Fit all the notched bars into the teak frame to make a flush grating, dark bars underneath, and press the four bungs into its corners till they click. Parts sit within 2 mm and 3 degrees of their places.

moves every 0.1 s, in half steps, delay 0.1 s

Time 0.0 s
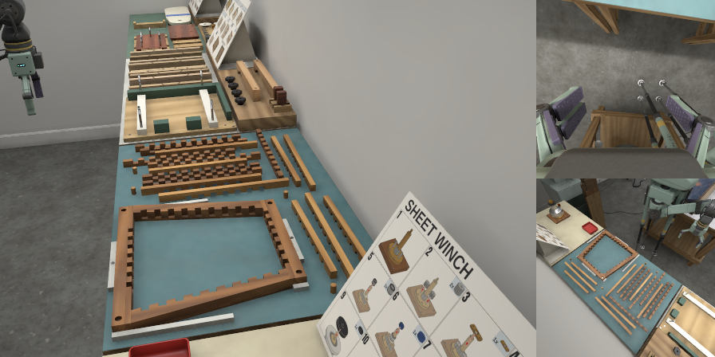C529 R345622573500600500532500405120e273603539

hold
R505500497
R511500494e503486495
R525500485e507478494
R537500474e518490507
R543500473e526502517
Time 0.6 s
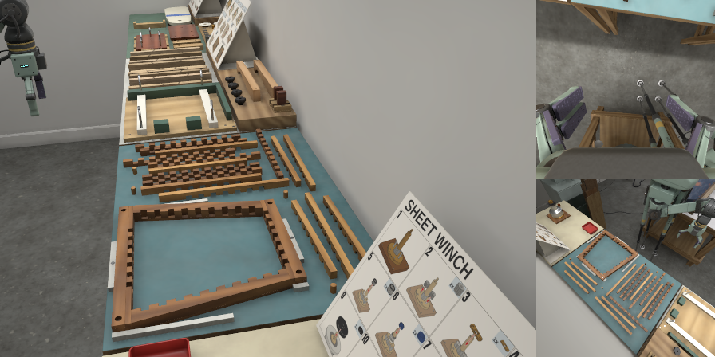C529 R350622570500600500532500405120e275600539

R540500475
R531500481
R520500486
R511500492
hold
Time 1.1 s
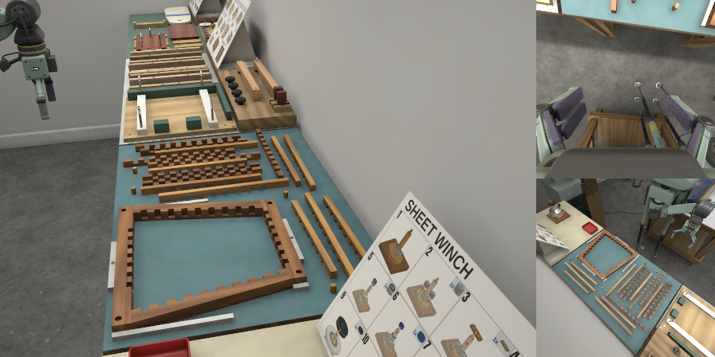C529 R357622566500600500532500405120e279600541

hold
hold
B503501500
B510505500
R502502502 B521511499
B532517499
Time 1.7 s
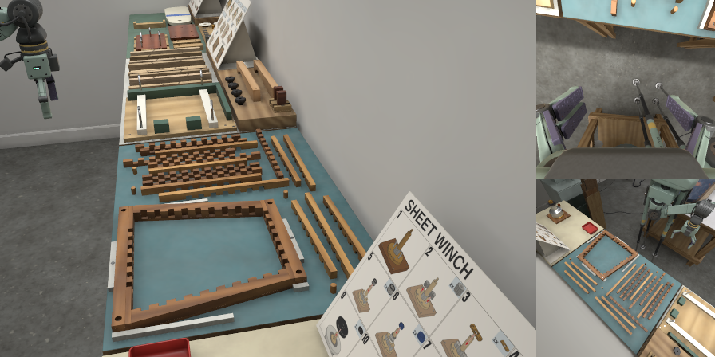C529 R360622568500600500532500405120e282600544

B541522499
B548526499
B554529499
B558531498
B562533498
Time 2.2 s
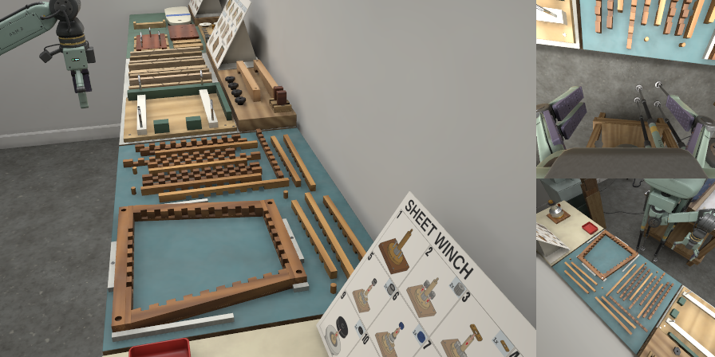C529 R380622589500600500532500405120e303600565

B561532498
B559531499
B554529499
B550527499
B543523499
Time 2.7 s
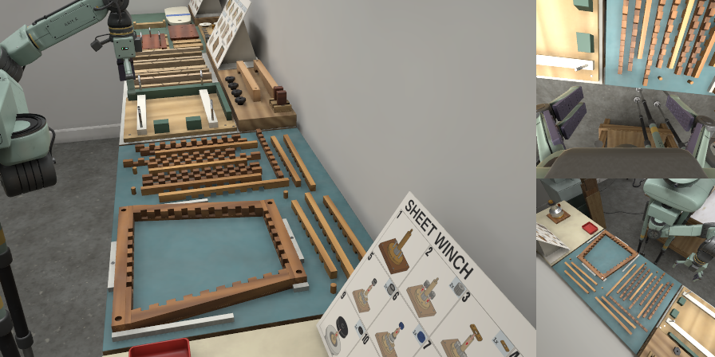C529 R405622613500600500531500405120e326600590

B534517499
R497496496 B524512499
B513507499
hold
hold
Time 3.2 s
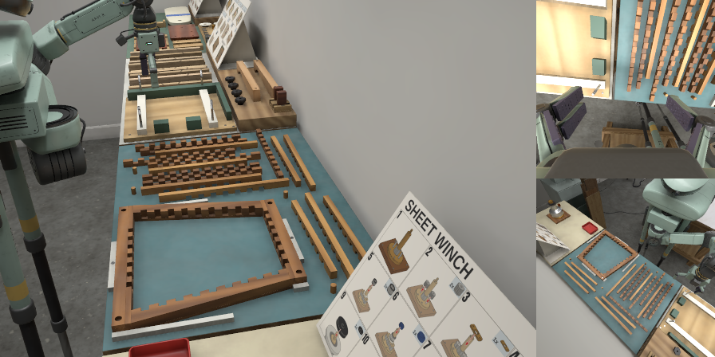C529 R414622622500600500531500405120e335600599

hold
hold
hold
hold
R505506493500500500460
R511516483500502500460
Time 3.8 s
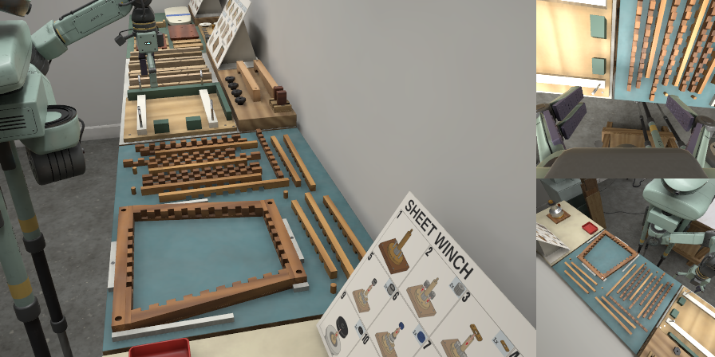C529 R413622621500600500531500405120e335600598

R522530469500504500460
R532544457500506500460
R541560442500506500460e511514512
R546570435500506500460e513514514
R547576433500508500460e518518517
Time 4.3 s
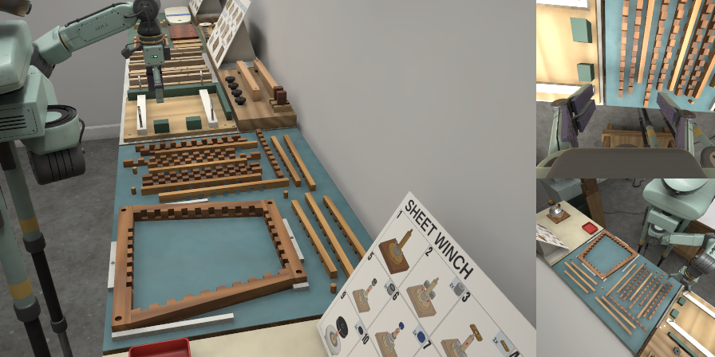C529 R421633611500600500527501404088e337603601

R544578438500508500460e522522520
R538578447498506498460e522524518
R531574455498506498460e520526518
R521562471500504498467e513522514
R512550481e510520510
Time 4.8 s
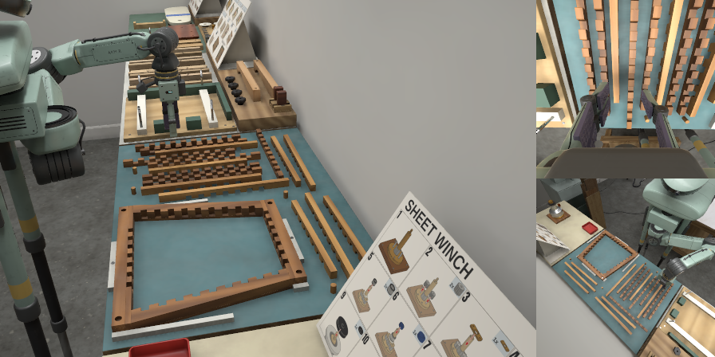C529 R431653597499600500521500402042e343609606

R506536491e503514505
R504524497
hold
hold
hold
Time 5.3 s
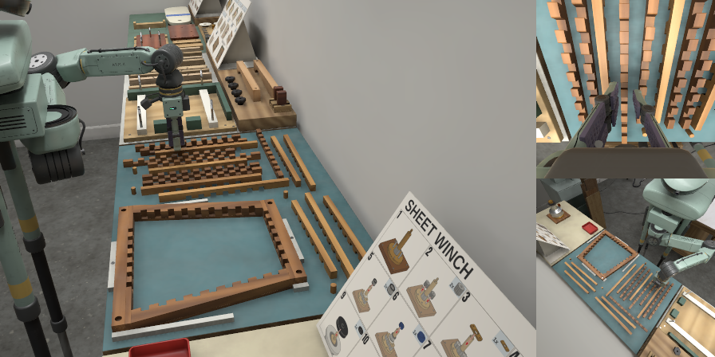C529 R432660595500600500521500402023e343611606

R500500500
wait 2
R502510502
R505520505
R505528505
R503532504
R500530500
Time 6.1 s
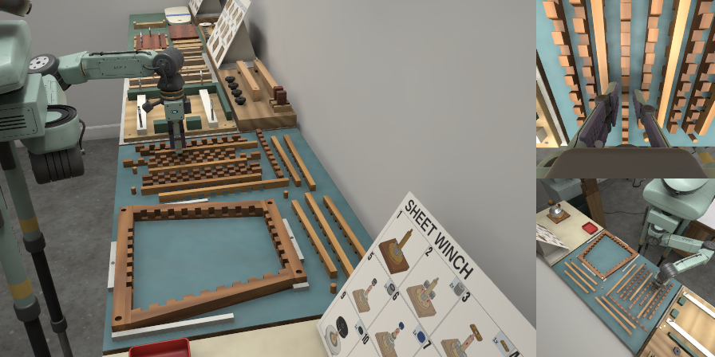C529 R433664596500600500521500402023e344614607

R500528498
R500520498
R500512500
hold
hold
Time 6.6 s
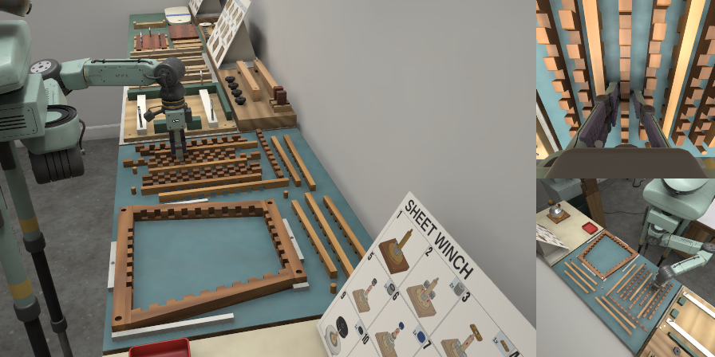C529 R433670596500600500521500402023e343616608

R500500500500500500477
hold
hold
hold
hold
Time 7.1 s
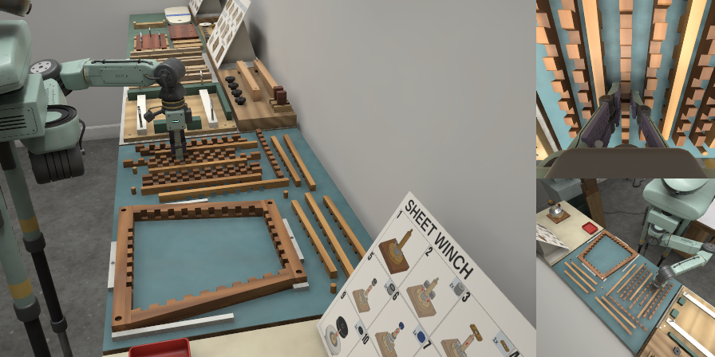C529 R433670596500600500521500402014e343616608

hold
hold
hold
R500490500e504490497
R500476500e501482496
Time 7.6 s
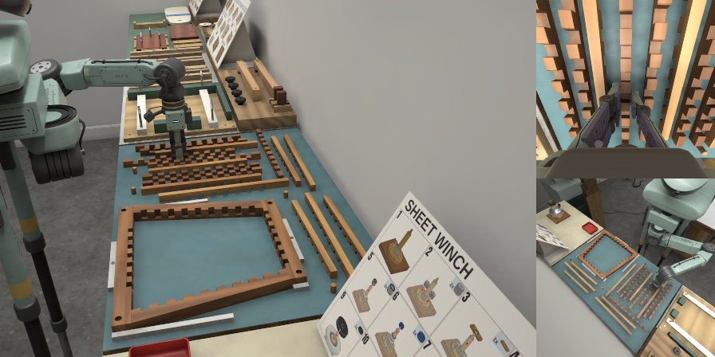C529 R433669596500600500521500402013e343616608

R502462498e503478495
R502454489e505476495
R509458465e520474498
R518466439e531470502
R525480413e544468503
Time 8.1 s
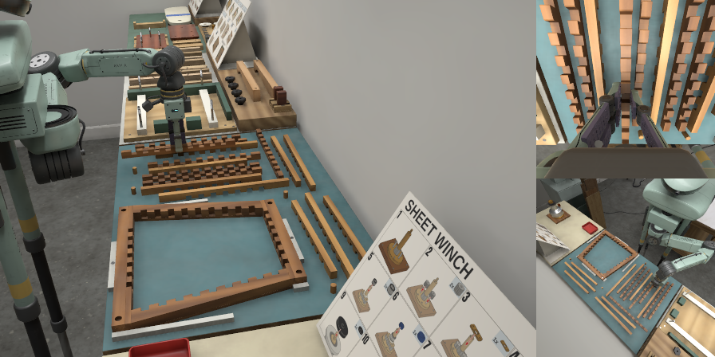C529 R435659589500600501521501402013e347609607

R527490403e554466503
R530496396498500500500e562466504
R531498392e578486512
R531500392496500499500e589506516
R530500390e597504513
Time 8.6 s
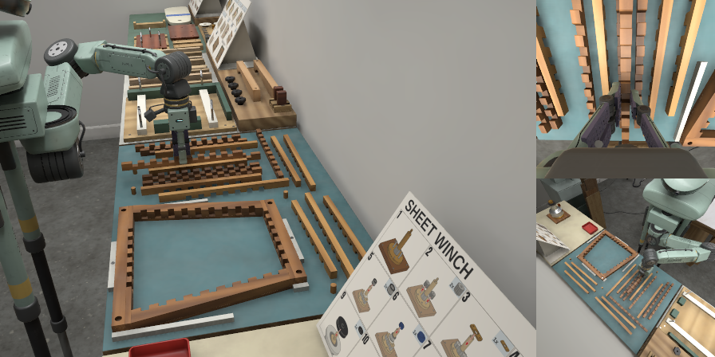C529 R442658562500600500521500402013e365603609

R530500390493500497500e604514509
R531500392489500498500e599512504
R531502393487500499500e597504494
R531500393487500497500e604518491
R531500393487500497500e603518485
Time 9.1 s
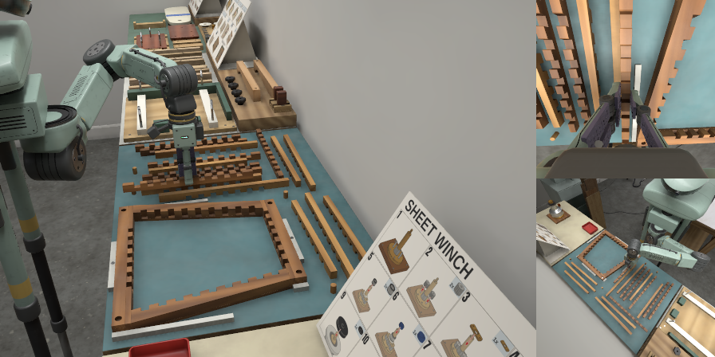C529 R450658531502600492521492403013e392605608

R531502395487500497500
R528504400489500498500
R525506413493500497500e581500467
R520510428495500497500e576520472
R515512446e561522477
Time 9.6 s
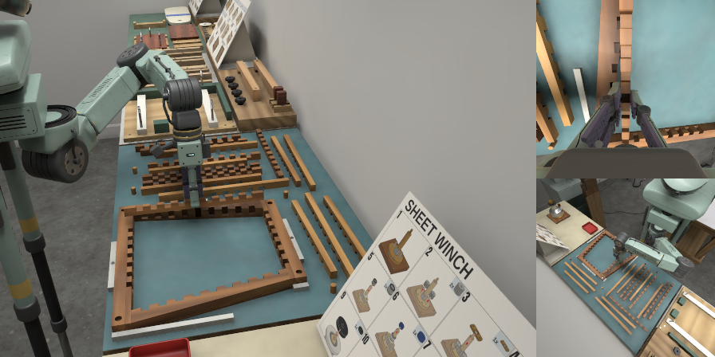C529 R456659510503599486521486403013e415606600

R511512465e536512486
R507510482e516500490
R503506493498500500500
hold
R500500500
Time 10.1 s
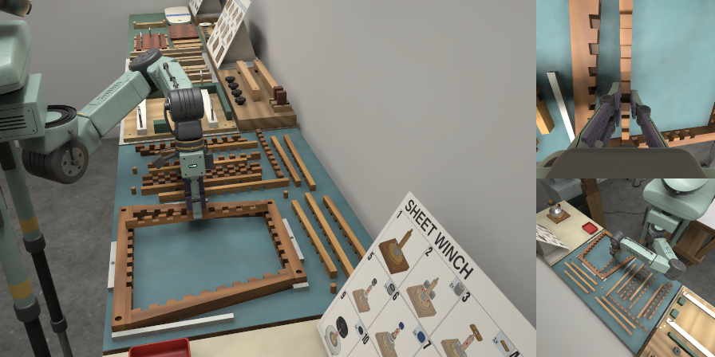C529 R457661505503599485521484403013e420607597

hold
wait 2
R500506502500500498500
R502510502498500498500
R502512502
R502510500
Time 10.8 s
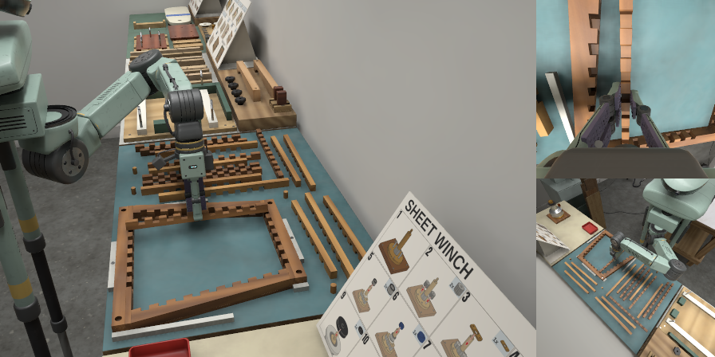C529 R457663505504599484521483404013e420609598

R502506502
R506504501
R507504503
R503504504
R499504506
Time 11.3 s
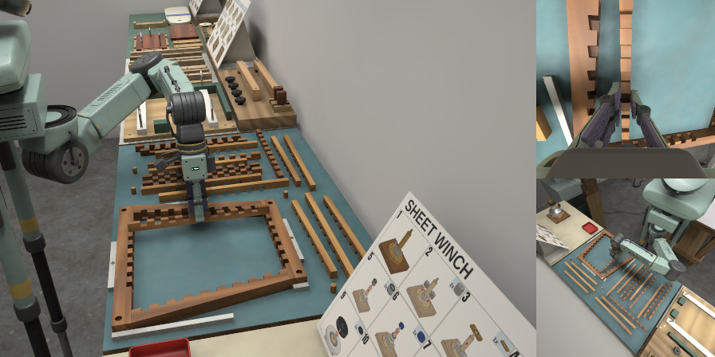C529 R458663506504599484521483404013e420609599

R499504506
R499506504509498502500
R500508500517500505500
R499510496522500506500e541478463
R501512496521500504500e549498461
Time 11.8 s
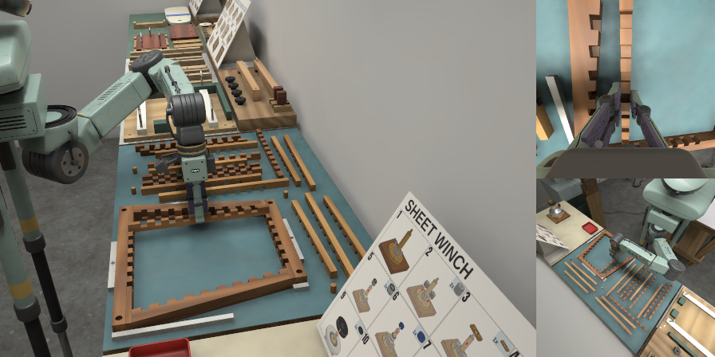C529 R458665506502600493521493403013e424606594

R499514496515500501500e536508476
R500514498506500501500
R500512498
R500508498
hold
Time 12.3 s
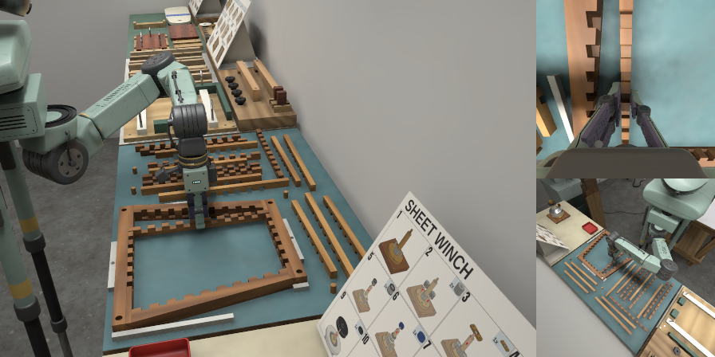C529 R458668505501600499521499402013e429608591

R500502500
hold
hold
R500502498500500500510
R500502498500500500507
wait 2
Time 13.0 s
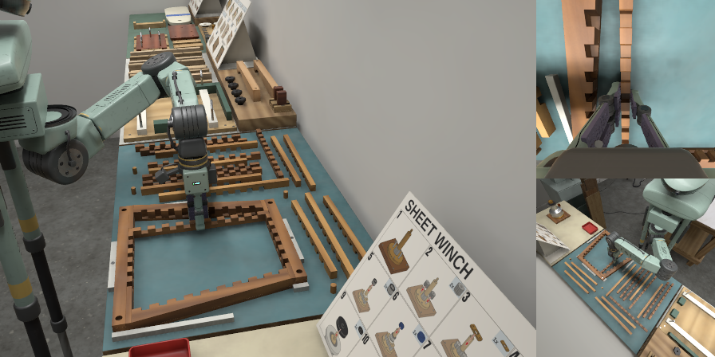C529 R458668505500600500521499402021e429608591

hold
hold
R500490500
R500478502
R500466508
R498460519
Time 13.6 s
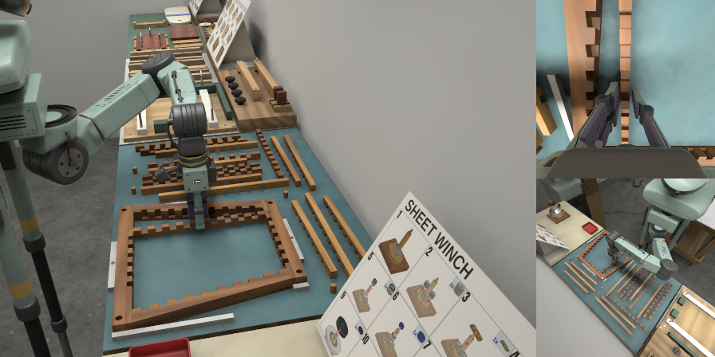C529 R458665505501600499521499402020e428607591

R497464544
R494472571
R492484591500498500500e422516555
R490492602e413522555
R490498610e407530554
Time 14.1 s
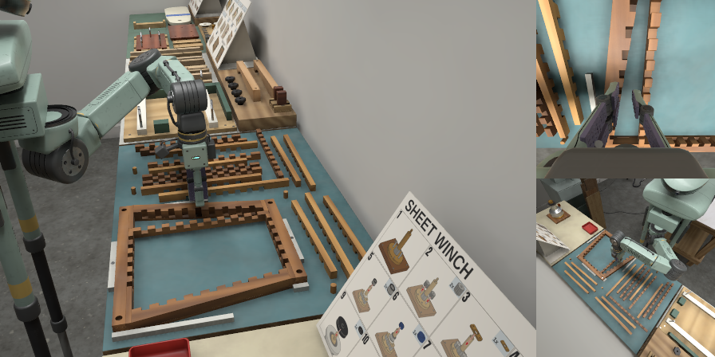C529 R457658521501600499522499402020e412609603

R491500612e409534545
R490502610502498502500e410526537
R489504606e405500524
R490506600e411494516
R492508589e433504510
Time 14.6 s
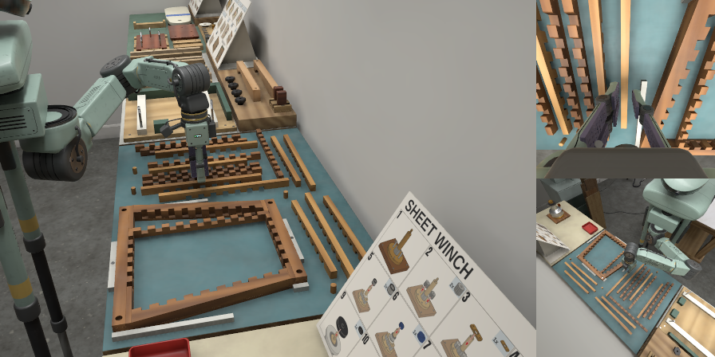C529 R454658549501600499523499403020e388614612

R494510571
R497512554
R497514533
R499514516
R499508506
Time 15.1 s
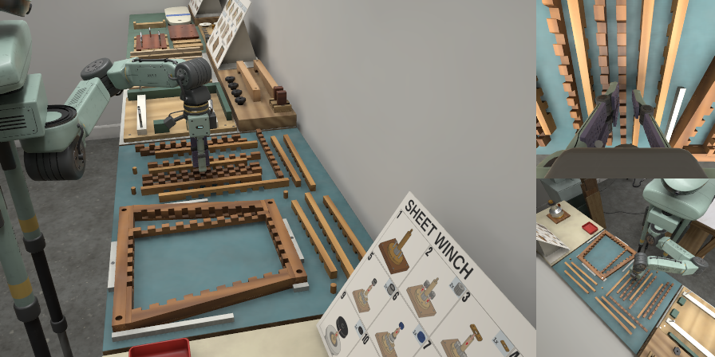C529 R453661564500600499523499403020e380619614

hold
hold
hold
hold
R502508500500498502500
R502516500
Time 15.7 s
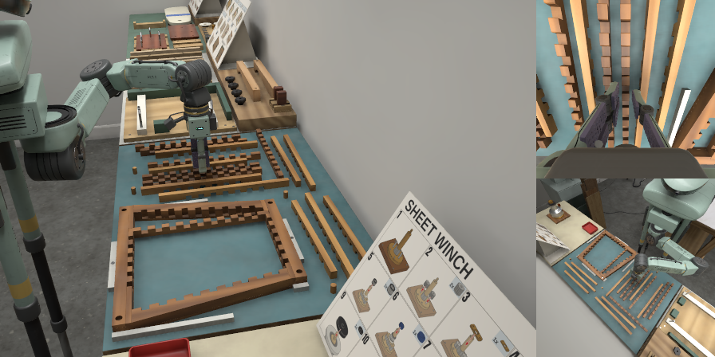C529 R453662564500600500523500403020e380619614

R502524500
R500526498
R500524498
R500520500
R498514502
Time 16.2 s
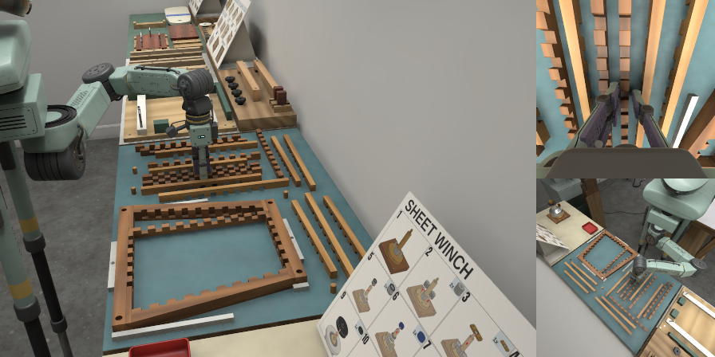C529 R454668564499600500524500403020e380622614

R498508502
R500504500
hold
hold
R500500500500500500480
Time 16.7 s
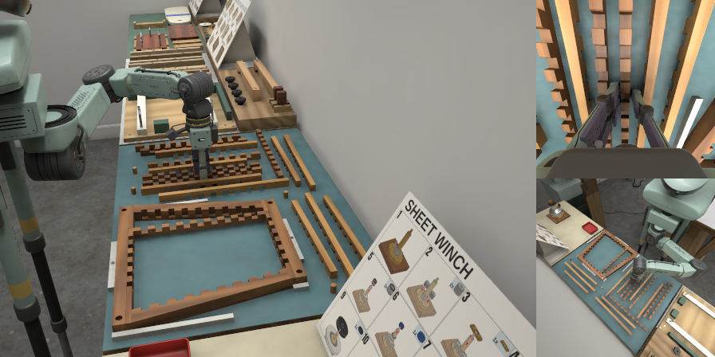C529 R453670564499600500524500403020e380622615

hold
hold
hold
hold
hold
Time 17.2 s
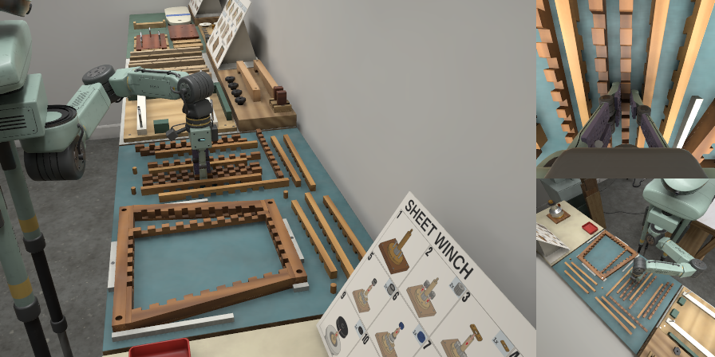C529 R453670564499600500524500403014e380622615

hold
hold
R500490500e498488498
R500478500
R502462498
R502456489
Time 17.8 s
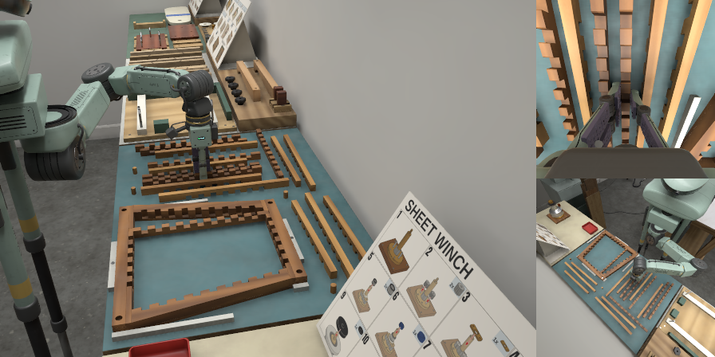C529 R453667564500600500524500403013e380620614

R504458469
R505466444
R508478419500502500500e556464484
R510488400e569462480
R509494396e576466474
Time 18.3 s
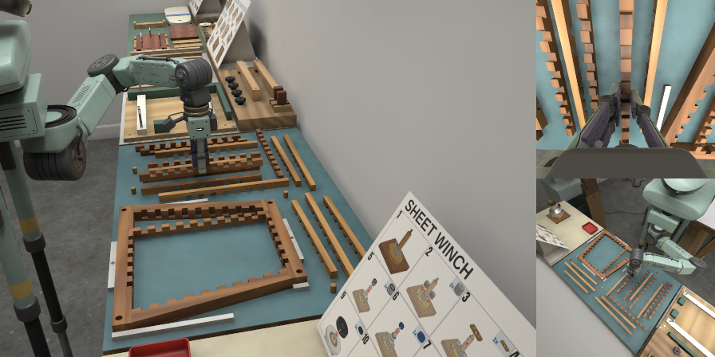C529 R455658551500600501523501403013e392611610

R511498394496502499500e578472472
R510500392491502498500e576480470
R510502392487502497500e571490469
R510502392485500497500e571496467
R511502394483500497500e567498468
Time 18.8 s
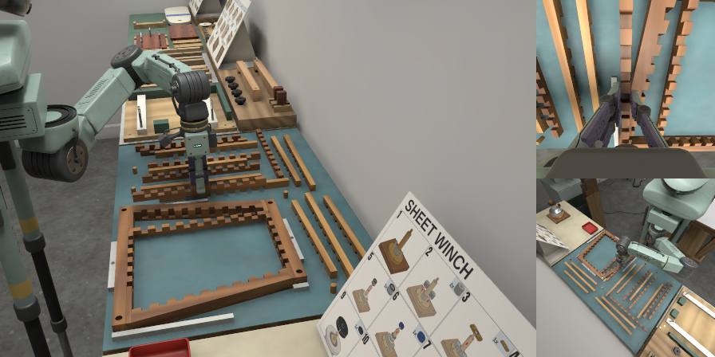C529 R457658523501600495522495403013e412606602

R510504402485502497500e561498467
R509508416487502497500e553502469
R507510433e545500470
R506510448494500499500e536498474
R503512467
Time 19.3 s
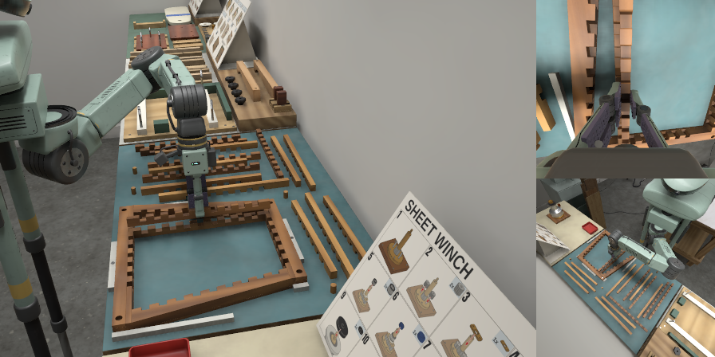C529 R459660500502599486521485403013e425605593

R503510483
R501506496
R500502498
hold
R500500500
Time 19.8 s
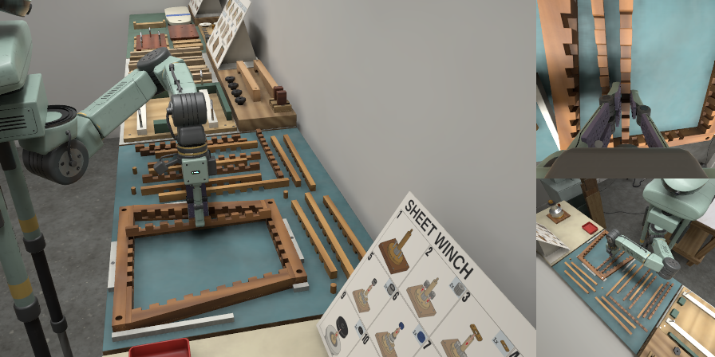C529 R459661498503599485521484404013e427605592

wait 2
R500504502
R500510502498502498500
R500512500
R500510500
R504506501
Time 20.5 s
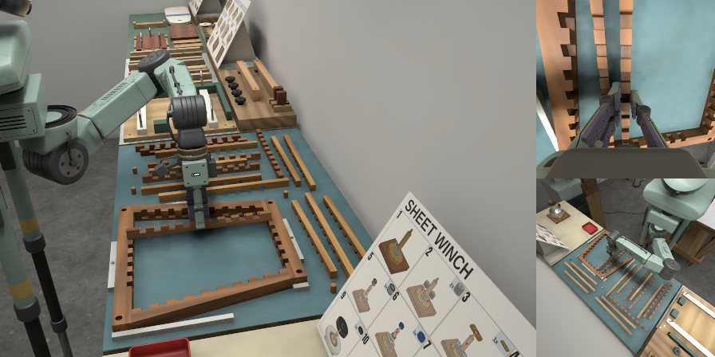C529 R459663498503599483520483404013e427607593

R507504503
R507504503
R503502504
R501502506
R499504506
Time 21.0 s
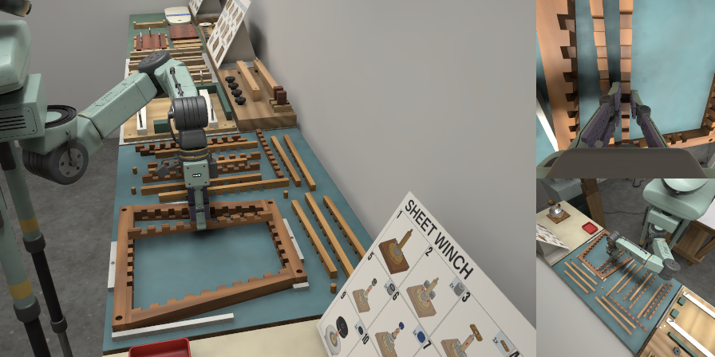C529 R460664498503599483520483404013e426607593

R499506504509498502500
R500508500517500505500e531492473
R502512498524500505500e547498460
R501514496524500505500e544496458
R500514498515500503500e527494472
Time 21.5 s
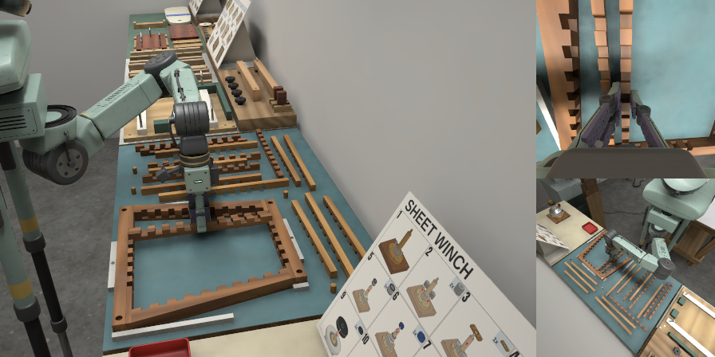C529 R460666498500600497521497402013e434606586

R500514500e510498490
R500512500
R500508500
hold
hold
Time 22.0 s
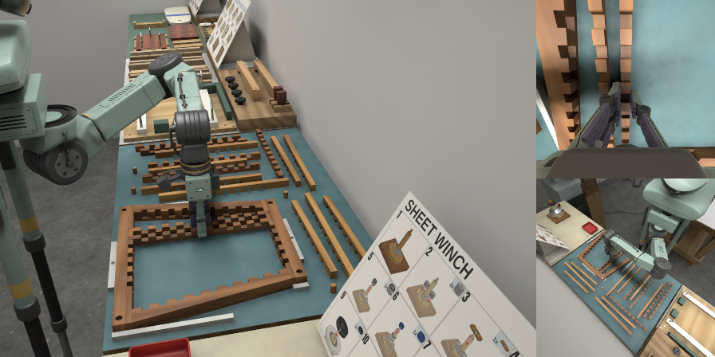C529 R460668498500600499521499402013e435606585

R500502500500500500510
R500502500500500500507
hold
hold
hold
R500500500
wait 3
R500488500
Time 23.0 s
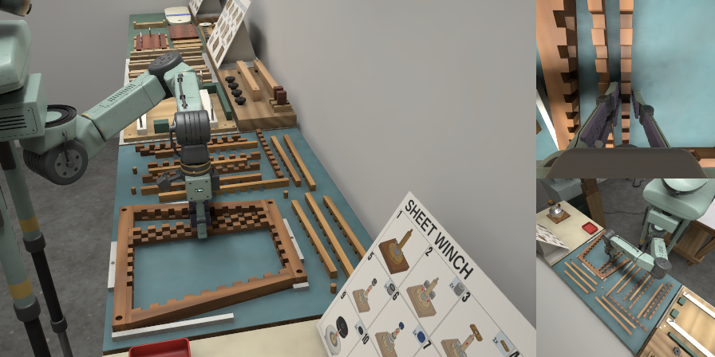C529 R460668498500600499521499402021e435606585

R500476502
R500464508
R496460521
R494464550
R490474580
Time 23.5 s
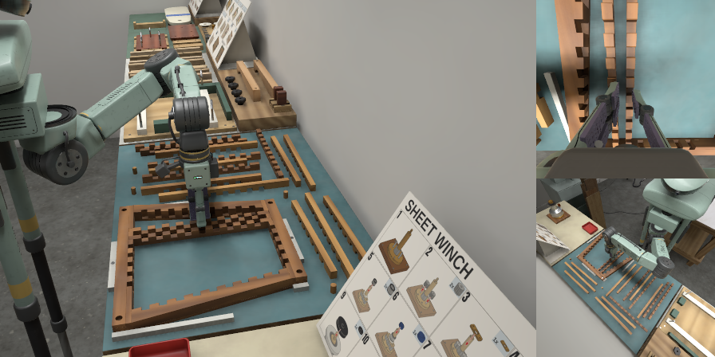C529 R459660503500600499521499402021e430604589

R488486599e420516566
R486494609e410524568
R487498613e407532564
R487498613e405532556
R485500615
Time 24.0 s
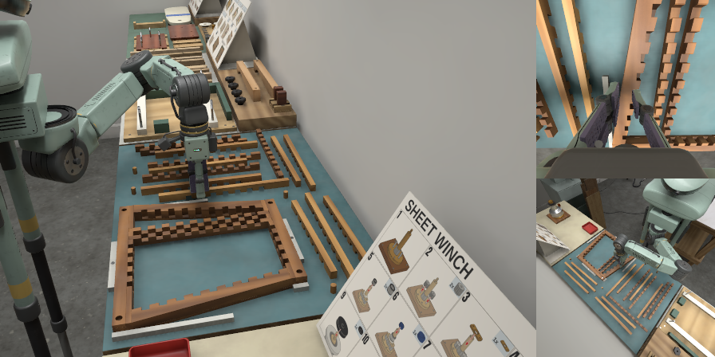C529 R456658530500600498521498402021e407611606

R487502613e399512535
R487502615e395496524
R487502615504500499500e402502518
R487504603e416498509
R488508592e423486502
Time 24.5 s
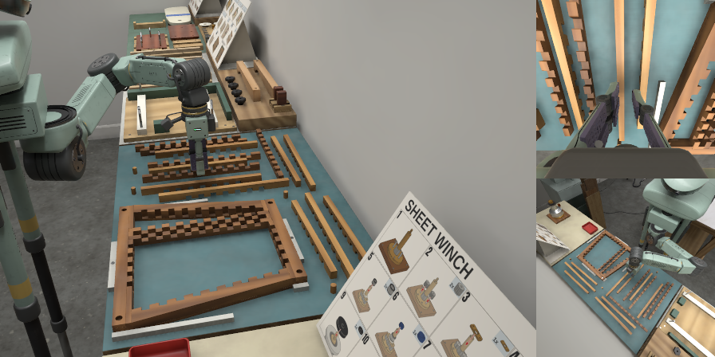C529 R453658559500600499521499402021e382614613

R491510573e445492499
R493514557
R498514537
R498512519
R499508506
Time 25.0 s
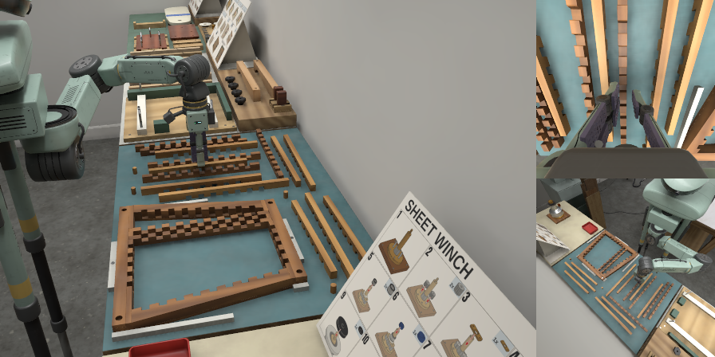C529 R452661572500600499521499402021e372616613

hold
hold
R500500500
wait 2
R500508500
R500516500
R500524500
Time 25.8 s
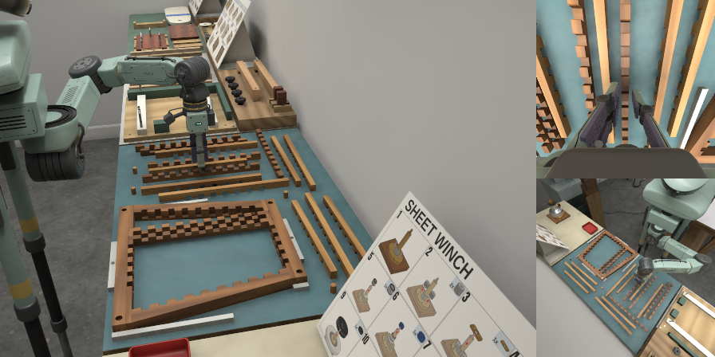C529 R451663572500600500521500402021e372617614

R500526500
R500524500
R500520502
R500514500
R500510500
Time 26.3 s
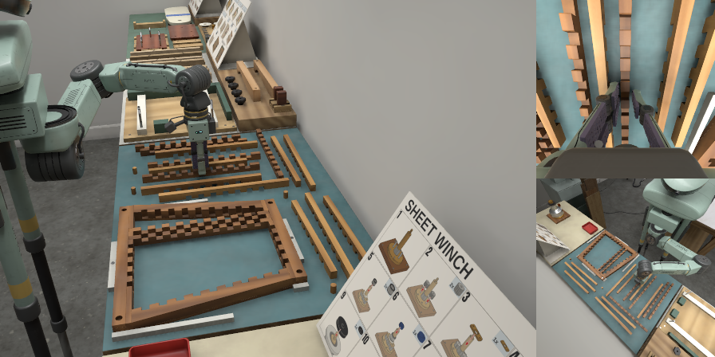C529 R452669572500600500521500402021e372620614

hold
hold
R500500500500500500479
hold
hold
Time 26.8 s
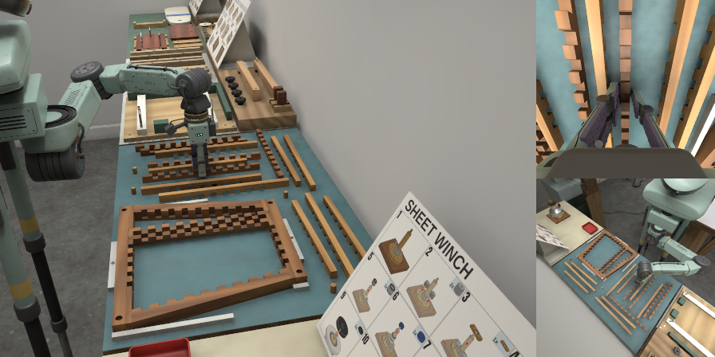C529 R452670572500600500521500402015e372620614

hold
hold
hold
hold
hold
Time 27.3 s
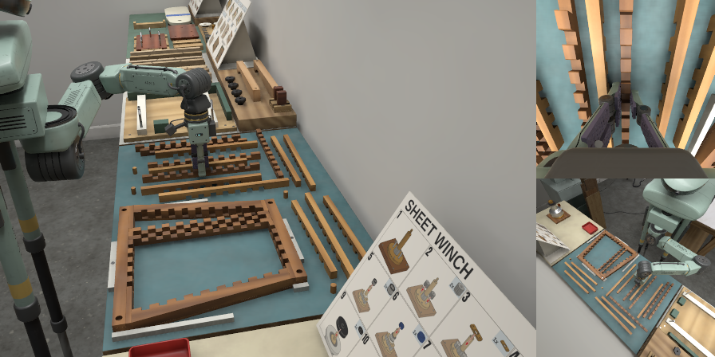C529 R452670572500600500521500402013e372620614

R500488500
R500476500e501480496
R501462496
R501456487
R505458464
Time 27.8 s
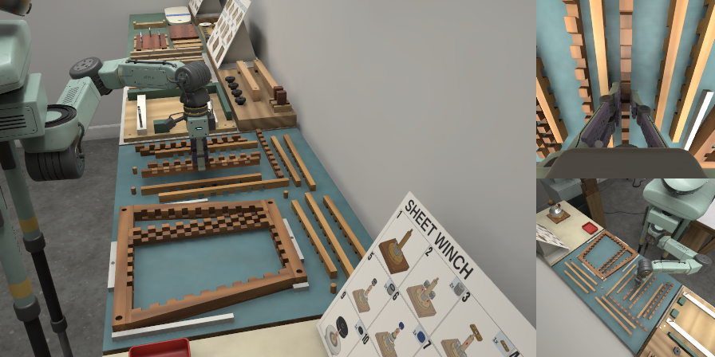C529 R452662571500600500521500402013e373616613

R507466437
R512478410e560460485
R513490395
R514496389
R513500387
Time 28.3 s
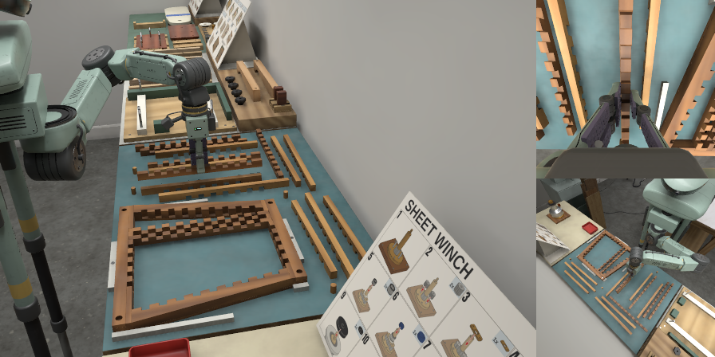C529 R454658549500600501521501402013e388607610

R513500387496500499500e583468468
R514500389492500500500e588494472
R513500387487500499500e593518475
R514502389485500497500e588518470
R514502389487500497500
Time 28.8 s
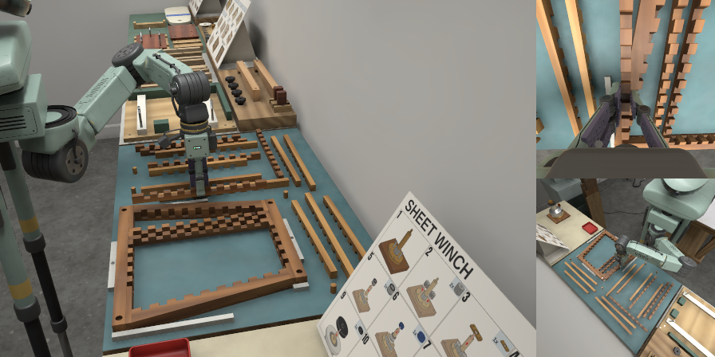C529 R458658520501600494521494402013e412605601

R514502391487500497500
R513504395487500497500
R512506408489500496500e573526458
R511510426e566530462
R509512445496500499500e545516470
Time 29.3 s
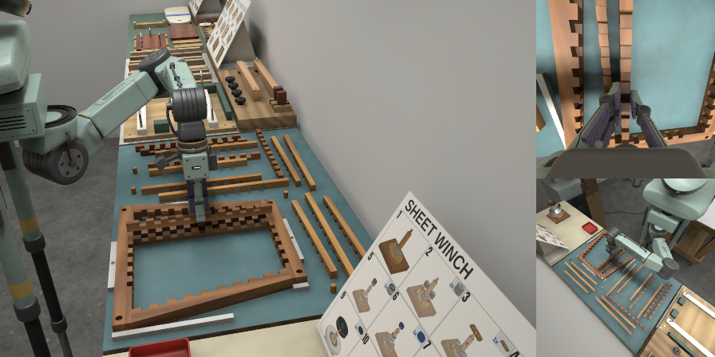C529 R460659495503599486521485403013e431607589

R505512466
R502510481
hold
R500502498
hold
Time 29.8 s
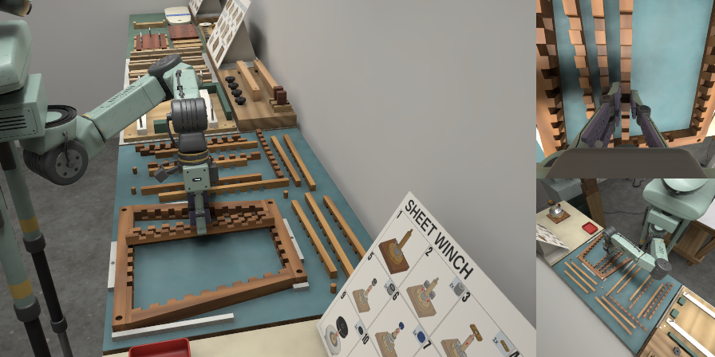C529 R461661490503599485521484403013e435608586

R500500500
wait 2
R500504500496500499500
R500508500494500499500
R500512500
R500510500
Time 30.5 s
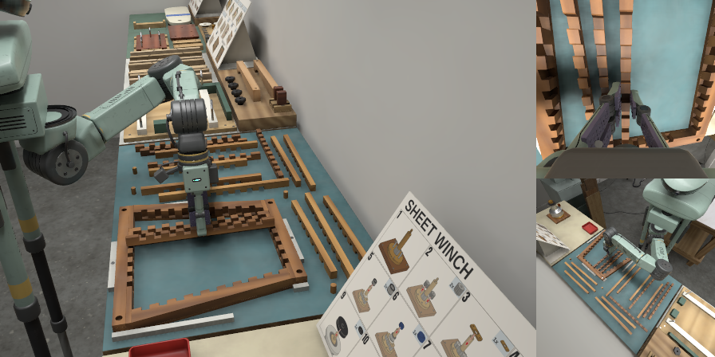C529 R461662490504598482521482404013e434610588

R504506501
R509504502
R507504503
R503504504
R501504506
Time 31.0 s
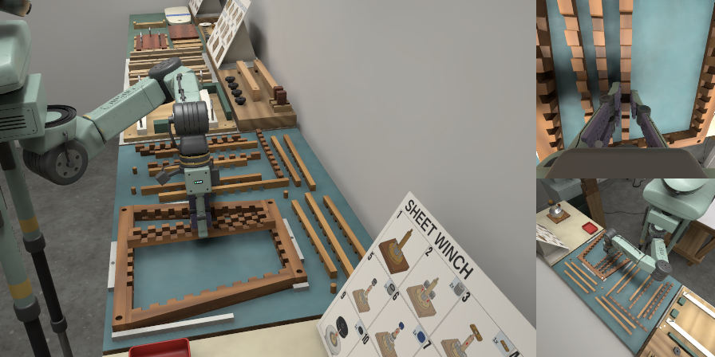C529 R462663490504598482521482404013e434611588

R500504508
R501506504509498502500
R500508500517500505500
R502512498522500506500
R501514496521500504500e534488456
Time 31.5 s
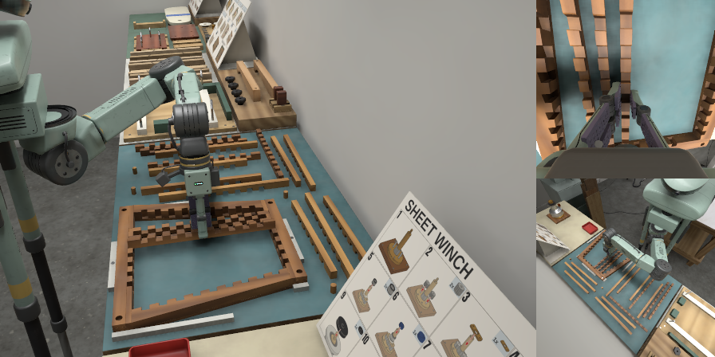C529 R462665490502599489521489403013e437607583

R501514496515500503500e529506472
R502514498e518522490
R500512500e508520500
R500508500
hold
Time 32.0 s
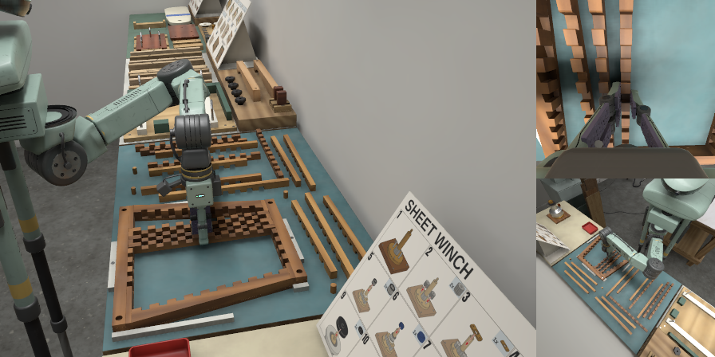C529 R462668490500600498521498402013e442610579

hold
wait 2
R500502500500500500510
R500502500500500500507
hold
hold
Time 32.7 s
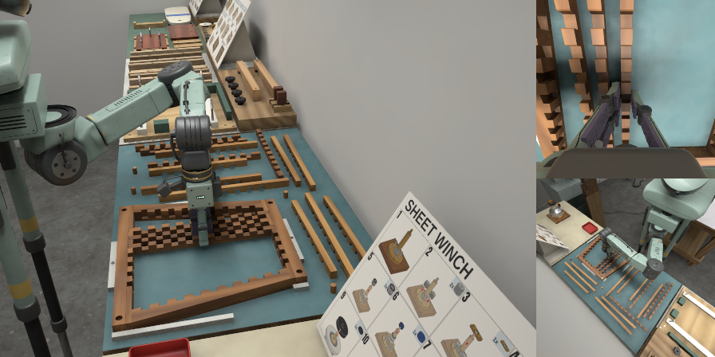C529 R462668490500600498521498402021e442610579

hold
hold
R500488500
R500476500
R500464508
R497458523
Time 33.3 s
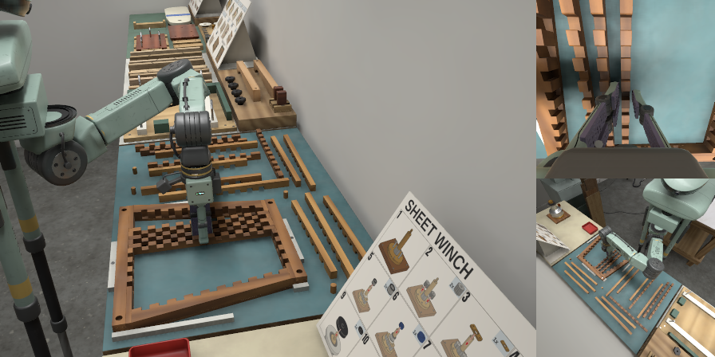C529 R462664490500600498521498402021e441609580

R495462554
R490474582500500500503
R489486604e422514577
R488494611500502500500
R487498617
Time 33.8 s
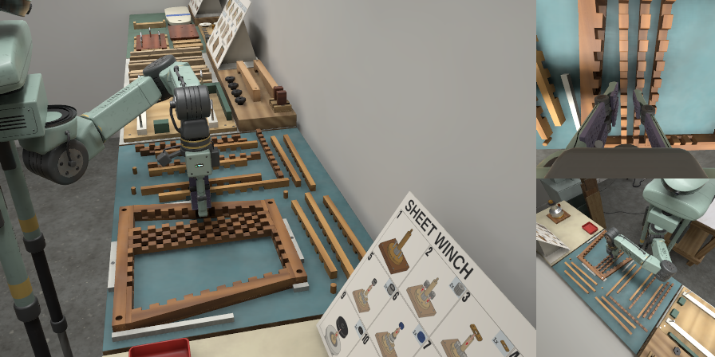C529 R460658511501600497521497402024e425611596

R487500615
R487502617e397512554
R487502613e389490543
R487500613504502501500e395496536
R487500617e395486524
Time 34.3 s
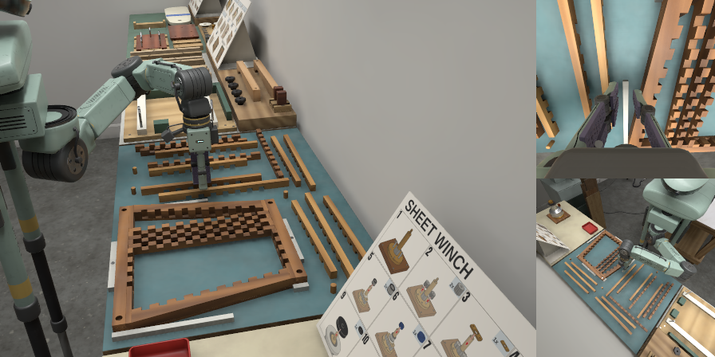C529 R456658541501600497520497402024e398615610

R489500617e402494518
R489500615e415502512
R487502615504500501500e413490506
R487502615e424486499
R488504609e437502501
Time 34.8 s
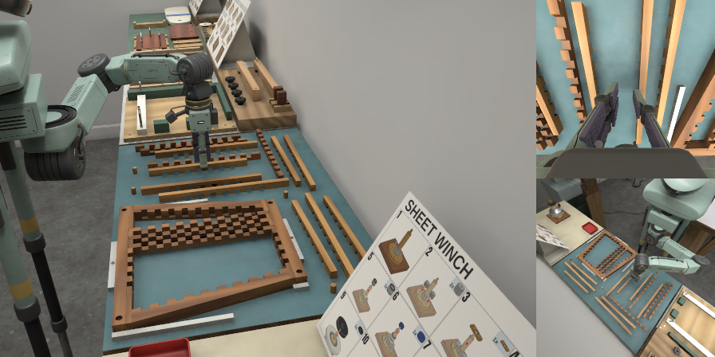C529 R454658571500600499519499402024e375613613

R491508594502502500500e454518503
R493512577e463500498
R494512558e470480492
R496512538e480484494
R500512518e489496498
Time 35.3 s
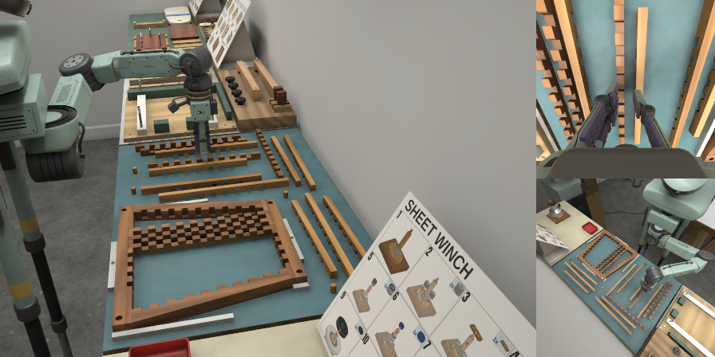C529 R452661589500600500519500402024e365613612

Re498502500
R500504502
hold
hold
hold
R500506498
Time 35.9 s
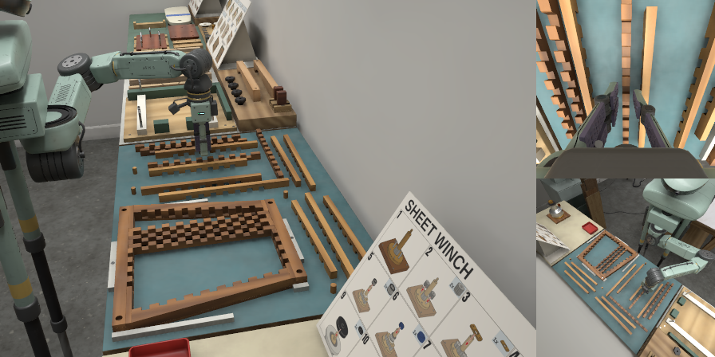C529 R452662590500600500519500402024e365614612

R500514498
R500524500
R500526500
R500526500
R500520500
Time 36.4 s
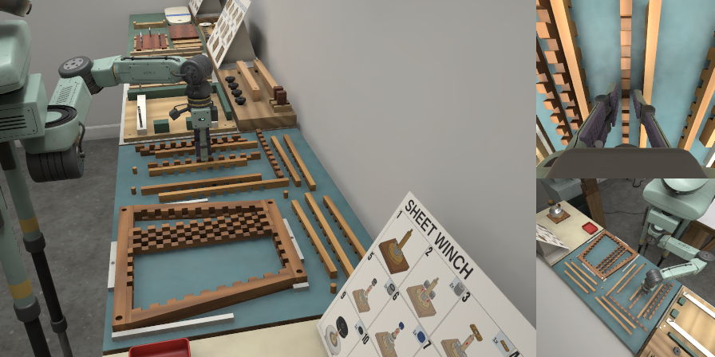C529 R452667590500600500519500402024e365617613

R500514500
R500510500
hold
hold
R500500500500500500476
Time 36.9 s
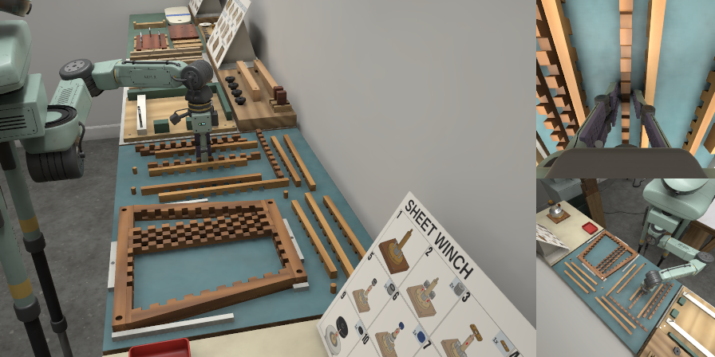C529 R452670590500600500519500402024e365618613

hold
hold
hold
hold
hold
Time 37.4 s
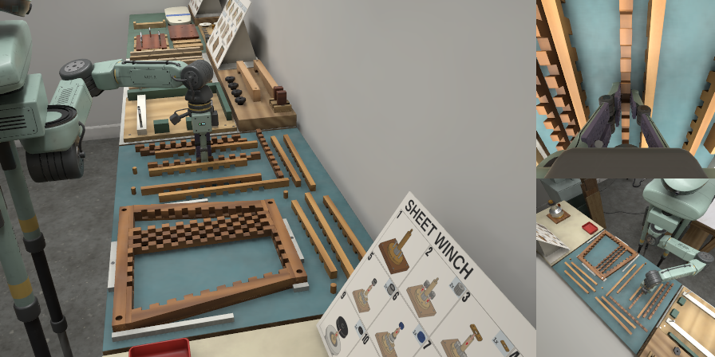C529 R452670590500600500519500402014e365618613

hold
hold
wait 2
R500488500
R500476500
R501462496e503476495
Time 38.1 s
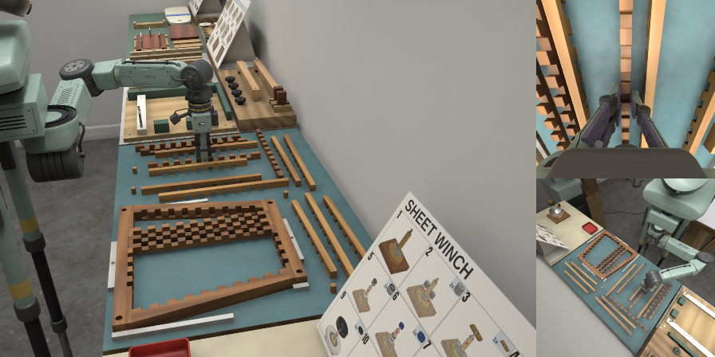C529 R452668590500600500519500402013e365617613

R501454487e507468493
R504456460
R508468431
R511480406
R513490393e552470493
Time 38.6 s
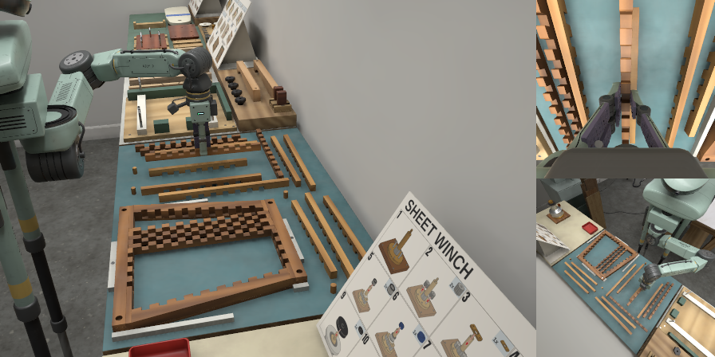C529 R453659580500600500519500402013e370610612

R511496387498498500500e557468490
R513498385e567468486
R513500385e574476485
R513500387e590502490
R513500385496498499500e593510487
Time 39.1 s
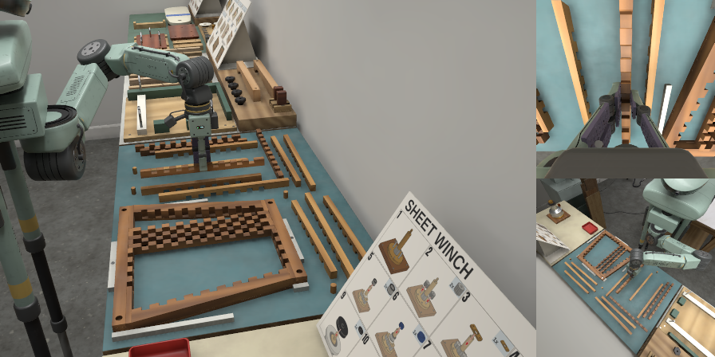C529 R456658551500600501520501402013e389603608

R513500387491498498500e587500478
R513500387491500498500e589504475
R513500383489500498500e598518471
R515502383487500499500
R515500385487500497500
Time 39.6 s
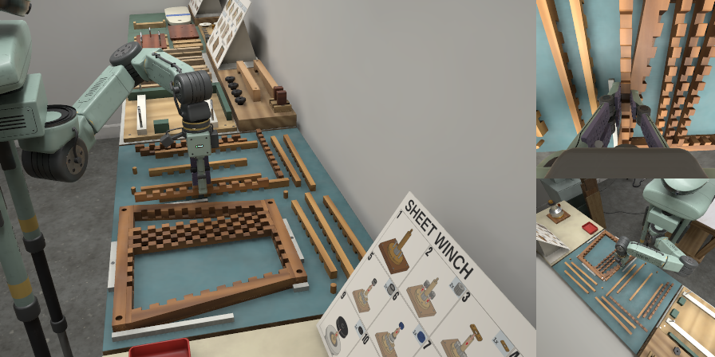C529 R459658521501600494520494402013e414605601

R514500389489500496500e584506452
R512502389489498498500e589520447
R513504397491498498500
R512506408493500497500
R509508427495500497500
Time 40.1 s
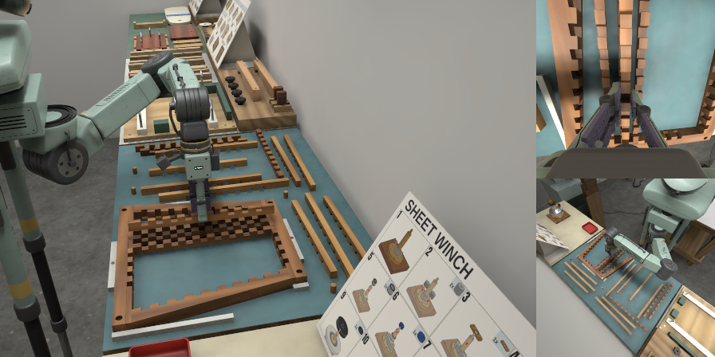C529 R462658493503599487521486403013e434606586

R506512442
R507512464
R504510481
R501506494498500500500
hold
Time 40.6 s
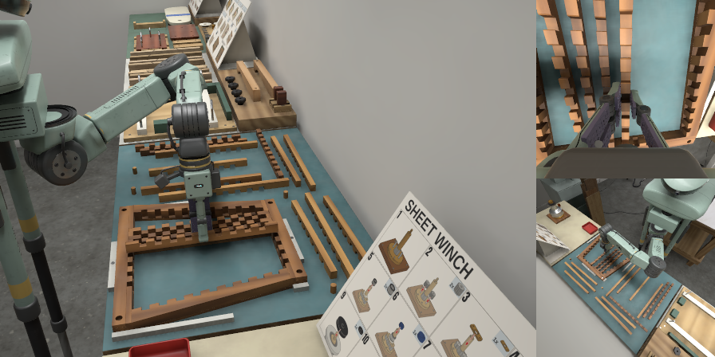C529 R463661482503599485521484403013e440606579

hold
R500500500
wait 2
R500504500
R500510500498500498500
R500512500
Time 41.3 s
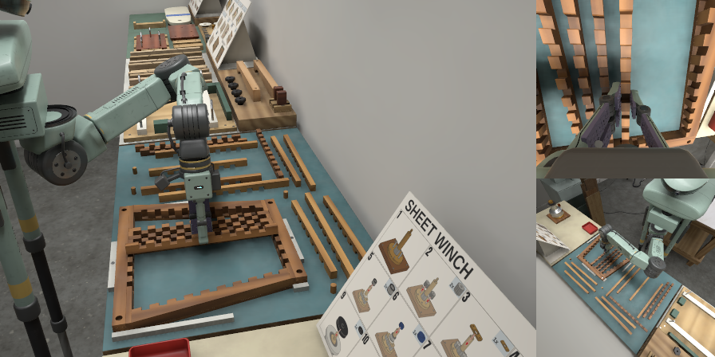C529 R463662482503599484521483404013e440607580

R500510500
R504506501
R507504503
hold
R503504504
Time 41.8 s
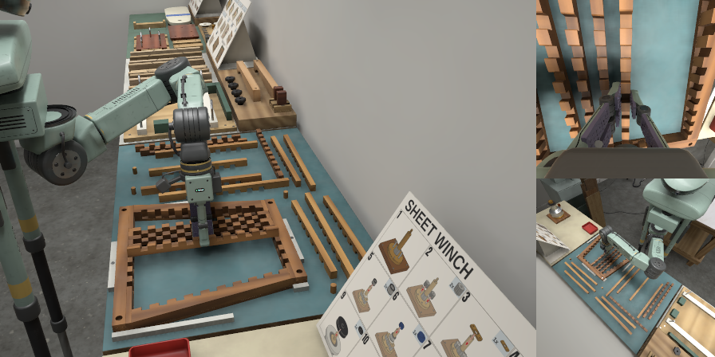C529 R463664482504599483521483404013e440608580

R501504506
R499504506
R501506504509498502500e503484487
R500508500515500505500
R502512498522500506500e530488455
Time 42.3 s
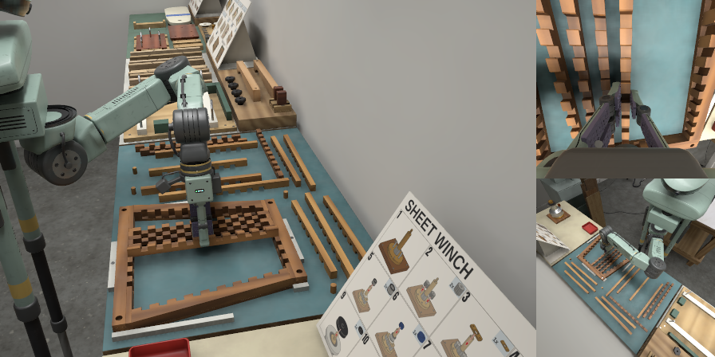C529 R463665482502599489521489403013e441606578

R501514496524500505500e539508453
R502516498e528514468
R500516498506500501500e514512487
R500512500
R500506500
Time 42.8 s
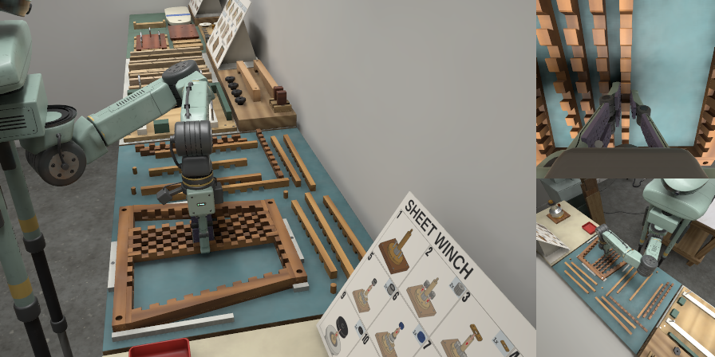C529 R463668482501600499521499402013e447608572

R500502500
R500502500
hold
hold
R500502500500500500510
R500502500500500500507
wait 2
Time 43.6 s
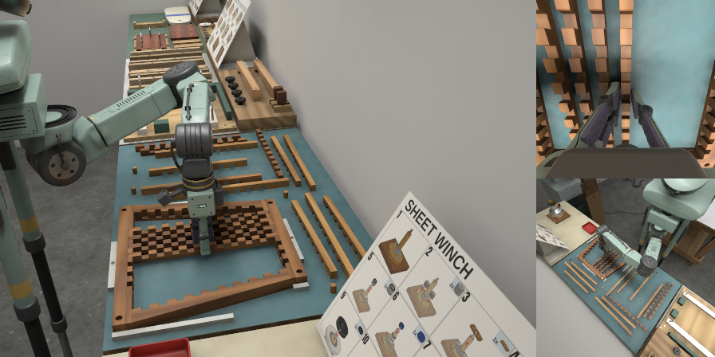C529 R463668482500600499521499402021e447608572

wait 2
R500488500
R500478500
R503464505500502500500
R506460517500508500500
R511462545500518500500
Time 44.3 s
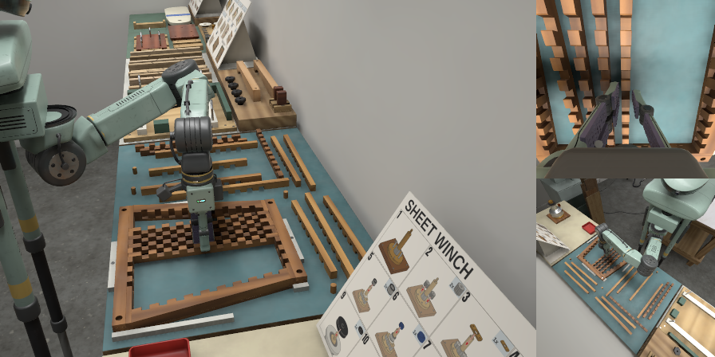C529 R464663483500600499520499402021e445607573

R519472570500526500503
R525484589500532500500e458522564
R528494596500536500500e454526563
R529498602502538500500e452532563
R529500602502538500500e451530557
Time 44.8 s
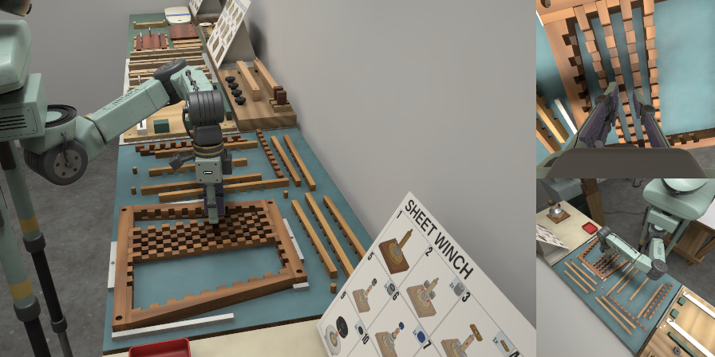C529 R469658503500600498494498400024e435613588

R527500603502540500500e441504551
R527500603502538500500e440502547
R527500603502538500500e447506540
R529502602500538502500e446494534
R529500600502538500500e450492527
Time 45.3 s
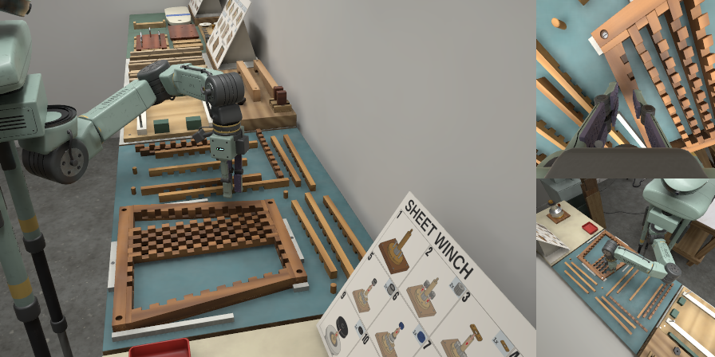C529 R478658532499600498457498410024e420615600

R530498604502540500500e454500526
R527500601502540500500e459492519
R530500604502538500500e462490516
R527500603502538498500e472504514
R529500602502538498500e479518515
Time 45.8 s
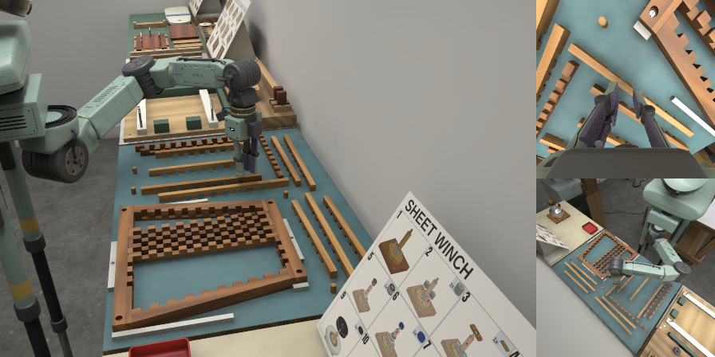C529 R485658556499600499432498427024e410614605

R529502602502540500500e481500508
R529502600502538500500e486482501
R527500601502538500500e488492502
R527502599502538498500e498506502
R527506592502534498500
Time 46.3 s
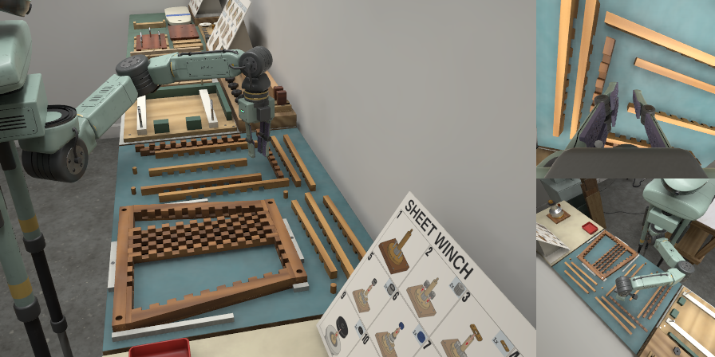C529 R492658582499600499411499455024e407614607

R523508583502532498500
R520510565502526500500
R514512550502520500500
R510514531504514499500
R507514515
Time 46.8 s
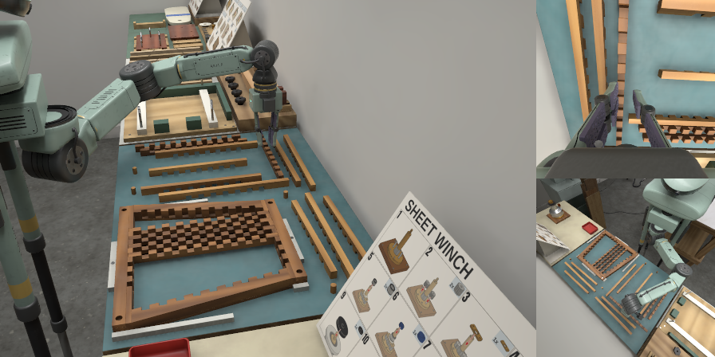C529 R497660601499600499403499477024e409618607

hold
hold
hold
hold
R500500500
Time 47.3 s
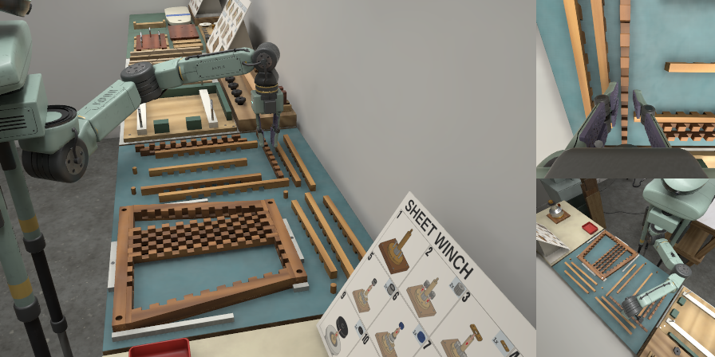C529 R498662602500600501402500478024e409619607

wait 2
R500508500498502500500
R502516502
R502524502e498508502
R500526500e495506503
R498526500
R500522500
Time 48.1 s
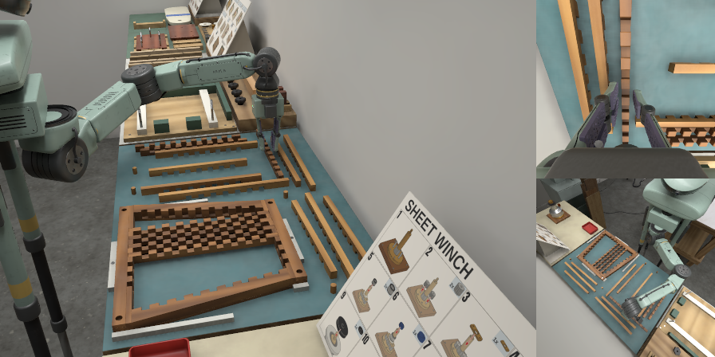C529 R498667602500600500402500479024e409621607

R502516500
R500510500
hold
hold
R500500500500500500476
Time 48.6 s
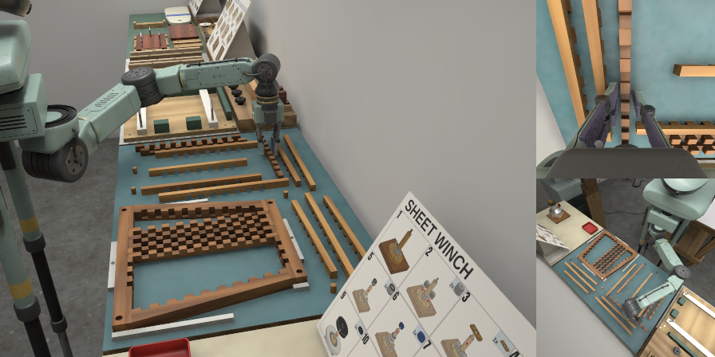C529 R498670602500600500402500479024e409622608

hold
hold
hold
hold
hold
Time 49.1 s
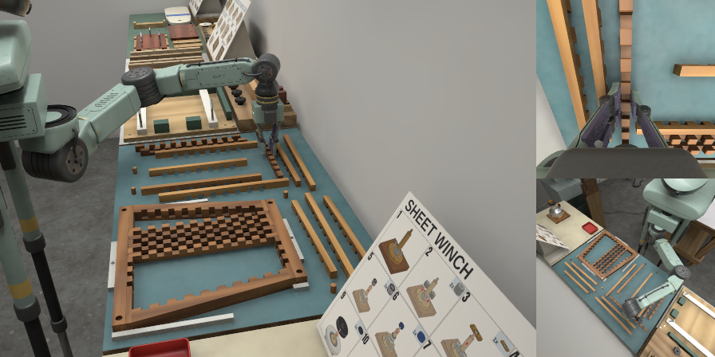C529 R498670602500600500402500479014e409622608

hold
hold
R500488500
R500476500
R499460496
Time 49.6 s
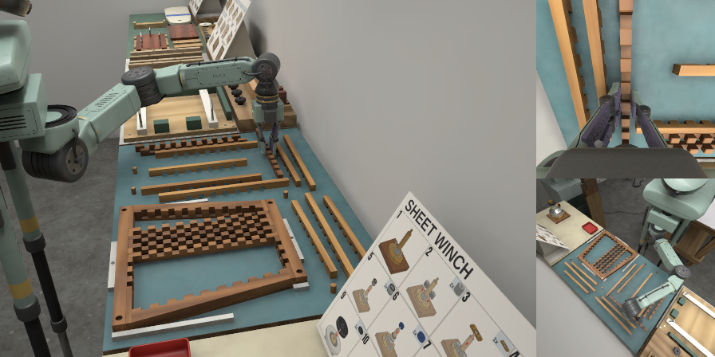C529 R498667602500600500402500479013e409621607

R497454486500496500500
R490458461500486500500e493468495
R485466436500476500500e491474498
R477478411500468500500e489478498
R474488395500464500500e495482497
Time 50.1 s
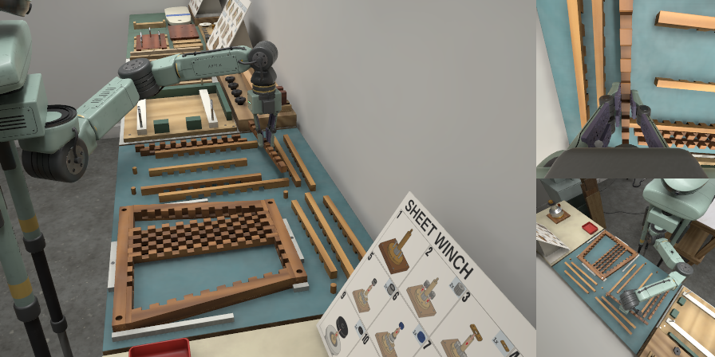C529 R495658589500600500407501464013e408615607

R471498392498462500500e499486496
R471498388498460500500e503486495
R471500390498460500500e509484492
R471500390498460502500e518478486
R473500387498460502500e523478483
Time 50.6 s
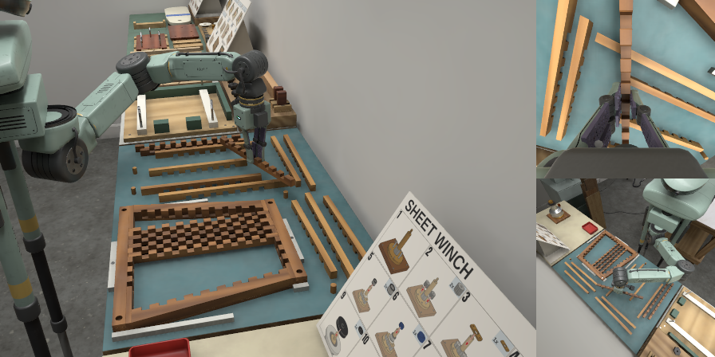C529 R487657561500600501425501434013e409610605

R472500385496460503500e528474478
R471500390495462503500e528476478
R471500390495462503500e533476473
R473500389493462504500
R473500389491462504500e546508476
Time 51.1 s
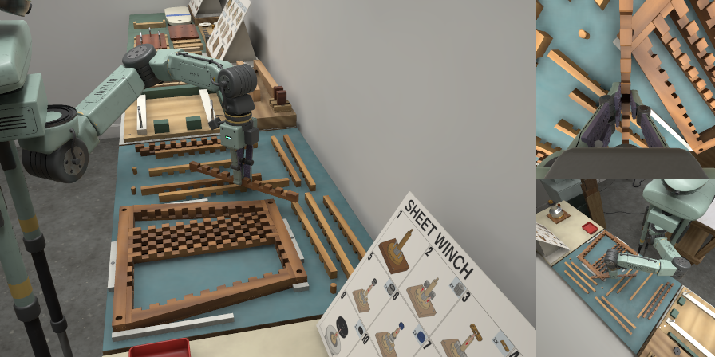C529 R479658532498600498452497412013e417604598

R473500389491462504500e548512476
R473500391490462502500e547504470
R473500389490460502500e550512467
R473500391490462502500e550510465
R473502389490462502500e548498457
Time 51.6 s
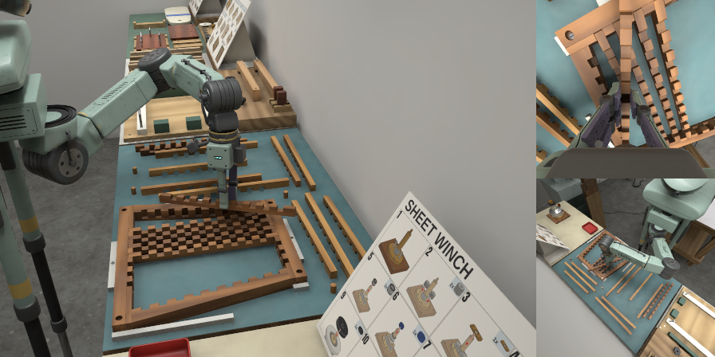C529 R472658504498599490484490402013e430606589

R473500391490462500500e553506452
R475502399492464500500e551506451
R477506409494468499500e542494448
R483510426496472501500e537498452
R486510442498478500500e537516462
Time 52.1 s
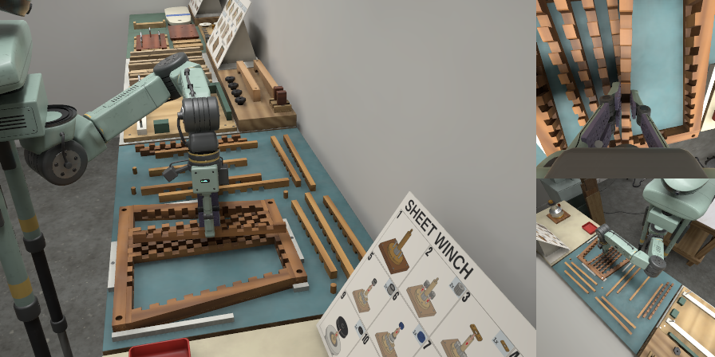C529 R465659478502599485516484403013e442605576

R492512463498486500500e527520474
R494512481
R496508493500498498500
hold
hold
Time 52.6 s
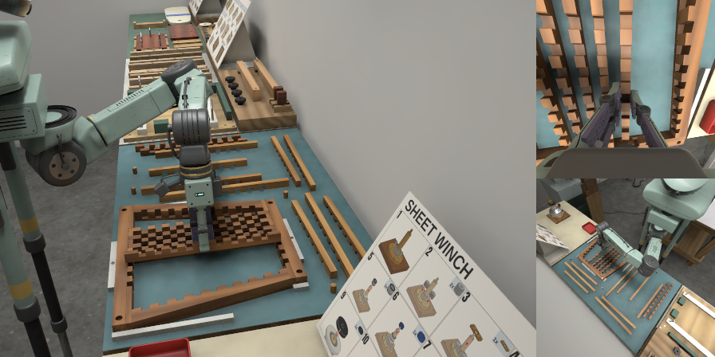C529 R464661474504599484521484403013e446607573

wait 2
R502504500498498500500
R502510500496498501500
R500514502496500501500
R500510502
R504506501
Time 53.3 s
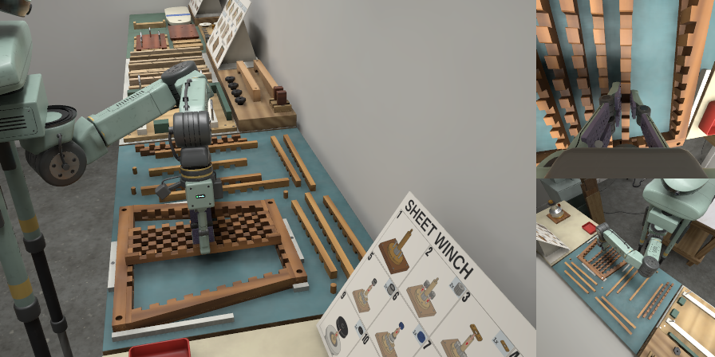C529 R465663474503598482521482404013e445609574

R508504500
R507504503
hold
R501502506
R501504506
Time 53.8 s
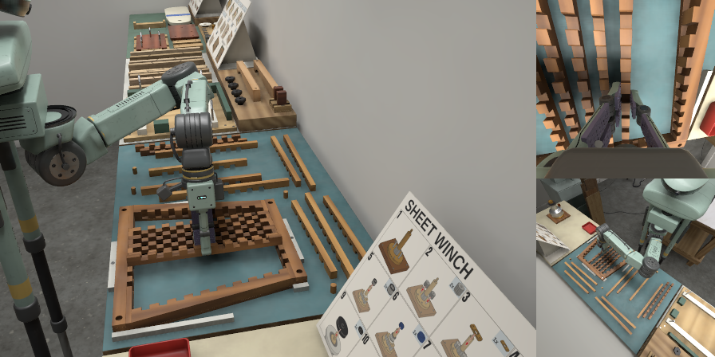C529 R465664475504598482521482404013e445610574

R501506504509498502500
R502508500517500503500
R502512498522500506500
R501514496522500506500e527494452
R502514498515500503500e524512467
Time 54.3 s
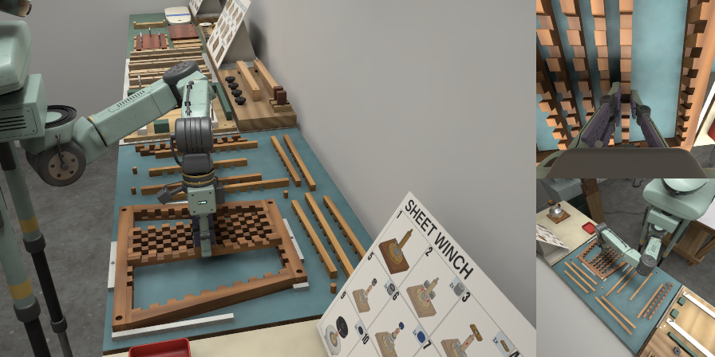C529 R465665474501600493521493403013e449607566

R502516498e516522487
R500512500e508520498
R500508500
hold
hold
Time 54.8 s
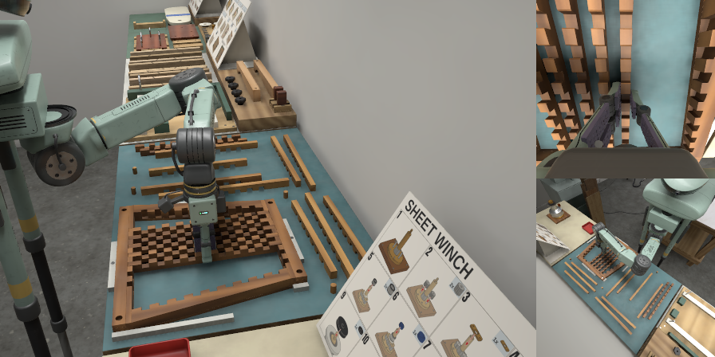C529 R465668474500600497521497402013e451611565

R500500500500500500510
R500500500500500500507
hold
hold
hold
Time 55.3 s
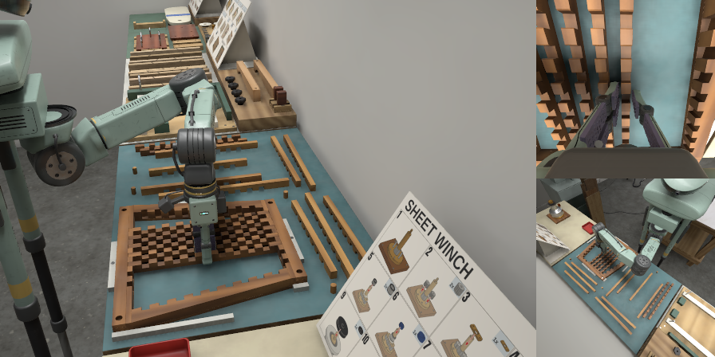C529 R465668474500600497521498402021e451611565

hold
R500490500
R500476502
R498462509
R494458522
R490464551
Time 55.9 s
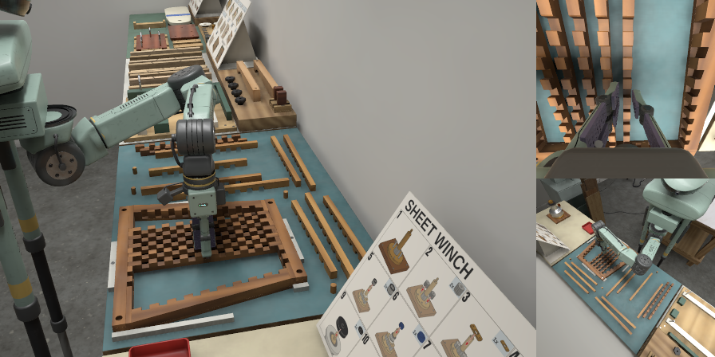C529 R465660477500600497521497402021e450608567

R484476581
R480486602e438504586
R476494611
R474498614
R475500615
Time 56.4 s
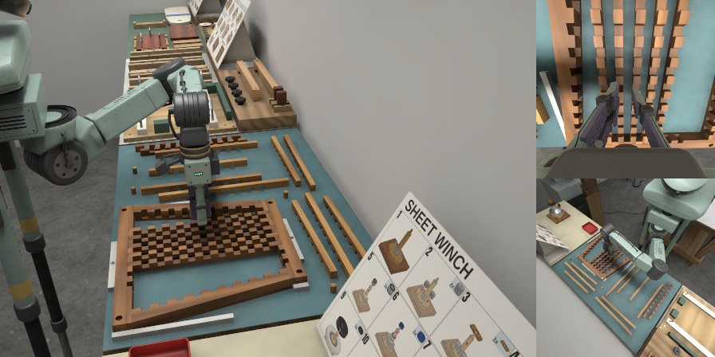C529 R460658501500600497521497402021e434611588

R475500617e407528583
R475502617e391508574
R476502613e382494563
R477500615e381502555
R477498615502500500500e378494542
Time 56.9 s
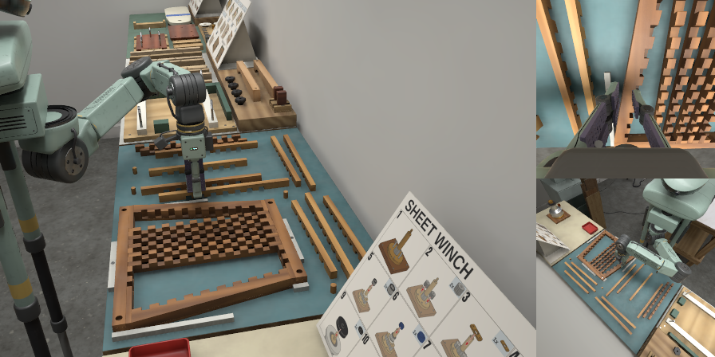C529 R454658531500600497521497402021e406615607

R477500615e380502533
R475500615e380494521
R476500613502500502500e390496512
R476500613e392484502
R477500615e399488496
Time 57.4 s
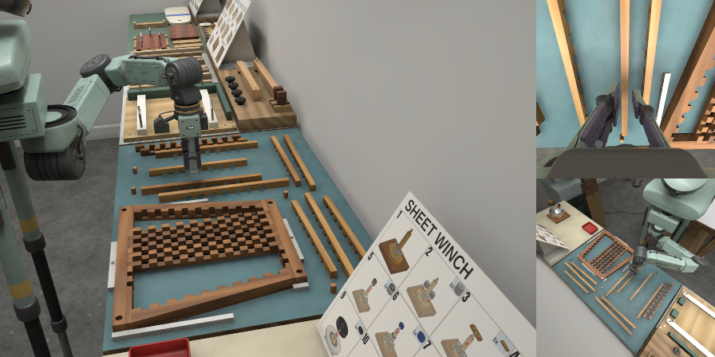C529 R448658560500600497521497402021e375614613

R477500617e413498494
R477502615504500501500e423498491
R476502613e430486486
R475500615e440496488
R477500615e451508492
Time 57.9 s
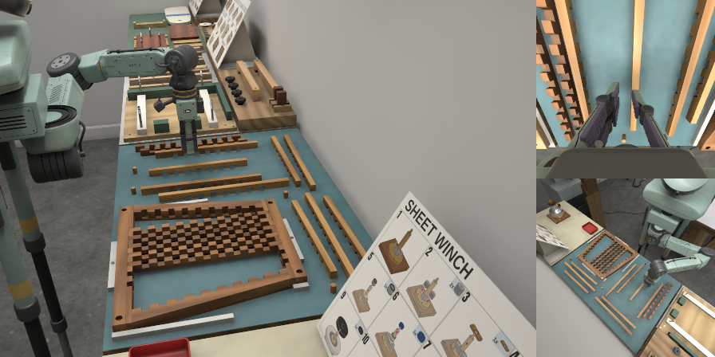C529 R442658591500600499521499402021e355613611

R478502611e464510493
R481504604e469488488
R481508596e475484489
R483510577e485498495
R488512560e492510500
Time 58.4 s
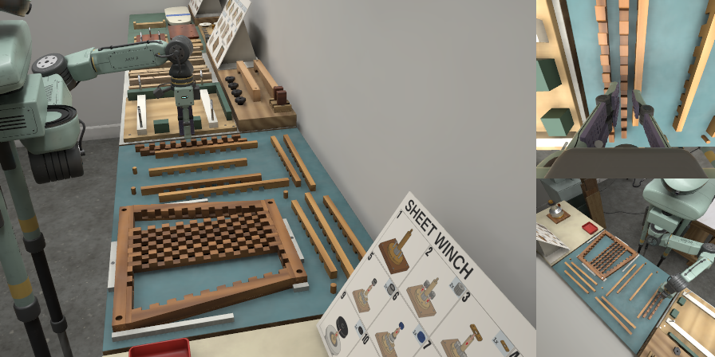C529 R436659616500600499521499402021e348613609

R494514538
R498514519
R501508506502500500500
hold
hold
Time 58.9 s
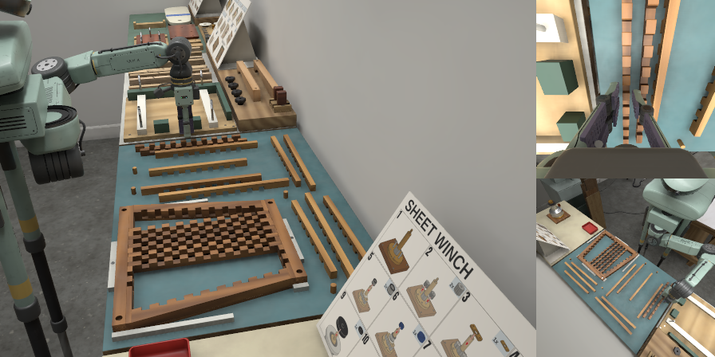C529 R435662622500600500521500402021e347615609

hold
hold
R502508500
R502518500
R502526498
R500526498
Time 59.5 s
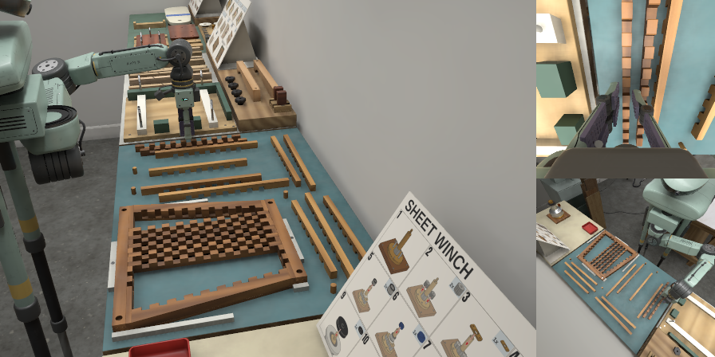C529 R436665622500600500521500402021e347617609

R500524500
R500520502
R500516500
R500510500
hold
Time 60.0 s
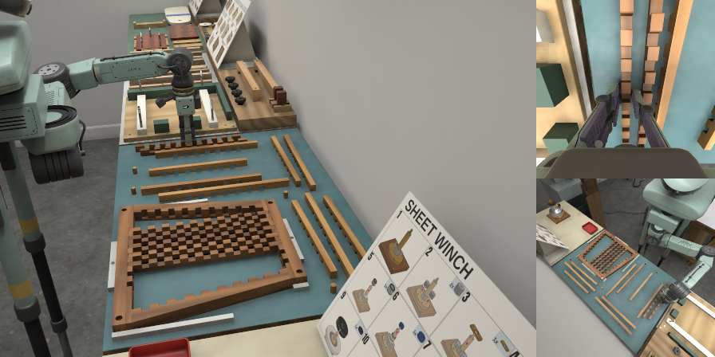C529 R436670622500600500521500402021e347619610

hold
R500500500502500500479
hold
R500500500500500500500
R500500500
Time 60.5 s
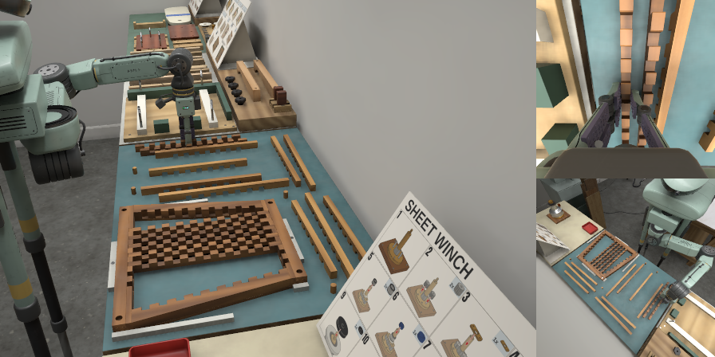C529 R436670622500600500521500402014e347619610

hold
hold
hold
hold
R500488500e502486498
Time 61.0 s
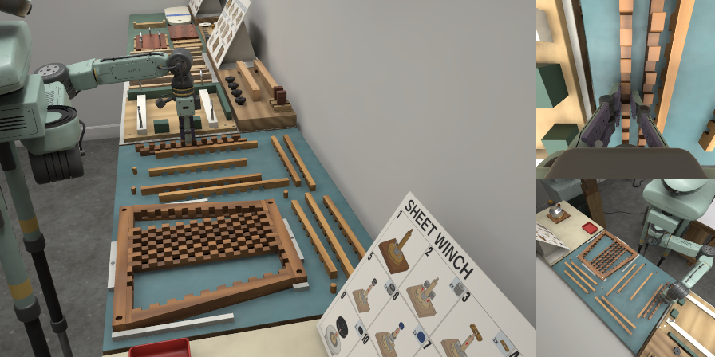C529 R436670622500600500521500402013e347619610

R500476498
R501462494
R503454487
R508456462
R512466432e509472496
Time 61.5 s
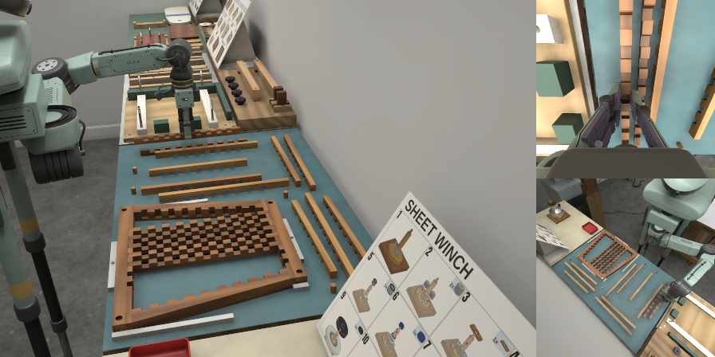C529 R437660618500600500521500402013e348614609

R518480408e514474497
R521488396e520478500
R524496387e529480502
R524500387e535474501
R524500387e543476501
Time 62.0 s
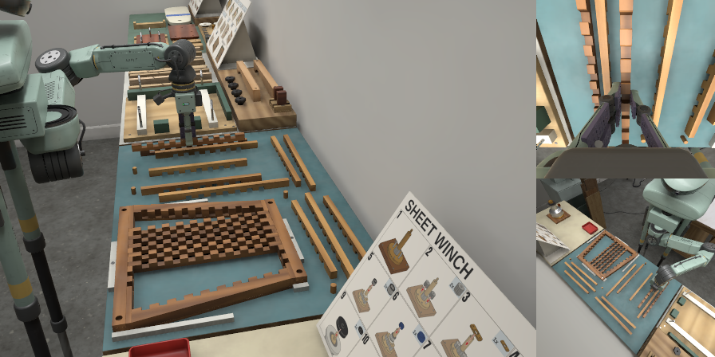C529 R442658591500600501521501402013e354607609

R524500387e551476502
R525500385e562480504
R524500389e576502511
R524500387e582506512
R526500386496500499500e590496502
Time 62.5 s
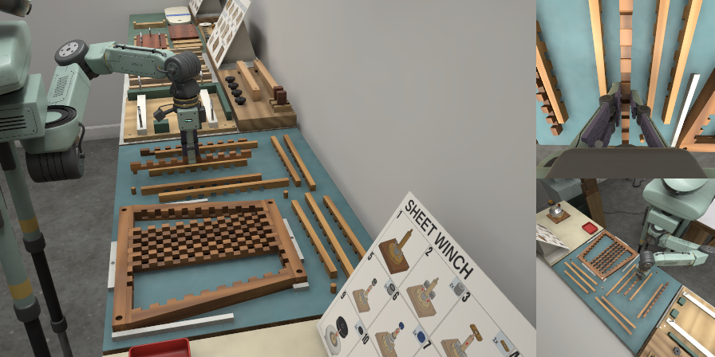C529 R447658562500600501521501402013e371604610

R524500387496500499500e598506500
R523500385494500499500e603506493
R523502385494500499500e603498483
R524500389491500498500e606508478
R524500387491500498500e607510472
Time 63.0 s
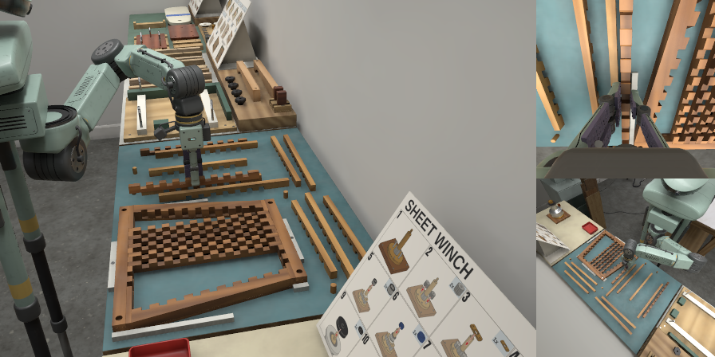C529 R453658533501600497521497402013e398604606

R526500386491500498500e611516465
R524500389491500498500e609518455
R523498385491500498500
R524500389491500498500
R525500385491500498500e592502430
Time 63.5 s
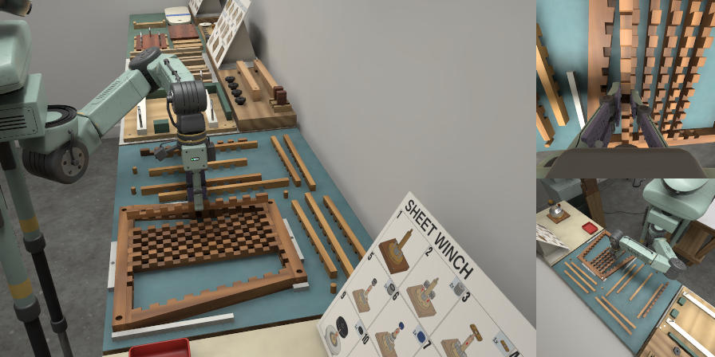C529 R459658500502599489521489403013e425605593

R526500386493500497500e593518428
R524502387493500497500e585512419
R523504393e569498420
R520506408495500497500e551492428
R517508425e538494439
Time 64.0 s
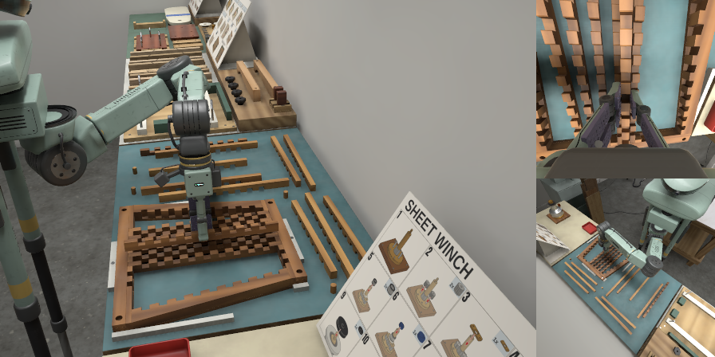C529 R464659475503599486521486403013e445606572

R513510444e527498454
R509512463e518500470
R506510480
R503506493
hold
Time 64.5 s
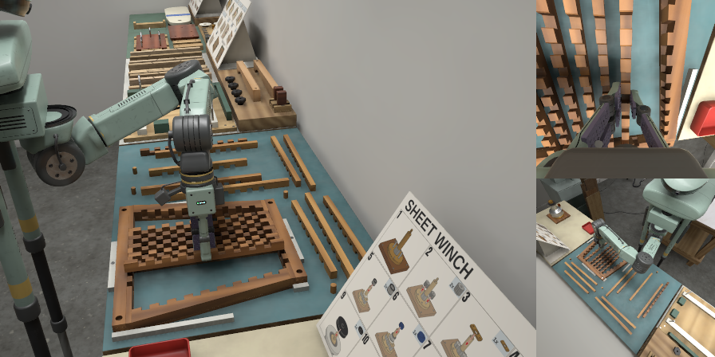C529 R466661466503599485521484404013e450606565

hold
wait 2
R500506500498500500500
R502512502496500501500
R502512502
R502510502
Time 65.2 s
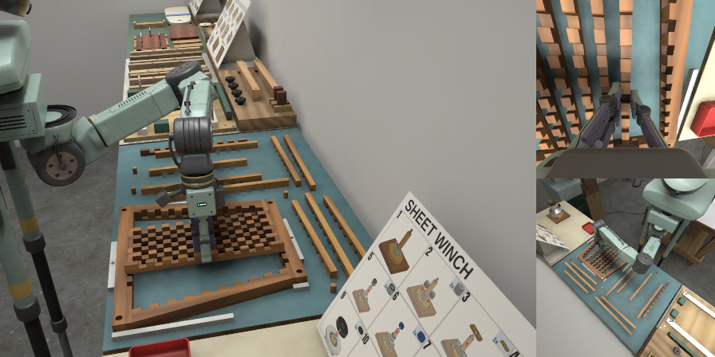C529 R466663467503599483521483404013e450608566

R504506499
R506504501
R507504503
R503504504
R501504506
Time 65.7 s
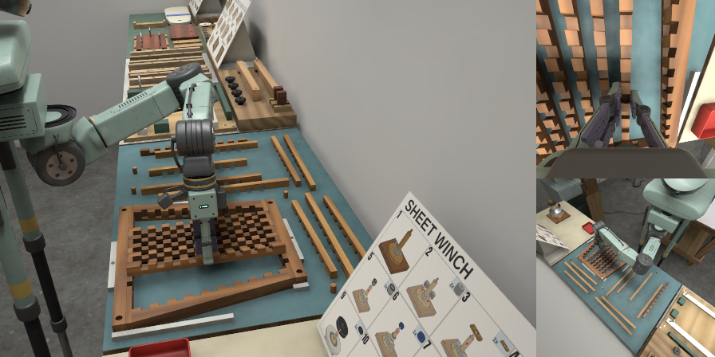C529 R467663467503598483521483404013e450608566

R500506508
R501508504509500502500
R500508500515500505500
R502512498524500505500e522494450
R501514496523500503500e526510450
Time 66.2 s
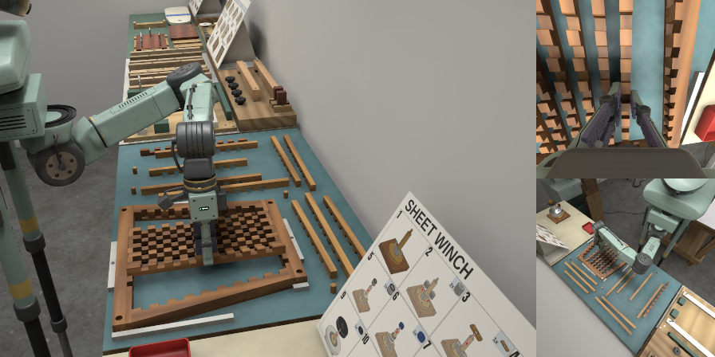C529 R467665467502599489521489403013e452607561

R502516498515500503500e521516463
R500516500e510514488
R500512500
R500508500500500500500
hold
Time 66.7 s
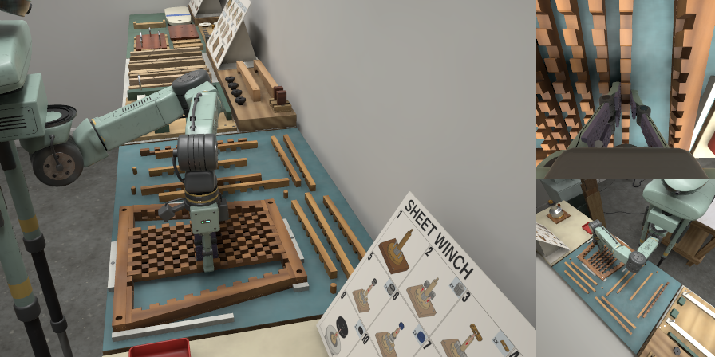C529 R467668466500600498521498402013e455610557

hold
R500502500500500500510
R500502500500500500507
hold
hold
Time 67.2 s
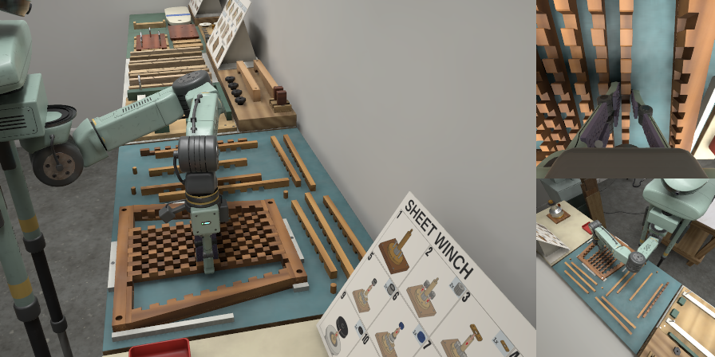C529 R467668466500600498521498402021e455610557

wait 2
R500488500
R500476502
R498464509
R497458523
R490462551
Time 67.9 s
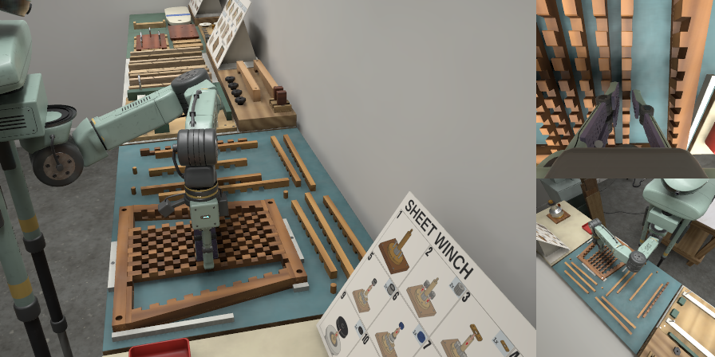C529 R467662468500600498521498402021e453608559

R486474581e460490572
R480486602e447500591
R480494612e438510597
R479500617e431520600
R479500615e425522591
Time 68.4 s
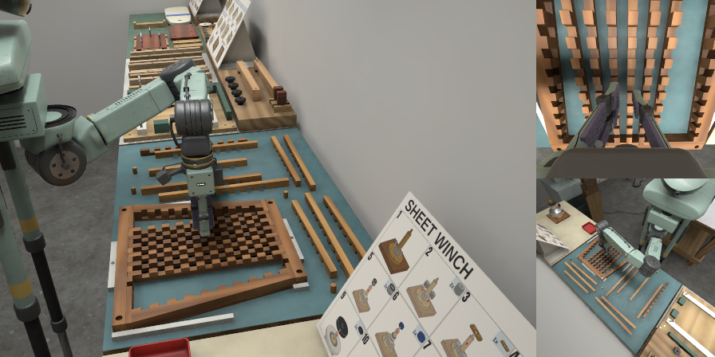C529 R463658491500600498521498402021e439609582

R479500617e418526588
R479500615e415530581
R479500615e405524575
R479502617e387498566
R479502615e385498556
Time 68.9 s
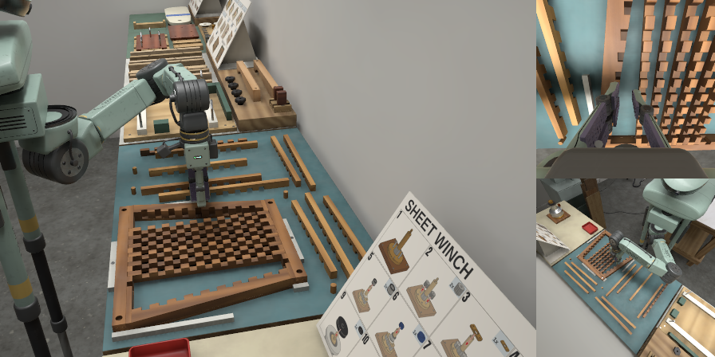C529 R457658520500600497521497402021e415614603

R477500617e381498547
R479500617e383496535
R481500616e387496525
R480500612e393490514
R479500617504500499500e398498509
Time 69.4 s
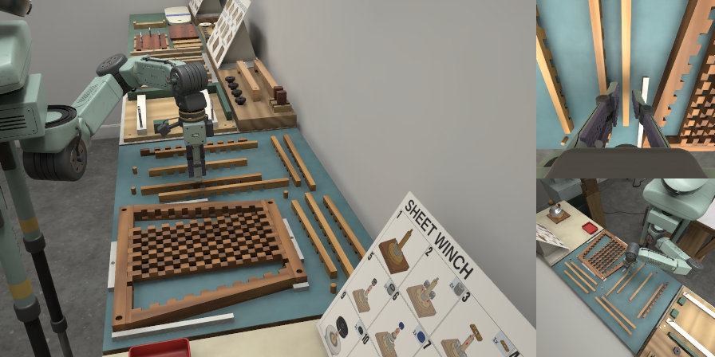C529 R452658550500600498521498402021e384614612

R477500617e407506505
R479500617e411492496
R481500614502500502500e423490493
R479500617e438506495
R479502615e443500491
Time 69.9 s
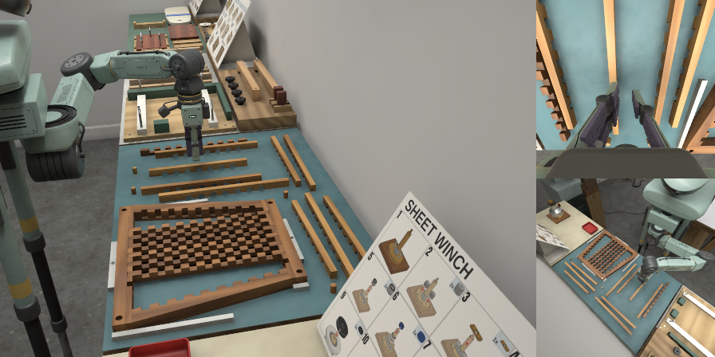C529 R447658580500600499521499402021e363615612

R481502614e448484486
R481502606e461492490
R483506597e473508495
R487512576e484512499
R490514559
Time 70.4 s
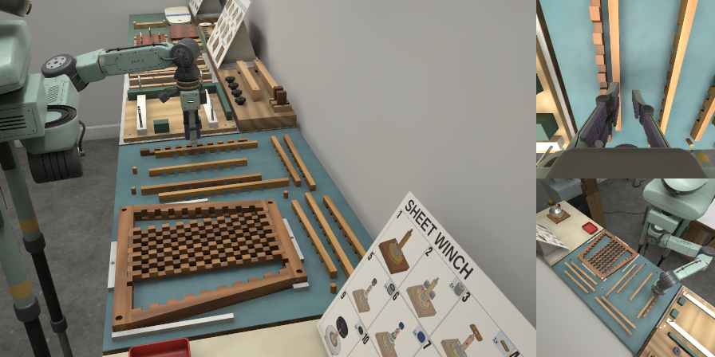C529 R442659608500600499521499402021e353615611

R494514538
R498514519
R499508506
hold
R500500500
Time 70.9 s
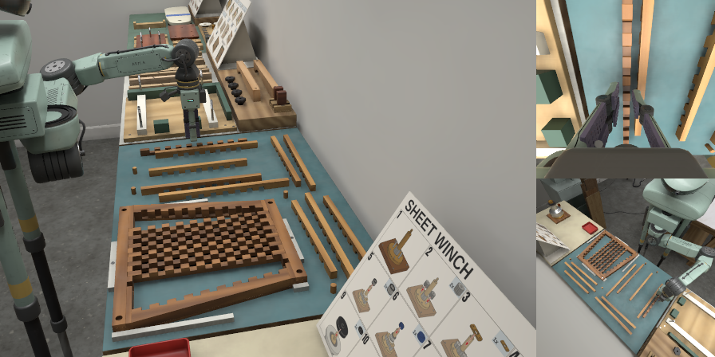C529 R441662615500600499521500402021e352617611

hold
hold
R502508500
R502516500
R502524500
R500526500
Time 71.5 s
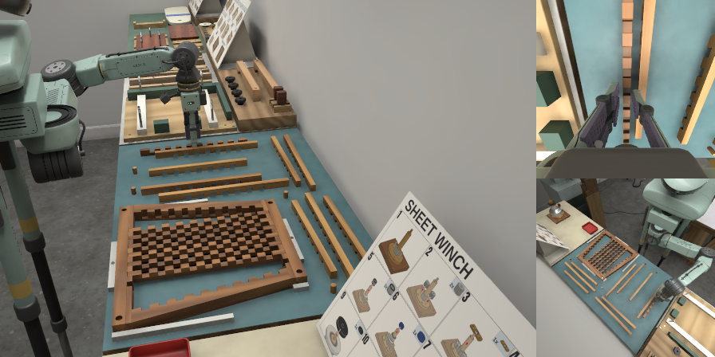C529 R441665615500600500521500402021e352618611

R500526500
R500522500
R500514500
R500508500
R500504500
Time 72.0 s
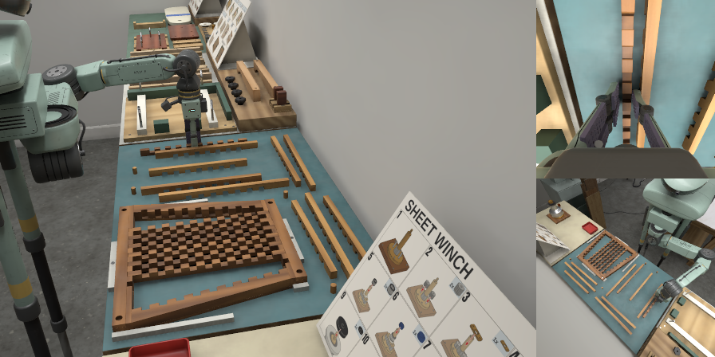C529 R441670615500600500521500402021e352621612

hold
hold
R500500500500500500479
hold
hold
hold
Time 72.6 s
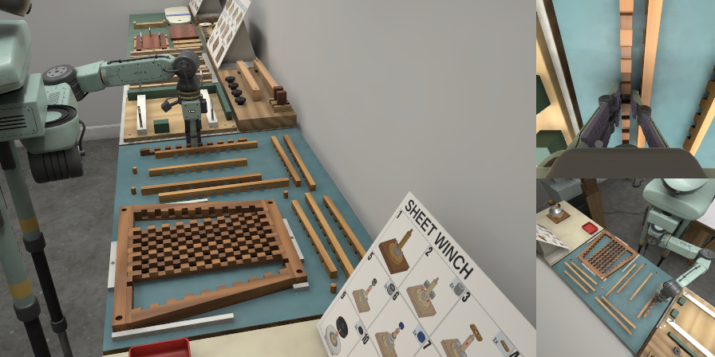C529 R441670615500600500521500402014e352621612

hold
hold
hold
hold
R500488500e497484496
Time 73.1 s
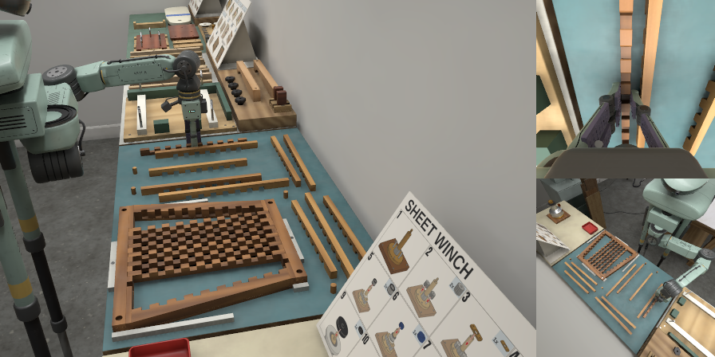C529 R441670615500600500521500402013e352621612

R500474500e499480496
R501460496
R503454485
R506458462
R511466434e514474497
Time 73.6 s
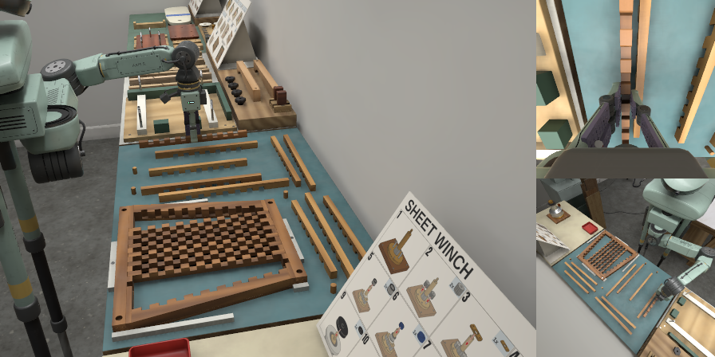C529 R442661611500600500521500402013e353616611

R518478408e520472498
R520488392500500500500e529476500
R520496388e537478501
R521500383e545476501
R521500385e553474499
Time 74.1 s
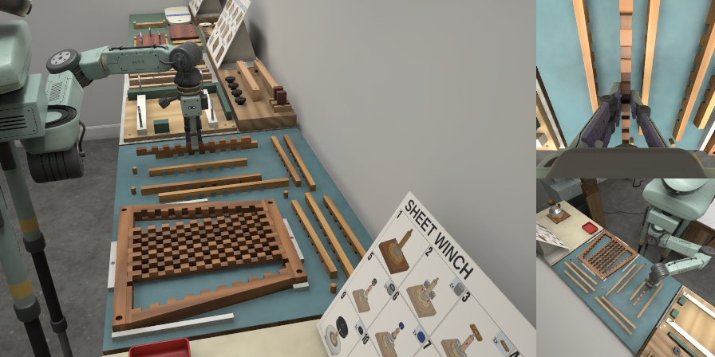C529 R447658581500600501521501402013e361609611

R521500385e561474498
R521500385e567474496
R521500385e576476494
R521500385e592500499
R521500385496500499500e599506494
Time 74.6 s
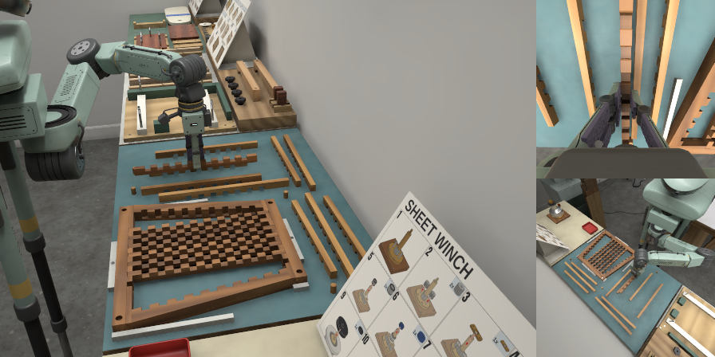C529 R451657555500600501521501402013e380603609

R521502383e599498486
R521500385494500499500e606506480
R521500385494500499500e607510476
R522500387491500498500e608516468
R521500385491500498500e608518459
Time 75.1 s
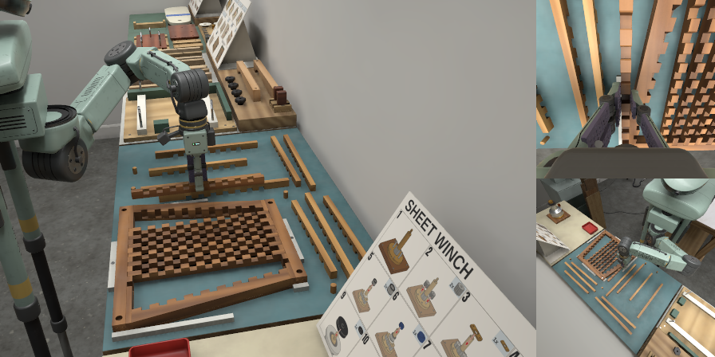C529 R456658525501600497521497402013e408604603

R521500385491500498500
R521500385491500498500
R522498387491500498500e589504439
R521500385491500498500e594520432
R522502387491500498500e583514428
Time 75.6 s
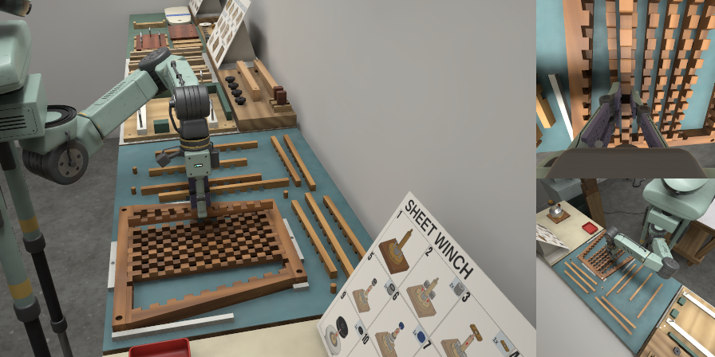C529 R462658496502600490521490403013e433606587

R521502385491500498500e573500419
R522500387493500497500e564490415
R521502394493500497500e554490417
R519506404e545494421
R515510425e532498438
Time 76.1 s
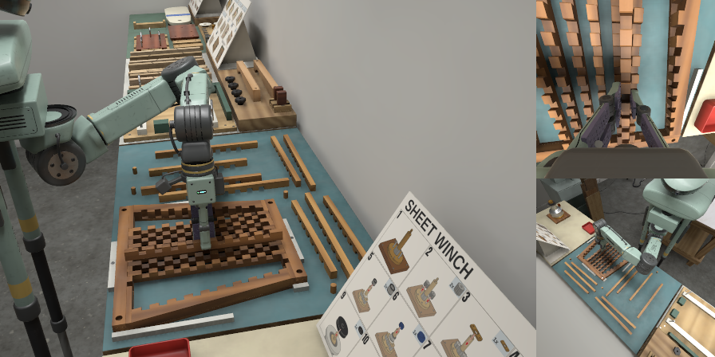C529 R466658468502599486521485403013e449605565

R513510442498500498500e524500450
R509512463
R504512481
R503508493
hold
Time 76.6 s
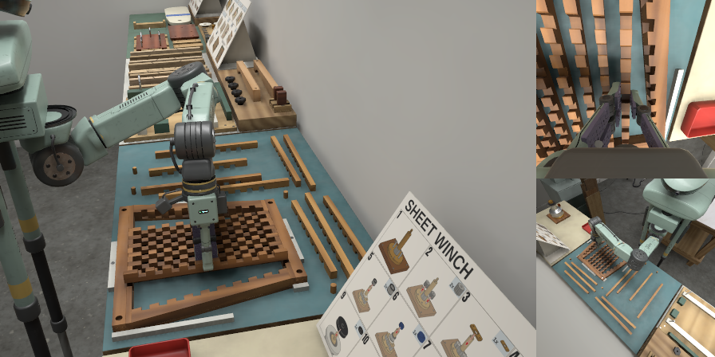C529 R468661459503599485521484403013e453605557

hold
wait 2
R500504500498500500500
R500508500498500498500
R500510502498500498500
R500508502
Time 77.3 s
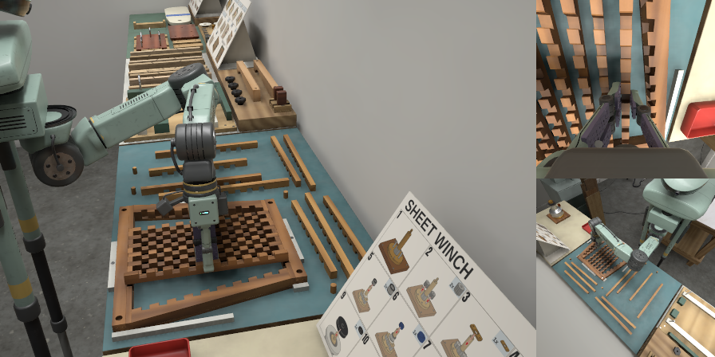C529 R468662459504599483521483404013e453606558

R504506501
R506504501
R505504503
R503502504
R501502506
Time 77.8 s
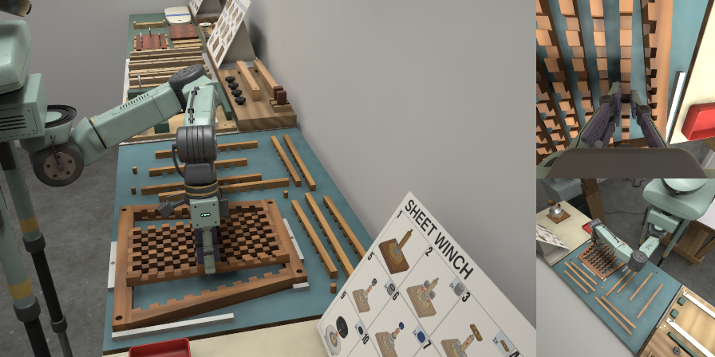C529 R469663459504598483521483404013e453607559

R501504506502500500500
R501506504509500502500
R500508502517500505500
R502512498522500506500e519500451
R501514496523500503500e522514450
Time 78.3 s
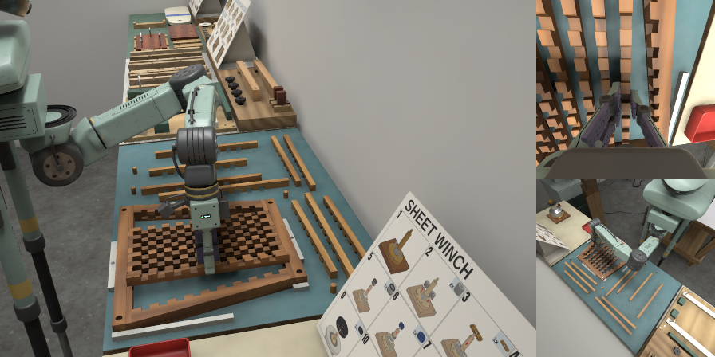C529 R469664459501600492521492403013e455606553

R501516496515500503500e519518461
R500516498
R500512500500500500500
R500508500
hold
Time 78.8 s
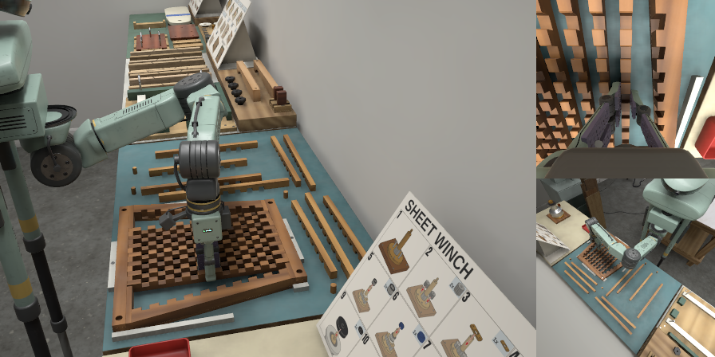C529 R469668459500600498521498402013e457609549

hold
R500500500500500500510
R500500500500500500507
hold
hold
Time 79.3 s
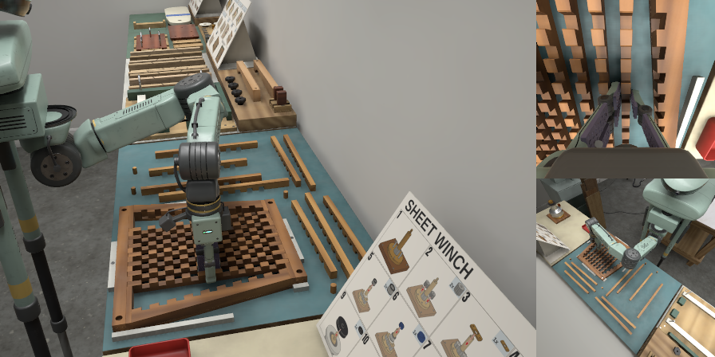C529 R469668458500600499521499402021e457609549

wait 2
R500490500
R502478500500502500500
R507466505500506500500
R515462511500514500500
R531466522500528500500
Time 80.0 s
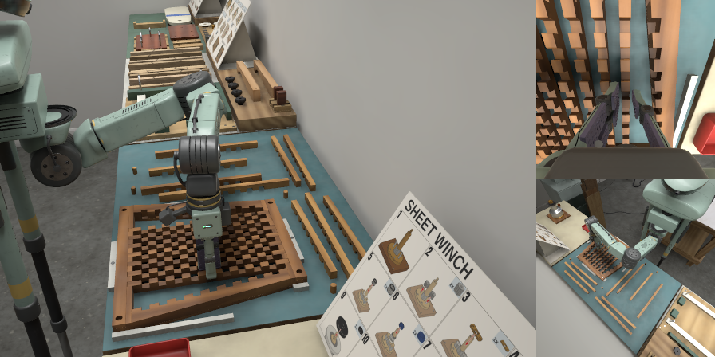C529 R470663459500600498518498402021e456607550

R550476533500542500503
R562486542500550500500e498514521
R567494545500554500500e498516521
R569498547502556500500e500520518
R571500547502558500500e501522514
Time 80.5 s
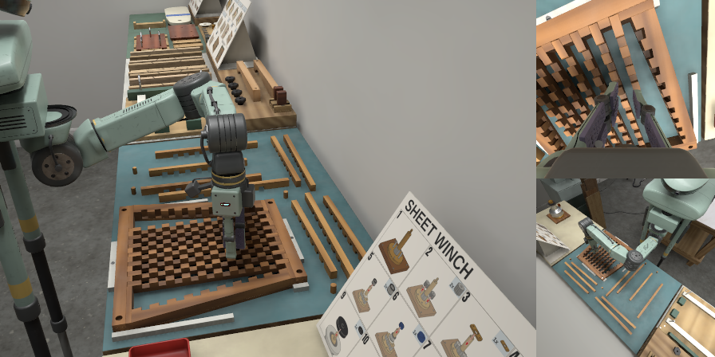C529 R484658468499600498478498403024e456612555

R569500547502558500500e500518512
R569500549500558498500e502520510
R569500547500558498500e501512506
R569502547502556498500
R571502547502558498500
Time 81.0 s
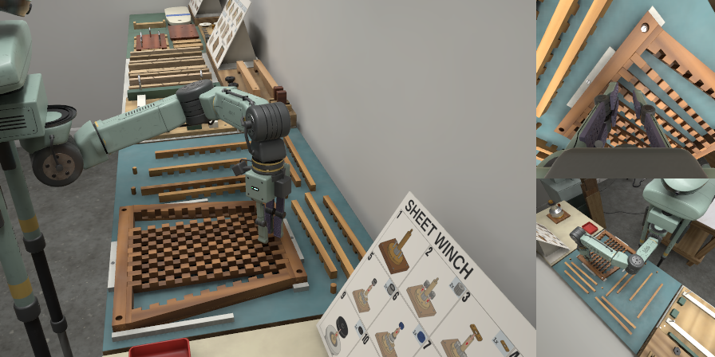C529 R502658481499600499432498426024e456616557

R569504545502556498500
R564506544502554498500
R555508538502546498500
R545510528500538498500e501500496
R535512521500530498500e500500498
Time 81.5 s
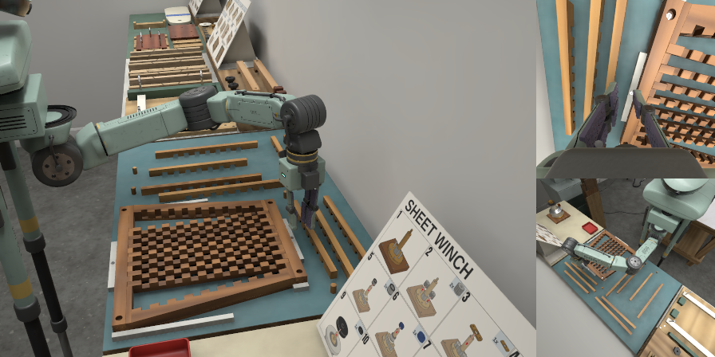C529 R518659492499600500407499463024e458619555

R524512516502520498500
R512512508502510498500
R505506503500504498500
R500502502500502500500
R500500500
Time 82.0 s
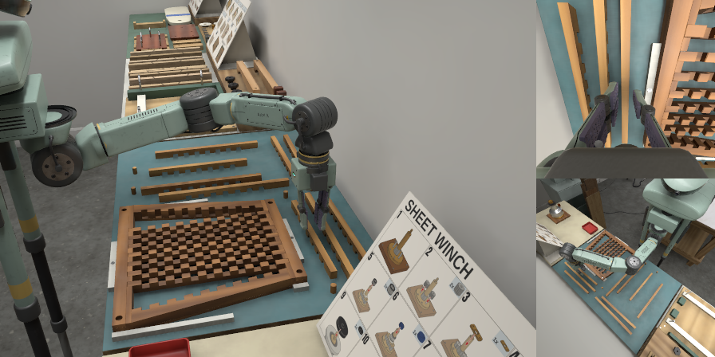C529 R522662494500600500403500476024e458620555

hold
hold
hold
R500508502
R500516502
R500522502
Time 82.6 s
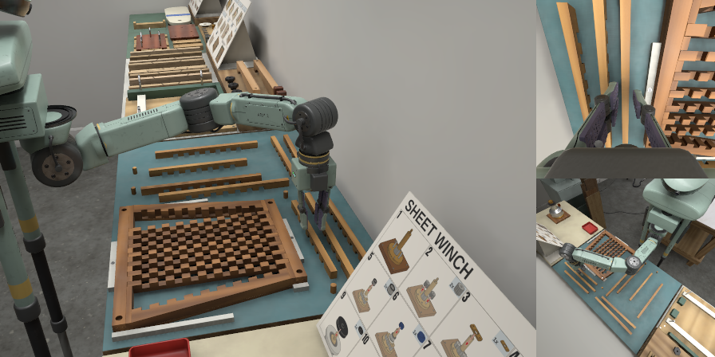C529 R522663494500600500403500476024e458621555

R500522500
R500518500
R500510500
R500504500
hold
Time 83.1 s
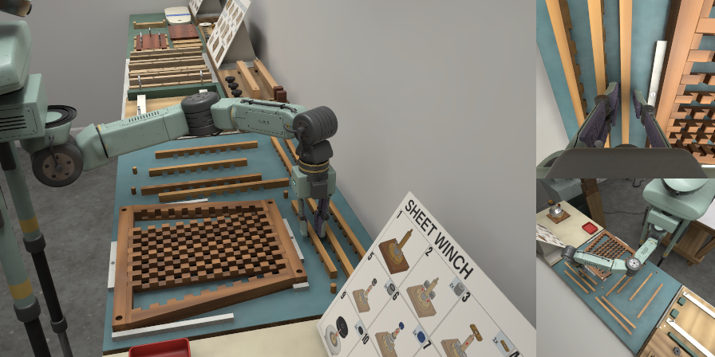C529 R522667495500600500403500476024e458623556

R500500500500500500476
hold
hold
R500500500
hold
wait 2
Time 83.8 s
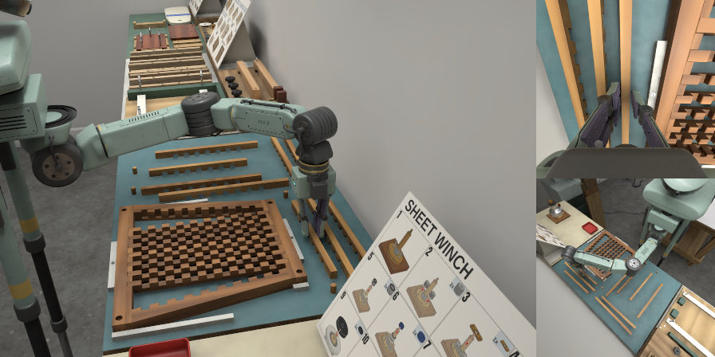C529 R522667495500600500403500476014e458623556

hold
hold
hold
hold
hold
R500490500
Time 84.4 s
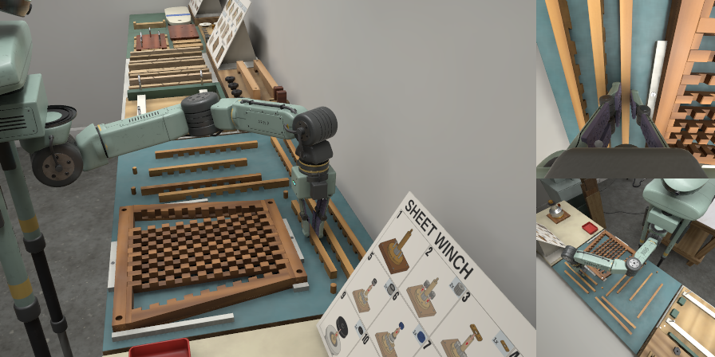C529 R522667495500600500403500476013e458623556

R500480500
R498464498
R491456498
R470456494e492474510
R447464489e484472524
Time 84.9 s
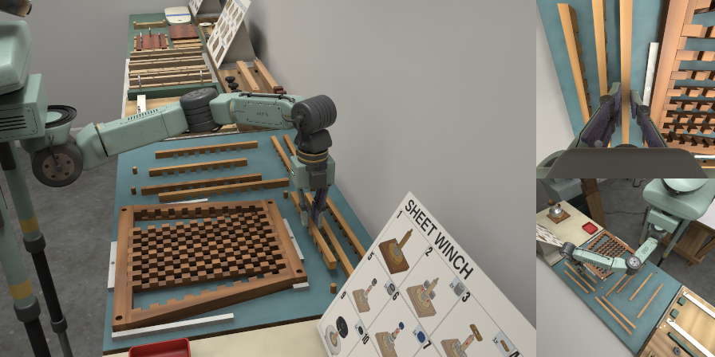C529 R518658494500600500403500476013e457619556

R423476481500502500500e477464535
R405488477499502504500e477470535
R397496474498502511500e482484530
R399500476495502517500e490500520
R408504478496502521500e495510515
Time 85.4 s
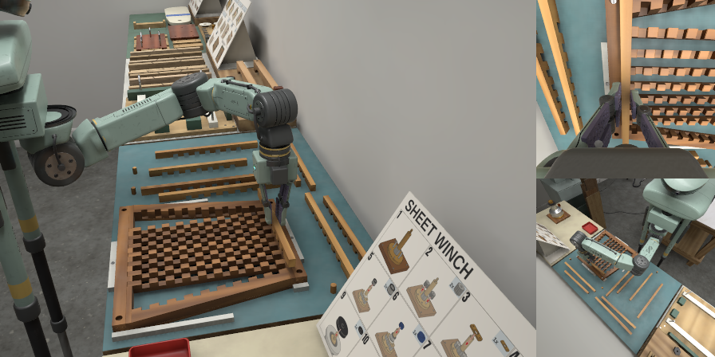C529 R497655489495600499403495477013e452613564

R416506481496502521500e498512511
R435510483497502515500e498508509
R448512486498502509500e498510509
R468512492
R485512497498500502500
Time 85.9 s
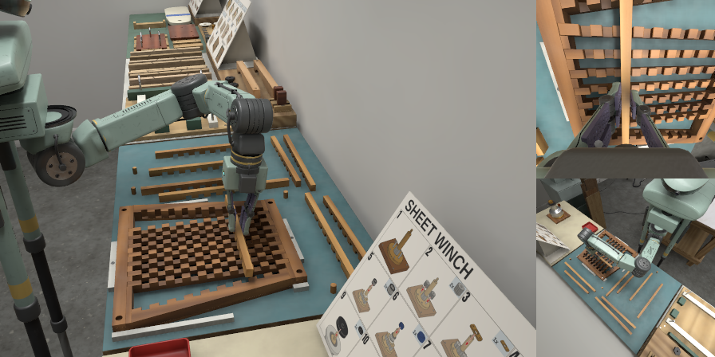C529 R481658485485599497403485479013e452615567

R496508499
hold
hold
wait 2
R500504502500500502500
R500508502501500504500
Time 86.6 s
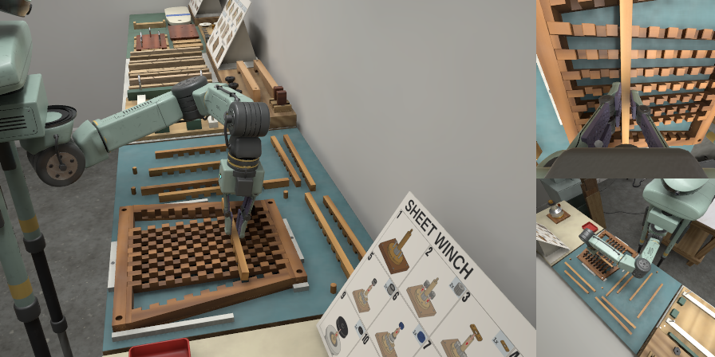C529 R480659485484599497404484479013e452616567

R500510502
R500510500
R499508504
R498504509
R500504508
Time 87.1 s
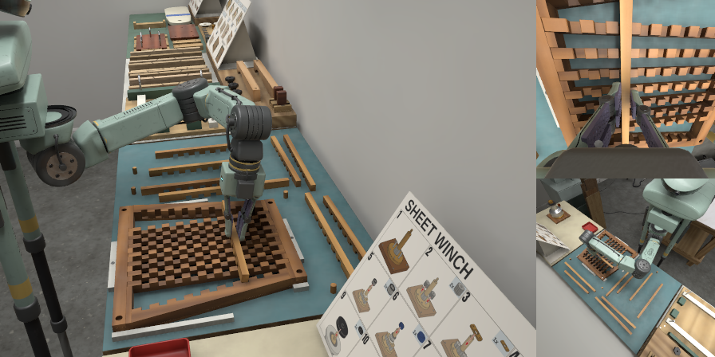C529 R480661486483598497404483479013e452618568

R503502504
R507502503
R507504503
R502506502500500492500
R498506500503500483500
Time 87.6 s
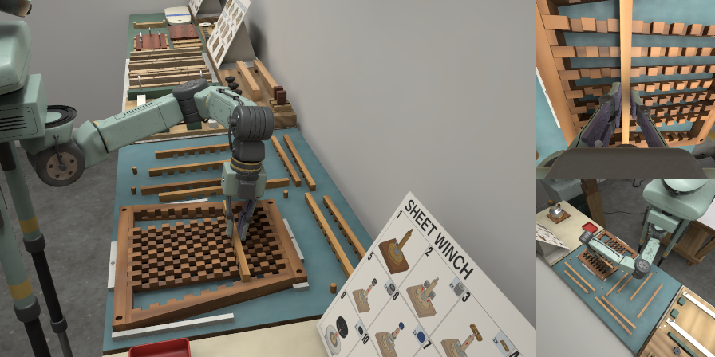C529 R480662486484599497404483479013e452618568

R496508499506500478500e490480510
R495510497506500478500e489478508
R496512499503500485500
R498510500501500494500
hold
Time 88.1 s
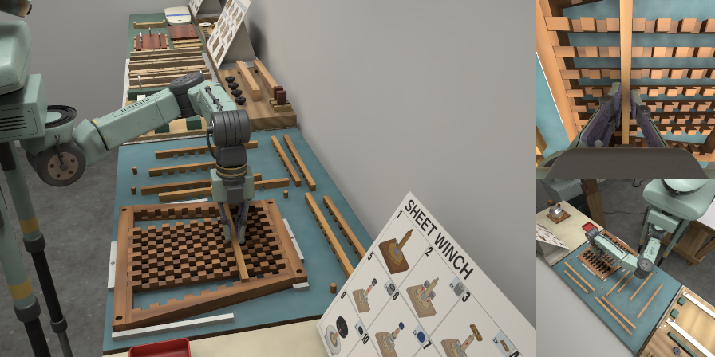C529 R479664486498600500402498479013e450615570

hold
hold
R500500500500500500510
R500500500500500500507
hold
hold
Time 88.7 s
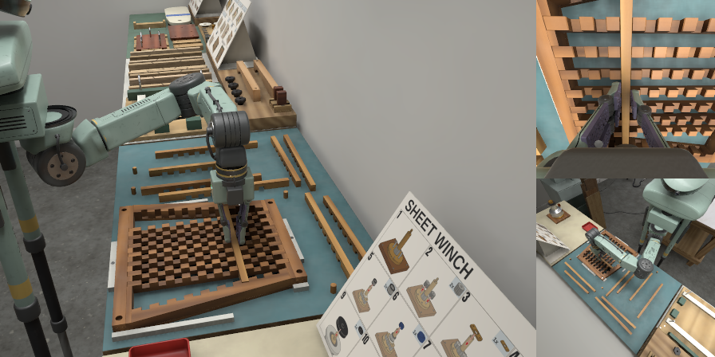C529 R479664485498600500402498479020e450615570

hold
hold
R502492500
R508482500
R530474506
R553474511
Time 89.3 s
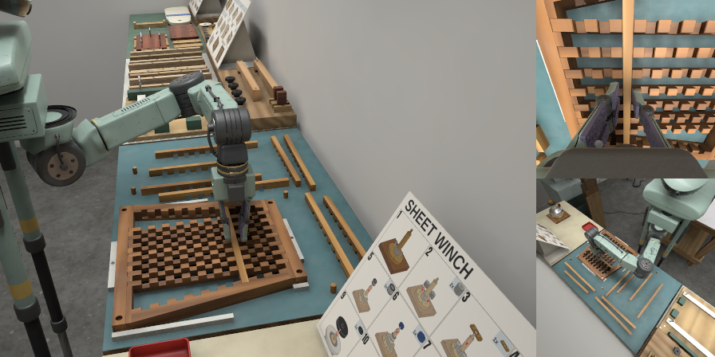C529 R482661486498600500402498479020e450614569

R579480514e510494480
R593488517500500500504e515496472
R602494520e518502468
R604500519e519504463
R604502519501500496500
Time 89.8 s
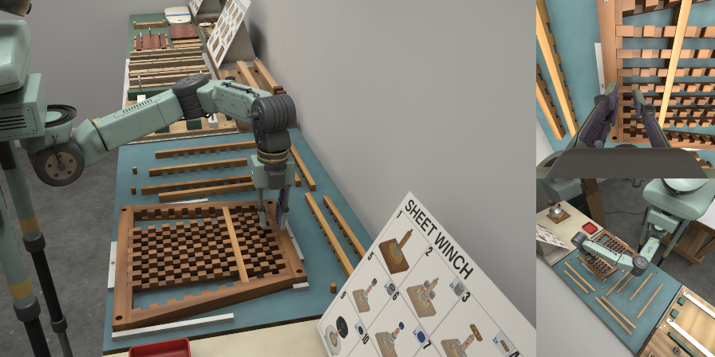C529 R506658490497600500402497479024e454614561

R602504520
R592506518
R581510516501500496500
R564512511e509502465
R549514510
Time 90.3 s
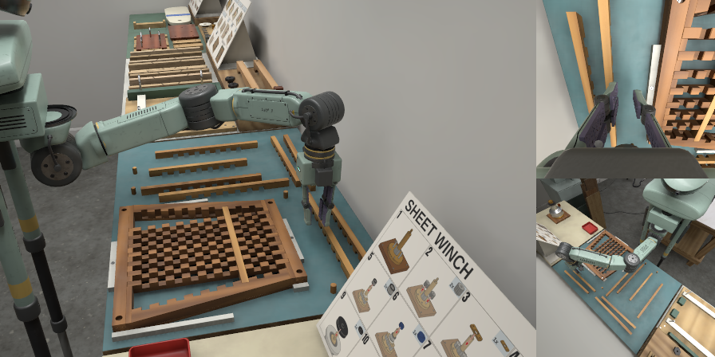C529 R528660494499600500402499479024e459616549

R532512506
R519512502
R508508500
hold
hold
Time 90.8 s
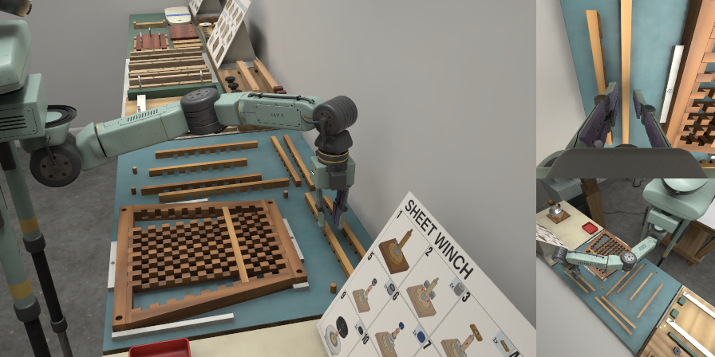C529 R532662495500600500402500479024e460617546

hold
hold
R498508500
R498516500
R498524500
R500522500
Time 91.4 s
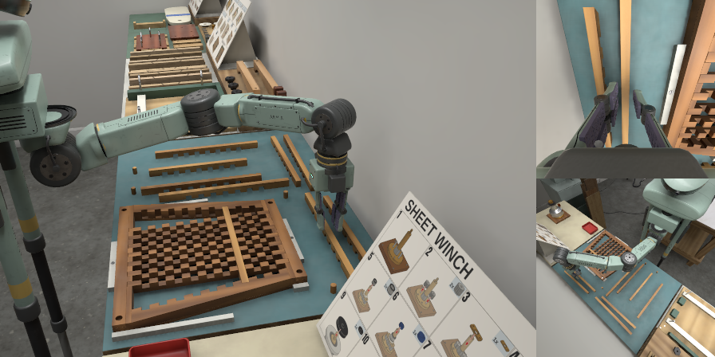C529 R532665495500600500402500479024e460619547

R500518500
R500510500
hold
hold
R500500500500500500476
hold
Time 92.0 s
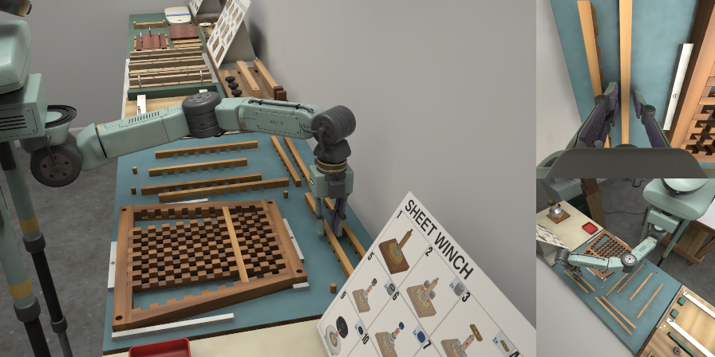C529 R532667495500600500402500479024e460620548

hold
hold
hold
hold
hold
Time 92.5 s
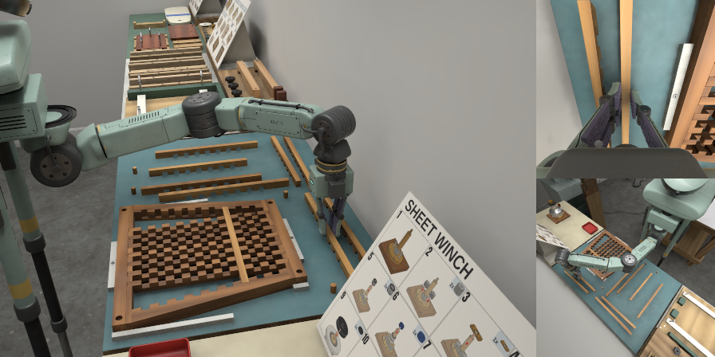C529 R532667495500600500402500479014e460620548

hold
hold
hold
R500488500
R500476500
R495460497
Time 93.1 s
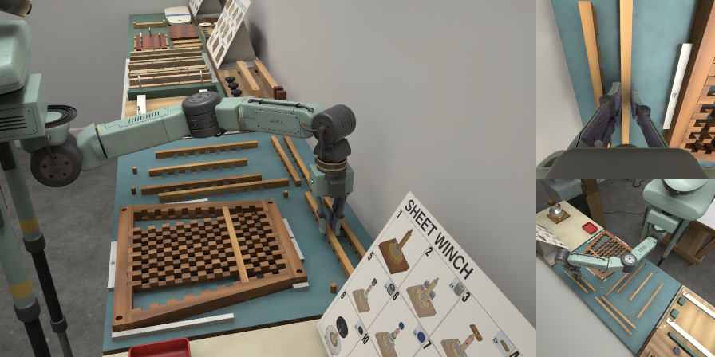C529 R532665495500600500402500479013e460619548

R485454495e491472504
R457456490e485470526
R430468486e481480545
R404480481e475486558
R391490478e473490559
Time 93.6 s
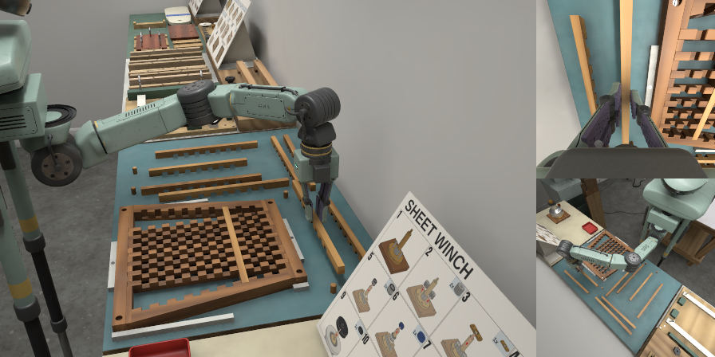C529 R518656492501600501402501479013e456613556

R387496476e476494552
R385500475e478496543
R385500475499500504500e481494535
R385500475499500506500e483496528
R385500475498500509500e488498521
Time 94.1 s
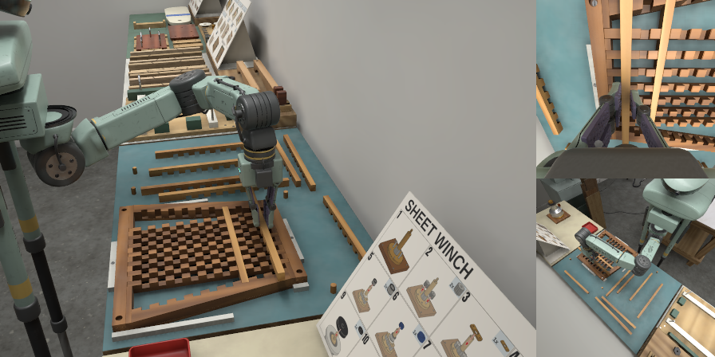C529 R489655486500600500402500479013e451611566

R385500475498500511500e493500514
R382500473497500513500e494498509
R385500475497500515500e497498505
R385502475497500515500e498496500
R385502475497500513500
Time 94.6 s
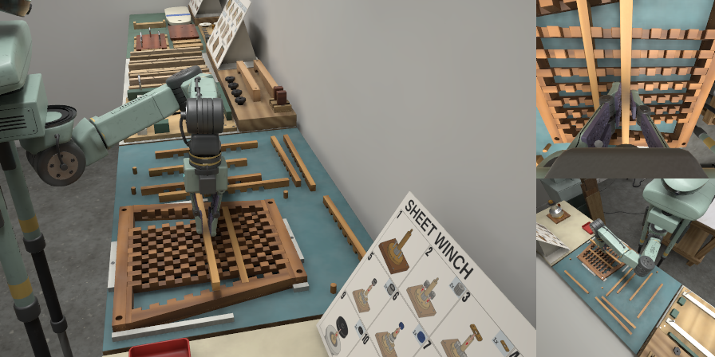C529 R456656480490599498403490479013e449610569

R393504475498500511500
R401506478498500511500
R419508482e504494489
R438510486e502492491
R461512490
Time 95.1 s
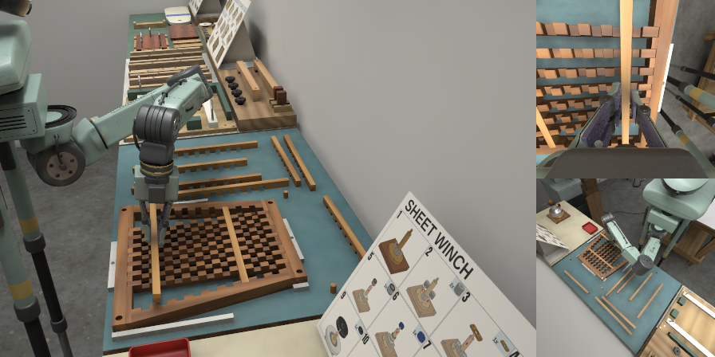C529 R436657475485599497403485479013e450609567

R478512494
R491508498
hold
hold
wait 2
R500504500500500502500
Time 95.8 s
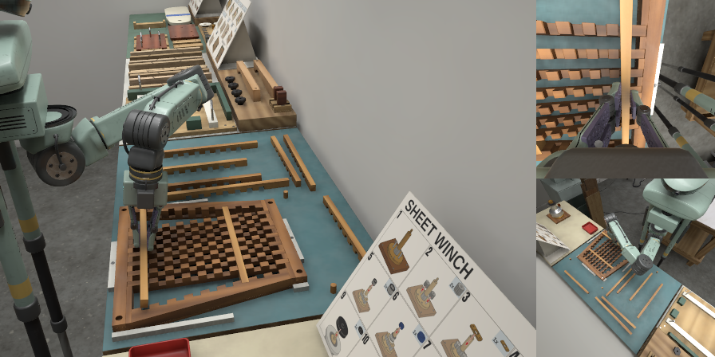C529 R433659475485599497403484479013e450609566

R500508502499500504500
R500510502
R500508502
R498506502
R499502506
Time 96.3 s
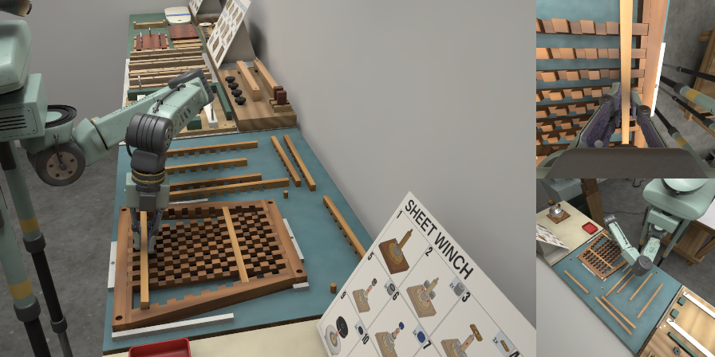C529 R433661475483598496404483479013e450611567

R499502506
R503502504
R504502501
R506502501
R502504500502500491500
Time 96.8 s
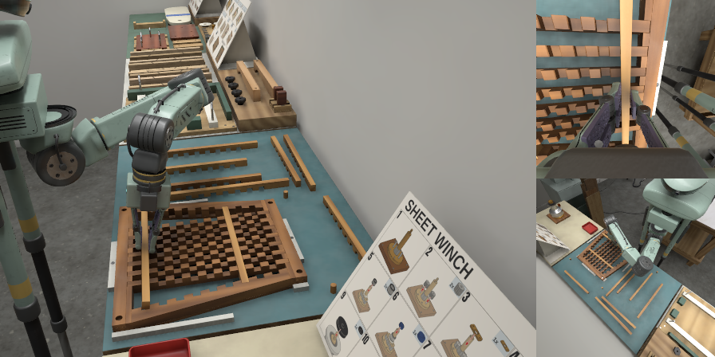C529 R434661476482598496404482479013e450612568

R500506498505500483500
R495508497506500478500
R495510497506500478500
R496510499503500485500e496474489
R498510498
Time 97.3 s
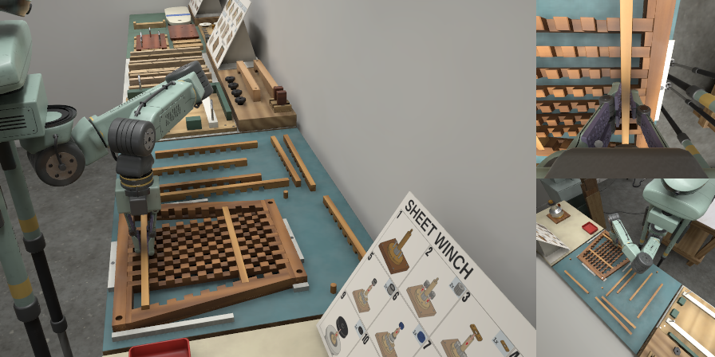C529 R432663475498600500402498479013e450605564

hold
hold
hold
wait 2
R500500500500500500510
R500500500500500500507
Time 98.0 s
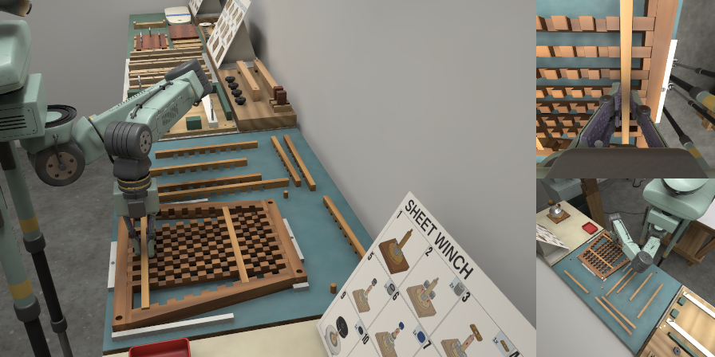C529 R432664475498600501402498479013e450605564

hold
hold
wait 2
R501490504500498500500
R504480509500494500500
R516474529500480500500
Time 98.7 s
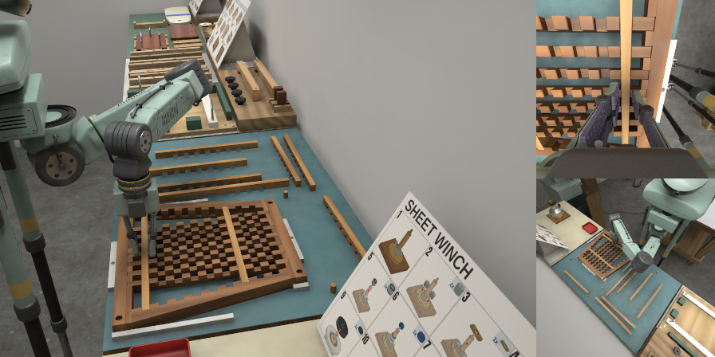C529 R433663476498600500403498478020e449604565

R527474554500464500500
R541480577500450500500
R546488593500442500504e426500595
R549496600500440500500e417502593
R549500600500440500500e417506581
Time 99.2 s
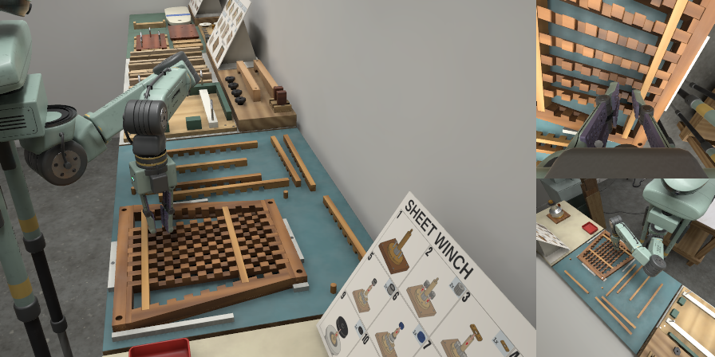C529 R442658493498600499418498443022e433604586

R551502600502440500500e418506570
R551500600502438500500
R551500600502438500500
R549500600502438498500
R552502602504438497500e433496532
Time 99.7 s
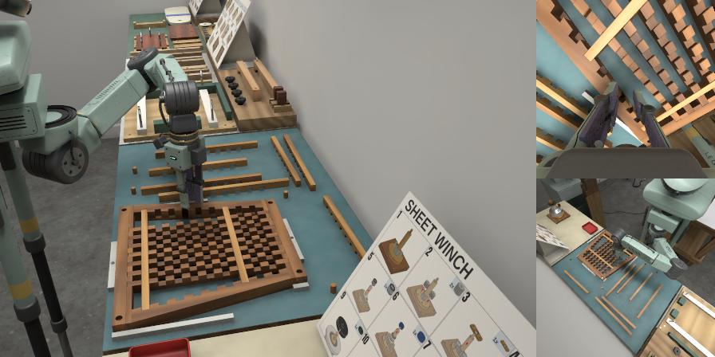C529 R455658519499600498460498408024e413607601

R549502598504440499500e445492522
R545504589502444500500e454492516
R541508577502452500500
R534512566502458500500
R525512550502468500500
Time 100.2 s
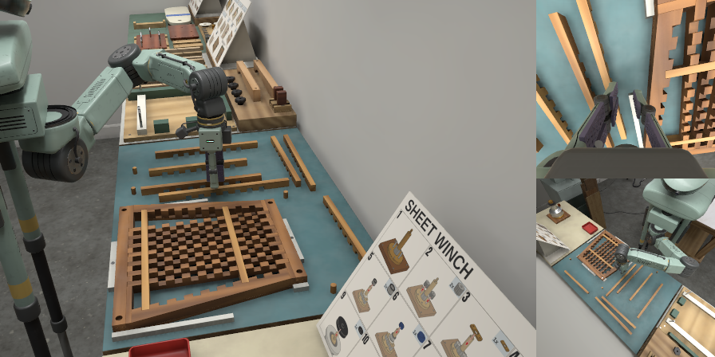C529 R467659542499600499508499400024e402606606

R517514531502480498500
R509512514502490498500
R503508504
hold
hold
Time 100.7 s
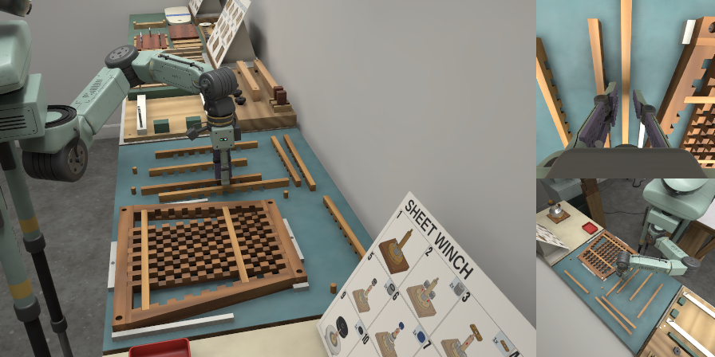C529 R470662548500600500522500402024e401607607

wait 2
R500508500
R500516500
R500522500
R500520500
R500516500
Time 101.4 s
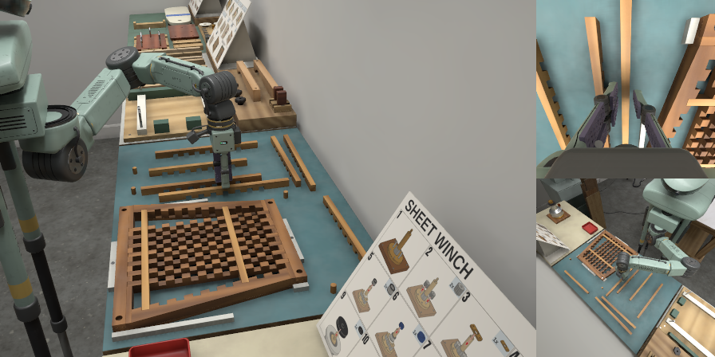C529 R470665548500600500521500402024e402609607

R500510500
hold
hold
R500500500500500500476
hold
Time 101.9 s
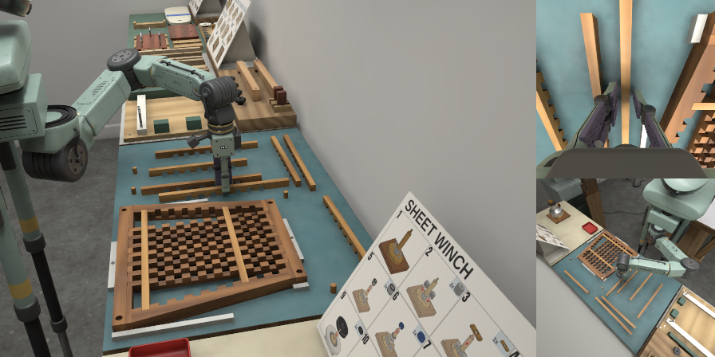C529 R470667548500600500521500402024e402609607

hold
hold
hold
hold
hold
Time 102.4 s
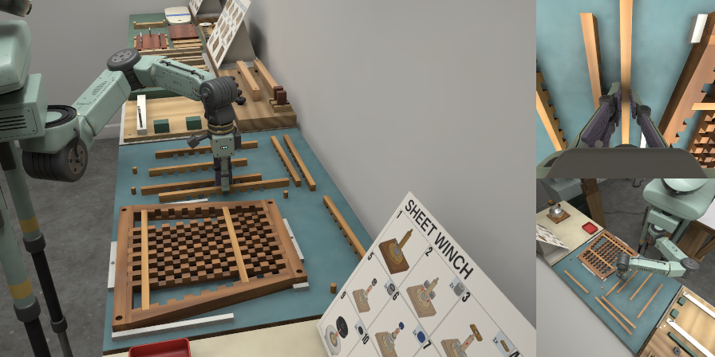C529 R470667548500600500521500402014e402609607

hold
R500488500e497488496
R500474498
R497460495500504500500
R493454485500512500500
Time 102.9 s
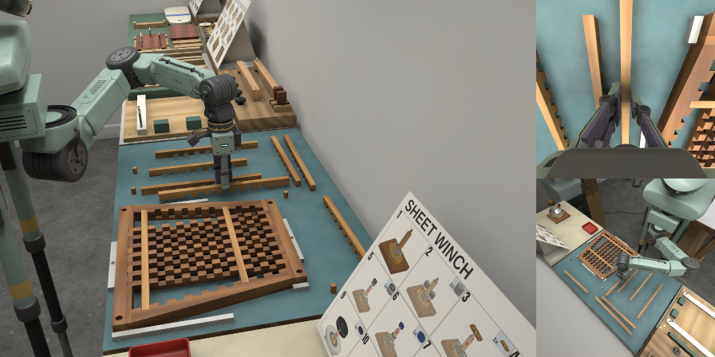C529 R470664547500600500521500402013e401607606

R486458460500528500500
R475468430500544500500e531486483
R464482407500558502500e547490478
R458492396500566502500e558496474
R457498392498568500500e567504470
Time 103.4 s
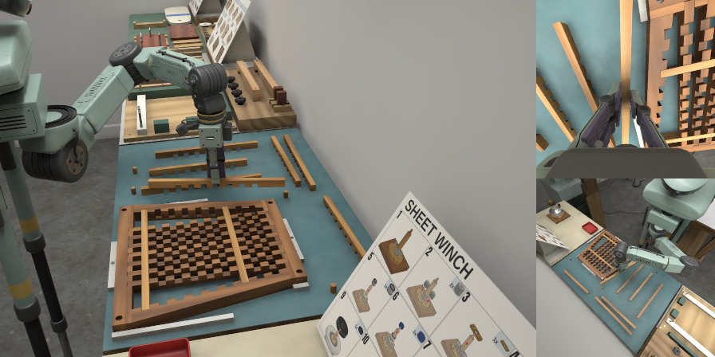C529 R463656532500600500486501401013e410604602

R459498392496566501500e572508465
R459500390493568504500e577512459
R457502389489570508500e584518450
R457500390488568511500e586520441
R457500392488566513500e588524433
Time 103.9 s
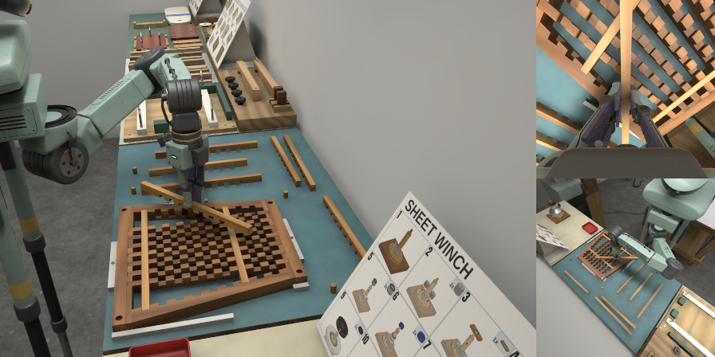C529 R452656503496600497431495428013e431607590

R461504400490562512500e583520426
R465508409494556509500
R470510426495546505500
R478510443496536503500
R486512464498524502500
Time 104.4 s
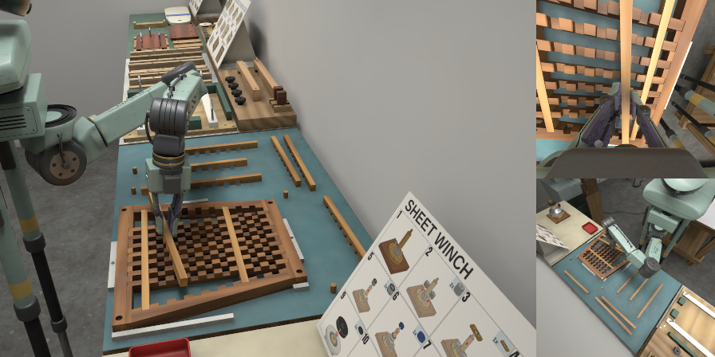C529 R442657479485599496405485473013e448611571

R492512481498514502500
R496508493
hold
hold
hold
hold
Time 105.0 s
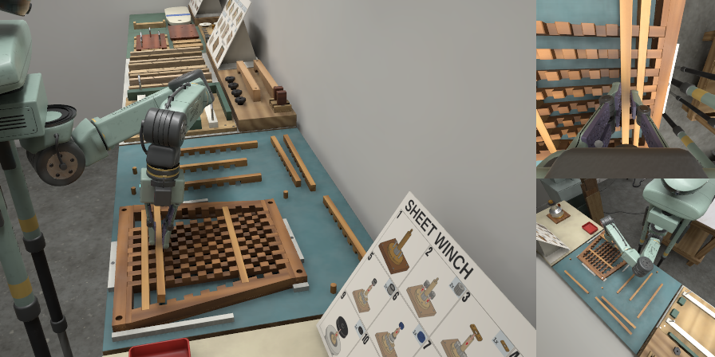C529 R441659476484599496404484479013e450612568

R502504500
R502508500
R500510500
R500508500
R499506504
R500502508
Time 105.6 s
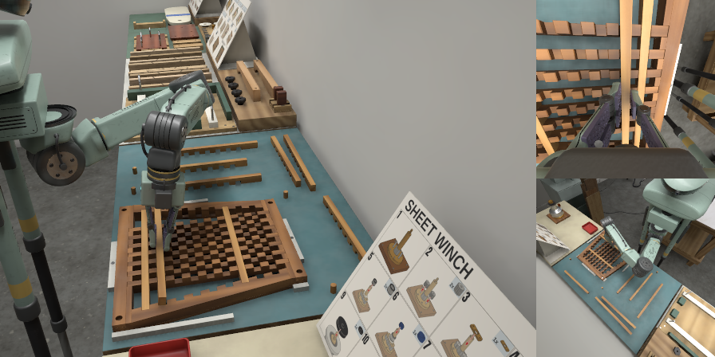C529 R441661476484599496404484479013e450613568

hold
R503502504
R504502501502500500500
R506502501
R502504500502500491500
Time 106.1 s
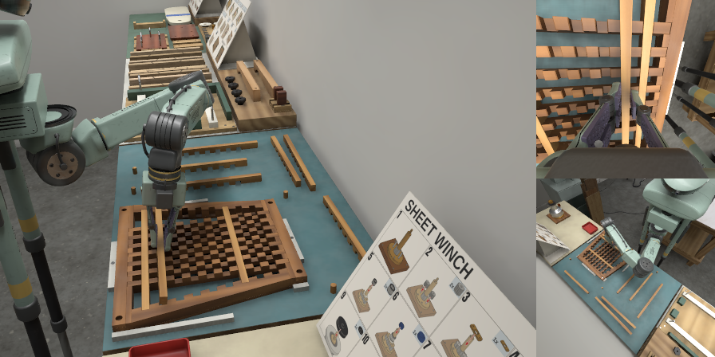C529 R441661477484599497404484479013e450614569

R500506498505500485500e496474493
R497510496506500478500
R495510497505500476500
R498510498
R500510498501500494500
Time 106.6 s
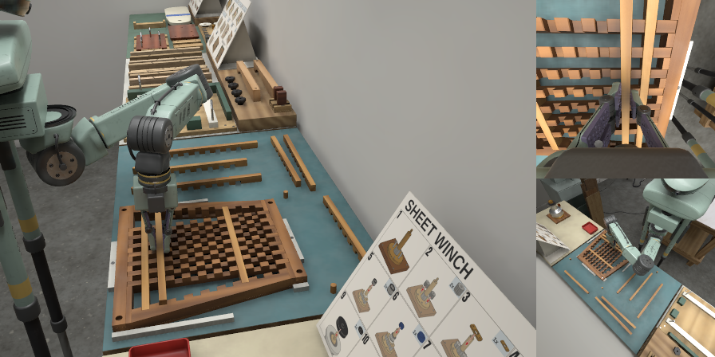C529 R440663477499600500402499479013e449608567

hold
hold
hold
R500500500500500500510
R500500500500500500507
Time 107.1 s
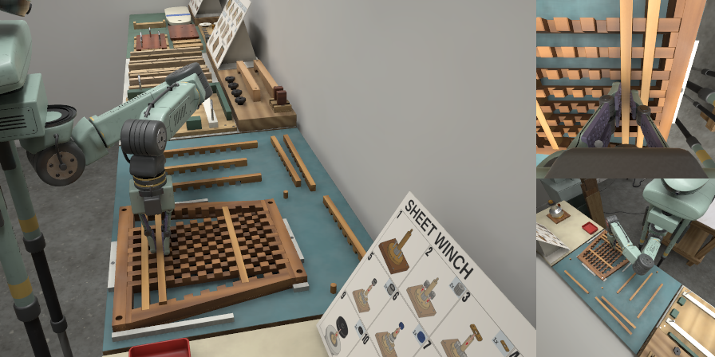C529 R440664477500600500402500479014e449608567

hold
hold
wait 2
R500492502500498500500
R502482510500492500500
R505474534500480500500
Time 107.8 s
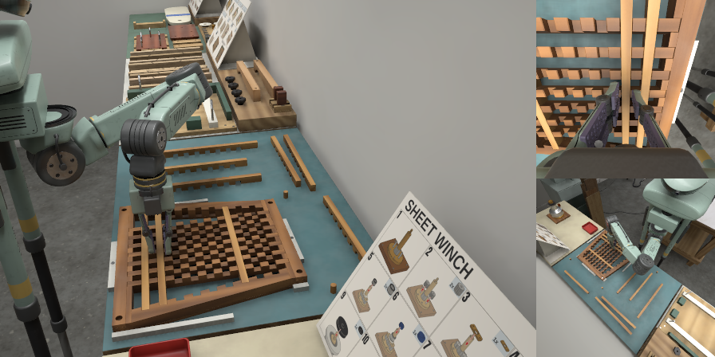C529 R440662478500600500403500477020e449607568

R510472559500466500500e453482559
R513480583500452500500
R517488601500442500504
R516496607500440502500
R518500607502440502500e407506585
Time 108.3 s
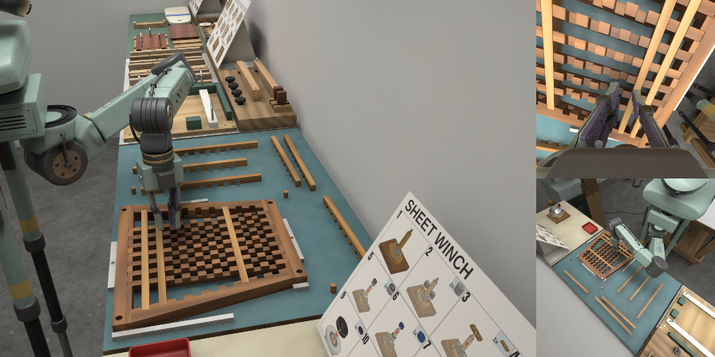C529 R444658496500600499418500443022e432607589

R518500609502438500500e399504576
R517500611502438500500e396506569
R517500611502438500500e396508558
R518500609502438500500e398508550
R518502607502440500500e405504536
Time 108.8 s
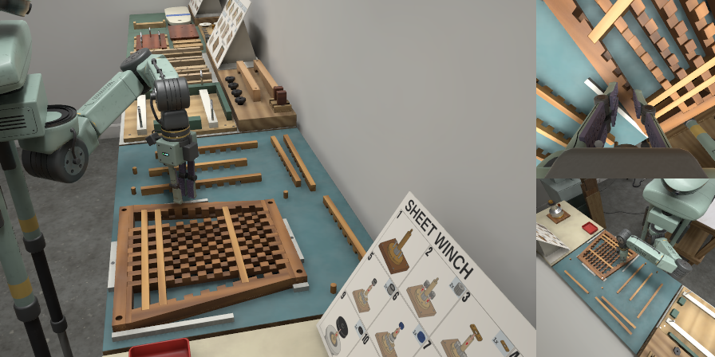C529 R448658524500600499460500408024e405609606

R518504609502440500500
R516506599502444500500
R514506585500452500500
R512510567500462500500
R509512553502470500500e466500505
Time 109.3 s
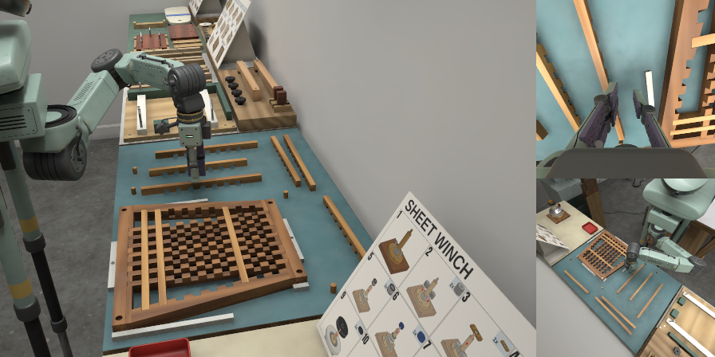C529 R452659549500600499508499400024e386612612

R507514535502480500500e480496500
R503512516502490500500
R501508506
hold
R500500500500500500500
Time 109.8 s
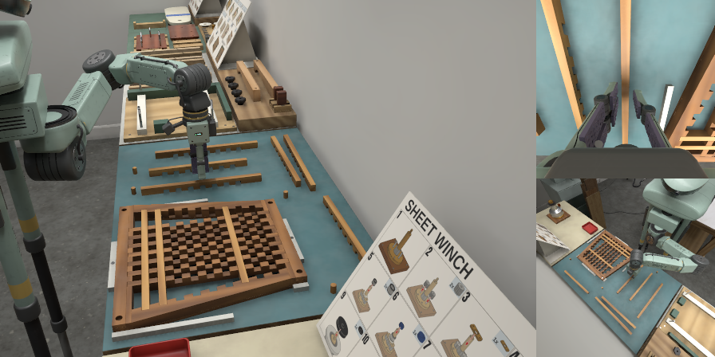C529 R454662556500600500521500402024e383611612

hold
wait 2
R500508498
R498518498
R498524498
R500520500
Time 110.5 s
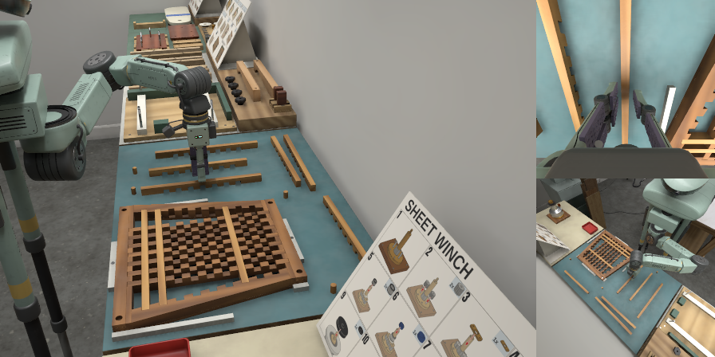C529 R453665556500600500521500402024e383613612

R502516500
R500510500
hold
R500502500
R500500500500500500476
hold
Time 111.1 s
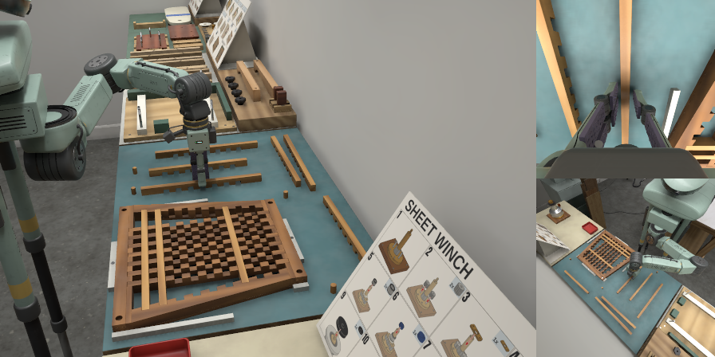C529 R454667556500600500521500402024e384614613

hold
hold
hold
hold
hold
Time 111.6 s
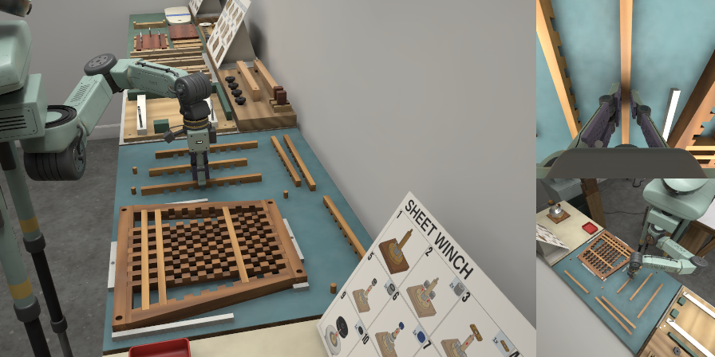C529 R454667556500600500521500402013e384614613

hold
R500488500
R500476500
R501460496500504500500
R501454485500510500500
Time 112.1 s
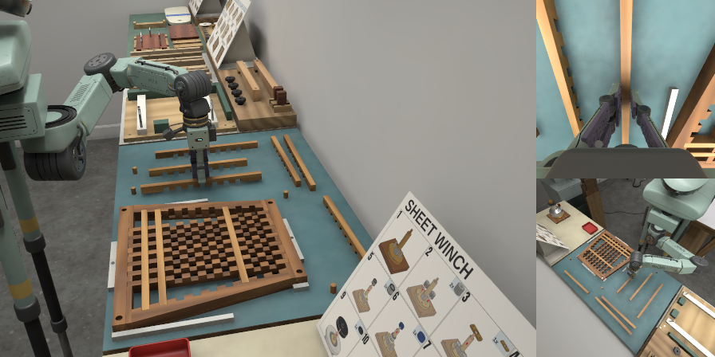C529 R453664556500600500521500402013e384612612

R504458458500526500500e534476489
R505468427500544500500e560478484
R506480401500558500500e585486478
R506490389500566500500e600492471
R505498387498568500500e607500464
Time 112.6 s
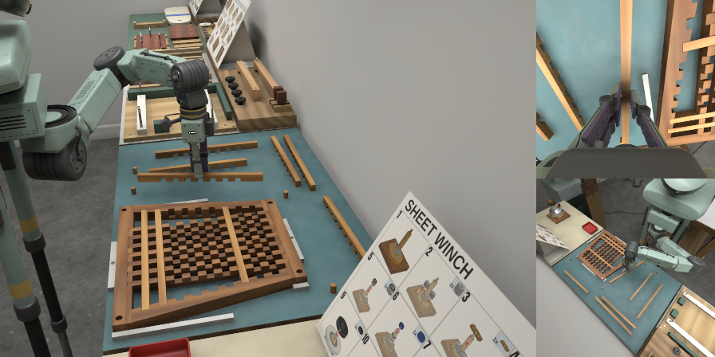C529 R454655539500600500487500401013e400608607

R506500382496570501500e611502455
R507500384493568504500e608508449
R506500382489568506500e608514441
R504502383488566511500e607522433
R504502383488568511500e606524421
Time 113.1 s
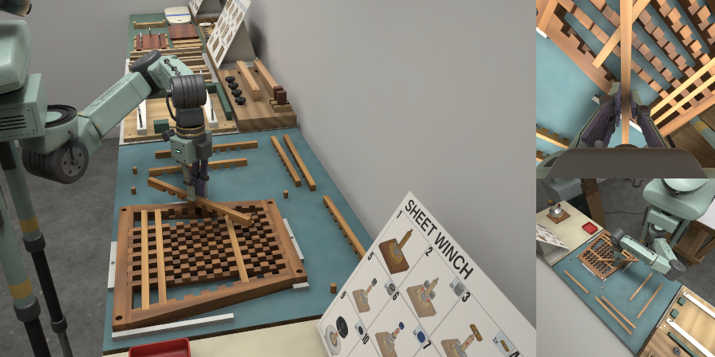C529 R456655509496600496431494428013e429610592

R505504395492562510500e593522417
R504506403493558507500e581518416
R504510422495546505500e561514428
R504510438496536503500
R502512463498524500500
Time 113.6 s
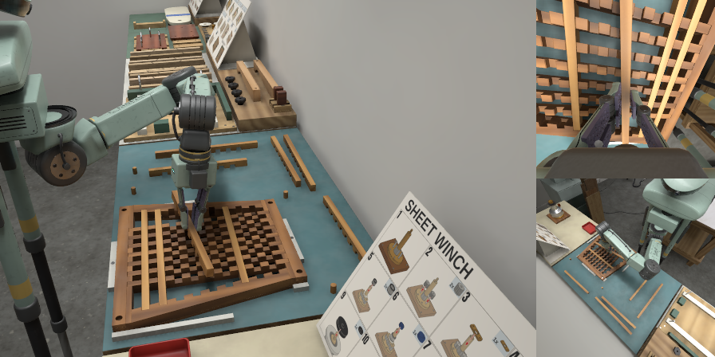C529 R457657484485599496406485470013e448614572

R502512481500512500500
R501508494500504500500
hold
hold
hold
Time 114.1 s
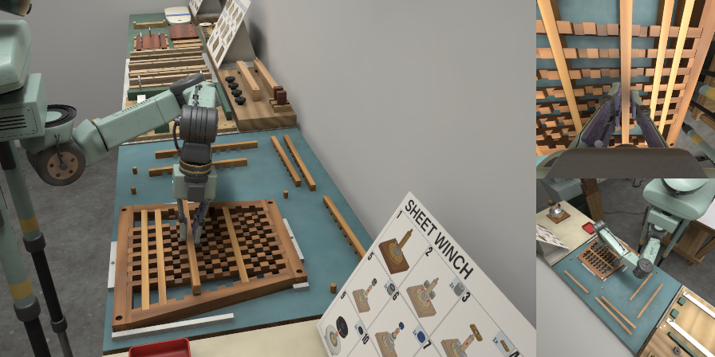C529 R457659480485599497404484479013e450615569

hold
R500504500498500502500
R500508500497500505500
R500512500
R500510500
R499506504
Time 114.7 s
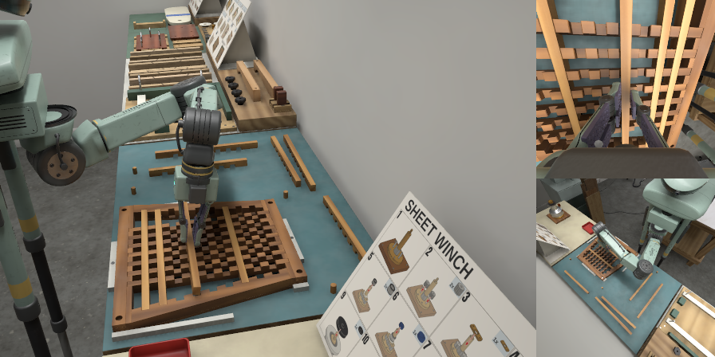C529 R457661480483598495404482479013e451617570

R498502509
R499502506
R503502504
R505502503
R506504501500502498500
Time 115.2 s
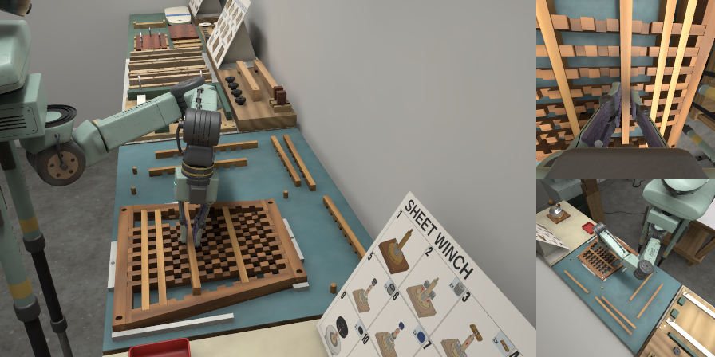C529 R457661481482598496404482479013e450618571

R504506499502502491500
R498506498503500485500
R496508499506500478500
R493510497505500476500e492470500
R496510499503500485500
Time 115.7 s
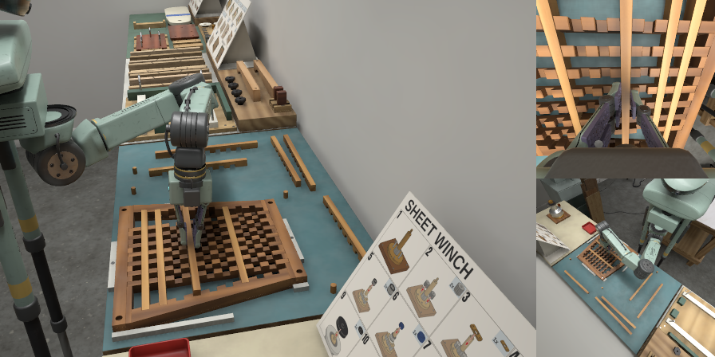C529 R456663481496600499402496479013e449614570

R498508498
R500506500
hold
hold
hold
hold
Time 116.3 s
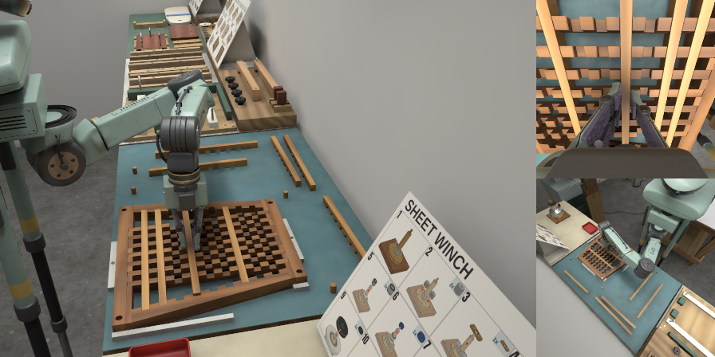C529 R456664481498600499402498479013e449613571

R500500500500500500510
R500500500500500500507
hold
hold
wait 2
R499490504500498500500
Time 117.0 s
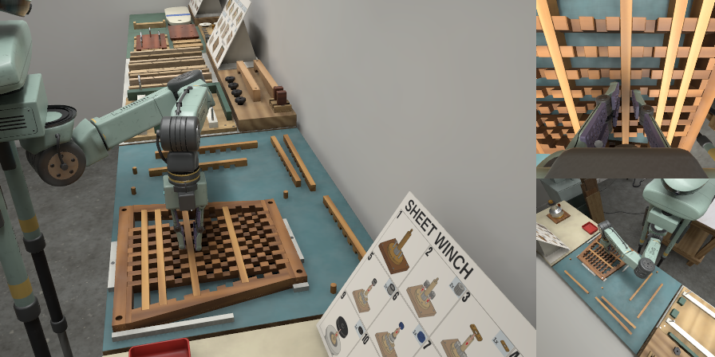C529 R456664481498600499402498479020e449613571

R499478513500494500500
R496472540500482500500
R496474568500468500500
R493482595500456500500e431492582
R492490608500450500504e415496591
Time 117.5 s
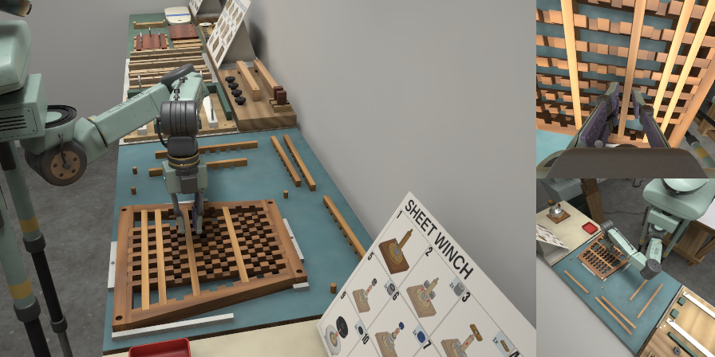C529 R455658494499600498409498459020e440611582

R489496615500448500500e403502592
R490500619500448502500e393508587
R489500617502448502500
R489500617502448502500
R490500619502448500500
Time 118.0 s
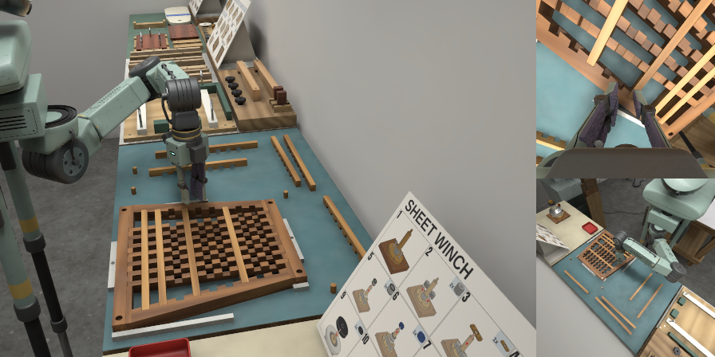C529 R452658524499600498438498422024e413614604

R492500618502448500500e387512546
R492500618502446502500e380486531
R492500618502446502500e375470520
R490502620504446501500e386478511
R491502614504450499500e407498507
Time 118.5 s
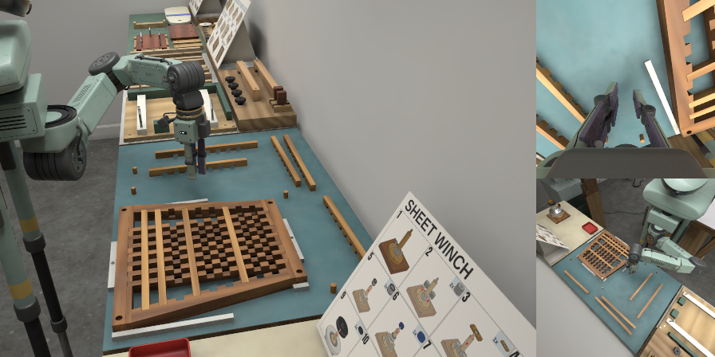C529 R450658557500600499485499401024e382612612

R492506610502450500500e419508504
R492506598502456500500e437508501
R494510581502464502500e455504499
R496512562502472502500
R498514539502482500500
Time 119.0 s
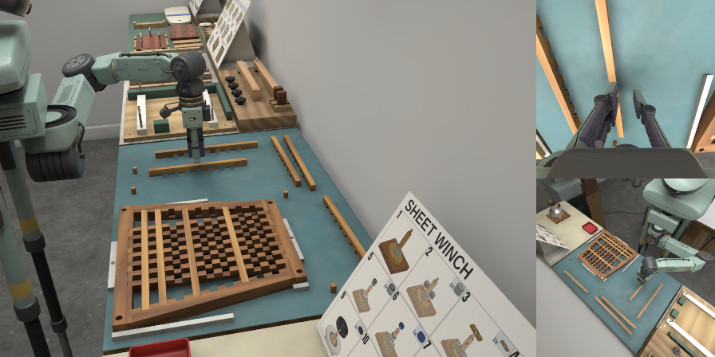C529 R448660579500600499519500402024e367614613

R498514521502490500500
hold
hold
R502500500
hold
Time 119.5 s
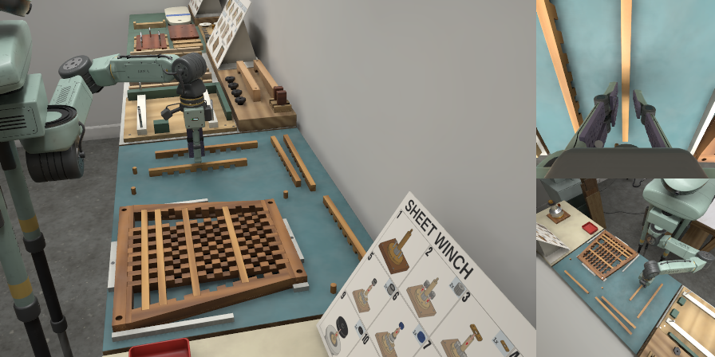C529 R448662580500600500521500402024e365615613

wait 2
R500508500
R500518500
R500524500
R500522500
R500516500
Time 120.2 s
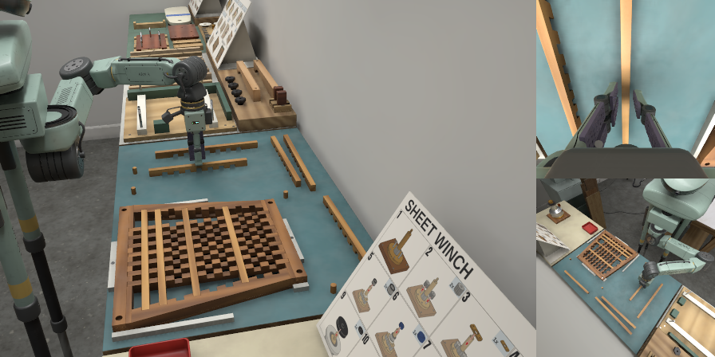C529 R448666580500600500521500402024e365618613

R500510500
hold
hold
R500500500500500500476
hold
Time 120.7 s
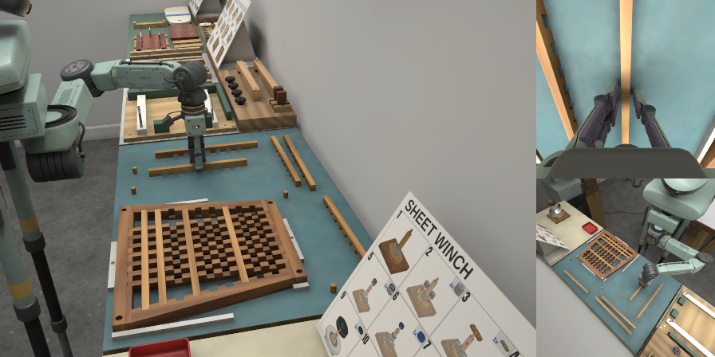C529 R449667580500600500521500402024e365618614

hold
hold
hold
hold
hold
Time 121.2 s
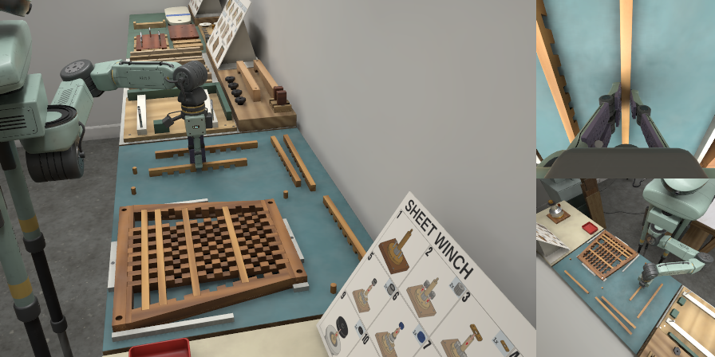C529 R449667580500600500521500402013e365618614

hold
R500490500
R500478500
R502462498500502500500e501478496
R504454491500506500500e507472494
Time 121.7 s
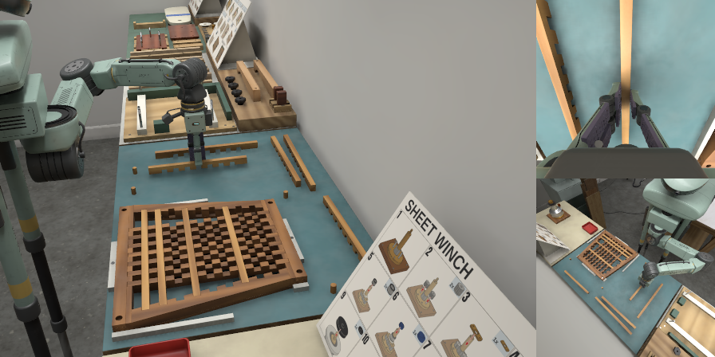C529 R449662580500600500520500402013e366616613

R514456469500516500500e526474497
R524466446500528500500e549480498
R533480424500536500500e571486498
R540488408498544500500e587486494
R542494399498548500500
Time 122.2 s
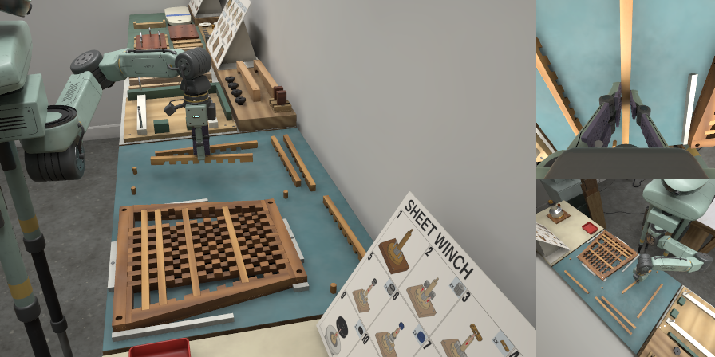C529 R455655565500600500495500400013e380611612

R543498401500548500500
R542500399500548498500
R544502399498548500500e603496473
R543500401496546501500e599496465
R545500401494546501500e600502459
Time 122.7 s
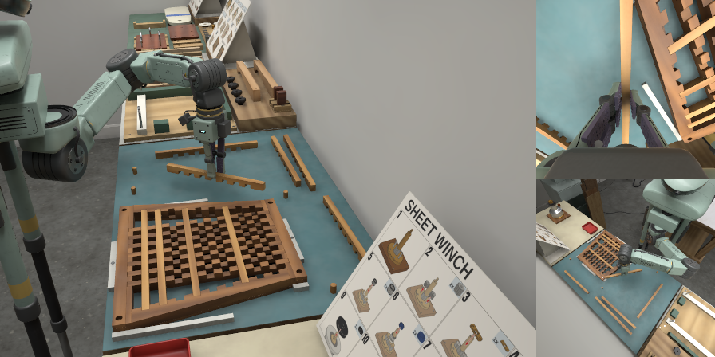C529 R466655539499600500454499411013e407609605

R544500399493548504500e600506453
R544500397491548506500e601512446
R542500399491548506500e596512439
R542500399491548506500e594512430
R541500404493546506500e587512425
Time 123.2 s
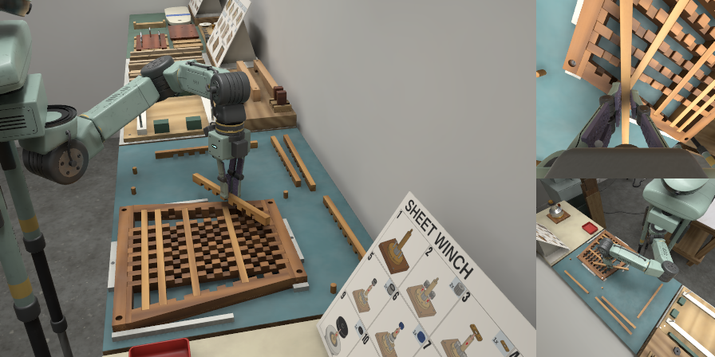C529 R478655510491599494419489443013e432611590

R541502402495546507500e583512417
R539506410497542505500e573512418
R535508421496538503500e558510425
R528508437498532500500
R520510451498524500500
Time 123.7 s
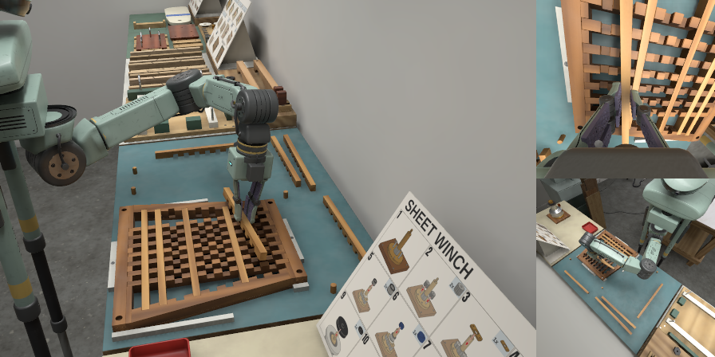C529 R486657491485599496405485472013e450614569

R514512470500514500500
R507512486500508500500
R503506495
hold
R500500500
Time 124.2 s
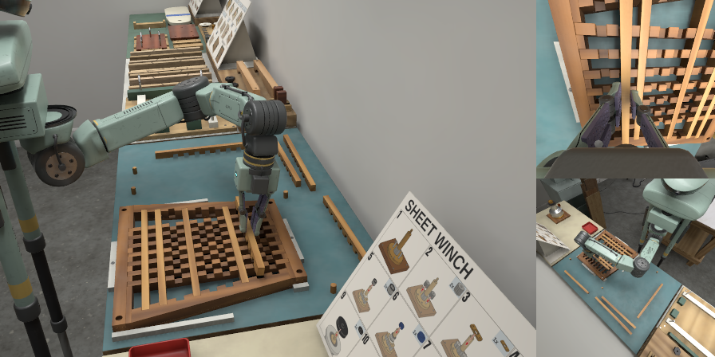C529 R488659486485599497403484479013e453616565

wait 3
R500506500498500502500
R500510502
R500512502498500502500
R500510502
R498506502
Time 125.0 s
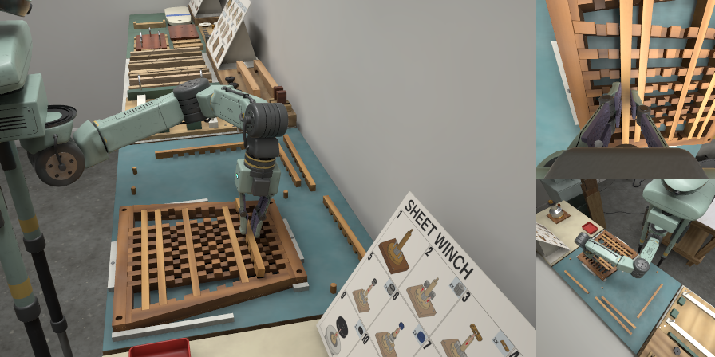C529 R488661487483599496404483479013e453618566

R497504507
R499504506
R503502504
R505502503
R507504503
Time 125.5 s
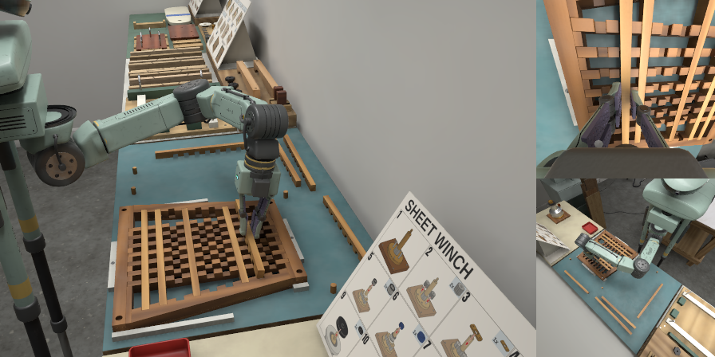C529 R488661487483598496404483479013e453618566

R504506501502502491500
R500508500505500483500e492488510
R496508499505500476500e487480515
R494510499504500479500e487482515
R496510499503500485500e492492510
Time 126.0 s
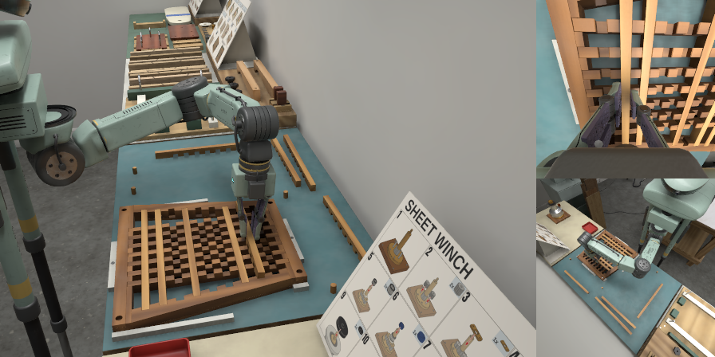C529 R488663487495600499402495479013e451615568

R498508500e497498505
R500506500e500504502
Re500504502
hold
hold
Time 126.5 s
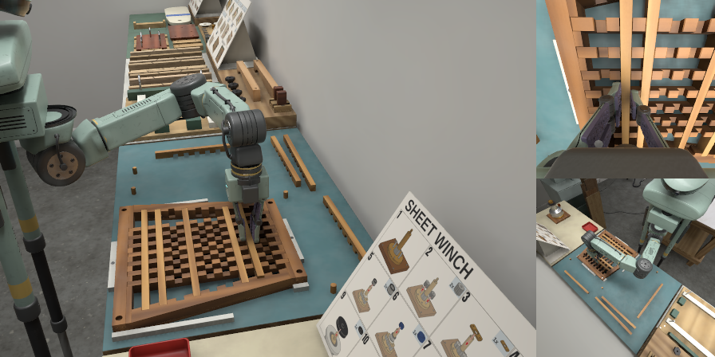C529 R487664487499600500402499479013e451616569

R500500500500500500510
R500500500500500500507
hold
hold
hold
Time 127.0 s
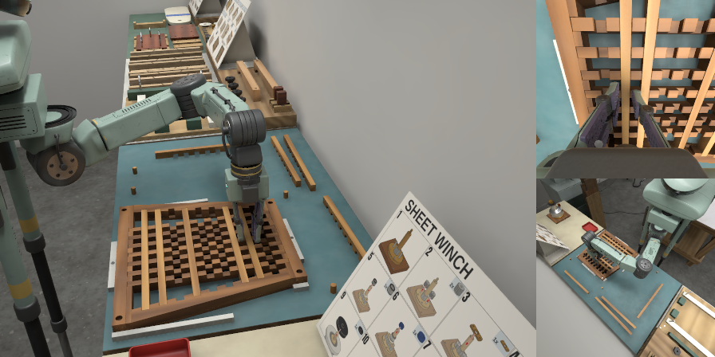C529 R487664487499600500402499479020e451615569

hold
R502490502
R509480502
R530472508
R554472513e505488485
R580478522500498500500e510490478
R595488527e515500472
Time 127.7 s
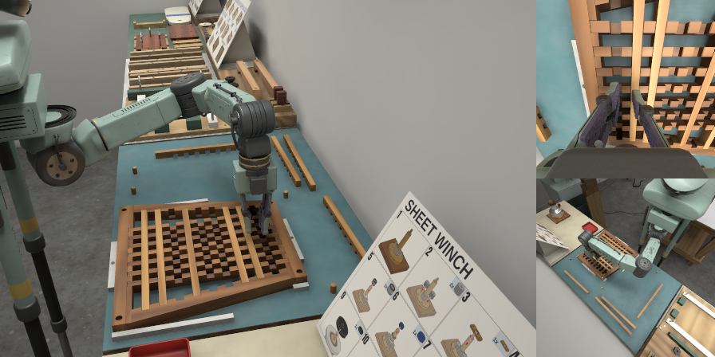C529 R495659489499600499402498479020e452613566

R604496530e517504466
R607500531e520504459
R607502531501498496500e521506455
R602504530503498493500e520504451
R595506527e519502445
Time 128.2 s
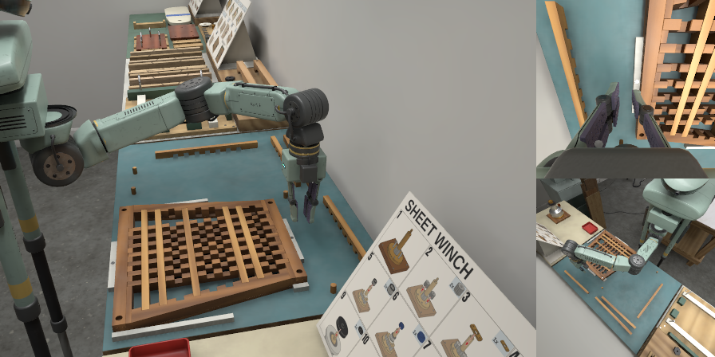C529 R522658497499600500403498477020e457615554

R586508523501500494500
R569510518501500494500
R554514515
R535514509
R519514504
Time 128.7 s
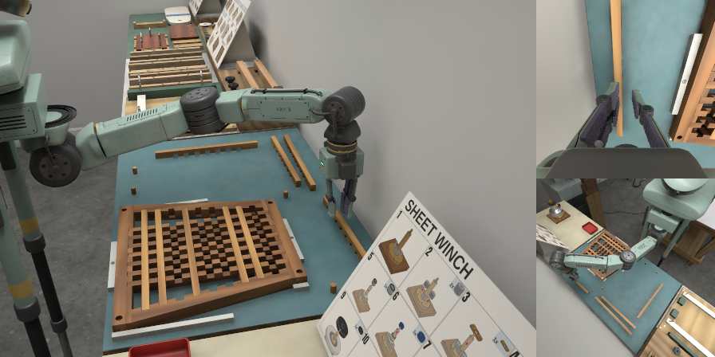C529 R540660502501600500403501477020e461617542

R508508500
hold
hold
hold
hold
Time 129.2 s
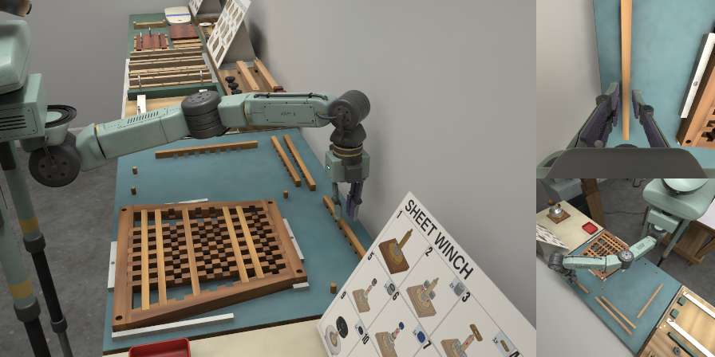C529 R542662502502600500403502477020e461617541

R500510500
R500518498500498500500
R500524498
R500524498
R500520500
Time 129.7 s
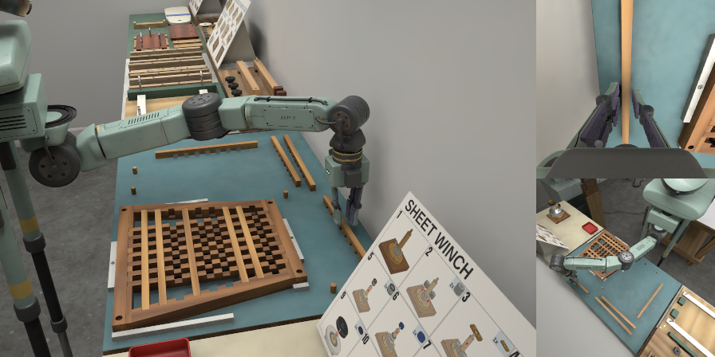C529 R542666502502600501403502476020e461620543

R500512500
hold
hold
R500500500500500500480
hold
hold
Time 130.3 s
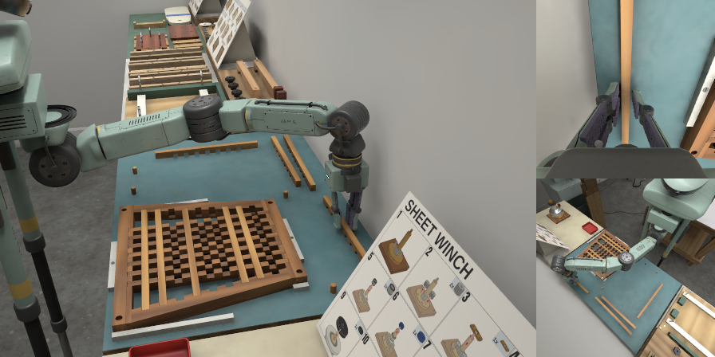C529 R542667502502600501403502476018e461621543

hold
hold
hold
hold
hold
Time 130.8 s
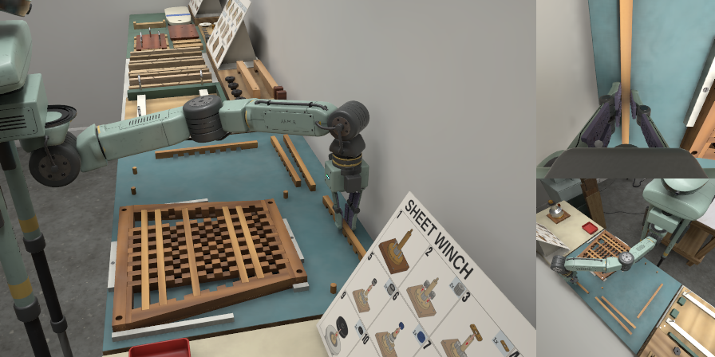C529 R542667502502600501403502476013e461621543

R500490500
R500476500
R496462499
R489454496e494472499
R467456488e485472526
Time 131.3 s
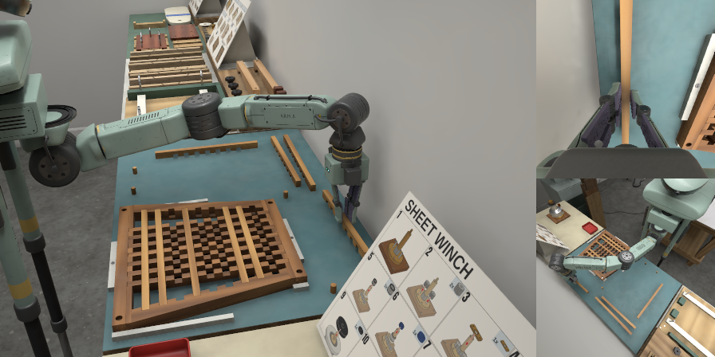C529 R541661501502600500403502476013e461617542

R441464482500502500500e481476549
R416480477e479486566
R400488472499502504500e476490564
R393496467496502511500e483500548
R393500467496500519500e486504533
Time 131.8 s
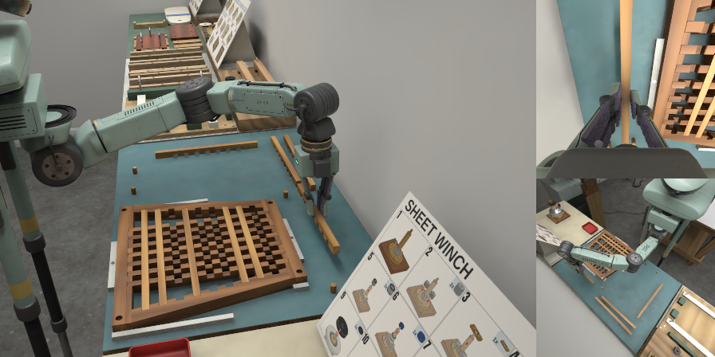C529 R517655494500600499402499478013e456613557

R400506470496500521500e492504522
R411508474496502519500
R426510479497502515500
R443512483498500511500
R465514489
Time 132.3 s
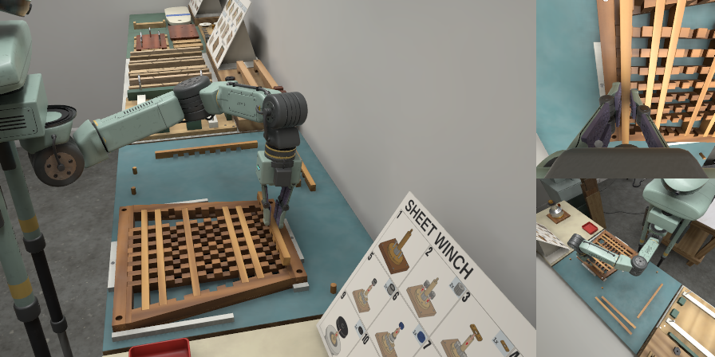C529 R498657489488599498403488479013e454615562

R480512494
R493508497
hold
hold
hold
hold
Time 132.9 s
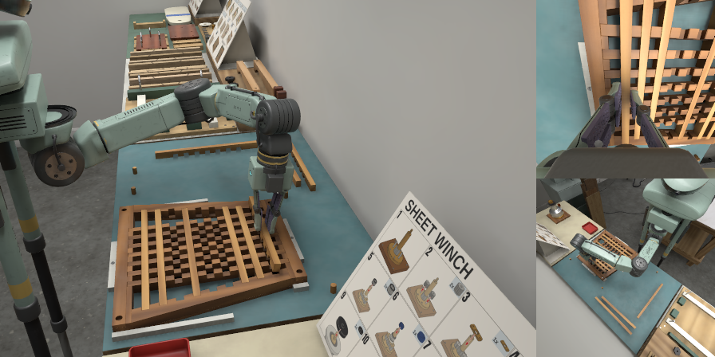C529 R496659488487599497403487478013e454616563

R498504500498502502500
R498510502499502504500
R500512502
R500512500
R498508502e497496505
R498504509500500500500
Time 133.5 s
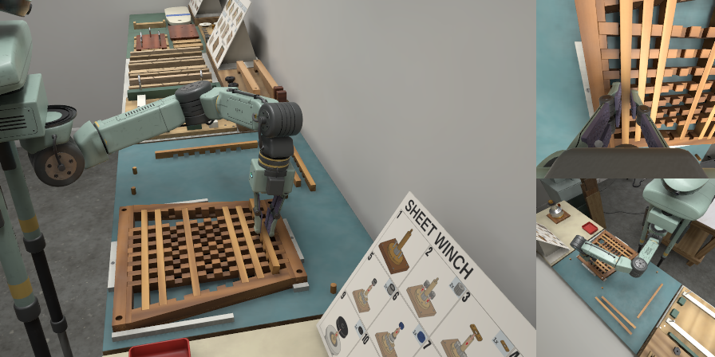C529 R496661488485599497403485479013e454618563

R500504508
R503504504
R505504503
R507504503
R504506501502502491500
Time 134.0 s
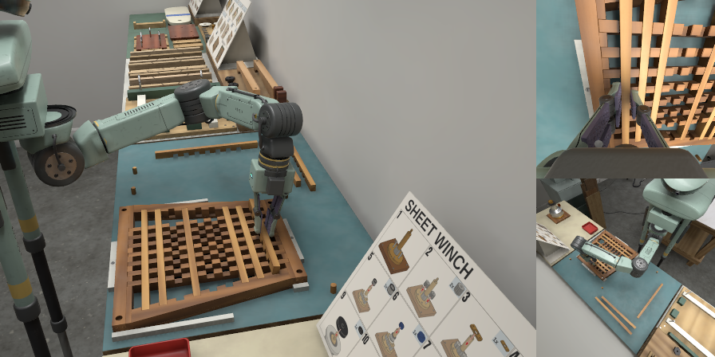C529 R496661489485599497404484479013e454617563

R498508500503500483500
R496508499503500477500
R494508499503500477500
R496508499503500485500
R498508500
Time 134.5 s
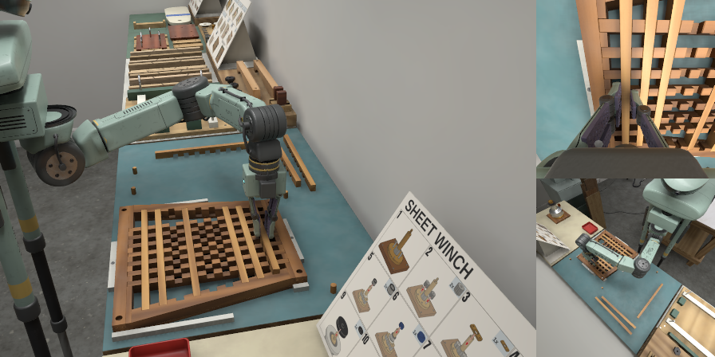C529 R495663489500600499402500479013e452616567

R500506500
hold
hold
hold
hold
R500500500500500500510
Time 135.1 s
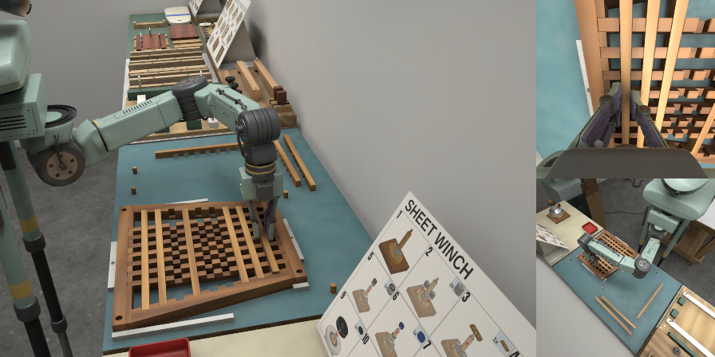C529 R495664489501600500402500479013e452616567

R500500500500500500507
hold
hold
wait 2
R500490502
R500480510
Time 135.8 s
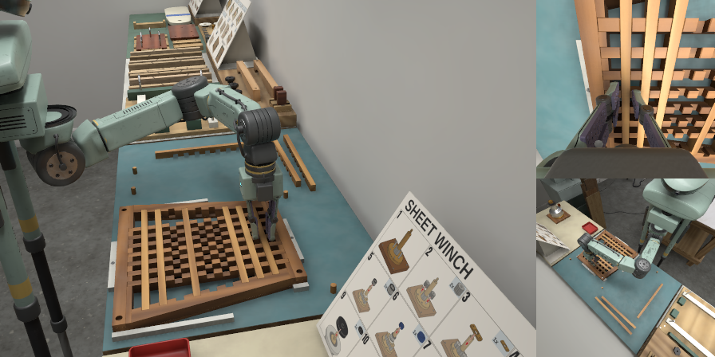C529 R495664489500600500402500479020e452616567

R505472532e485484517
R508474558e474482534
R512480585
R513488602500500500503
R514496609
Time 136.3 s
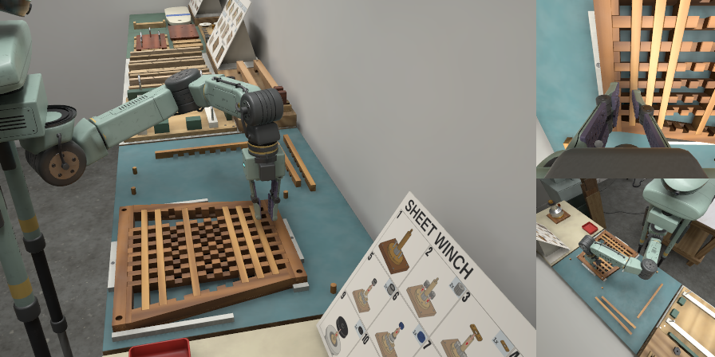C529 R497658505501600499402501479020e445614578

R516500607e458506554
R516500607e455502550
R515500611502498500500
R514500609e458504541
R514500607e456482534
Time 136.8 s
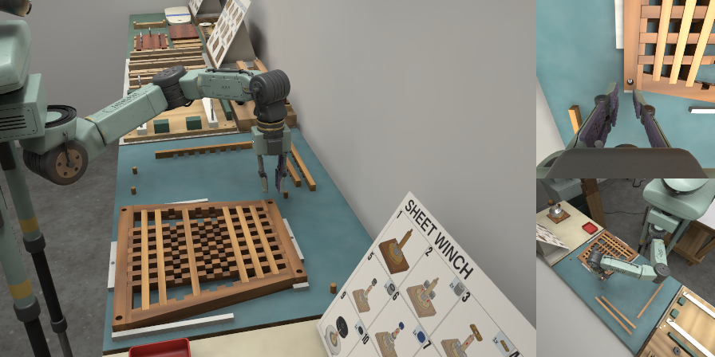C529 R501658533501600499402501478023e433616591

R514500609e457478529
R514500607e463492526
R516500609e472502522
R515500611e477504519
R514502609e479506517
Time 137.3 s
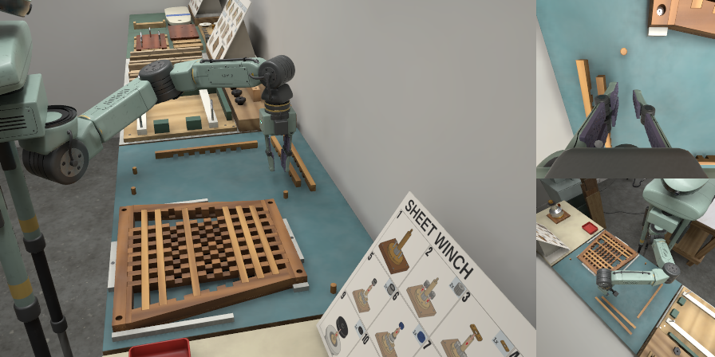C529 R506658562501600499402500478023e424615598

R514504605500498500500e484508513
R514508597e491506508
R512508587
R509510572502500500500
R507512554
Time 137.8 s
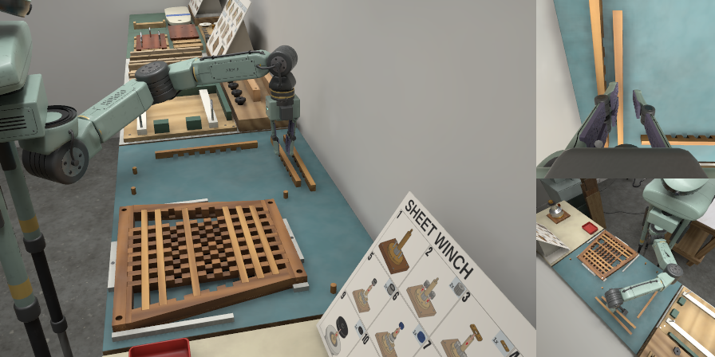C529 R509660587500600499403500477023e421617600

R505514532
R504514518
hold
hold
hold
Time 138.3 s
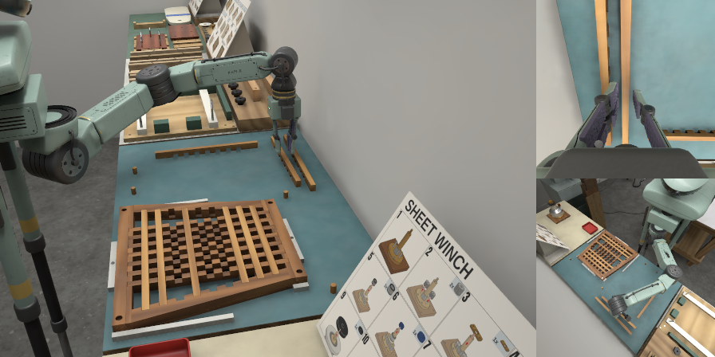C529 R510662590500600500403500477023e421618600

hold
hold
R500508500
R500518498
R500524500
R502522500
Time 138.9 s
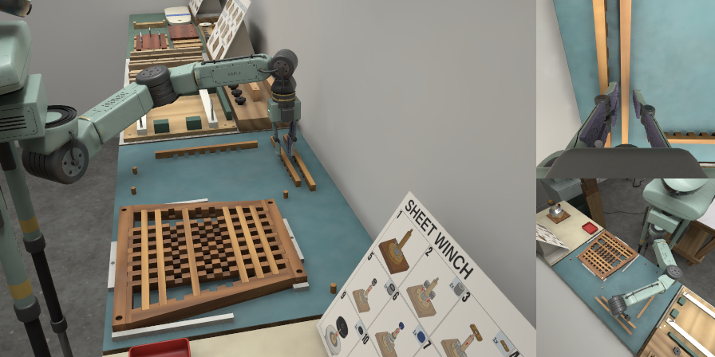C529 R510665590500600500403500477023e421620601

R500516500
R500510500
hold
hold
R500500500500500500477
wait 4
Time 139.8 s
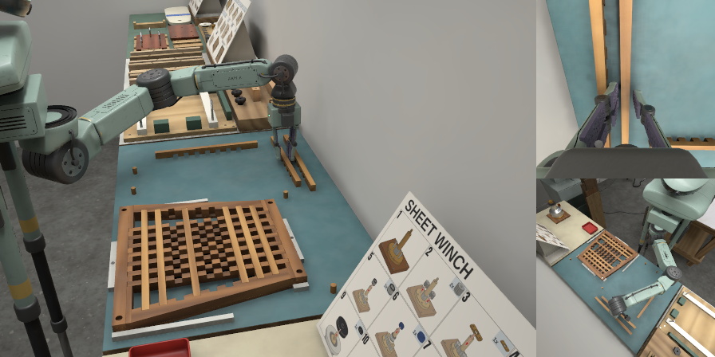C529 R510667590500600500403500477023e421622601

hold
hold
hold
hold
hold
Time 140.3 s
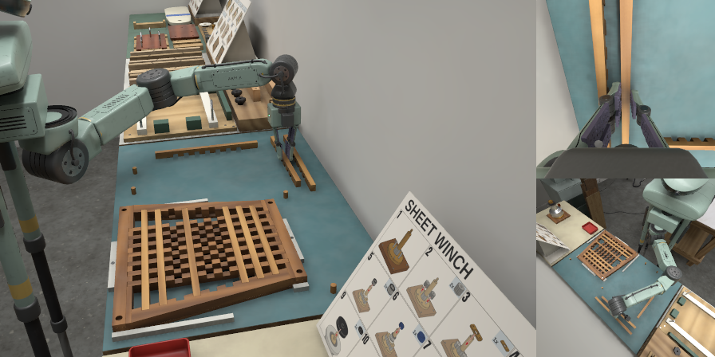C529 R510667590500600500403500477013e421622601

hold
hold
R500488500
R500474498e501480496
R499460494e501472494
R495452485
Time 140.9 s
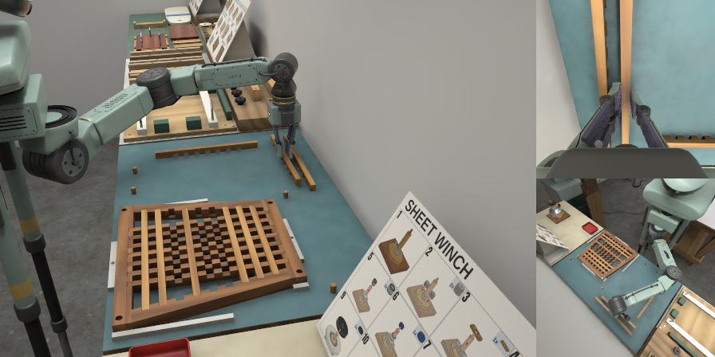C529 R510664590500600500403500477013e421618601

R488456460
R478468431
R469482408e490486502
R464490395e494486499
R463496391e501488496
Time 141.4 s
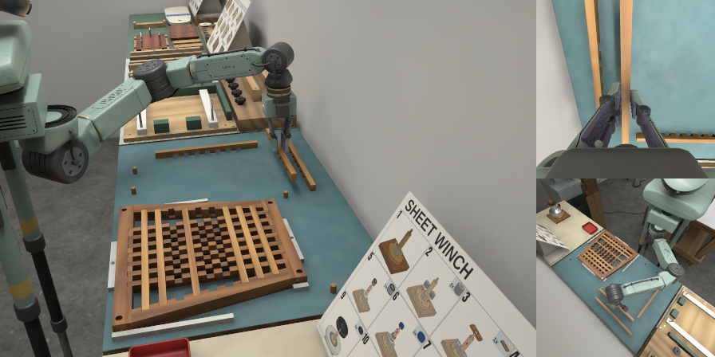C529 R504656574501600501403501477013e419614600

R463500389e509490492
R462500387498502502500
R460500388
R462500387497500505500e525490481
R463500389497500507500e533486473
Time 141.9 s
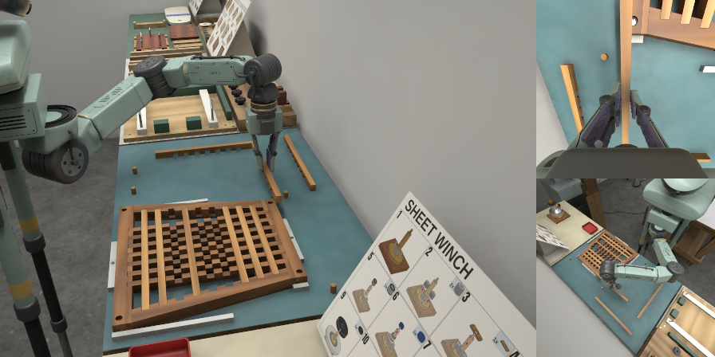C529 R493655543500600500402500478013e423611597

R462500385498500509500e542488465
R463500389496500509500e543492462
R463500389496500511500e546492458
R463500389496500511500e549490451
R462500385496500511500e550492447
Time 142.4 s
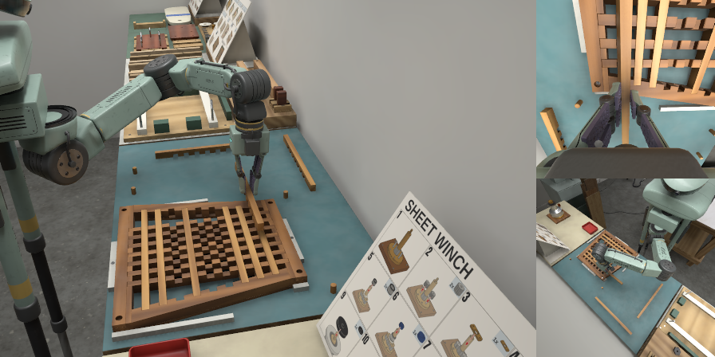C529 R484655517492600499403492478013e435608586

R463502389496502509500e549494443
R464504395497502507500e546494444
R469506408497500507500e538494447
R472508424
R480512441
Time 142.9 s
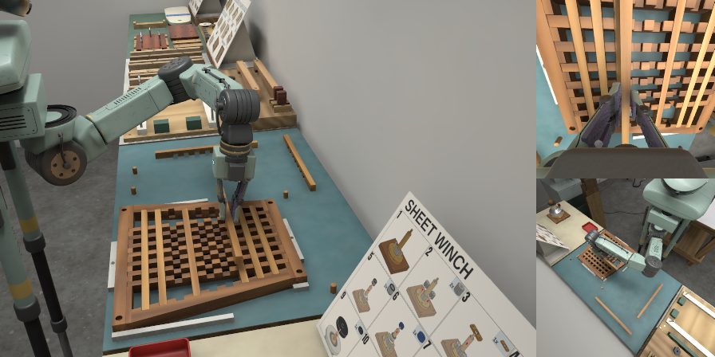C529 R475656490485599497403485479013e445606572

R488512464
R494512481
R498508492
hold
hold
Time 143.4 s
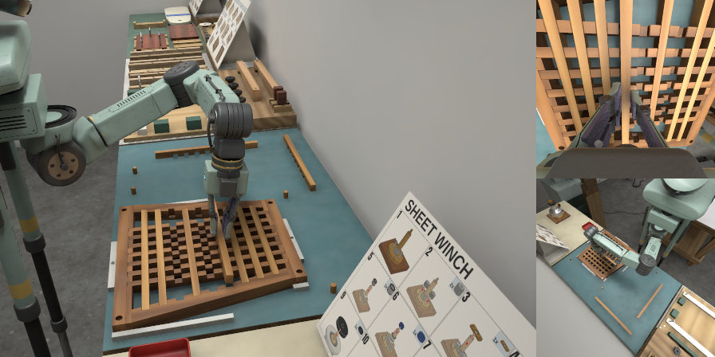C529 R472659483485599496404484479013e448607569

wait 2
R500506500500500502500
R498510500501500504500
R500512500
R500508500
R499506504
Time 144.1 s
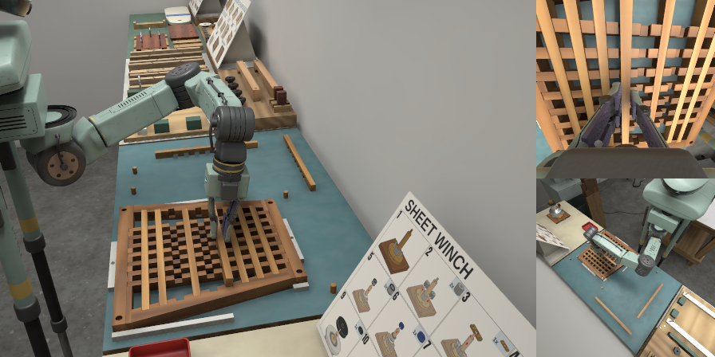C529 R472661483483598496404483479013e448609569

R498504509
R499504506
R503502505
R505504505
R507504503
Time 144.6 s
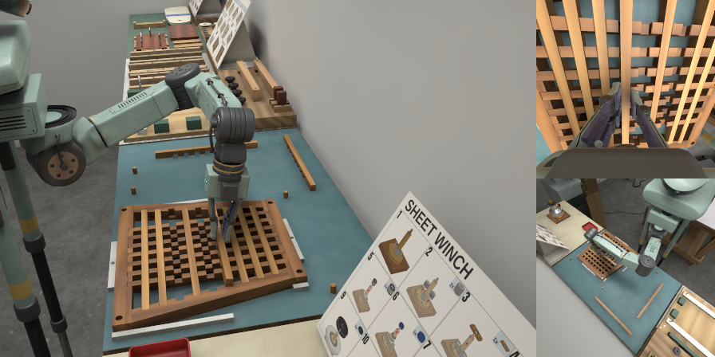C529 R472661484483598496404483479013e448609569

R504506501502502491500
R498508500503500483500
R496508501505500476500e485474507
R494508499506500478500e487472505
R496508501503500485500
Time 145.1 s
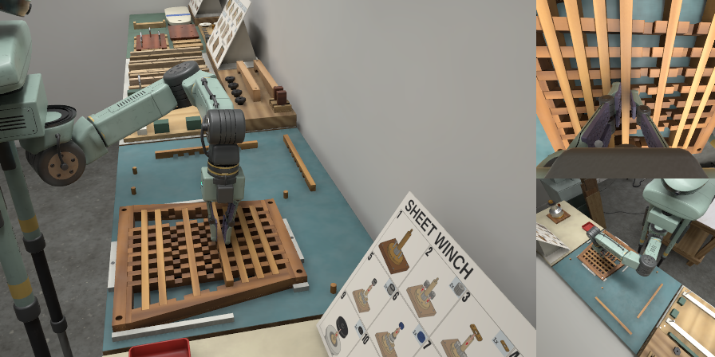C529 R472663484494600499402494479013e446606570

R498510500
R500506500500500500500
hold
hold
hold
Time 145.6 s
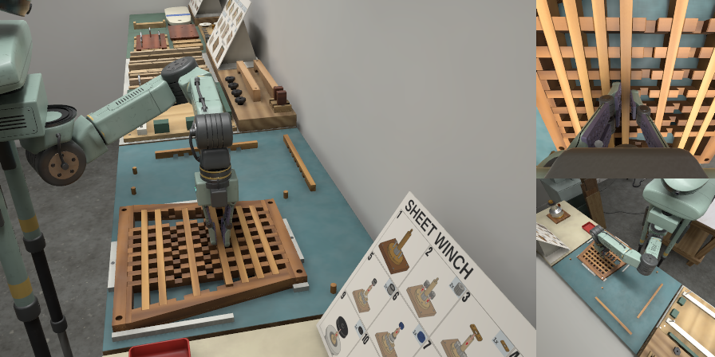C529 R472664484498600500402498479013e446605570

R500500500500500500510
R500500500500500500507
hold
hold
hold
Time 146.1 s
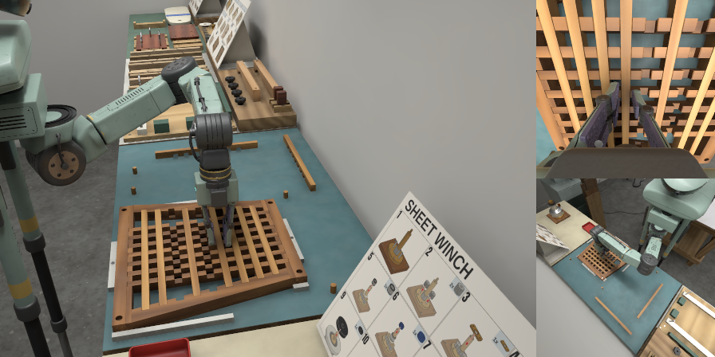C529 R472664484498600500402498479020e446605570

hold
R501490504
R504480511
R515474532
R524474554
R535480579e465502548
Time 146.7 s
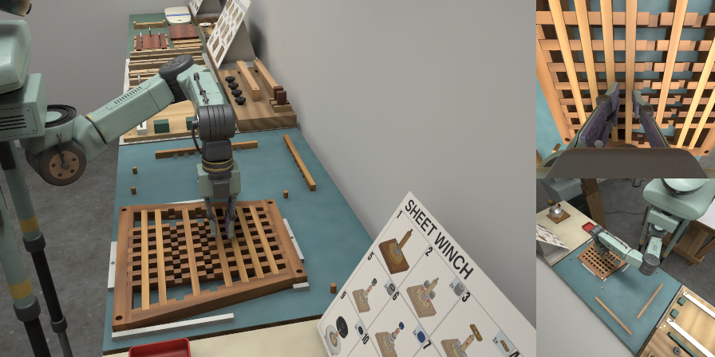C529 R474659490499600500402498479020e443605575

R542488593500500500504e460506553
R545496601e460512553
R545500601e463514547
R546500603
R543500601502502500500
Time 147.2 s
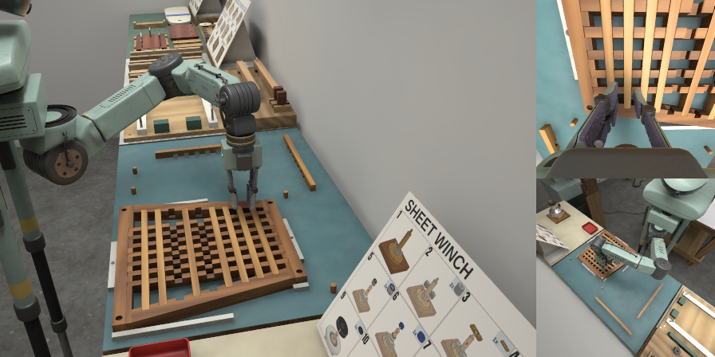C529 R486658515498600499402498479024e433608588

R546500603
R545502601e473514528
R546500603e474508524
R546500603e477506519
R545500601502500498500e483508516
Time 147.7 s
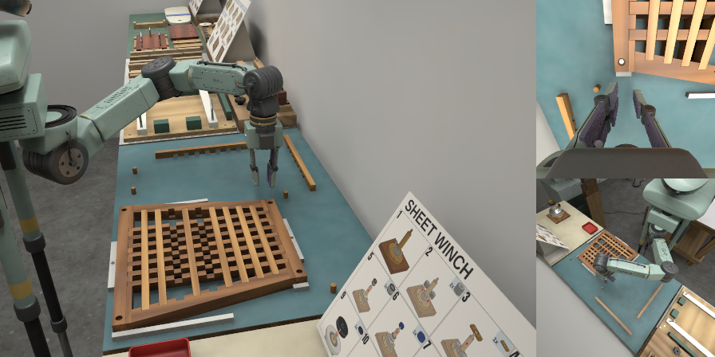C529 R498658542498600499402498480024e427612595

R545500599e490508510
R546500603e493508507
R546502603e498506502
R545502599502502498500
R545502597
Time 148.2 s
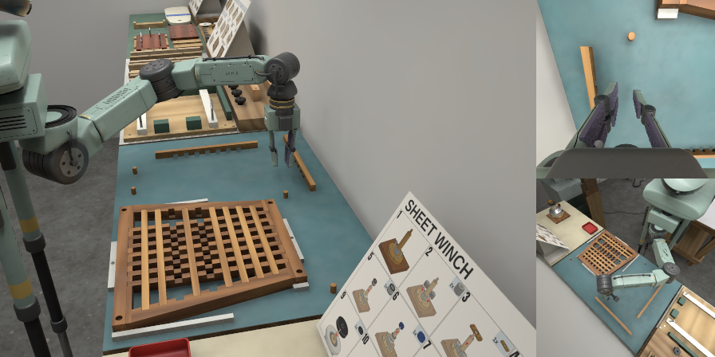C529 R510658568499600499402499480024e426614596

R541504590
R537508582502500498500
R531512563
R524512548e512502491
R516512529
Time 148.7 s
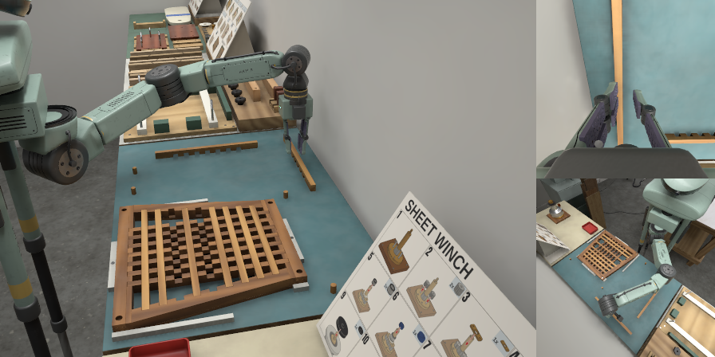C529 R519661588500600499402499481024e430617594

R509512514
hold
hold
hold
hold
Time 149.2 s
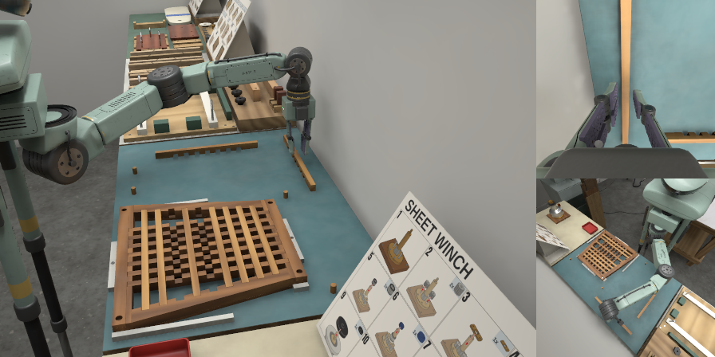C529 R519662589500600500402500481024e430617594

hold
R500508500
R500516500
R500522500
R502522500
R500518500
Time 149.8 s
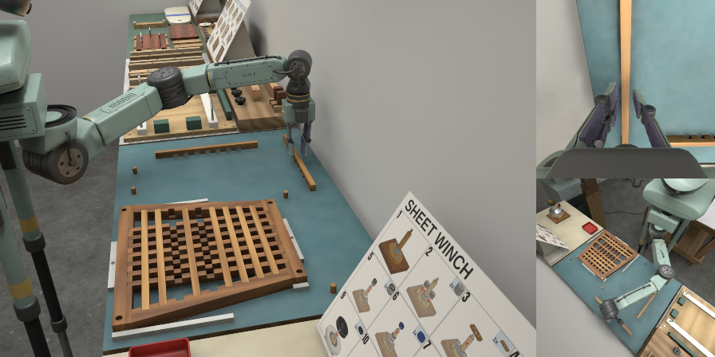C529 R519665589500600500402500481024e430619594

R500512500
hold
hold
R500500500500500500476
hold
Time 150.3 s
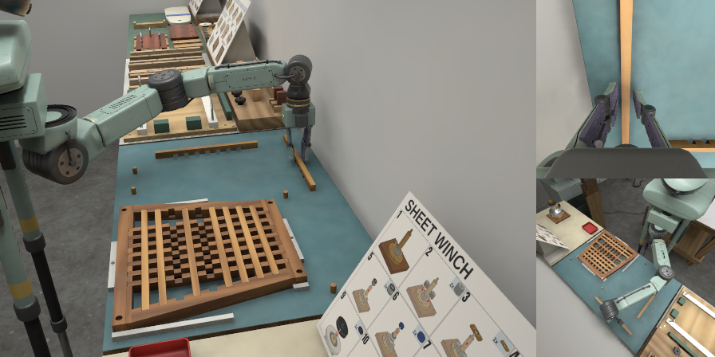C529 R519667589500600500402500481024e430620595

hold
hold
hold
hold
hold
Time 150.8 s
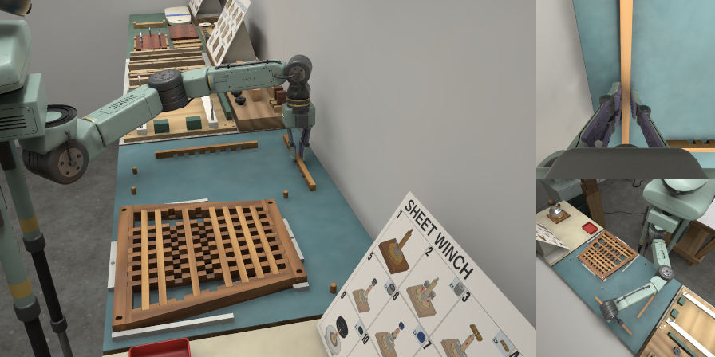C529 R519667589500600500402500481013e430620595

hold
R500488500
R500476498
R497460495
R494454489e497472495
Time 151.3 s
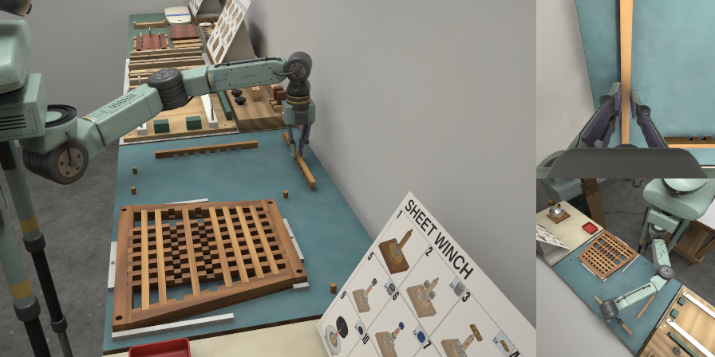C529 R519663588500600500402500481013e430618594

R479456468e486470503
R464468444e476480513
R451480422e469486519
R444488409e467490519
R441496404e473494516
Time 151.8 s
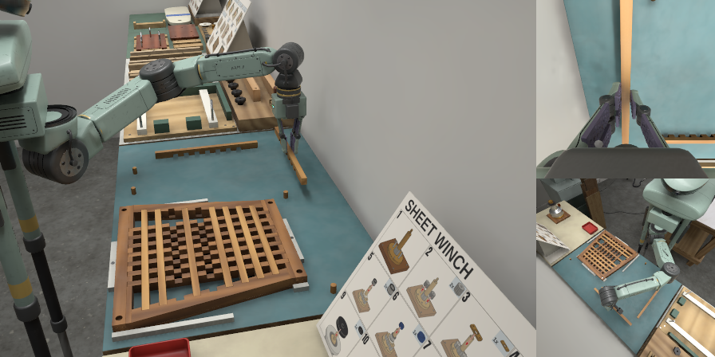C529 R510655573501600501402501481013e424613597

R440500406e480490510
R439500404498498502500
R439500402
R439500400
R439500400496500503500e505488493
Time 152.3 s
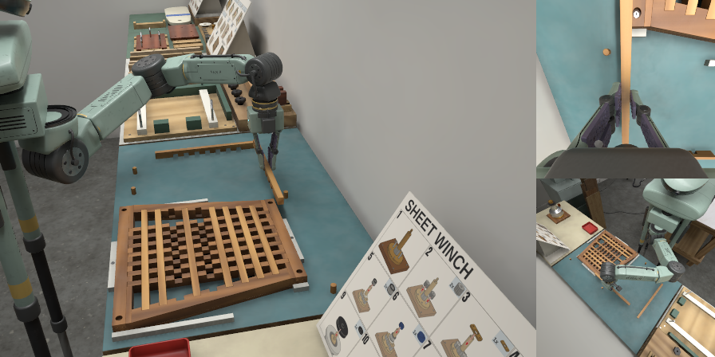C529 R492655547501600501402501480013e420611599

R439500400497500505500e510484488
R439500400497500507500e519484482
R439500400498500509500e526488478
R441500402498500509500e529486474
R439500400496500509500e532486469
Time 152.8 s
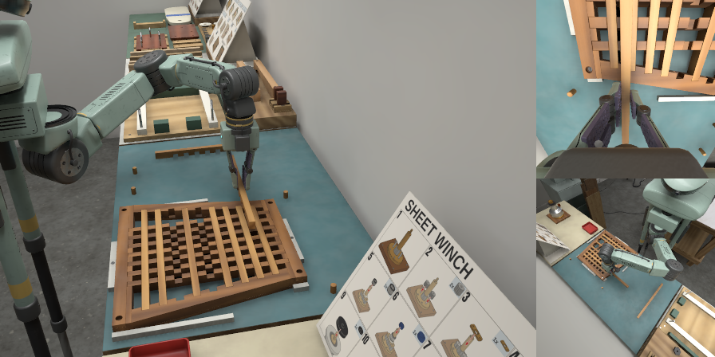C529 R477656521495600500402495480013e425607594

R439500402496498509500e534486466
R439498402496498509500e539486461
R441500402498500509500e542486457
R441500402498500509500e543486452
R439502404498500509500e551504449
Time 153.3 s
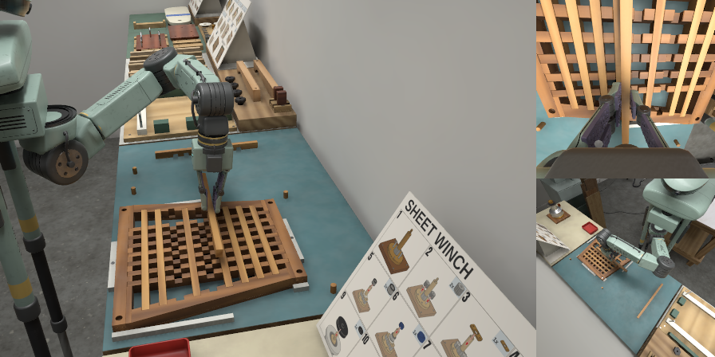C529 R462656499488599498403488479013e435603583

R445504411497500507500e553520452
R451508420497500505500e547516451
R460508435
R469510451
R481512467
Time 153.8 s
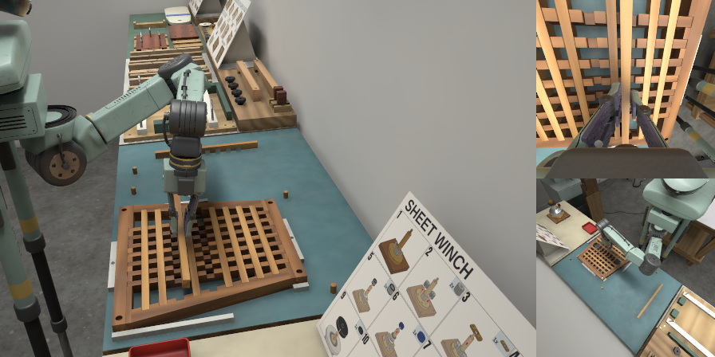C529 R450657480485599497403485479013e445604571

R490512484
hold
hold
hold
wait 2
R500506500500500502500
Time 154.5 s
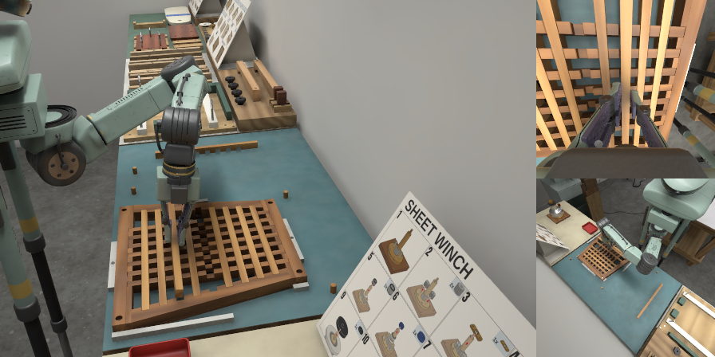C529 R449659478485599497403485479013e446605570

R500510500499500504500
R500512500
R500508500
R499506504
R499504506
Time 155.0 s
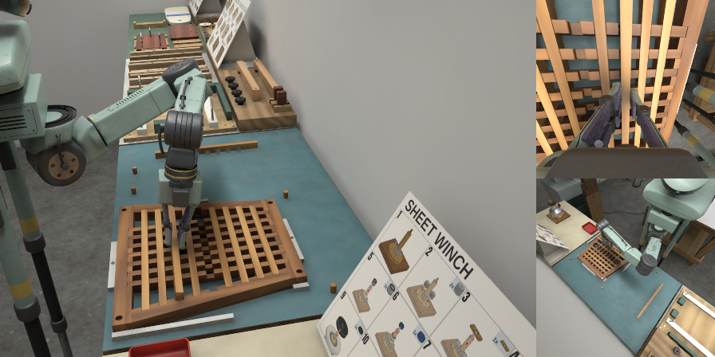C529 R449661478483599496404483479013e447606570

R500504508
R503504504
R505504503
R506504501502500498500
R504506501502500491500
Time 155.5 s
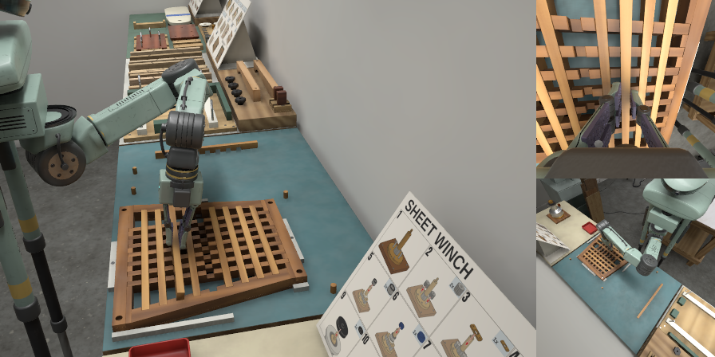C529 R449662479483599497404483479013e447607570

R500506500503500483500e501498496
R498508498506500478500e505502495
R495510497505500476500e504498491
R498510498503500485500
R498508498
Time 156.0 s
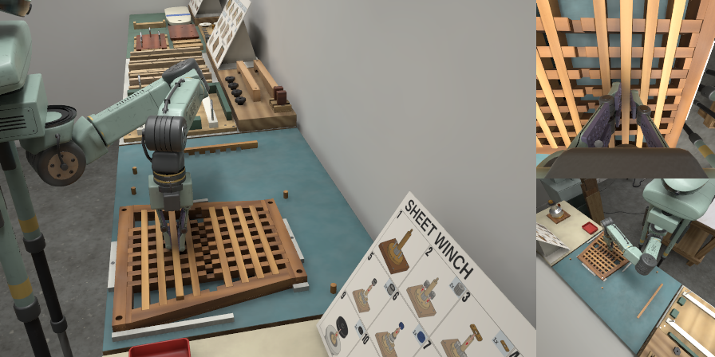C529 R448664479499600500402499479013e447606569

R500506500
hold
hold
hold
R500500500500500500510
R500500500500500500507
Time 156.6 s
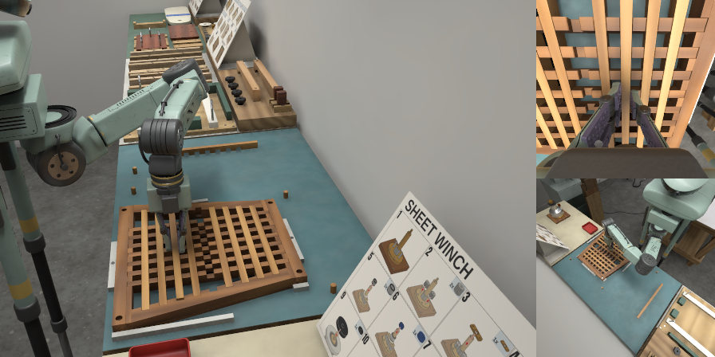C529 R448664479499600500402499479013e447606569

hold
R500500500
hold
hold
hold
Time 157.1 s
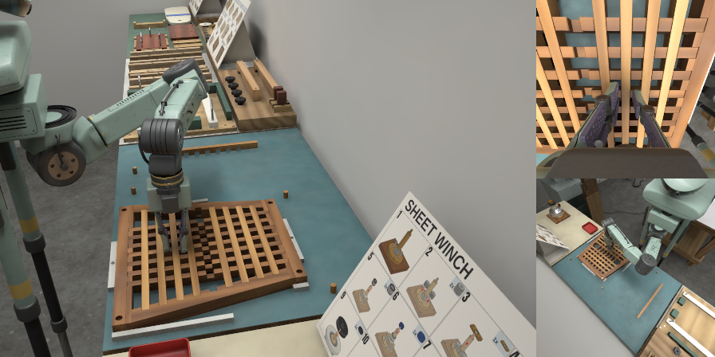C529 R448664479499600500402499479020e447606569

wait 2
R501490504500498500500
R500480512500494500500
R501472536500486500500
R501474563500478500500
R502480589500470500500e435496581
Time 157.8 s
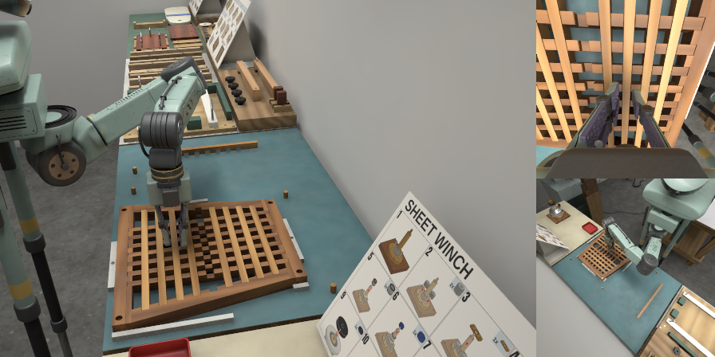C529 R448660484499600500404499472020e442605576

R501490604500464500504
R503496612500460500500
R502500616500460502500
R501500612502462502500e401514574
R501500612502462502500e397514564
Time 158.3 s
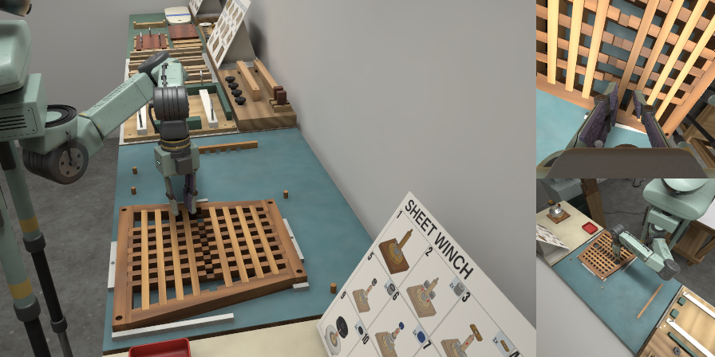C529 R449658511499600498418498443024e419609599

R503500614502460500500e393516557
R503500614502460500500e398522548
R503500614502462500500e400522539
R502500616502462502500e401520533
R503502614502460500500e398496519
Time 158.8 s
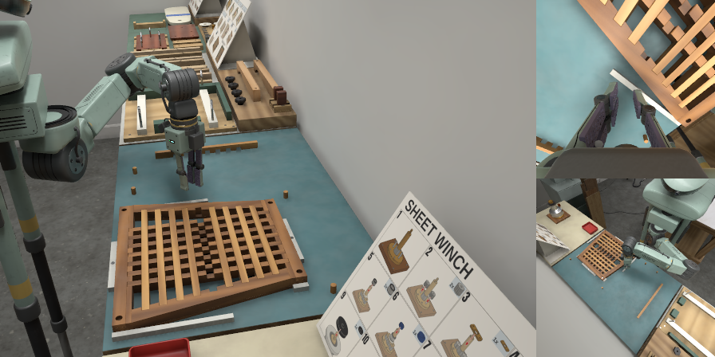C529 R450658543500600499446499416024e392615611

R503502614502460500500e401478506
R503498612502462500500e415482501
R504500616502460500500e429498500
R503500612502462500500e443504500
R503500614502462500500e453508500
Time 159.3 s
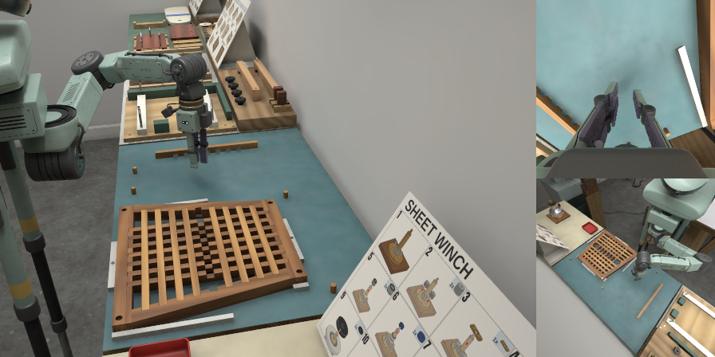C529 R450658570500600499475499403024e371613613

R503500614502462500500e461504498
R502504610502462502500e469502498
R503506604502464502500e479502498
R503508591502468500500e485502499
R502510577502474500500e490506500
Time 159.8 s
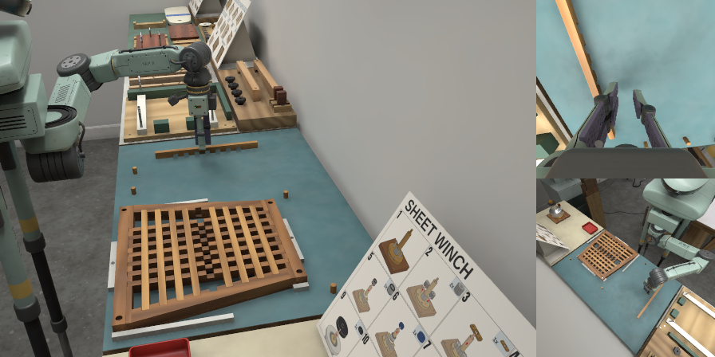C529 R451659600500600499511499401024e363614612

R502512559502480500500
R503514536502486500500
R504514518
R501508506502498500500
hold
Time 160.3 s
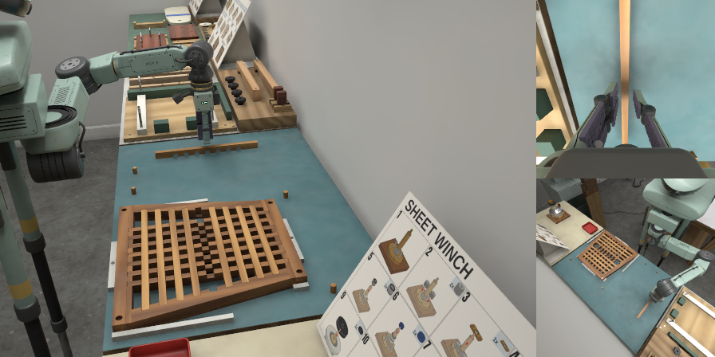C529 R452662609500600500521500402024e363616613

hold
hold
hold
R502508498
R502518498
R502522500
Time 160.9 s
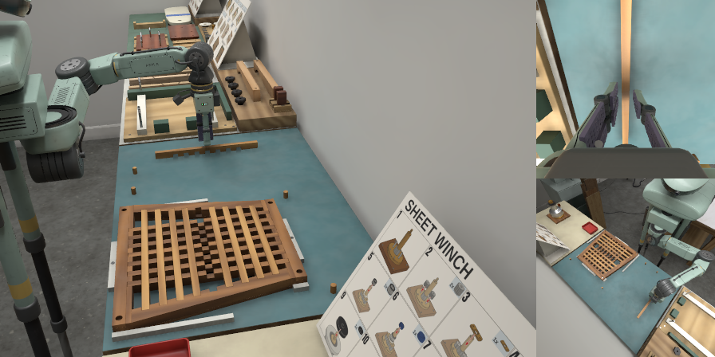C529 R452664609500600500522500402024e363617613

R500522500
R500518500
R500512500
hold
hold
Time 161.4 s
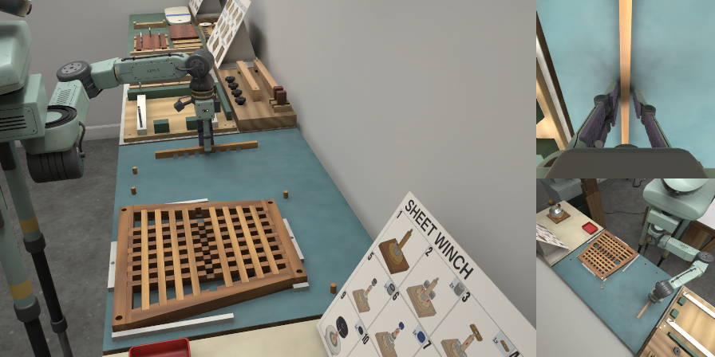C529 R452667609500600500522500402024e362619613

R500500500500500500476
hold
hold
hold
hold
hold
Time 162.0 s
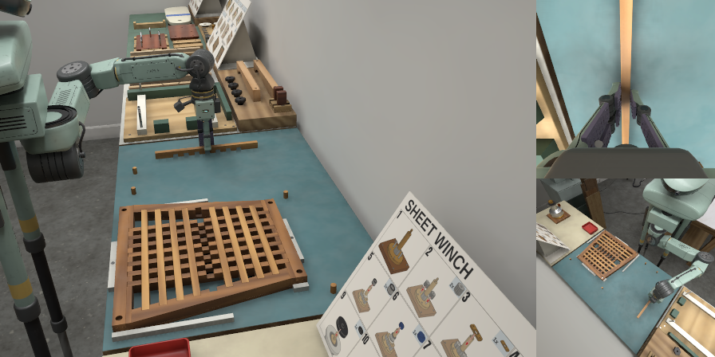C529 R452668609500600500522500402014e362619613

hold
hold
R500488500
R500476498e499480496
R501460496500502500500
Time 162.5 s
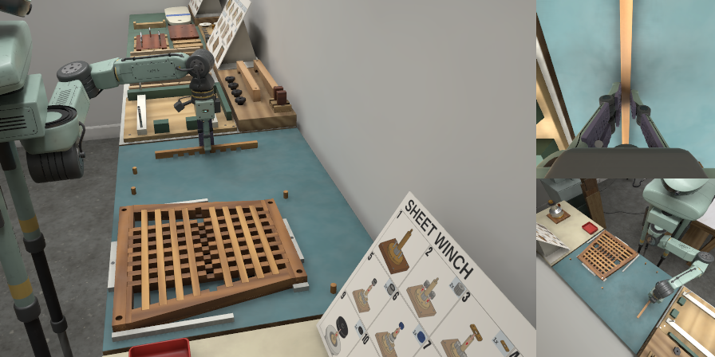C529 R452666609500600500522500402013e362618613

R501454487500506500500
R504458460500516500500
R508468431500524500500
R512480408500532500500e524486499
R511490396498536500500e533488499
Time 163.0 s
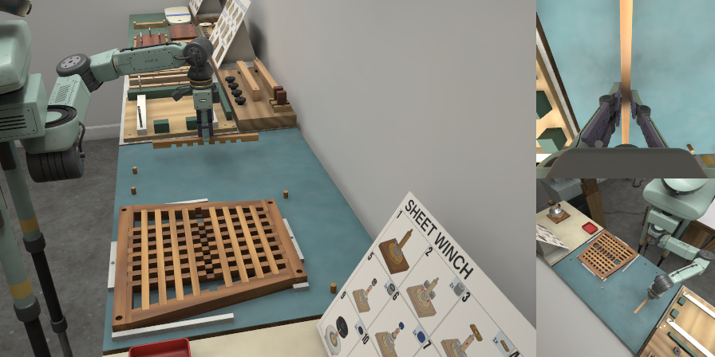C529 R453656599500600500509500400013e366613612

R512496389498540500500e541490500
R514498389498540500500e549492500
R514500389498540500500
R512500389498538500500
R512500389498538500500e570494494
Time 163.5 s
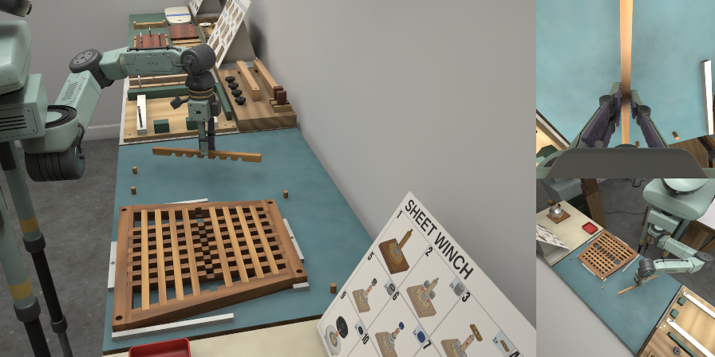C529 R456656570500600500474500404013e379611612

R512500391498538500500e575490489
R512500389496540501500e583492485
R512500389495540503500e588494480
R513500393493538504500e588494474
R512500391493538506500e594496468
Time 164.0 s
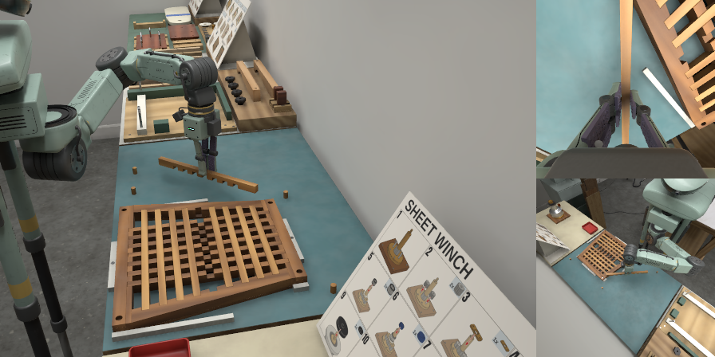C529 R459656542498600498442498418013e401608607

R512500391493538506500e596498462
R512500389493538506500e599500453
R512500391493538506500e595500446
R513498393493536506500e593500438
R513500393493536507500e590500430
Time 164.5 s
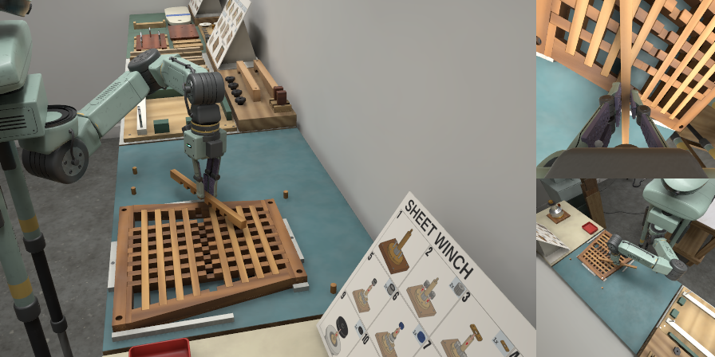C529 R461656514491599495419490443013e426607594

R512502391495538505500
R510506400497536505500
R508506412496532503500
R508508429498526500500e549504439
R507510443498520500500e535502452
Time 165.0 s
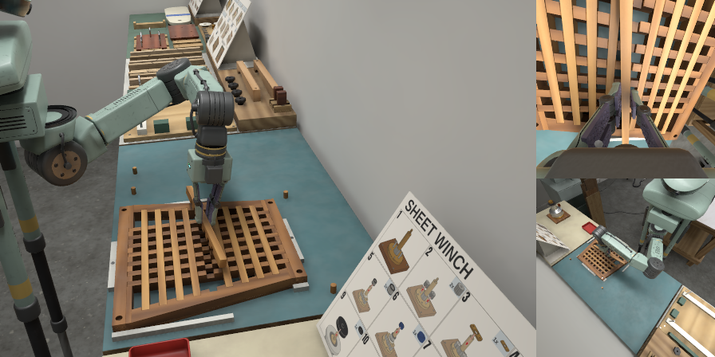C529 R464657488485599496406484471013e445609574

R505512464498512500500
R502512481500506500500
R501508494
hold
hold
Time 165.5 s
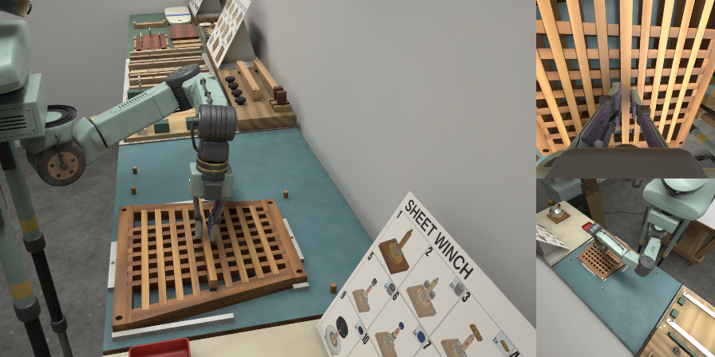C529 R465659481484599497404484479013e449610569

hold
hold
R500504500498502502500
R500510500497502505500
R500512500
R500510500
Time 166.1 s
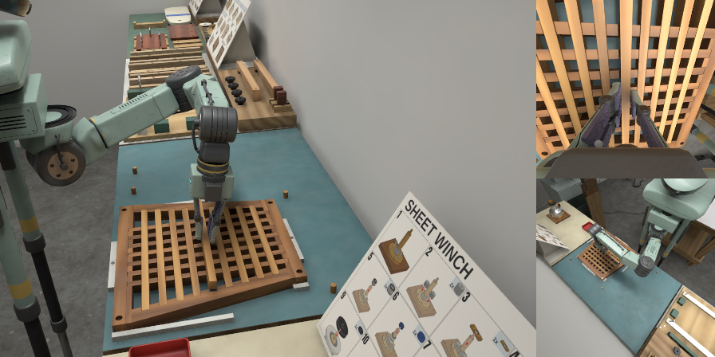C529 R465660481482598496404482480013e449612570

R498506502
R497504507
R499502506
R503502504
R505502503
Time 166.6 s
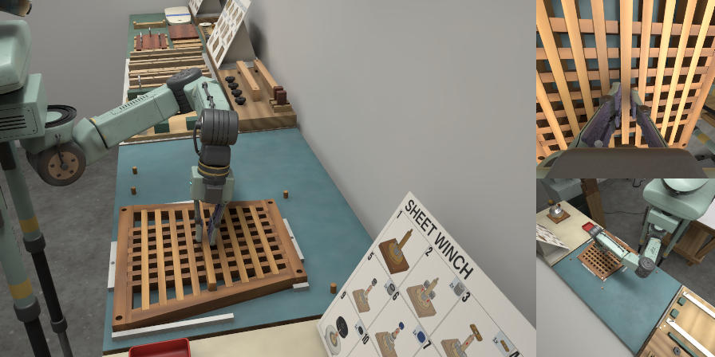C529 R465662482482598496404482480013e449612570

R507502503
R502504502502500491500
R500506500503500483500
R496508499505500476500e489474504
R496508499506500478500e490472500
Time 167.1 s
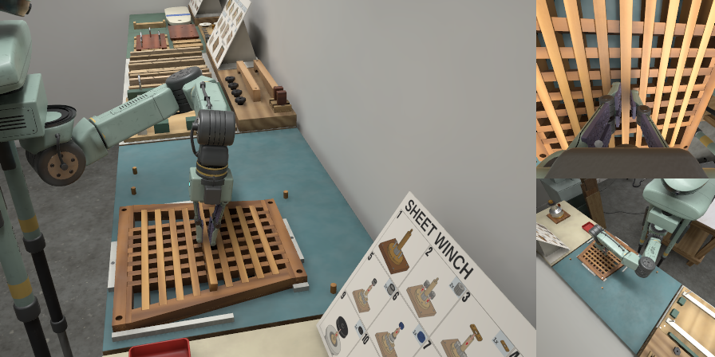C529 R464662482489599497403488479013e448610571

R496508499503500485500
R498508498
R500506500
hold
hold
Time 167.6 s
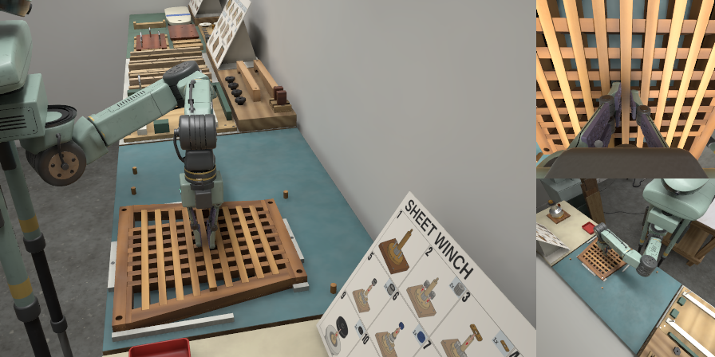C529 R464664482497600499402497479013e447608571

hold
R500500500502500500510
R500500500502500500507
hold
hold
R500500500
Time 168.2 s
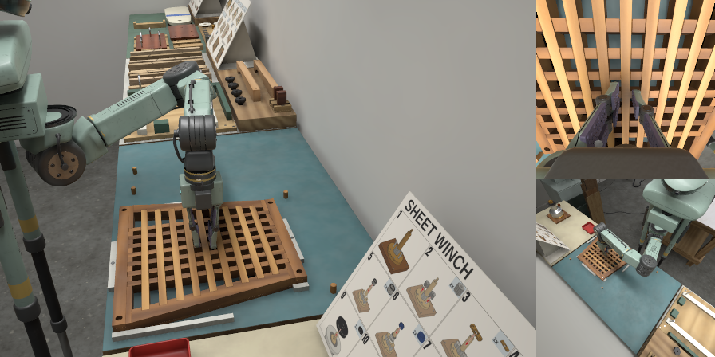C529 R464664482498600500402498479020e447608570

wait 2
R503490504
R508478511500498500500
R523472530500492500500
R539474551498486500500
R556480574498480500500e467500546
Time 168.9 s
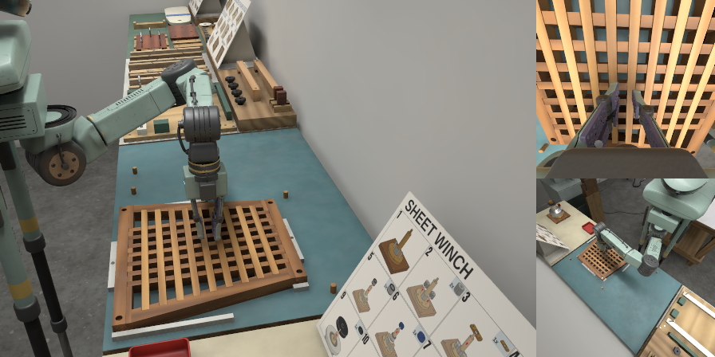C529 R468659487498600499404498474020e444607574

R565490587500478500503e465500546
R570496594502476500500e466502542
R572500593502476500500e471508537
R570500592502478498500e475508530
R570500592502478498500e479508525
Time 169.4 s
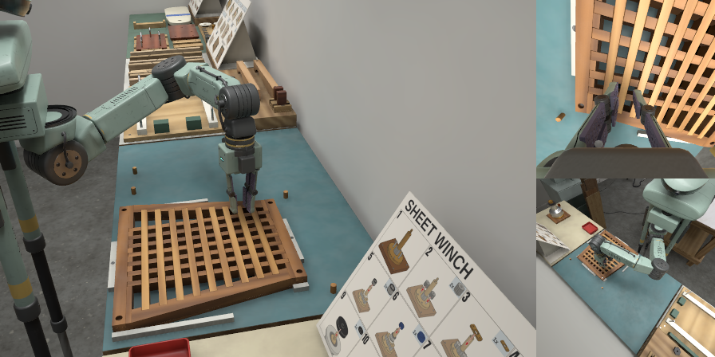C529 R486658511498600498411497455023e436609585

R570502590502476498500e482506520
R570504590502476498500e487506515
R567506586504478497500e492506510
R559508580504480497500e497508507
R547510562502484498500e499508504
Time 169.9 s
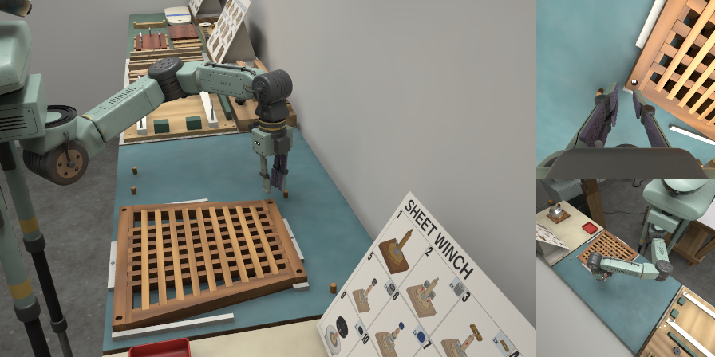C529 R504659533499600499422499438023e434611589

R536512546502488498500
R525514530502492498500
R513514516
hold
hold
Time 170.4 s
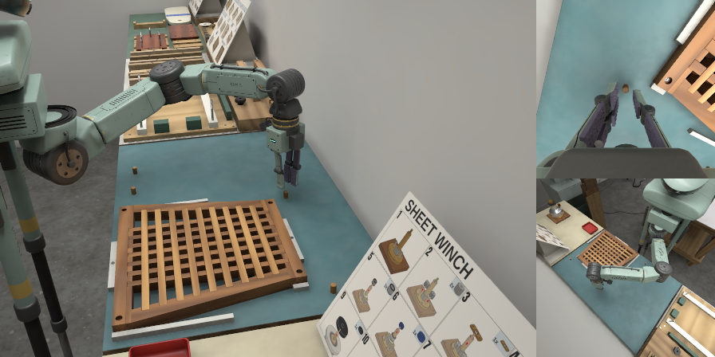C529 R509662541500600500426500433023e434613589

hold
hold
hold
R500510498
R498520498
R498526500
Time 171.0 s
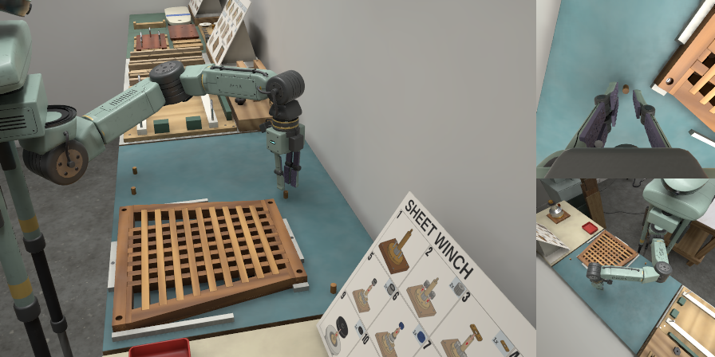C529 R509664540500600500426500433023e434614589

R500524500
R500518498
R500512500
hold
hold
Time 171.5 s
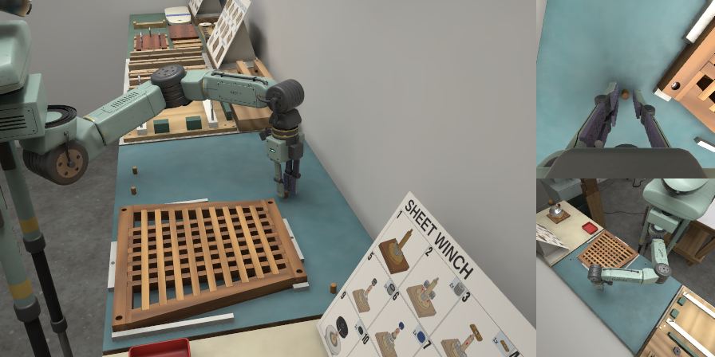C529 R509668540500600500426500433023e434616590

R500500500500500500477
hold
hold
hold
hold
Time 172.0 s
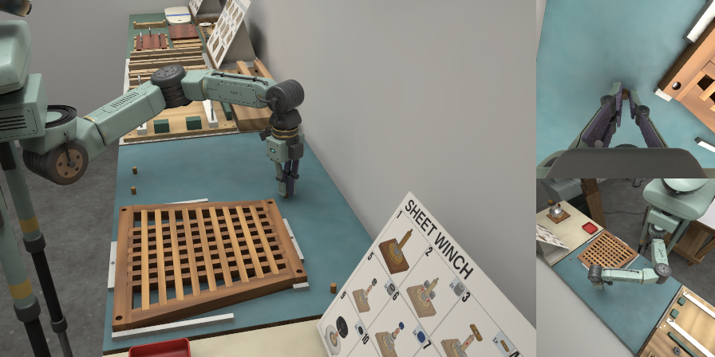C529 R509668540500600500426500433010e434616590

hold
hold
hold
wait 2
R500488500
R500474498e497482496
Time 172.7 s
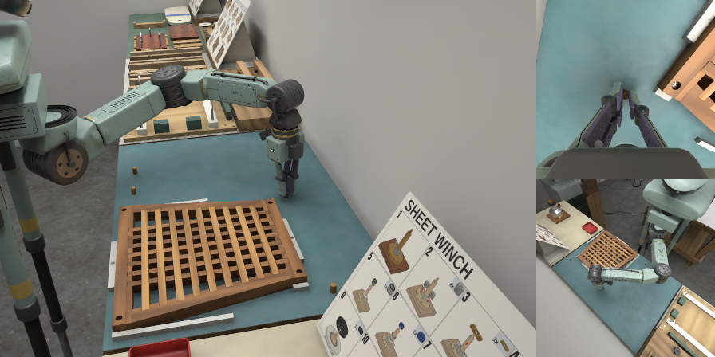C529 R509668540500600500426500433009e434616590

R497458495e498472492
R491450486e498468490
R476454462
R456464436
R442478416
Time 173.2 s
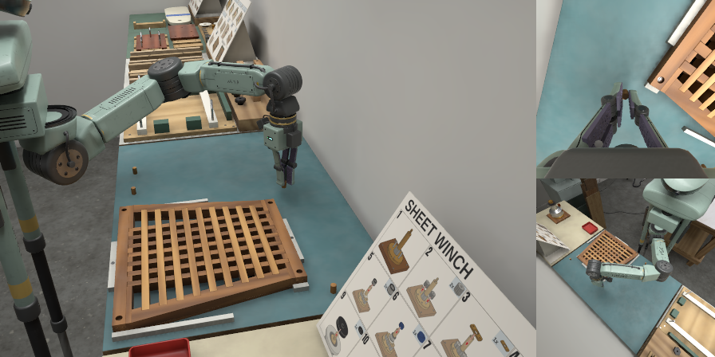C529 R506657535501600500426500433009e433609588

R438490407e507480484
R435496403e512480479
R435500403e517482474
R435500403e521486471
R432500400e525486464
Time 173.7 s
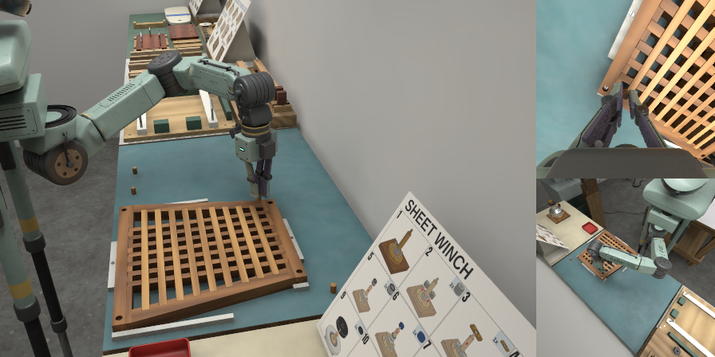C529 R489655511501600500426501433009e436604583

R435500401
R435500403e542510455
R435500403e544512448
R434500399e540498439
R435500403e535488433
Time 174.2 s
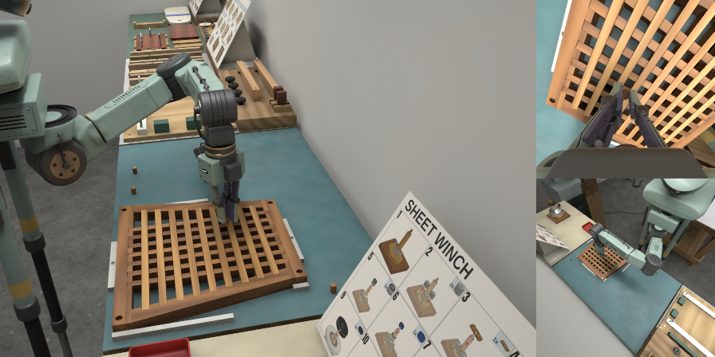C529 R472655486501600500426501433009e446603570

R435500403e545510423
R435500405e545514419
R435502401e535498411
R435500401
R435500401e526500401
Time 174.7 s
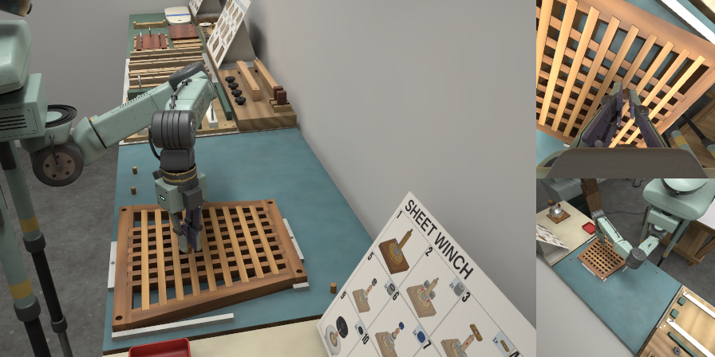C529 R454655460501600500426501433009e455602548

R435500401e527516394
R435504405
R438506409
R444508418
R455512432
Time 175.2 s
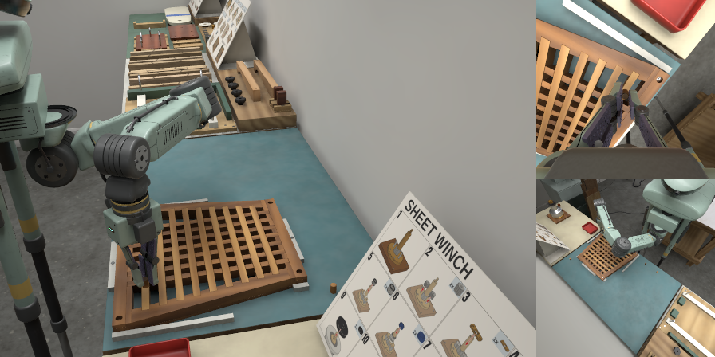C529 R438656436500600500426501433009e458604521

R465518450
R479518470
R491516486
R499508494
hold
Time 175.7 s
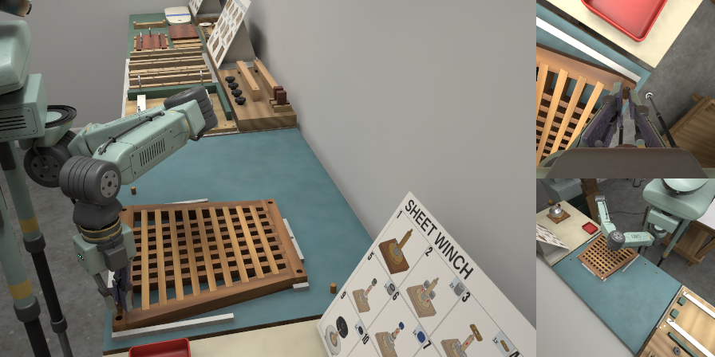C529 R431660427500600500426500433009e458605513

hold
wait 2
R496504501e498492502
R494506501e498494502
hold
R500504502
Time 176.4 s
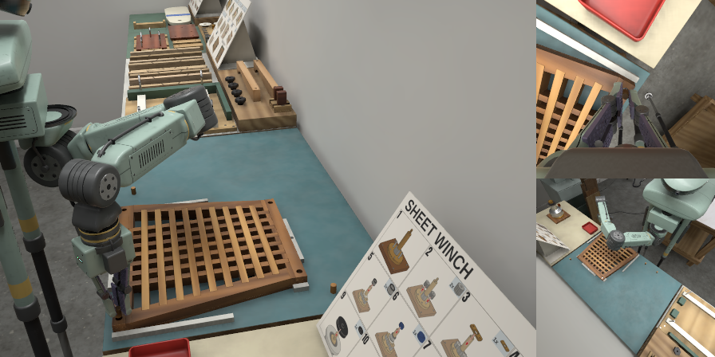C529 R430661426500600500426500433009e458604513

R500504502
R500508500
R500512500
R500512500
R500510500
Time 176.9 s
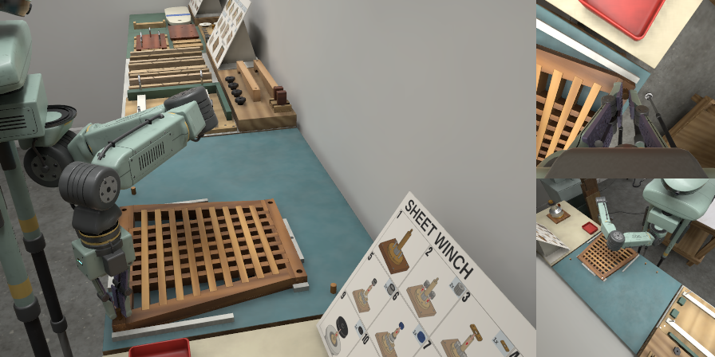C529 R431662427501600500426500433009e458605513

hold
hold
R500514500
R498520502
R500526502
R500530502
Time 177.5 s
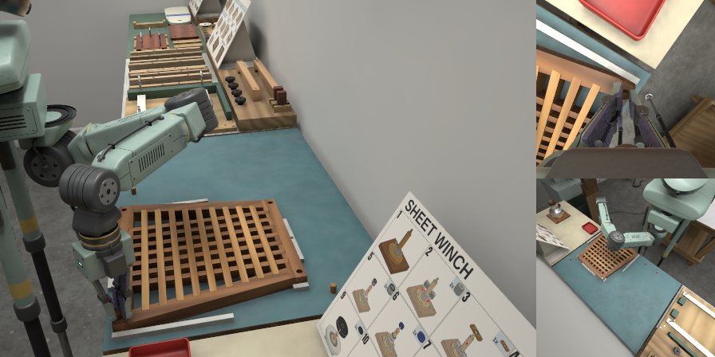C529 R431664427501600499426500433009e458606513

R500526500
hold
hold
hold
R500508502
R500502502
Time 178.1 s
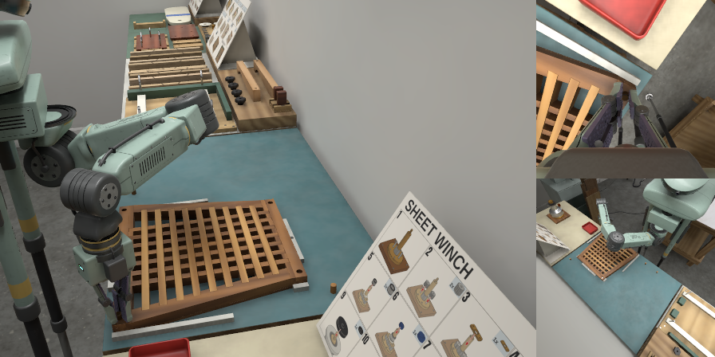C529 R431664427501600500426500433009e459607513

R500498502
R500496500
hold
hold
R498496500500500500511
hold
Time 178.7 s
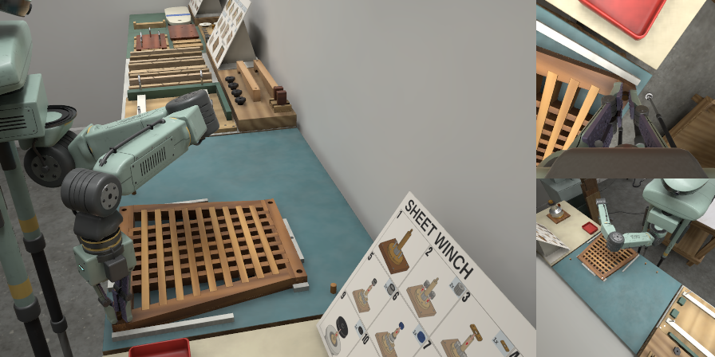C529 R431664427500600500426500433011e459607513

hold
hold
hold
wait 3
R502490500
R501480504
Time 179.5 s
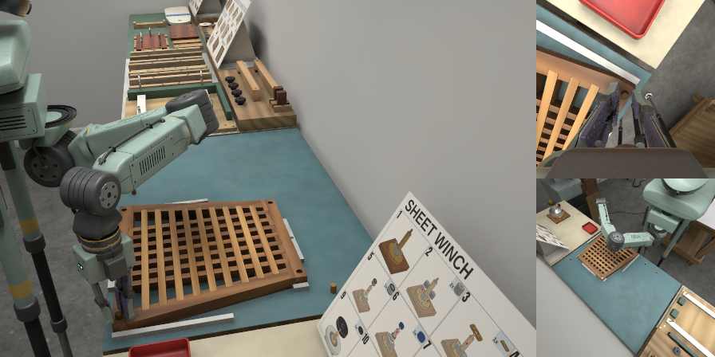C529 R430664427500600500426500433020e458606513

R503476514
R506478529e498484529
R511484555e500486557
R514488579
R518494598
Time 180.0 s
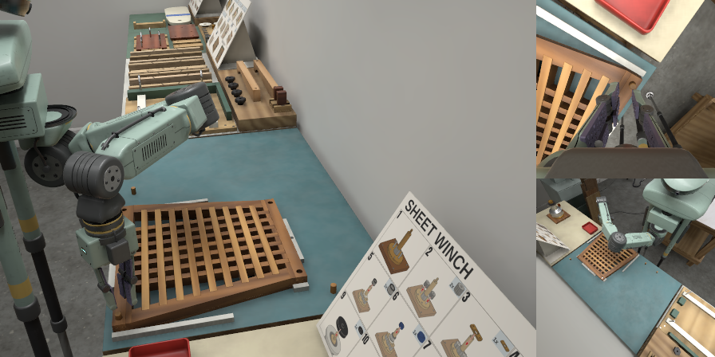C529 R432659435501600499426500433020e458604524

R520498608
R519500612e487512617
R519500610e479512615
R521500612
R521502610
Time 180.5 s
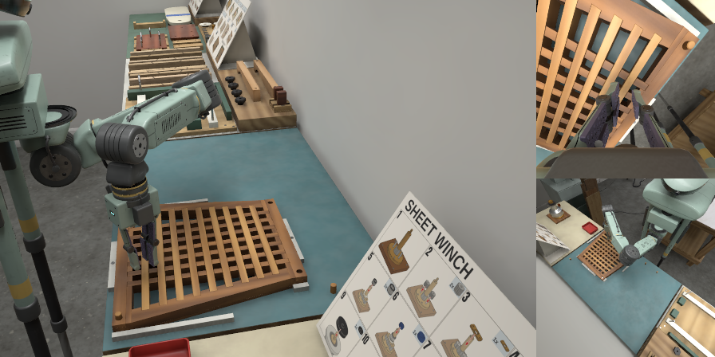C529 R438658465501600499426500433020e455608554

R521502610
R520500608
R519500600e447528597
R517500590e437506589
R513502575e437488570
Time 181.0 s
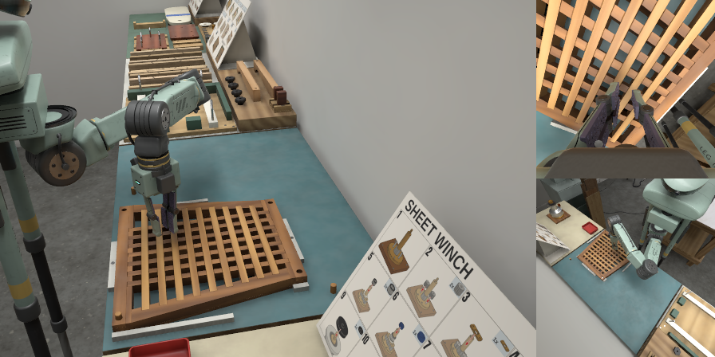C529 R443658490500600499426499433020e442615581

R511500561e447490552
R508500539
R505500524
R502500510
hold
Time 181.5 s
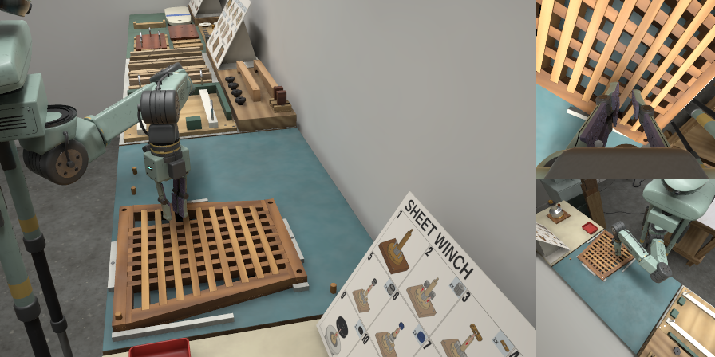C529 R445658501500600499426500433020e434615590

hold
hold
B499498500
B497495500
B495489500
B493483500
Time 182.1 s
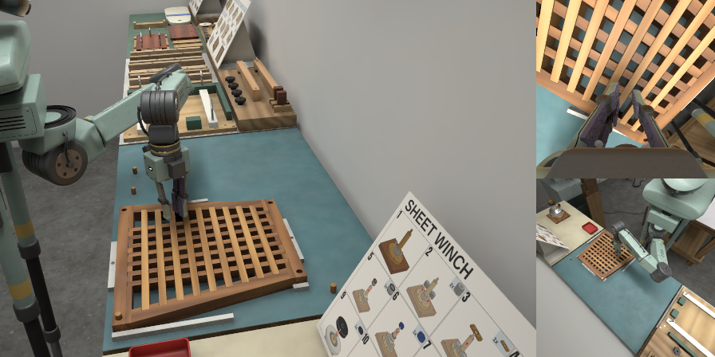C529 R444658499500600500426500433020e434615587

B491477500
B488472500
B486468500
B485464499
B484461499
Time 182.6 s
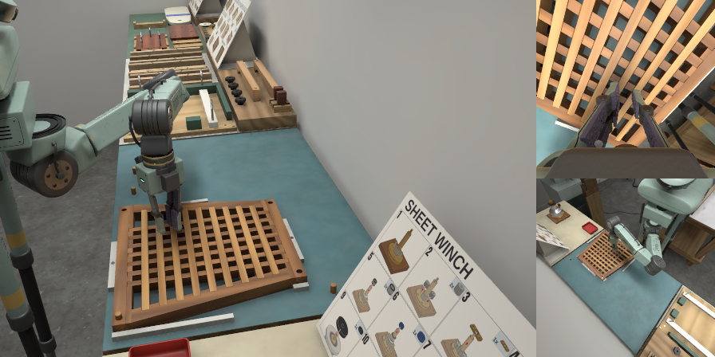C529 R443658483500600500426500433020e432615572

B482458500
B482457500
B481455500
B481456500
B481457500
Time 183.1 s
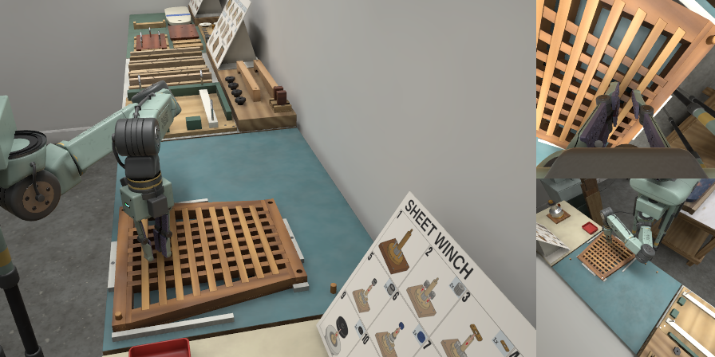C529 R441658456500600500426500433020e430615547

B482458499
B483460499
B485463500
B486466500
B488472500
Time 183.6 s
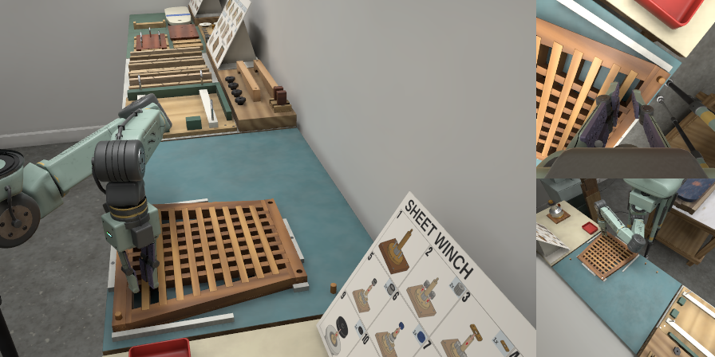C529 R439658435500600500425500433020e429615525

B490476500
B493482500
B495487500
B497493500
hold
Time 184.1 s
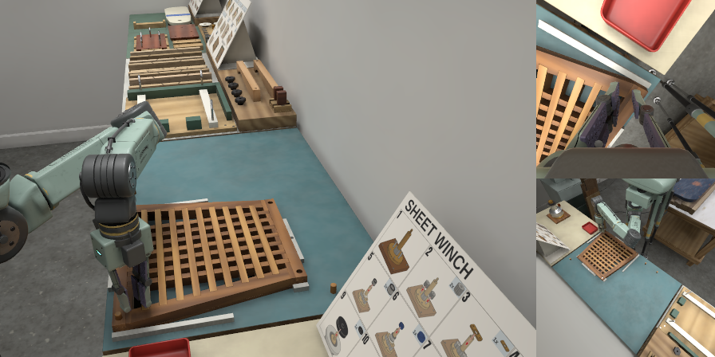C529 R438658427500600500425500433020e428615516

hold
hold
hold
hold
R500500512500500500503e486494511
R502500528e466488525
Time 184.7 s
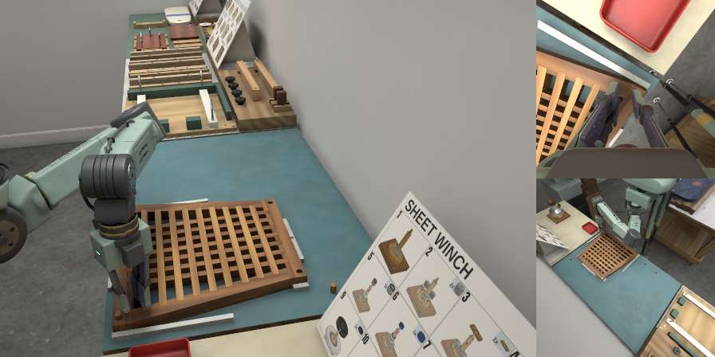C529 R438658428500600500425500433021e427614517

R503500553e441488543
R503500575e424502557
R502500598e395500567
R498500611e381506566
R496500619e365496557
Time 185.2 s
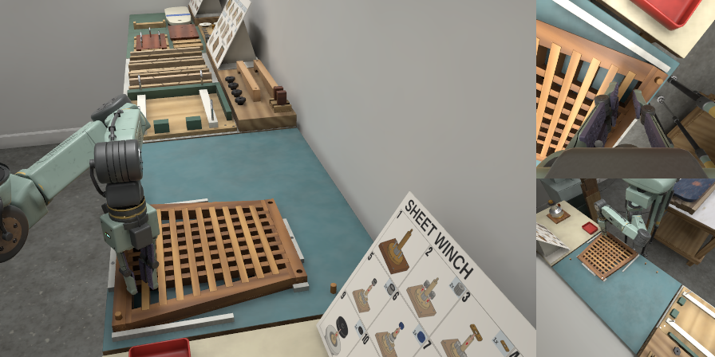C529 R439658446500600499425500433023e405614531

R494500618e370506545
R489500617e370498531
R487502615e376504522
R483502616e373492510
R479502615e382498502
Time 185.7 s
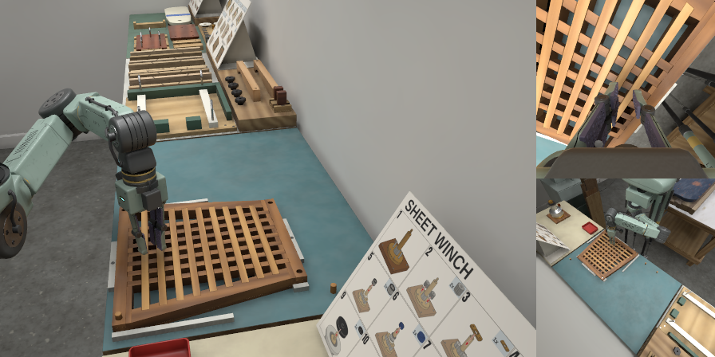C529 R437658476500600499425499433023e370615540

R476500613e388488491
R473500614e400500488
R469500615e404494481
R464502614e412494477
R462502610e424504479
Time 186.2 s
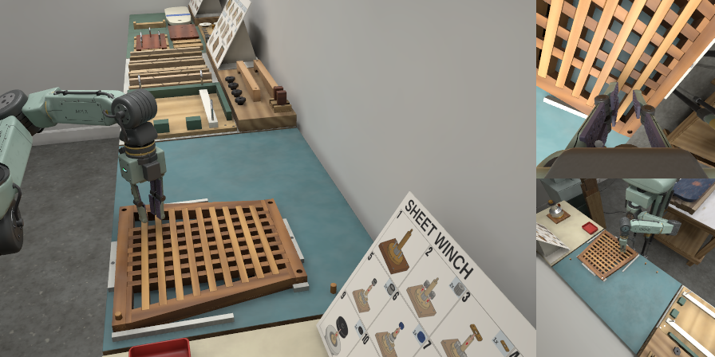C529 R429659508500600499425500433023e344614536

R459502609e432498475
R455502609e437490472
R452502606e446494474
R454502595e460510484
R457504587e469516488
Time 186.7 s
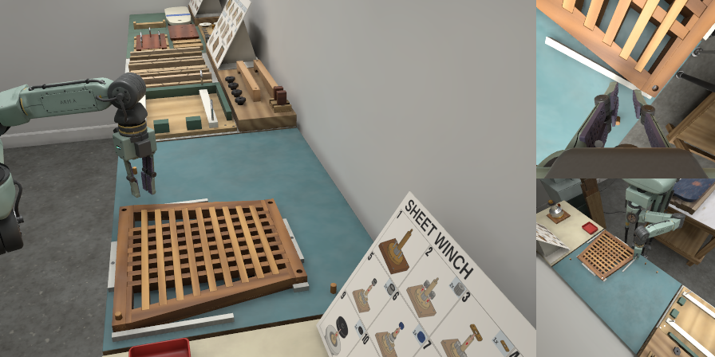C529 R418659534500600499425500433023e328615530

R463504569e478512490
R472504553e481494488
R481504537e489480488
R488504523e492478489
Re497488495
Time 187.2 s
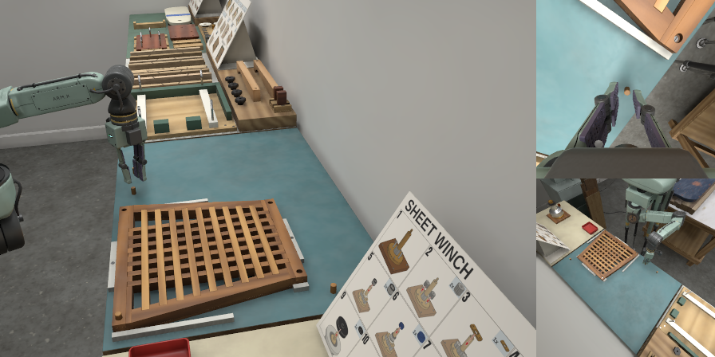C529 R410660549500600499425500433023e324613528

hold
R500500500
hold
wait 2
R497506496
R495514495
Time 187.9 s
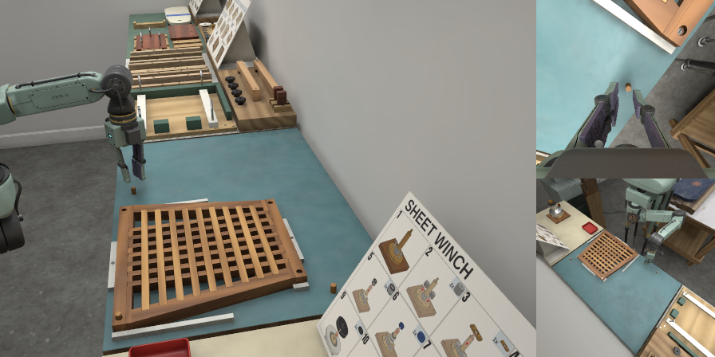C529 R410661549500600500425500433023e323613527

R495522495
R497528496
R498526498
R500522500
R500514500
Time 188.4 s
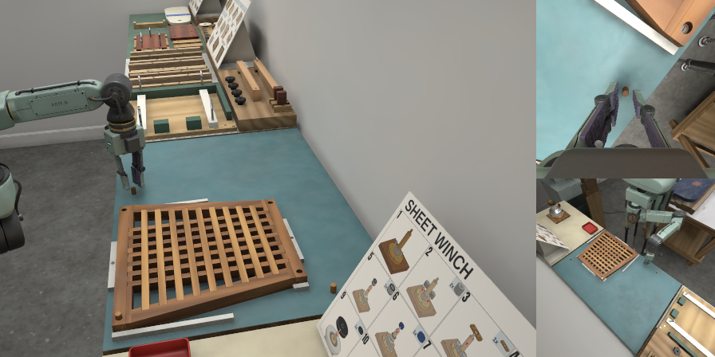C529 R409666548500600500425500433023e322617527

R500508500
R500504500
hold
hold
R500500500500500500477
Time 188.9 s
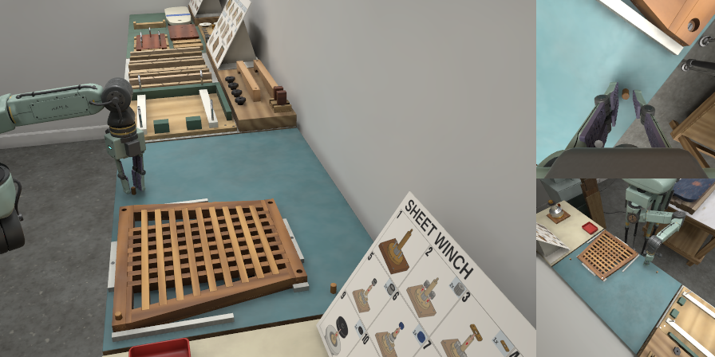C529 R409668548500600500425500433023e322617527

hold
hold
hold
hold
hold
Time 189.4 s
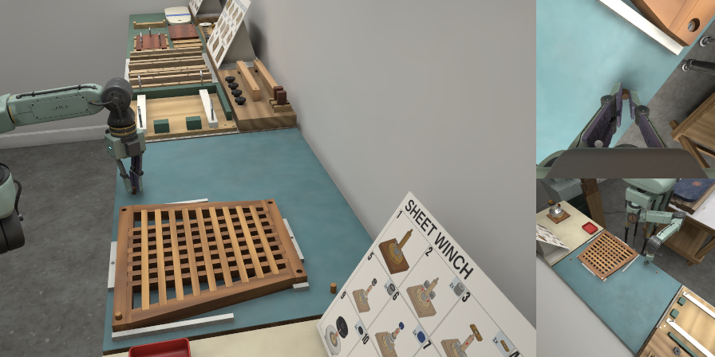C529 R409668548500600500425500433010e322617527

hold
hold
hold
hold
R500490500e502488498
R500478500e504482497
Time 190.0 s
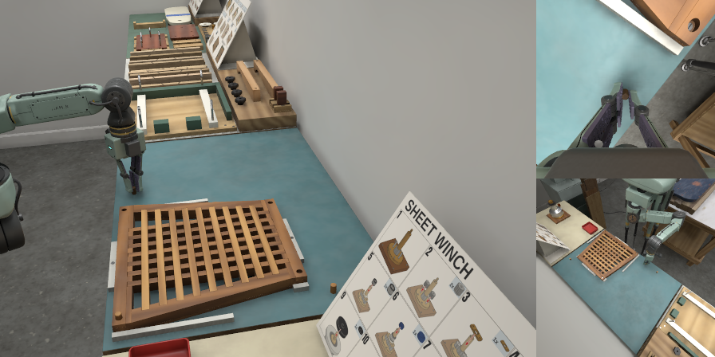C529 R409667548500600500425500433009e322617527

R500462498e503478495
R500452492e505476495
R502452471e500474492
R504462448e498474490
R505478425e494480489
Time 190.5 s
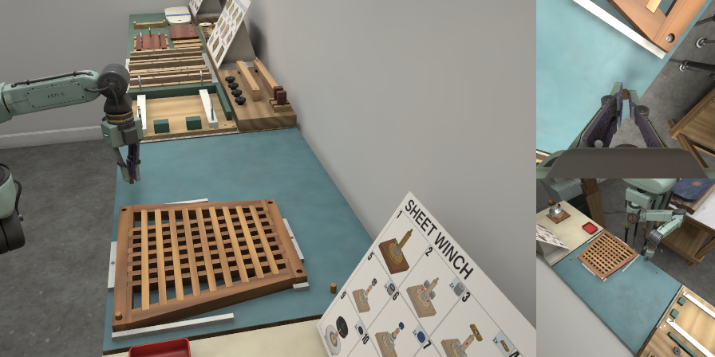C529 R410657543500600500425500433009e322610525

R506490409e494486491
R504500411e496488493
R504508422e499492496
R504516440e500498500
R503520454e500504502
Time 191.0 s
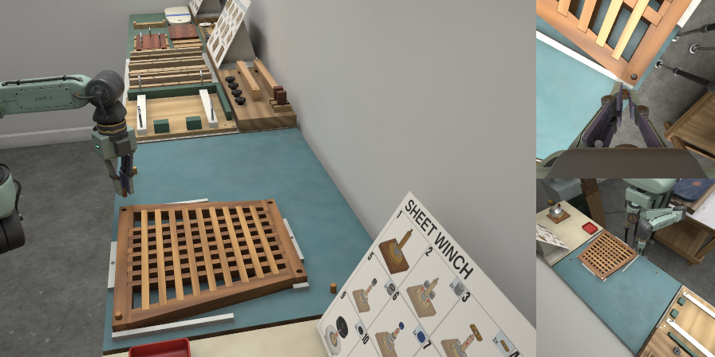C529 R411657522500600501426500433009e321607524

R503520473e500504502
R501516487
hold
hold
hold
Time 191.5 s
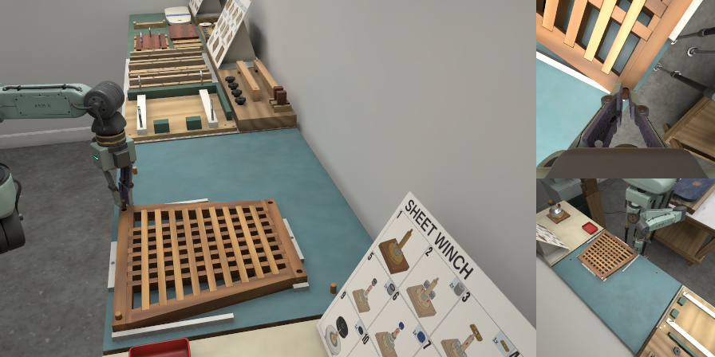C529 R411660518500600500425500433009e321608524

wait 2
R498504500
R498506500
R498508500
R500510500
R500512500
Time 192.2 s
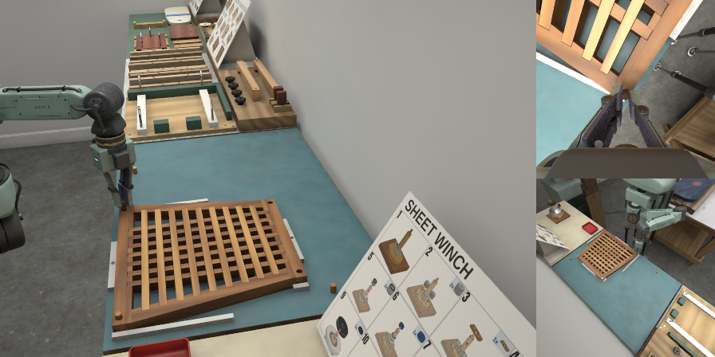C529 R411662519500600500426500433009e321609524

R500512500
R500510500
hold
hold
R500514500
R500520500
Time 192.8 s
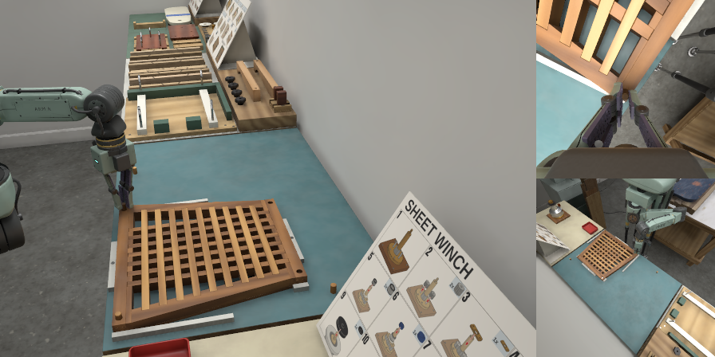C529 R411662519501600500426500433009e321610524

R500526500
R500530500
hold
hold
hold
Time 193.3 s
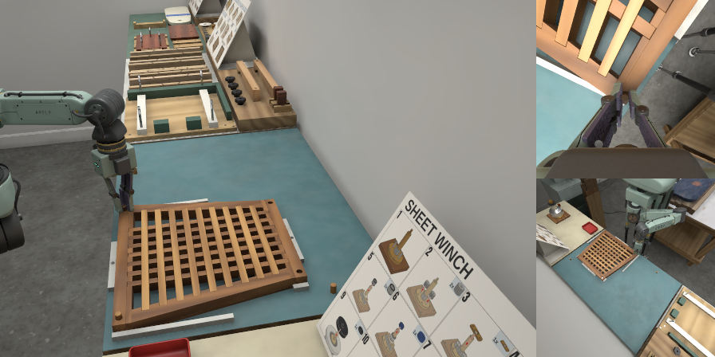C529 R411665518500600500426500433009e321611525

R500510500
R500504500
R500500502
R500498502
Re499490496
hold
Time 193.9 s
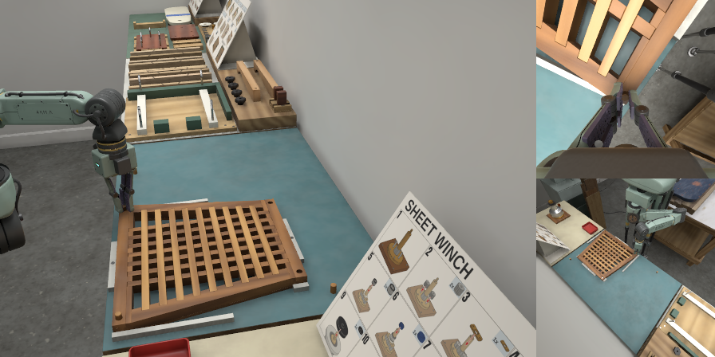C529 R411665518500600499425500433009e321610525

hold
R500498500500500500511
hold
hold
R500500500
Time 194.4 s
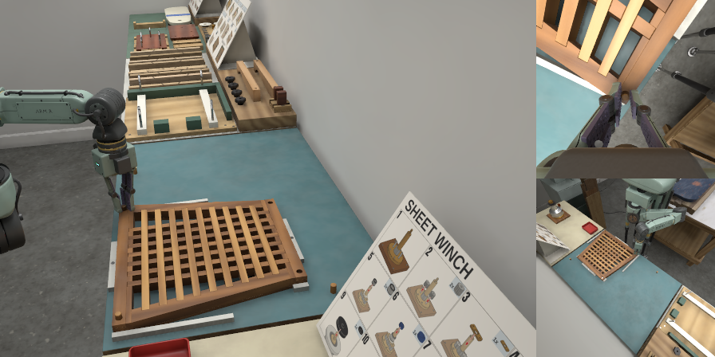C529 R411664519500600499426500433020e321610524

hold
hold
R500490500
R498482502
R498476511
R497478523
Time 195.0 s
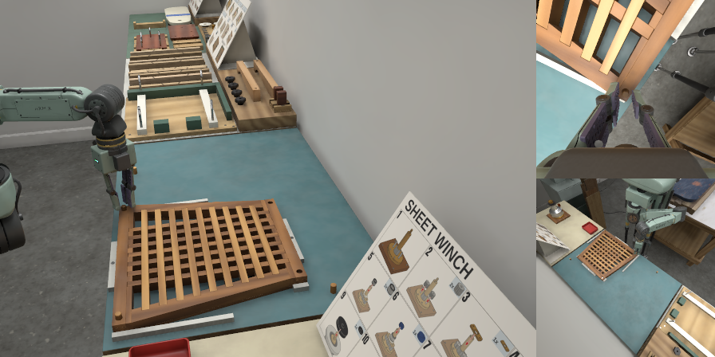C529 R411661519500600499425500433020e320609524

R493482546
R492488569500500500503e496504499
R488494590e498510502
R488498600e503510505
R487500607e506514509
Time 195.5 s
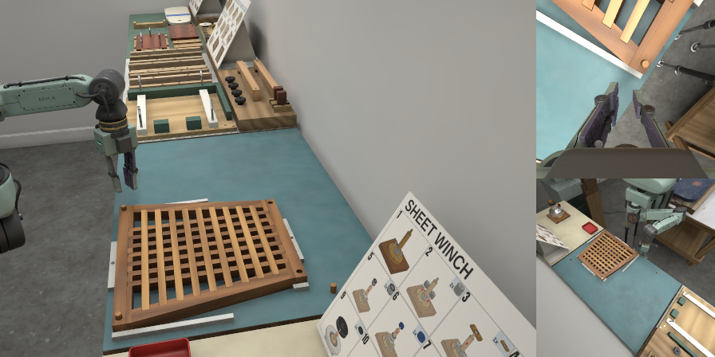C529 R408658538500600499426499433023e320611524

R487500607e513512512
R488502609e517512515
R487506603e519508514
R487508597
R491508584
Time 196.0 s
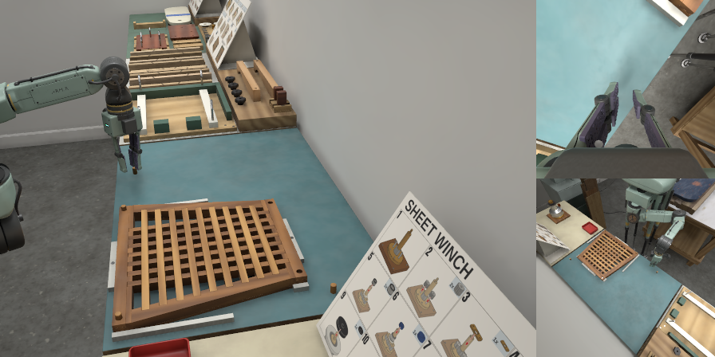C529 R405659565500600498426499433023e325614528

R493510567
R494514552
R496514531e507502505
R499512516
hold
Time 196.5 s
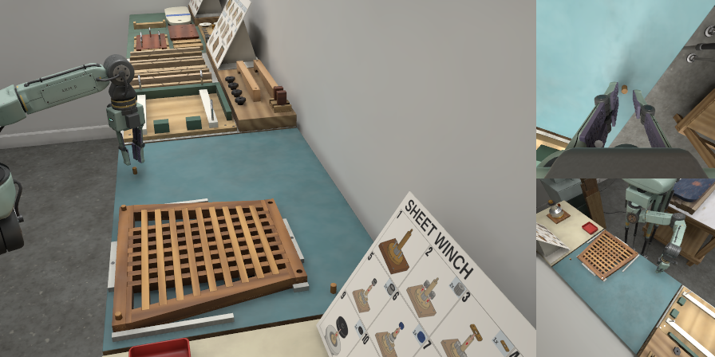C529 R404662577500600499425499433023e328616530

R500504502
hold
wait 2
R500508500
R500518500
R498524500
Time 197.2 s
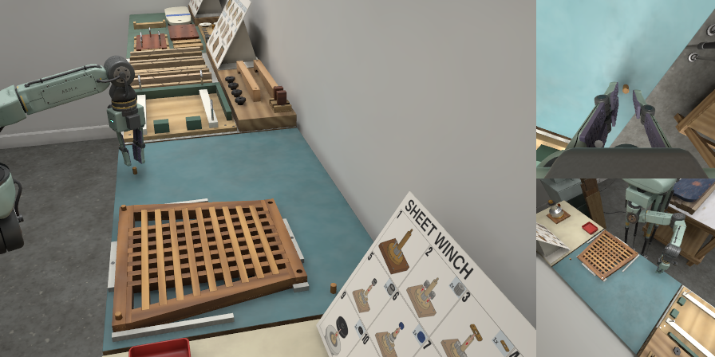C529 R404663577500600500425500433023e328617531

R500524500
R500518500
R500510500
R500504500
R500502500
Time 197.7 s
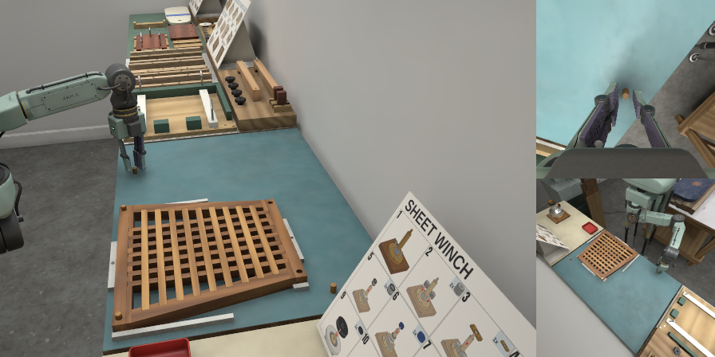C529 R404668577500600499426500433023e327620531

R500502500500500500477
R500500500
hold
hold
hold
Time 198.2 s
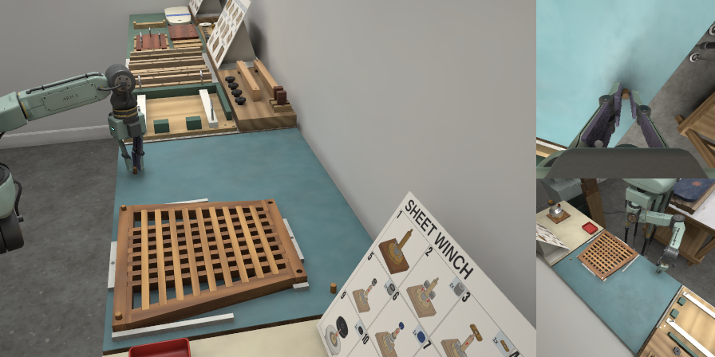C529 R404668577500600499426500433010e327620531

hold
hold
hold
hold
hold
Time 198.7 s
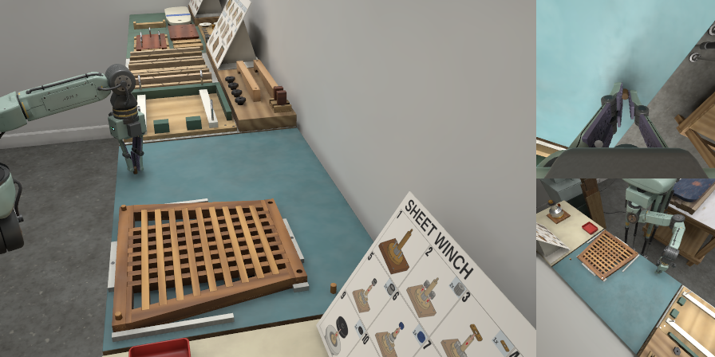C529 R404668577500600499426500433009e327620531

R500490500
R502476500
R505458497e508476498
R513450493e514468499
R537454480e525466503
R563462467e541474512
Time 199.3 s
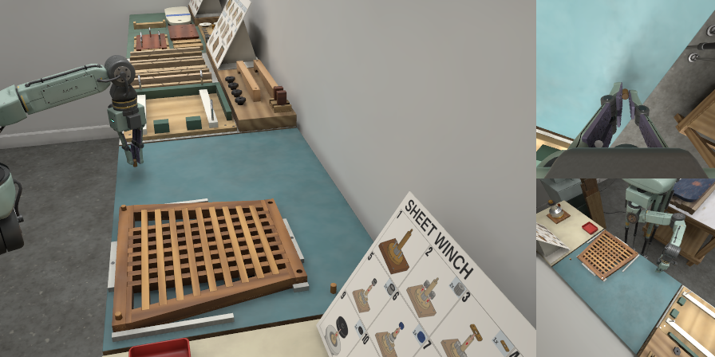C529 R406659576500600500426500433010e330614531

R584478454e553482518
R594490450e561486520
R601498446
R601500444
R601500444
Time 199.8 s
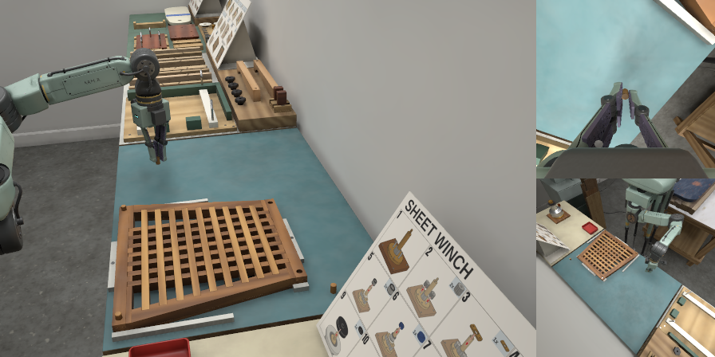C529 R429655563500600500426499433009e347610536

R599500447e578488512
R601500446e581486508
R601500444e587488505
R601500444e590494502
R603498446e593496497
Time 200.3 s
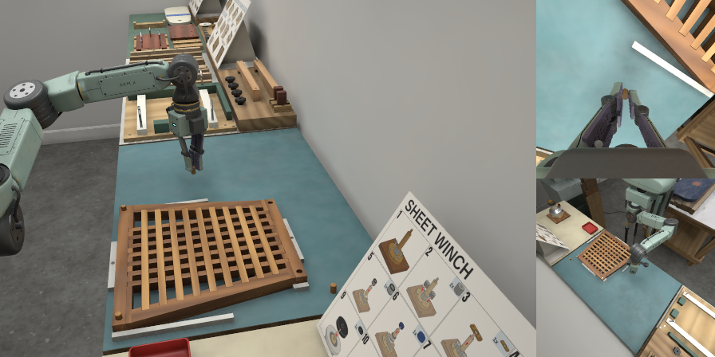C529 R455655549500600499426499433009e369608538

R599500447e593498493
R599500445e593498487
R601502444e596500482
R599504447e595502476
R592506450e588504474
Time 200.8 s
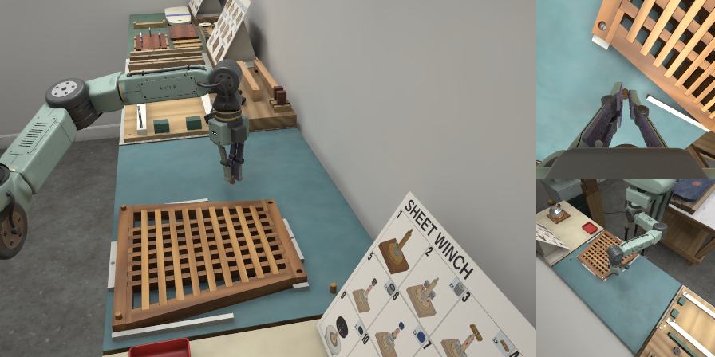C529 R481655534499600499426499433009e394608533

R581510457e578510474
R566514464e563510477
R550518473e545512482
R531518483e526508488
R515516493
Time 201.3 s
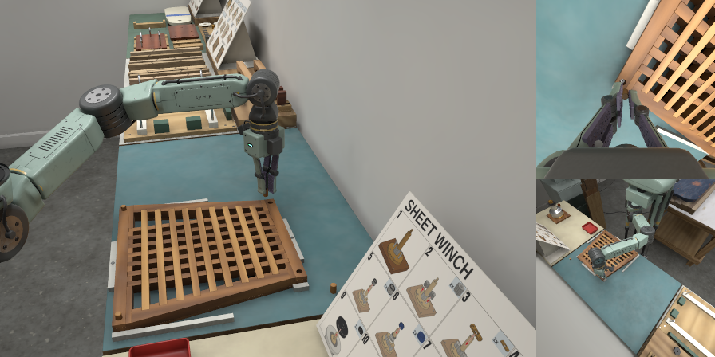C529 R498658525500600499426499433009e409610528

hold
R500502500
hold
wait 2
R500504500
R498506500
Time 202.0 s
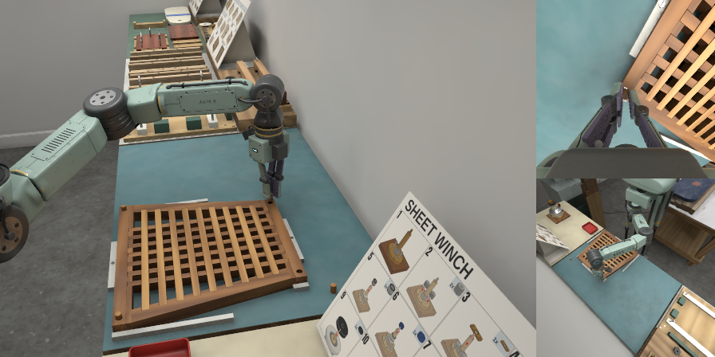C529 R499660524500600499426500433009e410611528

R498510500
R500510500
R500512500
R500512500
R500512500
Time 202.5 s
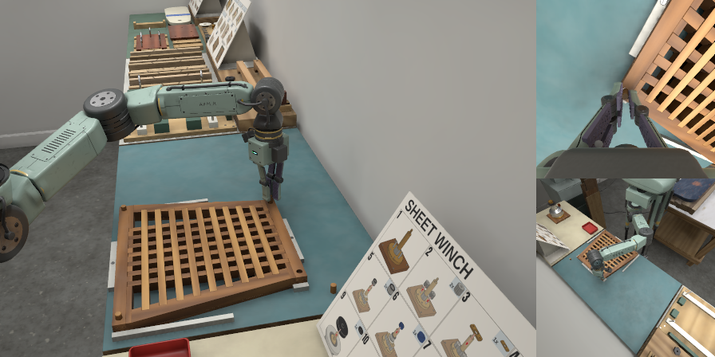C529 R499662524500600500426500433009e409612528

hold
hold
R500516500
R500520500
R500528500
R500532500
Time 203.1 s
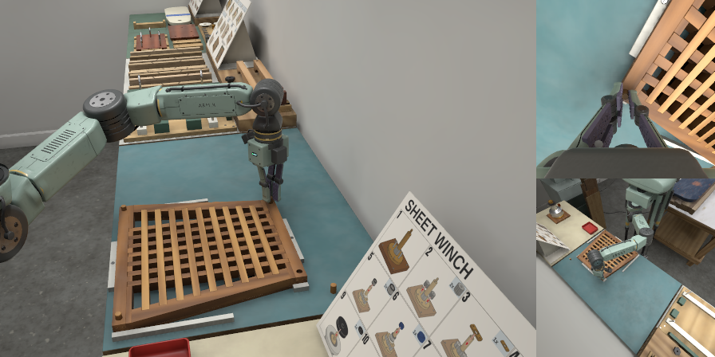C529 R499663524501600500425501433009e409612528

R500530500
R500522500
R500522500
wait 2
R500512500
R500504500
R500500500
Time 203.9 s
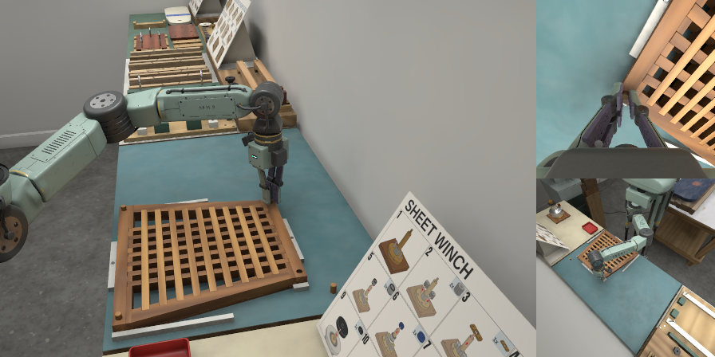C529 R499664524501600500425500433009e409613529

R500498500
hold
hold
R500498500500500500511
hold
hold
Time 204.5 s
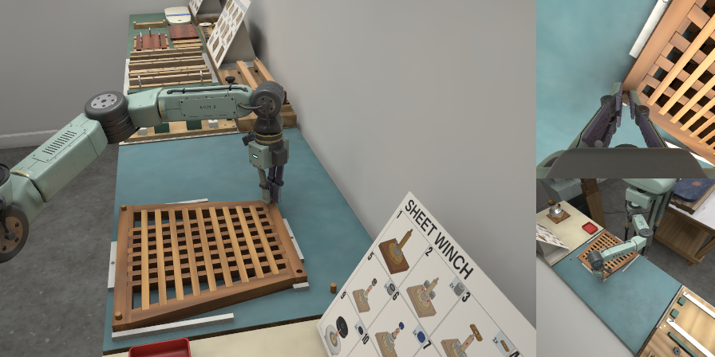C529 R499663524500600499425500433016e409613528

hold
R500500500
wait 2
R500490500
R502480498e501482494
R507476482500504500500
R515480462500508500500
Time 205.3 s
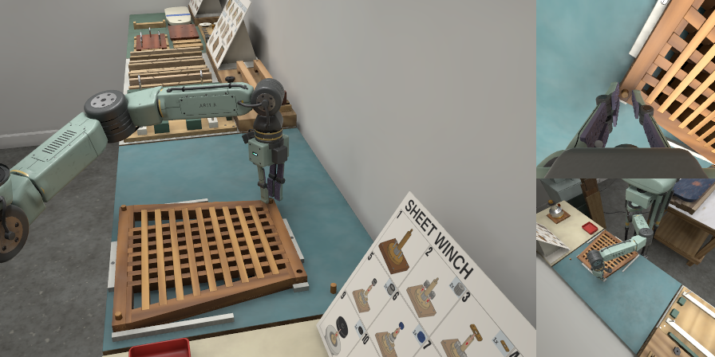C529 R499661524500600499425500433020e410610527

R527488435500514500500
R537490415500518500503
R542494399500520500500e552496465
R544498395500520500500e557492458
R544500395500520500500e556494454
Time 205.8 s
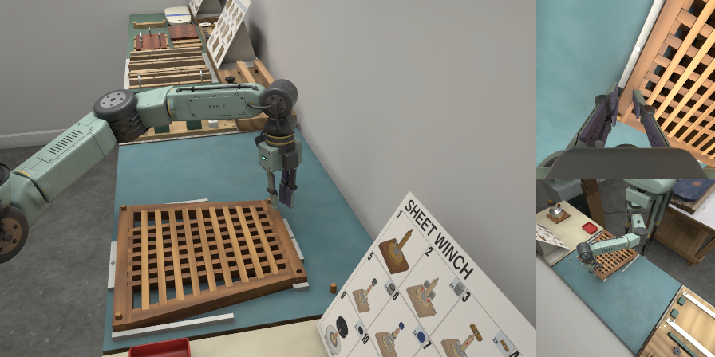C529 R508658504500600499417500445023e421609520

R545500393500522500500e559502449
R547500390500522500500e562504442
R546502395500522500500e559504439
R547502392500522498500e558506435
R545502393500520498500e557506429
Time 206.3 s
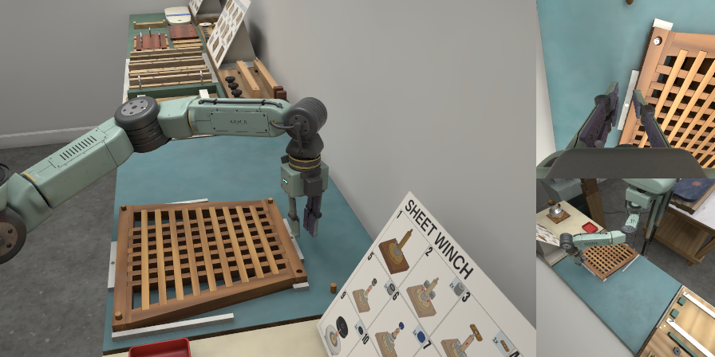C529 R519658476499600500408499462023e437610504

R541504402500520498500e551506430
R538508408500518500500e545508429
R532512426500514498500
R525514442500512498500
R515514466
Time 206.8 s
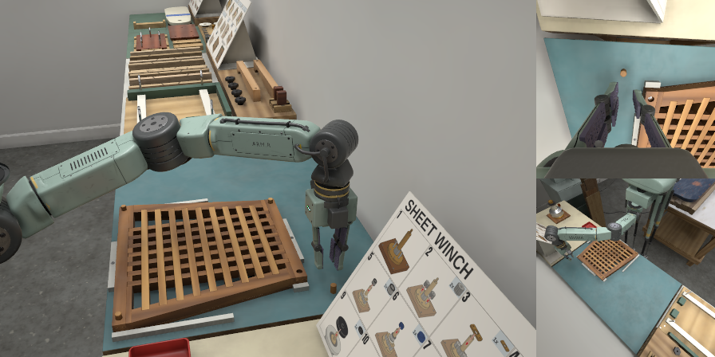C529 R528660453500600500403500477023e447613488

R509512482500504500500
R503508493
hold
hold
hold
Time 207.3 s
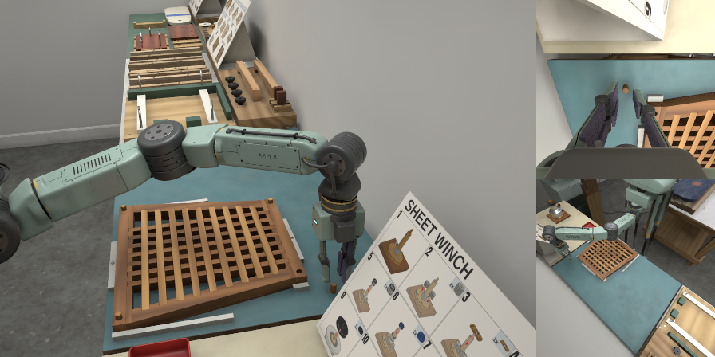C529 R530662449500600500402500479023e448614485

hold
R500510502
R498520502
R498526502
R500524500
R500520500
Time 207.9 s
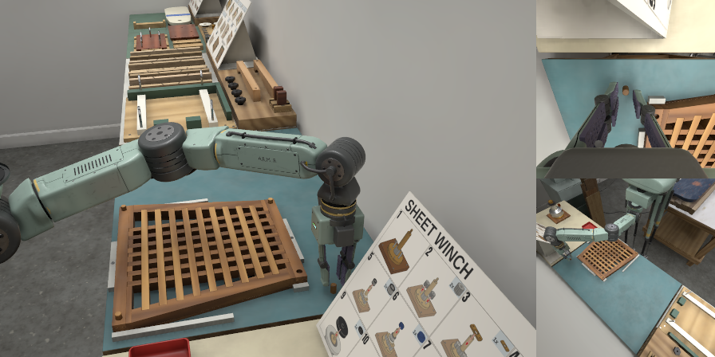C529 R530666450500600500402500479023e448616487

R500512500
R500506500
hold
R500500500500500498477
hold
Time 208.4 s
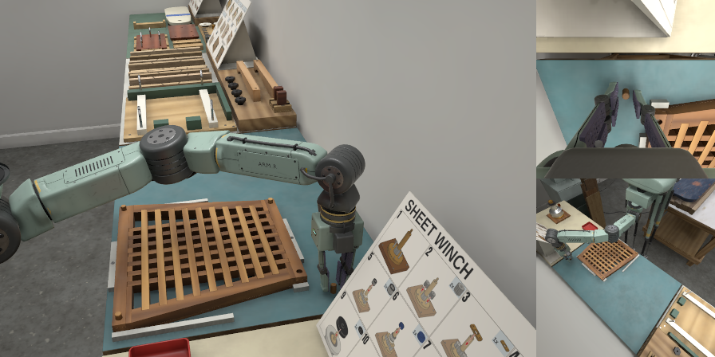C529 R530668450500600500402500479023e448617488

hold
hold
hold
hold
hold
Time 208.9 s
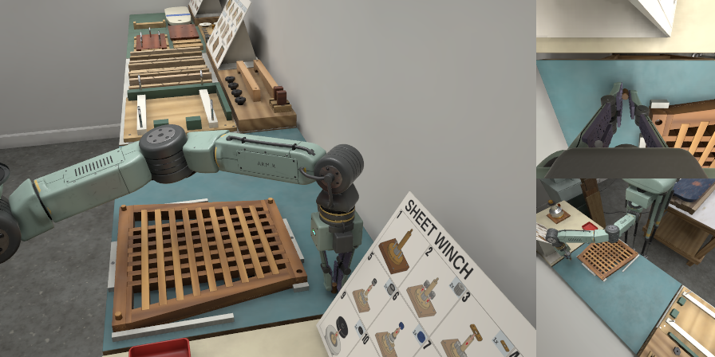C529 R530668450501600500402500479009e448617488

hold
hold
hold
R500490500
R500478500e500480492
R498458500500502500500
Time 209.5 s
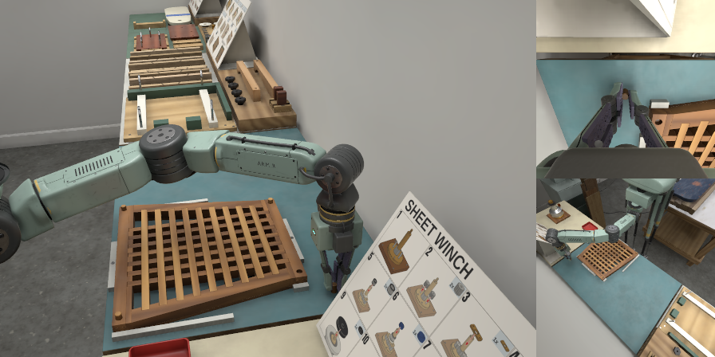C529 R530667450500600500402500479009e448615487

R491444504500506500500
R476448511500512500500
R459462521500518500500
R446482527500524500500
R441498531500526502500
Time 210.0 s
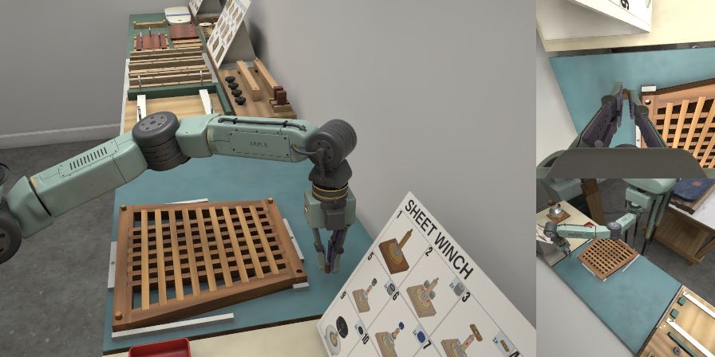C529 R524655453501600500401501489009e443610495

R448514525500524502500e464498554
R461522518498518502500
R478522511498510502500
R491518506
R496512501500502500500
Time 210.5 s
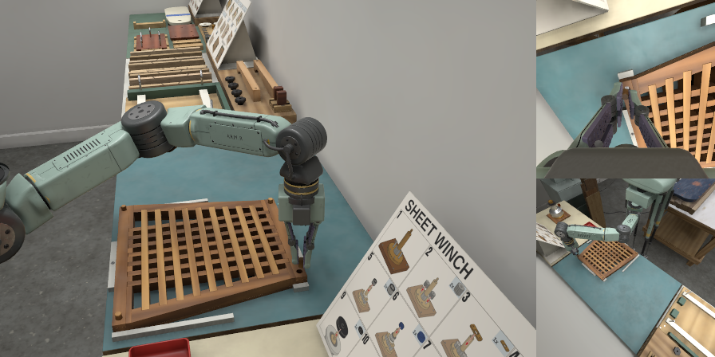C529 R514659458500600499400500505009e437611504

hold
R500500500
hold
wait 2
R500502502
R500504502
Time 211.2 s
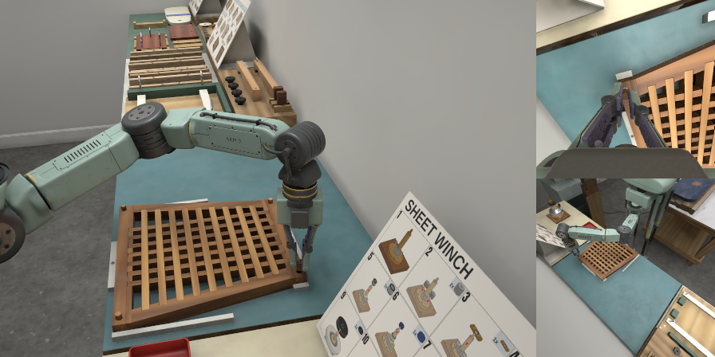C529 R514660458501600499400501506009e437611505

R500508502
R500510500
R500512500
R500512500
hold
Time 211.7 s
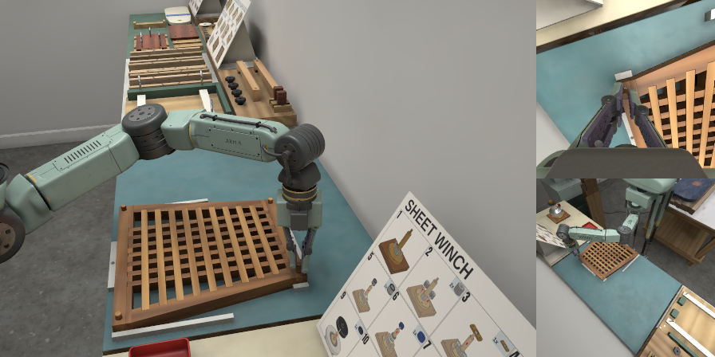C529 R513662458501600499400501506009e437612505

hold
R502514502
R502520500
R502526500
R502532500
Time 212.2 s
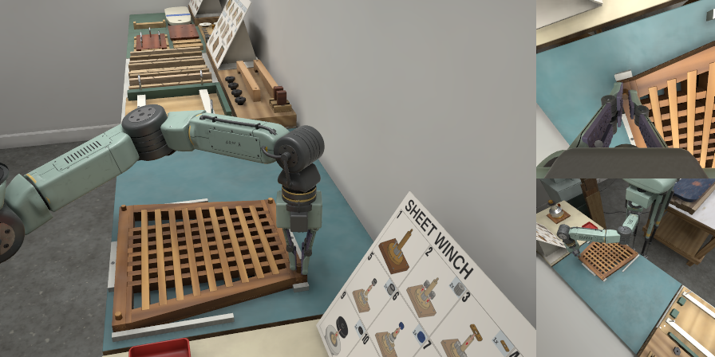C529 R513663458501600499400501506009e437613505

R502530502
hold
hold
R502510502
R502504502e500494498
R502500502
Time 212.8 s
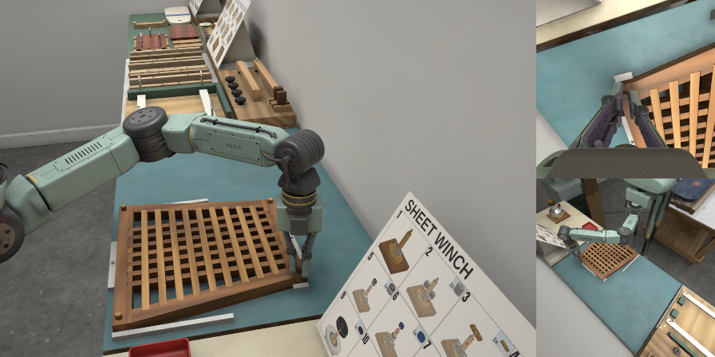C529 R513664458500600499400500506009e437613505

R502496502
hold
hold
R500496502502500500511
hold
hold
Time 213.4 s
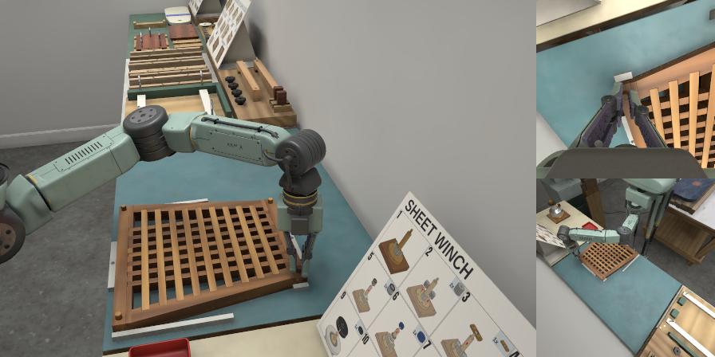C529 R513664458500600500400500506013e437613505

R500500500500500498500
hold
hold
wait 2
R500490500
R500478500
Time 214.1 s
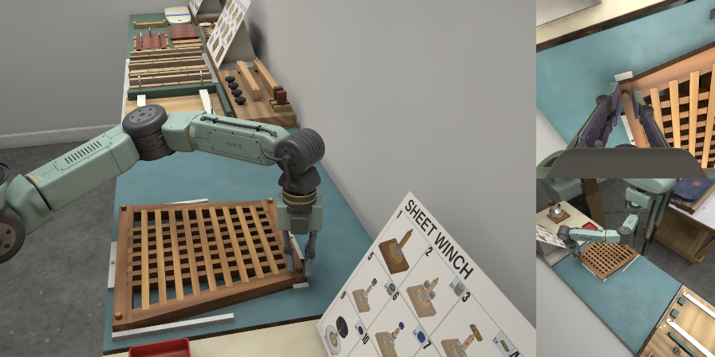C529 R513664458501600500400501506020e436612505

R500454500
R500436500e499468486
R496414499e496456482
R489404498500500500540e492452481
R479414498500500500540e488458490
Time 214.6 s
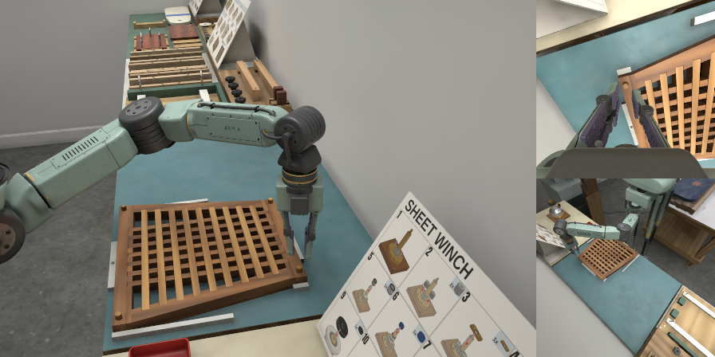C529 R513648458501600500400501506020e435604502

R469430500500500502540e484466499
R457454499500500502540e473476516
R449478498500500500537e467484527
R446494497
R451498498
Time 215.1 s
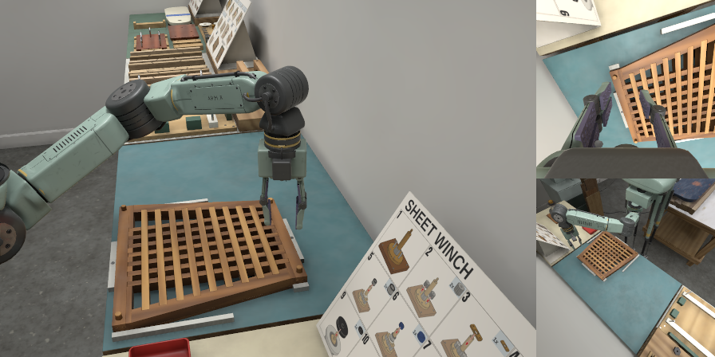C529 R503635458501600500400501506055e429598506

R465500497
R477502499
hold
hold
R500500500
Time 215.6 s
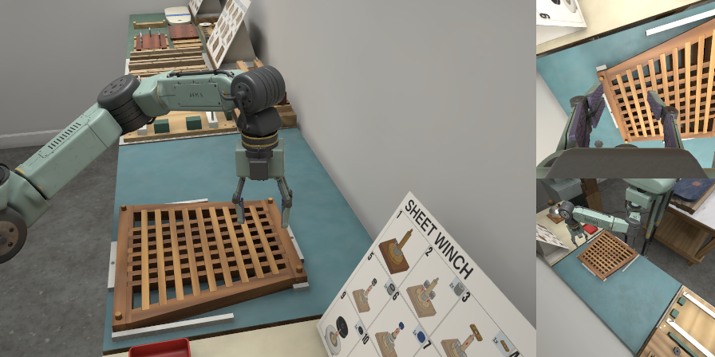C529 R496635457501600500400501506070e426598510

hold
hold
hold
hold
hold
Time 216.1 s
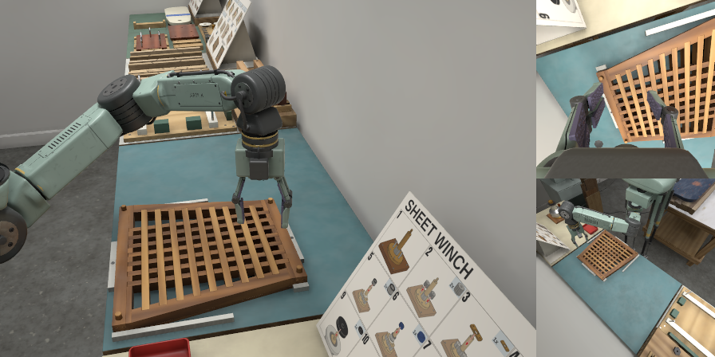C529 R496635457501600500400501506070e426598509

hold
hold
hold
hold
hold
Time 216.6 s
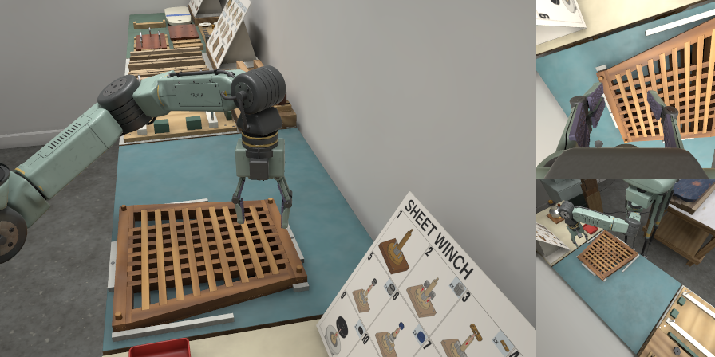C529 R496635457501600500400501506070e426598509

done
